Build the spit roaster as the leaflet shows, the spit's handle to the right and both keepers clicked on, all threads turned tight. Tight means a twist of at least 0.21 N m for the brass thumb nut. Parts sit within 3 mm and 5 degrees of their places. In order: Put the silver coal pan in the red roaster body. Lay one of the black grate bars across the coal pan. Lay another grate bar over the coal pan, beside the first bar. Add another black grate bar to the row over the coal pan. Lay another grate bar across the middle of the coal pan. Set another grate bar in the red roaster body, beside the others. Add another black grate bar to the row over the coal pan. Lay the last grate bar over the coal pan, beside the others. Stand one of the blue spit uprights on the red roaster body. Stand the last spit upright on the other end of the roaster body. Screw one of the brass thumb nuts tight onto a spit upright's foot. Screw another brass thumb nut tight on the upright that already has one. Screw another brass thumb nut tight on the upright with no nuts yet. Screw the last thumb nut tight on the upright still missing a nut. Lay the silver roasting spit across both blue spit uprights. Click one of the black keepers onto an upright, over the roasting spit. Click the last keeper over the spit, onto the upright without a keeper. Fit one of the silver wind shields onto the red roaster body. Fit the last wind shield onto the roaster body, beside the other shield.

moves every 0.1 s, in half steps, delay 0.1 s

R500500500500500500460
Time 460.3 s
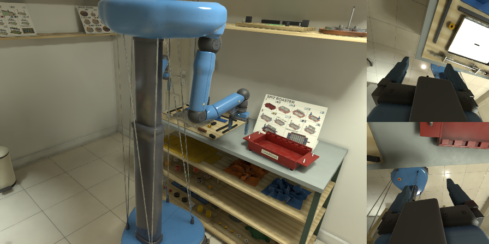C524 R597667605500600500584500445094e530626564 L471650755500600500583500445094e458611679

R495500505500504500460 L487498501502498500500
R489500514500510498460 L470494503504496499500
R479498528501520496500 L444488503506494499500
R467498544501530494460 L415484503508492500500
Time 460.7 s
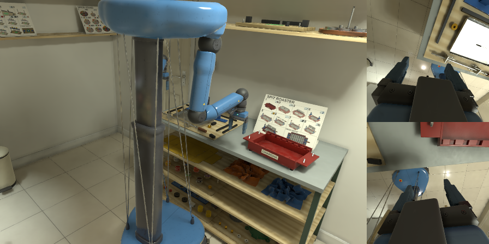C524 R594667608501600500579499438065e530626563 L464649756500600503585501447094e455612678

R459498552501534494466 L398482499510490500500
R459498554503536495500 L392478496512490501500
R459500554503538495500 L396478490512490501500
R461500553501538494500 L397478482512490503500
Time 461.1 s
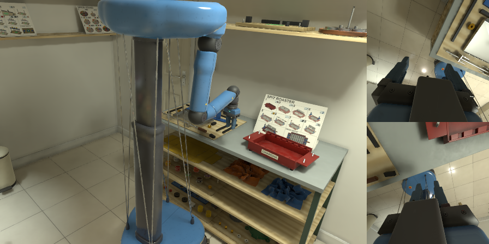C524 R585667620507600500559496419031e531626560 L441645755500599512589505454094e446615674

R464500549501534494500 L399476477511488505500
R469500544503530497500 L398476472511488505500
R476500533502524499500 L399476466511490507500
R483500521502516499500 L402476461511488507500
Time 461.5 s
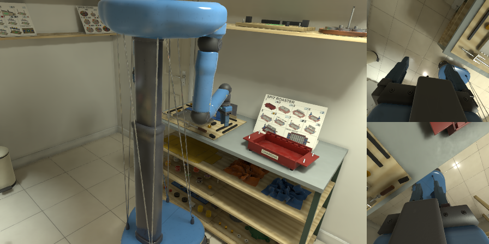C524 R578667629510599499538495408031e535626562 L419639749495598520592512462094e439617668

R491498510 L406474456510488509500
R497498503500502500500 L407474450510488509500
L410472444510488509500
L414472439508488510500
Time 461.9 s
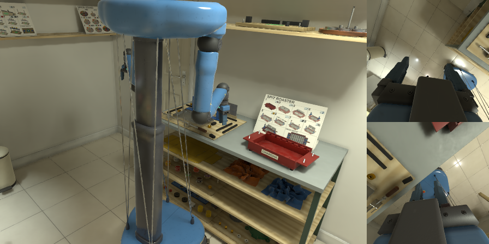C524 R577667631511599499535495407031e536626562 L396633737487595528594521474094e434620661

L416472436507488512500
L422472431507488512500
L427470426507488512500
L430470420507486512500
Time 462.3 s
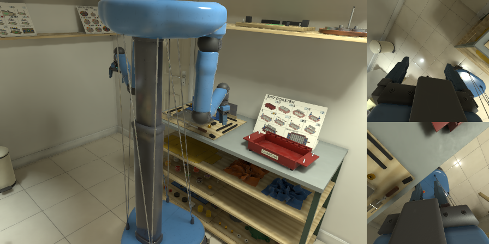C524 R577667631510599499535495407031e536626562 L381627723477592532594529482094e432622653

L435470417505486513500
L440468412505486515500
L447468410503486515500
L454468407503486515500
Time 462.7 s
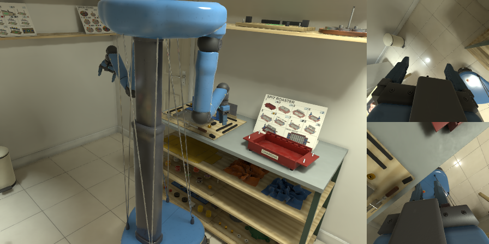C524 R577667631510599499535495407031e536626562 L367620704465588533592540494094e431623645

L461470413503486515500
L469474421501488513500
L479478440500490510500
R500500500 L489486460499494506500
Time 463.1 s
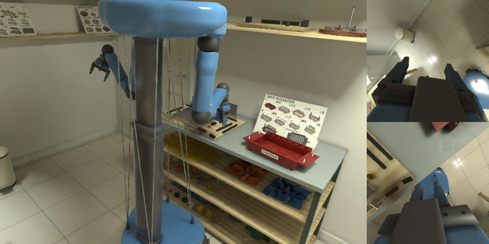C524 R577667631510599499535495407031e536626562 L360614687454583531588548502094e433625640

L494492480499496504500
L497498493
hold
hold
hold
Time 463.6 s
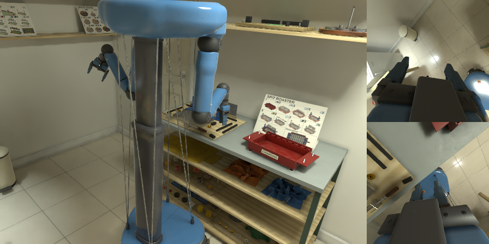C524 R577667631510599499535495407031e536626562 L360614684452582530587550503094e433625639

B502503499
B507510497
B514520494
B520530490
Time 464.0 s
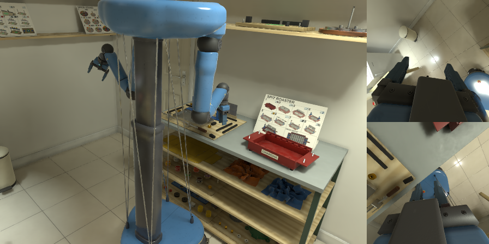C524 R576667633510599499534496406031e533626567 L359613689452582531587550503094e432625644

B526538488
B531544486
B534549484
B536551483
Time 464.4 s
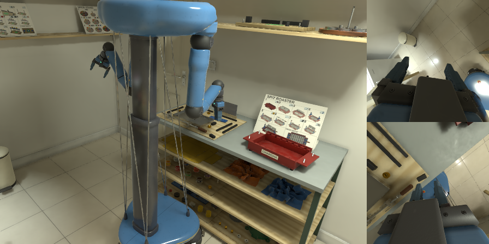C524 R569667652510599498530495405031e524626586 L355614717454582532587549499094e426625668

B536551483
B535550484
B533548485
B530543486
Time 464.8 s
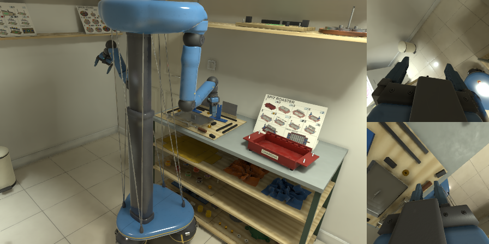C524 R563667673510599497526495403031e515626609 L352614749455582534587549495094e420625696

B525536488
B519527491
B512518494
B505508497
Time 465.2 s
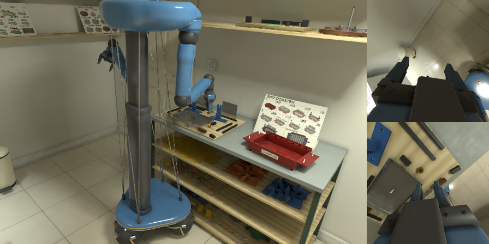C524 R560667686510599497523494403031e510626622 L351614768456583535587549492094e418625712

hold
hold
hold
hold
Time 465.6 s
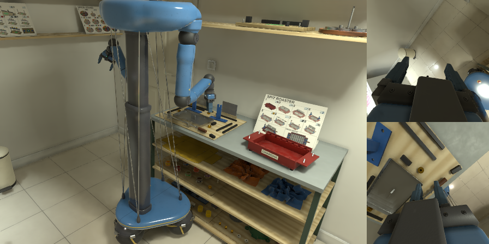C524 R560667684510599497523495403031e509626623 L351613766456582536586550492094e418625712

hold
hold
hold
hold
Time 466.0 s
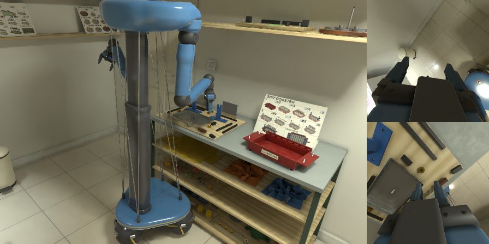C524 R560667686510599497523495403031e509626623 L351614768456583536587549492094e418625712

hold
R500506498e500508500 L500506498e500508500
R500522502e500522500 L500522502e500522500
R500538502e500536500 L500540502e502536499
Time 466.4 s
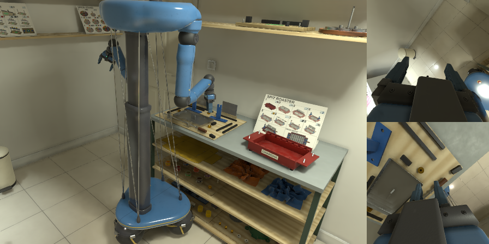C524 R560669685510599497523495403031e509628623 L351616767456582536587550492094e418627712

R500548502e499542498 L500550502e505542495
R500550500e499542498 L500548500e505542495
R500544498e500540500 L500542498e502540499
R500536498e500540500 L500538498e500540502
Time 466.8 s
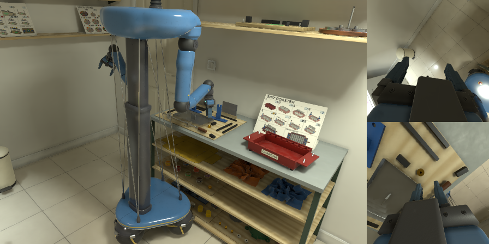C524 R560680685510599497523495403031e509637622 L351626767456582536586550492094e419636711

R500526500e501540502 L500528500e492538506
R500512500e501526502 L500512500e492522508
hold
R500500500
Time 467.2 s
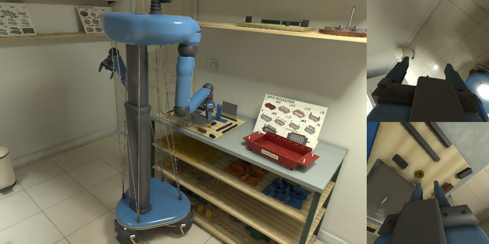C524 R560683685510599497523495403031e509643623 L351630767456582536586550492094e418641712

hold
hold
R493498511500506498500
R486498524500514498500
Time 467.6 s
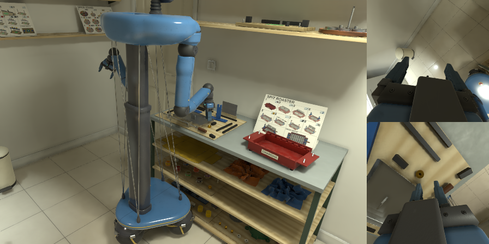C524 R559683686511599497521495402031e510643623 L351630767456582536587550492094e418641712

R476496540501524496500
R467494554499534494500
R464494559499536494500
R464494559501538494500
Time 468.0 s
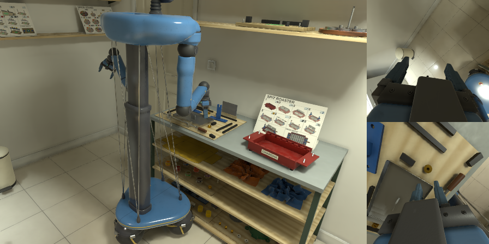C524 R553682697514599494498494400031e514643629 L351630767456582536587550492094e418641712

R463494561503538495500
R464494559503536495500
R466494558508536494500
R469494556514534493500
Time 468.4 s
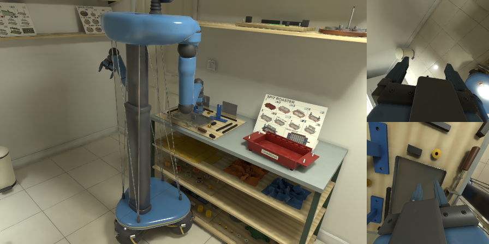C524 R545681710517598493470498405031e516643639 L351630767456582536586550492094e418641712

R469494556516534493500
R466494558513534495500
R464498559507536497500
R464506557502536499500
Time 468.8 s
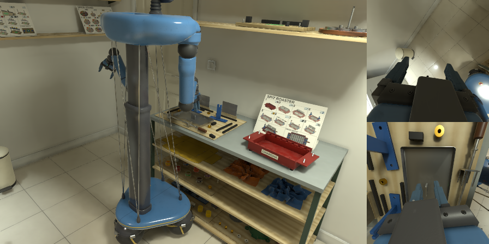C524 R537680723520598496446508416031e516641648 L351630767456582536587550492094e418641712

R473524539494526501500
R485536519485514503500
R495530505487506503500
R498518500493502503500
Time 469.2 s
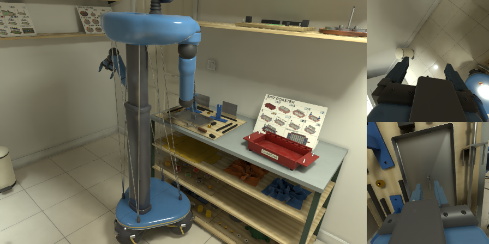C524 R533686729519597485435501424031e516639658 L351630767456582536587549492094e418641712

R499508498498500501500
hold
hold
hold
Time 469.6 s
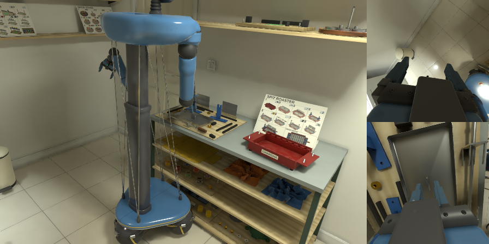C524 R533687728518597484435500424031e516639658 L351630767456582536587549492094e418641712

hold
R502512499
R502526499
R502536499
R500538500
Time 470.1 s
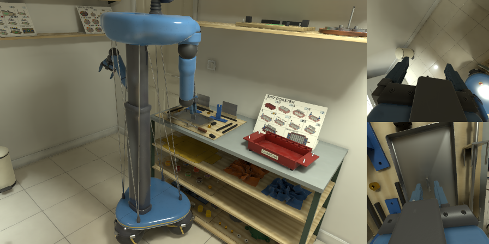C524 R534691728518597484435500424031e517639658 L351630767456582536587549492094e418641712

R500530500
R500518500
R500508500
hold
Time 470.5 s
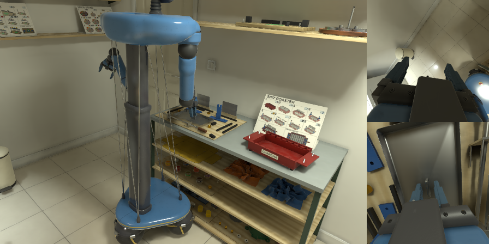C524 R534697728518597484435500424031e517639658 L351630767456582536587549492094e418641712

hold
R500500500498500500468
hold
hold
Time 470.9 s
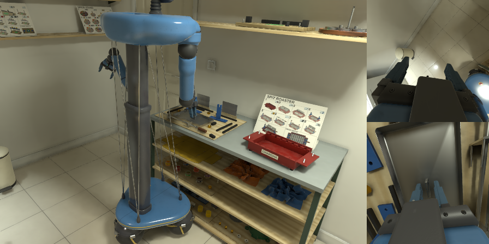C524 R534697728518597484435499424031e517639658 L351630767456582536587550492094e418641712

hold
hold
hold
hold
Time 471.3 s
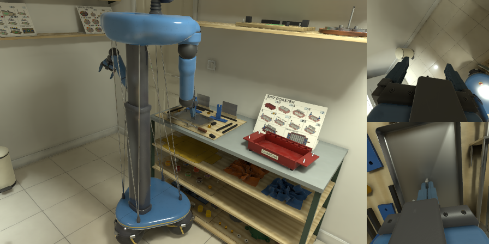C524 R534697728518597484435500424006e517639658 L351630767456582536587550492094e418641712

hold
R500496498
R500480498
R500460500502502500500
R506434499511502498500
R516416491520500494500
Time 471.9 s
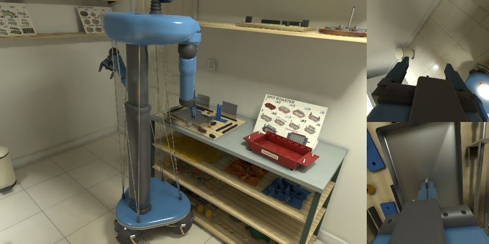C524 R534692728518597485434501425006e517639656 L351630767456582536586550492094e418641712

R538426470520500492500
R559450448516502493500
R573472435508502494500
R578486430501502496500
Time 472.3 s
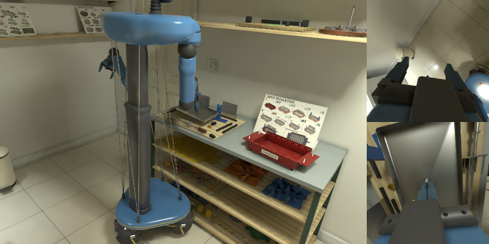C524 R544678720522597499434514426006e517642643 L351630767456582536587549492094e418641712

R576492427492504498500
R576492427488504499500
R576492427490502498500
R577492425495502497500
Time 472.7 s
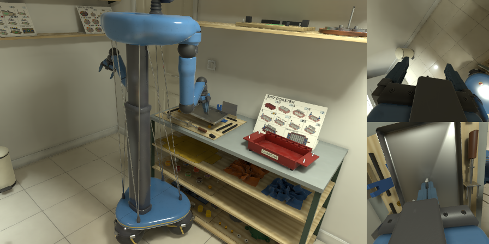C524 R561677704523597493433511426006e517643637 L351630767456582536587550492094e418641712

R577492425494502499500
R577492425494502501500
R576492427490502506500
R574492427488504509500
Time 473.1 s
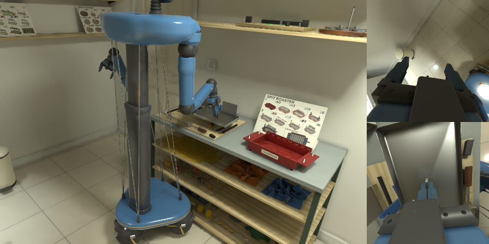C524 R580675685521597488432506427006e518643634 L351630767456582536587549492094e418641712

R576492427490504506500
R576492429495502503500
R576492429
R576492427498502500500
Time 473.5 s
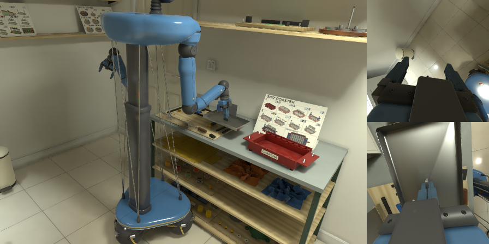C524 R594675671517597484431500427006e524643636 L351630767456582536586550492094e418641712

R578490428
R578490430
R580490430499504498500
R580492428
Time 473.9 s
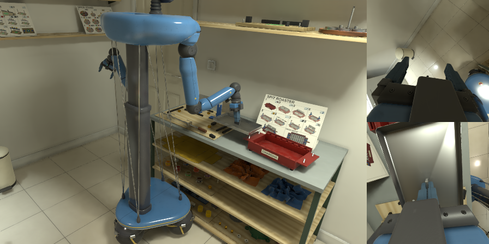C524 R611673655517597483430500428006e532641636 L351630767456582536587550492094e418641712

R578492428
R578490430500502500500
R578490430
R578490428
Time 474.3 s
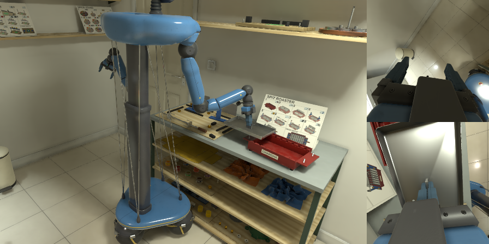C524 R628672640516597483429500430006e545638635 L351630767456582536587550492094e418641712

R578488428499502498500
R580488430
R580490430500502500500
R578490430
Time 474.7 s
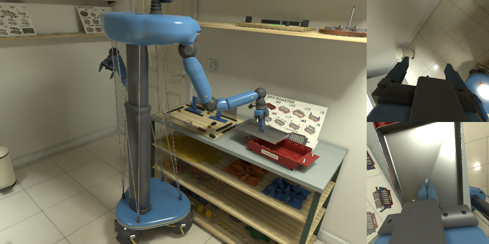C524 R645672624516597483428500430006e559631631 L351630767456582536587550492094e418641712

R578488430500502498500
R575492431
R560512446499502498500
R539532466
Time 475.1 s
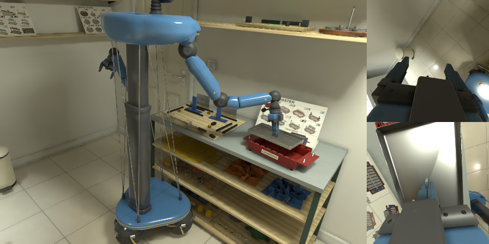C524 R661672608516597483427500431006e573621625 L351630767456582536586550492094e418641712

R518532486500502500500
R507520497
R501510502
hold
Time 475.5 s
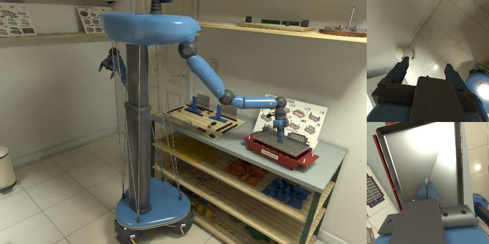C524 R665679605516597482427500432006e576619624 L351630767456582536586550492094e418641712

R500496500
hold
hold
hold
hold
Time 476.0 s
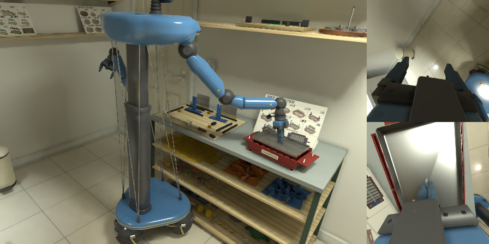C524 R665679605516597482427500432006e576619623 L351630767456582536586550492094e418641712

R498494501
hold
R496500499
R496504499
R496506499
R498508500
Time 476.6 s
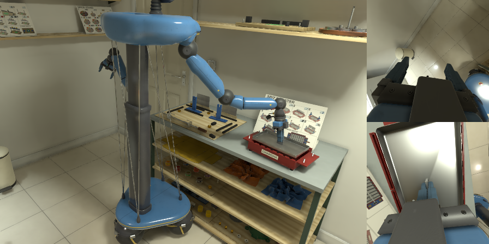C524 R665681605516597482427500432006e576619623 L351630767456582536586550492094e418641712

R498516500
R500522500
R500526500
R498528500
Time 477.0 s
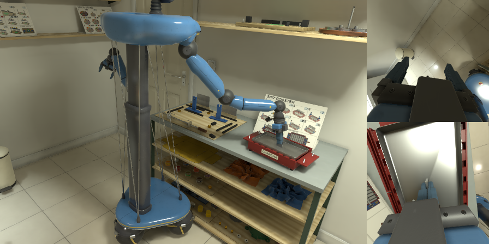C524 R665686605516597482427500432006e576618623 L351630767456582536586550492094e418641712

R498522501
R498512501
R500502500
R498498500
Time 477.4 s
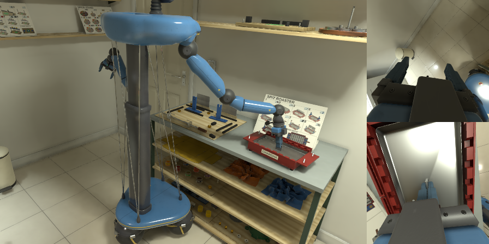C524 R665691605516597482427500432006e577618623 L351630767456582536586550492094e418641712

hold
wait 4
R498494501
hold
hold
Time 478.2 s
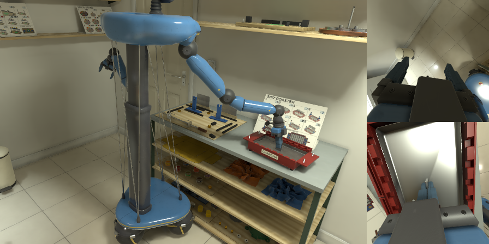C524 R665691605516597482427500432006e577618623 L351630767456582536586550492094e418641712

hold
hold
R500502500499498498500
R500506500
R498508500
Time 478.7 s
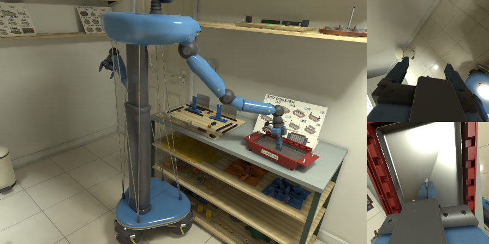C524 R665692605517597482427500431006e577618623 L351630767456582536586550492094e418641712

R500504500
R498506500
R500506500
R500504500
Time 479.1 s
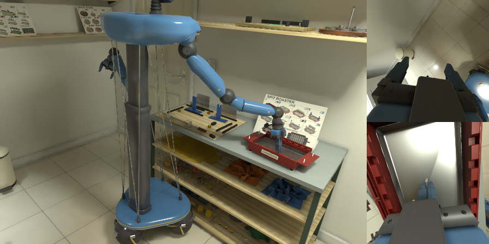C524 R665694605517597482427500431006e578617623 L351630767456582536586550492094e418641712

hold
hold
R500496500
hold
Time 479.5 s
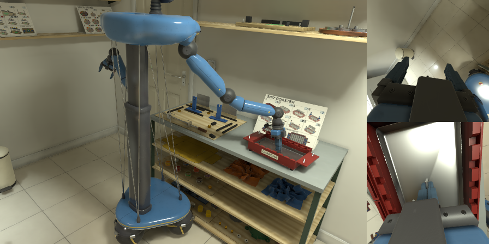C524 R665694605517597482427500431006e578617623 L351630767456582536586550492094e418641712

hold
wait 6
R498498500500500500524
hold
hold
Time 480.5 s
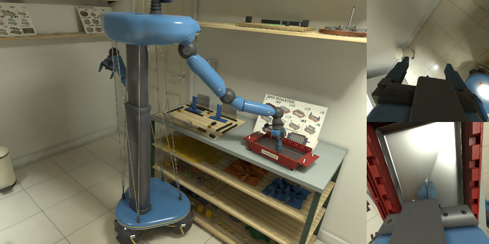C524 R665694605517597482427500431008e578617623 L351630767456582536586550492094e418641712

hold
hold
hold
R500494500
R500478502
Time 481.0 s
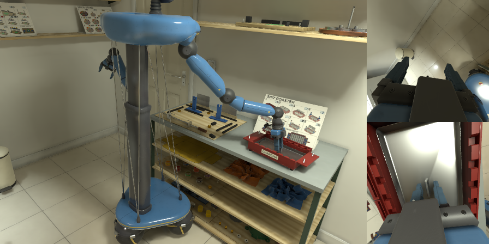C524 R665694605517597482427500431030e577618623 L351630767456582536587550492094e418641712

R494460507500498500500
R479440518500494502500
R461438534500490502500
R440464556500484502500
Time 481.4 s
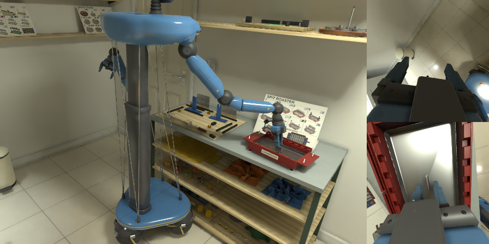C524 R662684608517597482429500429030e570624625 L351630767456582536586550492094e418641712

R426492571501480504500
R421502576501478506500
R421504576499478506500
R419506574499478504500
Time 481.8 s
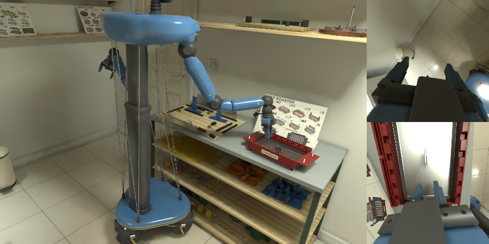C524 R646681623517597485441498419030e554634631 L351630767456582536586550492094e418641712

R419506574501478504500
R419504574501478506500
R421504574501478506500
R421504576501478504500
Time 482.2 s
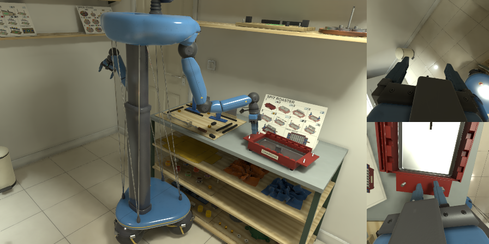C524 R629682639517598487455496411030e539640634 L351630767456582536586550492094e418641712

R419504576501478504500
R419504576501478504500
R421504574501478504500
R419504574501478506500
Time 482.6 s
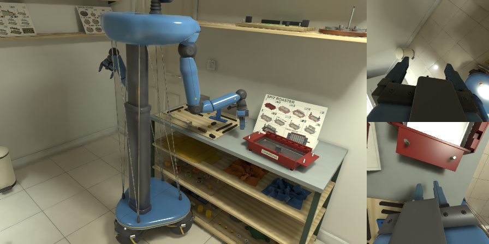C524 R611682655516598490471495405030e527642635 L351630767456582536586550492094e418641712

R419504576501478506500
R421504576501478504500
R421504574501478504500
R419504576501478504500
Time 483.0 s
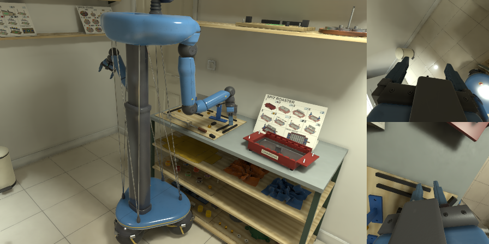C524 R594683671515599492487494401030e519643633 L351630767456582536586550492094e418641712

R419504576501476506500
R419504574501476506500
R419504574501478504500
R419504576501478504500
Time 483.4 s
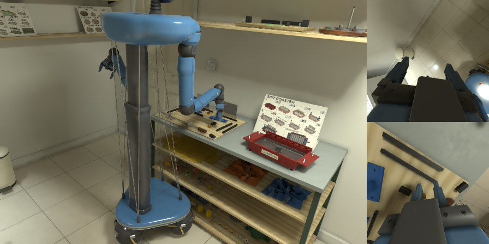C524 R576683688513599495504494400030e517643633 L351630767456582536586550492094e418641712

R419504576501478506500
R421504576501478506500
R421504576501478504500
R419504576501478504500
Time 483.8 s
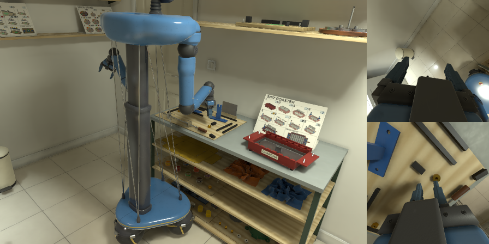C524 R559684704511599496521494402030e518643637 L351630767456582536586550492094e418641712

R419502576501478506500
R419502574501478506500
R419502576501478504500
R419502576501478504500
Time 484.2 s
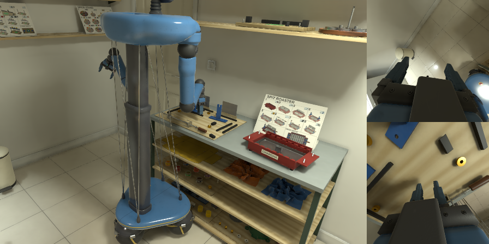C524 R539685722508600498539495408030e518642647 L351630767456582536586550492094e418641712

R419502576501478506500
R419502576501478506500
R419502576501478504500
R417502575501476504500
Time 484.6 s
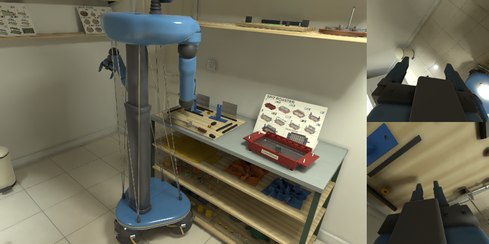C524 R524685736506600498552496415030e515638660 L351630767456582536586550492094e418641712

R417502573501478504500
R419502574501478504500
R419502574501478506500
R419502574501478506500
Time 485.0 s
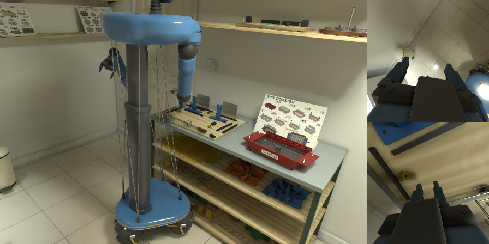C524 R506686752503600499566497425030e510631675 L351630767456582536586550492094e418641712

R427510569501480504500
R443526552501484502500
R461538534501490502500
R482536516501494502500
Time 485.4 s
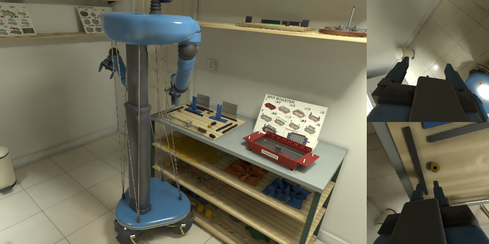C524 R492690766501600499575499434030e504621689 L351630767456582536587549492094e418641712

R495526505
R500514500
hold
hold
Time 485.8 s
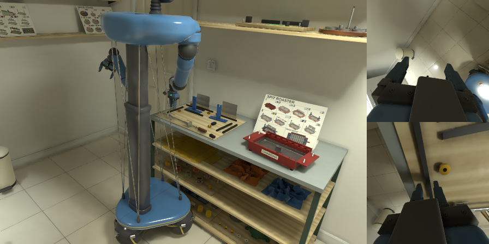C524 R490695767500600500576500436030e504620690 L351630767456582536587550492094e418641712

hold
hold
hold
R502500499
hold
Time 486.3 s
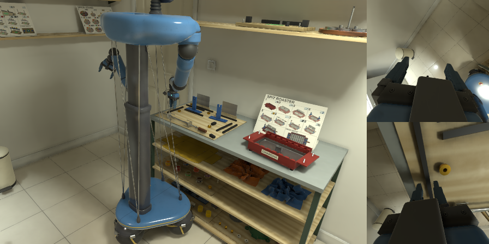C524 R490695767500600500576500435030e504620690 L351630767456582536587549492094e418641712

R500500500
hold
hold
hold
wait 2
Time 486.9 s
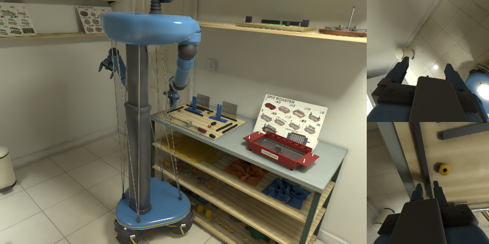C524 R490695767500600500576500435030e504620690 L351630767456582536587550492094e418641712

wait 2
R503508503
R507516506
R507524506500502500500
R505528505
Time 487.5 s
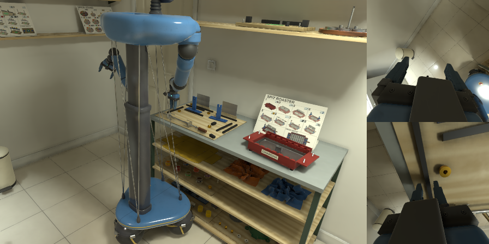C524 R491697768500600500576500435030e504618692 L351630767456582536587549492094e418641712

R503522503
R502512500
R500506498
hold
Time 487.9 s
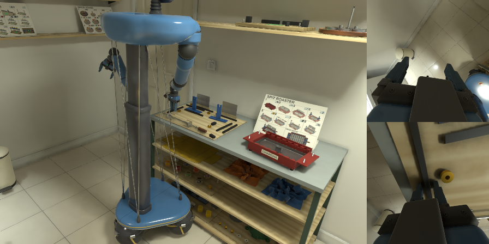C524 R492702768500600500576500435030e504616694 L351630767456582536587550492094e418641712

hold
R500500500500500500470
hold
hold
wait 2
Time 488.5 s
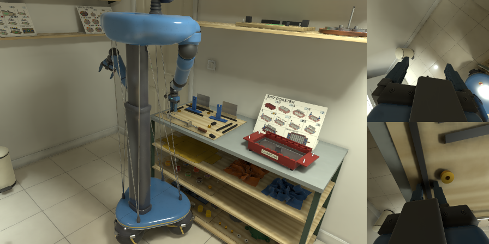C524 R492702768500600500576500435023e504616694 L351630767456582536587549492094e418641712

hold
hold
hold
R500496500
R500480500
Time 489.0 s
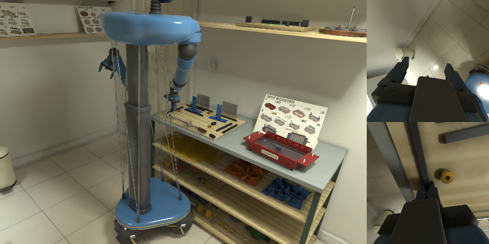C524 R492702768500600500576500435011e504616694 L351630767456582536587549492094e418641712

R503460497
R518450477
R533448454
R548460433
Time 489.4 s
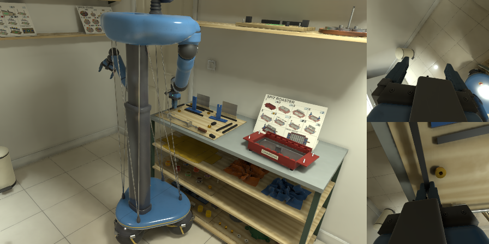C524 R496692763500600500576500435011e507625684 L351630767456582536587549492094e418641712

R560478419500502500500
R564492410
R566494409
R566492411498502500500
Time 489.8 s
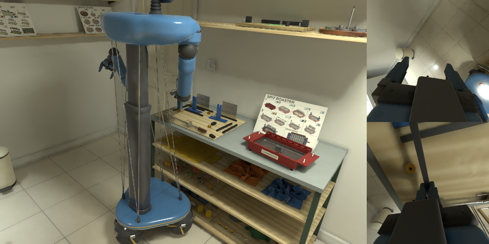C524 R509688745499600501575501434011e513636665 L351630767456582536587550492094e418641712

R566492411
R566492411499502498500
R566492411
R566492411500502500500
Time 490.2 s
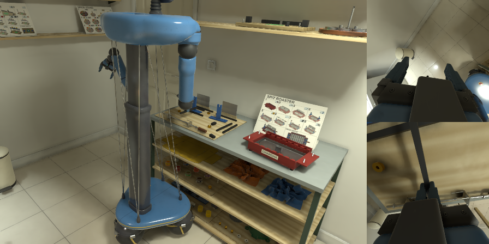C524 R525686723500600500574500433011e516642647 L351630767456582536587549492094e418641712

R566492411500502500500
R566492411
R568494411499502498500
R569494413
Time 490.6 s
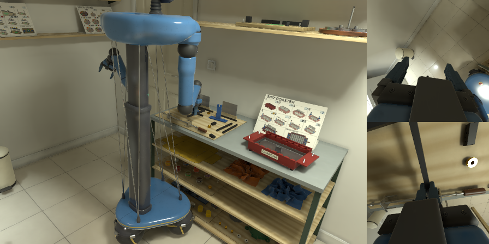C524 R538685705499600500573501432011e515643631 L351630767456582536587549492094e418641712

R571492416499502498500
R575492417
R578492419500502500500
R580492422
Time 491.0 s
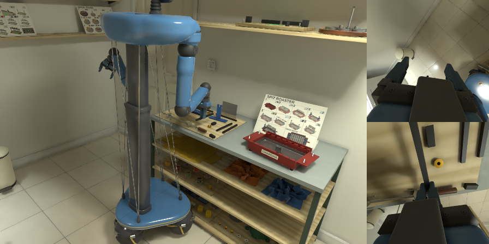C524 R553683687499600501573501431011e510643623 L351630767456582536587549492094e418641712

R582492422499502498500
R585492425
R586490430499502498500
R588490432
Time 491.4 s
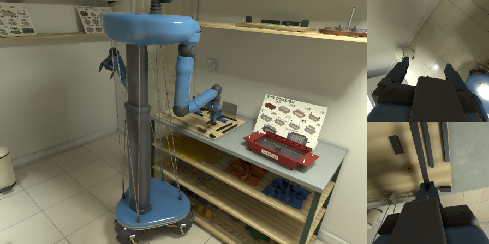C524 R571681671499600501572501430011e509643626 L351630767456582536587549492094e418641712

R591492433499502498500
R593492433
R593492435498502500500
R593490435
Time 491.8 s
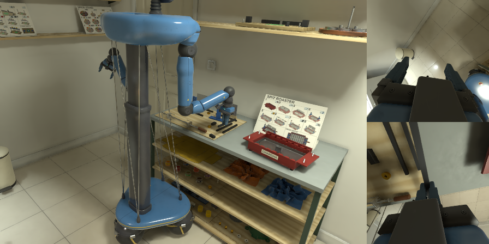C524 R591680657499600500571501429011e519643631 L351630767456582536587549492094e418641712

R595490436499502498500
R595490436
R593490435499502498500
R593490435
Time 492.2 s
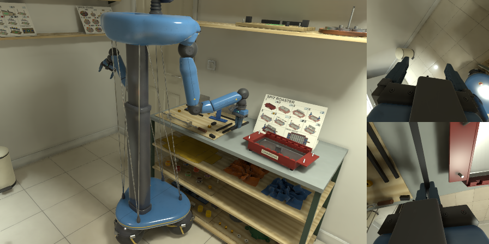C524 R613678641499600500570500428011e535641632 L351630767456582536587549492094e418641712

R594490438500502498500
R594490438
R593490435498502500500
R579506444498502500500
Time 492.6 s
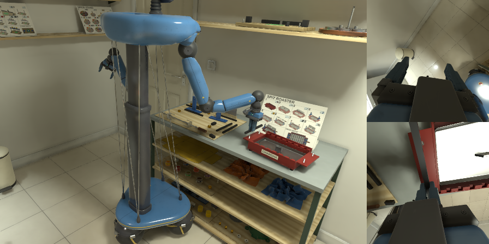C524 R631676629499600500569501427011e553635629 L351630767456582536587549492094e418641712

R561530459500502498500
R536538476
R514530491
R502518499
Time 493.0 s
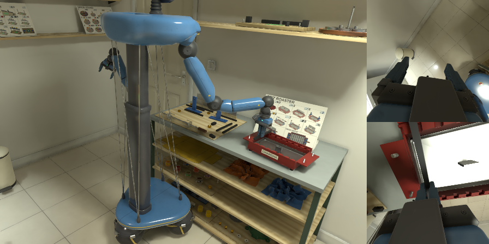C524 R639683623499600500568501427011e560631627 L351630767456582536586550492094e418641712

hold
R500500500
hold
hold
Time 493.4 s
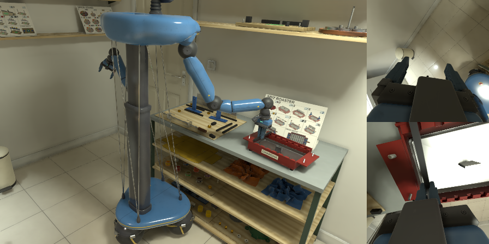C524 R639685623500600500568500427011e560631627 L351630767456582536586550492094e418641712

hold
R500498500
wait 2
R500500500
R500504498
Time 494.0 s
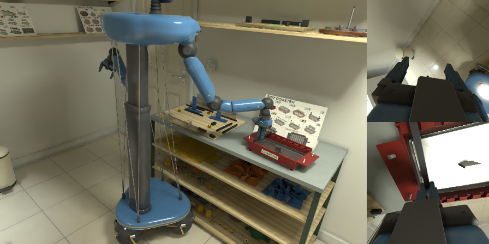C524 R639685623500600500568500427011e560631627 L351630767456582536587550492094e418641712

R500506498500500498500
R500508498
R500508500
R500508500
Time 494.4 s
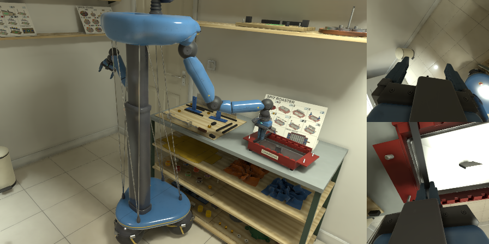C524 R639687623500600500568500427011e559631627 L351630767456582536586550492094e418641712

R498510500
R500510500
R500510500
R500498500
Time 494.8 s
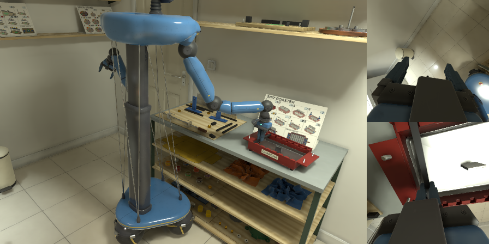C524 R639689623500600500568500427011e560631627 L351630767456582536587549492094e418641712

hold
hold
hold
hold
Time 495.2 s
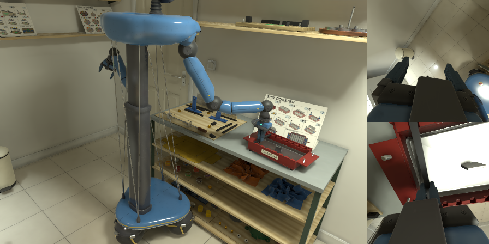C524 R639689623500600500568500427011e559631627 L351630767456582536586550492094e418641712

hold
R500498500500500500519
R500500500
hold
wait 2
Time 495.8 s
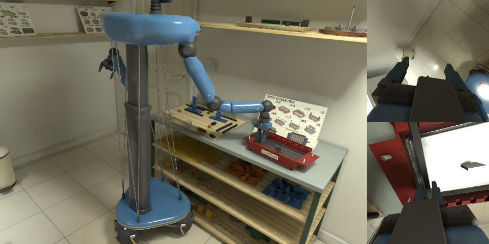C524 R639689623500600500568500427030e559631627 L351630767456582536587550492094e418641712

R500488500
R500472500
R493454515502496500500
R479440536504490499500
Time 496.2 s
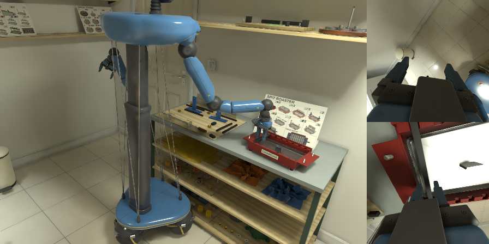C524 R639685623500600500568500427030e559631627 L351630767456582536586550492094e418641712

R468446560505482497500
R457466578507476497500
R451480589509474498500
R450484593509474496500
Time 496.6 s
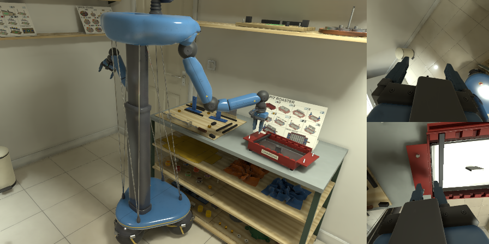C524 R632675637502600505578501438030e551635632 L351630767456582536587550492094e418641712

R450484593509472496500
R450484591509472498500
R450482591509474498500
R450482591511474496500
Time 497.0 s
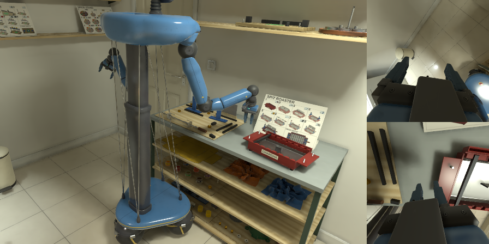C524 R621671658504599511590502456030e543638636 L351630767456582536586550492094e418641712

R452482592511472496500
R452484592509472498500
R456484584509476498500
R461486571507480497500
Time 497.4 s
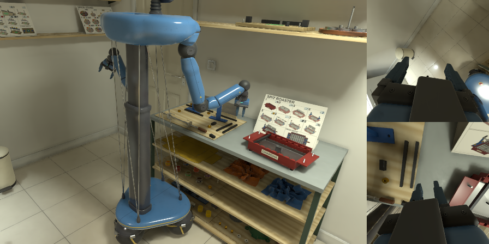C524 R610667678503598519597502475030e539639640 L351630767456582536587550492094e418641712

R471490553506484499500
R482494535504490499500
R490496518502494499500
hold
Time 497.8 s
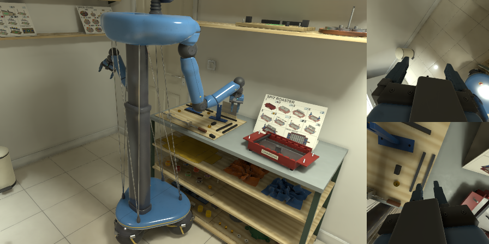C524 R604665688503597522599501485030e537639642 L351630767456582536587550492094e418641712

hold
hold
hold
L500500500
R500508500e500510500 L500508500e500510500
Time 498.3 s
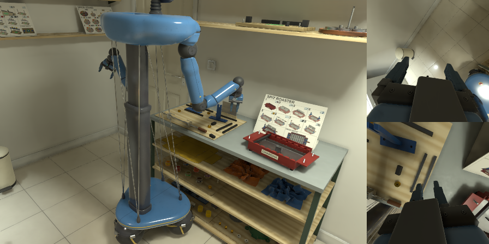C524 R604665688503597523599501486030e537639642 L351630767456582536587550492094e418641712

R500524500e500524500 L500524500e500524500
R500538500e500536500 L500538500e500536500
R500548500e498542500 L500546500e505542497
R500550500e499542498 L500550500e505544495
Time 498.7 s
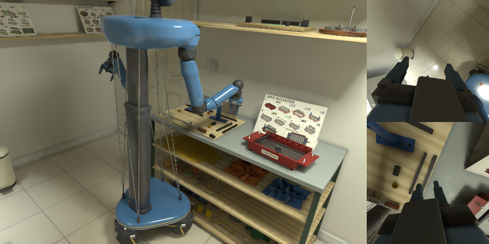C524 R604673688503597523599501486030e537647641 L351638767456582536587550492094e419648712

R500546500e498542500 L500546500e505542497
R500538500e500540500 L500540500e500540500
R500538500e500540500 L500540500e500540500
R500538500e502540500 L500540500e500540500
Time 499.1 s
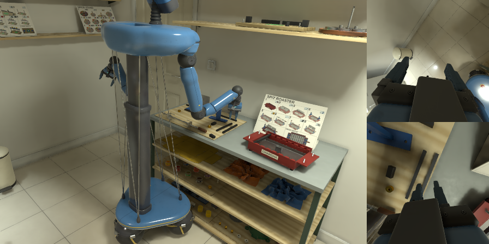C524 R604683688503597523599501486030e537656641 L351648767456582536586550492094e419658711

R500540500e500540500 L500540498e500540500
R500538500e500540500 L500538498e500540500
R500532500e502540500 L500532500e495538505
R500518500e506532501 L500518500e490530508
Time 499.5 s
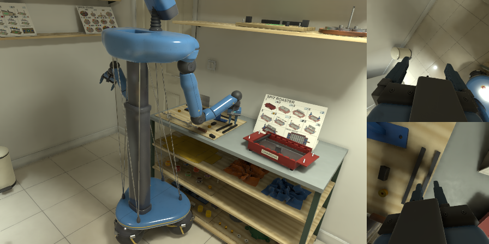C524 R604692688503597523599501486030e537664641 L351657767456582536587549492094e419666712

R500506500 L500506500
hold
hold
hold
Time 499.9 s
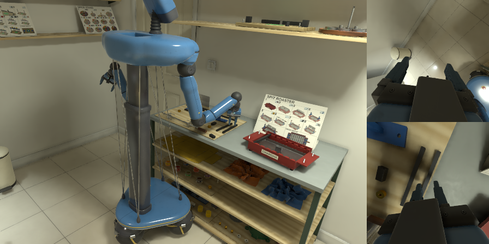C524 R604692689503597523599501486030e537666642 L351657767456582536587550492094e418668712

hold
R500494500503500495500
R501484502509500490500
R503462505513500480500
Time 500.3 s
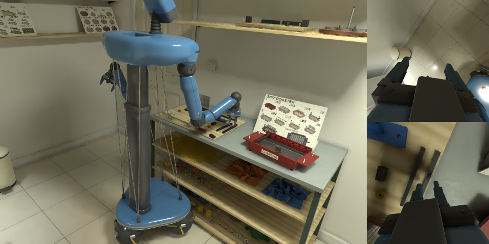C524 R604690689506597525599497486030e536667641 L351657767456582536586550492094e418668712

R502438511516498475500
R495418523518494475500
R487408538519490478500
R475414554517484481500
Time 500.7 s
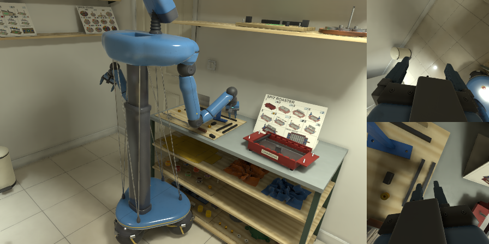C524 R603673694522590538597481488030e533667640 L351657767456582536587550492094e418668712

R465430570515478487500
R454450582512474493500
R447468588506474499500
R444484592503472505500
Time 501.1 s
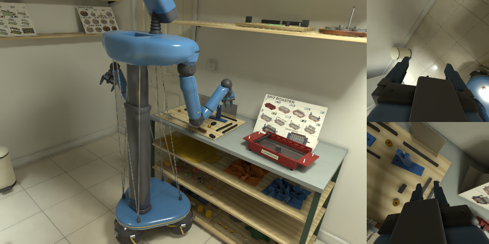C524 R594662711520585549597475504030e535666646 L351657767456582536587550492094e418668712

R442496593498470508500
R442500593499470506500
R442500593501470504500
R442500591499470504500
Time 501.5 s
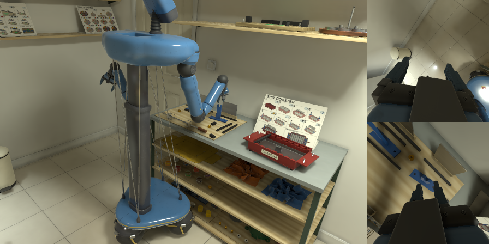C524 R581661732505585552594479526030e538663656 L351657767456582536586550492094e418668712

R442500589496472507500
R442500589494472507500
R442502591492472506500
R442502589488472507500
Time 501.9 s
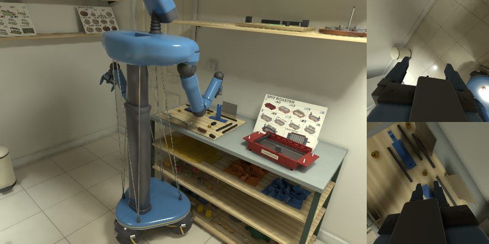C524 R568661752490588547587485547030e539657670 L351657767456582536586550492094e418668712

R443502587486472509500
R443510587484472509500
R444520584482472508500
R449536579488474507500
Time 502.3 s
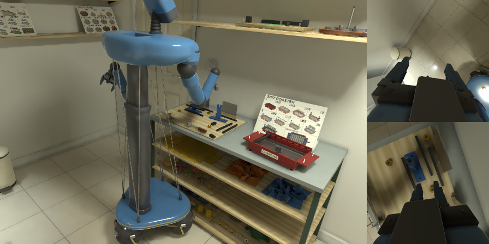C524 R554665773474592530574499567030e540645687 L351657767456582536586550492094e418668712

R455554572497478505500
R464576557501482502500
R476588542502488500500
R488588526502494499500
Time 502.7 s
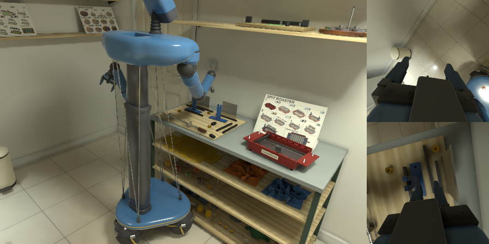C524 R546679784469592525565501576030e538638695 L351657767456582536587550492094e418668712

R497576514502496499500
R499556504
R502534499
R502518499
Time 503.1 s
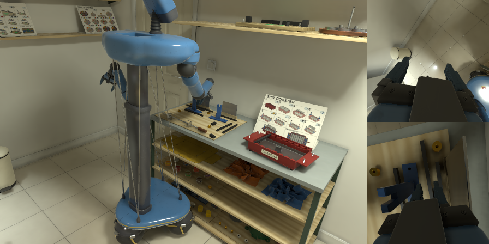C524 R546692786468591525564501577030e537637696 L351657767456582536587550492094e418668712

R502508500
hold
R500500498
hold
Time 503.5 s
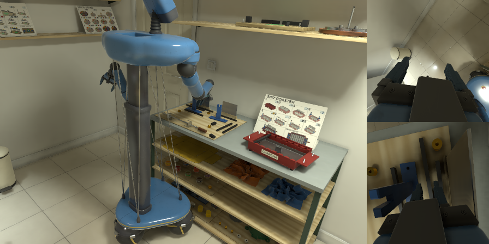C524 R546693786469591526564500577030e537638695 L351657767456582536587550492094e418668712

hold
hold
R492504508
R486510515
R491522512502500500500
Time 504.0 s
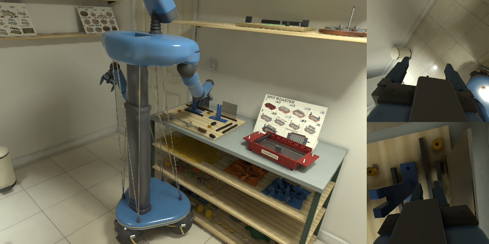C524 R545693787469591526564500577030e537636697 L351657767456582536587550492094e418668712

R497536503
R500532500
R502520500
hold
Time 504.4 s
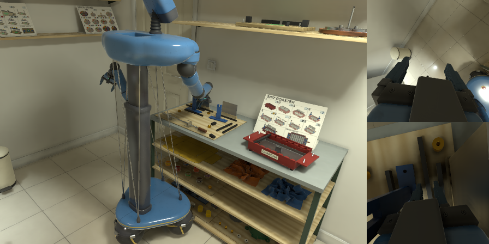C524 R544700788468591526564500577030e537635698 L351657767456582536587550492094e418668712

hold
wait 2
R500500500500500500470
hold
hold
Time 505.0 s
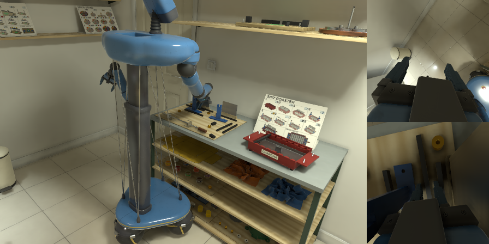C524 R544700788469591526564500577030e537635698 L351657767456582536587550492094e418668712

hold
hold
hold
hold
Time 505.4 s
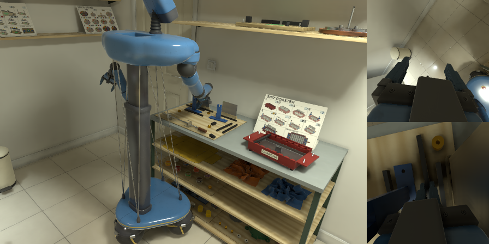C524 R544700788469591526564500577011e537635698 L351657767456582536587550492094e418668712

hold
R500490498
R500470498
R500442498
R504416493500502500500
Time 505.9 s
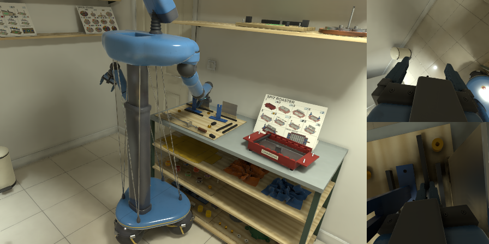C524 R544694788469591526564500577011e537636697 L351657767456582536586550492094e418668712

R510402482500506500500
R517400471500508502500
R524408456500512502500
R534422442500516502500
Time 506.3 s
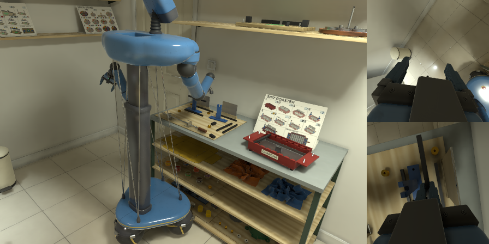C524 R548673782471591529569499572011e538640693 L351657767456582536587549492094e418668712

R543438430500520500500
R548456419500522500500
R553472414506524499500
R554484416515524495500
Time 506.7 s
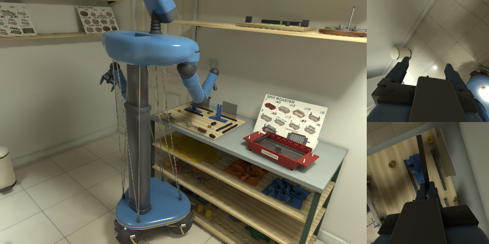C524 R558663765477591535580497560011e540649682 L351657767456582536587549492094e418668712

R554492416520524494500
R555498412517526496500
R556500410511526496500
R556500410504526499500
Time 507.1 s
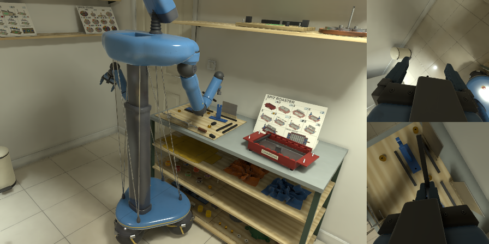C524 R570662746489586550590488542011e539659665 L351657767456582536587549492094e418668712

R556498410504526499500
R558498411507526496500
R558500411507526496500
R556500408503526497500
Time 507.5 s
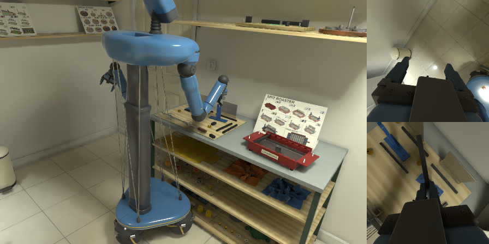C524 R583662727501584555596484523011e538664652 L351657767456582536587549492094e418668712

R557500406502526499500
R556500408502526499500
R558498409503526497500
R558498409504526493500
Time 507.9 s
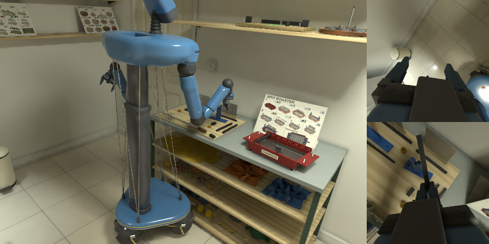C524 R595662706513583555598482504011e536666643 L351657767456582536587549492094e418668712

R557500406503526495500
R557500406501526496500
R559500405500528498500
R559500405500528500500
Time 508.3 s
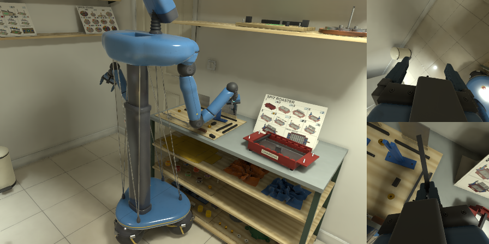C524 R609662683527581552596480481011e535667636 L351657767456582536587549492094e418668712

R557500404498526500500
R557498404498526500500
R557498404498528500500
R557500404500528500500
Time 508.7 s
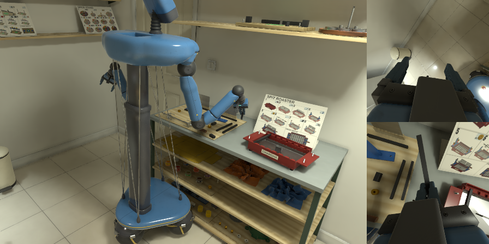C524 R619662665536582545591480465011e539667632 L351657767456582536587550492094e418668712

R557500404499526504500
R555500406498526508500
R555498406498526508500
R555498404499526504500
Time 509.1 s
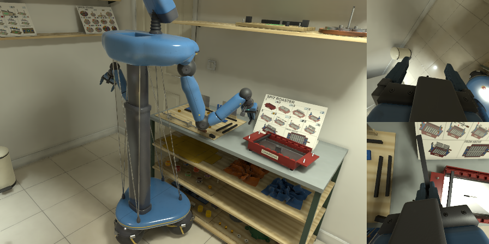C524 R631662644540584537584484448011e547664627 L351657767456582536587550492094e418668712

R553502403499526504500
R550510407500526510500
R545526414502524517500
R538550425501522523500
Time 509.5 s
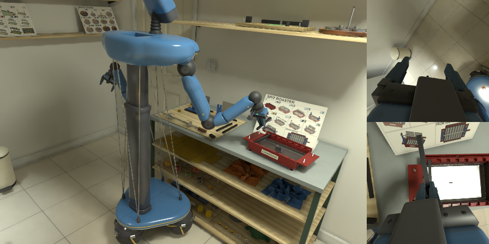C524 R642665624539587530573490433011e555660620 L351657767456582536587549492094e418668712

R527568445501516521500
R515572469501510515500
R505562487500504508500
R499542498
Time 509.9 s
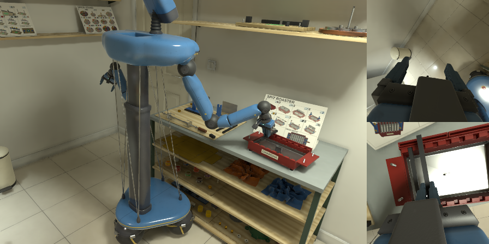C524 R647680615530591528568500427011e558658618 L351657767456582536586550492094e418668712

R498522501
R500508500500500500500
R500502500
hold
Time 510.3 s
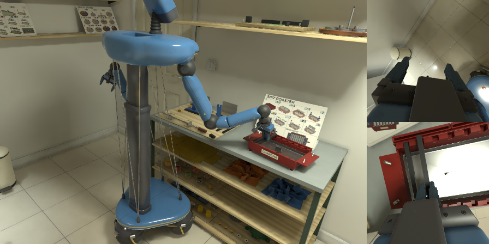C524 R646683615530591528568500427011e557659618 L351657767456582536587550492094e418668712

hold
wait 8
R500500500
R500504500502502499500
R500508500
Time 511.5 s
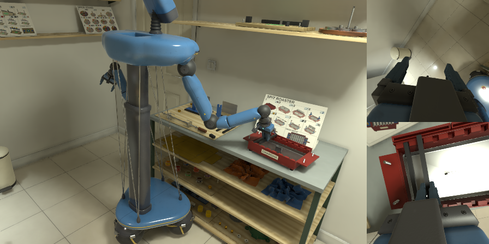C524 R646684616530591528568500427011e557659618 L351657767456582536586550492094e418668712

R500510500
R500508500
R500508500
R500508500
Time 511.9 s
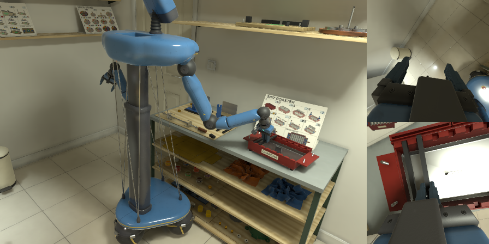C524 R647686616530591528568500426011e556659619 L351657767456582536586550492094e418668712

R498510500
R500510500
hold
R500498500
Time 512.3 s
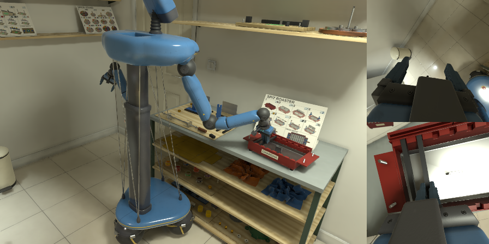C524 R647687616531591528568500426011e555659619 L351657767456582536587549492094e418668712

hold
hold
hold
hold
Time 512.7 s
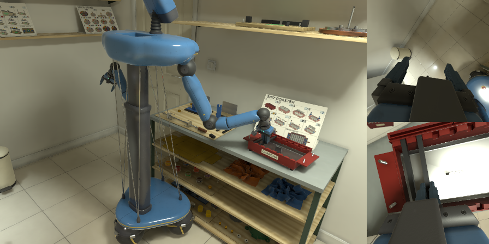C524 R647687616530591528568500427011e555659619 L351657767456582536586550492094e418668712

hold
R500500500500500500519
hold
hold
hold
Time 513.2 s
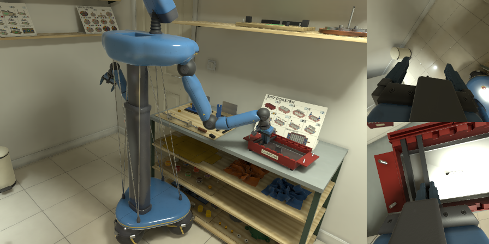C524 R647687616530591528568500426015e555659619 L351657767456582536587550492094e418668712

hold
hold
R500496500
R500478500
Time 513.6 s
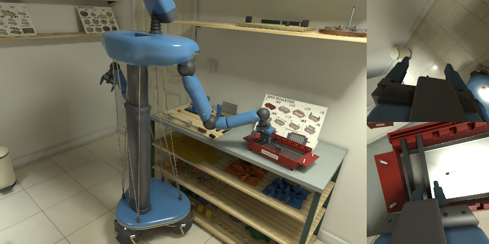C524 R646687616530591528568500426030e555659619 L351657767456582536587550492094e418668712

R495462505
R477454528498498501500
R457456552497498503500
R441478570497498505500
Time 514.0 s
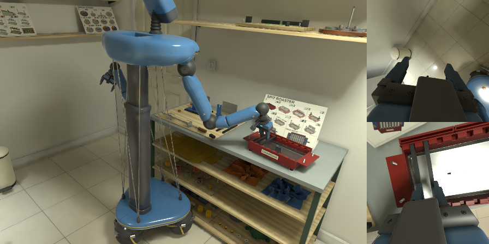C524 R640677623529592527568500427030e555660621 L351657767456582536586550492094e418668712

R432500581495498505500
R431510585495496505500
R432510583497496505500
R430510582497496505500
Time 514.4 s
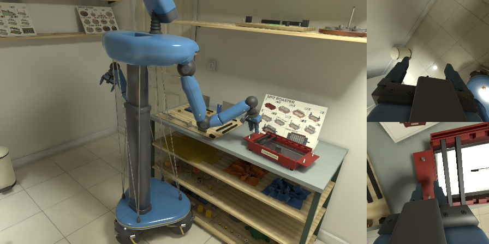C524 R627679639526594524569499428030e543665628 L351657767456582536586550492094e418668712

R429510584495496505500
R432510583496498499500
R434508583499498496500
R432508583500496500500
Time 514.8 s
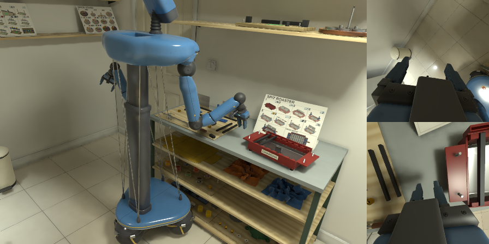C524 R610681660526594522571497430030e530669633 L351657767456582536586550492094e418668712

R432510583499496504500
R434510583500498502500
R436510584502498499500
R434512583502496500500
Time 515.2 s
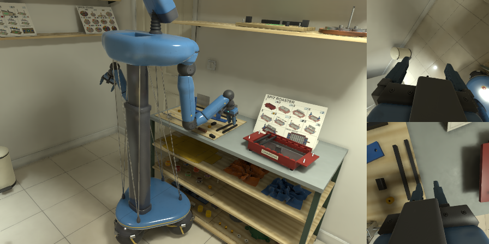C524 R595684679525594522572497431030e521670633 L351657767456582536586550492094e418668712

R435520575499496506500
R453536551493498513500
R473546527490500516500
R490536510493500513500
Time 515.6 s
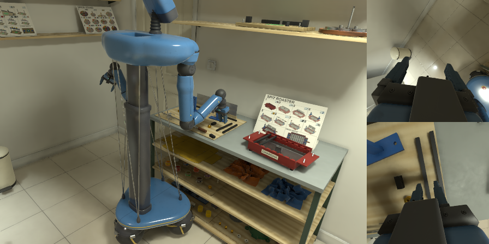C524 R586690688518597517573499432030e520670634 L351657767456582536587549492094e418668712

R498520501496498507500
R500508500
R500502500500500502500
hold
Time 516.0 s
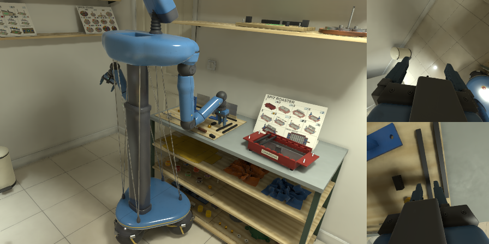C524 R586693688514598515573500432030e521670635 L351657767456582536587550492094e418668712

hold
hold
R503510503
R506520508
R508528508
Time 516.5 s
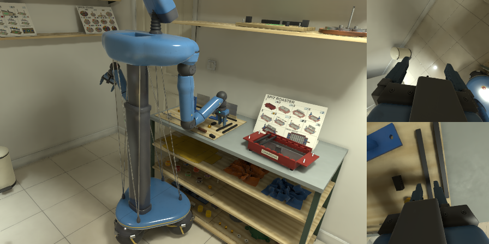C524 R587695689514598515573500432030e521670635 L351657767456582536587550492094e418668712

R508532508
R503526503
R500516500
R500506500
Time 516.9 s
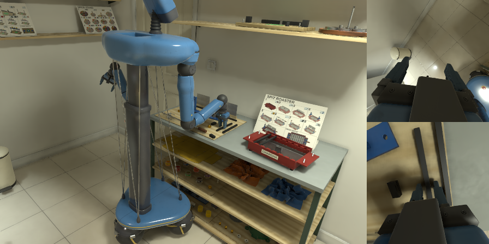C524 R588701690514598515573500432030e520670634 L351657767456582536587550492094e418668712

R500502500
hold
hold
R500500500500500500470
hold
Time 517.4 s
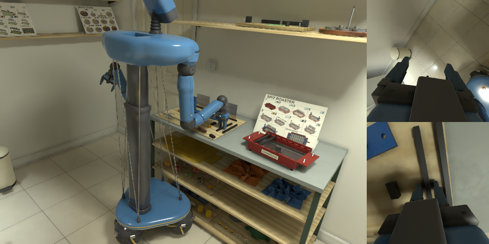C524 R588701690514598515573500432030e520670634 L351657767456582536587550492094e418668712

hold
R500498500
hold
hold
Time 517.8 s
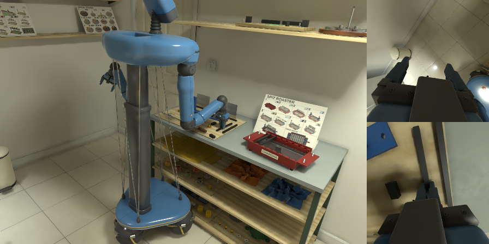C524 R588701690514598515573500432011e520670634 L351657767456582536587550492094e418668712

R500496500
R500480500
R502456499502500499500
R512430491509500490500
R524412477512500482500
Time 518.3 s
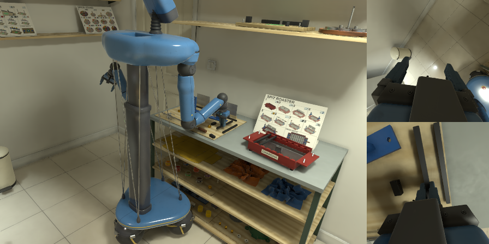C524 R589692689517597518573500432011e521670635 L351657767456582536586550492094e418668712

R541422454510502482500
R558444433506502485500
R566470421502502490500
R569486415497504495500
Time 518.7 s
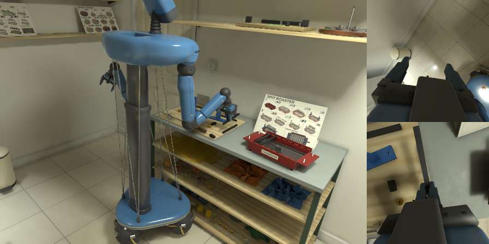C524 R600680676527593523573496431011e524669634 L351657767456582536587549492094e418668712

R571492414495504497500
R569494413494504499500
R569492413494504499500
R569492413
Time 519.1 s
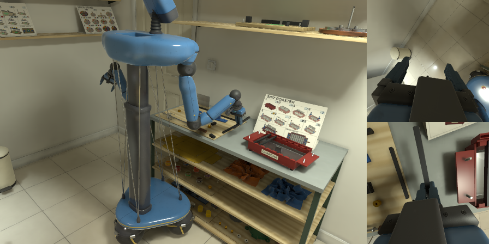C524 R616678657529594519571493430011e534668633 L351657767456582536587549492094e418668712

R569492413497502497500
R569492413497504497500
R569492413494504499500
R569492413
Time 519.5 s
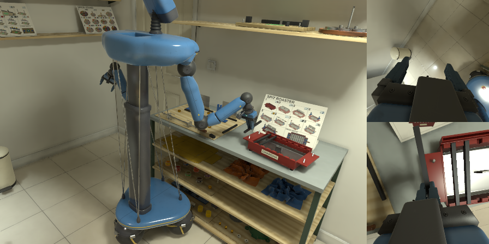C524 R631677638530594516569490429011e546664629 L351657767456582536587549492094e418668712

R569492413497502503500
R567494415498504510500
R565494414497504512500
R562496418500502510500
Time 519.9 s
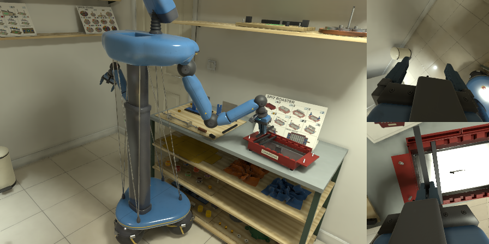C524 R645676619524596514568493427011e561656622 L351657767456582536587549492094e418668712

R550516436501502513500
R533536456501502515500
R515538479500500510500
R505528495
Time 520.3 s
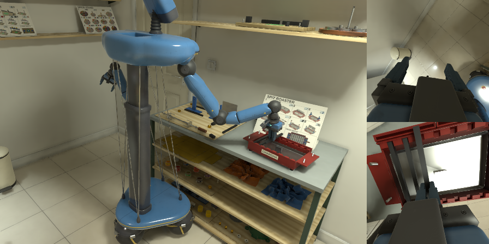C524 R653683608514598514568501427011e570649617 L351657767456582536586550492094e418668712

R500514500
R500504502
R500500502
hold
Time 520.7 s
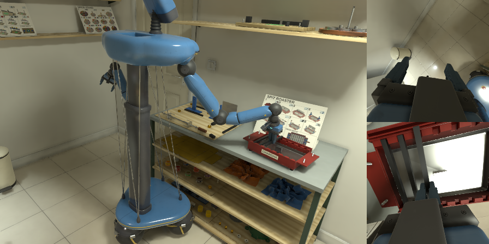C524 R653684608515598514568500427011e570650617 L351657767456582536587550492094e418668712

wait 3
R498500500
R498506500500502498500
R498510500
R500510500
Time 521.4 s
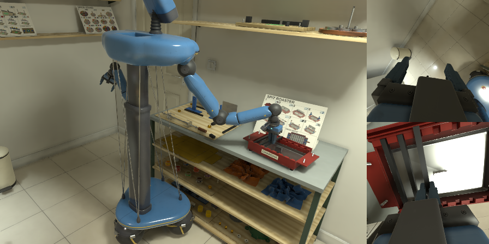C524 R653685608515598514568500426011e569651617 L351657767456582536586550492094e418668712

R500510500
R498508500
R498508500
R500510500
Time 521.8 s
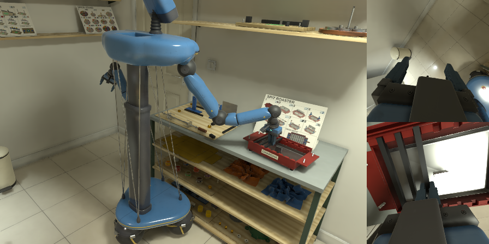C524 R653688608515598514568500426011e569651617 L351657767456582536586550492094e418668712

R500510500
R500498500
hold
hold
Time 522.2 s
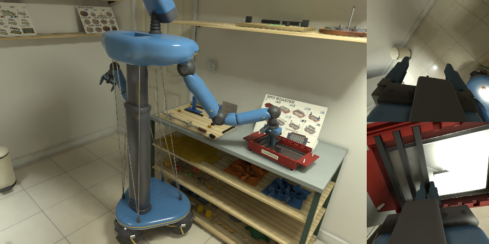C524 R653688608515598514568500426011e569651617 L351657767456582536587549492094e418668712

hold
hold
hold
R500500500500500500519
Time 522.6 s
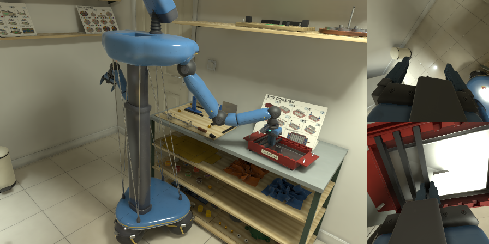C524 R653688608515598514568500426011e569651617 L351657767456582536587550492094e418668712

hold
hold
hold
hold
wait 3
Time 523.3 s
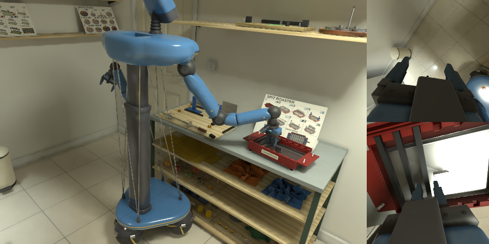C524 R653688608515598514568500426030e569651617 L351657767456582536587550492094e418668712

R500496500
R500480500
R497464503
R480454524500498498500
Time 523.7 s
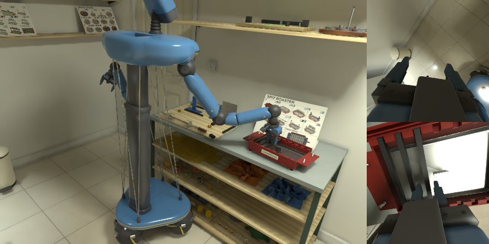C524 R653683609516598514568500426030e569650617 L351657767456582536586550492094e418668712

R462454549501498496500
R449474568500496490500
R442496581498496481500
R437508586499496485500
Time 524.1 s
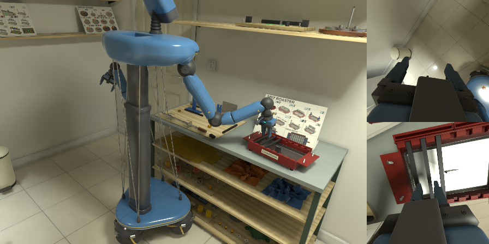C524 R643678622524596514569493428030e558658624 L351657767456582536586550492094e418668712

R435510588503496497500
R433510585504494501500
R433510585
R433510585502496500500
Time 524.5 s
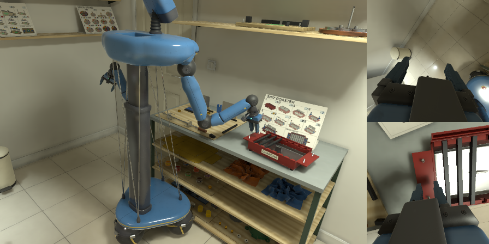C524 R628680641525595516571492430030e545665630 L351657767456582536586550492094e418668712

R433508585504494501500
R435508586
R435510586503496503500
R433510585503494503500
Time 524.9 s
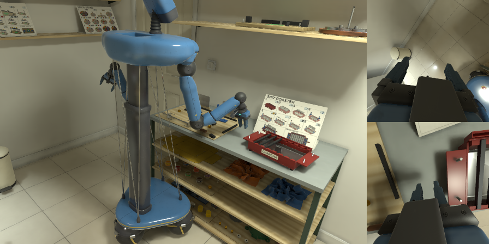C524 R614682660524595518573494432030e533668634 L351657767456582536587550492094e418668712

R433510585
R436514584504496501500
R439520578503494503500
R455534553498496510500
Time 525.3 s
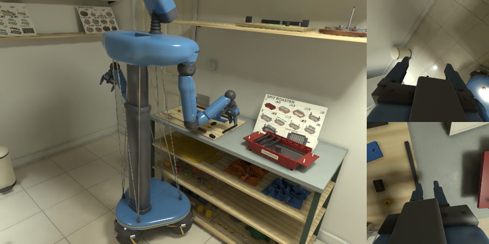C524 R600685678523595520576496435030e525669635 L351657767456582536587550492094e418668712

R473544527492498517500
R490536510495500513500
R498520501498500508500
R500510498
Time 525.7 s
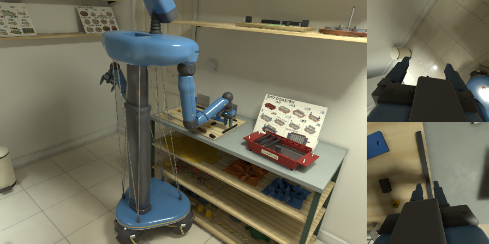C524 R596693681514598516576500435030e525669636 L351657767456582536586550492094e418668712

R500502500500500502500
hold
R500500500
hold
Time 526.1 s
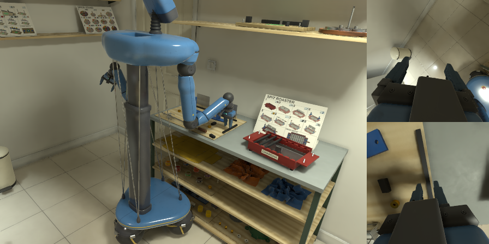C524 R596693681513598516576500435030e525669636 L351657767456582536587549492094e418668712

hold
hold
R503508503
R506518508
R508528510498498500500
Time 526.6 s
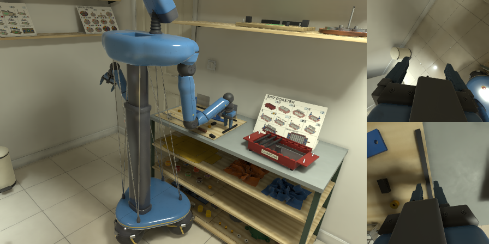C524 R597694682513598516576500435030e525669636 L351657767456582536587549492094e418668712

R506532508
R503526503
R500516500
R500508500
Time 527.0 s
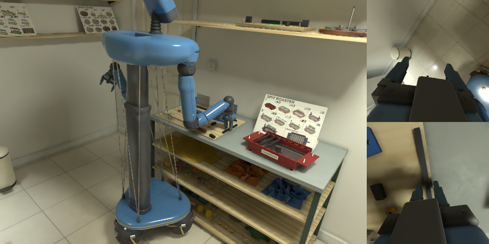C524 R598701683513598515577500436030e525669636 L351657767456582536587550492094e418668712

hold
hold
R500498500500500500470
hold
hold
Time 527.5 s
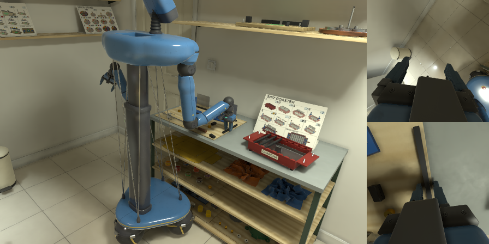C524 R598701683513598515577500436030e525669636 L351657767456582536587550492094e418668712

hold
hold
hold
R500498500
R500480500502500499500
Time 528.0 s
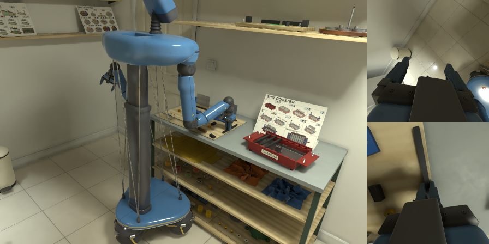C524 R598701683513598516577500436011e525669636 L351657767456582536587550492094e418668712

R502458499503500497500
R510428492507502487500
R521406482511502480500
R536410461511502478500
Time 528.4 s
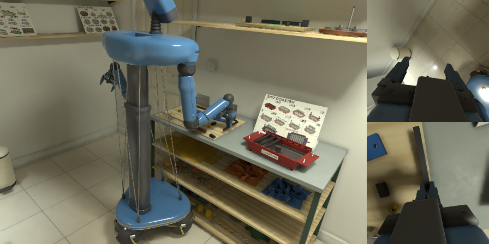C524 R599689682520596519576497435011e526669636 L351657767456582536586550492094e418668712

R550428442509502479500
R560456426503504486500
R567478415497504493500
R567490413495504497500
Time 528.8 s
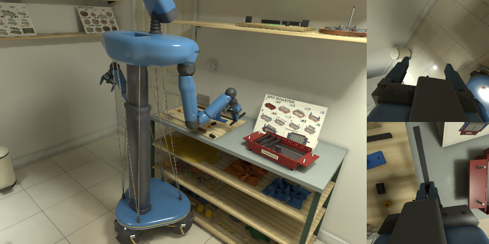C524 R611676668532592523574491434011e531668635 L351657767456582536587549492094e418668712

R568496411495506497500
R566496411495506497500
R566496411494504499500
R566498411495504505500
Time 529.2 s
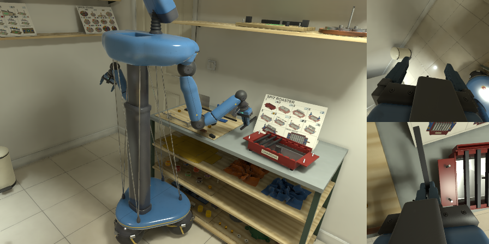C524 R626675649534592519572488432011e542666631 L351657767456582536587549492094e418668712

R564498410494504509500
R565498412494504507500
R565498412497506505500
R563496412498506508500
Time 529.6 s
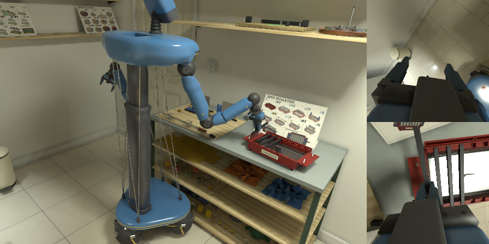C524 R640675629529595515571489430011e556660625 L351657767456582536587550492094e418668712

R561496412499504514500
R561496414500504518500
R560502417502504519500
R548520433
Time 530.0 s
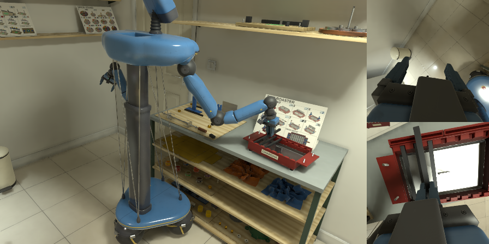C524 R654675609518597514569498428011e573647616 L351657767456582536587549492094e418668712

R533538454500502502500
R515538479
R505526495
R500516502
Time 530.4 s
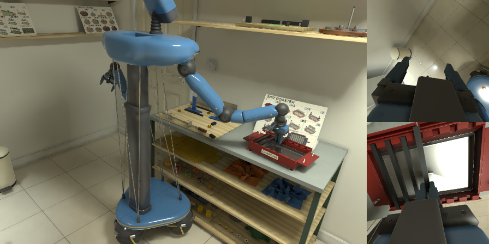C524 R660682600515598514568500427011e576644613 L351657767456582536586550492094e418668712

hold
R501500502
hold
R500498500
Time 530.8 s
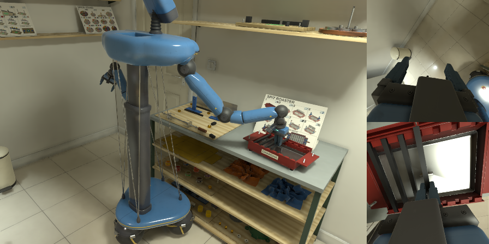C524 R660684601515598514568500427011e576644613 L351657767456582536586550492094e418668712

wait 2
R498500500
R498506500502500500500
R500508500
R500508500
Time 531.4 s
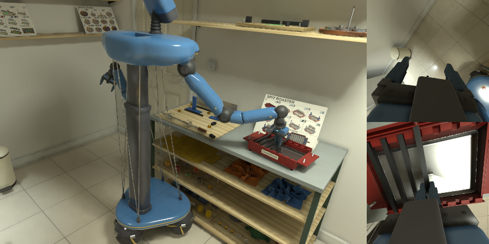C524 R660685601515598514568500427011e576644613 L351657767456582536587550492094e418668712

R500508500
R498510500
R500510500
R500510500
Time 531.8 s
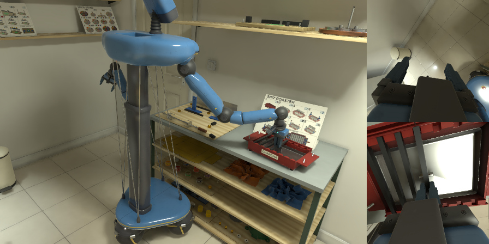C524 R660687601515598514568500427011e575644613 L351657767456582536587550492094e418668712

R500508500
R498508500
R500500500
hold
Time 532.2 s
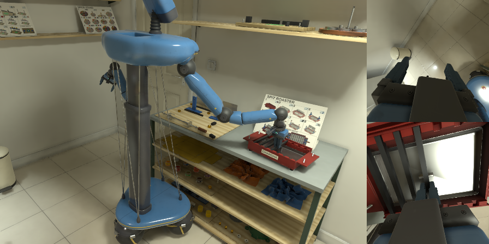C524 R660688601515598514568500427011e575644613 L351657767456582536587549492094e418668712

hold
hold
hold
hold
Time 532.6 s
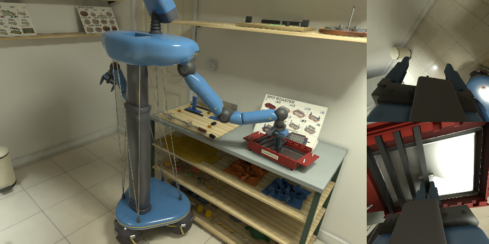C524 R660688601515598514568500427011e575644613 L351657767456582536587550492094e418668712

R500500500500500500519
hold
hold
hold
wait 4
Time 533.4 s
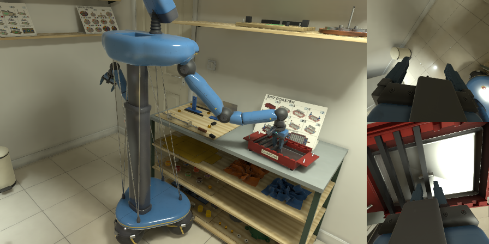C524 R660688601515598514568500427030e575644613 L351657767456582536587550492094e418668712

R498500500
R498488500
R500468500
R496450519500496500500
R485440546500488500500
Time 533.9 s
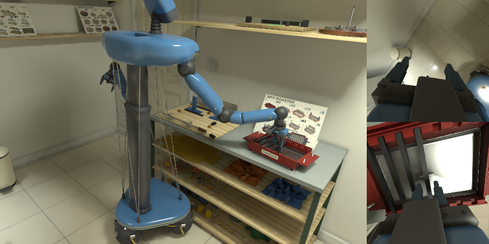C524 R660684601515598514568500427030e576644614 L351657767456582536586550492094e418668712

R475454572500482500500
R468480593500478500500
R468498603501474496500
R470500604501472486500
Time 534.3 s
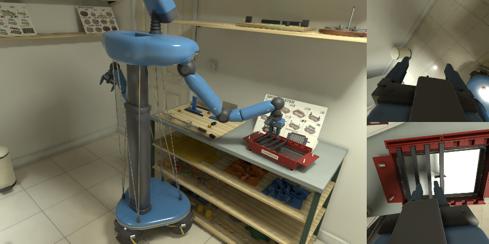C524 R654676618514598516578499438030e572649622 L351657767456582536587550492094e418668712

R470500602500474484500
R468500601500474490500
R468500603501474494500
R468500603502474492500
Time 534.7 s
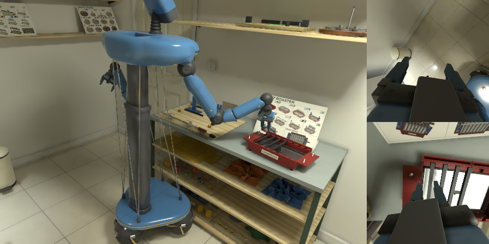C524 R648676641520596519589491455030e564655631 L351657767456582536587550492094e418668712

R468500603502474492500
R468500603501474494500
R466498603501474496500
R464498603500474500500
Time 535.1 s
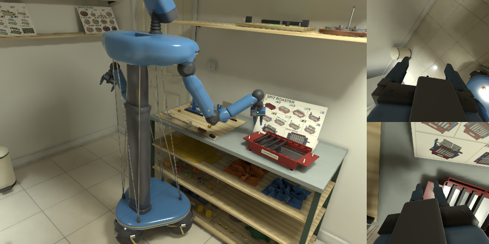C524 R640676664520595523595486473030e559658639 L351657767456582536586550492094e418668712

R462500602500474500500
R462500602502472500500
R459500599502472500500
R455498598500474500500
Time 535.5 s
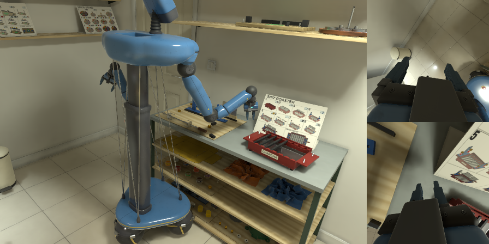C524 R632676687515595527599486493030e557658647 L351657767456582536586550492094e418668712

R451498597499474504500
R447500595496474507500
R446500592494474507500
R444500592497474503500
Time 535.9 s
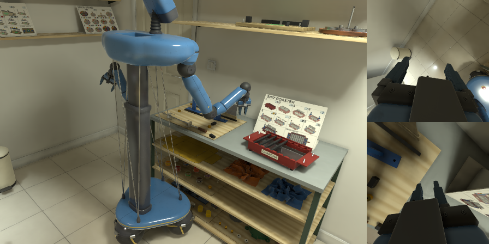C524 R621676708507596527599490513030e556655657 L351657767456582536586550492094e418668712

R440500589500474502500
R439498588502474500500
R437498588500474502500
R434500583494472507500
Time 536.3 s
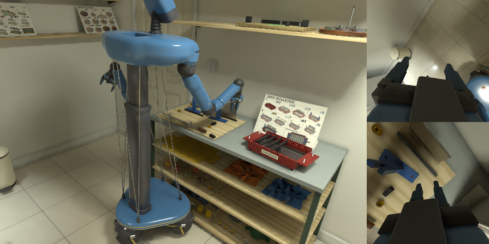C524 R608676728500596527594491533030e553653666 L351657767456582536586550492094e418668712

R434500581490474508500
R434500581490474508500
R434498583492474506500
R434498583497474503500
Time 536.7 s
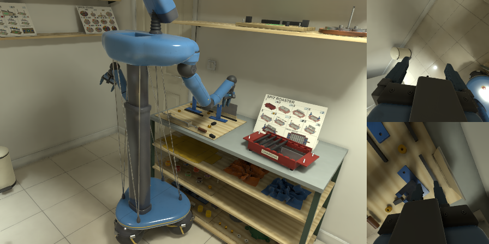C524 R593676746490598518586499552030e552646679 L351657767456582536586550492094e418668712

R436500584500474500500
R436500584500474500500
R438514582502476500500
R443536577502478500500
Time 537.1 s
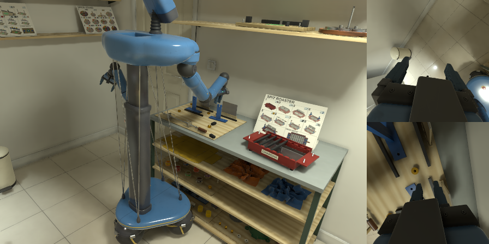C524 R577677767485598515572500569030e548638691 L351657767456582536587550492094e418668712

R456554556500482500500
R474564533502490499500
R491560514502496499500
R499542504
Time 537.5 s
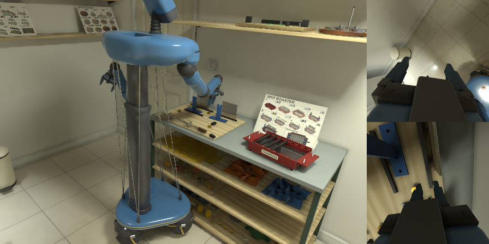C524 R570689776484598513565500576030e545633696 L351657767456582536587549492094e418668712

R502522500
R500510498
hold
hold
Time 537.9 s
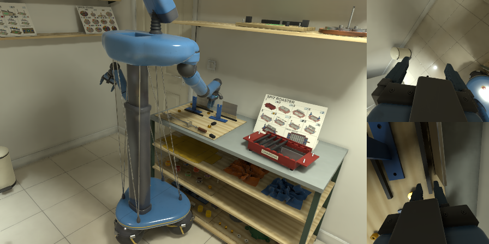C524 R570693776484598514565500576030e545633696 L351657767456582536587550492094e418668712

hold
R502502500
R502510500
R502518500
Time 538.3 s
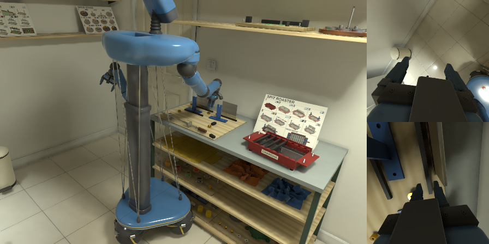C524 R570694776485598514565500576030e545633696 L351657767456582536587550492094e418668712

R504528501500500502500
R504530501
R502524500
R500514500
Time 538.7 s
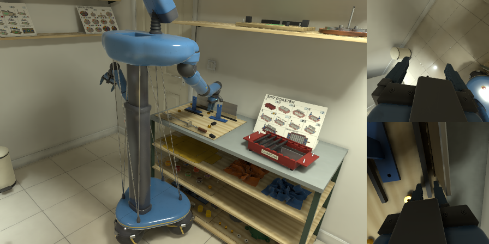C524 R571700777484598513565501576030e546631697 L351657767456582536587550492094e418668712

R500506500
hold
hold
R500500500500500500470
hold
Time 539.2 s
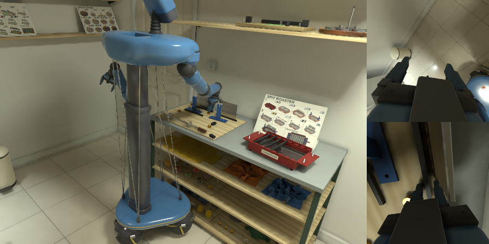C524 R571701777484598513565501576030e547630698 L351657767456582536587550492094e418668712

hold
hold
hold
hold
R500496498
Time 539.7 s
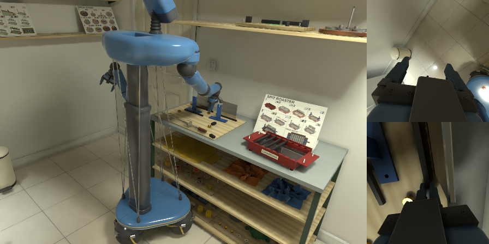C524 R571701777484598513565500576011e547630698 L351657767456582536587550492094e418668712

R500478498
R500454500
R501426496
R505404487502504500500
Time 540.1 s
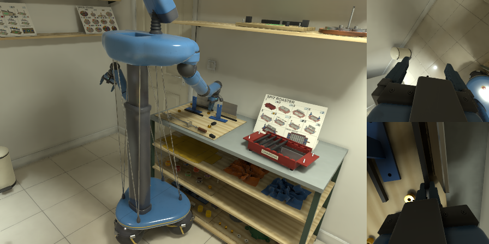C524 R571695776484598513565500576011e546633696 L351657767456582536586550492094e418668712

R513396472502508500500
R520400459504510499500
R529416445513514497500
R536432434520518492500
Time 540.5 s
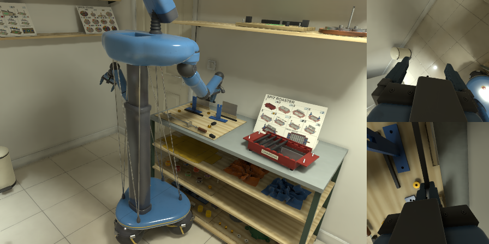C524 R574673770487597518570496571011e547640689 L351657767456582536587550492094e418668712

R543450422525522489500
R547464412525524489500
R548480406523524491500
R551492405518524492500
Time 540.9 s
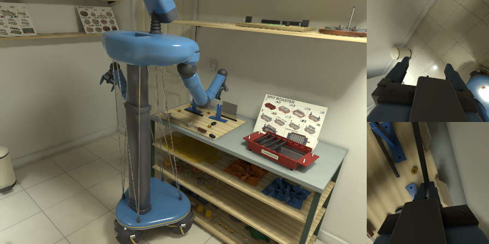C524 R584663752499593537580479556011e546653673 L351657767456582536587549492094e418668712

R551498403512526494500
R550498401507526497500
R550498399507526496500
R550498399508526494500
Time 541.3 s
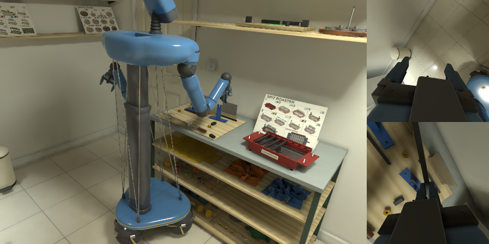C524 R595662731511590543588471538011e544660659 L351657767456582536587550492094e418668712

R550498399505526497500
R550500399502526499500
R550500399503526495500
R550498401506526491500
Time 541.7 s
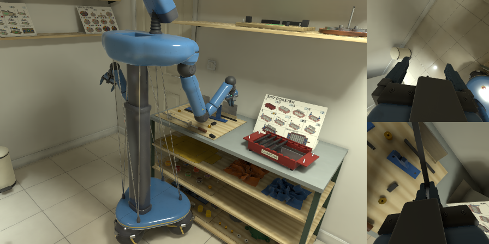C524 R606662708522588543592467520011e542664648 L351657767456582536587549492094e418668712

R550498399506526493500
R551498397503526497500
R549500396500526500500
R549500396498526500500
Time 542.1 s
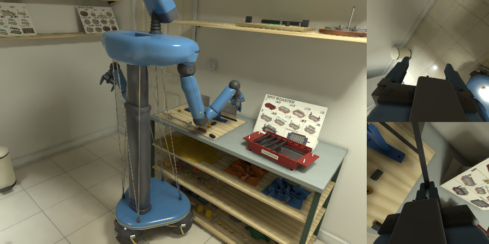C524 R616662686533585540593463500011e542665640 L351657767456582536587549492094e418668712

R548500398498526500500
R549498396498526500500
R549498396498526500500
R549498396500526500500
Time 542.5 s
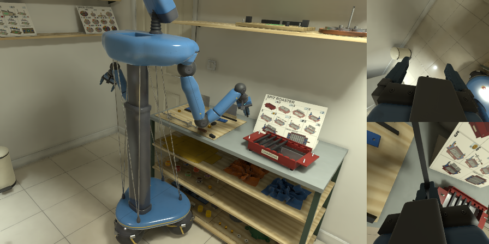C524 R627662663540586531592464483011e545665634 L351657767456582536587549492094e418668712

R549500396499526504500
R547500396498526508500
R547498396501526506500
R546498398501526502500
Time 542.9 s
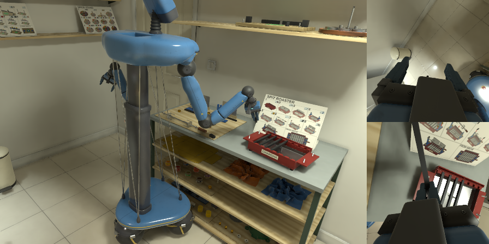C524 R637663641542588523588467466011e552662628 L351657767456582536587549492094e418668712

R544500397501526504500
R542500397502526511500
R544498397501526513500
R544498399503526513500
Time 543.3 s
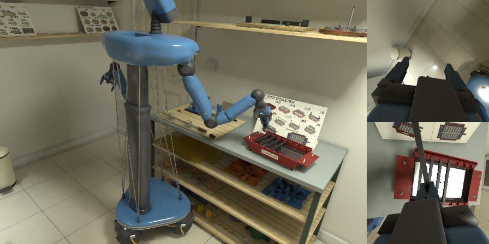C524 R647663618540590515581473449011e562656620 L351657767456582536587549492094e418668712

R541502401505526515500
R539510400506524520500
R535532410507522524500
R528554424509520525500
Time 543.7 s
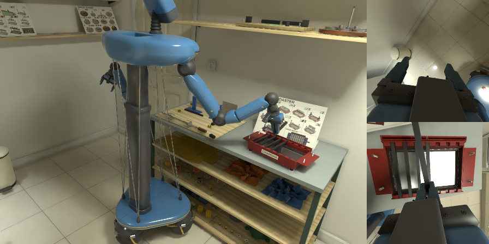C524 R656665596529595512573486433011e573645610 L351657767456582536587549492094e418668712

R518570451506514520500
R508572475505506515500
R502556490502502509500
R500534498
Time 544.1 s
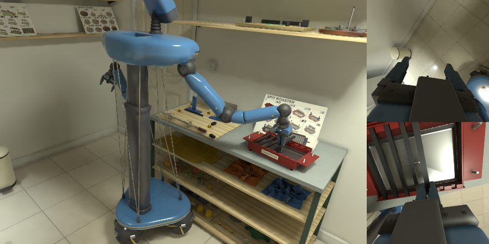C524 R659680586515598514568500427011e577640606 L351657767456582536586550492094e418668712

R500516502500500498500
R500506502
hold
R500500502
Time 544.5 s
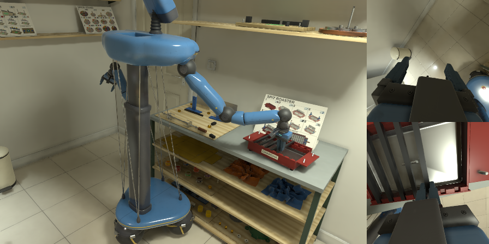C524 R659684586515598514568500427011e577641606 L351657767456582536587550492094e418668712

hold
hold
hold
hold
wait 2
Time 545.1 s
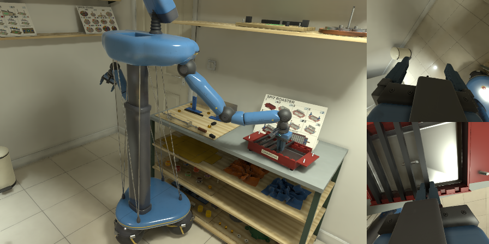C524 R659684586515598514568500427011e577641606 L351657767456582536586550492094e418668712

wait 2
R500500500502500499500
R498502500503500497500
R498506500
R498508500
R500510500
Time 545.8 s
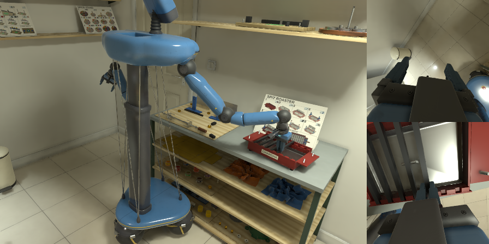C524 R659686586516598515568500427011e576642606 L351657767456582536587550492094e418668712

R500510500
R500508500
R500508500
R500508500
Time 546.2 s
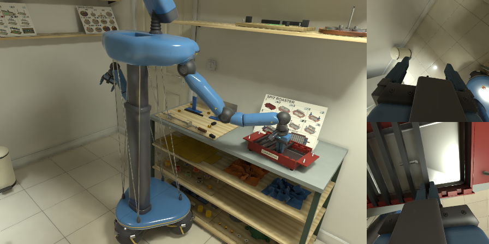C524 R659688586516598515568500427011e576642606 L351657767456582536586550492094e418668712

hold
hold
R500500500
hold
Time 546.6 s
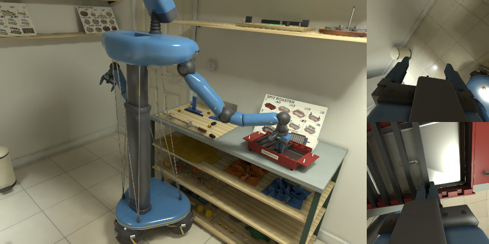C524 R659688586516598515568500427011e576642606 L351657767456582536587549492094e418668712

hold
hold
hold
hold
R500500500500500500519
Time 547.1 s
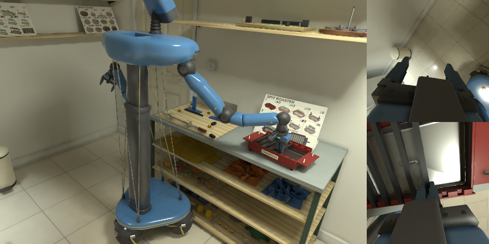C524 R659688586516598515568500427011e576642606 L351657767456582536587550492094e418668712

hold
hold
hold
hold
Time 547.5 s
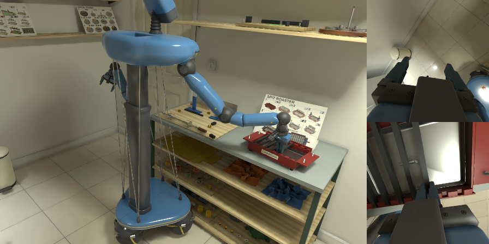C524 R659688586516598515568500427025e576642606 L351657767456582536587550492094e418668712

R500500500
R500490500
R500470500
R489456514500496500500
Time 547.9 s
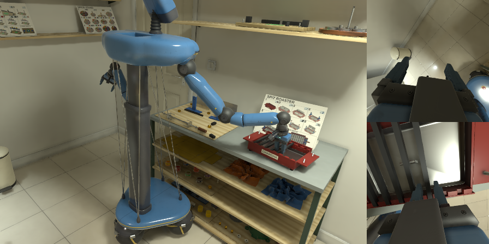C524 R659686586516598515568500427030e576641606 L351657767456582536586550492094e418668712

R465450535502490500500
R446462555501482494500
R437482570498476483500
R431500578497474479500
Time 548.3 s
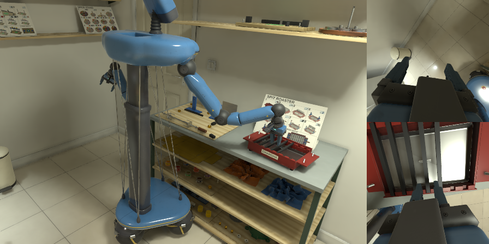C524 R649678597520597516576495436030e567651612 L351657767456582536586550492094e418668712

R428504580497474479500
R429504578499474479500
R431504578500474482500
R428504580501472488500
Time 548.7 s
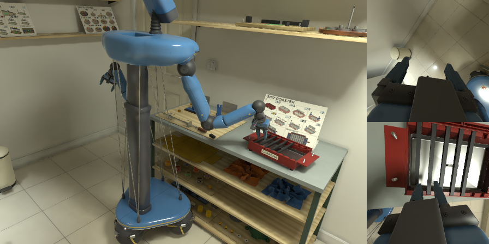C524 R634678614532593519585481452030e548663621 L351657767456582536586550492094e418668712

R426506581501472494500
R426506581503474495500
R426504581504474493500
R426504581504472493500
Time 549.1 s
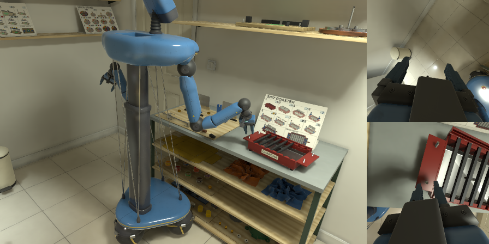C524 R618679632533591527592476469030e531668627 L351657767456582536586550492094e418668712

R425504583503472495500
R427504584504472499500
R431504587506472501500
R432504589505472503500
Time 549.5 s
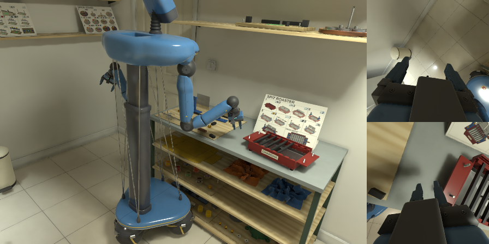C524 R602680650528589535596474488030e518670630 L351657767456582536587550492094e418668712

R434504589504472507500
R436504592506472510500
R437504594506472508500
R439504595504472507500
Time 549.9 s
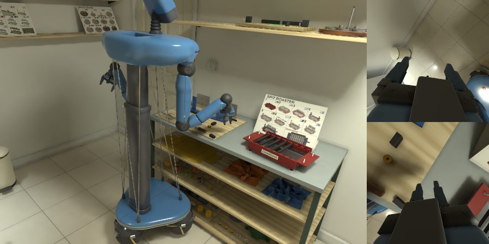C524 R588681670516589543598479507030e512670629 L351657767456582536586550492094e418668712

R443504596504472509500
R445504596502472509500
R447504597503472507500
R450504599500474508500
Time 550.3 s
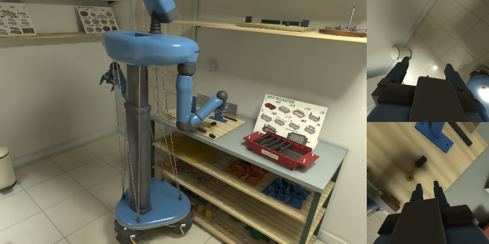C524 R576681691502589546595484527030e515670630 L351657767456582536586550492094e418668712

R451504597498474510500
R451504597498472508500
R450502599501472504500
R450502599501474504500
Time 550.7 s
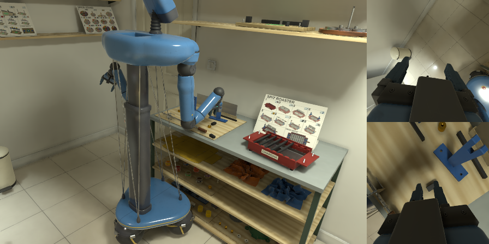C524 R565682713488590543588489546030e523669638 L351657767456582536586550492094e418668712

R451504595497474505500
R451504595492474506500
R449504595488474507500
R450504593488474507500
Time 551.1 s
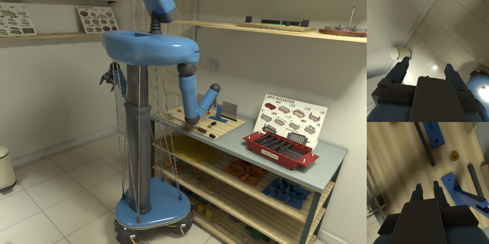C524 R554683733477591534578496563030e529666653 L351657767456582536586550492094e418668712

R452504594493474504500
R458512585498478501500
R469530565501484502500
R480538541502490500500
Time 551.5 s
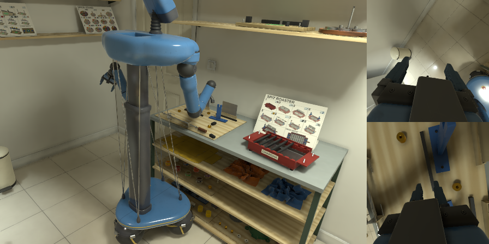C524 R545687751469592526566501575030e531660667 L351657767456582536587550492094e418668712

R492534519
R499522504502498500500
R500512500
hold
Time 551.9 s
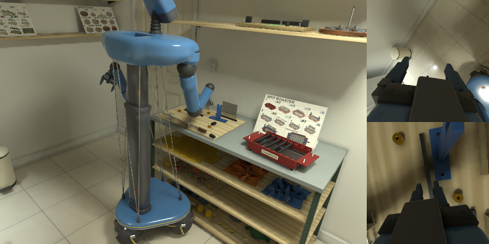C524 R544692753469591526565500576030e531660668 L351657767456582536587550492094e418668712

hold
R500500500
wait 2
R502510500
R504520501500502500500
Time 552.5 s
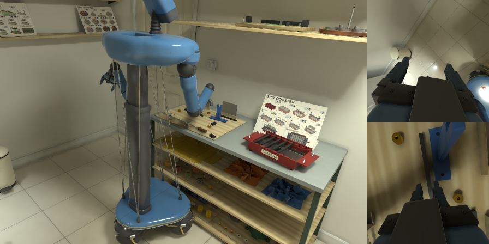C524 R544693754469591526565500576030e531660667 L351657767456582536587550492094e418668712

R504528501
R501532502
R501526502
R500514500
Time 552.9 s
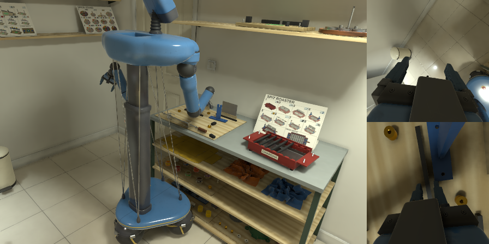C524 R544700754469591526565501576030e531661667 L351657767456582536587550492094e418668712

R500506500
hold
hold
hold
R500498498500500498470
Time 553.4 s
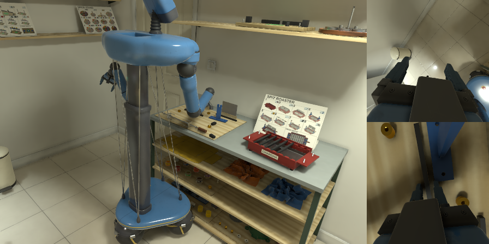C524 R544701754469591527565500576030e531661666 L351657767456582536587550492094e418668712

hold
R500500500
hold
hold
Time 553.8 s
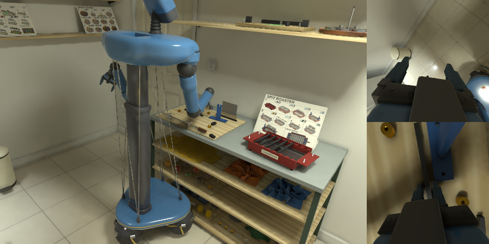C524 R544701754470591527565500576012e530661666 L351657767456582536587550492094e418668712

hold
hold
hold
R500488500
R500470500
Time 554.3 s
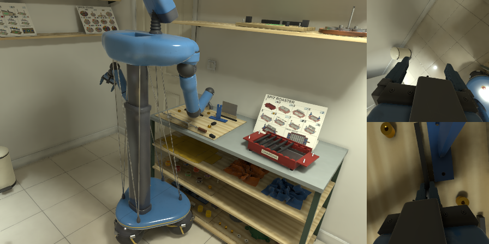C524 R545700754470592526565500576011e530661666 L351657767456582536587550492094e418668712

R504446491500504502500
R515426473500508502500
R527430447502512500500
R538456423502518500500
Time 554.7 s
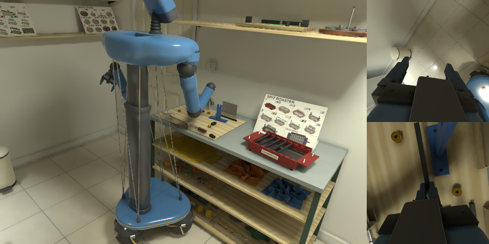C524 R548686748472592528569499572011e531662664 L351657767456582536587550492094e418668712

R546480408500524502500
R549490405502524500500
R550494407507524497500
R552494409514524493500
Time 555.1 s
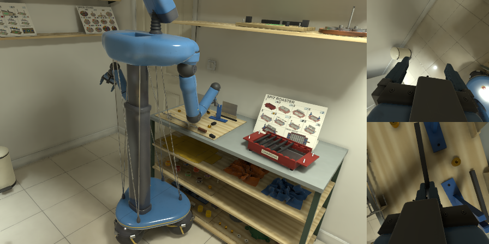C524 R558683728478591536581497558011e529667650 L351657767456582536587550492094e418668712

R550494407514524493500
R549494405507524496500
R551496403505524497500
R553496405508524494500
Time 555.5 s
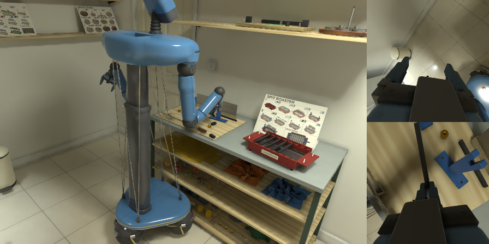C524 R570682707489588545590490542011e522669636 L351657767456582536587549492094e418668712

R553494405506526493500
R551494403501526496500
R551494403501524496500
R555496406504524491500
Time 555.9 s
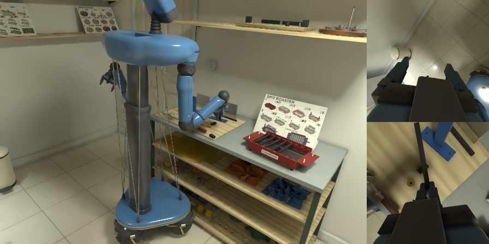C524 R581681686501587549596485524011e517670631 L351657767456582536587549492094e418668712

R557496406504526491500
R559494405499526494500
R561494405499526494500
R564494408500526492500
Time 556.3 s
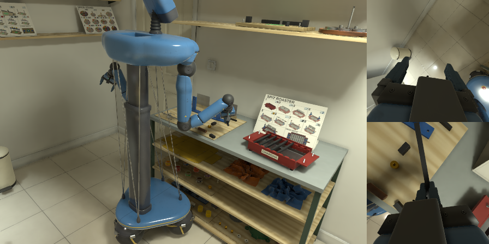C524 R594679666516586549598479505011e516670630 L351657767456582536587549492094e418668712

R568494411500526490500
R570494411499526494500
R570494411498526500500
R571494414499524504500
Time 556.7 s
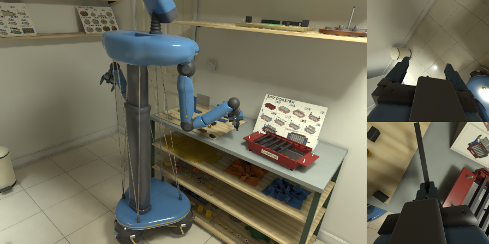C524 R608678646528585544596476487011e524670629 L351657767456582536587549492094e418668712

R573494414499524506500
R575494417499526506500
R576494419500526508500
R576494421502526511500
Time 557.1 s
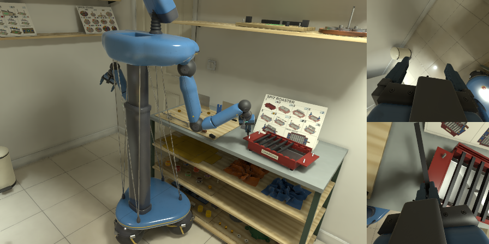C524 R625677628531587538593481469011e540666623 L351657767456582536587549492094e418668712

R574492421504524511500
R574492421503524513500
R574494421503526515500
R574494421504526519500
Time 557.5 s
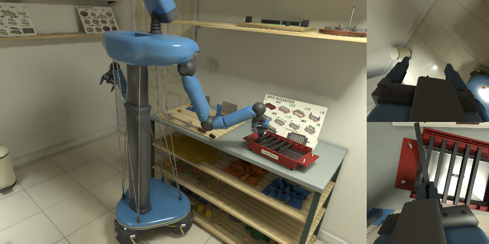C524 R641676611528590534587492452011e557658615 L351657767456582536587549492094e418668712

R574492421504524519500
R576490421502524509500
R578492421502526500500
R576492421500526500500
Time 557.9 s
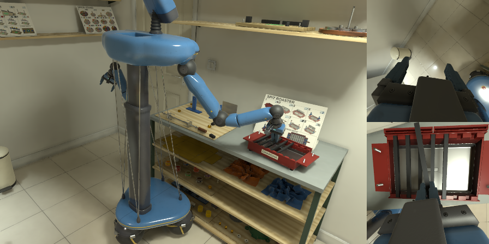C524 R657675594525591532577501437011e572645605 L351657767456582536586550492094e418668712

R567504431498522500500
R551528448499516498500
R530540468500510498500
R513534487
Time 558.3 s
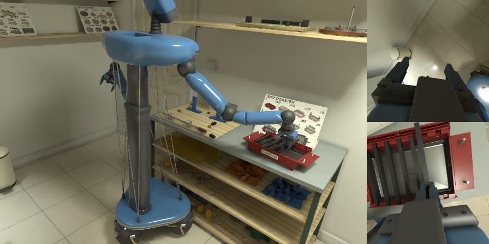C524 R669680582529592528569501427011e580635599 L351657767456582536586550492094e418668712

R503520497499502498500
R500510500
R500502502
hold
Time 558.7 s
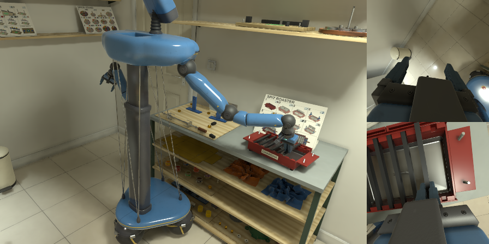C524 R669684582529592527568500427011e579635599 L351657767456582536587550492094e418668712

R500498500502500499500
hold
hold
hold
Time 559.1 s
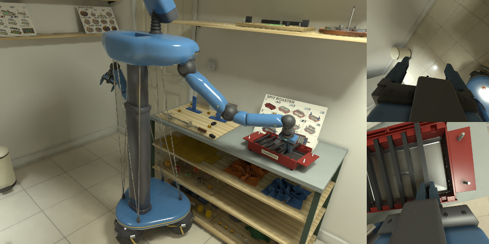C524 R669684582530591528568500427011e579635599 L351657767456582536586550492094e418668712

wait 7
R498500501
R498504501
R498506501
R500506500
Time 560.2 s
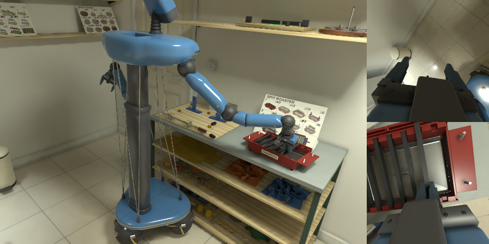C524 R669685582530591528568500427011e579635599 L351657767456582536586550492094e418668712

R500508500
R500508500
R498510501
R498510500
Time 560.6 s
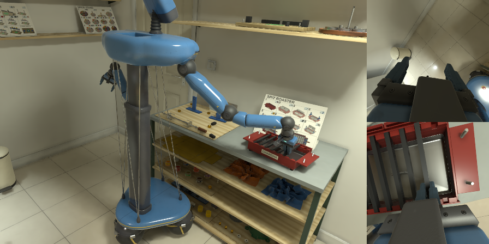C524 R669687582530591528568500427011e579636599 L351657767456582536586550492094e418668712

R500508500
R500498500
hold
hold
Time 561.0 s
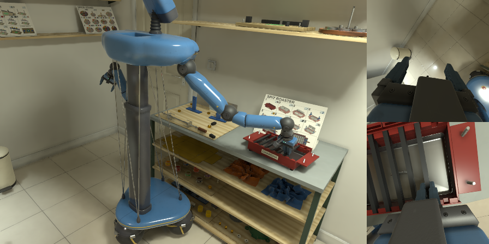C524 R669688582530591528568500427011e579636599 L351657767456582536587550492094e418668712

hold
hold
hold
R500498500500500500519
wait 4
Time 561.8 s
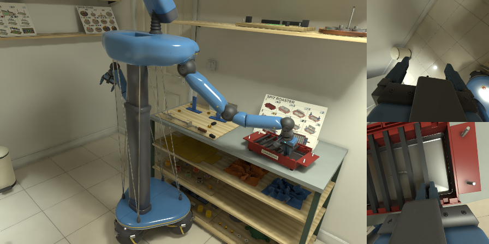C524 R669687582530591528568500427018e579636599 L351657767456582536586550492094e418668712

hold
R500498500
R500484500
R499464504500498500500
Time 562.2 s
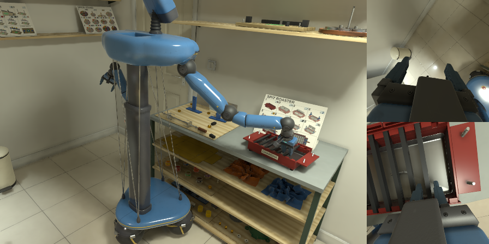C524 R669686582530591528568500427030e579635599 L351657767456582536587550492094e418668712

R489452528502490500500
R478450559502482500500
R469468583504476501500
R464490601504470501500
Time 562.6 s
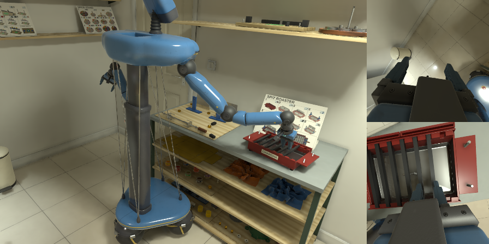C524 R665676593526591532576501435030e577640604 L351657767456582536587550492094e418668712

R463502606506468501500
R461504606506468501500
R459504606506466501500
R459504606506466501500
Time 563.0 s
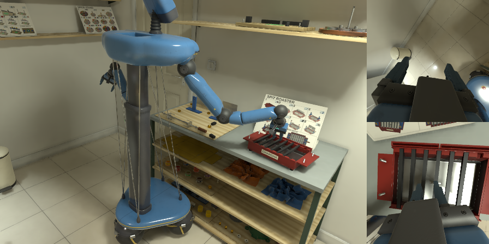C524 R658677613519590540588503453030e573647613 L351657767456582536586550492094e418668712

R462502604506468499500
R462502604506468499500
R460502604506468501500
R460502602504468501500
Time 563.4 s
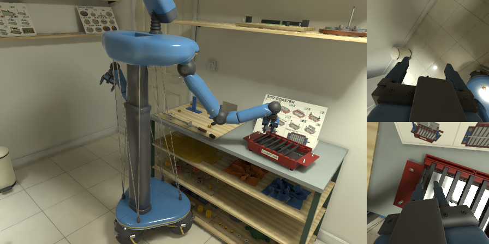C524 R649677636508588546597504476030e569651622 L351657767456582536586550492094e418668712

R465500599506470493500
R468500593507470485500
R466500593507470485500
R465500597506470491500
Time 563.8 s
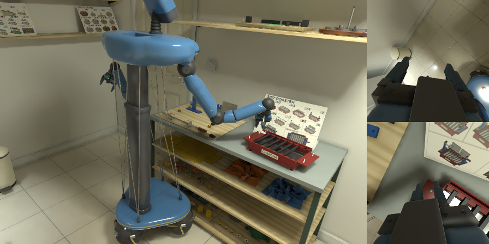C524 R641678658503586551600497499030e564655630 L351657767456582536586550492094e418668712

R465500599505470495500
R463502600506468499500
R460502602506468501500
R461500600504468501500
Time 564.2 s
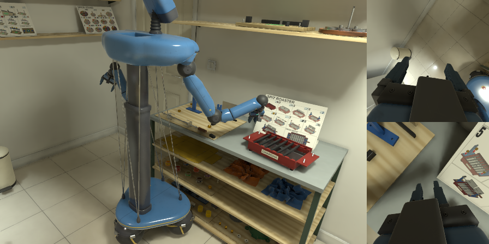C524 R633678680493584554597494523030e563655638 L351657767456582536586550492094e418668712

R461500598501468502500
R461500596501470506500
R460500593497470512500
R460500591497470514500
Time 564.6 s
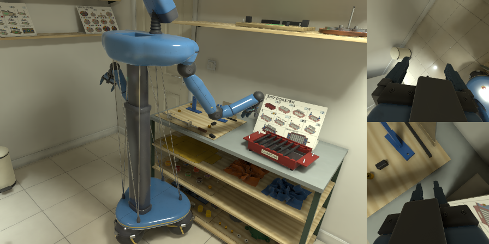C524 R624678702477583550589497545030e566651649 L351657767456582536587550492094e418668712

R462500592500470508500
R461502596501470502500
R461510596504470499500
R465520590504470499500
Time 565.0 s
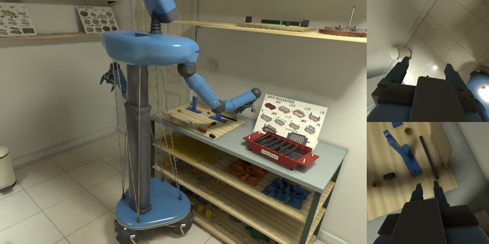C524 R616679723461582543576502565030e570644661 L351657767456582536586550492094e418668712

R475538566504478501500
R485554540502488500500
R494550517502494499500
R499532504
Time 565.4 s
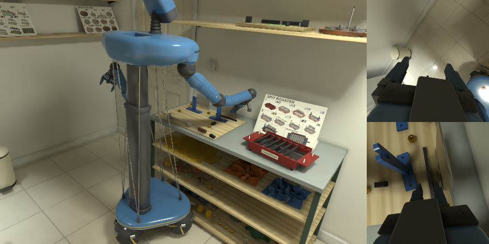C524 R611688736455581538565501576030e571639668 L351657767456582536587550492094e418668712

R500516498
R500506498
R500502500
hold
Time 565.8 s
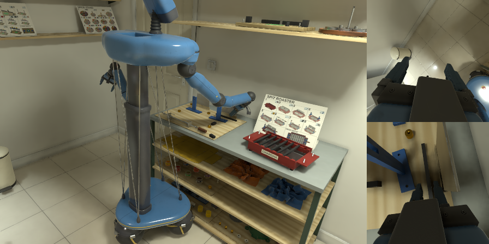C524 R611692736455581539565500576030e571639668 L351657767456582536587550492094e418668712

hold
hold
R502510500500502500500
R502522500
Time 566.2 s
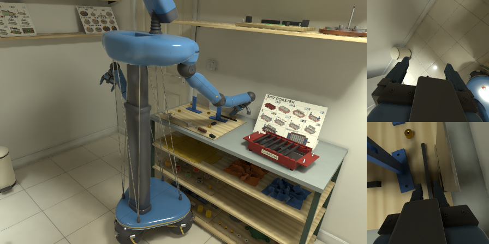C524 R611693736456581539566500575030e571639668 L351657767456582536587550492094e418668712

R502530500
R502532500
R500526500500502500500
R500514500
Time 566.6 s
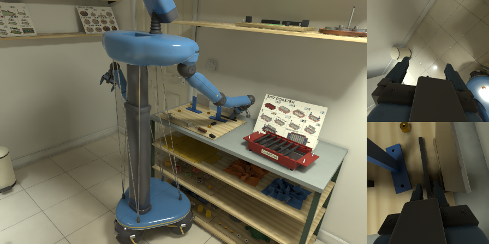C524 R611699736456581539566500575030e572638669 L351657767456582536587550492094e418668712

R500506500
hold
hold
R500500500500500500470
hold
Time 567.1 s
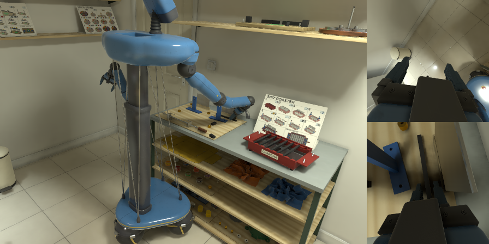C524 R611700736456581539567500575030e572637669 L351657767456582536587550492094e418668712

hold
hold
hold
hold
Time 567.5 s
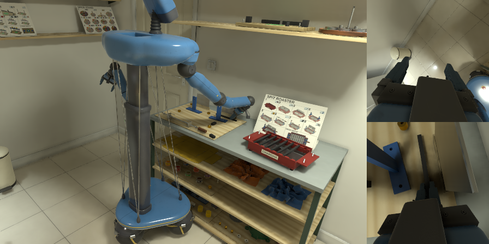C524 R611700736456581539567500575011e572637669 L351657767456582536587550492094e418668712

R500496500
R500482500
R501466496
R510452476500508500500
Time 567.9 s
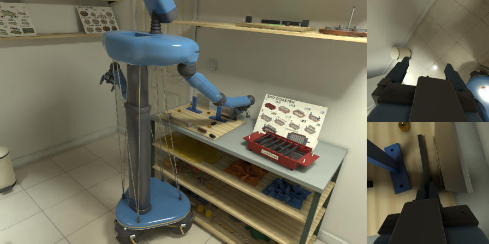C524 R611697736456581539567500575011e571639668 L351657767456582536586550492094e418668712

R518446451500516502500
R525464428501524502500
R532488413501528502500
R536502406501530502500
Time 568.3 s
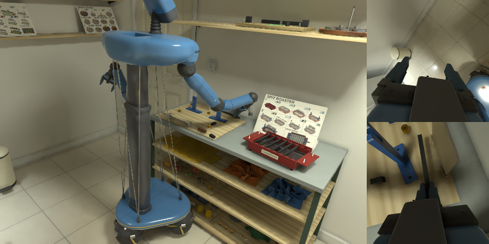C524 R617689721463581546578500562011e568647658 L351657767456582536587549492094e418668712

R536504406500532500500
R534504405500532500500
R534502407500530500500
R536502408500530500500
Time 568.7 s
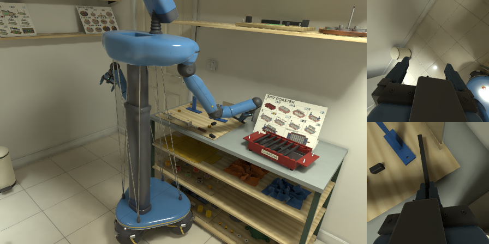C524 R625690701476581553591500541011e564654645 L351657767456582536587550492094e418668712

R535502410500530500500
R531502419502526500500
R525502434500522500500
R516500457500516500500
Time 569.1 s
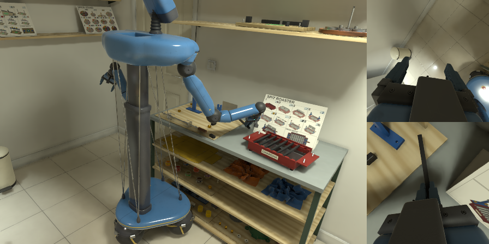C524 R632691683487581557598500522011e561657637 L351657767456582536586550492094e418668712

R510498474500510500500
R505498487
hold
R500498500502500500500
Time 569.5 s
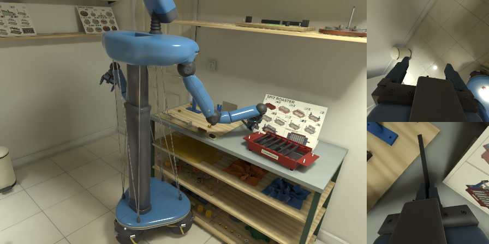C524 R633691679490581557598500518011e561657636 L351657767456582536587550492094e418668712

hold
hold
R498488500e500490500 L500490500e500490500
R498472500e500474500 L500474500e500474500
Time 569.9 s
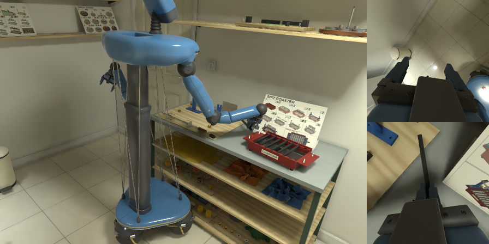C524 R633690679490581558598500517011e561656635 L351656767456582536587550492094e418667712

R500458500e502460500 L498460500e498462501
R500450500e502458500 L498452500e495458505
R498450500e502458500 L498452500e495458505
R498452500e502458500 L500454500e497458503
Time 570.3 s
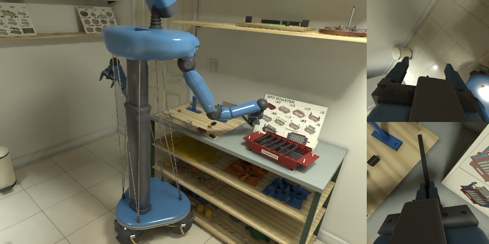C524 R633680679490581558598500518011e561647636 L351646767456582536586550492094e417658713

R500456500e502458500 L500458500e500458500
R500466500e500458500 L500466500e505460495
R500482500e498470500 Le510472492
L500496498
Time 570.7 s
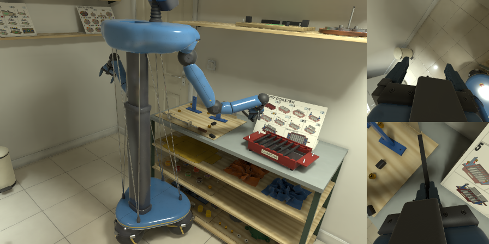C524 R633673679490581558598500518011e561639636 L351639767456582536587549492094e418650712

hold
hold
L498498501
hold
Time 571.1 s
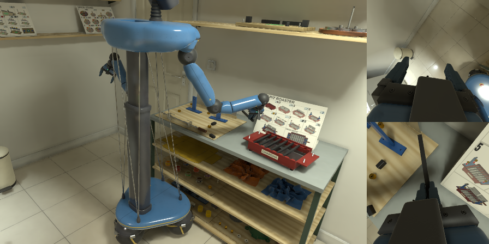C524 R633673679490581558598500518011e561639635 L351639767456582536586550492094e418650712

B498496500
B495486501
L501498496 B491475501
B489468501
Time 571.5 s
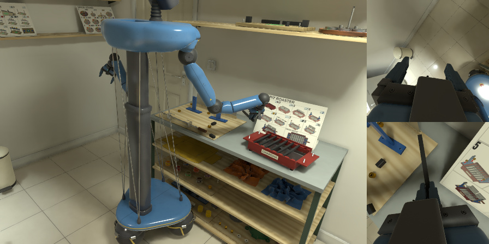C524 R635673676490581557598500518011e564639631 L353640763456583535587549492094e421650707

B488467501
B490472501
B493482501
hold
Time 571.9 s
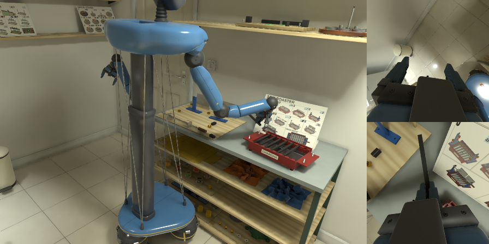C524 R643674662489580558598500518011e570639619 L361638748456582536586550493094e427650695

hold
hold
hold
hold
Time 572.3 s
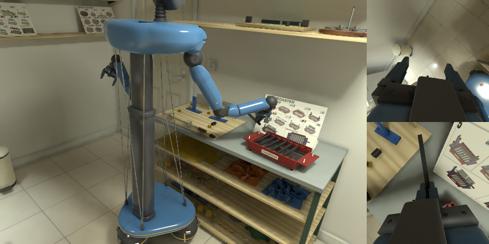C524 R641673665490581557598500518011e570639620 L359640751456583535587549492094e427650696

hold
hold
hold
hold
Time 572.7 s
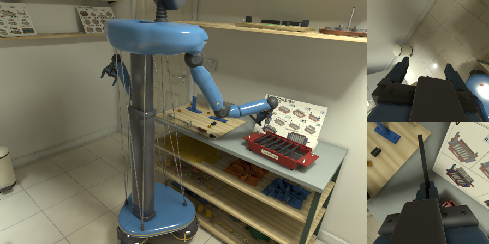C524 R642673663489581558598500518011e570639620 L360639750456582536587550492094e427650695

hold
R506498481502506500500
R516500458502512500500
R526500432502522500500
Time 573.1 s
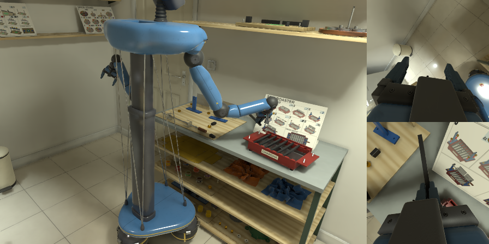C524 R644673660492581558599500514011e570639618 L360639750456582536587549492094e427650696

R534498414500528500500
R537496402500532500500
R538496398500534500500
R538498398500534500500
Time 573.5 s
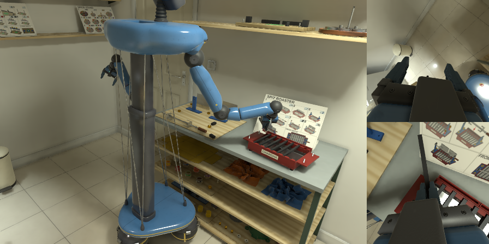C524 R652673639506581559599500490011e570640610 L360639750456582536587550492094e427650696

R540500398500532500500
R540500398500534500500
R540498396500534500500
R538496396500534498500
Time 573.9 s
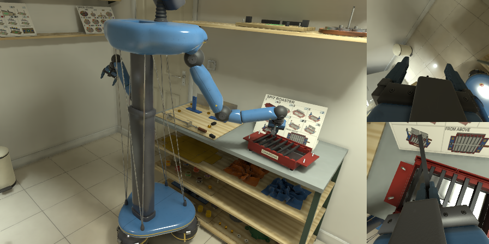C524 R661673616520581555594500465011e572638602 L360639750456582536587550492094e427650696

R536498397500532498500
R538498398500534500500
R540498396500534500500
R538498396500534500500
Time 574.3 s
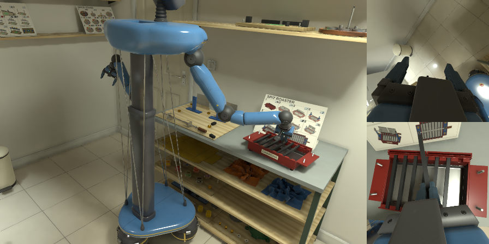C524 R669673593534581548581501442011e575633594 L360639750456582536587549492094e427650696

R535504401500532500500
R528522422500524498500
R518540449500516498500
R508538475
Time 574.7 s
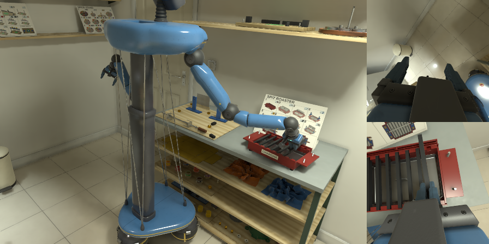C524 R675679576542581541569501428011e579628587 L360639750456582536587550492094e427650696

R501526494498502500500
R500512502
R499506504
hold
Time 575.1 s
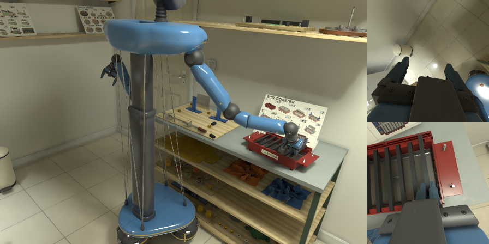C524 R676683575543581540568500427011e579628586 L360639750456582536587550492094e427650696

hold
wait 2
R500496500500500498500
hold
hold
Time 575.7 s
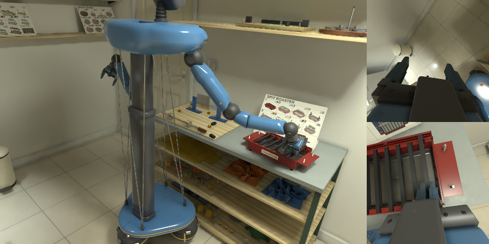C524 R676683575543581540568500427011e579628587 L360639750456582536587550492094e427650696

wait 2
R498500500
R500504500502502499500
R500506498
R499508498
R500508500
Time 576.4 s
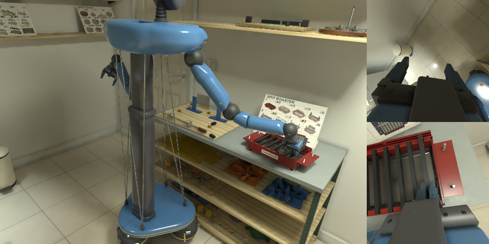C524 R676684575544580540568500427011e579628586 L360639750456582536587550492094e427650696

R500510500
R500508500
R498508500
R498508500
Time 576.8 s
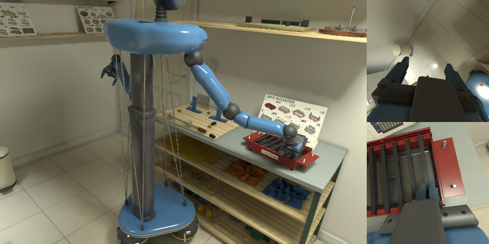C524 R676687575544580540568500427011e579628586 L360639750456582536587550492094e427650696

R500508500
hold
R500500500
hold
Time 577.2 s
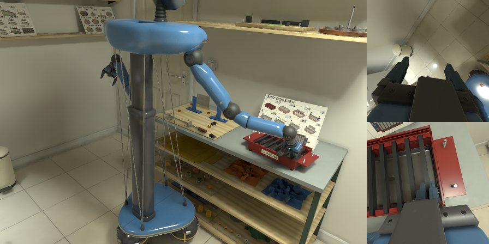C524 R676687575544580540568500427011e579627586 L359639750456582536587549492094e427650696

hold
hold
hold
hold
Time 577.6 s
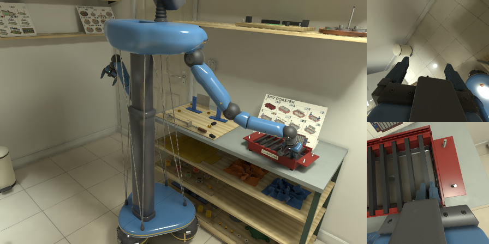C524 R676687575544580540568500427011e579627586 L360639750456582536587549492094e427650696

R500500500500500500525
hold
hold
hold
hold
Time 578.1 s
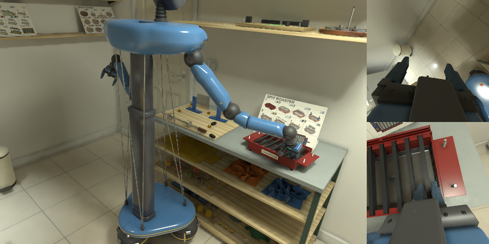C524 R676687575544580540568500427036e579628586 L360639750456582536587550492094e427650696

hold
R500498500
R500482500
R497462503
R482448525500494500500
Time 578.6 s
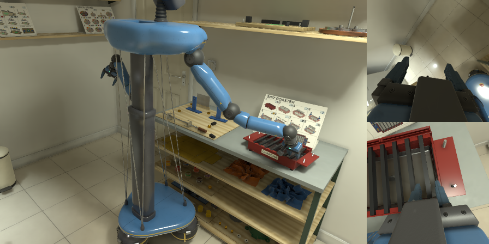C524 R676685575544580540568500426036e579628587 L360639750456582536587550492094e427650696

R464446551498488501500
R450462575498482501500
R440480589498478500500
R437492594498478500500
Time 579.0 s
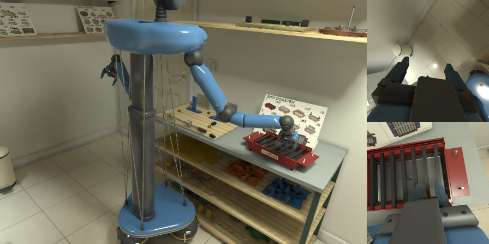C524 R666675590539581543576498435036e570637594 L360639750456582536587550492094e427650696

R438494592498478501500
R438494592498478501500
R435494594498478500500
R435494594498478500500
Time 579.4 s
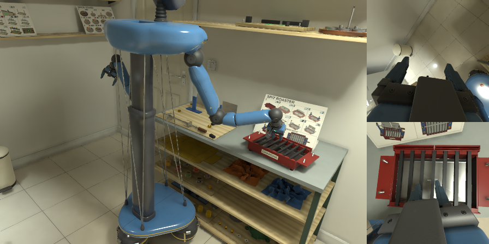C524 R652673610532583547585497448036e559645604 L360639750456582536587550492094e427650696

R436492592498476501500
R436492592500476502500
R437494594500478500500
R437494594498478500500
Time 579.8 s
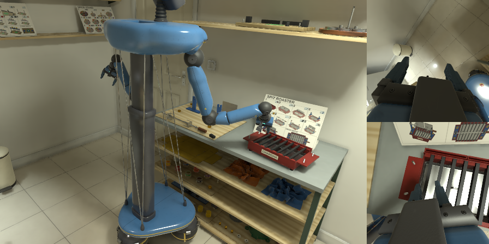C524 R640672627524583549592496461036e549648610 L360639750456582536587550492094e427650696

R436492592498478501500
R436492590498478501500
R436494590498478500500
R436494592498478500500
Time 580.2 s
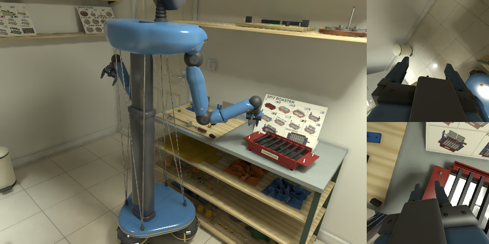C524 R626670648516585550597495476036e541650615 L360639750456582536587550492094e427650696

R438492590498478501500
R438492590498478501500
R438492590498478500500
R436492590500478500500
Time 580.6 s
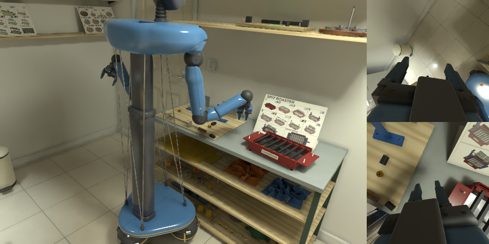C524 R612669668508586550600495493036e537651618 L360639750456582536587550492094e427650696

R436492590500478502500
R438492590498478501500
R438492590498478501500
R438492590498478501500
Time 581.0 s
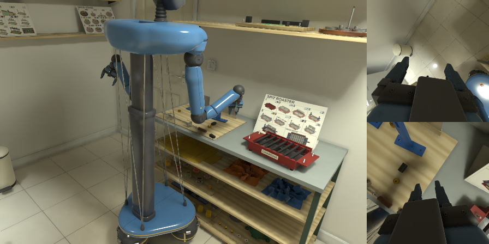C524 R598667687500587549599495509036e537651622 L360639750456582536587550492094e427650696

R438492590498478500500
R438492590498478500500
R438492590498478501500
R438490590498478501500
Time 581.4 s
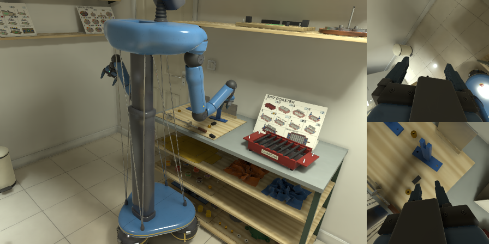C524 R584665707492588546597495525036e539649631 L360639750456582536587550492094e427650696

R438490590498478500500
R438492590498478500500
R438492590498478501500
R438490590498478501500
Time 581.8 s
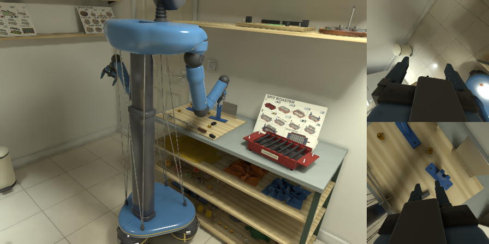C524 R570664727485590542591496541036e541645643 L360639750456582536587550492094e427650696

R438490590498478500500
R439492588498480500500
R439492588498480500500
R439490588498478501500
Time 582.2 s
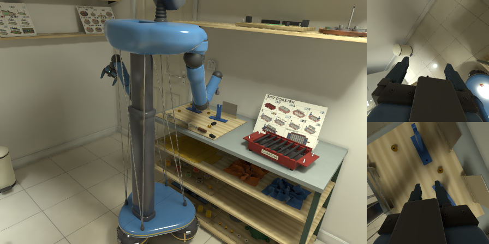C524 R557662746478591536583498555036e541638659 L360639750456582536587550492094e427650696

R439490588498478501500
R439490588498480500500
R441492587498480500500
R450510573500482500500
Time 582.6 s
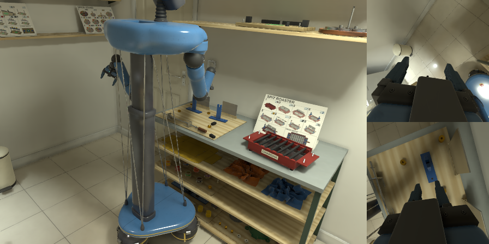C524 R541660768472591529572500570036e539626676 L360639750456582536587550492094e427650696

R463528553500488500500
R481534530500494500500
R495530511
R502520500
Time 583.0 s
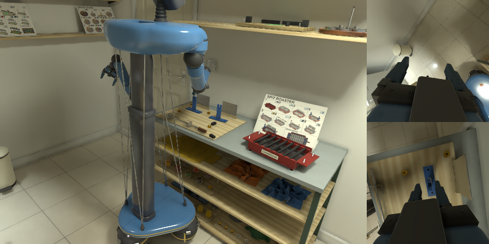C524 R536666776470592527567500574036e537620682 L359639750456582536587549492094e427650696

hold
R502500500
hold
hold
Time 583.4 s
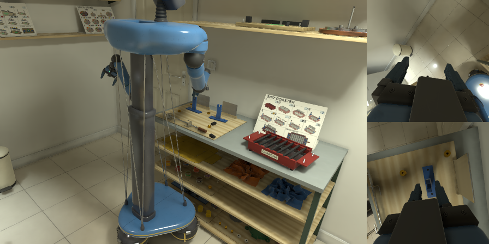C524 R536668776470591527567500574036e537620682 L360639750456582536587550492094e427650696

hold
hold
hold
hold
R500510500
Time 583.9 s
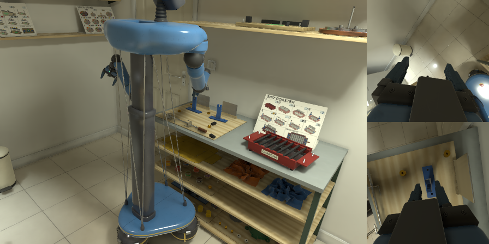C524 R536668776470591527567500574036e537620682 L360639750456582536587550492094e427650696

R500524500
R502538499
R502548499
R502548499
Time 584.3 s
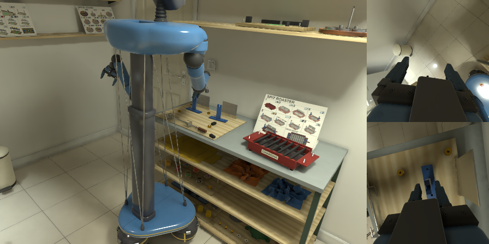C524 R536676776470591527567500574036e538620682 L360639750456582536587549492094e427650696

R500540500
R500526500
R500516500
hold
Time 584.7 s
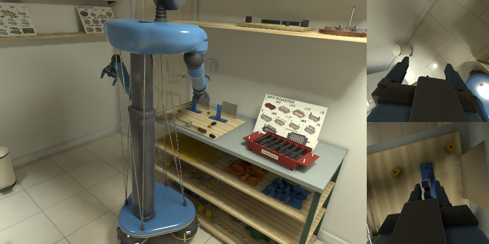C524 R536683776470591527567500574036e538620682 L360639750456582536587550492094e427650696

hold
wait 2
R500500500500500500464
hold
hold
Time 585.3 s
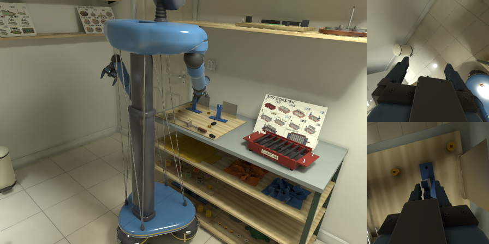C524 R536683776470591527567500574034e538619682 L360639750456582536587550492094e427650696

hold
hold
hold
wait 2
R500488500
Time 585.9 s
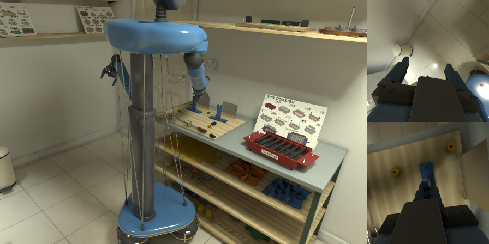C524 R536683776470591527567500574016e538620682 L360639750456582536587550492094e427650696

R500470498
R506454485500504500500
R518446459500512500500
R529450435501518502500
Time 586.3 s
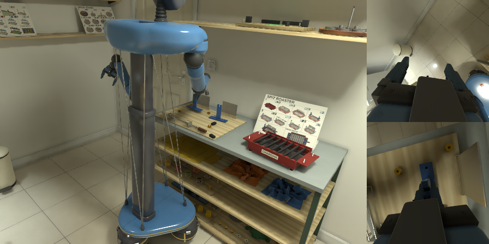C524 R538675772472592528571500571016e538625677 L360639750456582535587549492094e427650696

R538466416501524502500
R542482405500528500500
R543488401500530500500
R545490402500530502500
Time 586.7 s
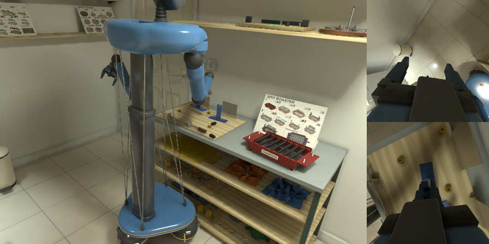C524 R547669752478591535583499555016e537639659 L360639750456582536587550492094e427650696

R545490402498530501500
R545488402498532500500
R546488400500532500500
R546488400500530500500
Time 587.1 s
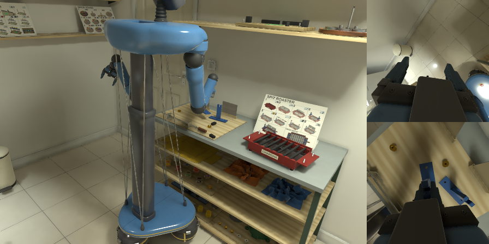C524 R557667731486591538594500534016e536647642 L360639750456582536587549492094e427650696

R547488402500530500500
R551488403500530500500
R555486404500530500500
R557486406500532502500
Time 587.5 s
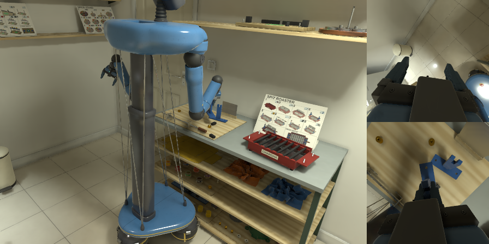C524 R568664709496591541599500512016e533651628 L360639750456582536587549492094e427650696

R560488409498532501500
R564488410498532500500
R568486411500532498500
R571486414500532500500
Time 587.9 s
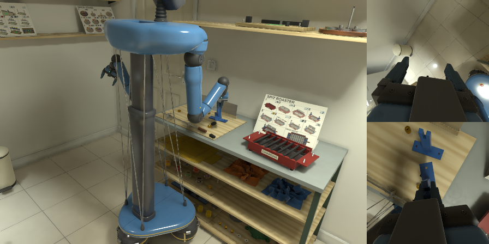C524 R582661690505591541599500488016e530652620 L360639750456582536587549492094e427650696

R573486416500530500500
R576486419500530498500
R580486422501532496500
R581486424501532496500
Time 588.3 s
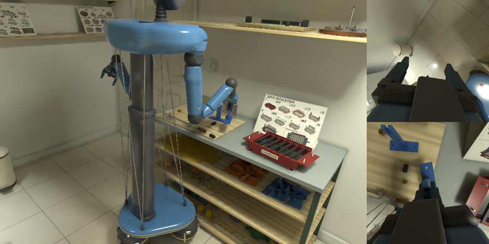C524 R598658672515591539594500465016e532652618 L360639750456582536587549492094e427650696

R581486426503530495500
R581484424504530493500
R582484422501530494500
R583486423500530498500
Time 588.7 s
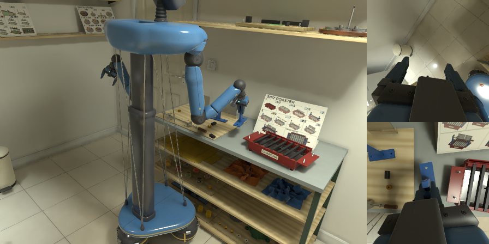C524 R618655653528589535582497443016e538651618 L360639750456582536587549492094e427650696

R583486423500532500500
R574496429498530501500
R556520443496522507500
R535536463498514510500
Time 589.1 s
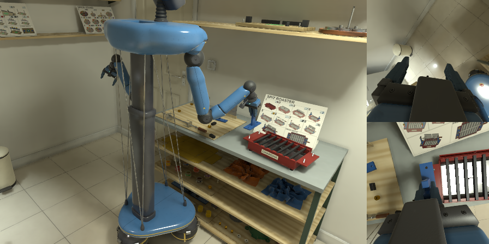C524 R631656641531591529571499429016e548649616 L360639750456582536587550492094e427650696

R517532481
R503522495
R498510500
R500502500
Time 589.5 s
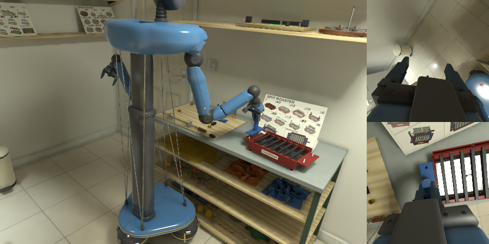C524 R633661638529591528569500427016e548649616 L360639750456582536587550492094e427650696

hold
hold
hold
hold
hold
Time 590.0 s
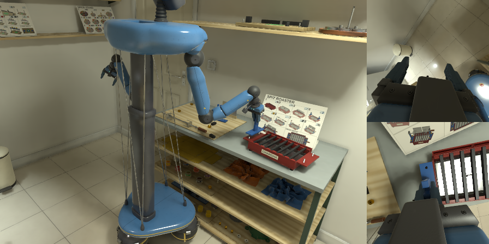C524 R633662638529591528569500427016e548649616 L360639750456582536587550492094e427650696

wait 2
R498502500500502500500
R498506500
R498508500
R500510500
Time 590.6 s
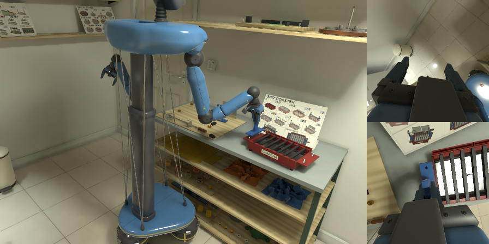C524 R633663638529592527568500427016e547649616 L360639750456582536587550492094e427650696

R500510500
R498508500
R498508500
R498508500
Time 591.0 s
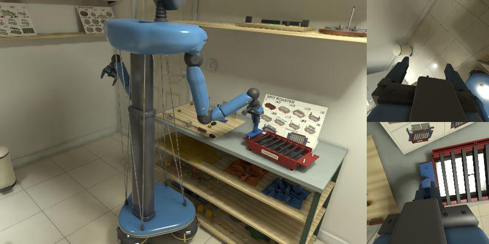C524 R633666638529592527568500427016e545650616 L360639750456582536587550492094e427650696

R500508500
R500510500
R500510500
R498508500
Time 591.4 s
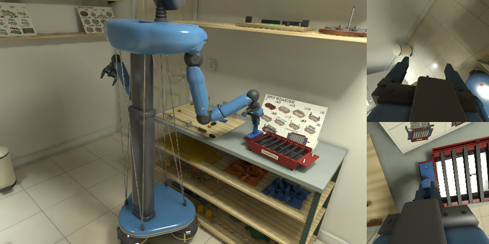C524 R633668638529592527568500427016e544650616 L360639750456582536587550492094e427650696

R498508500
R500508500
R500508500
hold
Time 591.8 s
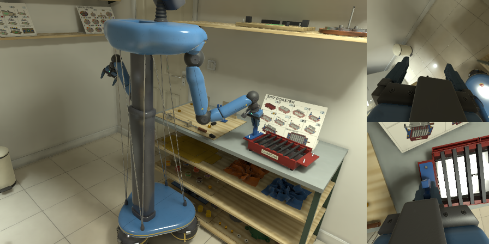C524 R633670639530591527568500427016e544650616 L359639750456582536587549492094e427650696

R500498500
hold
hold
hold
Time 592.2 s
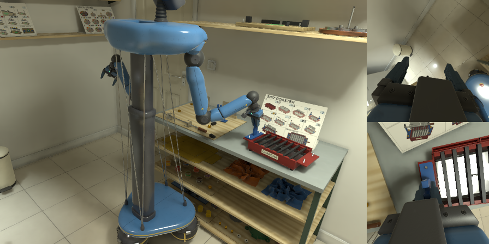C524 R633670639530591528568500427016e544650616 L360639750456582536587550492094e427650696

R498498500
hold
R498500500500500500534
hold
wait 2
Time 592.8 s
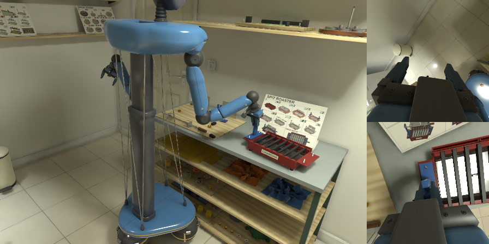C524 R633670639530591527568500427018e544650616 L360639750456582536587550492094e427650696

hold
hold
hold
hold
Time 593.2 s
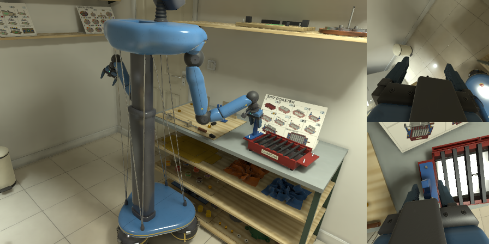C524 R633670638530591528568500427050e543650615 L360639750456582536587550492094e427650696

R500496498
R500480498
R500460500
R502438500501500496500
R501422504502500492500
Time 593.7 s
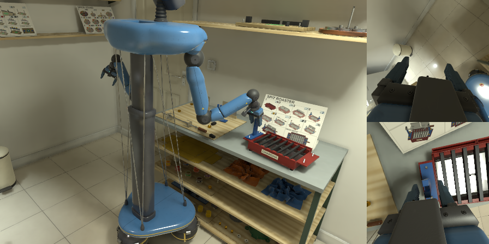C524 R633664638530591528568500427050e547649616 L360639750456582536587550492094e427650696

R491426522503500488500
R479442545504498484500
R465472570504494493500
R455496588501492504500
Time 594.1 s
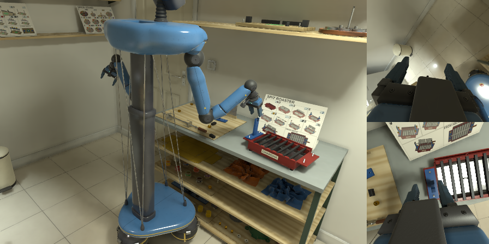C524 R630650645538588530568495427050e546649618 L360639750456582536587550492094e427650696

R449510595498492510500
R447514595497492512500
R447512595498492510500
R450510593498492508500
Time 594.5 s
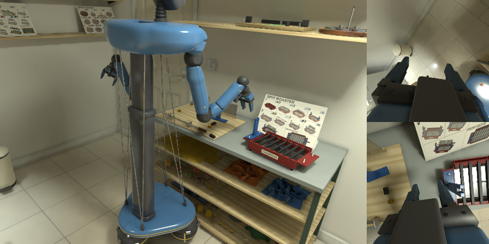C524 R619652666530590530573499431050e544649624 L360639750456582536587550492094e427650696

R450510593499492504500
R450510593500492502500
R449510595500492500500
R449510595502492500500
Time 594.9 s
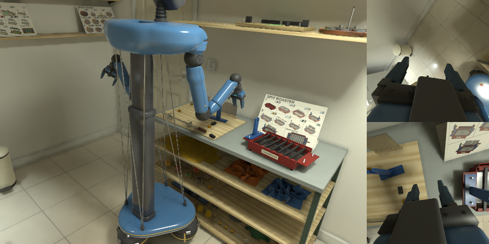C524 R606654689526592531577499436050e543649630 L360639750456582536587550492094e427650696

R452510594502492500500
R452508594502492500500
R450508593502492500500
R450510593500492500500
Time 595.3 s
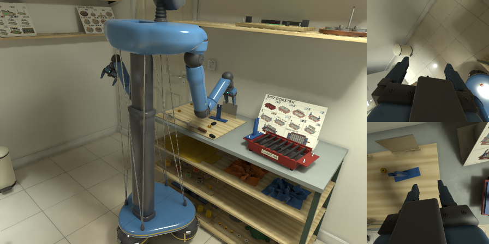C524 R597656708525591532580500440050e541647638 L360639750456582536587550492094e427650696

R452510594500492500500
R453514590502492500500
R463528572502494500500
R475540548
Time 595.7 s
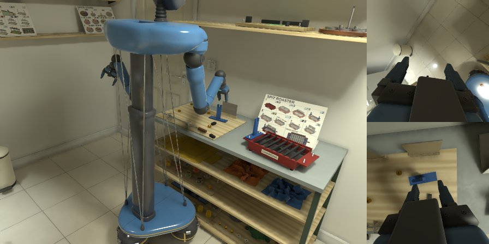C524 R586660728523591534583500445050e540644647 L360639750456582536587550492094e427650696

R489538522502498500500
R497528505
R500516498
R500506498500500500500
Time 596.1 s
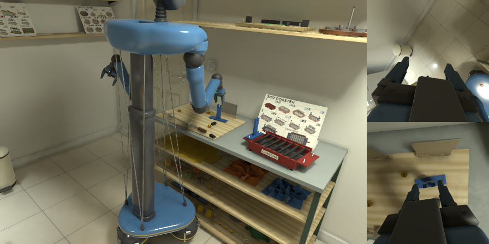C524 R584667732522591534584500446050e539645646 L360639750456582536587550492094e427650696

hold
hold
hold
hold
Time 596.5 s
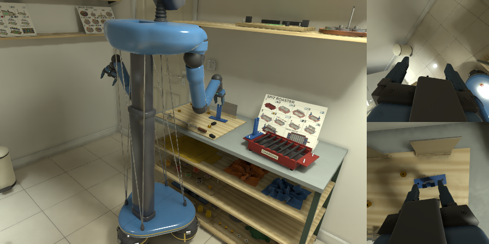C524 R584668732522591534584500446050e539645646 L360639750456582536587549492094e427650696

R502510500
R502524500
R502542500
R502552500
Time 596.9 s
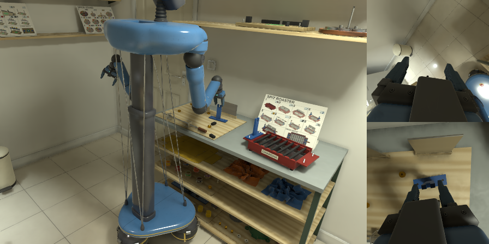C524 R584673733522591534584500446050e538645645 L360639750456582536587550492094e427650696

R502550499
R500540498
R500528500
R498518500
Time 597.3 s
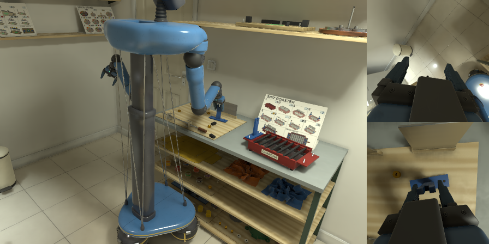C524 R584682733522591534584500446050e537646642 L360639750456582536587550492094e427650696

hold
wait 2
R500500500500500500460
R500500500500500500460
R500500500500500500460
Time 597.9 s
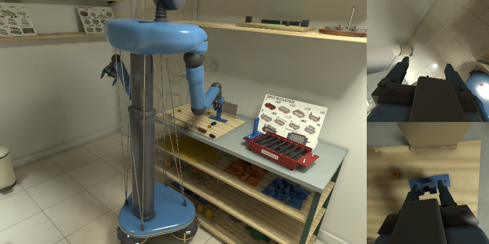C524 R584683733522591534584500446050e537647642 L360639750456582536587550492094e427650696

hold
R500498500500500500460
hold
R500488500
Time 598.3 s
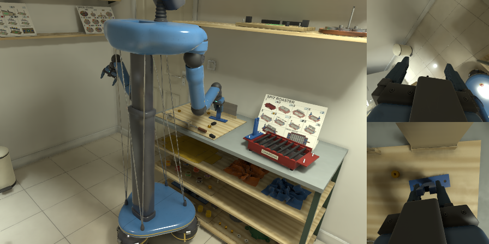C524 R584683733522591534584500446040e537647642 L360639750456582536587550492094e427650696

R500470498
R508446494500502500500
R516420485500506500500
R532416468500512500500
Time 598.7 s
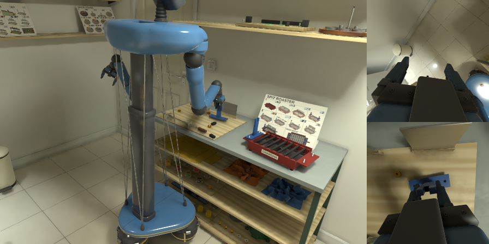C524 R585675732522592533583500445040e539646644 L360639750456582536587550492094e427650696

R553434449502520500500
R571458434502526500500
R576478427500528500500
R579488424499528498500
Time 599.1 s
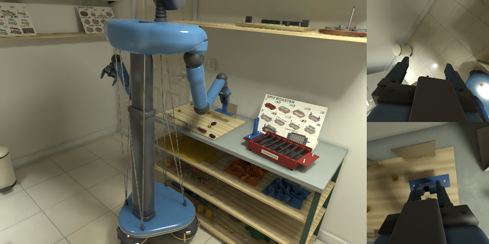C524 R598662720527591530574501432040e543645642 L360639750456582536587549492094e427650696

R577492423500528498500
R577492423500528500500
R577492423500528500500
R577490425500530500500
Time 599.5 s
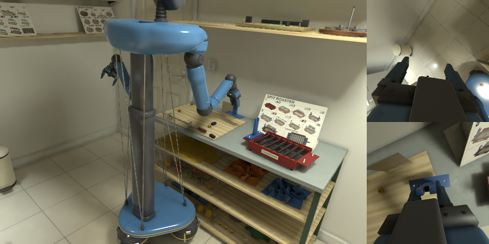C524 R615661703533591524558501418040e548646638 L360639750456582536587549492094e427650696

R575492423498530500500
R575492423499528498500
R575490423500528498500
R572490420500528500500
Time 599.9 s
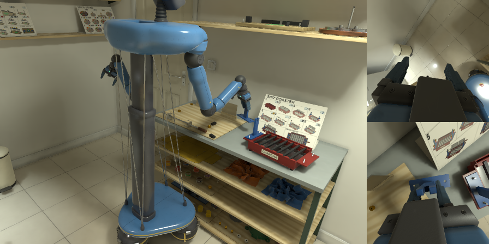C524 R632660686537591516538500408040e554644635 L360639750456582536587550492094e427650696

R568492417500528500500
R566490417500530498500
R565492414498530500500
R561490412498528500500
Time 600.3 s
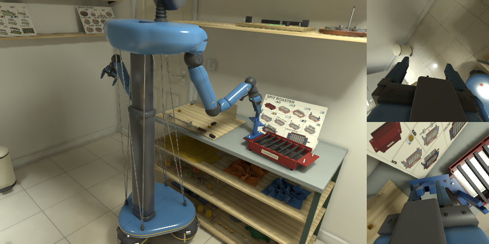C524 R647658668540591507517500401040e562642632 L360639750456582536587550492094e427650696

R558490411500528498500
R556490408500528498500
R552492407500528500500
R550492407500528500500
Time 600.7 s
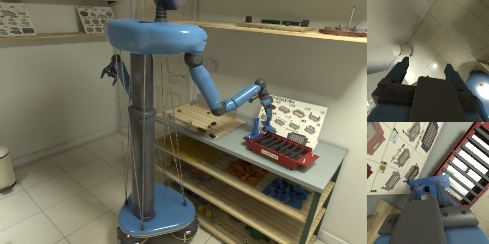C524 R660657648540591498496500400040e569639627 L360639750456582536587550492094e427650696

R547492404500530500500
R545490404499530498500
R545490404499528498500
R545490404500528500500
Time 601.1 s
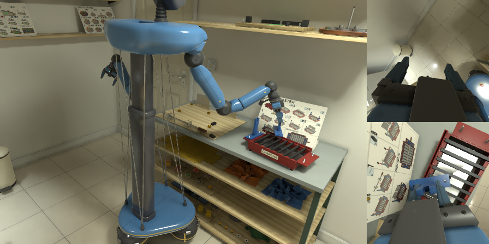C524 R671656626539591489473500404040e577635621 L360639750456582536587550492094e427650696

R543490401500528500500
R543490401498528500500
R543492403500528498500
R542490405500528498500
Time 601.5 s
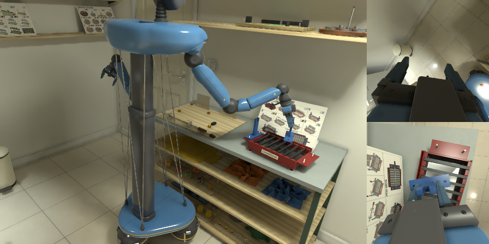C524 R681655605536592481453500412040e586627614 L360639750456582536587550492094e427650696

R542490405498528500500
R542490405498528500500
R542492405500528498500
R538504416500524498500
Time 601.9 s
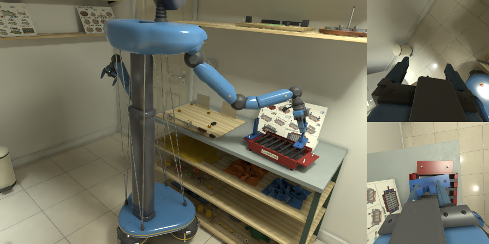C524 R691654583531591473435500424040e596616605 L360639750456582536587550492094e427650696

R526526440500518500500
R514536466500510500500
R507530489
R502518500
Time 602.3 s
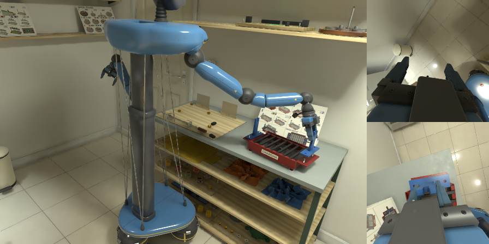C524 R696660571527592470427500432040e601608601 L360639750456582536587550492094e427650696

R499506504
R500500502
hold
hold
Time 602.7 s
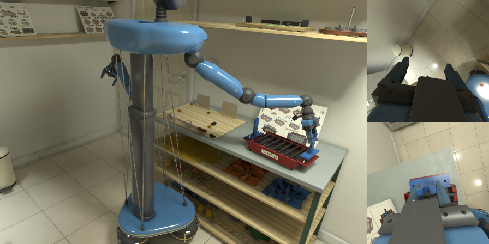C524 R696662571528591470427500432040e601608601 L360639750456582536587550492094e427650696

hold
hold
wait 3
R498496501
hold
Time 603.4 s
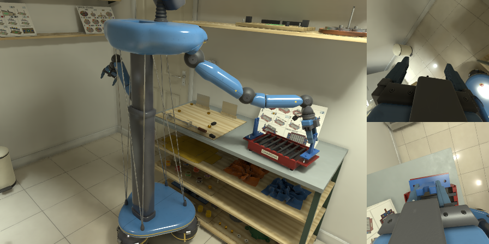C524 R696662571528591470427500432040e601608601 L360639750456582536587550492094e427650696

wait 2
R498500500
R498504500
R498508500
R498508500
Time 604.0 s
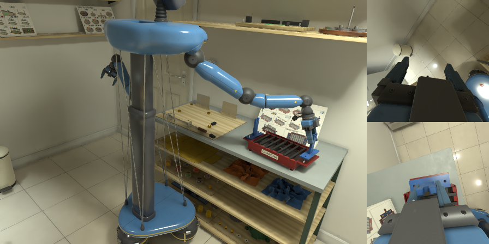C524 R696663571528591470427500432040e600608601 L360639750456582536587550492094e427650696

R498508501
R498508501
R498508500
R498508500
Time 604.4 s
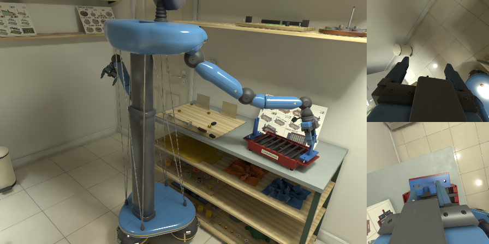C524 R695665572528591470427500432040e600609601 L360639750456582536587550492094e427650696

R500508500
R500508500
R500508500
R500508500
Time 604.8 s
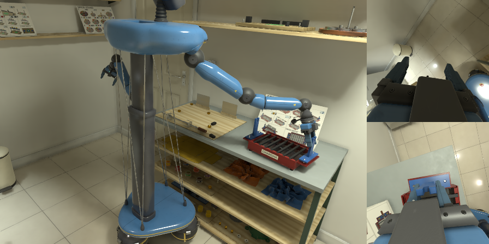C524 R695668571528592471427500432040e600608601 L360639750456582536587550492094e427650696

R498508501
R498508501
R500508500
hold
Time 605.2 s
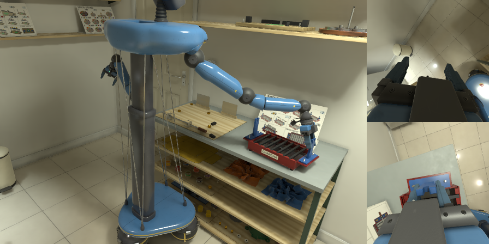C524 R696670572528591470427500432040e601608601 L360639750456582536587550492094e427650696

hold
R498504500500500500500
R500500500
hold
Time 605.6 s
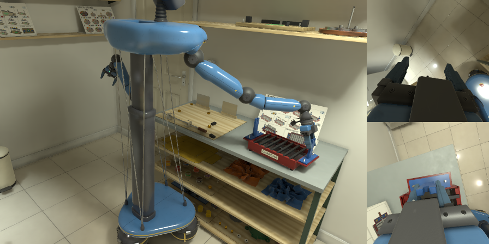C524 R696670572528591470427500432040e601608601 L360639750456582536587550492094e427650696

hold
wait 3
R500500500500500500510
R500500500500500500506
hold
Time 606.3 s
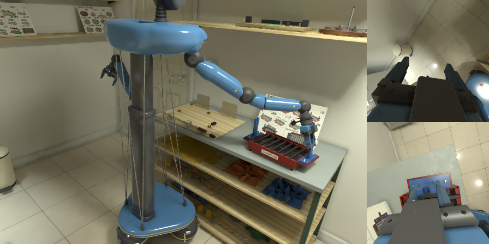C524 R696670572528591470427500432047e601608601 L360639750456582536587550492094e427650696

hold
hold
R498488500
R498470500
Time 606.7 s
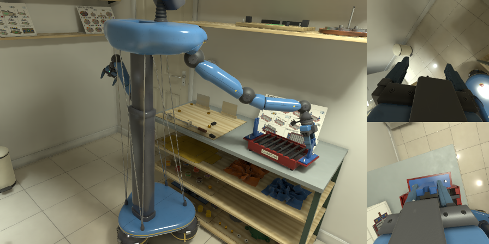C524 R695669572528591470427500432046e600608602 L360639750456582536587550492094e427650696

R500444500
R498418500
R475424511505494503500
R438458529513486507500
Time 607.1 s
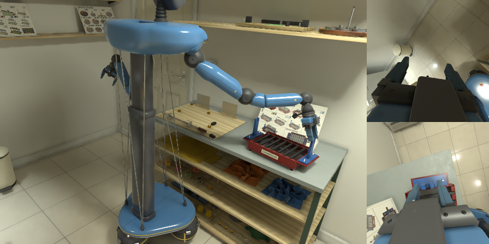C524 R693654573528592472428501430046e599611602 L360639750456582536587550492094e427650696

R412492541516480510500
R401512545518478512500
R408518542518478512500
R420518537516480510500
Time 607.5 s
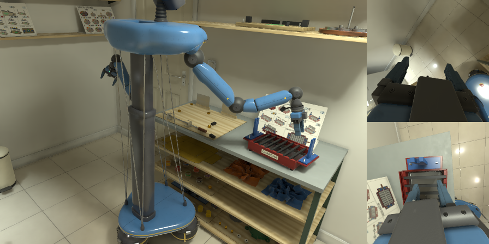C524 R674655582524596488440505420046e586626602 L360639750456582536587550492094e427650696

R440514527512486509500
R461510518506490508500
R479506510505494505500
R491504504
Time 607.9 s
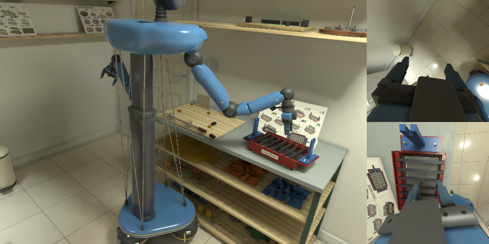C524 R664657586521598496446508416046e580631603 L360639750456582536587550492094e427650696

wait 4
R500500500
R500502500
hold
hold
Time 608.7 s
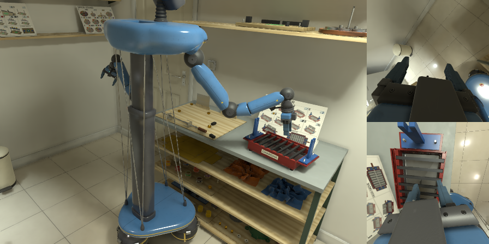C524 R664657586520598496446508416046e580631602 L360639750456582536587550492094e427650696

hold
B500502504
B500508515
B499516529
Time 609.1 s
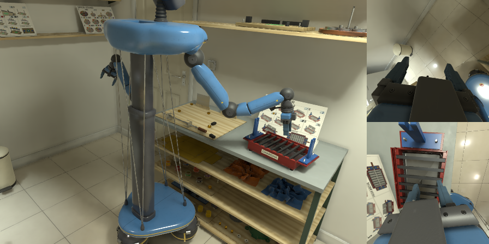C524 R664658590520598497448508415046e580631606 L357639748455582535587550494094e425650696

B498523542
B498529553
B498534562
B497537569
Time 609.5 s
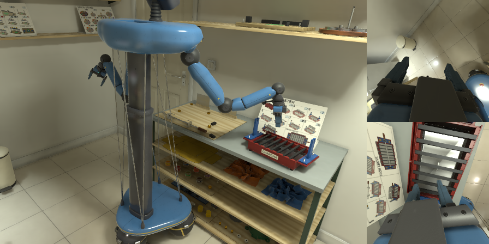C524 R658657629520598500462508408046e573631630 L330639737450582527586550508094e405650695

B496539572
B496538571
B497537568
B497533563
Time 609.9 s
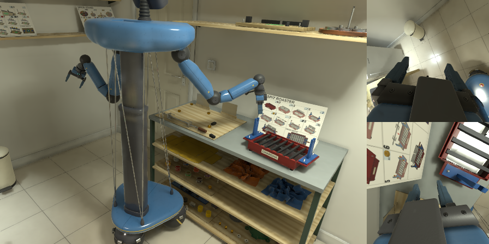C524 R640657679520598504483508402046e557631662 L296639713446582516583549526094e379650689

B498529554
B498523543
B499516529
B500507515
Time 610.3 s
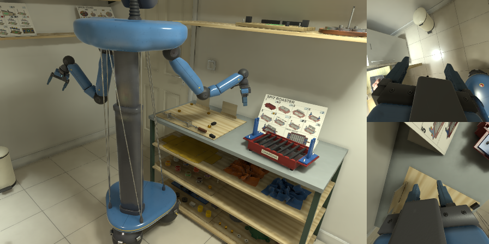C524 R623657708520598507496508400046e544631679 L278640695444583509579549537094e364650682

B502504508
B504507515
R503502503500500500500 B507514529
B511521542
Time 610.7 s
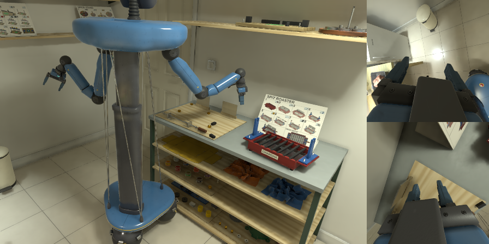C524 R619658719518598508502508400046e539631687 L275638688443582506576550542094e359650681

B514528553
B516533562
B517536568
B517537571
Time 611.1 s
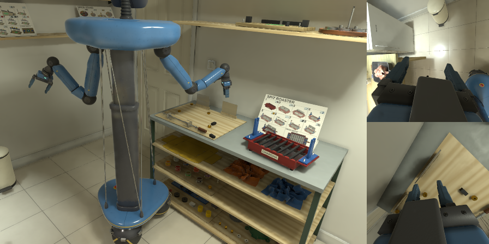C524 R589657762517598511520508402046e517631715 L256639668444582495568550555094e342650675

B517536571
B516534567
B514531560
B512526551
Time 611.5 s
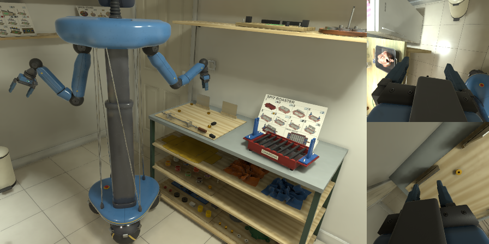C524 R549657800515598514539508408046e488631740 L242639641446582484555549567094e325650665

B510519539
B507512526
B503505512
hold
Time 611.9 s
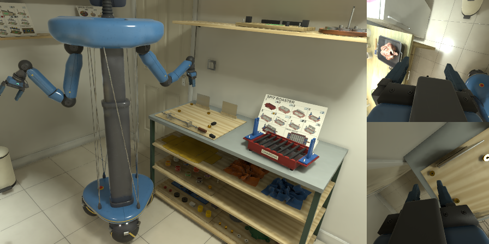C524 R530657814514598516547507412046e475631748 L237640629448583479549549572094e319650660

hold
hold
hold
hold
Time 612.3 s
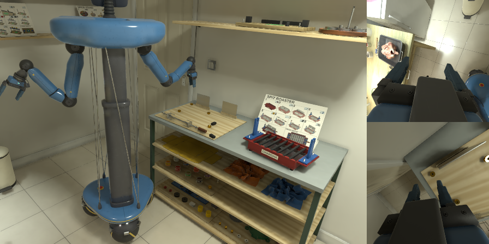C524 R531657813513598516547508412046e475631748 L239639629447582479549550572094e319650660

R498514500498500501500
R501536496495500505500
R503566495492500508500
R503588495490502510500
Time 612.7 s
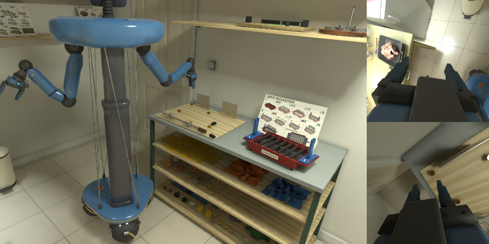C524 R531665813510599512547506412046e475632748 L238639629447582479549549572094e319650661

R501596494488502509500
R501594494488500509500
R501584494488500509500
R501568496490500508500
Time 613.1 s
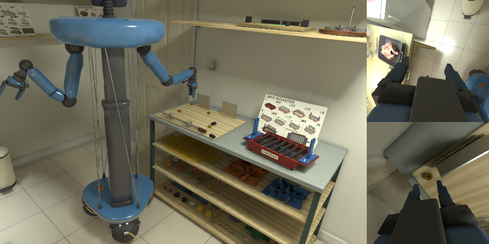C524 R531688812501600501545500411046e478629750 L238639629447582479549549572094e319650661

R500546498
R500526498500500502500
R499512498
R500504500
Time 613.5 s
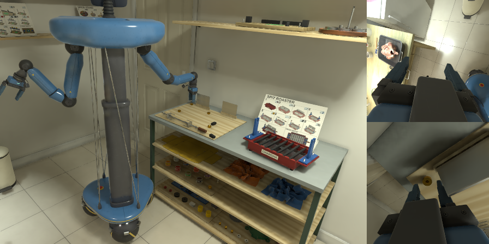C524 R531693811500600500546500411046e479627751 L238639629447582479549550572094e319650661

hold
hold
hold
R500510502500502500500
R501520504
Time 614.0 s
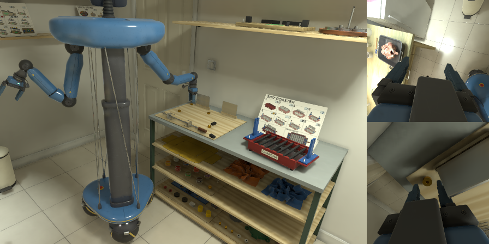C524 R531694811500600500545500411046e479627752 L238639629447582479549550572094e319650661

R501528502
R500532500
R500526500
R502516500
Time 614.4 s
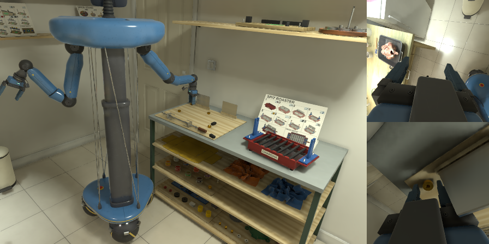C524 R531700812500600500545500411046e480625753 L238639629447582479549550572094e319650661

R500508500
hold
hold
hold
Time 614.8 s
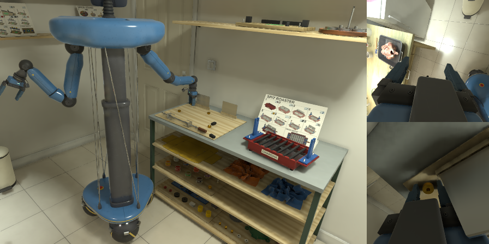C524 R532702812500600500545500411046e480625753 L238639629447582479549550572094e319650661

R500500500500500500460
R500500500500500500460
R500498500500500500460
R500498500500500500460
hold
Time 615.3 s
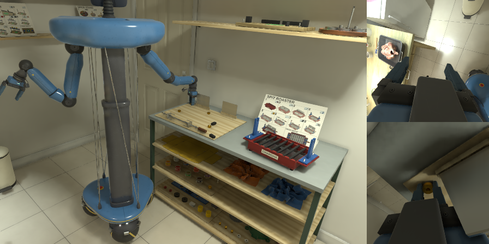C524 R532701812500600500545500411025e480625753 L238639629447582479549550572094e319650661

hold
R500492500
R500476500
R500456492500504498500
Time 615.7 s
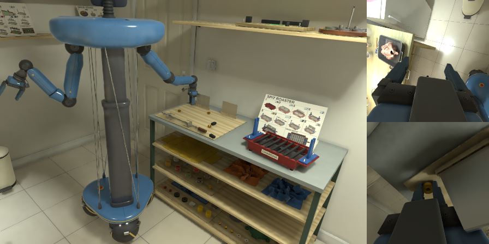C524 R532699812500600500545500411025e480626753 L238639629447582479549550572094e319650661

R498438475500514498500
R495442458502524499500
R495460443504530499500
R494476437504534499500
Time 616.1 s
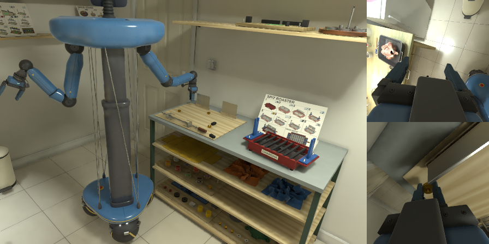C524 R531688804502600502530502405025e475634744 L238639629447582479549550572094e319650661

R494482437502536499500
R494484437502536499500
R494484437504534499500
R494482437505534497500
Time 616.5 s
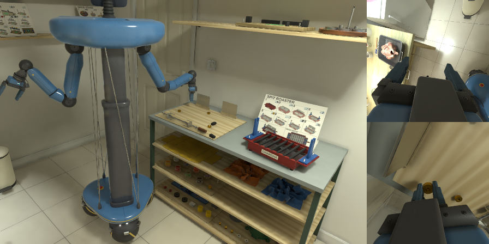C524 R529684790504600505504505400025e469641734 L238639629447582479549550572094e319650661

R494482437503534497500
R493484441502532499500
R495486452502526499500
R496490464502520499500
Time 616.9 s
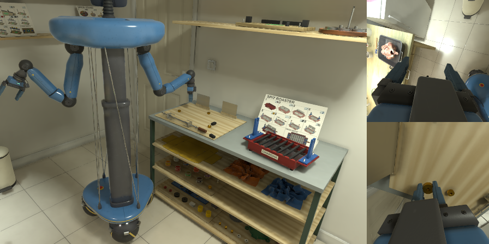C524 R528680777508600506480508402025e464646726 L238639629447582479549549572094e319650661

R499494477500514500500
R499496487500508500500
R499498496
hold
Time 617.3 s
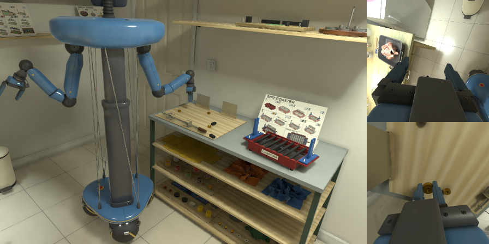C524 R528679774508599506474508404025e463647724 L238639629447582479549550572094e319650661

hold
B499498497
B498495487
B496491473
B495486459
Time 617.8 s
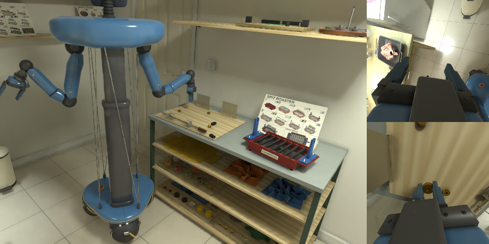C524 R532679770509599506471508405025e467647721 L238640633447583481551549570094e321650664

B493482447
B491479439
B490477432
B490476429
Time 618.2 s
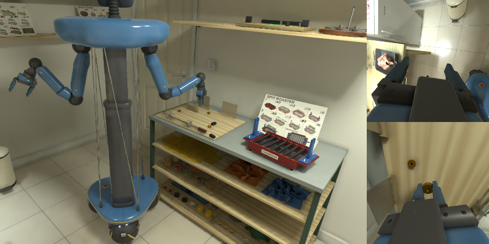C524 R556680745509599504456508411025e486647706 L244639659444582490562550561094e331650676

B489476428
B489477432
B491479437
B493482446
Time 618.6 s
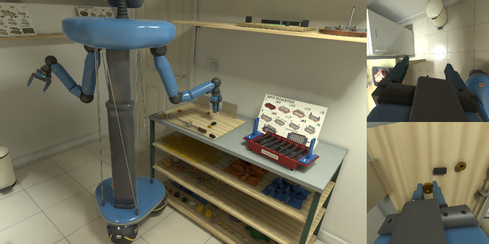C524 R581680707510599503438508422025e503647685 L258639690443582502574550546094e345650688

B494486457
B496490471
B498495485
B500497492
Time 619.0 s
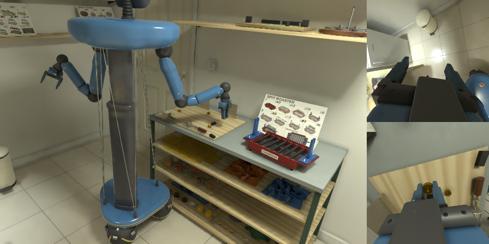C524 R590680685510599502429508430025e509647674 L267639705444582508578550537094e353650692

B501495485
B502490472
B503485459
B503480447
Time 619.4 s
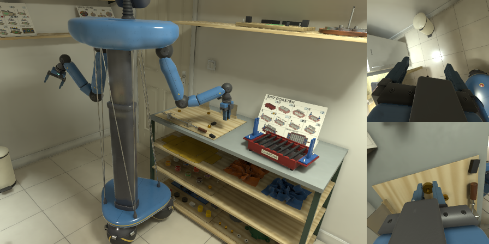C524 R593679674511599500425509435025e514647667 L272640715445583512581549532094e359650698

B503476438
B503474432
B503474429
B503474429
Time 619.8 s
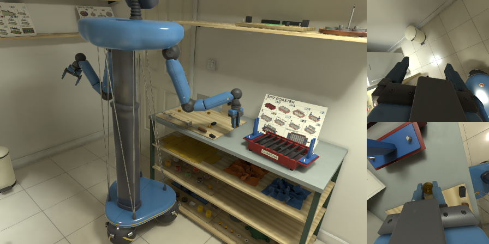C524 R605680639510599499413508451025e524647647 L298639741448582523585550516094e379650708

B503475431
B503478437
B503481446
B502485458
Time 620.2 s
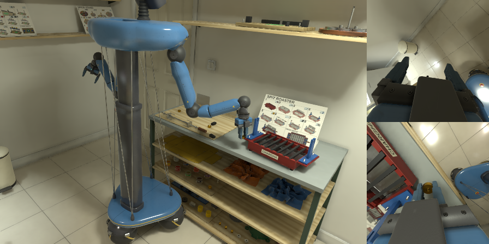C524 R607680601510599497405508469025e530647626 L327639763453582533587550498094e399650714

B502489471
B501495485
hold
hold
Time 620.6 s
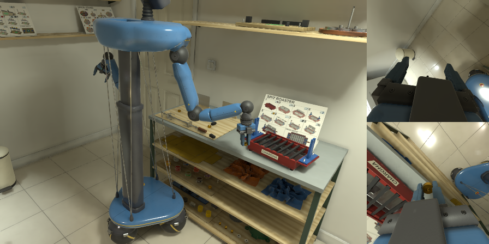C524 R606680587509599496403508476025e531647620 L339639770456582536586550492094e405650715

hold
hold
hold
hold
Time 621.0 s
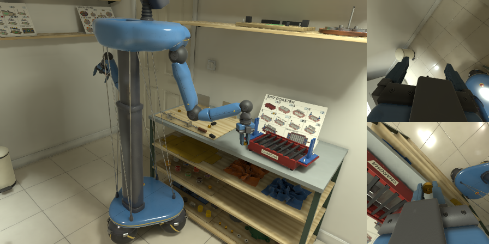C524 R606679588510599496403508476025e530647620 L338639770456582536587549492094e405650715

hold
hold
R499498504
R505496513500504500500
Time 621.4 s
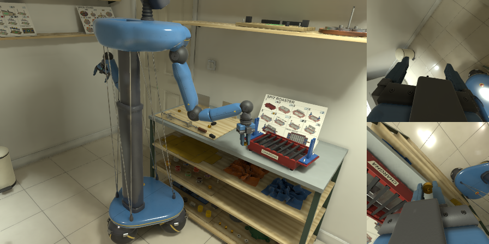C524 R606679588510599496403508476025e531647620 L338639770456582536587549492094e405650715

R512494527501510502500
R523490551503518505500
R531488571503526503500
R535484580504530501500
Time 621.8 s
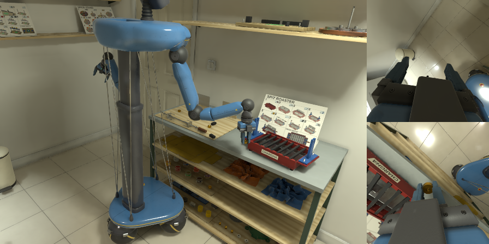C524 R610678596507600496401507487025e534646623 L338639770456582536586550492094e405650715

R536484582505530497500
R539484581504528491500
R537486578505528489500
R534498576507526497500
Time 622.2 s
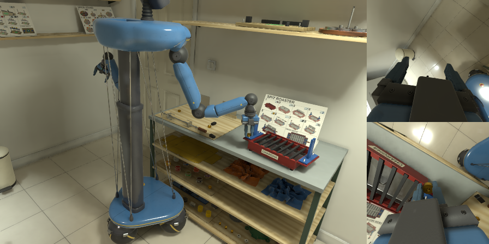C524 R618675614510599497401510509025e538644628 L338639770456582536586550492094e405650715

R527514570507524506500
R515524542505516513500
R504526517505506515500
R499520504502500511500
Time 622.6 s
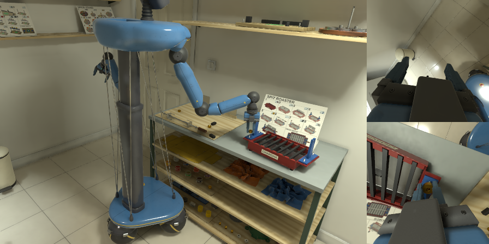C524 R623678626504600500403504524025e544642630 L338639770456582536586550492094e405650715

R496514499
R499508498500500502500
hold
hold
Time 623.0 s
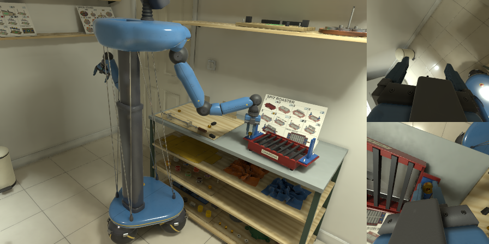C524 R622681626500600500403500524025e545641630 L338639770456582536587549492094e405650715

hold
hold
hold
hold
R500500502
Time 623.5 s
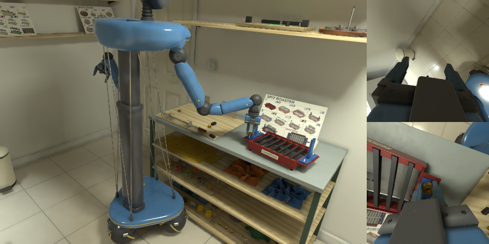C524 R622681626500600500403500524025e545641630 L338639770456582536586550492094e405650715

R500502508
R502502511
R502502511
R503504507502500499500
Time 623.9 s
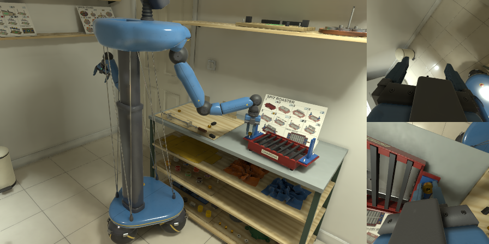C524 R623682628500600500403500524025e545641631 L338639770456582536586550492094e405650715

R501508502
R498510500
R498510500
R500510500
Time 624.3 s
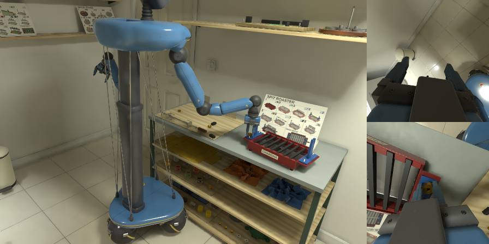C524 R623684629500600501403500524025e544642631 L338639770456582536586550492094e405650715

R500510500
R500510500
R500510500
R500498500
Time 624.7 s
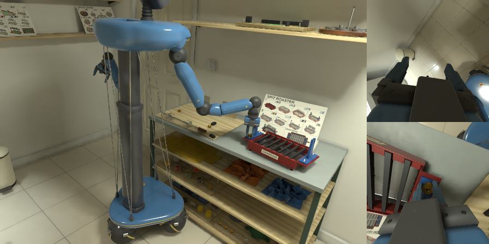C524 R623686629500600501403500524025e544641631 L338639770456582536587549492094e405650715

hold
hold
hold
hold
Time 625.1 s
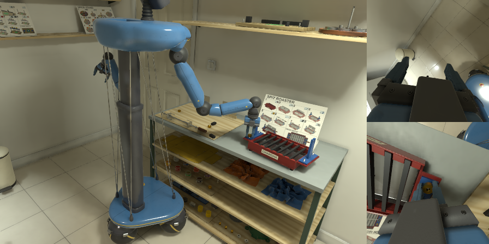C524 R623686629500600501403500524025e544642631 L339639770456582536586550492094e405650715

hold
R500498500498532500500
R500498500498564500500
R500498500498576500500
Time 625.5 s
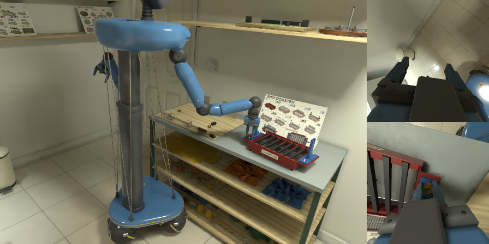C524 R623686629500600500411500547025e544642631 L339639770456582536586550492094e405650715

R500498500498570500500
R500498500500542500500
R500498500500514500500
hold
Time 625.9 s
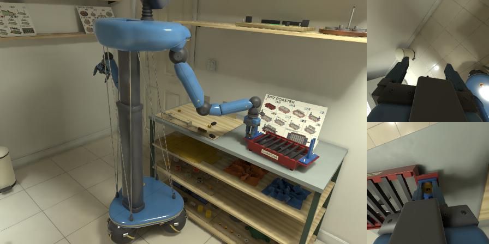C524 R623686629500600500432500573025e544642631 L338639770456582536586550492094e405650715

hold
R500500500500500500510
R500500500500500500505
hold
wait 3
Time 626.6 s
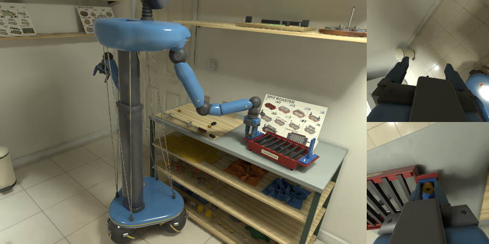C524 R623686629500600500432500573030e544642631 L338639770456582536586550492094e405650715

R489498495
R474500490
R475502484
R494502480
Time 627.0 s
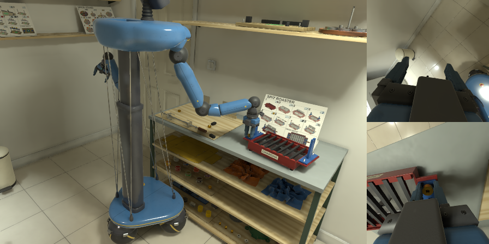C524 R620685627501600500432501573031e541643631 L339639770456582536586550492094e405650715

R518500494
R540498522
R539498536
R516498530
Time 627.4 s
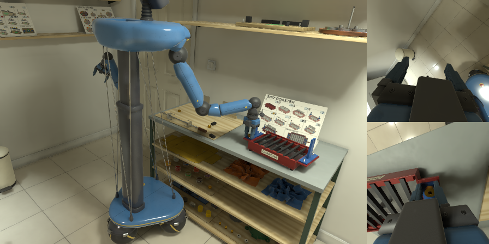C524 R624686629500600500432500573030e546640632 L338639770456583536587549492094e405650715

R482502508
R460500476
R461500464
R484498470
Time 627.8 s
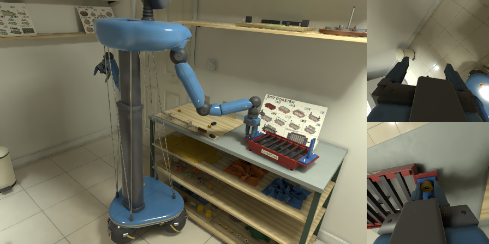C524 R621686628500600500432501573030e541643631 L339639770456582536586550492094e405650715

R516498491
R540500522
R539502536
R516502530
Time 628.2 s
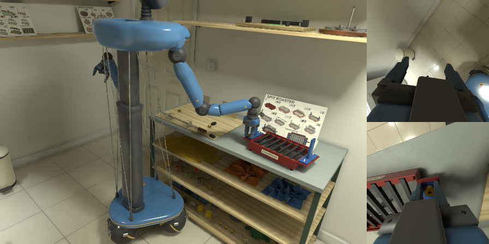C524 R623685629500600500432500573030e546640632 L338639770456583536587549492094e405650715

R484502509
R458498478
R459496464
R484496470
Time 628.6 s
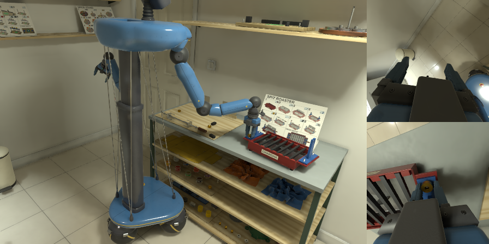C524 R621686628501600500432501573031e541643631 L339639770456582536586550492094e405650715

R516498493
R540502522
R539502536
R516500530
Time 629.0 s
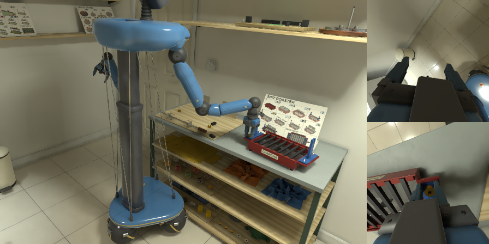C524 R624685629500600500432500573030e546640632 L338639770456583536587549492094e405650715

R484500509
R458500478
R459500466
R484498470
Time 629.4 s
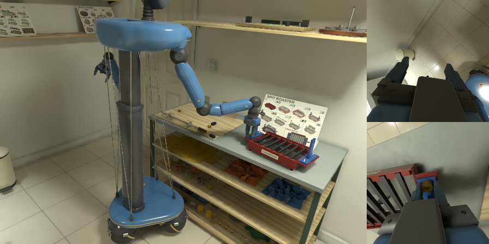C524 R621686628501600499432501573031e541643631 L339639770456582536586550492094e405650715

R516498491
R540500522
R539500536
R514500530
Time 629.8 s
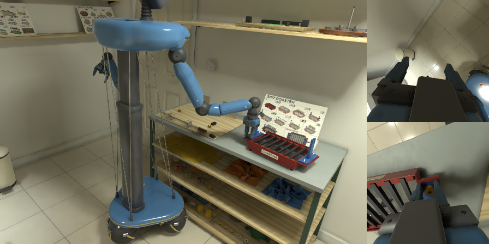C524 R624685629500600500432500573030e546640632 L338639770456583536587549492094e405650715

R482502508
R458500478
R459498464
R484498470
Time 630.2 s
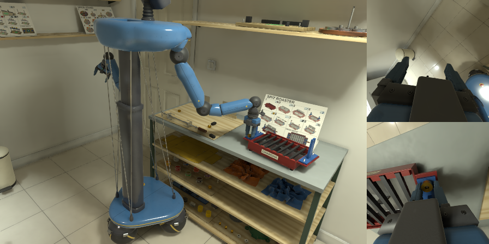C524 R621686628501600500432501573031e541643631 L339639770456582536586550492094e405650715

R516498493
R540500522500500502500
R539502536
R516500530
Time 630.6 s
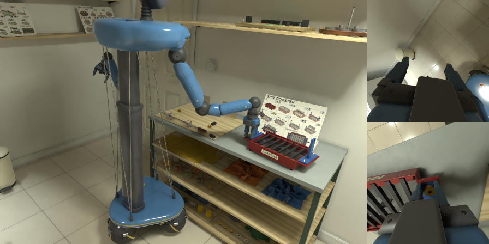C524 R624686630499600500432500573030e546640632 L338639770456583536587549492094e405650715

R482500508
R458498478
R459500466
R484498470
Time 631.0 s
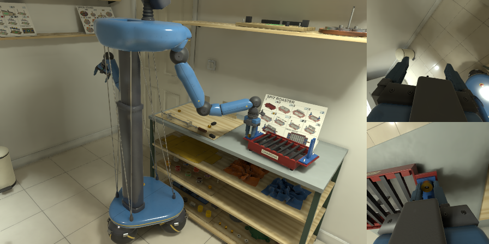C524 R621686628500600499432501573030e541643631 L339639770456582536586550492094e405650715

R510498490
R521500517
R521502525
R511502515
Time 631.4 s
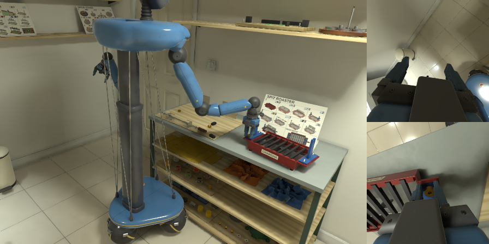C524 R622685628500600500432500573030e544642631 L338639770456582536587549492094e405650715

hold
hold
hold
hold
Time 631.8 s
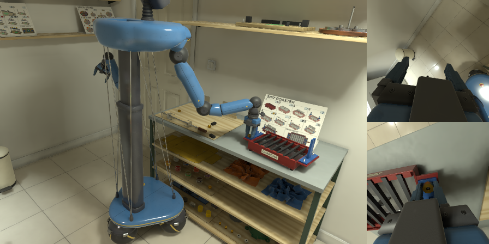C524 R623686629500600500432500573030e544642631 L338639770456582536586550492094e405650715

R514502503
R525502506
R511500513
R491500514
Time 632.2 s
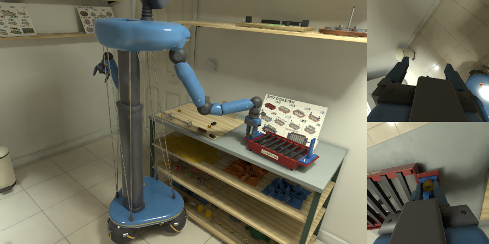C524 R625686630499600500432500573031e546640632 L338639770456582536587549492094e405650715

R469500493
R456500469
R471500467
R499500479
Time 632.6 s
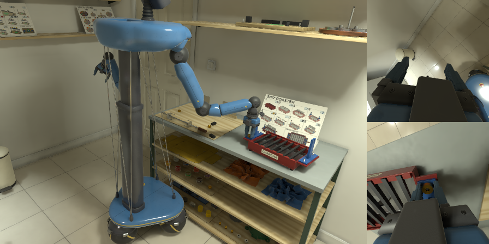C524 R620686627500600500432501573030e541643630 L339639770456582536586550492094e405650715

R527498506
R542500530
R529500533
R499500522
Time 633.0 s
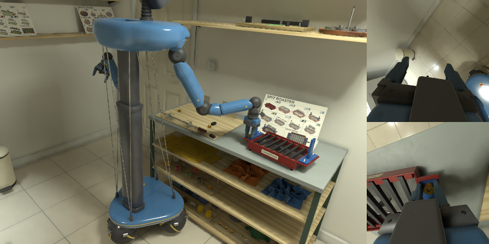C524 R625686630500600500432500573030e546640632 L338639770456582536587549492094e405650715

R469500493
R454500469
R471498467
R501498480
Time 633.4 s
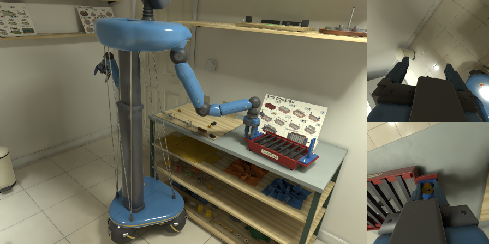C524 R620686627500600500432500573030e541643630 L339639770456582536586550492094e405650715

R531500507
R544502533
R527502533
R497500520
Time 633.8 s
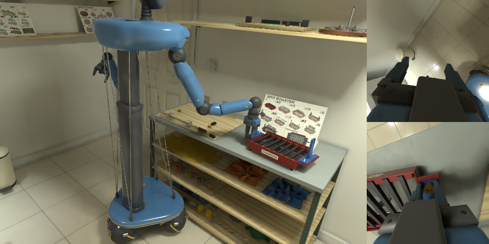C524 R625686630500600500432500573030e546640632 L338639770456583536587549492094e405650715

R469500493
R456498469
R471498467
R499498479
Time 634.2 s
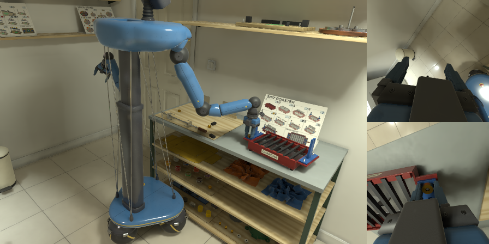C524 R620686627500600500432500573031e541643630 L339639770456582536586550492094e405650715

R529498507
R542500532
R533500536
R503502523
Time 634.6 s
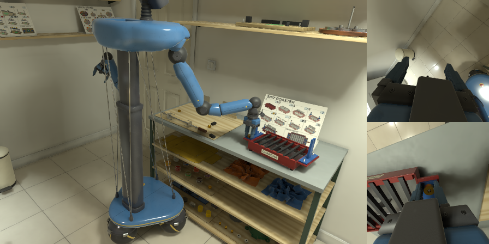C524 R625686630499600500432500573030e546640632 L338639770456582536587549492094e405650715

R471502493
R456500469
R467498464
R497496477
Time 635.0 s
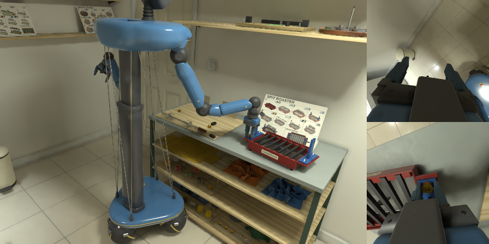C524 R620686627500600500432500573030e541643631 L339639770456582536586550492094e405650715

R527498506
R542502532
R531500536
R503502523
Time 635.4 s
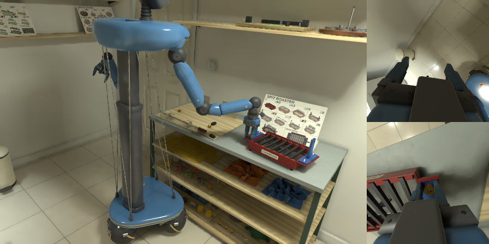C524 R624686629499600500432500573030e546640632 L338639770456583536587549492094e405650715

R473502494
R455500471
R467498466
R496498474
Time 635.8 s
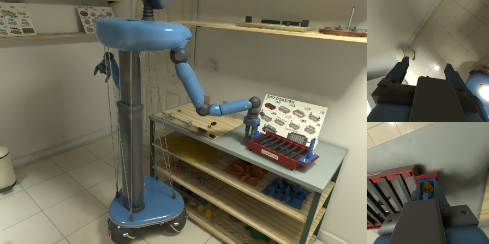C524 R621686627501600500432501573031e541643631 L339639770456582536586550492094e405650715

R526498504
R542500532
R533500536
R507502524500498500500
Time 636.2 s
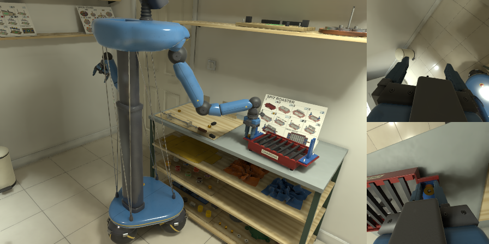C524 R624685629500600500432500573030e546640632 L337639770456583536587549492094e405650715

R489502502500486500500
R485498484500466498500
R488498483500434500500
R496498493500412500500
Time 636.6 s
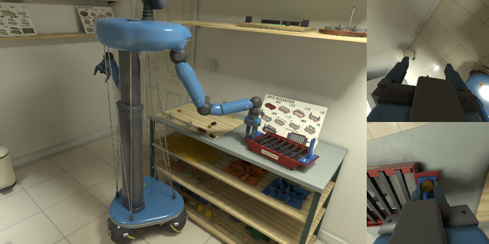C524 R623686629500600500414500551030e544642631 L338639770456582536587549492094e405650715

R500500500500440500500
R502500500500478500500
hold
hold
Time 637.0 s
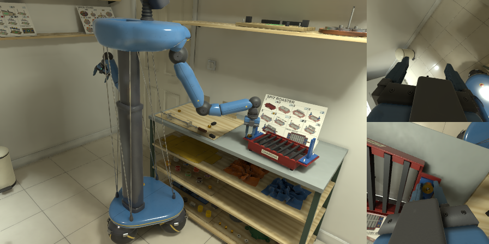C524 R623686629500600500403500526030e544642631 L339639770456582536586550492094e405650715

R498498500500502500470
hold
R500500500
hold
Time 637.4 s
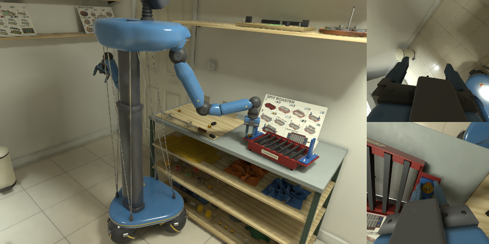C524 R622686629500600500404500526030e544642631 L338639770456582536587549492094e405650715

hold
hold
hold
R500500502500512500500
R500500502500524500500
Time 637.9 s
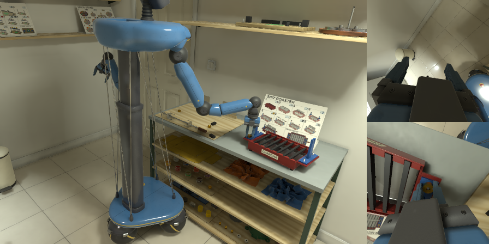C524 R623686629500600500404500527027e544642631 L338639770456582536587550492094e405650715

R500500500500528500500
R498500500500528500500
R498500500500530500500
R498500500500528500500
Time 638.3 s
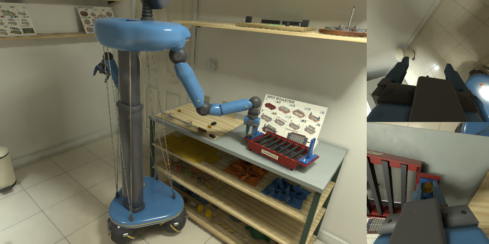C524 R623686629500600499412501547026e544642631 L338639770456582536586550492094e405650715

R500500500500528500500
R500500500500528500500
R500500500500530500500
R500500500500496500500
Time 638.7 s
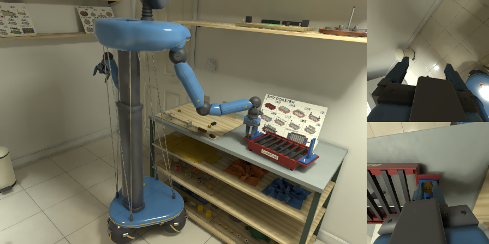C524 R623686629500600499423501564025e544642631 L338639770456582536587549492094e405650715

hold
hold
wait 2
R500500500500498500519
hold
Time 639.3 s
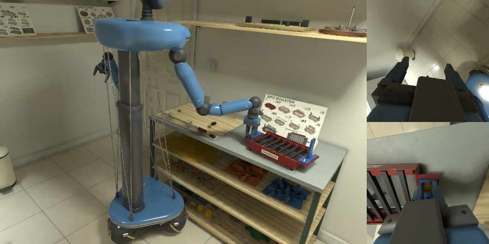C524 R623686629500600499421501561025e544642631 L338639770456582536587550492094e405650715

hold
hold
hold
hold
R500498500
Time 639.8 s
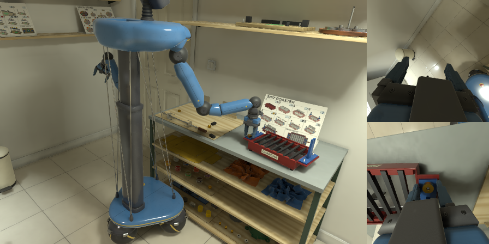C524 R623686629500600499421500561044e544642631 L338639770456582536586550492094e405650715

R500484500500500498500
R500466502499500496500
R487452511498494489500
R469446526500488482500
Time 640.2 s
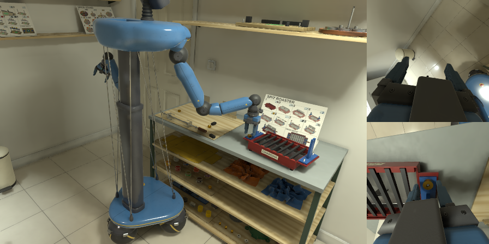C524 R622679630505600499420504559044e542643632 L339639770456582536586550492094e405650715

R445466545500482482500
R424492561499478485500
R414506569500476492500
R412508568500474498500
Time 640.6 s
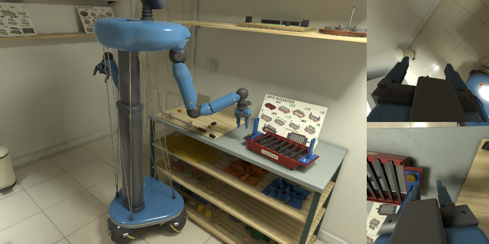C524 R607675642516599500412514546044e525649635 L338639770456582536586550492094e405650715

R412508568500472500500
R412508568500472500500
R412508568501474502500
R410508570501474502500
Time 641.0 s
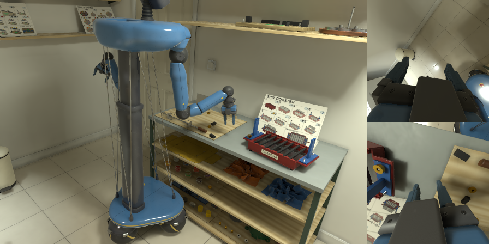C524 R588677657516599504405514527044e509652635 L339639770456582536586550492094e405650715

R412508572501474502500
R414508572501474502500
R415508573503472503500
R419508576503472503500
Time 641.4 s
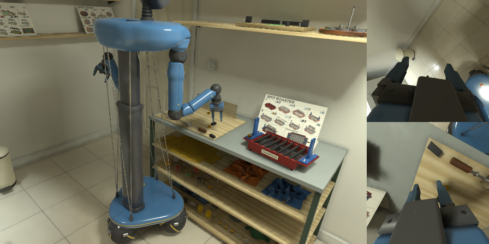C524 R569678673514599507401514508044e498652631 L338639770456582536586550492094e405650715

R420508580503472503500
R421508582503472503500
R425508585503474503500
R428508588503474503500
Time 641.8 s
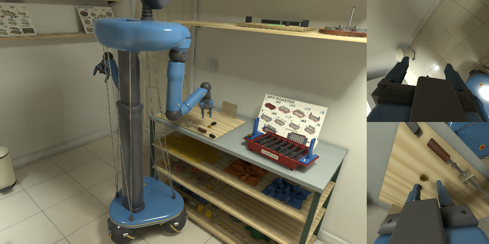C524 R552680691511599511402513488044e497652628 L338639770456582536586550492094e405650715

R432508591501472504500
R434506591499472504500
R438506592497474505500
R439508595494474507500
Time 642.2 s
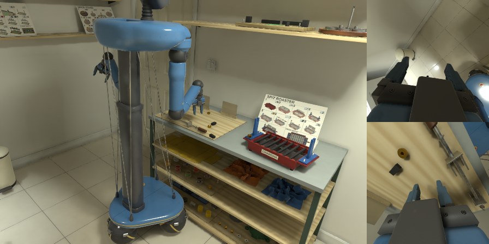C524 R538681710507599512406510468044e503652636 L338639770456582536586550492094e405650715

R441508597495474505500
R443506598498472501500
R443506594491472504500
R442506589482474506500
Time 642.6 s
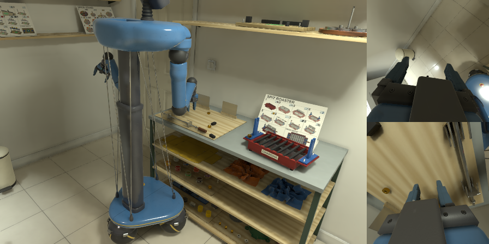C524 R525683731502600507414505449044e506650653 L338639770456582536586550492094e405650715

R442504591487474503500
R443504596493474503500
R443506596498474501500
R444508592502474500500
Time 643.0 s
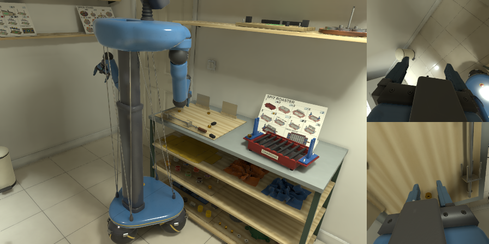C524 R512684752500600499426499433044e505642674 L338639770456582536586550492094e405650715

R454522576502478500500
R467536556502484500500
R482538533
R495530513
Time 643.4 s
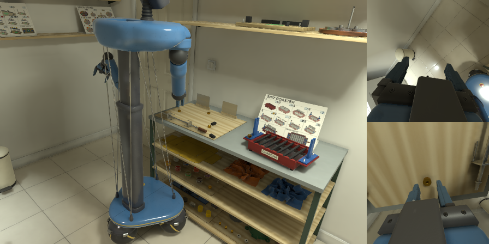C524 R505692764500600499435500424044e503636685 L338639770456582536587549492094e405650715

R500520502
hold
R500502498
hold
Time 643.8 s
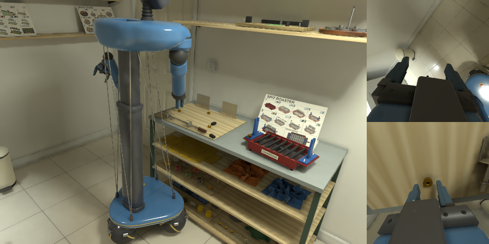C524 R505693764500600500435500424044e503636685 L338639770456582536586550492094e405650715

R500500500500498500500
hold
hold
R500510500
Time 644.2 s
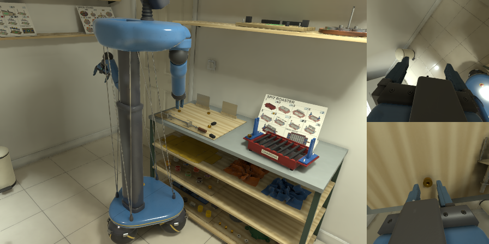C524 R505693764500600500435500424044e503636685 L338639770456582536587550492094e405650715

R500522502
R500530502
R500530502501502502500
R500524500
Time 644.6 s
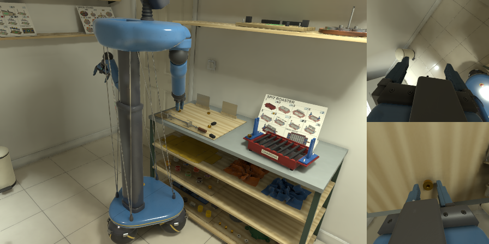C524 R505699765500600500435500424044e503636685 L338639770456582536587549492094e405650715

R500516498500500500500
hold
hold
hold
R500500500500500500460
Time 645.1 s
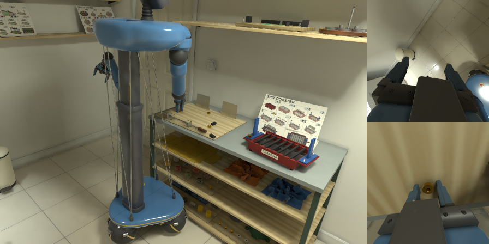C524 R505702765500600500435500424044e503636685 L338639770456582536587549492094e405650715

R500500500500500500460
R500500500500500500460
hold
R500500500500500500471
hold
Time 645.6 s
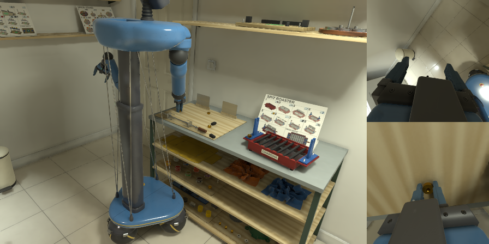C524 R505702765500600500435500424027e503636685 L338639770456582536587549492094e405650715

R500490500
R500472500
R510452492500496500500
R528438476500488500500
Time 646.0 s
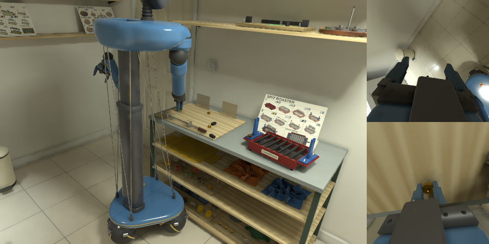C524 R505696764500600500436500423027e503636684 L338639770456582536587549492094e405650715

R551446458500480500500
R571468442500472500500
R581486434498466500500
R583492433498466500500
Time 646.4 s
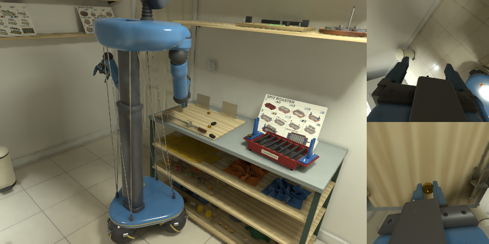C524 R519688753499600501452500412027e508642674 L338639770456582536587549492094e405650715

R583490433498466500500
R581490433498466500500
R581490433500466498500
R583492433500466498500
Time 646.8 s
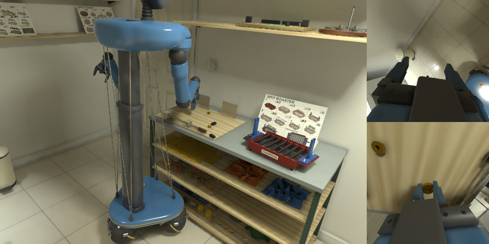C524 R537685738499600501477501403027e512646664 L338639770456582536587549492094e405650715

R583492433498466500500
R583490433498466500500
R580490436501466496500
R577490440506468493500
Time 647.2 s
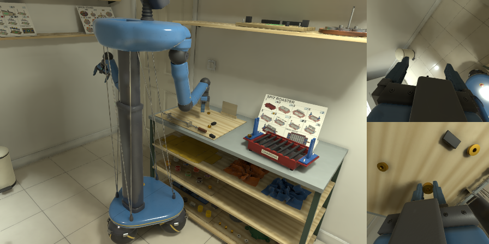C524 R555683724500600501502501400027e516648657 L338639770456582536587550492094e405650715

R575492441509470490500
R577490442509470488500
R577490440505468489500
R580490438500468492500
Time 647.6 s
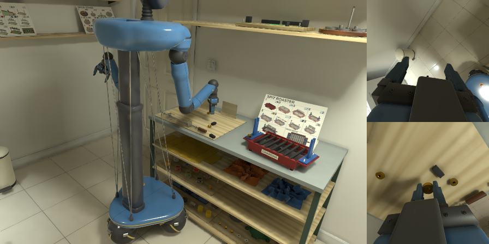C524 R572681711506599508526506404027e517649650 L338639770456582536587549492094e405650715

R583490435495468495500
R583490435493466494500
R583490435495466495500
R581490433495466495500
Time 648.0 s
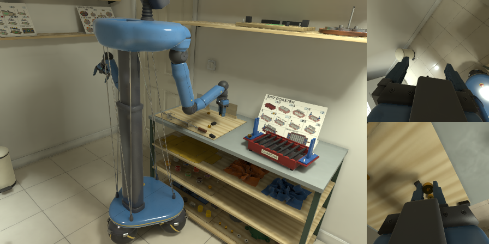C524 R590679696508599507550502413027e524648649 L338639770456582536587549492094e405650715

R583488433493466494500
R581490433493468496500
R578490436494468501500
R572490439492470508500
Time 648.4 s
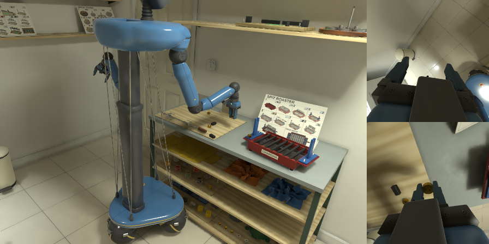C524 R608677682508600505570498429027e534645648 L338639770456582536587549492094e405650715

R569490440491470512500
R572490439491468510500
R576490437495468505500
R578488436498468501500
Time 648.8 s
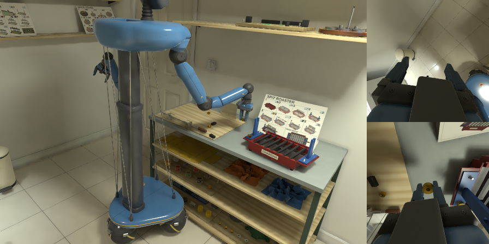C524 R624676668499600500585501448027e550637647 L339639770456582536587550492094e405650715

R579488434500466500500
R579490434500466498500
R570504444500472498500
R552526461500478498500
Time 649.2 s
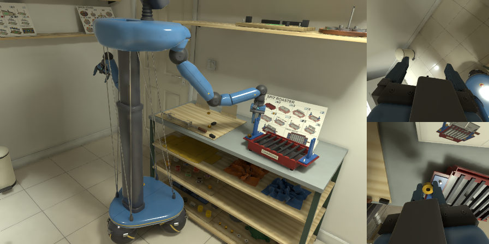C524 R641675654499600500595501470027e563627642 L338639770456582536587549492094e405650715

R530538476500486498500
R512532491
R502520500
R498510501
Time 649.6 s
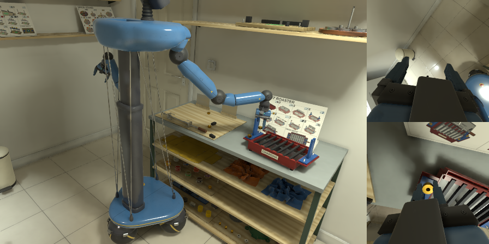C524 R645681651499600500597501476027e566625641 L339639770456582536586550492094e405650715

R498504501
hold
hold
hold
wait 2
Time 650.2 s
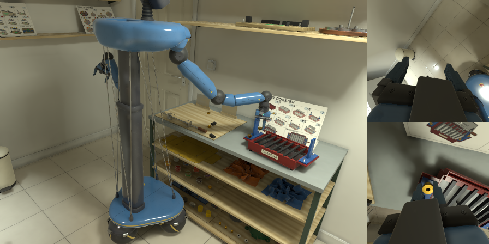C524 R645682651500600500597500475027e566625641 L338639770456582536586550492094e405650715

R499498498
R497498493
R498500489
R498500489
R498502491
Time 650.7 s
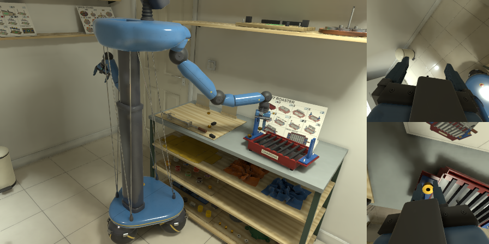C524 R644682649499600500597501476027e565626640 L338639770456582536586550492094e405650715

R499506496
R500510500
R500510500
R500510500
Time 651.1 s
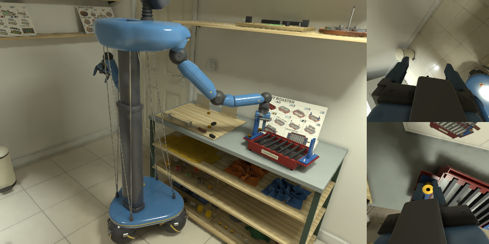C524 R644684649499600500597501475027e565626640 L338639770456582536586550492094e405650715

R500510500
R500510500
R500508500
hold
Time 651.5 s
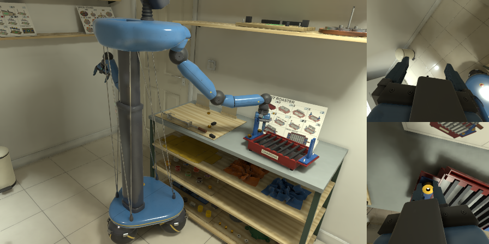C524 R644686649500600500597500475027e565626640 L338639770456582536587549492094e405650715

hold
R500506500500532500500
R500506500499564498500
R500506500499574498500
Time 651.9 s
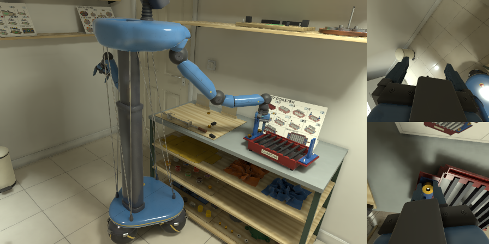C524 R644686649500600500589500454027e565626640 L338639770456582536587549492094e405650715

R500506500500570500500
R500506500500544500500
R500506500500516500500
hold
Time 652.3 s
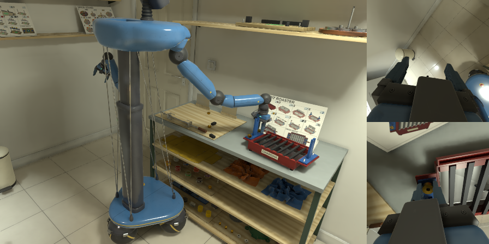C524 R644686649500600500569500427027e565626640 L338639770456582536587549492094e405650715

hold
R502500500
hold
hold
hold
R500500500
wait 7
R500500500500500500510
R500500500500500500504
R502500500
R515504506
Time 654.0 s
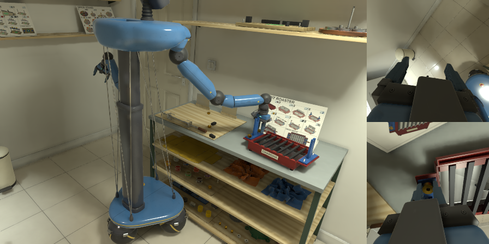C524 R644686649500600500568500427027e565626640 L338639770456582536587550492094e405650715

R530506513
R516504518
R494502517
R470502495
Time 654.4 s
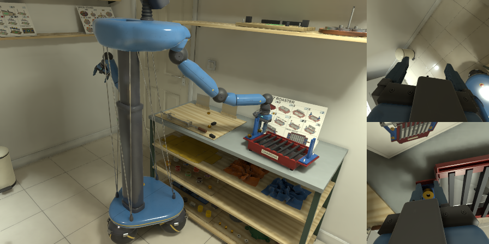C524 R647687652500600500568500427031e567623642 L338639770456582536587549492094e405650715

R458500470
R469500466
R497500477
R528498504
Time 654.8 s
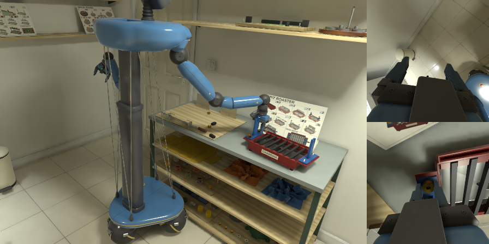C524 R642687646500600500568500427031e563628639 L338639770456582536587549492094e405650715

R542500530
R529500533
R501500523
R470500497
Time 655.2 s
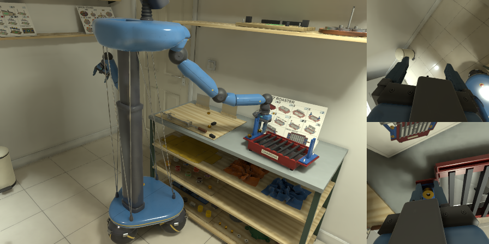C524 R647687652500600499568500427031e568623642 L339639770456582536586550492094e405650715

R456498469
R469498464
R497498477
R528498504
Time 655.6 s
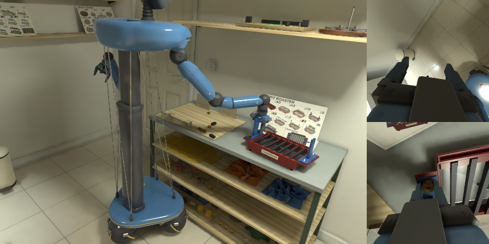C524 R642687646501600500568499427031e563628639 L338639770456582536587549492094e405650715

R542502530
R531502534
R501500523
R472500496
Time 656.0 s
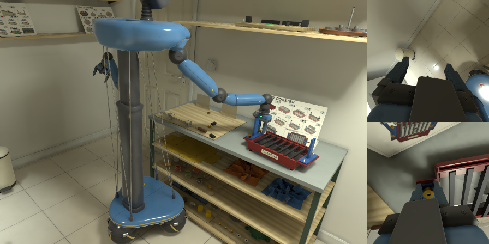C524 R647687652500600500568500427031e568623642 L339639770456582536586550492094e405650715

R456498469
R469498464
R499498477
R528500504
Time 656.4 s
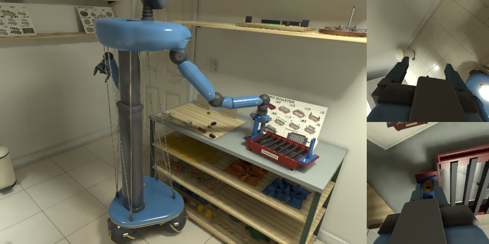C524 R642687646500600500569500427031e563628639 L338639770456582536587549492094e405650715

R542502530
R529500533
R503500523
R472500496
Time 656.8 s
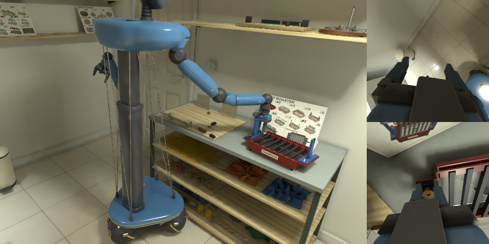C524 R647687652500600499568500427031e568623642 L339639770456582536586550492094e405650715

R456498469
R469498466
R500498475
R528498504
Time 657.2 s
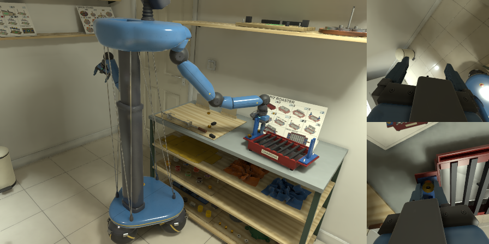C524 R642687646501600500568499427031e563628639 L338639770456582536587549492094e405650715

R543500528
R529500533
R501500523
R470500497
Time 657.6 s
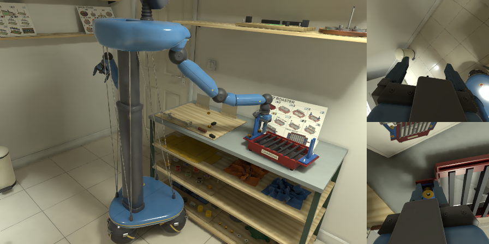C524 R647687652500600499568500427031e567623642 L339639770456582536586550492094e405650715

R456498469
R469498466
R499498477
R528498504
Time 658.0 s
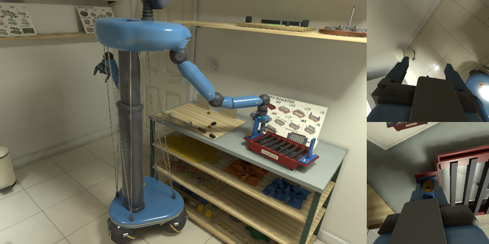C524 R642687646501600500568499427031e563628639 L338639770456582536587549492094e405650715

R543500528
R529500533
R501500523
R484500500
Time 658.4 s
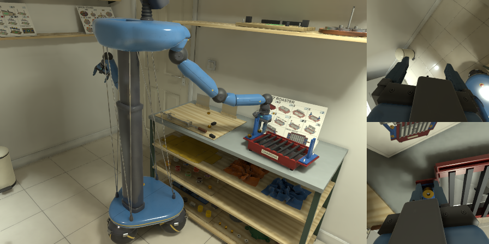C524 R647687652500600500568500427031e568623642 L339639770456582536586550492094e405650715

R479498477
R481498477
R492498490
R500500498
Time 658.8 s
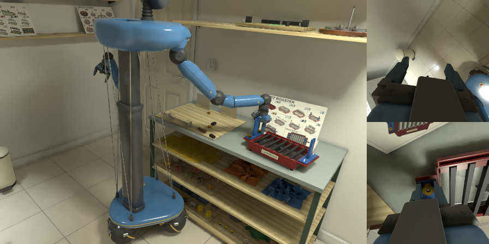C524 R644687649500600500569500427031e564626640 L338639770456582536587549492094e405650715

hold
hold
hold
R486498497
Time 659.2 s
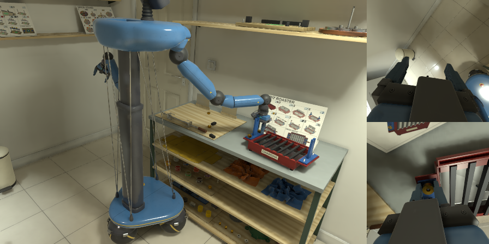C524 R644687649500600500568500427031e564626640 L339639770456582536586550492094e405650715

R477498493
R489500485
R509502486
R531500507
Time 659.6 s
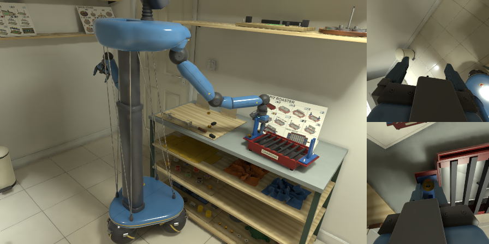C524 R642687646500600500568499427031e563628639 L338639770456582536586550492094e405650715

R542498530
R527498533
R499498522
R471500493
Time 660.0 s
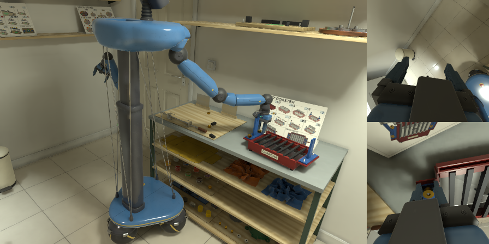C524 R647687652500600500568500427031e567623642 L338639770456582536586550492094e405650715

R458498468
R471500467
R501498478
R529498507
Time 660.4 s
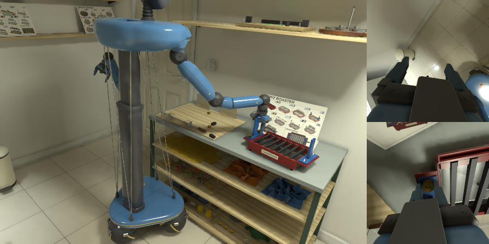C524 R642687646501600500568499427031e563628639 L338639770456582536587549492094e405650715

R544500531
R529500533
R499500520
R469500493
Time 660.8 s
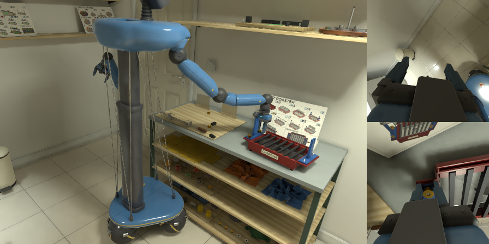C524 R647687652500600500568500427031e567623642 L339639770456582536586550492094e405650715

R456498469
R471498467
R501498478
R530498505
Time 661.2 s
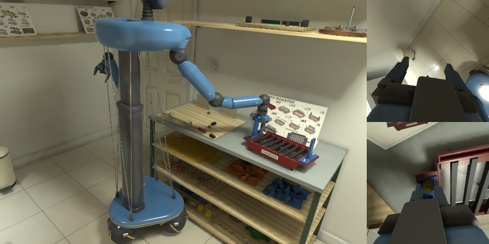C524 R642687646500600500568500427031e563628639 L338639770456582536587550492094e405650715

R542500532
R529500535
R501500523
R471500493
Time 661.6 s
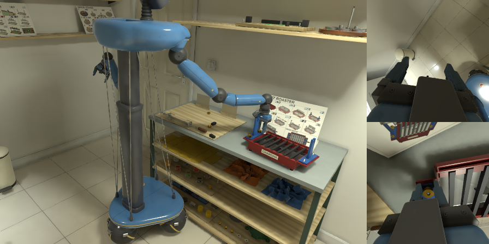C524 R647687652500600500568500427031e567623642 L338639770456582536586550492094e405650715

R456498469
R471500465
R498500475
R528498504
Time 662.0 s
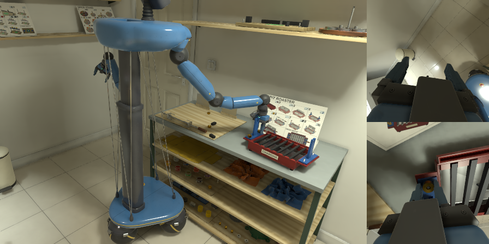C524 R642687646501600500569499427031e563628639 L338639770456582536586550492094e405650715

R542498530
R529498535
R501500523
R471502493
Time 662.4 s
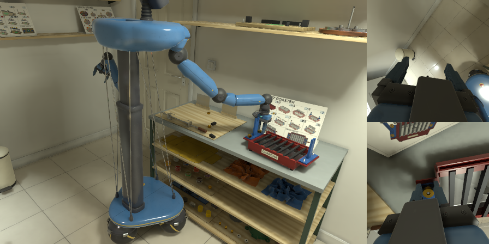C524 R647687652500600500568500427031e567623641 L338639770456582536586550492094e405650715

R456500469
R469500464
R499498477
R529498507
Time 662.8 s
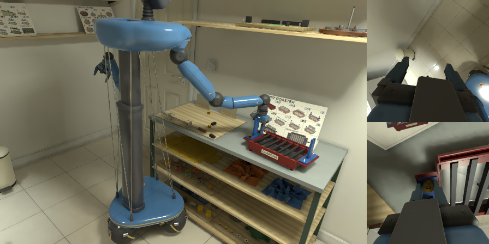C524 R642687646500600500568500427031e563628639 L339639770456582536586550492094e405650715

R544498531
R529500533
R501500523
R472502496
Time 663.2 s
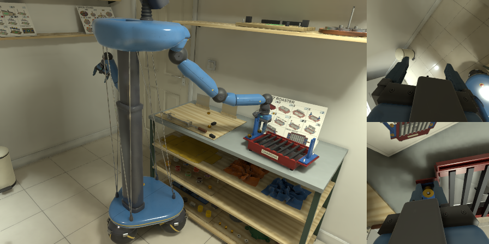C524 R647687652499600499569500427031e567623641 L338639770456582536586550492094e405650715

R458498470
R471498465
R496498474500498500500
R511500498500484500500
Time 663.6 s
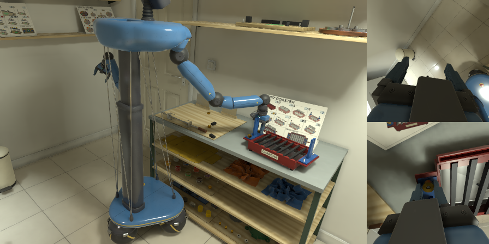C524 R642687646500600500569499427031e563628639 L338639770456582536587549492094e405650715

R514502518500466500500
R510502517500434500500
R503500505500414500500
R498498500500440500500
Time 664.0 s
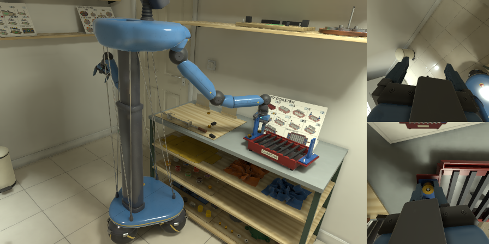C524 R644687649500600500591500457031e564627640 L339639770456582536586550492094e405650715

hold
R498498500
R500500500500500500500
hold
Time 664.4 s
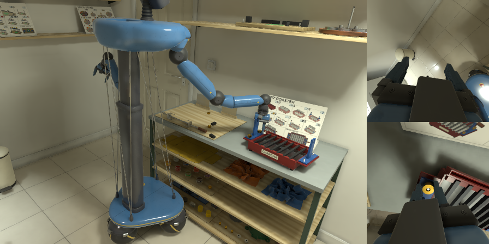C524 R644687649501600500597500474031e564627640 L338639770456582536587549492094e405650715

R502500500500500500469
hold
hold
hold
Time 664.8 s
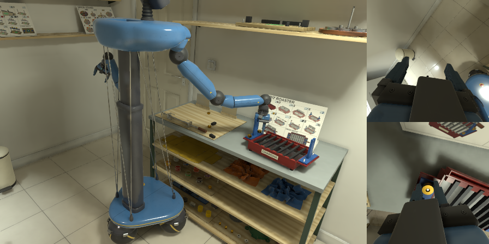C524 R644687649500600500597500475026e564626640 L339639770456582536586550492094e405650715

hold
hold
R500498498500502500500
R500498498500514500500
R500498498500526500500
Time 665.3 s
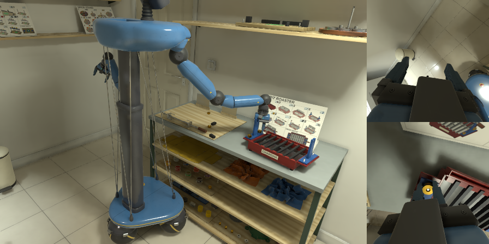C524 R644687649500600500596500471025e564626640 L338639770456582536586550492094e405650715

R500500500500500500500
hold
hold
hold
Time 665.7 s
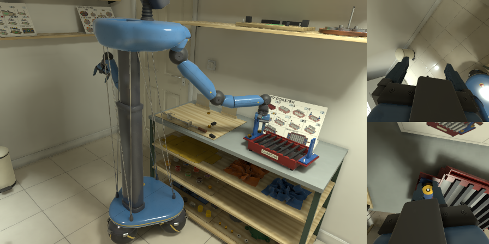C524 R644687649500600500596500471025e565626640 L338639770456582536587550492094e405650715

hold
R500500500500498500519
hold
hold
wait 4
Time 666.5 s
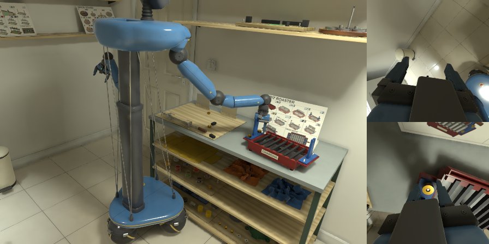C524 R644687649500600500596500471044e565626640 L338639770456582536586550492094e405650715

R498486500
R498468500
R488454516500502500500
R472448543500504500500
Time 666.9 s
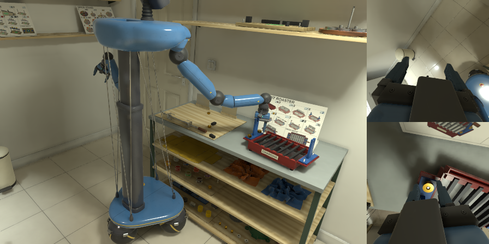C524 R644682649500600500596500471044e564627640 L339639770456582536586550492094e405650715

R454464567500506500500
R442488583500510500500
R436506590500510502500
R436510590500510502500
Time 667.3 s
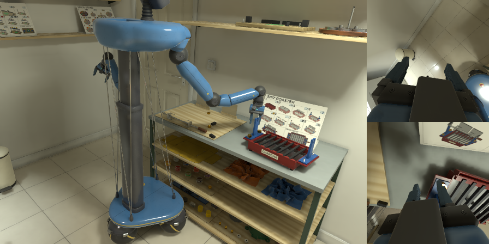C524 R631677667501600500594499465044e555633647 L338639770456582536586550492094e405650715

R438508590500510500500
R439508588502508500500
R437508588501508502500
R436508590500510502500
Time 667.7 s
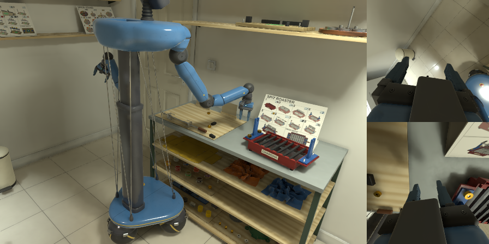C524 R619679684501600500591499459044e547637654 L338639770456582536586550492094e405650715

R438506590500510500500
R438508590502510500500
R438508590502510500500
R437506588502510500500
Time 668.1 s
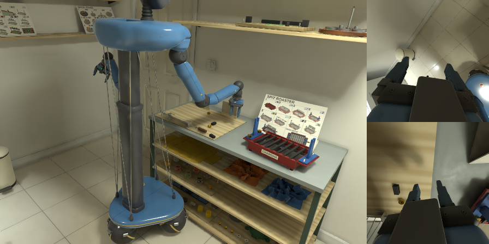C524 R606680704501600500588499452044e540638661 L338639770456582536586550492094e405650715

R437506588500508500500
R438508590500508502500
R438508590501510502500
R439508588502510500500
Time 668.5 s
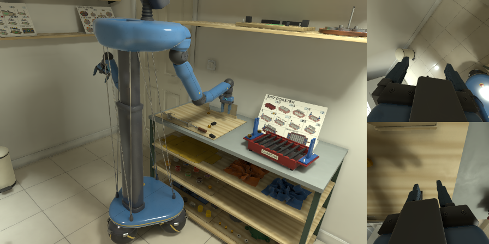C524 R592682724500600499584500446044e536637669 L338639770456582536586550492094e405650715

R439506588502510500500
R437506588500508500500
R438506590500508500500
R439506588502510500500
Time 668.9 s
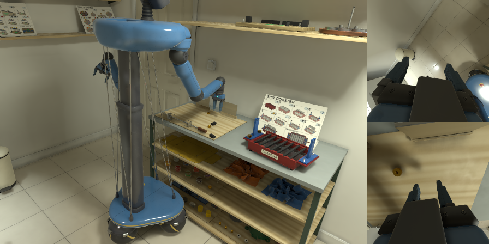C524 R578684744500600499580499440044e533632680 L338639770456582536586550492094e405650715

R446518576502508500500
R460536558502506500500
R477540536
R491532512
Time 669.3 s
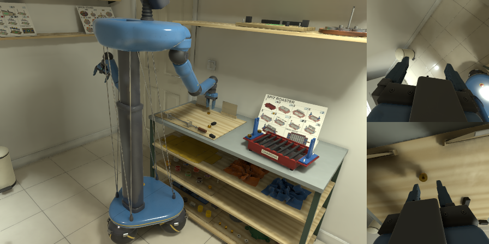C524 R567689759500600500576500435044e530626689 L338639770456582536587549492094e405650715

R500522500
R500510500
R500502500
hold
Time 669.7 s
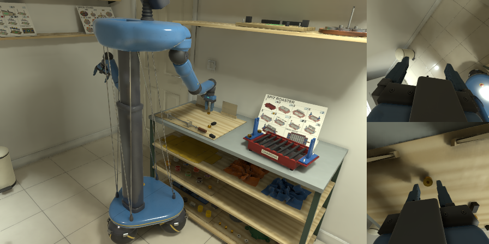C524 R567693760500600500576500435044e530626689 L339639770456582536586550492094e405650715

hold
hold
hold
R502510500500502500500
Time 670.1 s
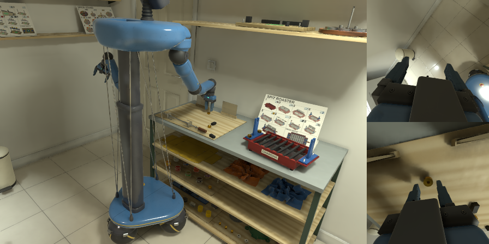C524 R567693760500600500576500435044e530626689 L338639770456582536586550492094e405650715

R502520500
R502528499
R500532498
R500526500
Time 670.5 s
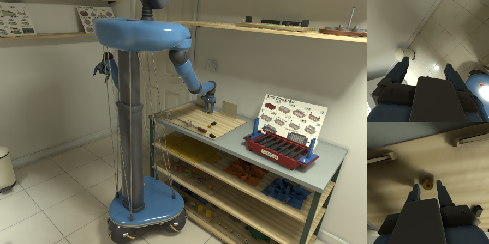C524 R567699760500600500576500435044e531625690 L338639770456582536587550492094e405650715

R500516500
hold
hold
hold
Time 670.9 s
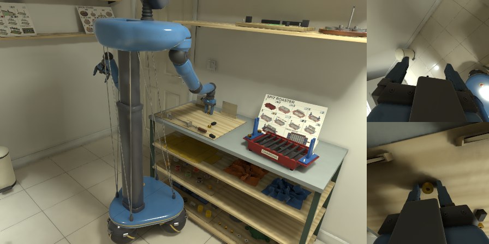C524 R567701760500600500576500435044e531624691 L338639770456582536587550492094e405650715

hold
R500500500500500500460
R500500500500500500460
R500500500500500500460
hold
R500498500500500500460
R500498500500500500473
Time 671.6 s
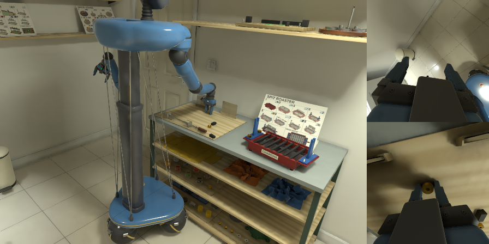C524 R567702760500600500576500435025e531624691 L338639770456582536586550492094e405650715

hold
hold
R500490500
R500472500
R505454489500506500500
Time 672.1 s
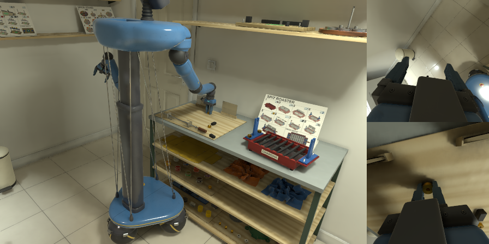C524 R567700760500600500576500435025e531625690 L338639770456582536586550492094e405650715

R513442468498518500500
R520442449498530500500
R525456438500536500500
R528468433500536502500
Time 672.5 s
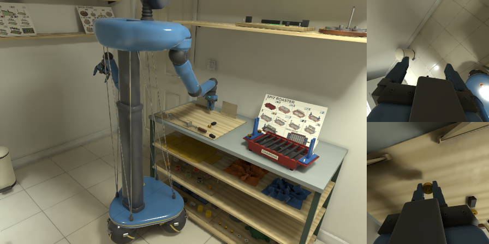C524 R571687751501600501562500421025e530632682 L338639770456582536587549492094e405650715

R530470433498538501500
R528472439498536500500
R523476446500532500500
R516482458500524500500
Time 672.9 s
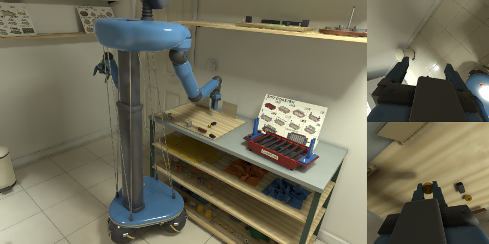C524 R576682739500600500542500409025e531637673 L339639770456582536586550492094e405650715

R512488474498516500500
R507494485498508500500
hold
hold
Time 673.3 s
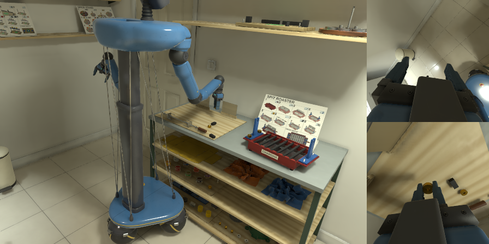C524 R579680734500600500532500405025e531638672 L338639770456582536586550492094e405650715

hold
B500498500
B499493500
B498485500
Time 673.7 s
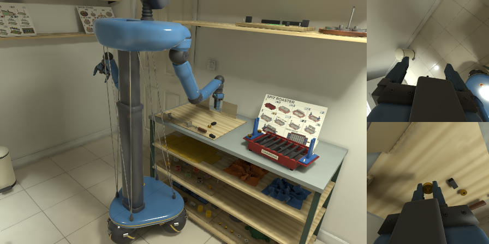C524 R579680733501600499532499405025e532638671 L339640770456583536587549492094e406650714

B496477500
B495469501
B495463501
B494457500
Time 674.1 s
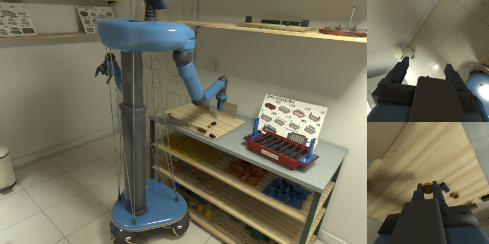C524 R588680723501600500532499405025e540638661 L347639759456583536587549492094e414650704

B493452500
B492448501
B492446501
B492444500
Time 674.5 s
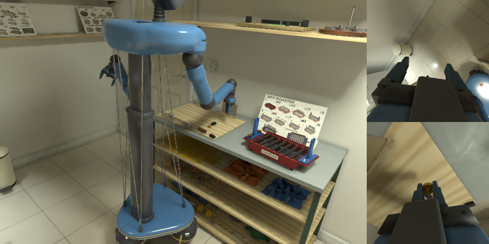C524 R604680704500600500532499405025e555638644 L364639739456582536587549492094e429650687

R500498498 B492443500
B491443501
B491444501
B492446501
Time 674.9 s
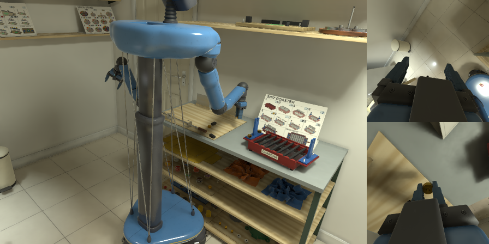C524 R619680687500600500532500405025e572638625 L379639722456582536586550492094e446650668

B493450500
B494455500
B494461500
B495467501
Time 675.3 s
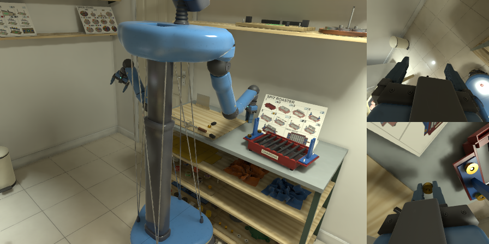C524 R633680671500600500532500405025e585638609 L392639706456582536586550492094e459650652

B496473501
B497481500
B498489500
hold
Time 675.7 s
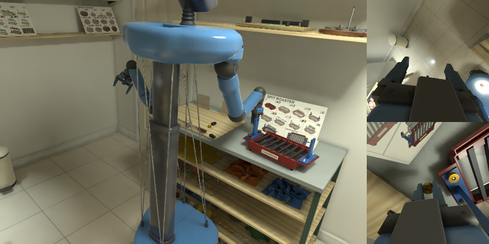C524 R638680664500600500532500405025e591638603 L398639699456582536586550493094e465650645

hold
hold
hold
hold
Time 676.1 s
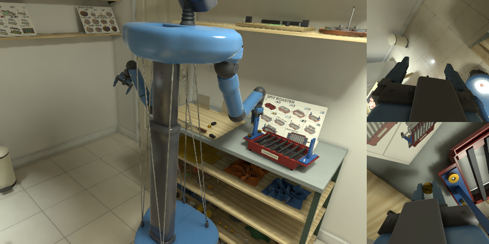C524 R638680665501600499533499405025e591638603 L397639700456583535587549492094e465650645

hold
hold
hold
hold
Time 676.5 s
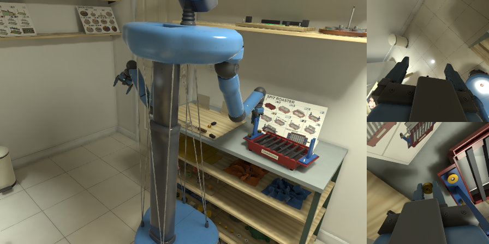C524 R638680665500600500533500405025e591638603 L398639700456582536587550492094e465650645

R500494502505500495500
R501484502512500493500
R503462503517500488500
R505440505522500483500
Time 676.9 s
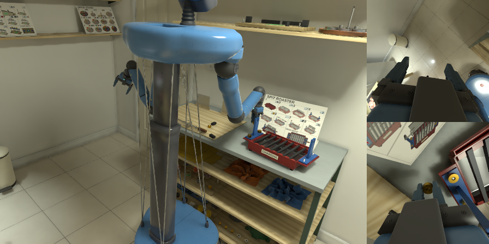C524 R639675666506600508533505406025e589640600 L398639700456582536587550492094e465650645

R505418505525500481500
R508404500522504485500
R523418481516516491500
R538446461511526496500
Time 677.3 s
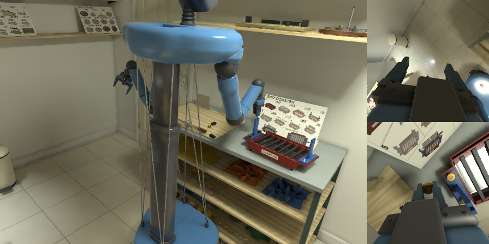C524 R641657664518596523529517406025e588642597 L397639700456582536587549492094e465650645

R546472451506532501500
R549490446505536505500
R549498446505536505500
R548500445503536503500
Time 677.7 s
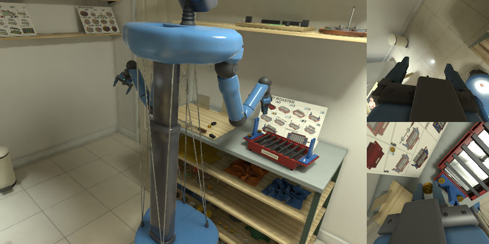C524 R652653653522595522503522403025e592642593 L398639700456582536587550492094e465650645

R548500445503536503500
R546500445505536503500
R544498444505536503500
R542498442505536503500
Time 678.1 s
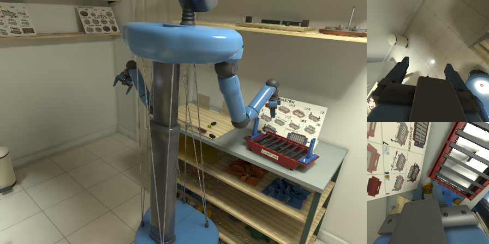C524 R662653641525595519476525406025e595642589 L398639700456582536587549492094e465650645

R540498443509534498500
R535498445510534494500
R532498442509534498500
R531498437508534502500
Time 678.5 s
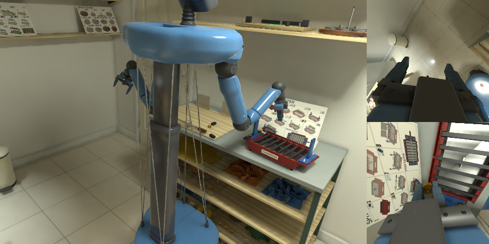C524 R670653628531593518453532418025e595643583 L398639700456582536587549492094e465650645

R529500435505536503500
R527500434505536503500
R524498434506536501500
R522498433508536502500
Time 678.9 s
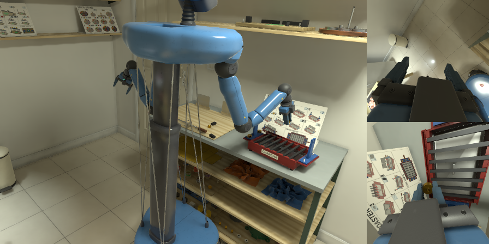C524 R676653613533593514432534436025e596644579 L398639700456582536587550492094e465650645

R520498433508536502500
R518498430505536503500
R516500430505536503500
R517500428506536501500
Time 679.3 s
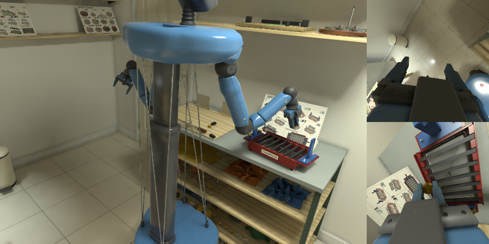C524 R680653598535593510416536459025e597644574 L398639700456582536587549492094e465650645

R515500427506534501500
R512498429506534501500
R510498428508536502500
R512500429508536500500
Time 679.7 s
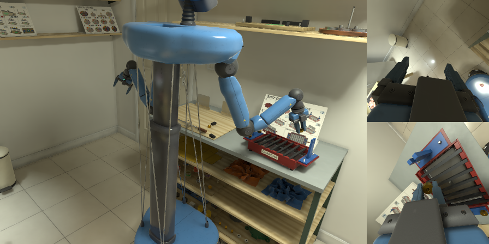C524 R683653582536593506408536485025e598645569 L398639700456582536587550492094e465650645

R513500427506536499500
R513500427506536501500
R512508429505534503500
R511522435504532507500
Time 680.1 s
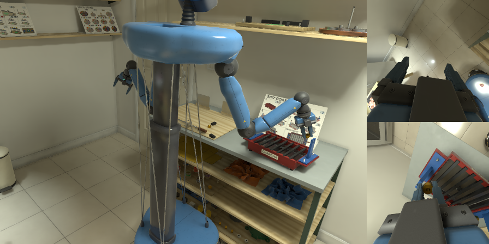C524 R686654566535594501407535512025e599644564 L398639700456582536587549492094e465650645

R504554454503524515500
R500584475503514523500
R494590490502506527500
R492578498500502529500
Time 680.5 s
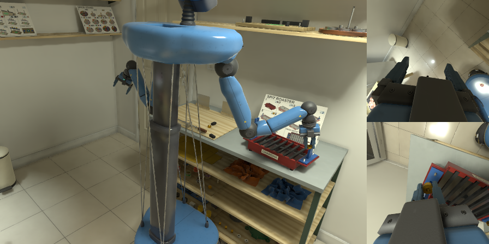C524 R686670559520598499405519525025e601643562 L398639700456582536587549492094e465650645

R492554500500500527500
R494532501500498525500
R496520499500500516500
R498516500500500508500
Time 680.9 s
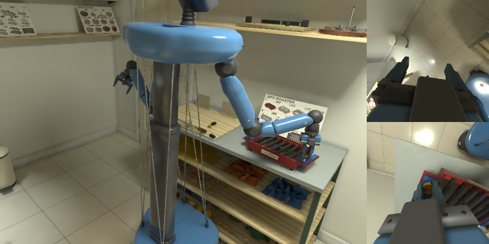C524 R685679559502600499403502525025e606640562 L398639700456582536587550492094e465650645

R498510500
hold
hold
R500500500
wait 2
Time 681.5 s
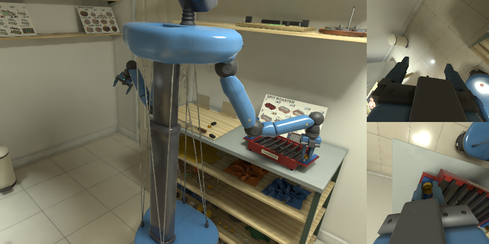C524 R685681559501600499403501524025e607640562 L398639700456582536587550492094e465650645

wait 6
R500500502
R501502506501500502500
R500502510
R499502512
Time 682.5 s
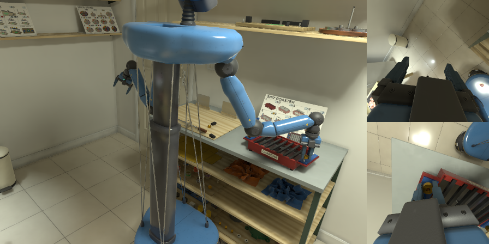C524 R685681560500600500403500525025e607640562 L398639700456582536587550492094e465650645

R502504511
R501506506
R500508502
R500510500
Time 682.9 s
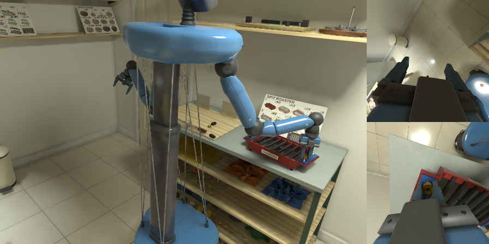C524 R685682562500600500403500524025e607640563 L398639700456582536587550492094e465650645

R500510500
R500510500
R500512500
R500512500
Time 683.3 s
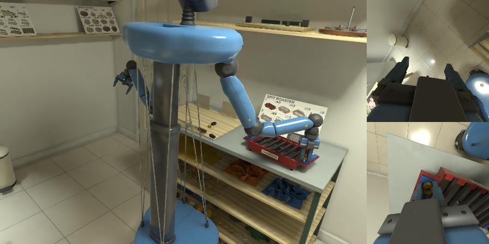C524 R685685562500600500403500524025e606640563 L398639700456582536587550492094e465650645

R500508500
hold
hold
R500504502502532500500
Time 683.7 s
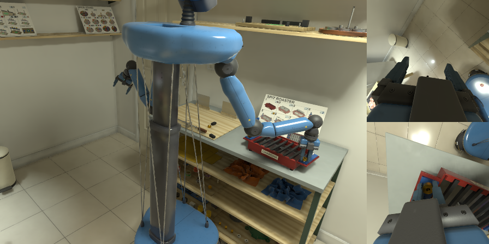C524 R685686562500600500403500525025e606640563 L397639700456582536587549492094e465650645

R500504502502564500500
R500504502502574500500
R500504502502570500500
R500504502502544500500
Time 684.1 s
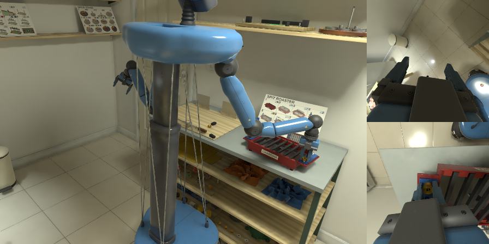C524 R685686562500600500423500564025e606640563 L397639700456582536587549492094e465650645

R500504502502516500500
hold
hold
R500500500500500500500
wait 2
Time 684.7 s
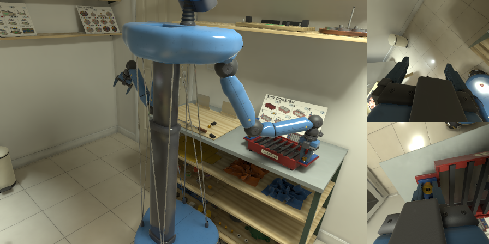C524 R685686562500600500432500573025e606640563 L398639700456582536587550492094e465650645

hold
R500500500500500500510
R500500500500500500505
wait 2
R494500499
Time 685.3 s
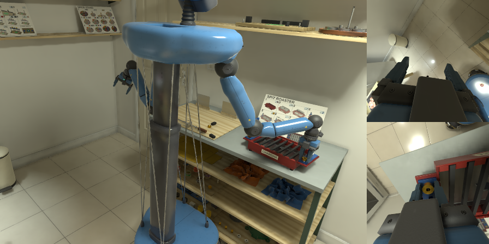C524 R685686562500600500432500573030e606640563 L398639700456582536587550492094e465650645

R477504493
R473504484
R488504479501500502500
R512502491
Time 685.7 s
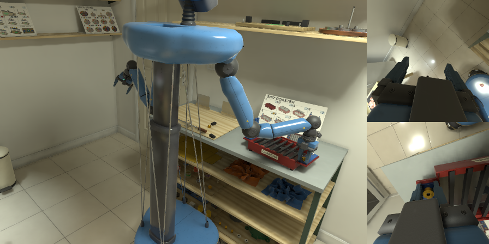C524 R682687558499600501432499573030e603642562 L398639700456582536587550492094e465650645

R535500516
R539498534
R519498531
R491500514
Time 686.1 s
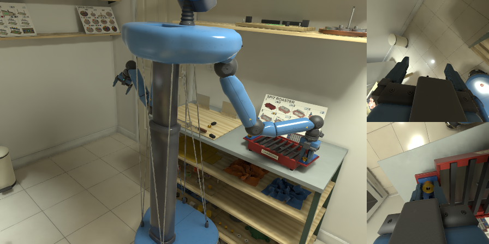C524 R687686564499600500432499573030e608639563 L397639700456582536587549492094e465650645

R465502484
R458500468
R477500468
R509498486
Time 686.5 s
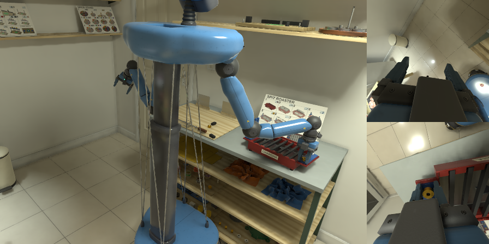C524 R682687559500600501432499573030e603642562 L398639699456582536587550492094e465650645

R535498516
R541500536
R519500531
R489500514
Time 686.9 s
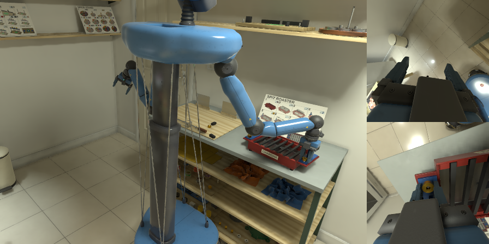C524 R687687564499600500432499573030e608639563 L398639700456582536587550492094e465650645

R463500483
R458500468
R479498468
R511498486
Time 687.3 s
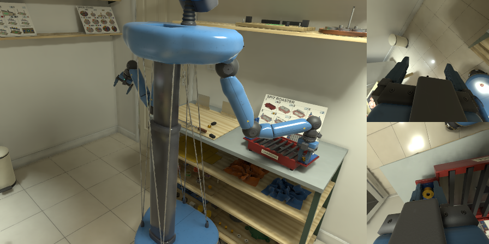C524 R682687559500600501432499573030e603642562 L398639699456582536587549493094e465650645

R535500516
R541502534
R519502531
R489500514
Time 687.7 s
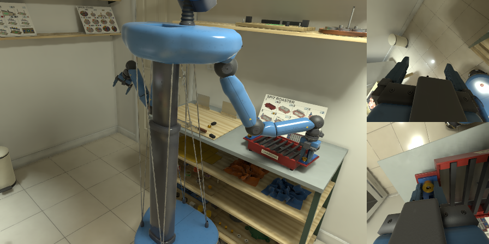C524 R687687564499600501432499573030e608639563 L398639700456582536587550492094e465650645

R462498485
R458498468
R479498468
R509498488
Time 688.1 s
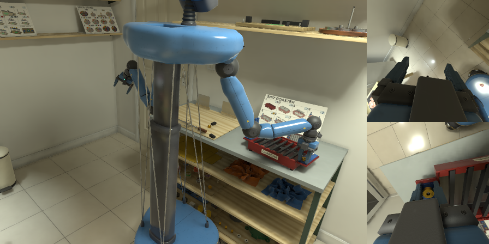C524 R682687559500600501432499573030e604642562 L398639699456582536587550493094e465650645

R535500516
R539502534
R519500531
R489500514
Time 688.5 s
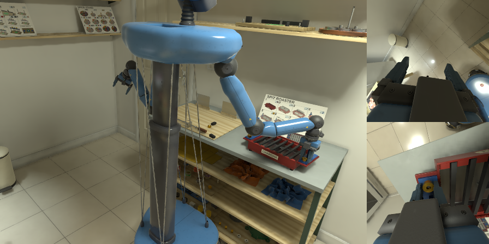C524 R687687564499600500432499573030e608639564 L398639700456582536587550492094e465650645

R463498483
R456498467
R479498468
R509498488
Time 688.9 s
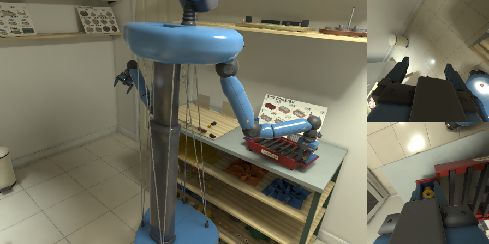C524 R682687559500600501432499573030e604642562 L398639699456582536587550493094e465650645

R535500516
R541502534
R519500531
R489500514
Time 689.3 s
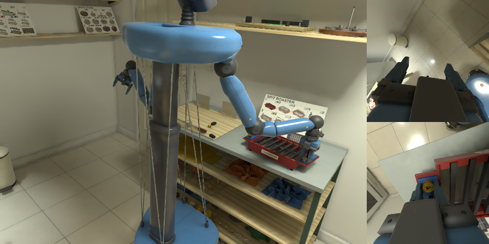C524 R687687564499600500432499573030e608639564 L398639700456582536587550492094e465650645

R463500483
R456500467
R478500470
R506498485
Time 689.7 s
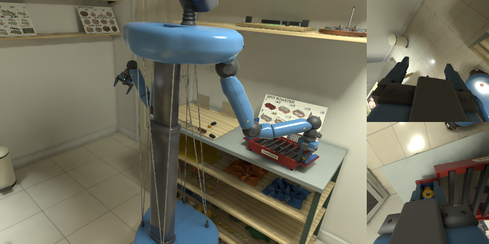C524 R682687559500600501432499573030e603642562 L398639699456582536587549493094e465650645

R520500511
R521502525
R514502518
hold
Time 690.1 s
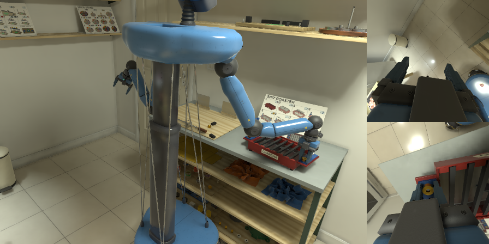C524 R685687562499600501432499573030e606640563 L398639700456582536587550492094e465650645

hold
hold
hold
R514500503
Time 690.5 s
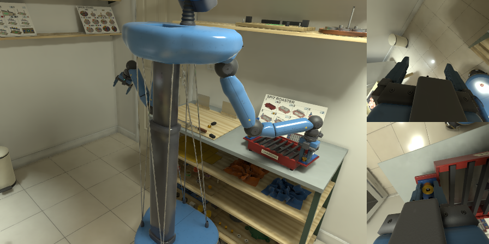C524 R685686562499600501432499573030e606640563 L397639700456582536587549492094e465650645

R523502507
R509500514
R491500512
R469500491
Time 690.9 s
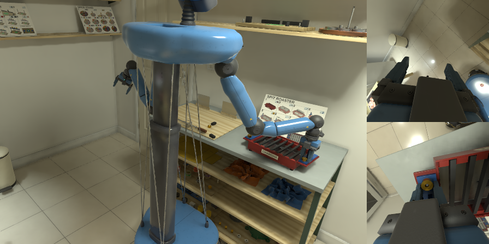C524 R687687564500600500432500573031e608640564 L398639700456582536587550492094e465650645

R456500469
R470500469
R501498480
R529498507
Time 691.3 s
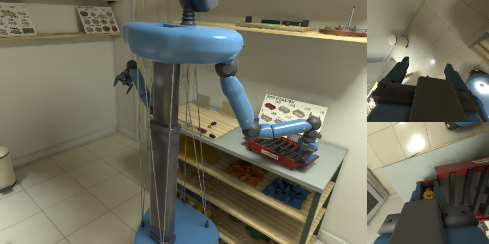C524 R683687559499600501432499573031e604642562 L397639700456582536587549493094e465650645

R542500530
R527500533
R499500522
R469500493
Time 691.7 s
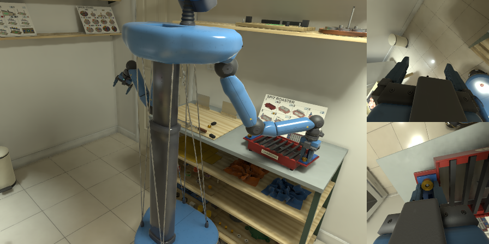C524 R687687564499600500432499573031e608640564 L398639700456582536586550492094e465650645

R456498469
R469500466
R499498479
R529498507
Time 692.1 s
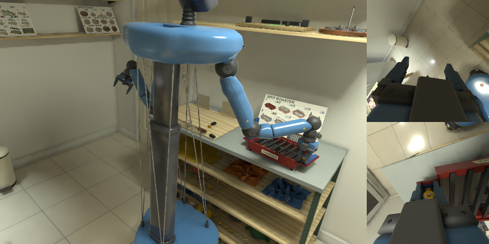C524 R682687558500600501432499573030e604642562 L397639699456582536587549493094e465650645

R542502532
R529500535
R499500522
R469500493
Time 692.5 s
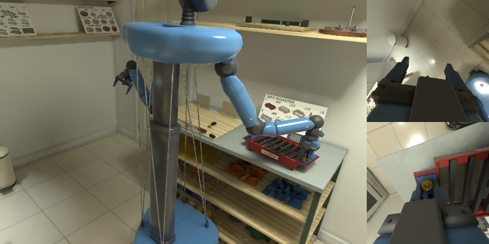C524 R687687564499600500432499573031e608640564 L398639700456582536586550492094e465650645

R454500469
R469500466
R499498479
R529498507
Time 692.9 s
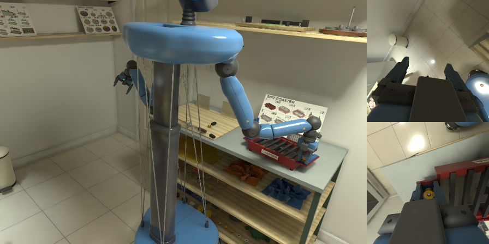C524 R682687558500600501432499573030e604642562 L397639700456582536587549493094e465650645

R542500530
R531500534
R501500523
R470502495
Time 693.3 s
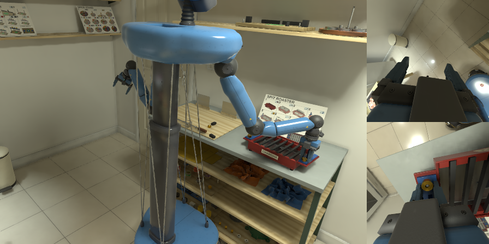C524 R687687564500600500432500573031e608640564 L398639700456582536586550492094e465650645

R455500471
R469498466
R497498479
R527498506
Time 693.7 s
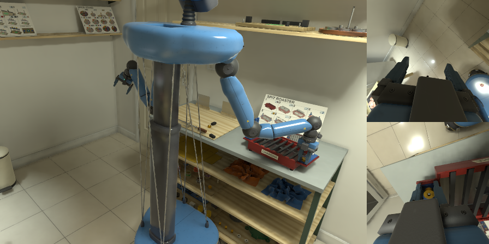C524 R682687559499600501432499573030e604642562 L397639700456582536587549493094e465650645

R542500530
R533500536
R501502523
R471502493
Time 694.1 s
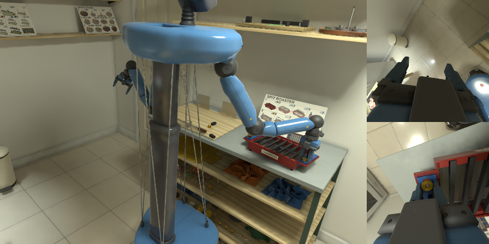C524 R687687564499600500432500573031e608640564 L398639700456582536586550492094e465650645

R455500471
R467498466
R495498476
R527500506
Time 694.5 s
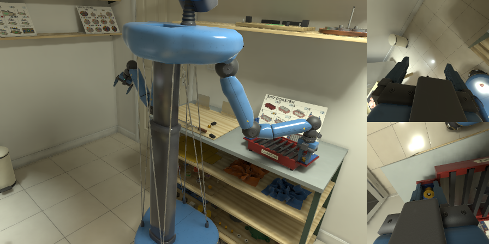C524 R682687558500600501432499573030e604642562 L397639700456582536587549493094e465650645

R542502532
R533500536
R504500526500498498500
R487502501500484498500
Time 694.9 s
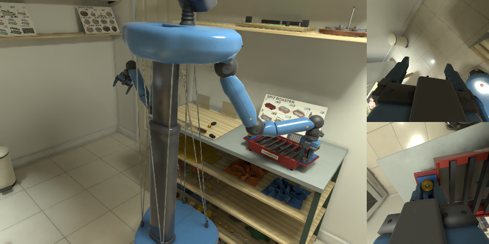C524 R687687564500600500431499573031e608640564 L398639700456582536586550492094e465650645

R483500484500464500500
R487498485500434500500
R496496493500414500500
R500500500500440500500
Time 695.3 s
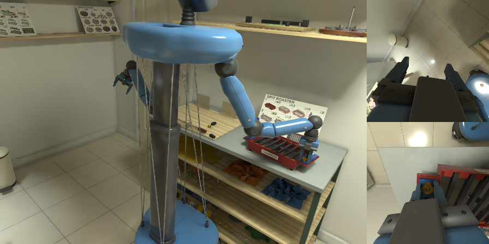C524 R685686562500600500406500535030e606641563 L397639700456582536587549493094e465650645

hold
hold
hold
hold
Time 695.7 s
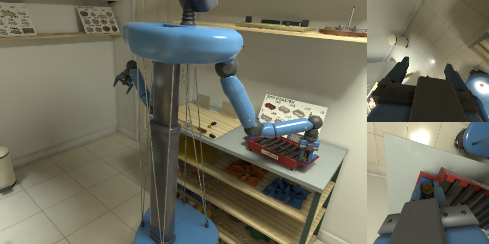C524 R685687562500600500403500526030e606641563 L398639700456582536587550492094e465650645

hold
R500498498
hold
hold
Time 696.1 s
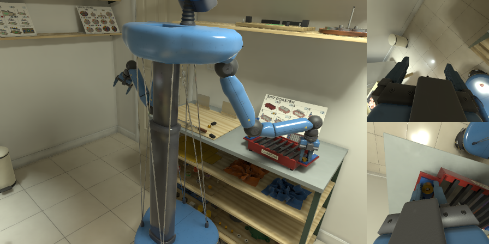C524 R685687562500600500403500526030e606641563 L398639700456582536587550492094e465650645

R498500500
hold
hold
R500498500500498500470
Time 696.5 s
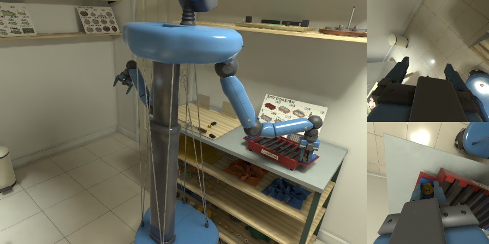C524 R685687562500600500404500526030e606641563 L398639700456582536587550492094e465650645

hold
R500500500
hold
hold
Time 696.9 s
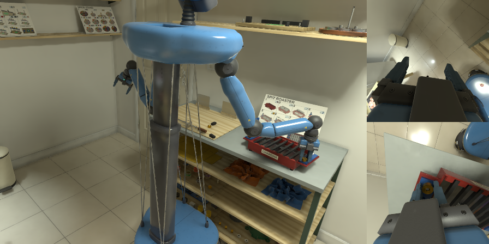C524 R685687562500600500403500525027e606641563 L398639700456582536587550492094e465650645

hold
R498500500500508500500
R498500500500518500500
R498500500500526500500
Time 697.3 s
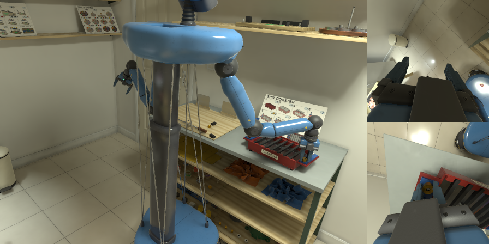C524 R685687562500600500405500531027e606641563 L398639700456582536587550492094e465650645

R498500500501530502500
R498500500501524502500
R498500501500516500500
R498500501500510500500
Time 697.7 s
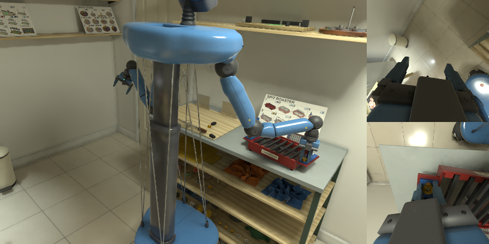C524 R685687562500600501412500548025e606641563 L398639700456582536587550492094e465650645

R498500501500508500500
R498500500500510500500
R498498500500512502500
R498498500500512502500
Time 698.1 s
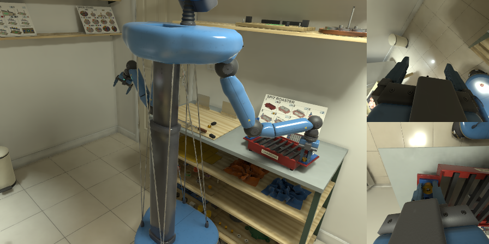C524 R685687562500600501415500553025e606641563 L398639700456582536587550492094e465650645

R500500500500500500500
hold
hold
hold
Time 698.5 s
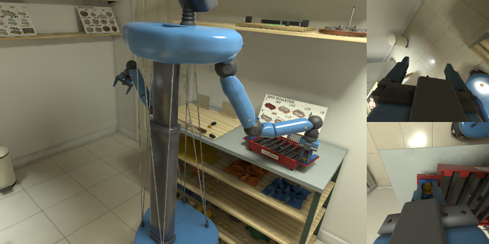C524 R685687562500600500416500554025e606641563 L398639700456582536587550492094e465650645

hold
R500500500500498500519
hold
hold
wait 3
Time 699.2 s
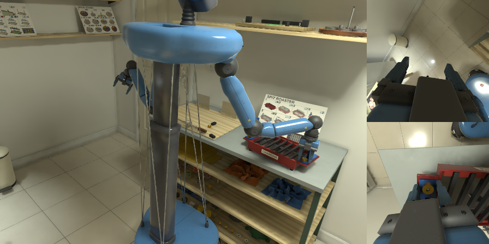C524 R685687562500600500415500553044e606641563 L398639700456582536587550492094e465650645

R500498500
R500484500500500498500
R498466500501498496500
R483454512500494490500
R462446530500488482500
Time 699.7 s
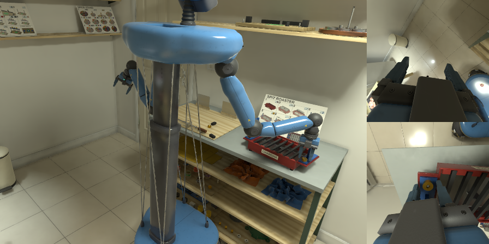C524 R683679564506600501414505551044e604642563 L398639700456582536586550492094e465650645

R440462548501482480500
R423488558500478484500
R414504562498476491500
R411508564499476498500
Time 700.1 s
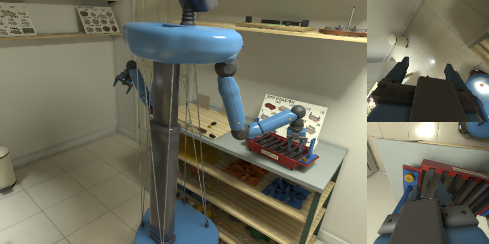C524 R668676575516599502408514538044e586649566 L397639700456582536587549492094e465650645

R411508564500476500500
R411508564502476500500
R411506566501474502500
R409506565501474502500
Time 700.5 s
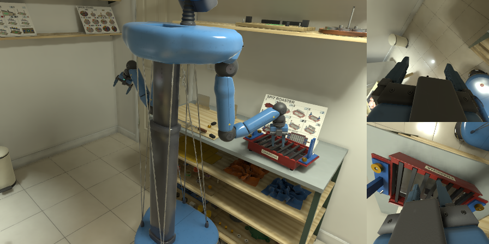C524 R649677589516599505403514520044e569652566 L398639700456582536587550492094e465650645

R411508566502476500500
R412508568502476500500
R414506570501474502500
R415506573503474503500
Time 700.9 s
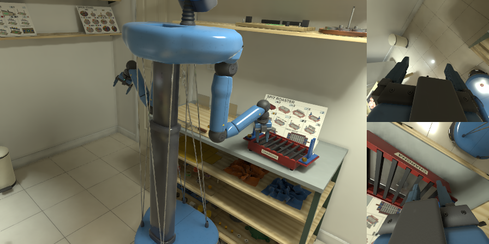C524 R629679603514599508401514502044e558652561 L398639700456582536587550492094e465650645

R419506576503474503500
R422508579503474503500
R424506581503474503500
R425506583503474505500
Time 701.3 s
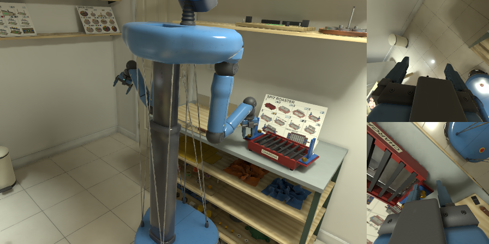C524 R612680620511599512402513483044e557652558 L398639700456582536587550492094e465650645

R429506586499476506500
R431508587496476507500
R434508589497474505500
R436506592497474503500
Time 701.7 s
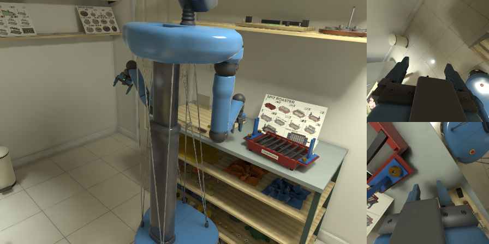C524 R597682639506599511407509464044e562652565 L398639700456582536587550492094e465650645

R438504592497476503500
R440504593500476502500
R440506593495474503500
R440506591487474505500
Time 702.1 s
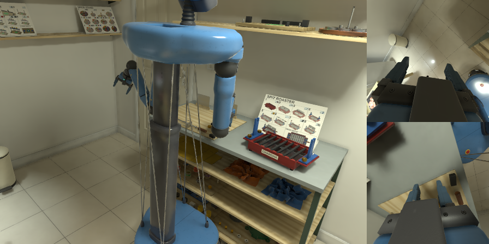C524 R584683659503600508415507447044e565651580 L398639700456582536587550492094e465650645

R440504591485476505500
R440504591489476502500
R440504591496476501500
R442506589500476502500
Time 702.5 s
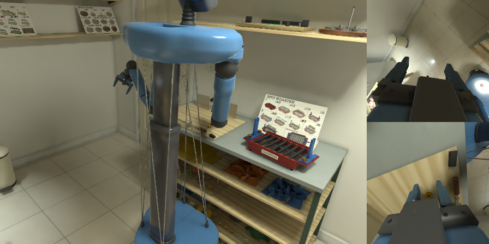C524 R571684679500600499426500432044e565644601 L398639700456582536587550492094e465650645

R452520575502480500500
R465536555502484500500
R480540532
R491532512
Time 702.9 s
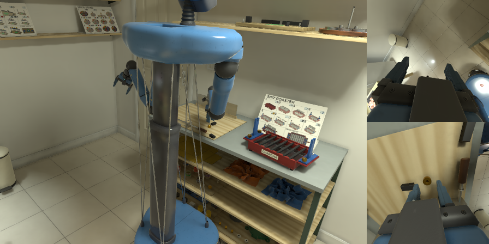C524 R563691691500600499435500424044e562638612 L397639700456582536587549492094e465650645

R500518502502498500500
R500508500
hold
hold
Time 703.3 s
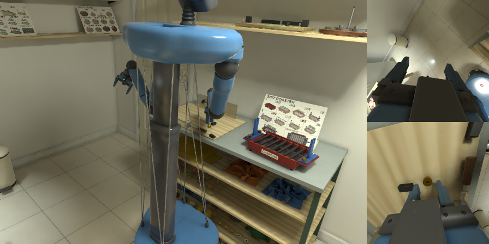C524 R563693692500600500435500424044e562638612 L398639700456582536587550492094e465650645

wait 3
R502500500
hold
R502500500
hold
hold
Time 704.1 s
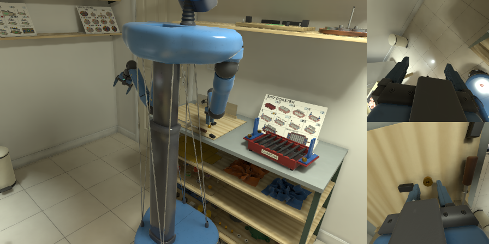C524 R563693692500600500435500424044e562638612 L398639700456582536587550492094e465650645

R500510498
R500520498500502500500
R500528498
R500530500
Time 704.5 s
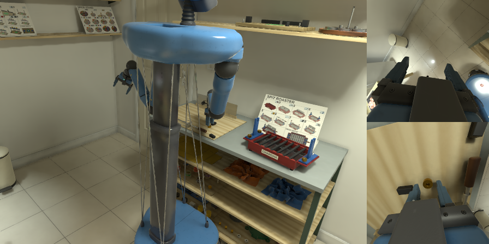C524 R563697692500600500435500424044e562638612 L398639700456582536587549492094e465650645

R500524500
R500516500
hold
hold
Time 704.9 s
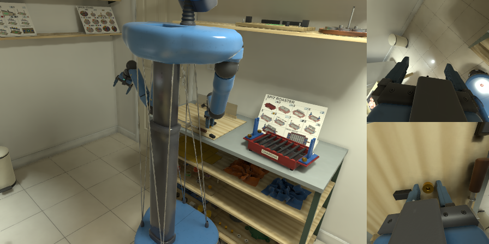C524 R563701691500600500435500424044e562638612 L398639700456582536587550492094e465650645

hold
R500500500500500500460
R500500500500500500460
R500500500500500500460
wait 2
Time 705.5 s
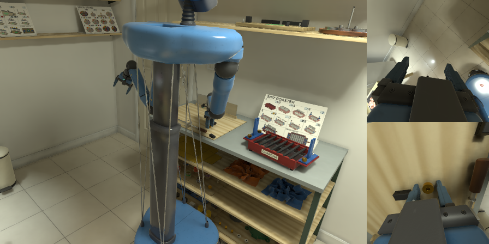C524 R563701692500600500435500424033e562638612 L398639700456582536587550492094e465650645

R500498500500500500467
hold
hold
R500488500
R500468498
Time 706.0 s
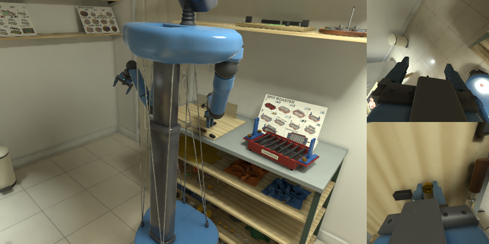C524 R563701692500600500435500424026e562638612 L398639700456582536587550492094e465650645

R509452486500496500500
R523440462500488500500
R537448437500478500500
R550470417500470500500
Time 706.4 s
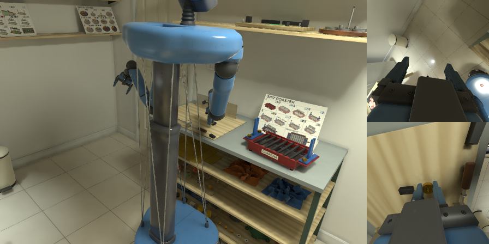C524 R568689684500600501442501419026e564642604 L397639700456582536587549492094e465650645

R557486406498468500500
R557490404498468500500
R557492406500466498500
R556492410505466497500
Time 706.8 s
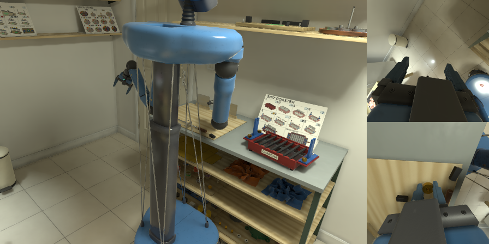C524 R579686666500600501461501408026e566649587 L398639700456582536587550492094e465650645

R555492414510468494500
R554492416512470493500
R557492413508470492500
R558490409502468492500
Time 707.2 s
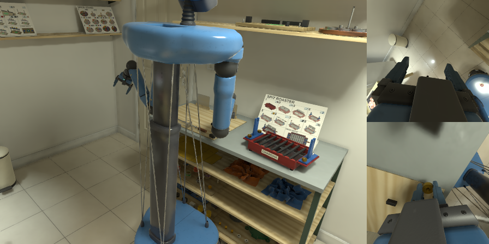C524 R591684647503600509484510402026e563652568 L398639700456582536587549492094e465650645

R562490410498466491500
R567492413496466491500
R572492418496468491500
R575490425499468487500
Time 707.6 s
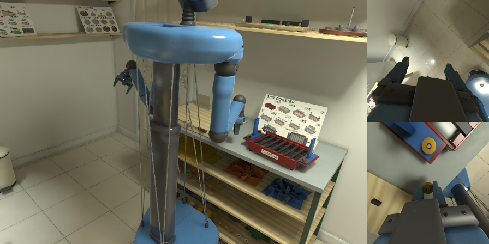C524 R605682628506599510510510401026e559652560 L398639700456582536587549492094e465650645

R579490432499468485500
R585490433495466487500
R592490437490466490500
R597490444490466491500
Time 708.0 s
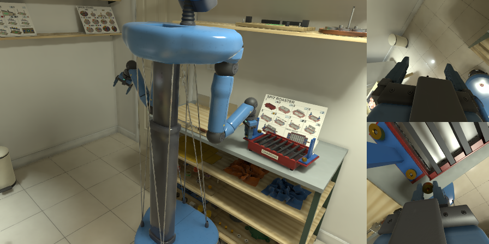C524 R622680613512599511536506407026e558652561 L397639700456582536587549492094e465650645

R602490450490466491500
R604490456489466493500
R607490461489466495500
R609490466491468496500
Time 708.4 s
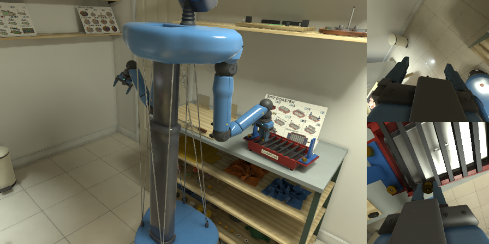C524 R644678603514599508559498419026e572652568 L398639700456582536587549492094e465650645

R608490467493468496500
R606490469493468496500
R604490469490468500500
R601490470490468506500
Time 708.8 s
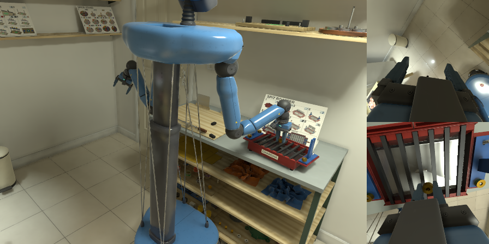C524 R667676595514599505576493436026e591647572 L398639700456582536587549492094e465650645

R597490471491470512500
R591490472492470517500
R593490470494470515500
R599488470496470507500
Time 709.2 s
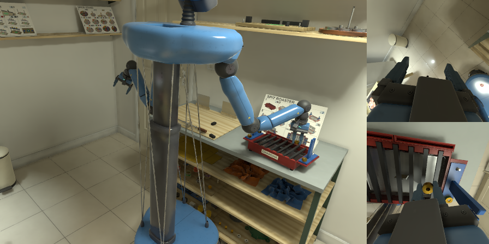C524 R688674589502600501590498456026e614635573 L398639700456582536587549492094e465650645

R590500474498472501500
R570524479500476500500
R546536486500486498500
R522532495500494498500
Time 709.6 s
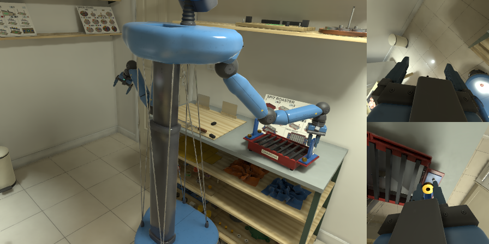C524 R705677584499600501597501474026e627624572 L398639700456582536587550492094e465650645

R504522499
R500512502
hold
R500500500
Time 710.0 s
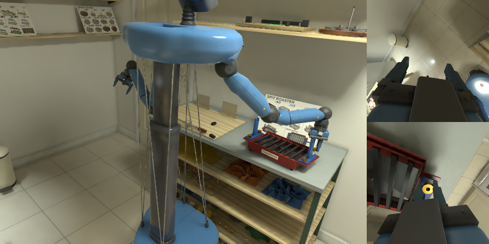C524 R707681583500600501597500476026e628623572 L398639700456582536587550492094e465650645

hold
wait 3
R499498498
R499500494
R498502489498500500500
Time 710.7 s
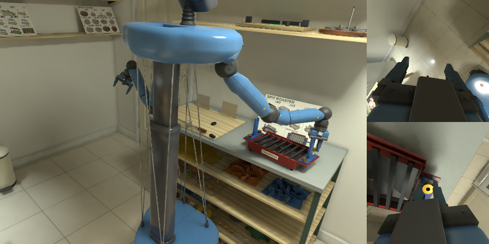C524 R707681583500600501597500476026e627624572 L398639700456582536587550492094e465650645

R498504489
R497506493
R499508498
R500510500
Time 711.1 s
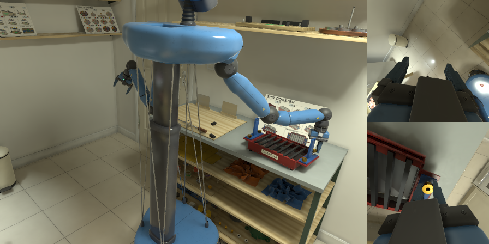C524 R706683581500600500597500476026e627624571 L398639700456582536587550492094e465650645

R500510500
R500498500
R500492500
hold
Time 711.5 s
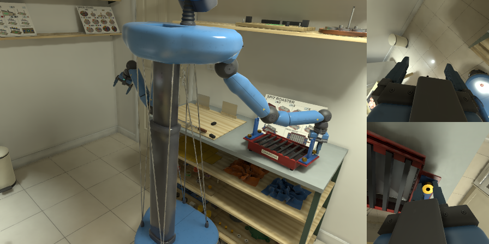C524 R706684581500600500597500476026e627624572 L398639700456582536587550492094e465650645

hold
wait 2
R500500500
R500504500
R500508500
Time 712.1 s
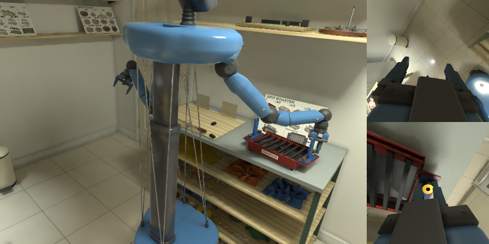C524 R706684581500600500597500476026e627624572 L398639700456582536587550492094e465650645

R500510500
R500510500
R500510500
R500512500
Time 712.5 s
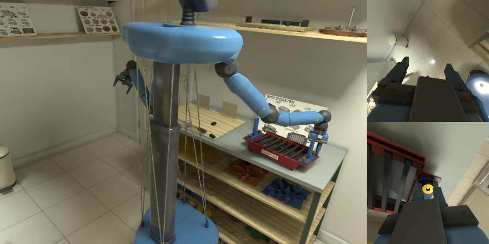C524 R706686581500600500597500476026e627624572 L398639700456582536587549492094e465650645

hold
R500514498
hold
R502502500
hold
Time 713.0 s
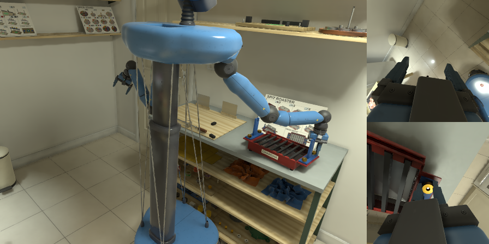C524 R706686581500600500597500476026e627624572 L397639700456583536587549492094e465650645

hold
hold
hold
hold
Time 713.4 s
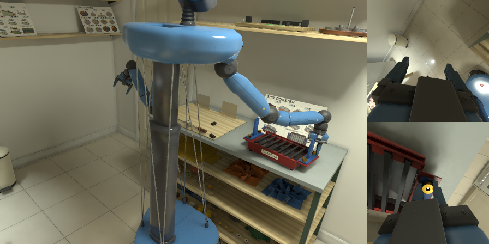C524 R706686581500600500597500476026e627624572 L397639700456582536587549492094e465650645

R500502498500532500500
R500502498500564500500
R500502500500574500500
R500502500502570500500
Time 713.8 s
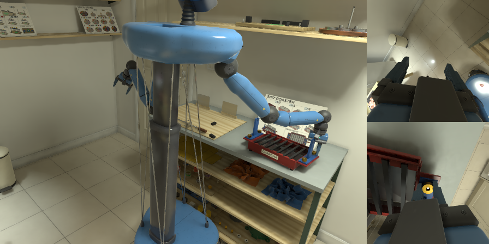C524 R706686581500600500585500447026e627624572 L397639700456582536587549492094e465650645

R500502500502544500500
hold
R500502498500502500500
hold
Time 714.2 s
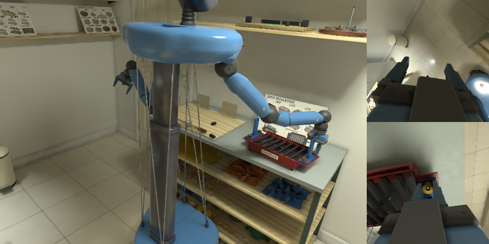C524 R706686581500600500568500427026e627624572 L397639700456582536587549492094e465650645

R500502498500500500510
R500502498500500500504
R504502501
R517504506
R530500513
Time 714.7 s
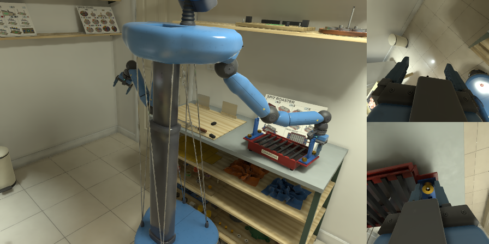C524 R707686582500600500568500426036e629622572 L398639700456582536587549492094e465650645

R514498518
R494498515
R469502493
R458502470
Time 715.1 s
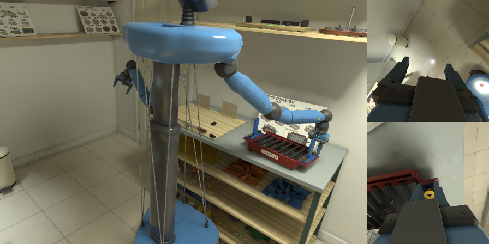C524 R708686583500600500568500427031e628623572 L398639700456582536586550492094e465650645

R473500467
R501500478
R530498505
R542500530
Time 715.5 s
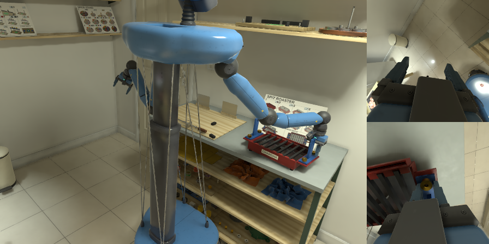C524 R705686579500600500568501427032e627623571 L397639699456582536587549493094e465650645

R529498533
R499500520
R469502493
R456498469
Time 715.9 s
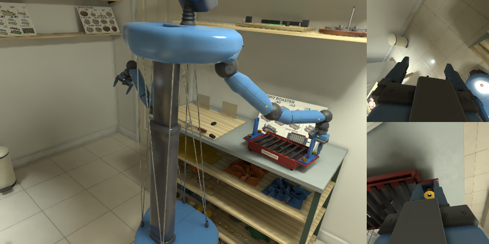C524 R709686584500600500568500427031e628623572 L398639700456582536586550492094e465650645

R471498467
R503498478
R532498505
R544500531
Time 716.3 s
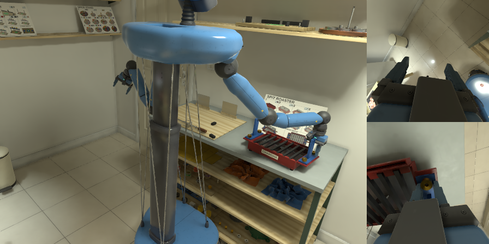C524 R705686579500600501568501427032e628623571 L397639699456582536587549493094e465650645

R529500533
R497500520
R469500493
R458498468
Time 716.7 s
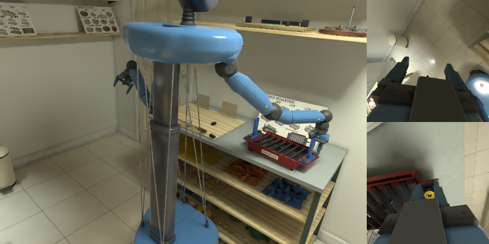C524 R709686585500600500568500427031e628623573 L398639700456582536586550492094e465650645

R473498465
R501498478
R531498507
R544502531
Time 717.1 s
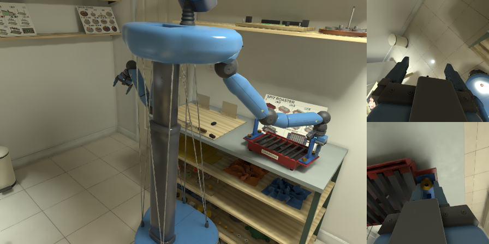C524 R706686580499600501568501427031e627623571 L397639700456583536587549493094e465650645

R529500533
R499500520
R469500493
R456498467
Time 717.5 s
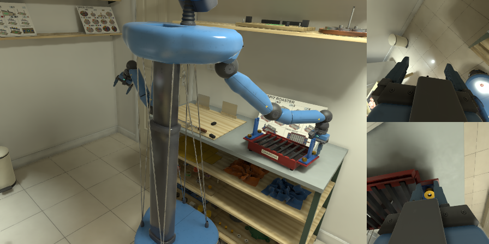C524 R709686585500600500568500427031e628623573 L398639700456582536586550492094e465650645

R473498465
R503498478
R531498507
R544502531
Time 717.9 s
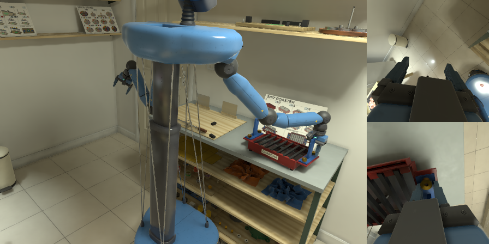C524 R705686579500600501568501427032e628623571 L397639699456582536587549493094e465650645

R529502533
R497500520
R469500493
R456496467
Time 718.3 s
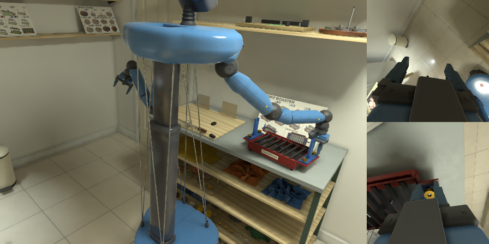C524 R709686585500600500568500427031e628623573 L398639700456582536586550492094e465650645

R471498465
R503498478
R531498507
R544500531
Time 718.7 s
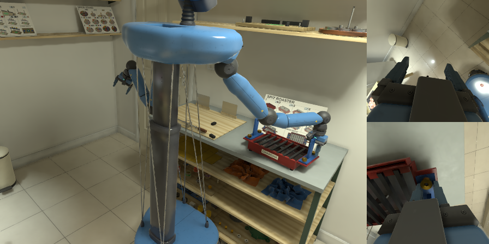C524 R705686579500600500568501427032e627624571 L397639699456582536587549493094e465650645

R531500534
R501500523
R481500496
R479498475
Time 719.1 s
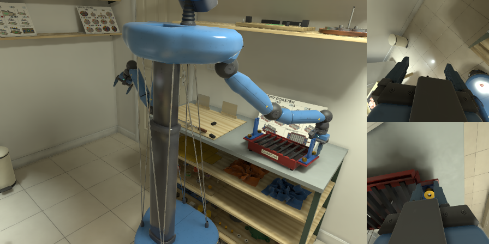C524 R709686584500600500568500427030e629622573 L398639700456582536586550492094e465650645

R483498478
hold
hold
hold
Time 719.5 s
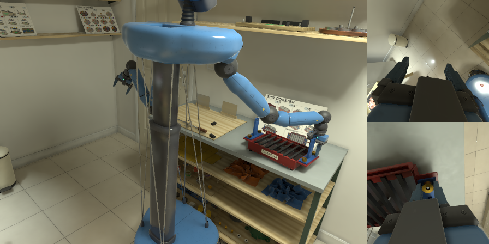C524 R706686581500600500568500427030e627624571 L397639700456582536587549492094e465650645

hold
hold
R484498496
R475498492
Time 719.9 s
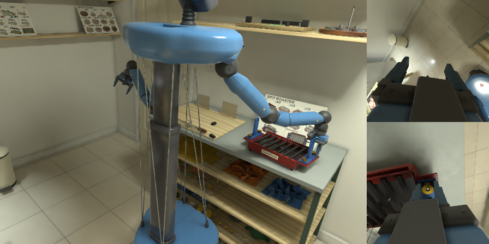C524 R706686581500600500568500427030e626625571 L398639700456582536587550492094e465650645

R489500485
R511502486
R533500508
R544498531
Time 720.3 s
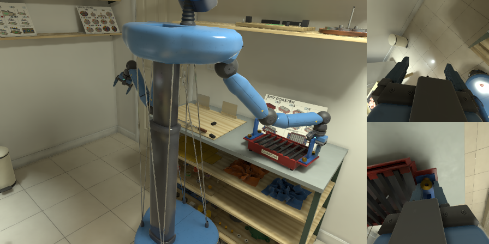C524 R705687579499600500568501427032e628623571 L397639700456582536587549493094e465650645

R528496531
R499498520
R471500493
R458498468
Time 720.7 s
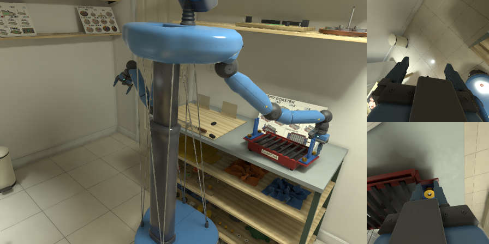C524 R709686585500600500568500427031e628623573 L398639700456582536586550492094e465650645

R473500465
R503500478
R531498507
R544500531
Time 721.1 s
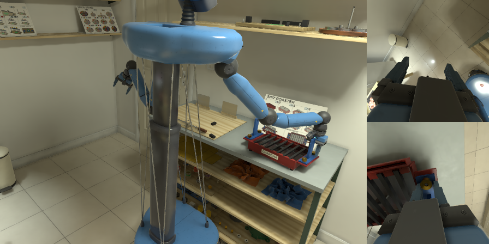C524 R705686579500600500568501427031e627623571 L397639700456582536587549493094e465650645

R529500533
R499500520
R469500493
R456496469
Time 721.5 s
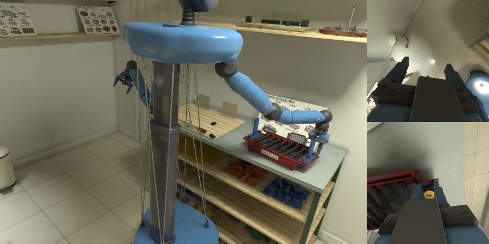C524 R709687584500600500568500427031e628623572 L398639700456582536586550492094e465650645

R471498467
R503498478
R531498507
R546500531
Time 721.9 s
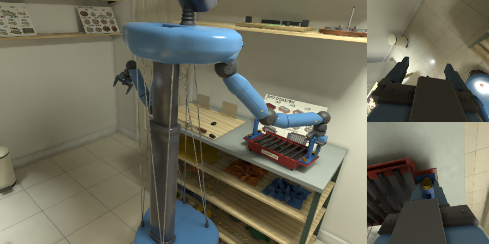C524 R705686579500600500568501427032e627623571 L397639699456582536587549493094e465650645

R527500533
R497500520
R469500493
R458496468
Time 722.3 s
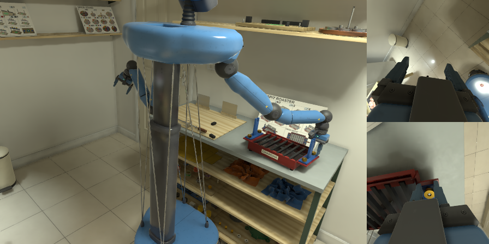C524 R709687585500600500568500427031e628623573 L398639700456582536586550492094e465650645

R471498465
R501498478
R530500505
R544500531
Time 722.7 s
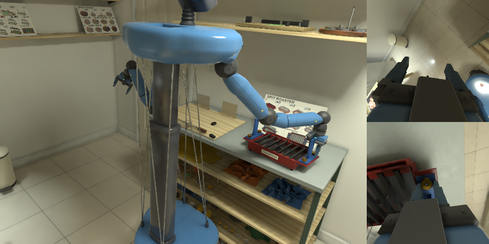C524 R705686579500600500568501427032e627624571 L397639700456582536587549493094e465650645

R531500534
R503500523
R470500495
R458498470
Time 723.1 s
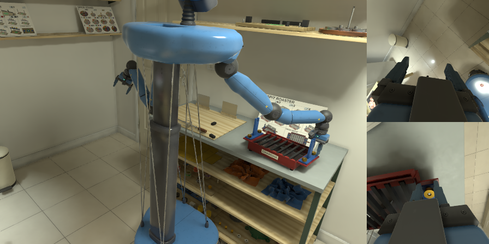C524 R708686584500600500568500427031e628623573 L399639700456582536586550492094e465650645

R471498465
R500498475
R530498505
R544500531
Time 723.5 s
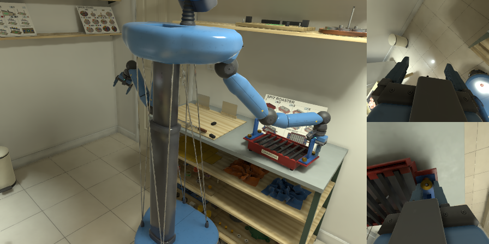C524 R705686579499600500568501427032e627624571 L397639700456583536587549493094e465650645

R531500534
R501500523
R471502493
R458498470
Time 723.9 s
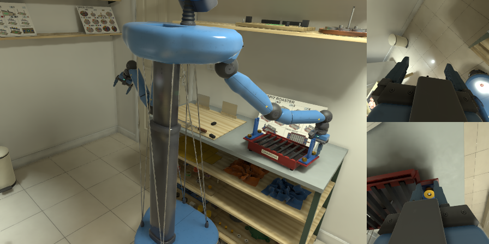C524 R709686585501600500568500427031e628623573 L398639700456582536586550492094e465650645

R469498464
R496498474500498502500
R513498499500484500500
R515500516500464500500
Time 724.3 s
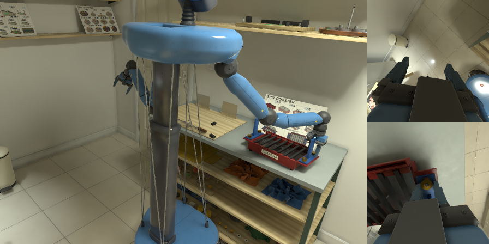C524 R704686579500600500570500428031e626625571 L397639699456582536587549493094e465650645

R511502515500432500500
R505502505500414500500
R500498500500440500500
hold
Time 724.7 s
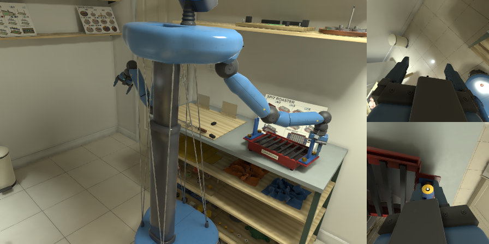C524 R707687581500600500595500470030e627624571 L398639700456582536586550492094e465650645

hold
hold
R502500500500500500470
hold
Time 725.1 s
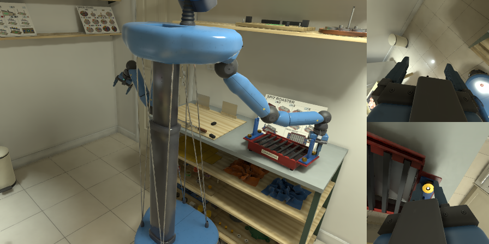C524 R706686581500600500597500474030e627624571 L397639700456582536587549492094e465650645

R500500500
hold
hold
hold
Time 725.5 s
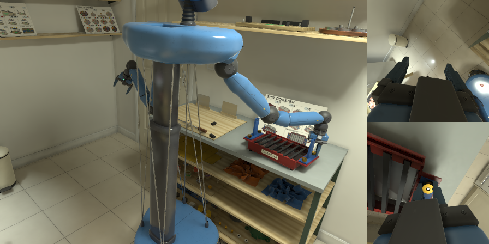C524 R706686581500600500597500474025e627624571 L398639700456582536587550492094e465650645

R500498500500502498500
R500498500500512500500
R500498500500524500500
R500498500500530500500
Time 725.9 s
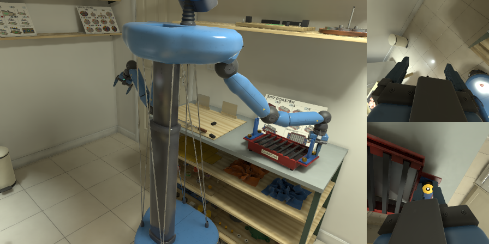C524 R706686581500600500595500469025e627624571 L398639700456582536587550492094e465650645

R500498500500492500500
hold
hold
hold
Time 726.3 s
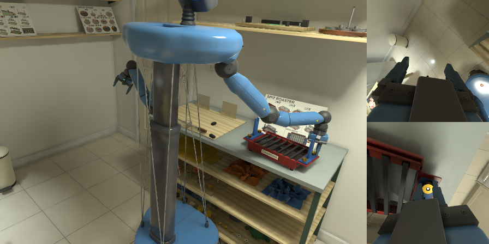C524 R706686581500600500595500469025e627624571 L398639700456582536587550492094e465650645

hold
R500500500500498500510
R500500500500498500509
hold
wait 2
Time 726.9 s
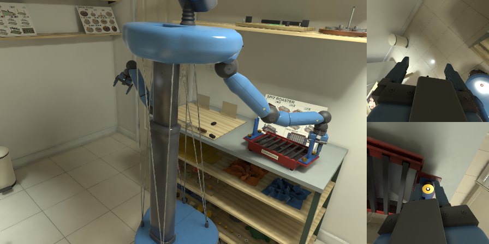C524 R706686581500600500595500470034e627624572 L398639700456582536587550492094e465650645

hold
R498492500
R498474500
R498452500501500496500
R499426504503502488500
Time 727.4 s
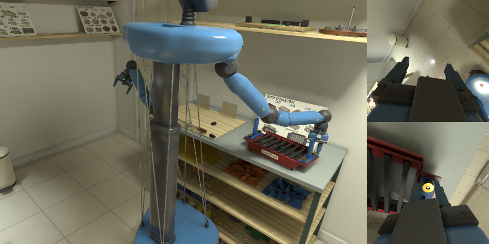C524 R706682581500600500595500470034e626625571 L398639700456582536587550492094e465650645

R494408509504504482500
R483402519505508477500
R471408528508512475500
R458420538510516476500
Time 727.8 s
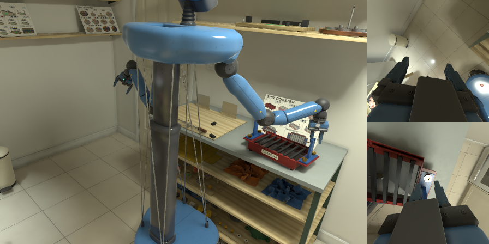C524 R704663584516599503593486465034e619632572 L398639700456582536587550492094e465650645

R446434545513520478500
R439450552517524481500
R436466555520524484500
R431480558521524488500
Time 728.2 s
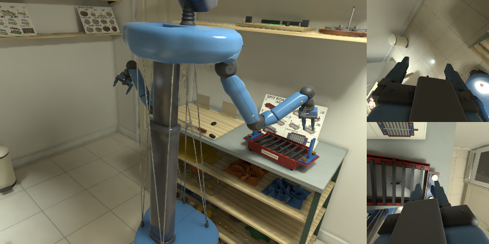C524 R692649595533594510583476449034e606640574 L398639700456582536587550492094e465650645

R426490561524524495500
R420496564524524501500
R417500565524524503500
R422500562524524501500
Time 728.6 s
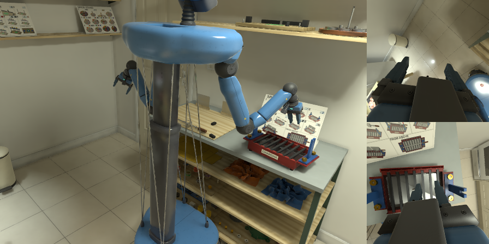C524 R675647608539590519571484431034e593646576 L398639700456582536587550492094e465650645

R424500561526522502500
R422500562527522508500
R418500563526522512500
R418500563525522514500
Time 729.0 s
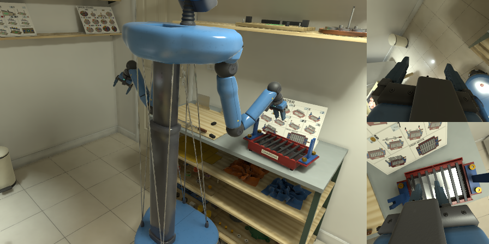C524 R658647621540587529557501418034e581649575 L398639700456582536587550492094e465650645

R418500563523522518500
R421502560515522522500
R421508558513522524500
R421516560515522524500
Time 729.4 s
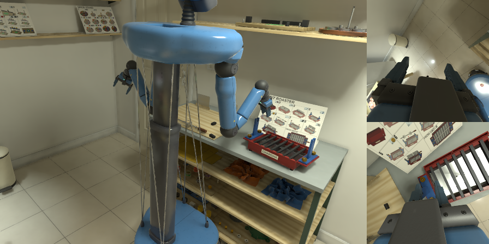C524 R640647635534587535541520411034e575650576 L398639700456582536587550492094e465650645

R421526558513522524500
R424542552507522524500
R431558548499520524500
R442576538490516524500
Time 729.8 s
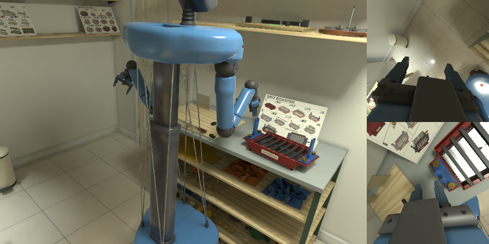C524 R623654647525590536520531407034e570651576 L398639700456582536587550492094e465650645

R455590527484514523500
R468600515481510520500
R480590508480506516500
R488564499480502514500
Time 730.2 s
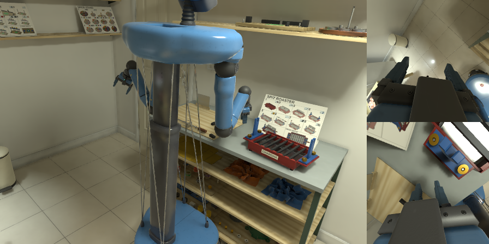C524 R614674652513597522507521402034e570651577 L398639700456582536587549492094e465650645

R495536497483500512500
R499518498486500509500
R499508498491500504500
hold
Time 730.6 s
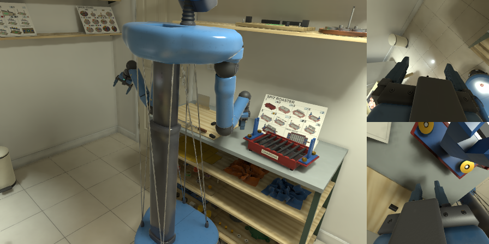C524 R613682652506599510505509401034e572650581 L398639700456582536587550492094e465650645

hold
hold
B498503500
B494510500
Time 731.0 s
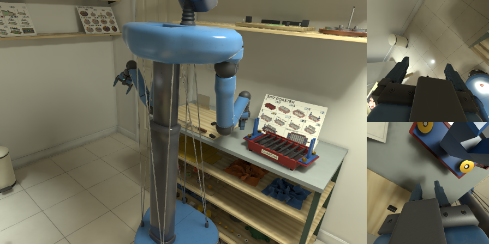C524 R613682651506599509505509401034e571650581 L398639700456582536587550492094e464650645

R498500500 B488518500
B484525500
B481530500
R494496501 B478534500
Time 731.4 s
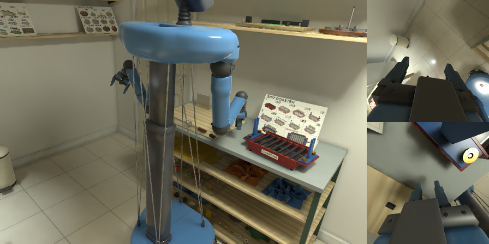C524 R603682653505599509505509401034e559650583 L388639701456582536586550493094e453650647

B477535500
B479534500
B481530500
B483526500
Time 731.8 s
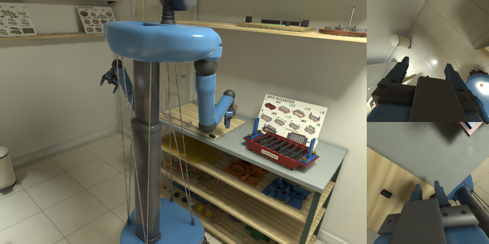C524 R585682655506599509505509401034e542650585 L369639704456582536587549492094e435650650

B487519500
B493512500
hold
hold
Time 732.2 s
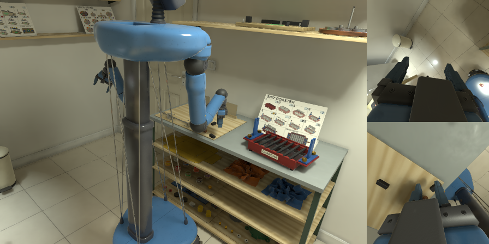C524 R575682657506599509505509401034e535650586 L360640705456583536587549492094e428650651

hold
hold
hold
hold
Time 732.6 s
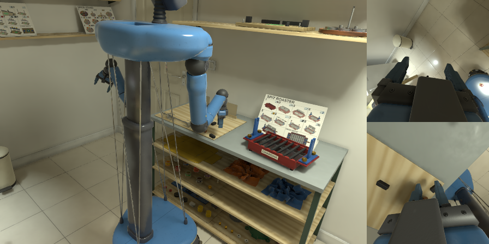C524 R577682656505599509505509401034e535650586 L362639705456582536586550492094e428650651

hold
hold
hold
R488500509500506500500
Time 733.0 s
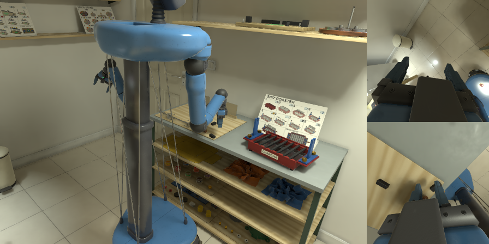C524 R576682657506599509505509401034e535650586 L361639705456582536587549492094e428650650

R468498521500512502500
R446496539498518501500
R429494551498526501500
R419494559497530503500
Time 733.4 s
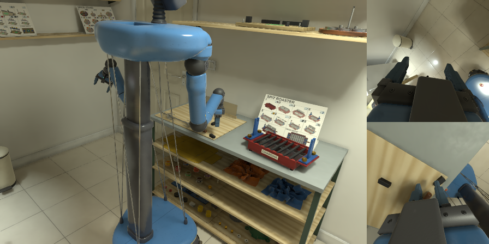C524 R568682663506600507494508400034e534649590 L361639705456582536587550493094e428650650

R416494561499530506500
R416494561499530504500
R417494559499532504500
R417494559499532504500
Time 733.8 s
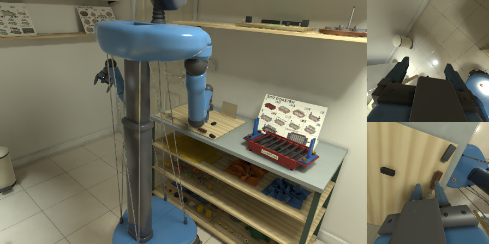C524 R549681676505600504471506405034e531646600 L361639705456582536587550492094e428650651

R416494561499530504500
R416494561499530506500
R416494561497532505500
R416496561497532503500
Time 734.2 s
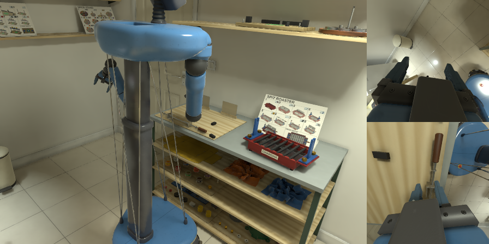C524 R531680690503600502449503414034e526641613 L361639705456582536587550492094e428650650

R419500557499530504500
R436516545499522504500
R458534529501516502500
R480536514
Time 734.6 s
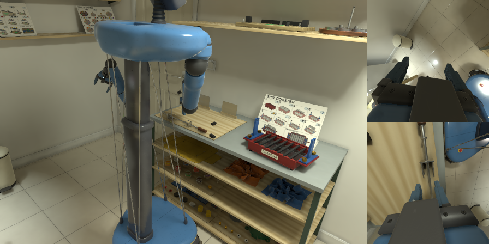C524 R515682701501600499433500426034e520634622 L361639705456582536587549492094e428650650

R495526503
R502514500
hold
R502502500500500500500
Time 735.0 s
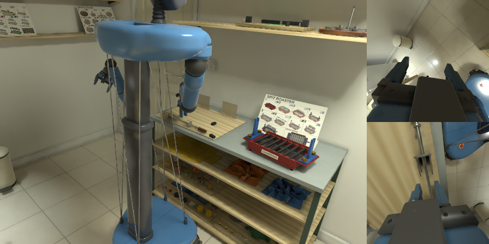C524 R514687702500600500431500428034e520634622 L361639705456582536587550492094e428650650

R500500500
hold
hold
hold
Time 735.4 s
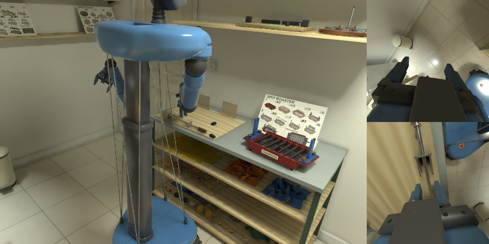C524 R514687702501600500431500428034e520634622 L361639705456582536587549492094e428650651

R500510498
R500522498
R500538498500500502500
R500550500
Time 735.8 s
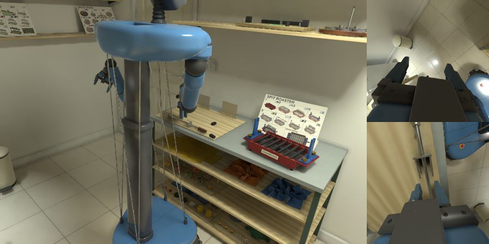C524 R514692702500600500431500428034e520635622 L361639705456582536587549492094e428650650

R500548500
R500538500
R498526500
R499516498
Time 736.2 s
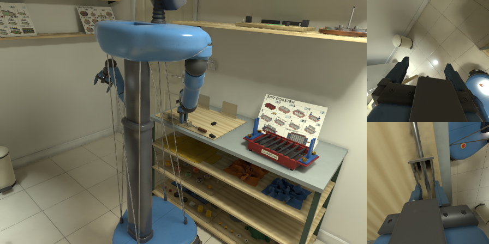C524 R514701702500600500431500428034e520634623 L361639705456582536587550492094e428650651

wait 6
R500500500
hold
R500500500500500500466
hold
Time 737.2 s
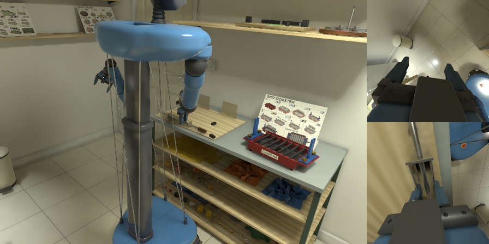C524 R513702702500600500431500428034e520635622 L361639705456582536587550492094e428650650

hold
R500498500
hold
hold
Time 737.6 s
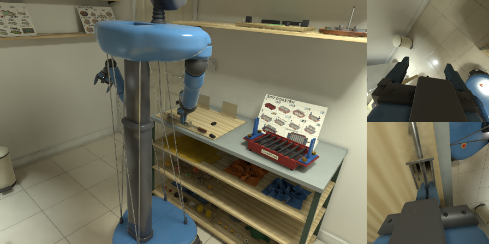C524 R513702702500600500431500428009e520635622 L361639705456582536587550492094e428650650

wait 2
R500490500
R500472500
R502444500502500500500
R504414499506500499500
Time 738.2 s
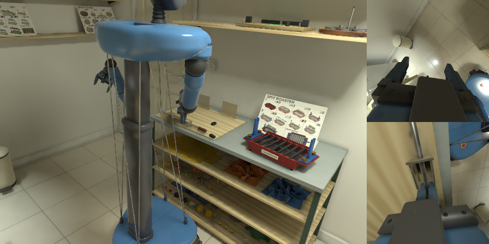C524 R513698702499600500431500428009e521635621 L361639705456582536587550492094e428650651

R509396496515500499500
R515392495520500501500
R523396491524500501500
R532398487527500500500
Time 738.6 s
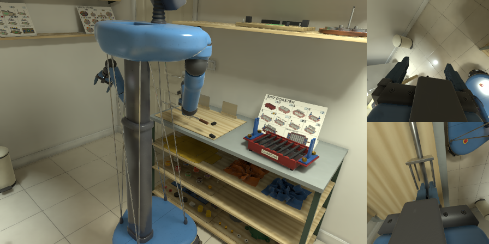C524 R516676701499599513431509428009e522639615 L361639705456582536587549492094e428650651

R541404481527502498500
R551410473528502496500
R561418465526502496500
R571428461524502493500
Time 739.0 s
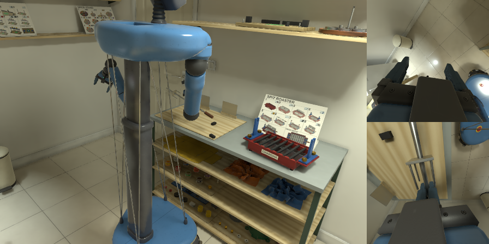C524 R526656696500594534431524432009e526644607 L361639705456582536587549492094e428650651

R578440456521504490500
R585452452517504488500
R588464446516504485500
R591474445512506484500
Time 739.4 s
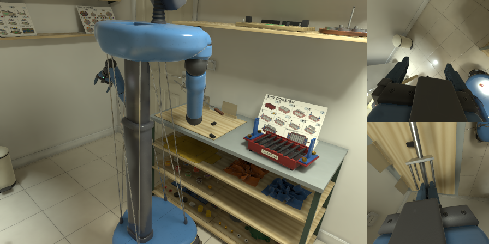C524 R543644686506587548432539438009e530647598 L361639705456582536587549492094e428650651

R593482443508506483500
R594488442502506484500
R594494440495506485500
R596498438493508484500
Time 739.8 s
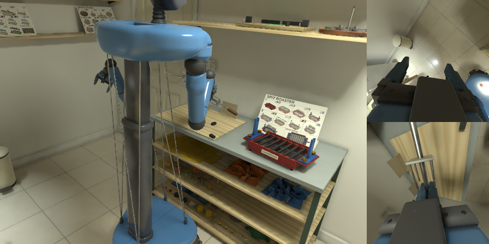C524 R563641673518584552435549443009e534649590 L361639705456582536587549492094e428650650

R594498438493508484500
R594498438491506486500
R594498438491506486500
R594498440491508486500
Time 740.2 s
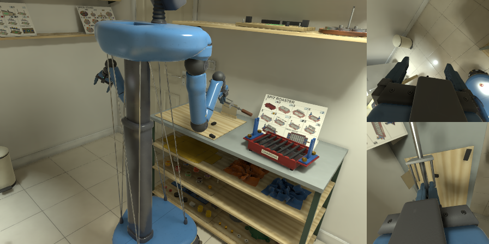C524 R584641660528584546438553442009e537650586 L361639705456582536587549492094e428650650

R594496438489508485500
R594496438489508487500
R594498438489508487500
R592498437489506487500
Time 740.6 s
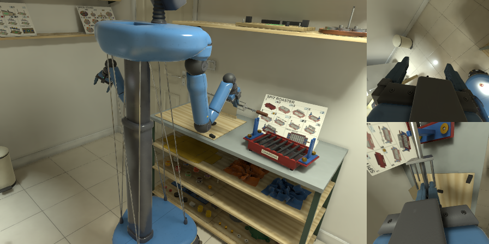C524 R604641646538584539440554441009e543649585 L361639705456582536587549492094e428650650

R593496435488506491500
R591498435484506498500
R591498435482506500500
R592496437484506496500
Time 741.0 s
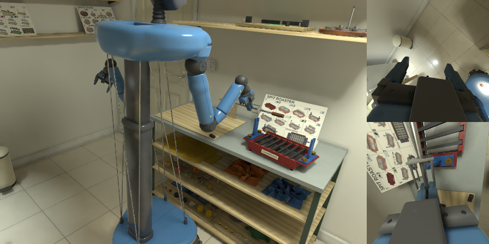C524 R624641632542586529439550438009e553646585 L361639705456582536587549492094e428650650

R592498437487506495500
R589498436487504501500
R589496434487504505500
R589496434486504507500
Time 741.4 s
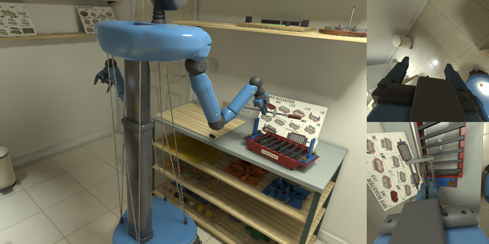C524 R644642619542589519437543435009e565641584 L361639705456582536587549492094e428650651

R587498436486504509500
R586498438488504509500
R584508439489504512500
R575530443490502518500
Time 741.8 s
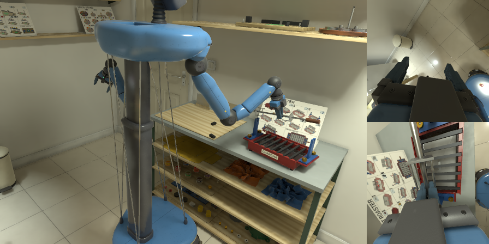C524 R663642605534593510433532433009e581632582 L361639705456582536587550492094e428650651

R555544455490502524500
R529546474489502528500
R507538487491500531500
R495526495492500527500
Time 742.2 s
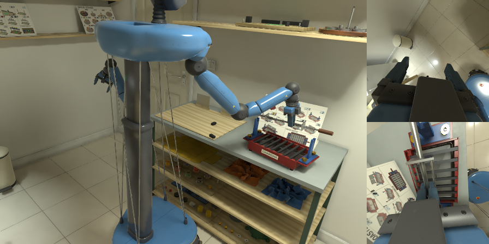C524 R672654597510599503427510432009e592622581 L361639705456582536587550492094e428650650

R494518499494500519500
R496516499495500511500
R496512499499500506500
hold
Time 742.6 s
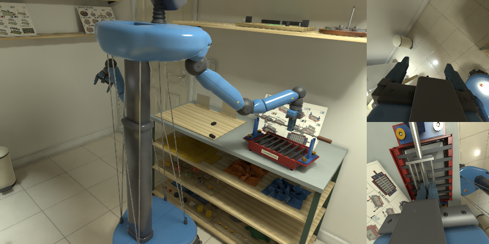C524 R672658597500600500427500432009e595618582 L361639705456582536587550492094e428650651

hold
R500496498499500498500
hold
hold
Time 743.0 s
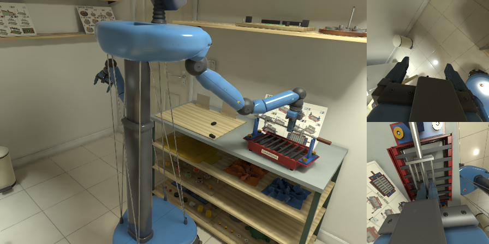C524 R672658596500600500427500432009e595618582 L361639705456582536587550492094e428650650

hold
hold
R498494500
hold
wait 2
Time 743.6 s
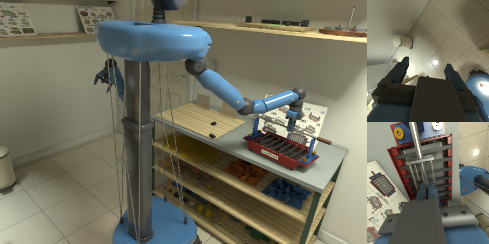C524 R671658596500600500427500432009e595618582 L361639705456582536587550492094e428650650

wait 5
R500496502
R501500504
R501504504
R500506502
R500506502
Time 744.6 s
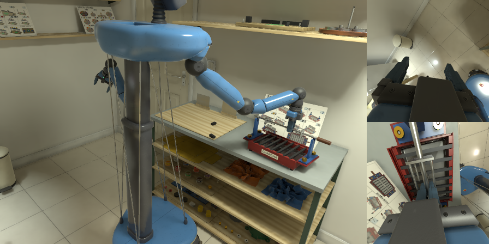C524 R672659597500600500427500432009e595618582 L361639705456582536587550492094e428650650

R500506500
R498506500
R498508500
R498508500
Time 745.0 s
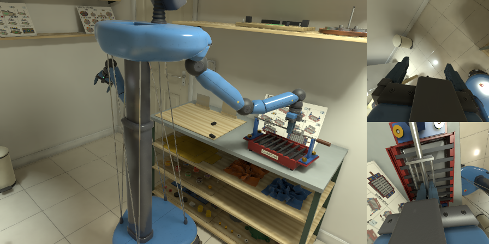C524 R672662597500600500427500432009e595618582 L361639705456582536587550492094e428650650

R498508500
R500508500
R500506500
R500506500
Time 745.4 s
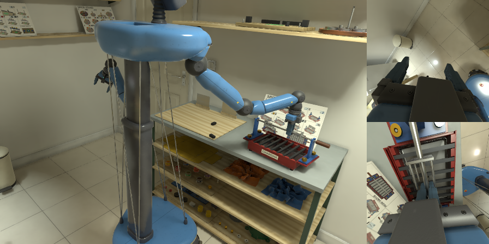C524 R672665597500600500427500432009e594619582 L361639705456582536587550492094e428650651

R498508500
R498508500
hold
R498504500
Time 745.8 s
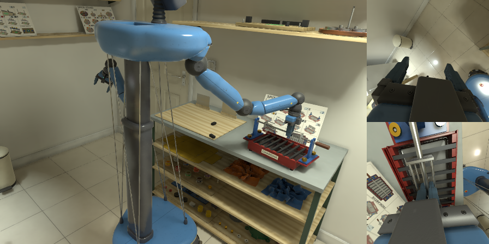C524 R672666597500600500427500432009e594619582 L361639705456582536587550492094e428650650

hold
hold
R500498500
hold
hold
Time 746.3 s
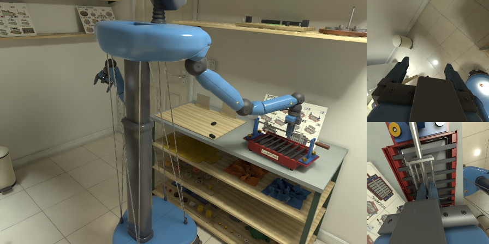C524 R672666597500600500427500432009e594619582 L361639705456582536587550492094e428650650

hold
R500496500
hold
hold
hold
R498498500500500500529
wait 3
R500500500
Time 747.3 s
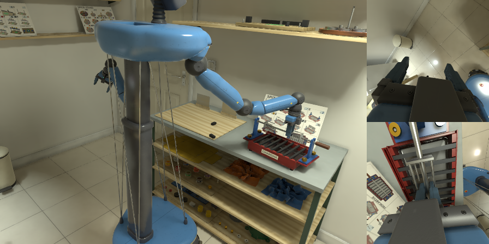C524 R672666597500600500427500432028e594619582 L361639705456582536587550492094e428650650

hold
R500500500
R500488500500500498500
R498474500501500496500
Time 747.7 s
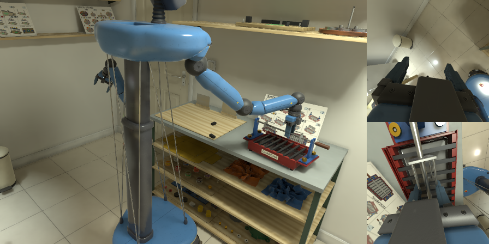C524 R672666597500600500427500432038e594619582 L361639705456582536587550492094e428650650

R492454506503496488500
R484436517503492476500
R465446529504486472500
R443470540504478474500
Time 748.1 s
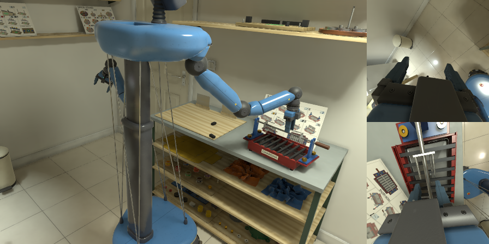C524 R669655600513599502430511429038e587627583 L361639705456582536587550492094e428650650

R429488549501474478500
R421496556500470484500
R421500558500470484500
R425500557500472482500
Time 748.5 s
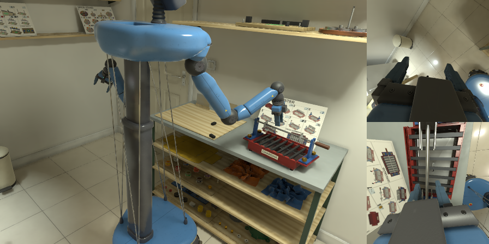C524 R654652611528596508449522417038e570638585 L361639705456582536587550492094e428650650

R421500556500472484500
R416498561499470487500
R413500564498468491500
R415500567497468493500
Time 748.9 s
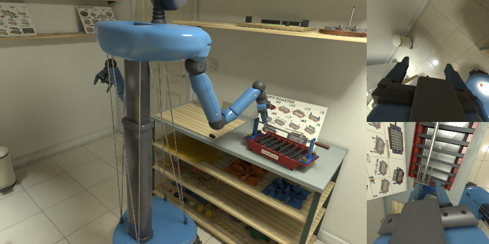C524 R636652624537592514471526408038e556645586 L361639705456582536587550492094e428650650

R418500571495468495500
R421500574495468497500
R425502577495468497500
R426500579495468495500
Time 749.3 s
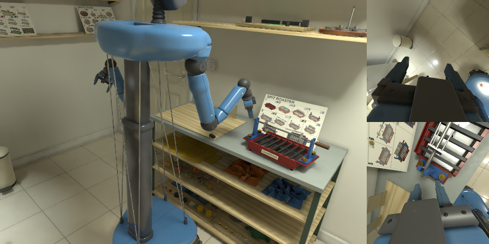C524 R618652640536591520496523403038e547647588 L361639705456582536587550492094e428650650

R430498582495468495500
R433500585495468497500
R437500586492468498500
R439500586490468500500
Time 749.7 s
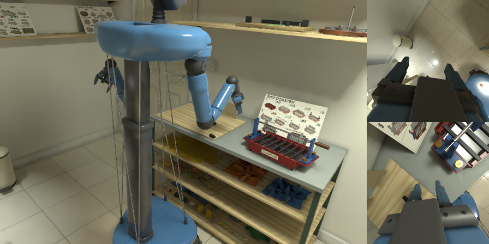C524 R603652658534591524520518404038e544646595 L361639705456582536587550492094e428650650

R443502587488468499500
R447502588488470499500
R447506588490470498500
R447514586490468498500
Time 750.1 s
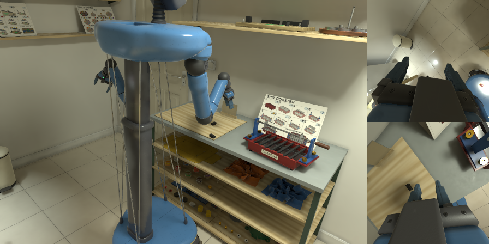C524 R590652678530593523542509410038e543642606 L361639705456582536587550492094e428650650

R450528585493470496500
R452542583497472493500
R456560574502474492500
R463574563501476494500
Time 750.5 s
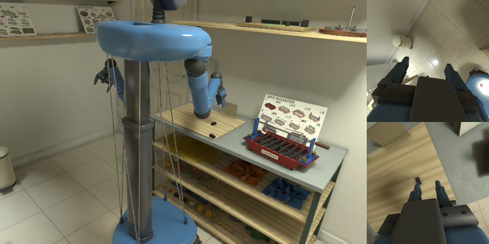C524 R579660697529593525562502421038e539639613 L361639705456582536587550492094e428650650

R473588547501482496500
R482596535503488497500
R489594520502492499500
R496582509
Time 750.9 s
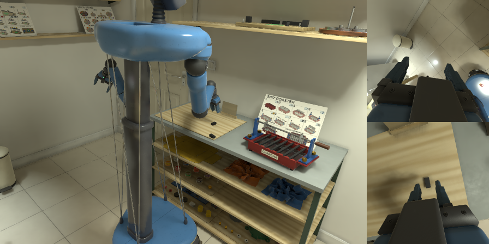C524 R573682707528592528571500430038e537639614 L361639705456582536587549492094e428650651

R500560502
R500538498
R500520498
R500508498
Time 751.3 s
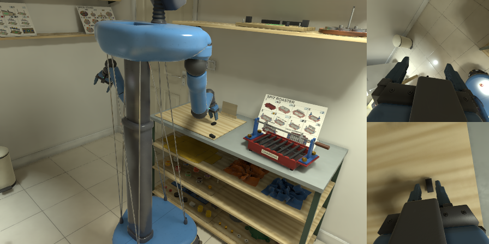C524 R573691707528592529572500430038e536640613 L361639705456582536587550492094e428650651

R502502500
hold
hold
hold
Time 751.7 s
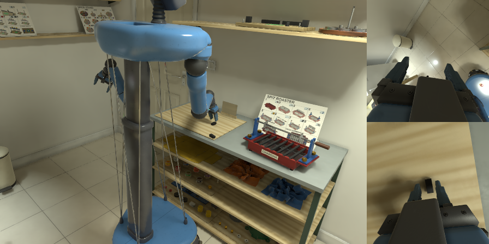C524 R573692707528592529572500430038e536640613 L361639705456582536587550492094e428650650

R500510498
R501522496500500498500
R501530496
R500532498
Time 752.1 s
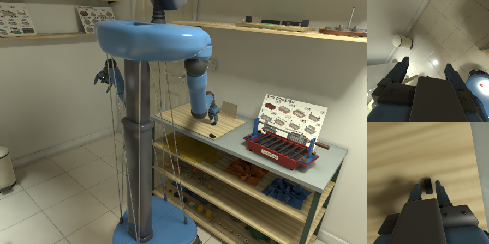C524 R573696707529591529571500430038e536640612 L361639705456582536587549492094e428650650

R500528500
R500518500
hold
hold
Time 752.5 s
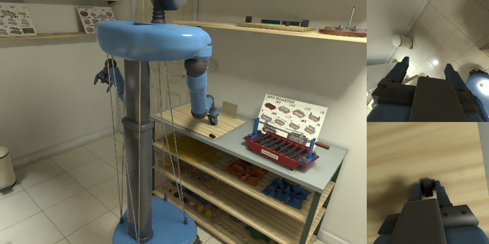C524 R573700707529591529572500430038e536640613 L361639705456582536587550492094e428650651

hold
R500500500500500500462
hold
hold
hold
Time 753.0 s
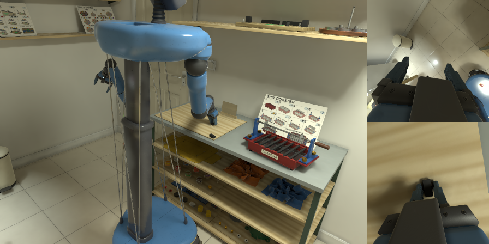C524 R573700707529591529572500430019e536640613 L361639705456582536587550492094e428650650

hold
hold
R500490498
R500474498
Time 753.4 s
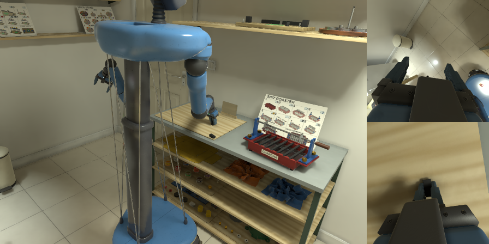C524 R573700707529591529572500430019e536640612 L361639705456582536587550492094e428650650

R506452493
R514428483
R530424466
R549438446
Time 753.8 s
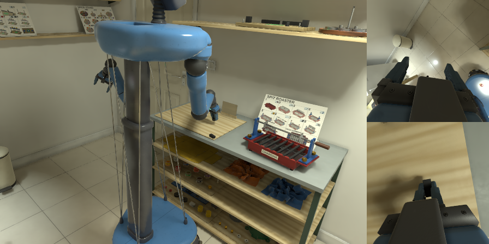C524 R577686703529591530572500430019e537642609 L361639705456582536587549492094e428650651

R560450434500502500500
R563456430
R564456428498502500500
R561454430498502500500
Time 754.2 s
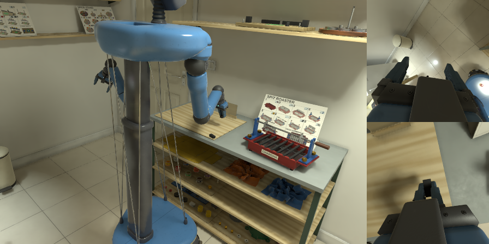C524 R592674686529591529571500429019e540645601 L361639705456582536587550492094e428650650

R561454430498502500500
R563454430
R563456430500504500500
R563456430
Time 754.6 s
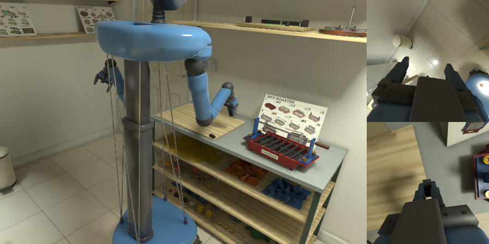C524 R603665673529591529570500428019e545646597 L361639705456582536587549492094e428650650

R563454430
R563454432
R563454432498502500500
R563454430
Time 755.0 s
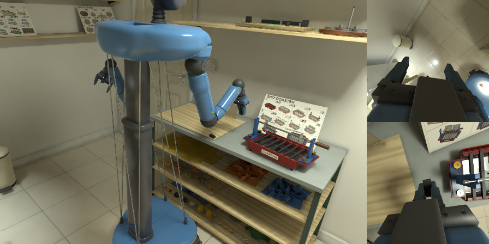C524 R619654656529591528569500428019e551645594 L361639705456582536587549492094e428650651

R561456430500502500500
R561454432
R555472441500502500500
R541506454
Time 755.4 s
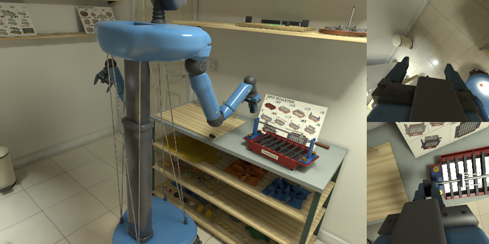C524 R630647643529591529568501427019e560642592 L361639705456582536587549492094e428650651

R525526471498502500500
R511526488
R500518498
R498510500
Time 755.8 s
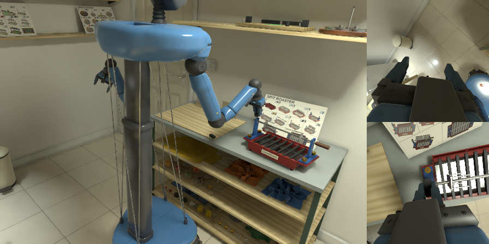C524 R634652639530591528568500426019e559643589 L361639705456582536587550492094e428650651

hold
hold
R500500500
hold
hold
R500500500
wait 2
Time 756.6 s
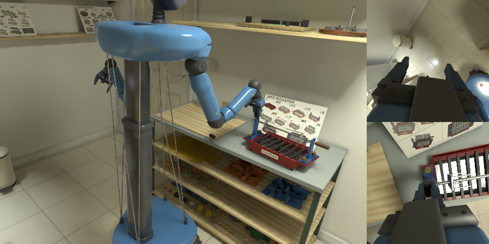C524 R634652639530591528568500426019e559643589 L361639705456582536587550492094e428650650

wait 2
R500502500
R502506500
R502508500
R502510500
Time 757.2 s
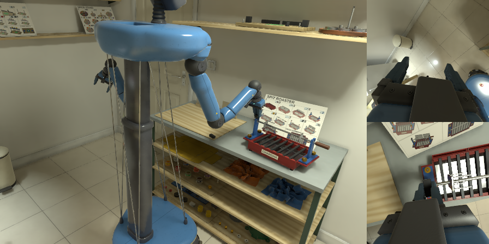C524 R634654639530591527568500426019e559643589 L361639705456582536587550492094e428650650

R500510500
R500510500
R500510500
R500510500500500498500
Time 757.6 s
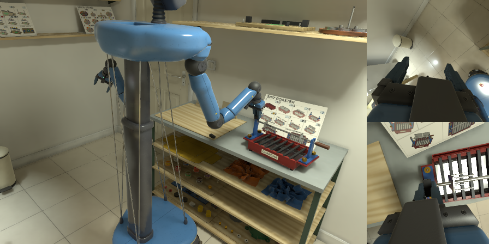C524 R634656639530591528568500427019e558644588 L361639705456582536587549492094e428650650

R500514500
R500512500
R500516500
R500522500
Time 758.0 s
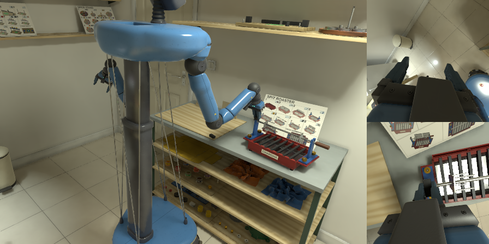C524 R634657639532591528568499426019e557644587 L361639705456582536587549492094e428650650

R500526500
R502530500
R502534500
R506504501500500500500
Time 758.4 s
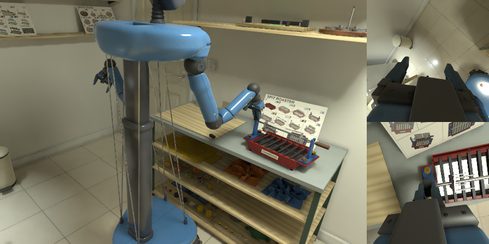C524 R634657639532590529568499426019e557644587 L360639705456583536587549493094e428650650

R504504501499500504500
hold
hold
hold
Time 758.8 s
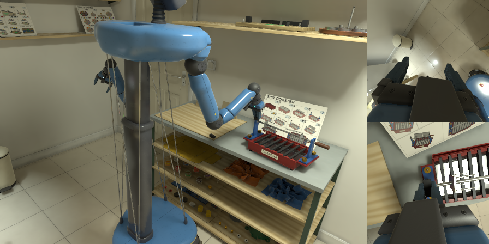C524 R634657639531591528568500426019e557644588 L361639705456582536587549492094e428650651

hold
R502502500500498500500
R500498500
R500492500
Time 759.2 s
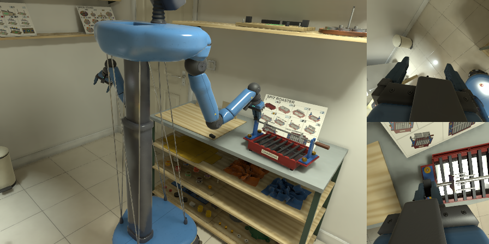C524 R634657639531591528568500426019e557644588 L361639705456582536587550492094e428650650

R500490500
hold
hold
hold
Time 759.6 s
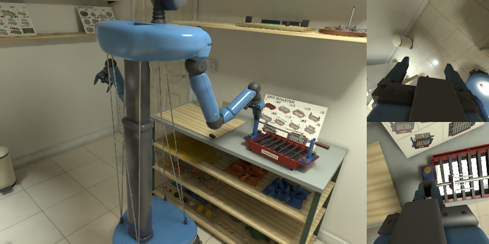C524 R634656639531591528568500427019e557644588 L361639705456582536587550492094e428650651

hold
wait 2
R500500498
hold
hold
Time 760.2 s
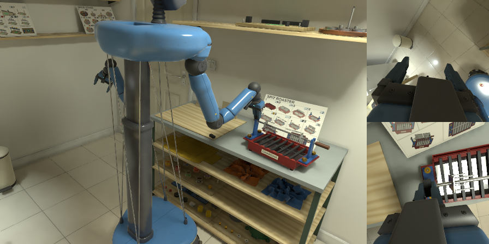C524 R634656639531591528568500427019e557644588 L361639705456582536587549492094e428650651

R502492500
R502486500
R500484500
R500486500
R500492500500500502500
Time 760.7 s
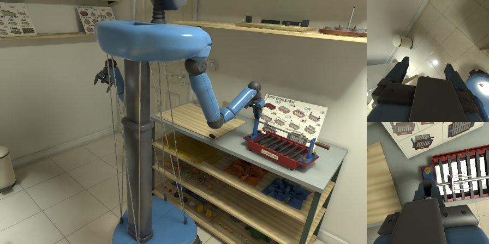C524 R634653639531591528568500427019e559643589 L361639705456582536587550492094e428650651

hold
hold
R500498500
hold
hold
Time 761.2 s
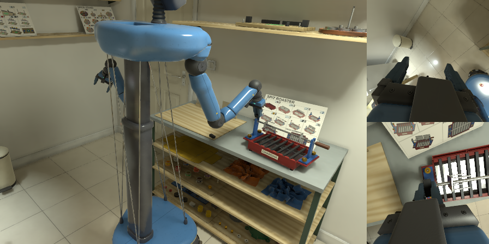C524 R634652639530591528568500427019e559643589 L361639705456582536587550492094e428650651

hold
R500502500
R498506500
R498508500
R500508500
R500510500
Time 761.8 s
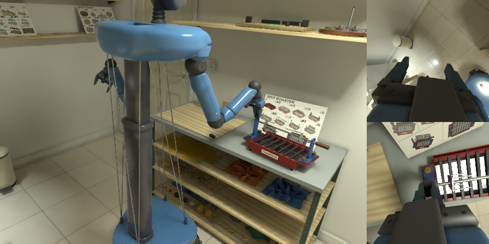C524 R634654639530591528568500427019e559643588 L361639705456582536587550492094e428650651

R498512500
R498512500
R500510500
R500510500
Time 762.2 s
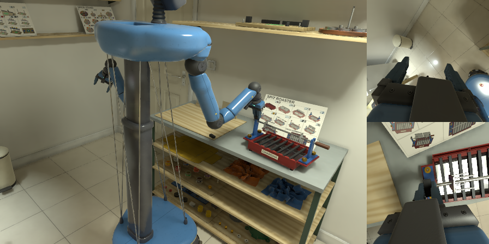C524 R634657639530591528568500427019e557644588 L361639705456582536587550492094e428650651

R500512498
R500516498
R500520500
R500526500
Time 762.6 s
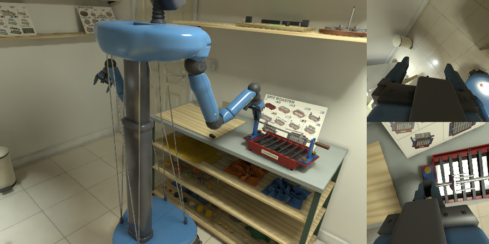C524 R634657639531591529568500427019e557644587 L361639705456582536587549493094e428650650

R502528500
R502534500
R502538500
R502544500
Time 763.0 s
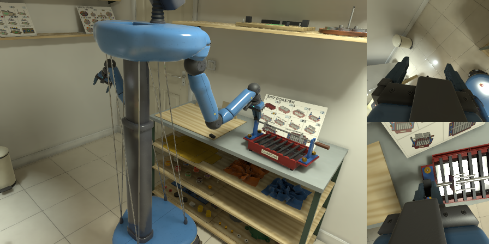C524 R634657639532590529568500427019e557644587 L360639704456583536587549493094e429650650

R502546500
R506506501497500503500
R504504501
hold
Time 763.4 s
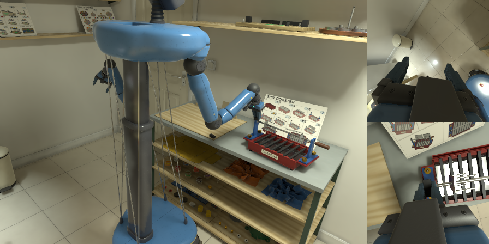C524 R634657639531591529568500427019e557645587 L361640705456583536587549492094e428650650

hold
hold
L502500500
R502504500500500502500
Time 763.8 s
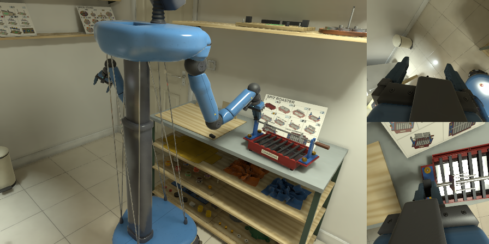C524 R634657639531591529568500427019e557644587 L361639705456582536587549493094e428650650

hold
hold
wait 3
R502500500500500500500
hold
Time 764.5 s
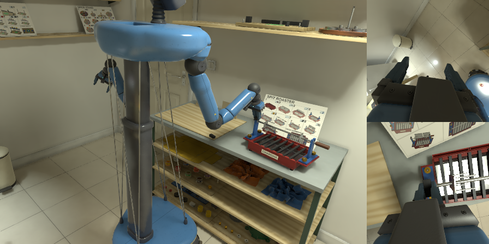C524 R634657639531591529568500427019e557645587 L361639705456582536587549492094e428650650

hold
hold
R500500500
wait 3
R500500500500500500519
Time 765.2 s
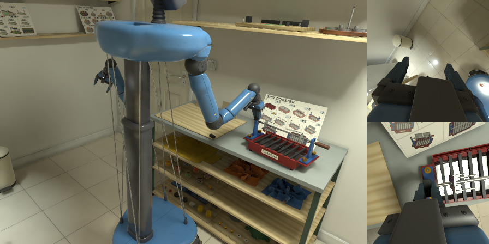C524 R634657639531591529568500427019e556645587 L361639705456582536587550492094e428650650

hold
hold
hold
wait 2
R500496500
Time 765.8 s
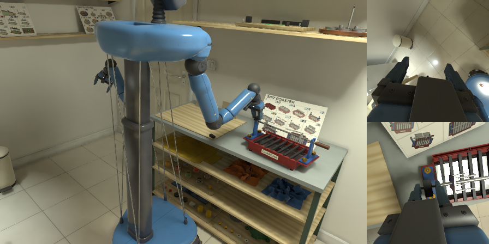C524 R634657639531591529568500427038e556645587 L361639705456582536587550492094e428650650

R500482500500500502500
R496468499498498501500
R476460497498488501500
R454464494496476501500
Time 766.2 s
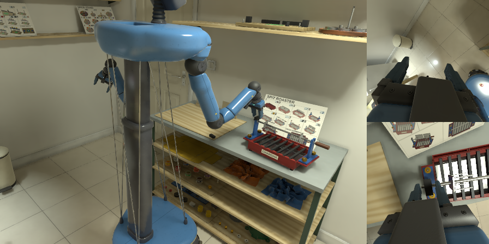C524 R632651639529591529571500429038e558643589 L361639705456582536587550492094e428650650

R438490492496468499500
R432516493497464497500
R430528492497464495500
R432528493497464493500
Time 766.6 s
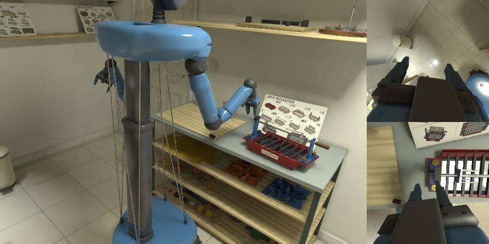C524 R620652638524592532585497447038e550647584 L361639705456582536587550492094e428650650

R434528493500464492500
R433528495500464492500
R431530496497464493500
R433532499495464497500
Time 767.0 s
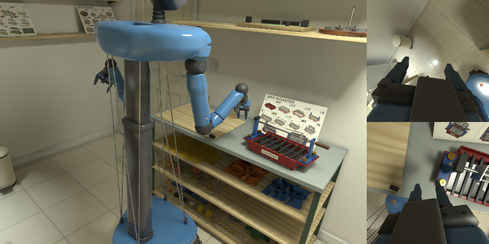C524 R605658636520590538596490472038e537651577 L361639705456582536587550492094e428650650

R434532503492462500500
R435532507492462500500
R440534511489464504500
R443534514486466507500
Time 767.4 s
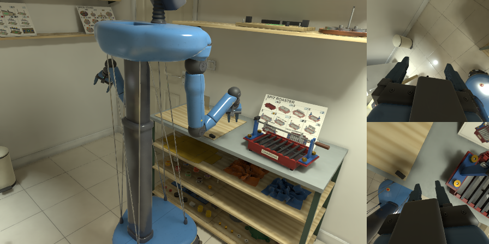C524 R590665637510593536599489501038e530652573 L361639705456582536587550492094e428650650

R445534518486466507500
R447536525488466506500
R450536530488466506500
R454536532488466506500
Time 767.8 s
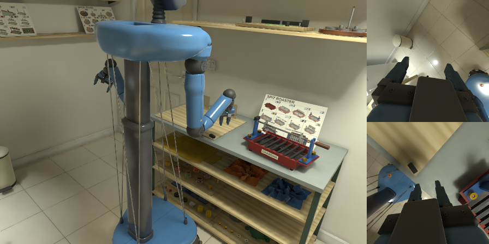C524 R578673642498596528596494527038e530652574 L361639705456582536587550492094e428650650

R453538536491464504500
R454544539493464503500
R462554532496472501500
R472558524496480501500
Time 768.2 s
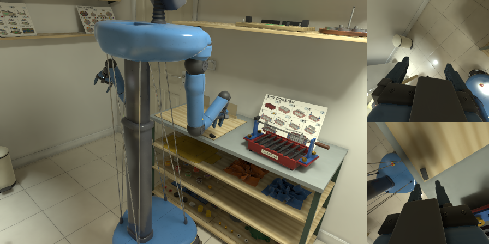C524 R568683650489598519585499552038e531652577 L361639705456582536587550492094e428650650

R485546513498488500500
R495530503
R500516500
R500506500
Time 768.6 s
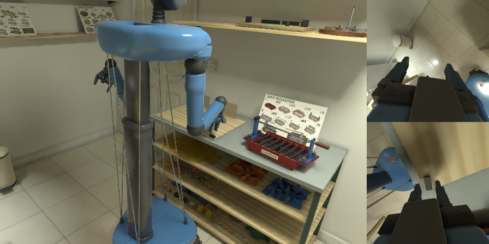C524 R565692652488598517581500558038e530652577 L361639705456582536587550492094e428650650

hold
hold
hold
R500512498
R500524498
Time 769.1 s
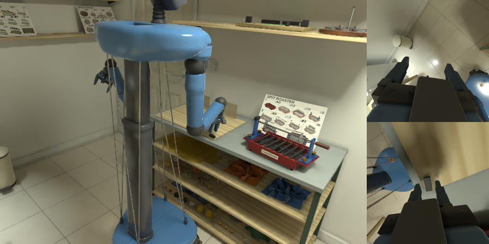C524 R565693653488598517581500558038e530652576 L361639705456582536587549492094e428650650

R500532498500500502500
R500534498
R500526498
R500516498
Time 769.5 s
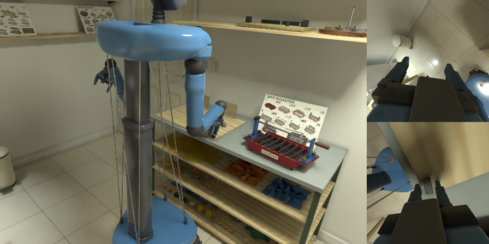C524 R565700652487598516581501558038e530652576 L361639705456582536587550492094e428650650

R500508500
hold
hold
hold
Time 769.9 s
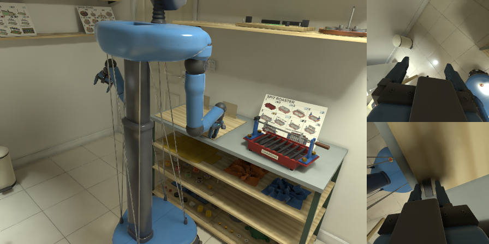C524 R565701652487598517581501558038e529652575 L361639705456582536587550492094e428650650

R500500500500500500462
hold
hold
R500498500
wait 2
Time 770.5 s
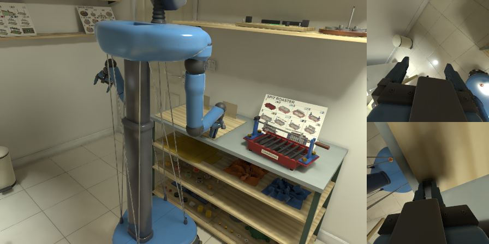C524 R565701652487598517581501558019e529652575 L361639705456582536587550492094e428650650

R500490500
R500470500
R504444499502500499500
R510418494502502499500
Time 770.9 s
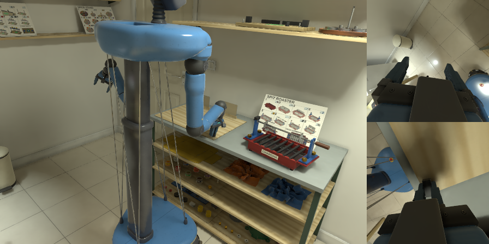C524 R565694652488598518581500558019e530652576 L361639705456582536587550492094e428650650

R524408487507508497500
R544410479514514493500
R563424467517518490500
R577444458512522491500
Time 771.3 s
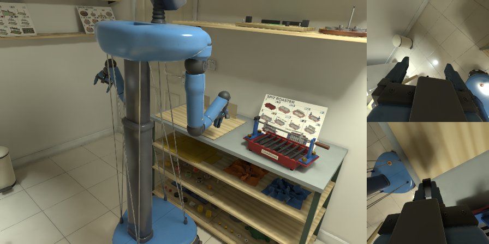C524 R574675648495596527586490550019e531652575 L361639705456582536587549492094e428650650

R585460452510526492500
R590472449508528492500
R592478447506530493500
R595478446503530495500
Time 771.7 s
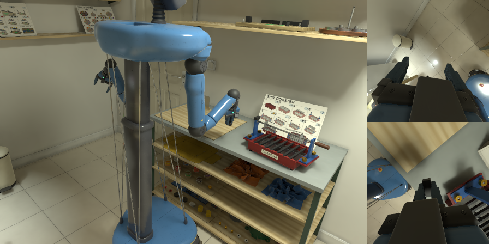C524 R593668636506594533594483530019e534652575 L361639705456582536587549492094e428650650

R595478444501530496500
R593480443499530498500
R593480443498530500500
R593478443500530500500
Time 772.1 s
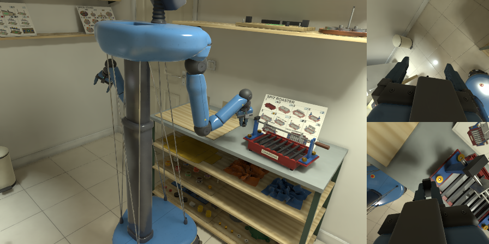C524 R614663624515594531598482509019e543650577 L361639705456582536587549492094e428650650

R593478443500530500500
R594478442500530500500
R594478442500530498500
R593478443500528498500
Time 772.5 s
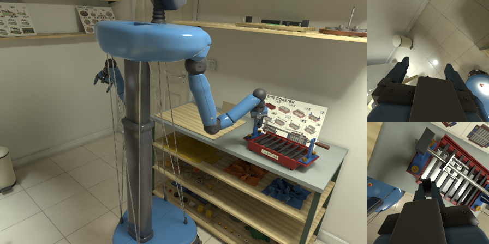C524 R634659611521594528597482486019e557646577 L361639705456582536587549492094e428650650

R591478443501528502500
R589478443501530506500
R587480444498530508500
R586480446498528510500
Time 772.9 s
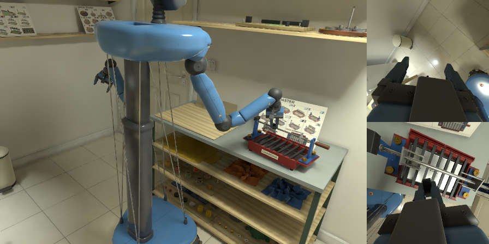C524 R654654599523595524593486465019e572639575 L361639705456582536587549492094e428650650

R582480445499528514500
R580480445498528518500
R580478445498528518500
R582478445499528514500
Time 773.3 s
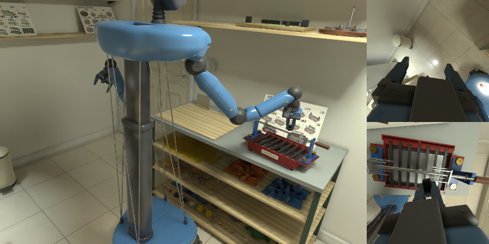C524 R675649585514597518583499444019e590624572 L361639705456582536587549492094e428650650

R586478446498528508500
R588478446500528502500
R579492451498526500500
R562518461499520498500
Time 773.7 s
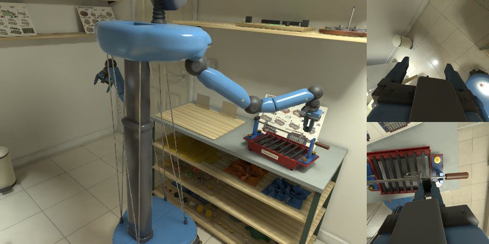C524 R691646575513598515572501430019e605605567 L361639705456582536587550492094e428650650

R538532476500512498500
R516532491500506498500
R504522501
R500514502
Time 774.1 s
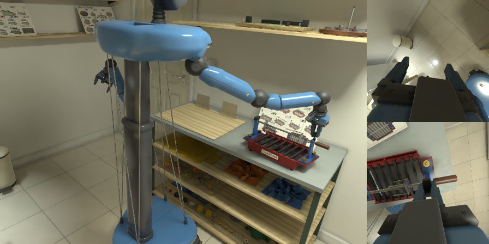C524 R696653572515598514567500426019e607600566 L361639705456582536587550492094e428650650

hold
hold
hold
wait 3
R498502500
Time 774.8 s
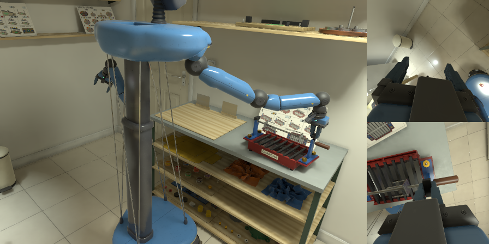C524 R696653572515598514568500426019e607600566 L361639705456582536587550492094e428650650

R496506499
R497508497
R499510498
R498512500
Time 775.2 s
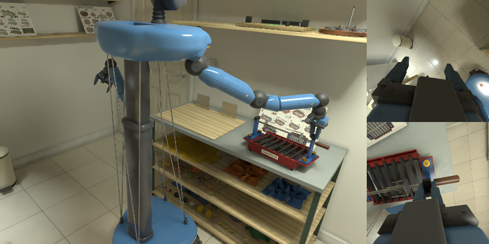C524 R695655572515598514568500426019e607602566 L361639705456582536587550492094e428650650

R500510500
R500510500
R498512500
R498512500
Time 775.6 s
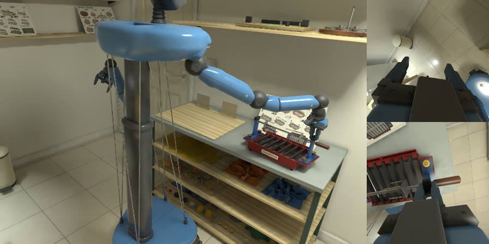C524 R695657572516598514568500426019e606602566 L361639705456582536587550492094e428650650

R498512500
R498518500
R498522500
R498526500
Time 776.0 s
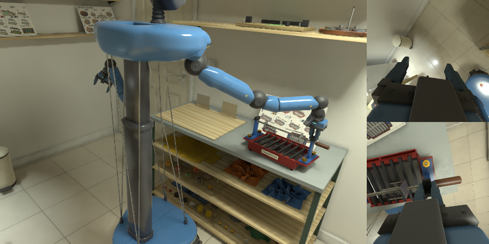C524 R695658572517598514568499426019e606602566 L361640705456583536587549492094e429650650

R498532500
R498534500
R498540500
R498544500499500504500
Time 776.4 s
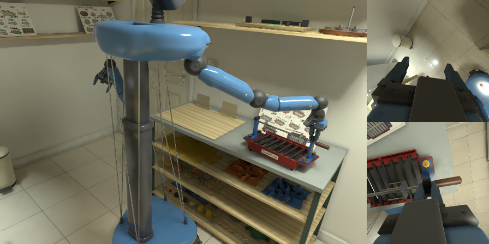C524 R696658572517598514568499426019e607601566 L360640705456583536587549492094e429650650

R508508500500500502500
hold
hold
hold
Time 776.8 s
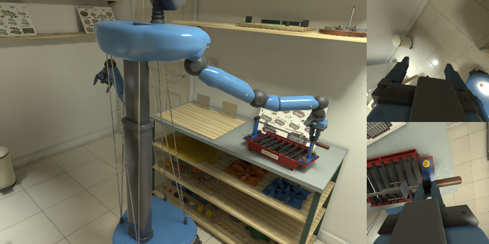C524 R696658572516598515568500426019e607601566 L361639705456582536587549492094e428650650

hold
hold
hold
hold
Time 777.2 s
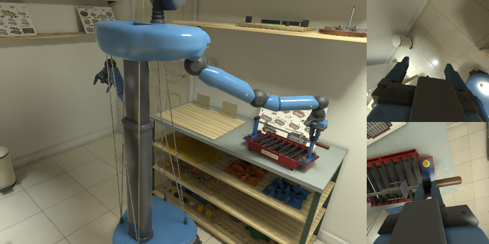C524 R696658572516598514568500426019e607600566 L360639705456583536587549492094e428650650

hold
hold
hold
R504504499500500500500
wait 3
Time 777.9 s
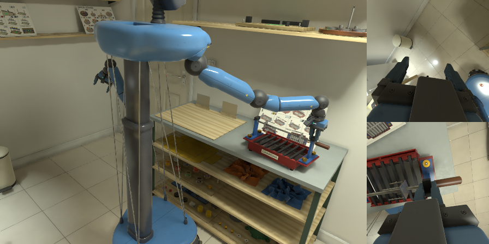C524 R696658572516598514568500426019e607601566 L361639705456582536587549492094e428650650

R504504499500500500510
R504504499500500500509
hold
R504504501
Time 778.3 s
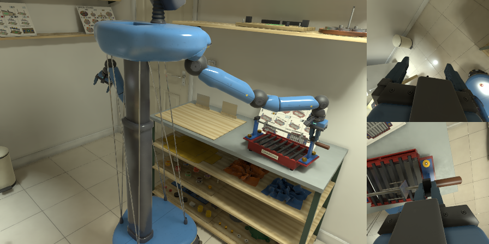C524 R696658572516598514568500426028e607601566 L361639705456582536587549492094e428650650

R502494500
R500478500500500498500
R499464504500506498500
R493460513500516500500
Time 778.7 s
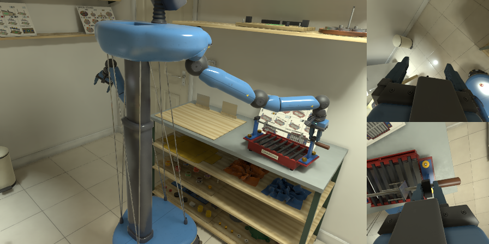C524 R696654572517598514566500425028e607601566 L361639705456582536587550492094e428650650

R487468522500526500500
R485484527500534500500
R485494529500536500500
R485498527500536500500
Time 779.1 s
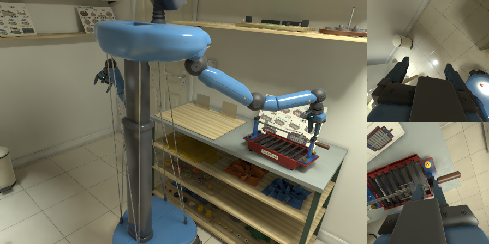C524 R694650577519598511550500413028e603608570 L361639705456582536587550492094e428650650

R484498527500536500500
R484498527502536500500
R483498529502534500500
R484498527500534502500
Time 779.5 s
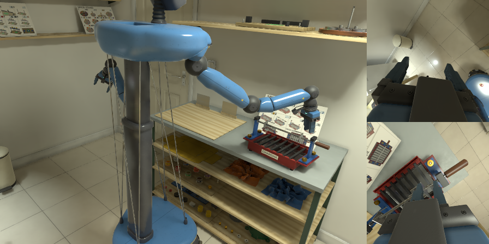C524 R690649583522597506524500403028e600613574 L361639705456582536587550492094e428650650

R485498527500532502500
R489498522500528500500
R490498518500522500500
R491500510500516500500
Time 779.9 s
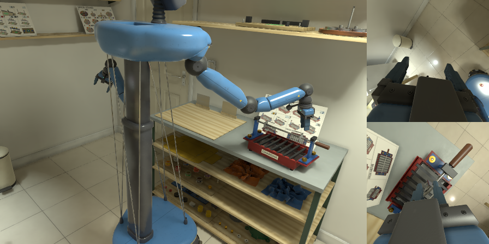C524 R687649588522598500501500400028e598614578 L361639705456582536587550492094e428650650

R495500505500510500500
R498500501
hold
hold
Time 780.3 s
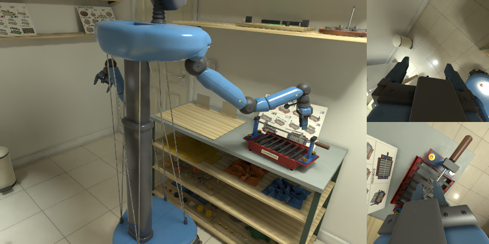C524 R686649589522598499495500400028e598615579 L361639705456582536587550492094e428650650

B500501501
R500498500 B503506504
B506514510
B510523516
B513530521
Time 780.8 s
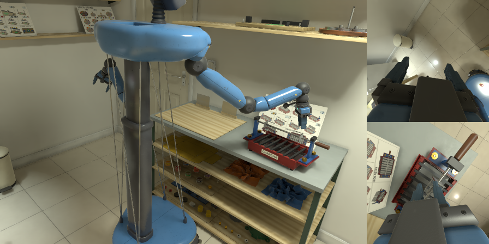C524 R685649597522598500497501400028e595615588 L357638705455582535587550495094e424650655

B516538525
B518544530
B520550535
B522554538
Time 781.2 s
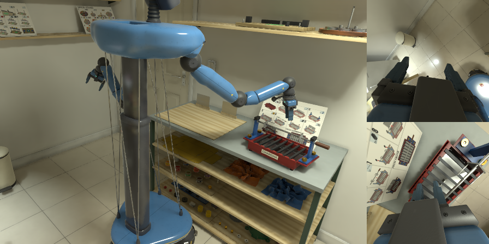C524 R674649633522598501506500400028e585615618 L339639713452582531587550502094e409650668

B523559541
B524561543
B525564544
B526564544
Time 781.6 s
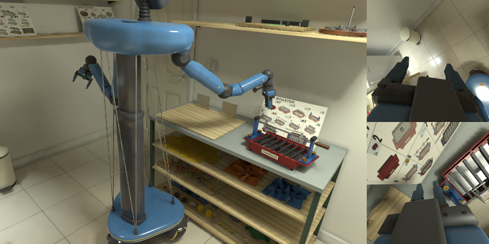C524 R653649683521598504518500402028e566615657 L310639720449582524586550513094e385650685

B525563544
B524561543
R501500496502500500500 B523559541
B522555538
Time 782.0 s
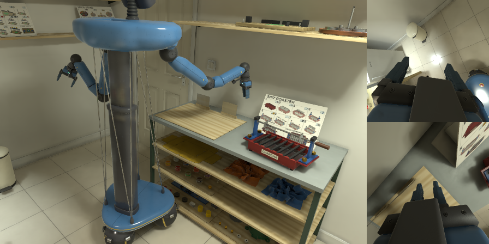C524 R624649733521598507531500405028e542615695 L279639724446582517584550524094e358650698

B520550535
B518544531
B516538527
B513531522
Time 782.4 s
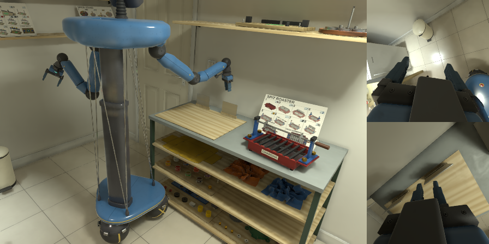C524 R597649768520598509541500409028e521615720 L255640723445583512581549532094e338650705

B510523516
B507515510
B503507505
hold
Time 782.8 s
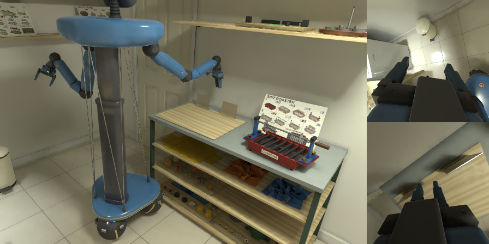C524 R584648782520598510545500411028e513615729 L244640722444583509579549536094e330650708

hold
hold
hold
hold
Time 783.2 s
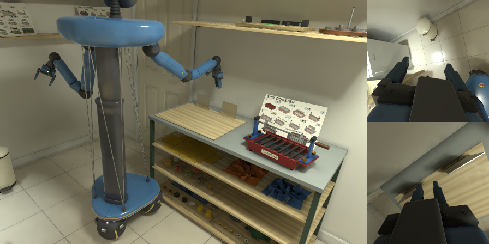C524 R585649781519598511545501411028e513615729 L245639721444582509579550536094e330650708

hold
hold
hold
hold
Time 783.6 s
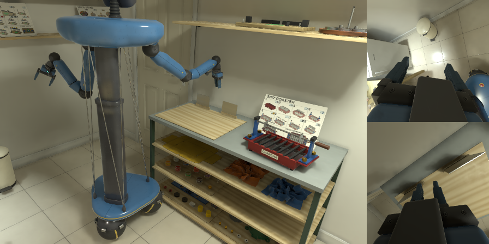C524 R585649782519598510545501411028e513615729 L245639722444582509579549536094e330650708

R495502503500506500500
R488506507500514500500
R479510512500524500500
R474512515500532500500
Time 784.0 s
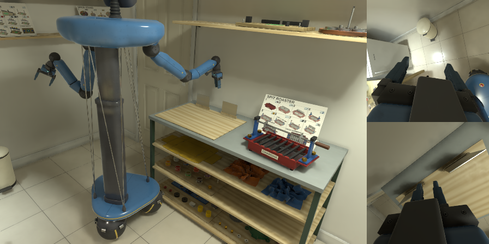C524 R583650783520598509538501408028e511616730 L245639722444582509579550536094e330650708

R470514516500536500500
R470514516500538500500
R469516518500538500500
R470514516500538500500
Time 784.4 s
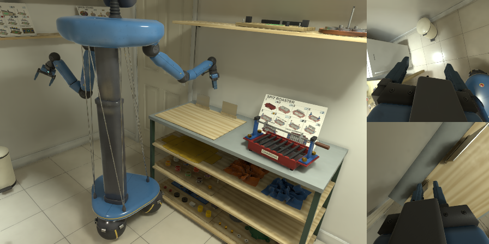C524 R577653786522598503511501401028e507618733 L245639722444582509579550536094e330650708

R469514518501538502500
R469514518501538502500
R469514518500536500500
R470514516500536500500
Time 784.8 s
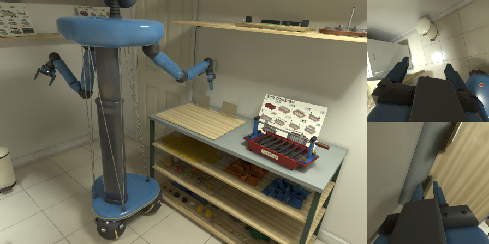C524 R570656790521598497482501402028e503618736 L245639722444582509579550536094e330650708

R467516517500538500500
R469516518500538500500
R469516518500538500500
R470518516502536500500
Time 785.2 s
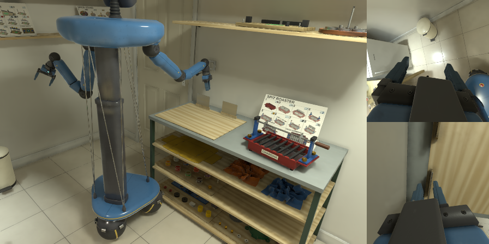C524 R563660794520598491455501411028e501617739 L245639722444582509579550536094e330650708

R472526514502532500500
R477534511500526502500
R486532507500516502500
R495526503
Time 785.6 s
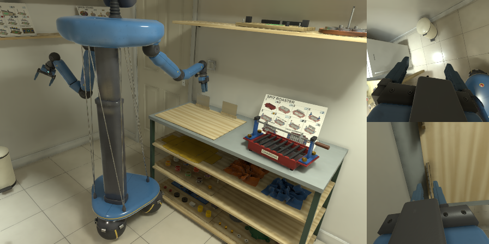C524 R557666797516598487436501423028e499616741 L245639722444582509579549536094e330650708

R500516500
R500506500
hold
hold
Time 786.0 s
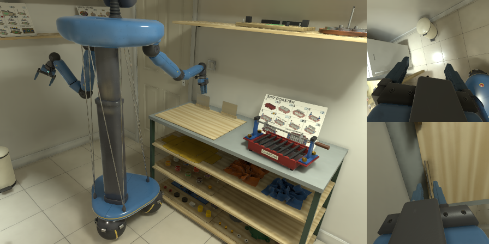C524 R557669797516598487435501424028e499616741 L245639722444582509579550536094e330650708

hold
R500514500
R499530498
R499548498498502500500
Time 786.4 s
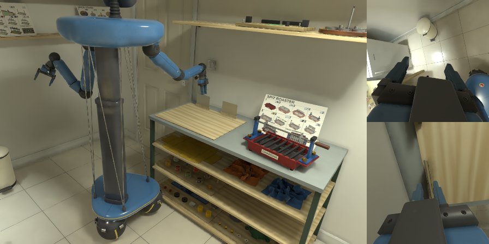C524 R557672797516598487435501424028e499617741 L245639722444582509579550536094e330650708

R499560498
R498558500
R500550500
R500534500
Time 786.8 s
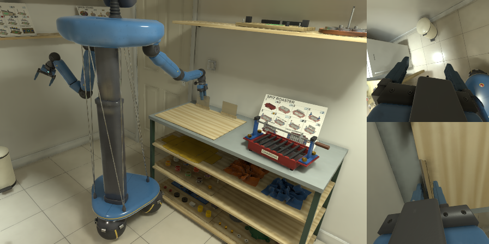C524 R557685797516598486434500425028e499615742 L245639722444582509579550536094e330650708

R500520500
R500508500
hold
hold
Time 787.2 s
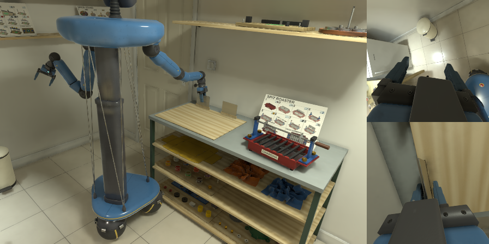C524 R557688797516598487434501424028e500615743 L245639722444582509579550536094e330650708

R500500500500500500472
hold
hold
hold
hold
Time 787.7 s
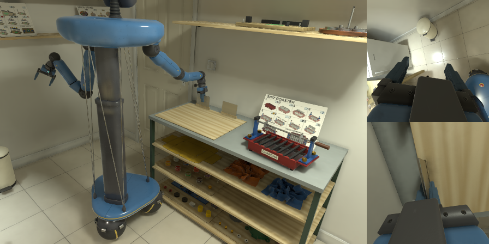C524 R557688797516598486434500424008e500614743 L245639722444582509579550536094e330650708

hold
R500490500
R500472500
R502448490
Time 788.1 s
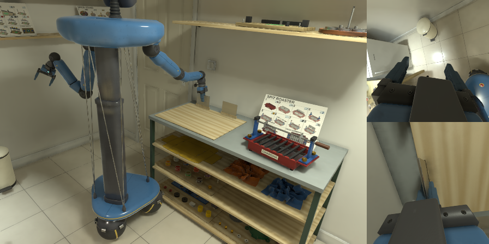C524 R557685797516598486435500424008e499615742 L245639722444582509579550536094e330650708

R507424477
R518428449500502500500
R527456420500504500500
R536482399
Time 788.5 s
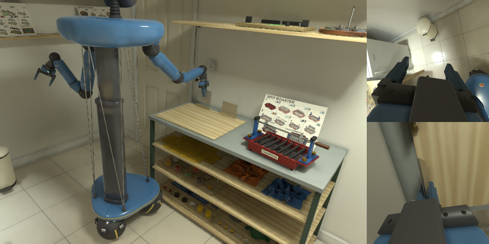C524 R561672784516598487433501425008e498623734 L245639722444582509579549536094e330650708

R538490396498504501500
R538490396
R536490397498504500500
R536490397
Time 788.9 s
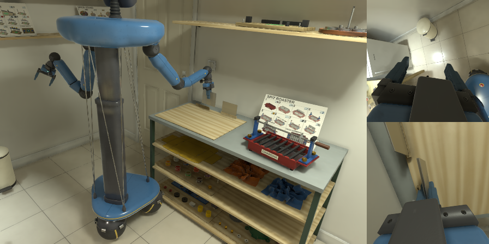C524 R569670764515598486432501427008e500631722 L245639722444582509579550536094e330650708

R536488397500504500500
R534490405500504500500
R530492417500504500500
R523494436
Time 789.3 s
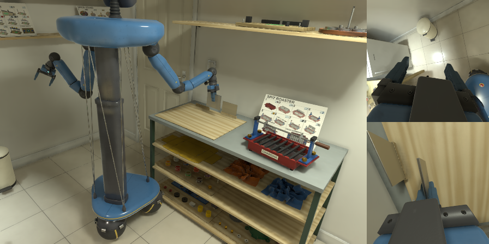C524 R576668743515598486430501429008e501634712 L245639722444582509579550536094e330650708

R514494458
R507496479
R502498492
hold
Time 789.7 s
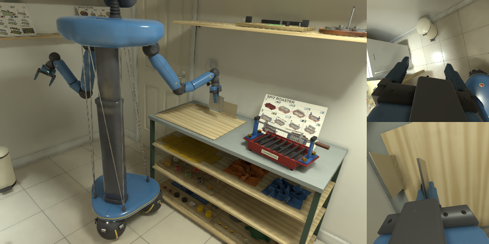C524 R578668737515598486430501429008e502635709 L245639722444582509579550536094e330650708

hold
R500498500
hold
B500499500
B498496500
B495491500
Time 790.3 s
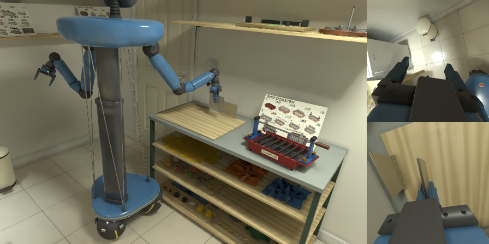C524 R578668737515598486430501429008e503635709 L245639722444582509579549536094e331650707

B493485500
B491481500
B488477501
B486472501
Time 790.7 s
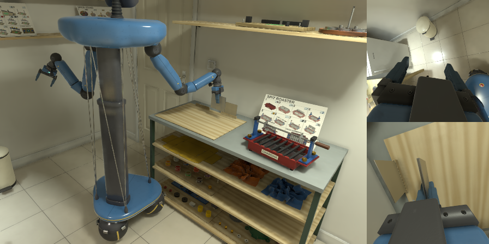C524 R584668732515598486430501429008e510635703 L251639717444582509579549536094e338650702

B484468500
B483465500
B481463501
B480460501
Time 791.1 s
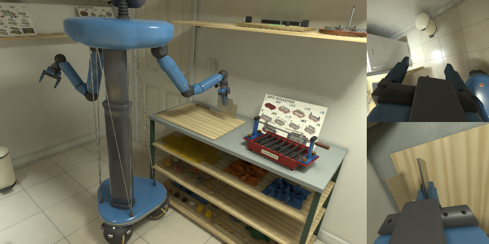C524 R597668723515598486430501429008e523635693 L264639707444582509579549536094e351650691

B479458500
B478456500
B478455500
B478455501
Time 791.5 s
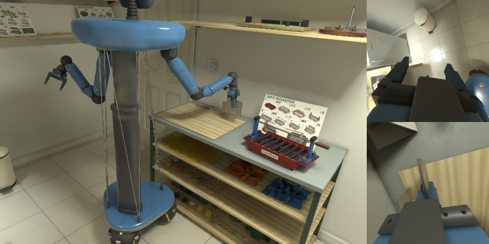C524 R614668710515598486430501429008e540635680 L281639694444582509579550536094e368650678

B478455501
B478456500
B478456500
B479458501
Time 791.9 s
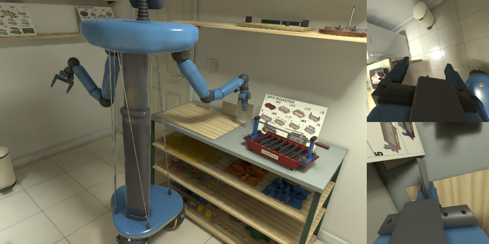C524 R631668697515598486430501429008e558635667 L298639680444582509579550536094e386650665

B481461501
B482464500
B483467500
B485470500
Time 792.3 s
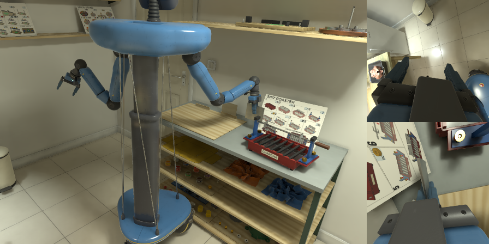C524 R647668685515598486430501429008e572635656 L314639668444582509579550537094e400650654

B488474500
B490478501
B491483501
B493488500
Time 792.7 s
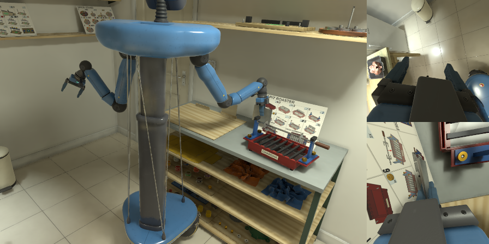C524 R656668679515598486430501428008e581635650 L323639661444582509579550537094e409650647

B496493500
hold
hold
hold
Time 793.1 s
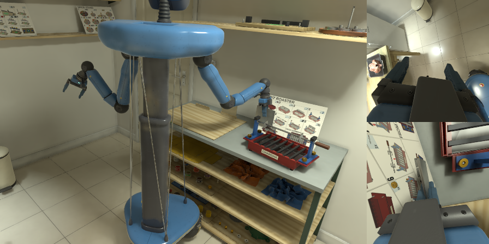C524 R658668677515598486430501428008e582635649 L325639659444582509579550537094e411650646

hold
hold
R501498496
R506496483
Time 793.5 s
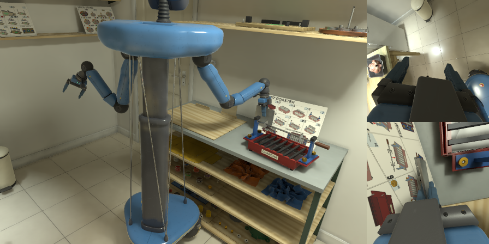C524 R658668677515598486430501428008e582635649 L325639659444582509579550537094e411650646

R512492466
R522486441500502500500
R529482418500504500500
R534480405500504500500
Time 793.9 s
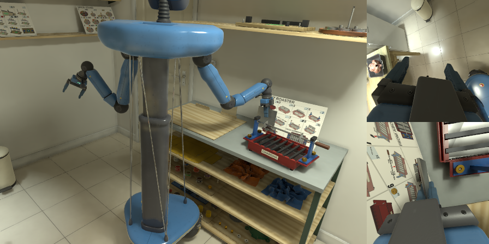C524 R662666667515598486430501429008e585635644 L325639659444582509579550537094e411650646

R537480404500504500500
R537482404
R533486409498502500500
R526508430
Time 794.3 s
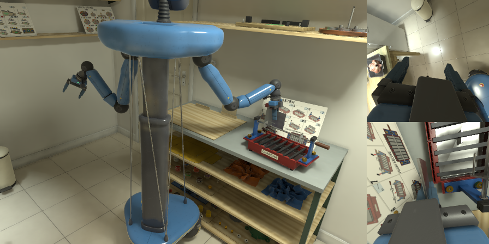C524 R670662646514598486428501431008e589633635 L325639659444582509579550537094e411650646

R517530455500502498500
R507534477
R501524494
R500512500
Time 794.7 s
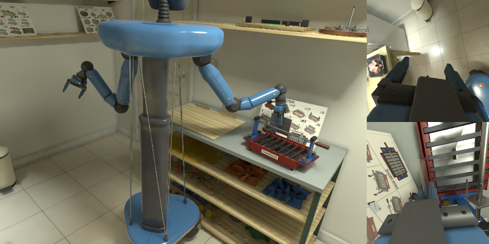C524 R673668637515598486427501432008e589634632 L325639659444582509579550537094e411650646

hold
hold
hold
hold
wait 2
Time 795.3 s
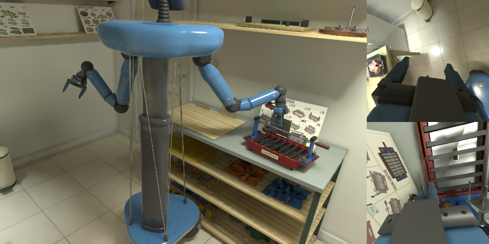C524 R673669637515598486427501432008e589634632 L325639659444582509579550537094e411650646

R500500500498502501500
R498504500
R498506501
R500508502498500500500
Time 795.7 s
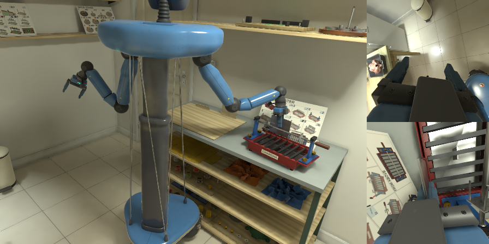C524 R673670637514598485426500432008e589634633 L325639659444582509579550537094e411650646

R500510500
R500510500500500500500
R498510500
R498510500
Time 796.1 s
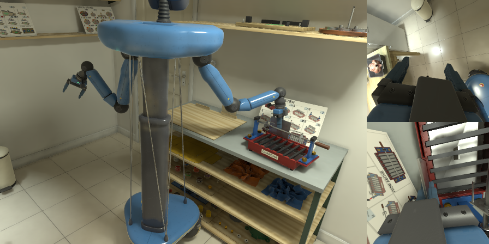C524 R673673637514598484426500432008e588635633 L325639659444582509579550537094e411650646

R498510500
R500508500
R500508500
R500508500
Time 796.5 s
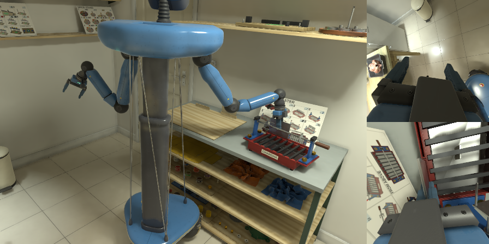C524 R673675637514598484426500432008e588635633 L325639659444582509579550537094e411650646

R498510500
R498510500
R498510500
R500508500
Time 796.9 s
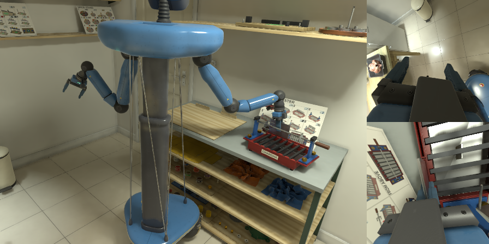C524 R673678637514598484427500432008e587635632 L325639659444582509579550537094e411650646

R500508500
R500506500
hold
hold
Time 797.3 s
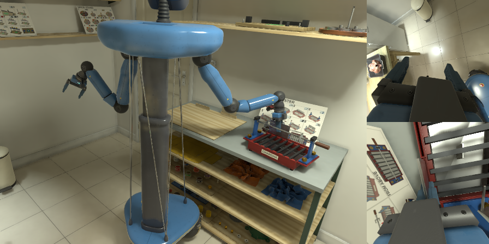C524 R673679637514598484426500432008e587635632 L325639659444582509579549537094e411650646

hold
R502500500
hold
hold
hold
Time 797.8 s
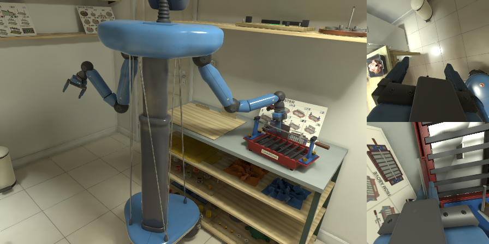C524 R673679637514598484426500432008e587635633 L325639659444582509579550537094e411650646

R500498500
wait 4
R500500500500500500520
hold
hold
hold
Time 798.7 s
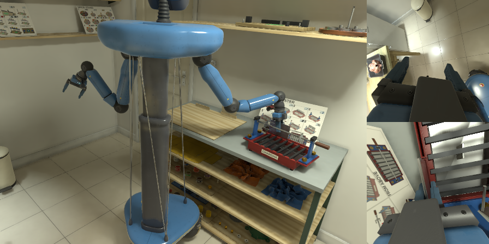C524 R673679638514598484426500432028e587635633 L325639659444582509579550537094e411650646

hold
hold
R498490500
R496474499
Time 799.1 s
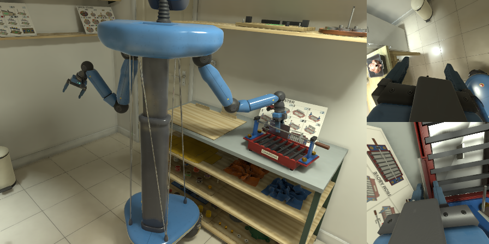C524 R673678638514598484426500432028e587635633 L325639659444582509579550537094e411650646

R499448498
R500418498
R496408507501500494500
R491420521502500482500
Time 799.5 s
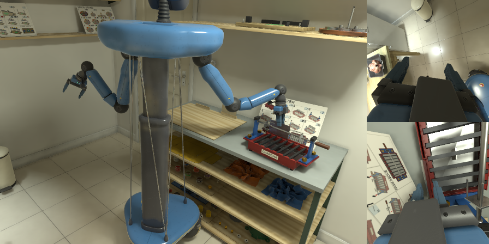C524 R673662638516597485426502432028e590633633 L325639659444582509579550537094e411650646

R479446546503500478500
R462476575506498483500
R452496594507496487500
R449504597507496489500
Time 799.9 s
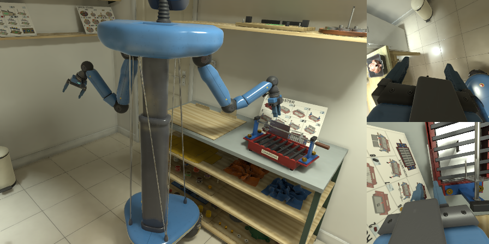C524 R665655653530595489429515431028e581638638 L325639659444582509579550537094e411650646

R449506597506498493500
R449506597505498497500
R447504597506496499500
R445504596506496501500
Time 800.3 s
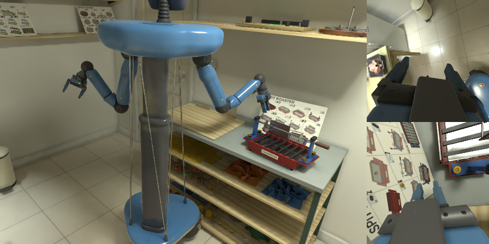C524 R654656674534594493431520431028e574641644 L325639659444582509579550537094e411650646

R445506596505496503500
R447506597505496503500
R447504597505496503500
R447504597505496503500
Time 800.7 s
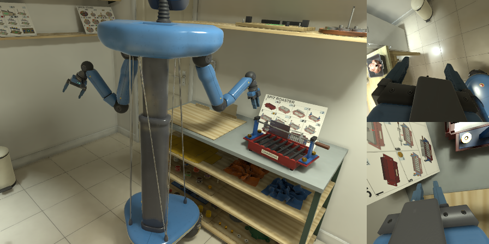C524 R642657696532595497432521430028e570640652 L325639659444582509579550537094e411650646

R445504596503496503500
R445502596503496503500
R445504596503496507500
R445504594498496510500
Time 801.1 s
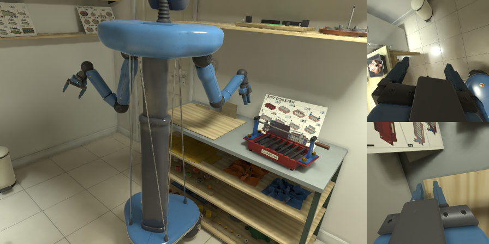C524 R630658717529596500434520428028e567637662 L325639659444582509579550537094e411650646

R443504594493496511500
R443504594493496511500
R444504592491498512500
R444504590484498515500
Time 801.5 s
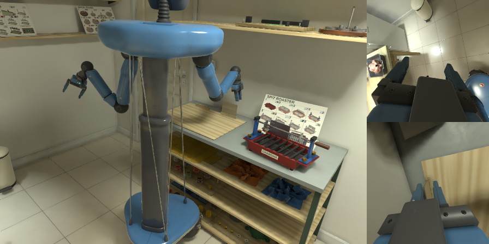C524 R617660738521598494434510426028e567628676 L325639659444582509579550537094e411650646

R451514579485496511500
R463532563
R476540540500498502500
R490532516
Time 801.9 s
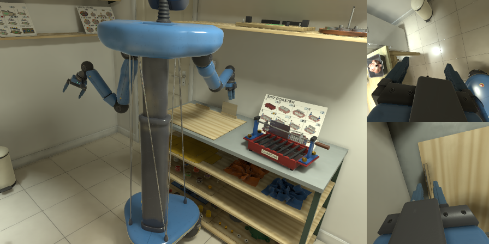C524 R609665752516598487435501424028e566618688 L325639659444582509579550537094e411650646

R500522502
R502512499
hold
hold
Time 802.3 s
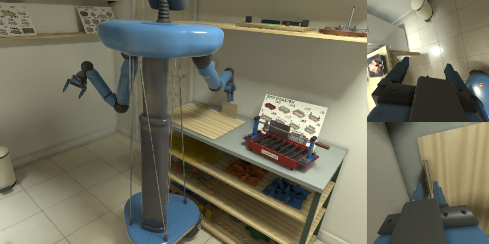C524 R609669752516598488435501424028e565618687 L325639659444582509579550537094e411650646

R500500500
hold
hold
R500514498
R500530498
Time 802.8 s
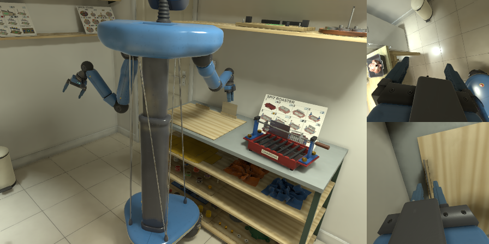C524 R609669752516598488435501424028e565618687 L325639659444582509579550537094e411650646

R500550498498502500500
R500562498
R500560500
R500550500500500500500
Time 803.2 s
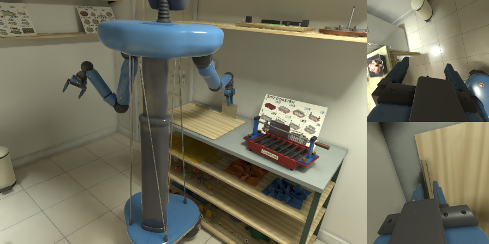C524 R609681752516598486434500425028e566618688 L325639659444582509579549537094e411650646

R500534500
R500520500
R500510500
hold
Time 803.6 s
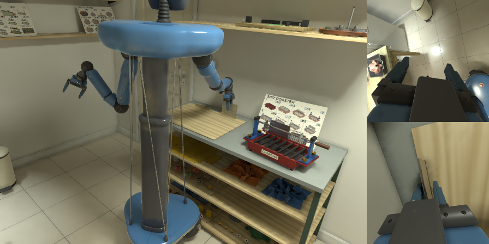C524 R609688752516598486434500425028e566616689 L325639659444582509579550537094e411650646

hold
R500498498500500502472
hold
R500500500500500500500
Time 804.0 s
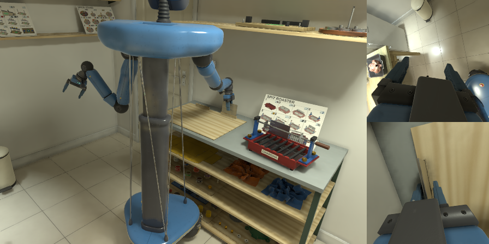C524 R609688752515598486434500425027e566616689 L325639659444582509579550537094e411650646

hold
hold
hold
R500496500
R500484500
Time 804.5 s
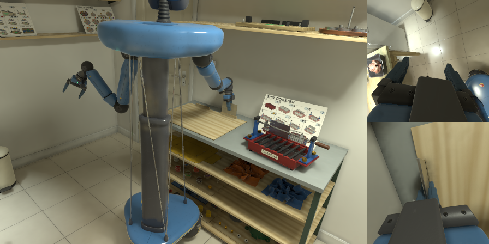C524 R609688752516598486434500424008e566616689 L325639659444582509579550537094e411650646

R500464500
R500438500502500499500
R500418500505500497500
R500404500512500494500
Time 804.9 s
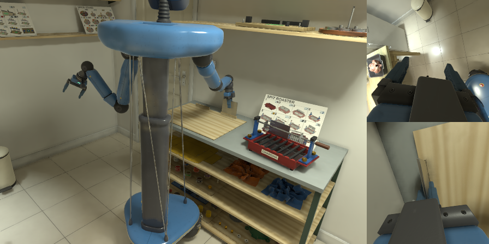C524 R609678752516598488434501424008e565619687 L325639659444582509579550537094e411650646

R501400502517500490500
R503400503522500487500
R505402503522500487500
R510406492521502488500
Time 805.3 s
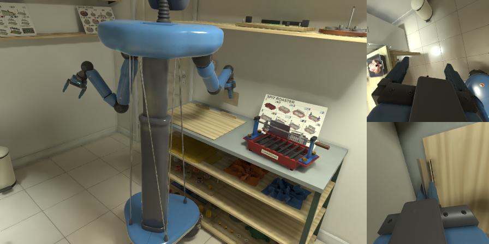C524 R609656753524597502435517426008e563624682 L325639659444582509579550537094e411650646

R519414478519502488500
R536444453515502487500
R551476430511502488500
R553494420504502491500
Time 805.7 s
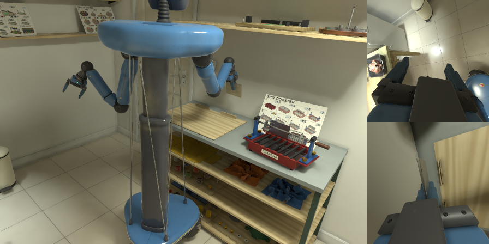C524 R615641745533593514437533430008e564630675 L325639659444582509579550537094e411650646

R550498425499504494500
R538500443499504496500
R523500464499502496500
R510498484
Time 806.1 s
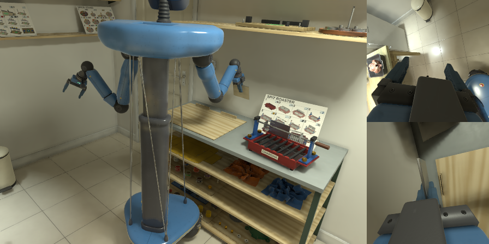C524 R625641731538592515437537432008e566634668 L325639659444582509579550537094e411650646

hold
R500498500
hold
R501498496500500498500
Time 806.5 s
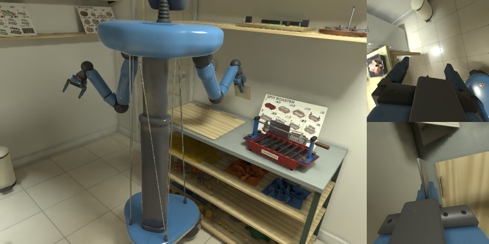C524 R626641730538591514437537431008e566634668 L325639659444582509579550537094e411650646

R510498484503500495500
R522498468506500493500
R538498443501502494500
R549498423497504493500
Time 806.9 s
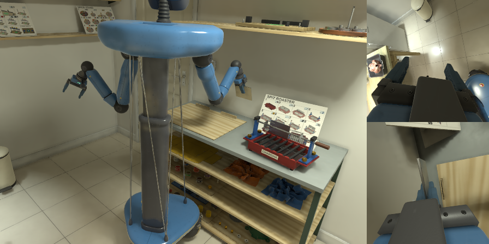C524 R629641725542589516439541432008e567637663 L325639659444582509579550537094e411650646

R555500412495504495500
R558498411493504494500
R556498410491504496500
R556498410490504498500
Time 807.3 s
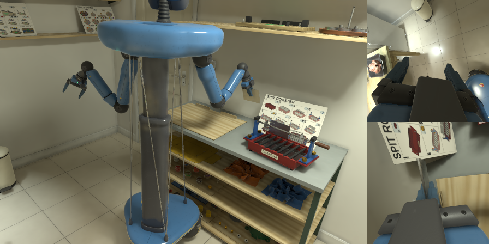C524 R641641706546588511438540432008e570639655 L325639659444582509579550537094e411650646

R554500408490504500500
R554500408489504502500
R556498410490504500500
R556498410492504498500
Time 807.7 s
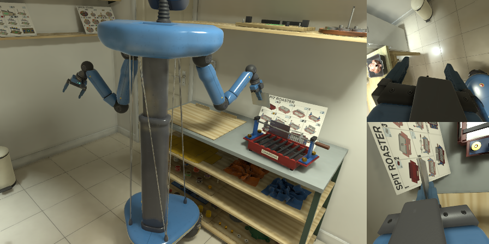C524 R654641686545589503436535431008e575639648 L325639659444582509579549537094e411650646

R554500410491504502500
R554500410488504506500
R554498410490504508500
R554498410492504508500
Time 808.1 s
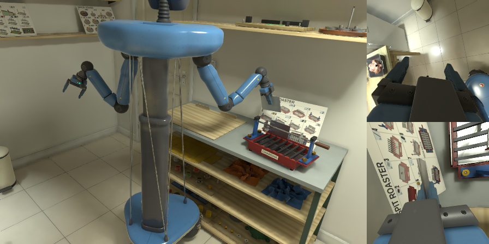C524 R666642666543590495434528431008e583636642 L325639659444582509579549537094e411650646

R552498409492502508500
R552500409491502510500
R552500409493502513500
R551498411494502515500
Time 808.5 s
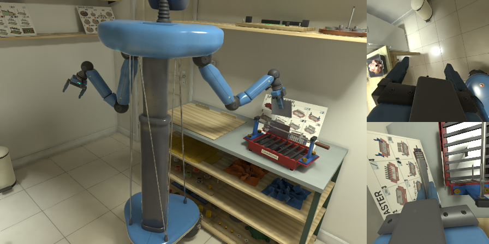C524 R678642645535593489430518431008e593630635 L325639659444582509579549537094e411650646

R549498413496502518500
R549500413496502519500
R549500411497502520500
R549500413498502518500
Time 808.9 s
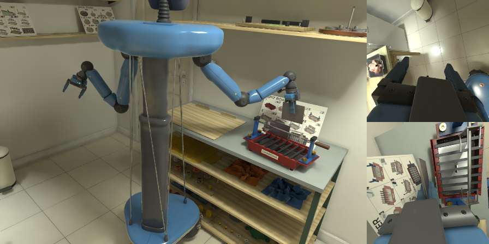C524 R689643626521597486428506431008e606618627 L325639659444582509579550537094e411650646

R548516419500502510500
R542538432
R526568459
R511588486
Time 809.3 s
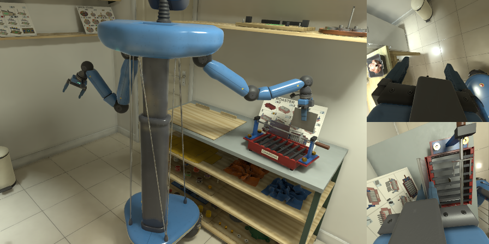C524 R699649609514598486427500432008e613609620 L325639659444582509579549537094e411650646

R501588502
R499574506
R499550504
R500528502
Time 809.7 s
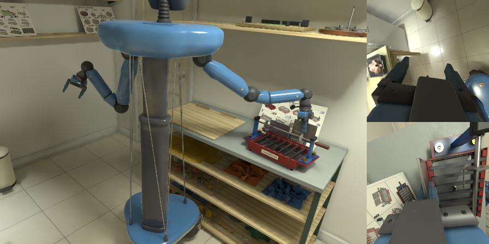C524 R699667609514598486427500432008e611611620 L325639659444582509579550537094e411650646

R500514502
hold
hold
hold
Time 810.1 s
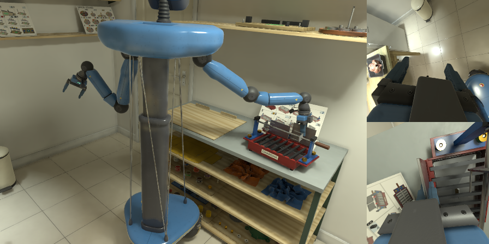C524 R699670609514598486427501432008e611612620 L325639659444582509579550537094e411650646

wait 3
R498500500
R496500501498502500500
R497502503496502499500
R497506503
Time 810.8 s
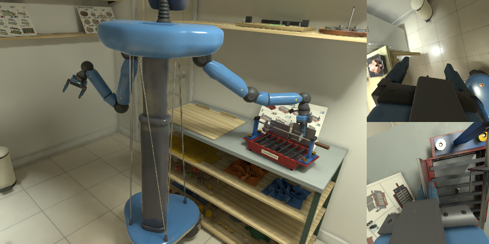C524 R699670609515598485426500433008e610612621 L325639659444582509579550537094e411650646

R498508501
R500508500
R500508498
R500510498
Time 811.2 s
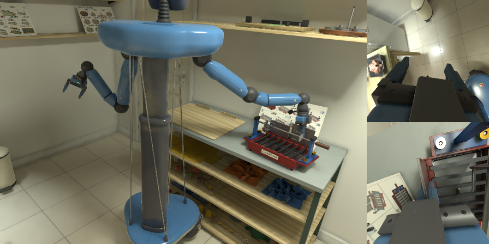C524 R699672609515598484426500432008e610613621 L325639659444582509579550537094e411650646

R498510500
R498510500500500500500
R498510500
R500508500
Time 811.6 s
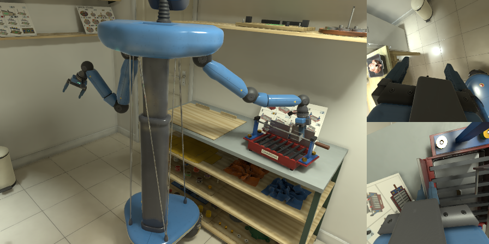C524 R699675609515598484427500432008e610613621 L325639659444582509579550537094e411650646

R500508500
R500508500
R498508500
R498510500
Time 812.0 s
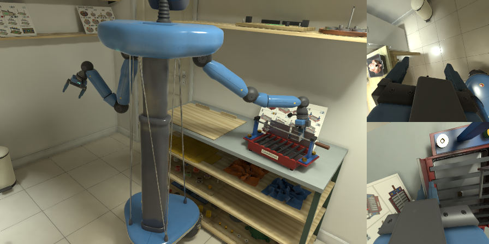C524 R699677609515598484426500432008e611612621 L325639659444582509579550537094e411650646

R498510500
R500498500
hold
hold
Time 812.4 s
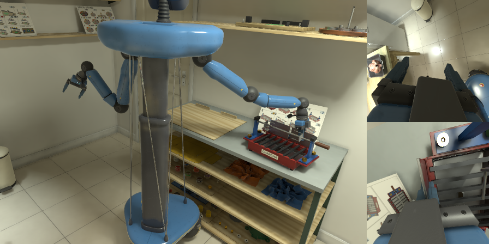C524 R699678609515598484426500432008e611612621 L325639659444582509579550537094e411650646

hold
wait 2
R498498500500500500520
hold
hold
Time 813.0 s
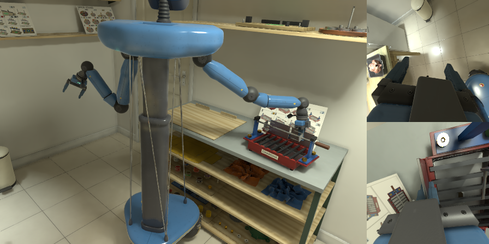C524 R699678609515598484427500432008e611612621 L325639659444582509579550537094e411650646

hold
hold
R500500500
hold
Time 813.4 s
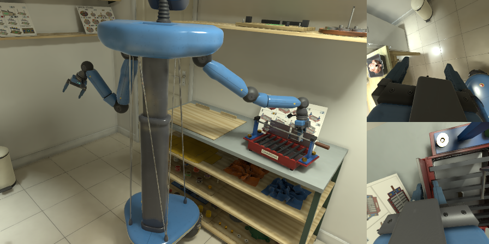C524 R699678609515598484426500432028e611612621 L325639659444582509579549537094e411650646

R500488500
R500470500
R500442500
R500414500
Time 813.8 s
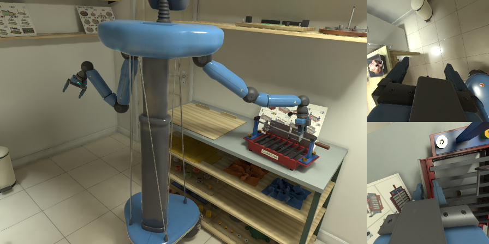C524 R699672609515598484426500432028e610613621 L325639659444582509579550537094e411650646

R485404501501500496500
R465410502499500494500
R444430503498500489500
R427450506499500485500
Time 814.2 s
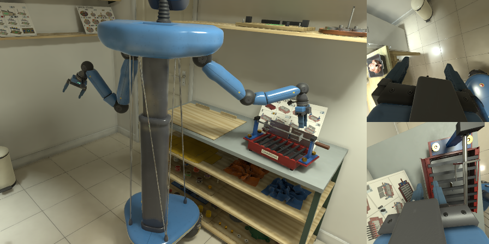C524 R692652610521597484427504432028e604621621 L325639659444582509579550537094e411650646

R412464506498500483500
R406464507498500483500
R408464506498502481500
R423468503499502479500
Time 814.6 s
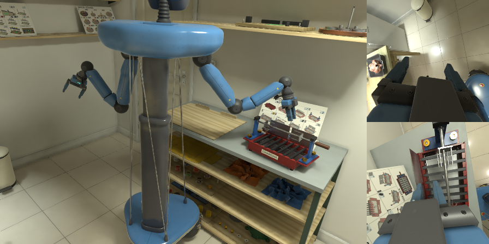C524 R673644611535592483428514432028e587636622 L325639659444582509579550537094e411650646

R442478503498500483500
R463488502499500496500
R481496502
R494500501
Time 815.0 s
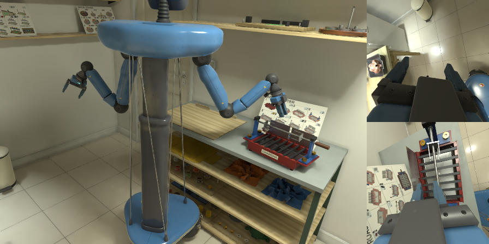C524 R663640612541590482429519432028e580641623 L325639659444582509579549537094e411650646

hold
R500500500500500502500
hold
hold
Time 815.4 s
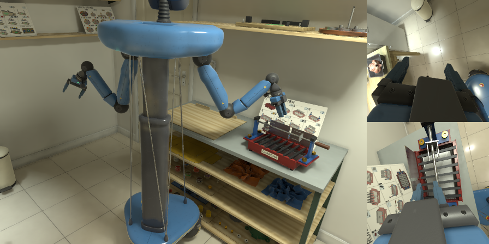C524 R663640612540590482429518432028e580640623 L325639659444582509579550537094e411650646

hold
hold
hold
hold
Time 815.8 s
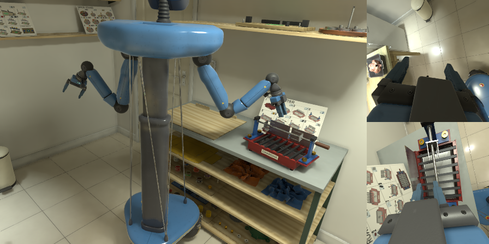C524 R663640612540590482429518432028e580640623 L325639659444582509579550537094e411650646

hold
hold
hold
hold
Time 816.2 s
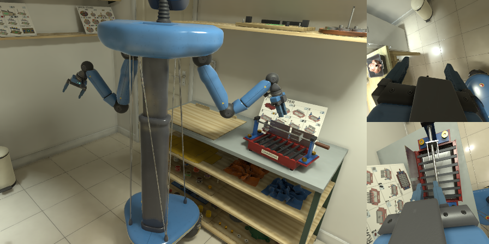C524 R663640612540590482429518432028e580640623 L325639659444582509579550537094e411650646

done
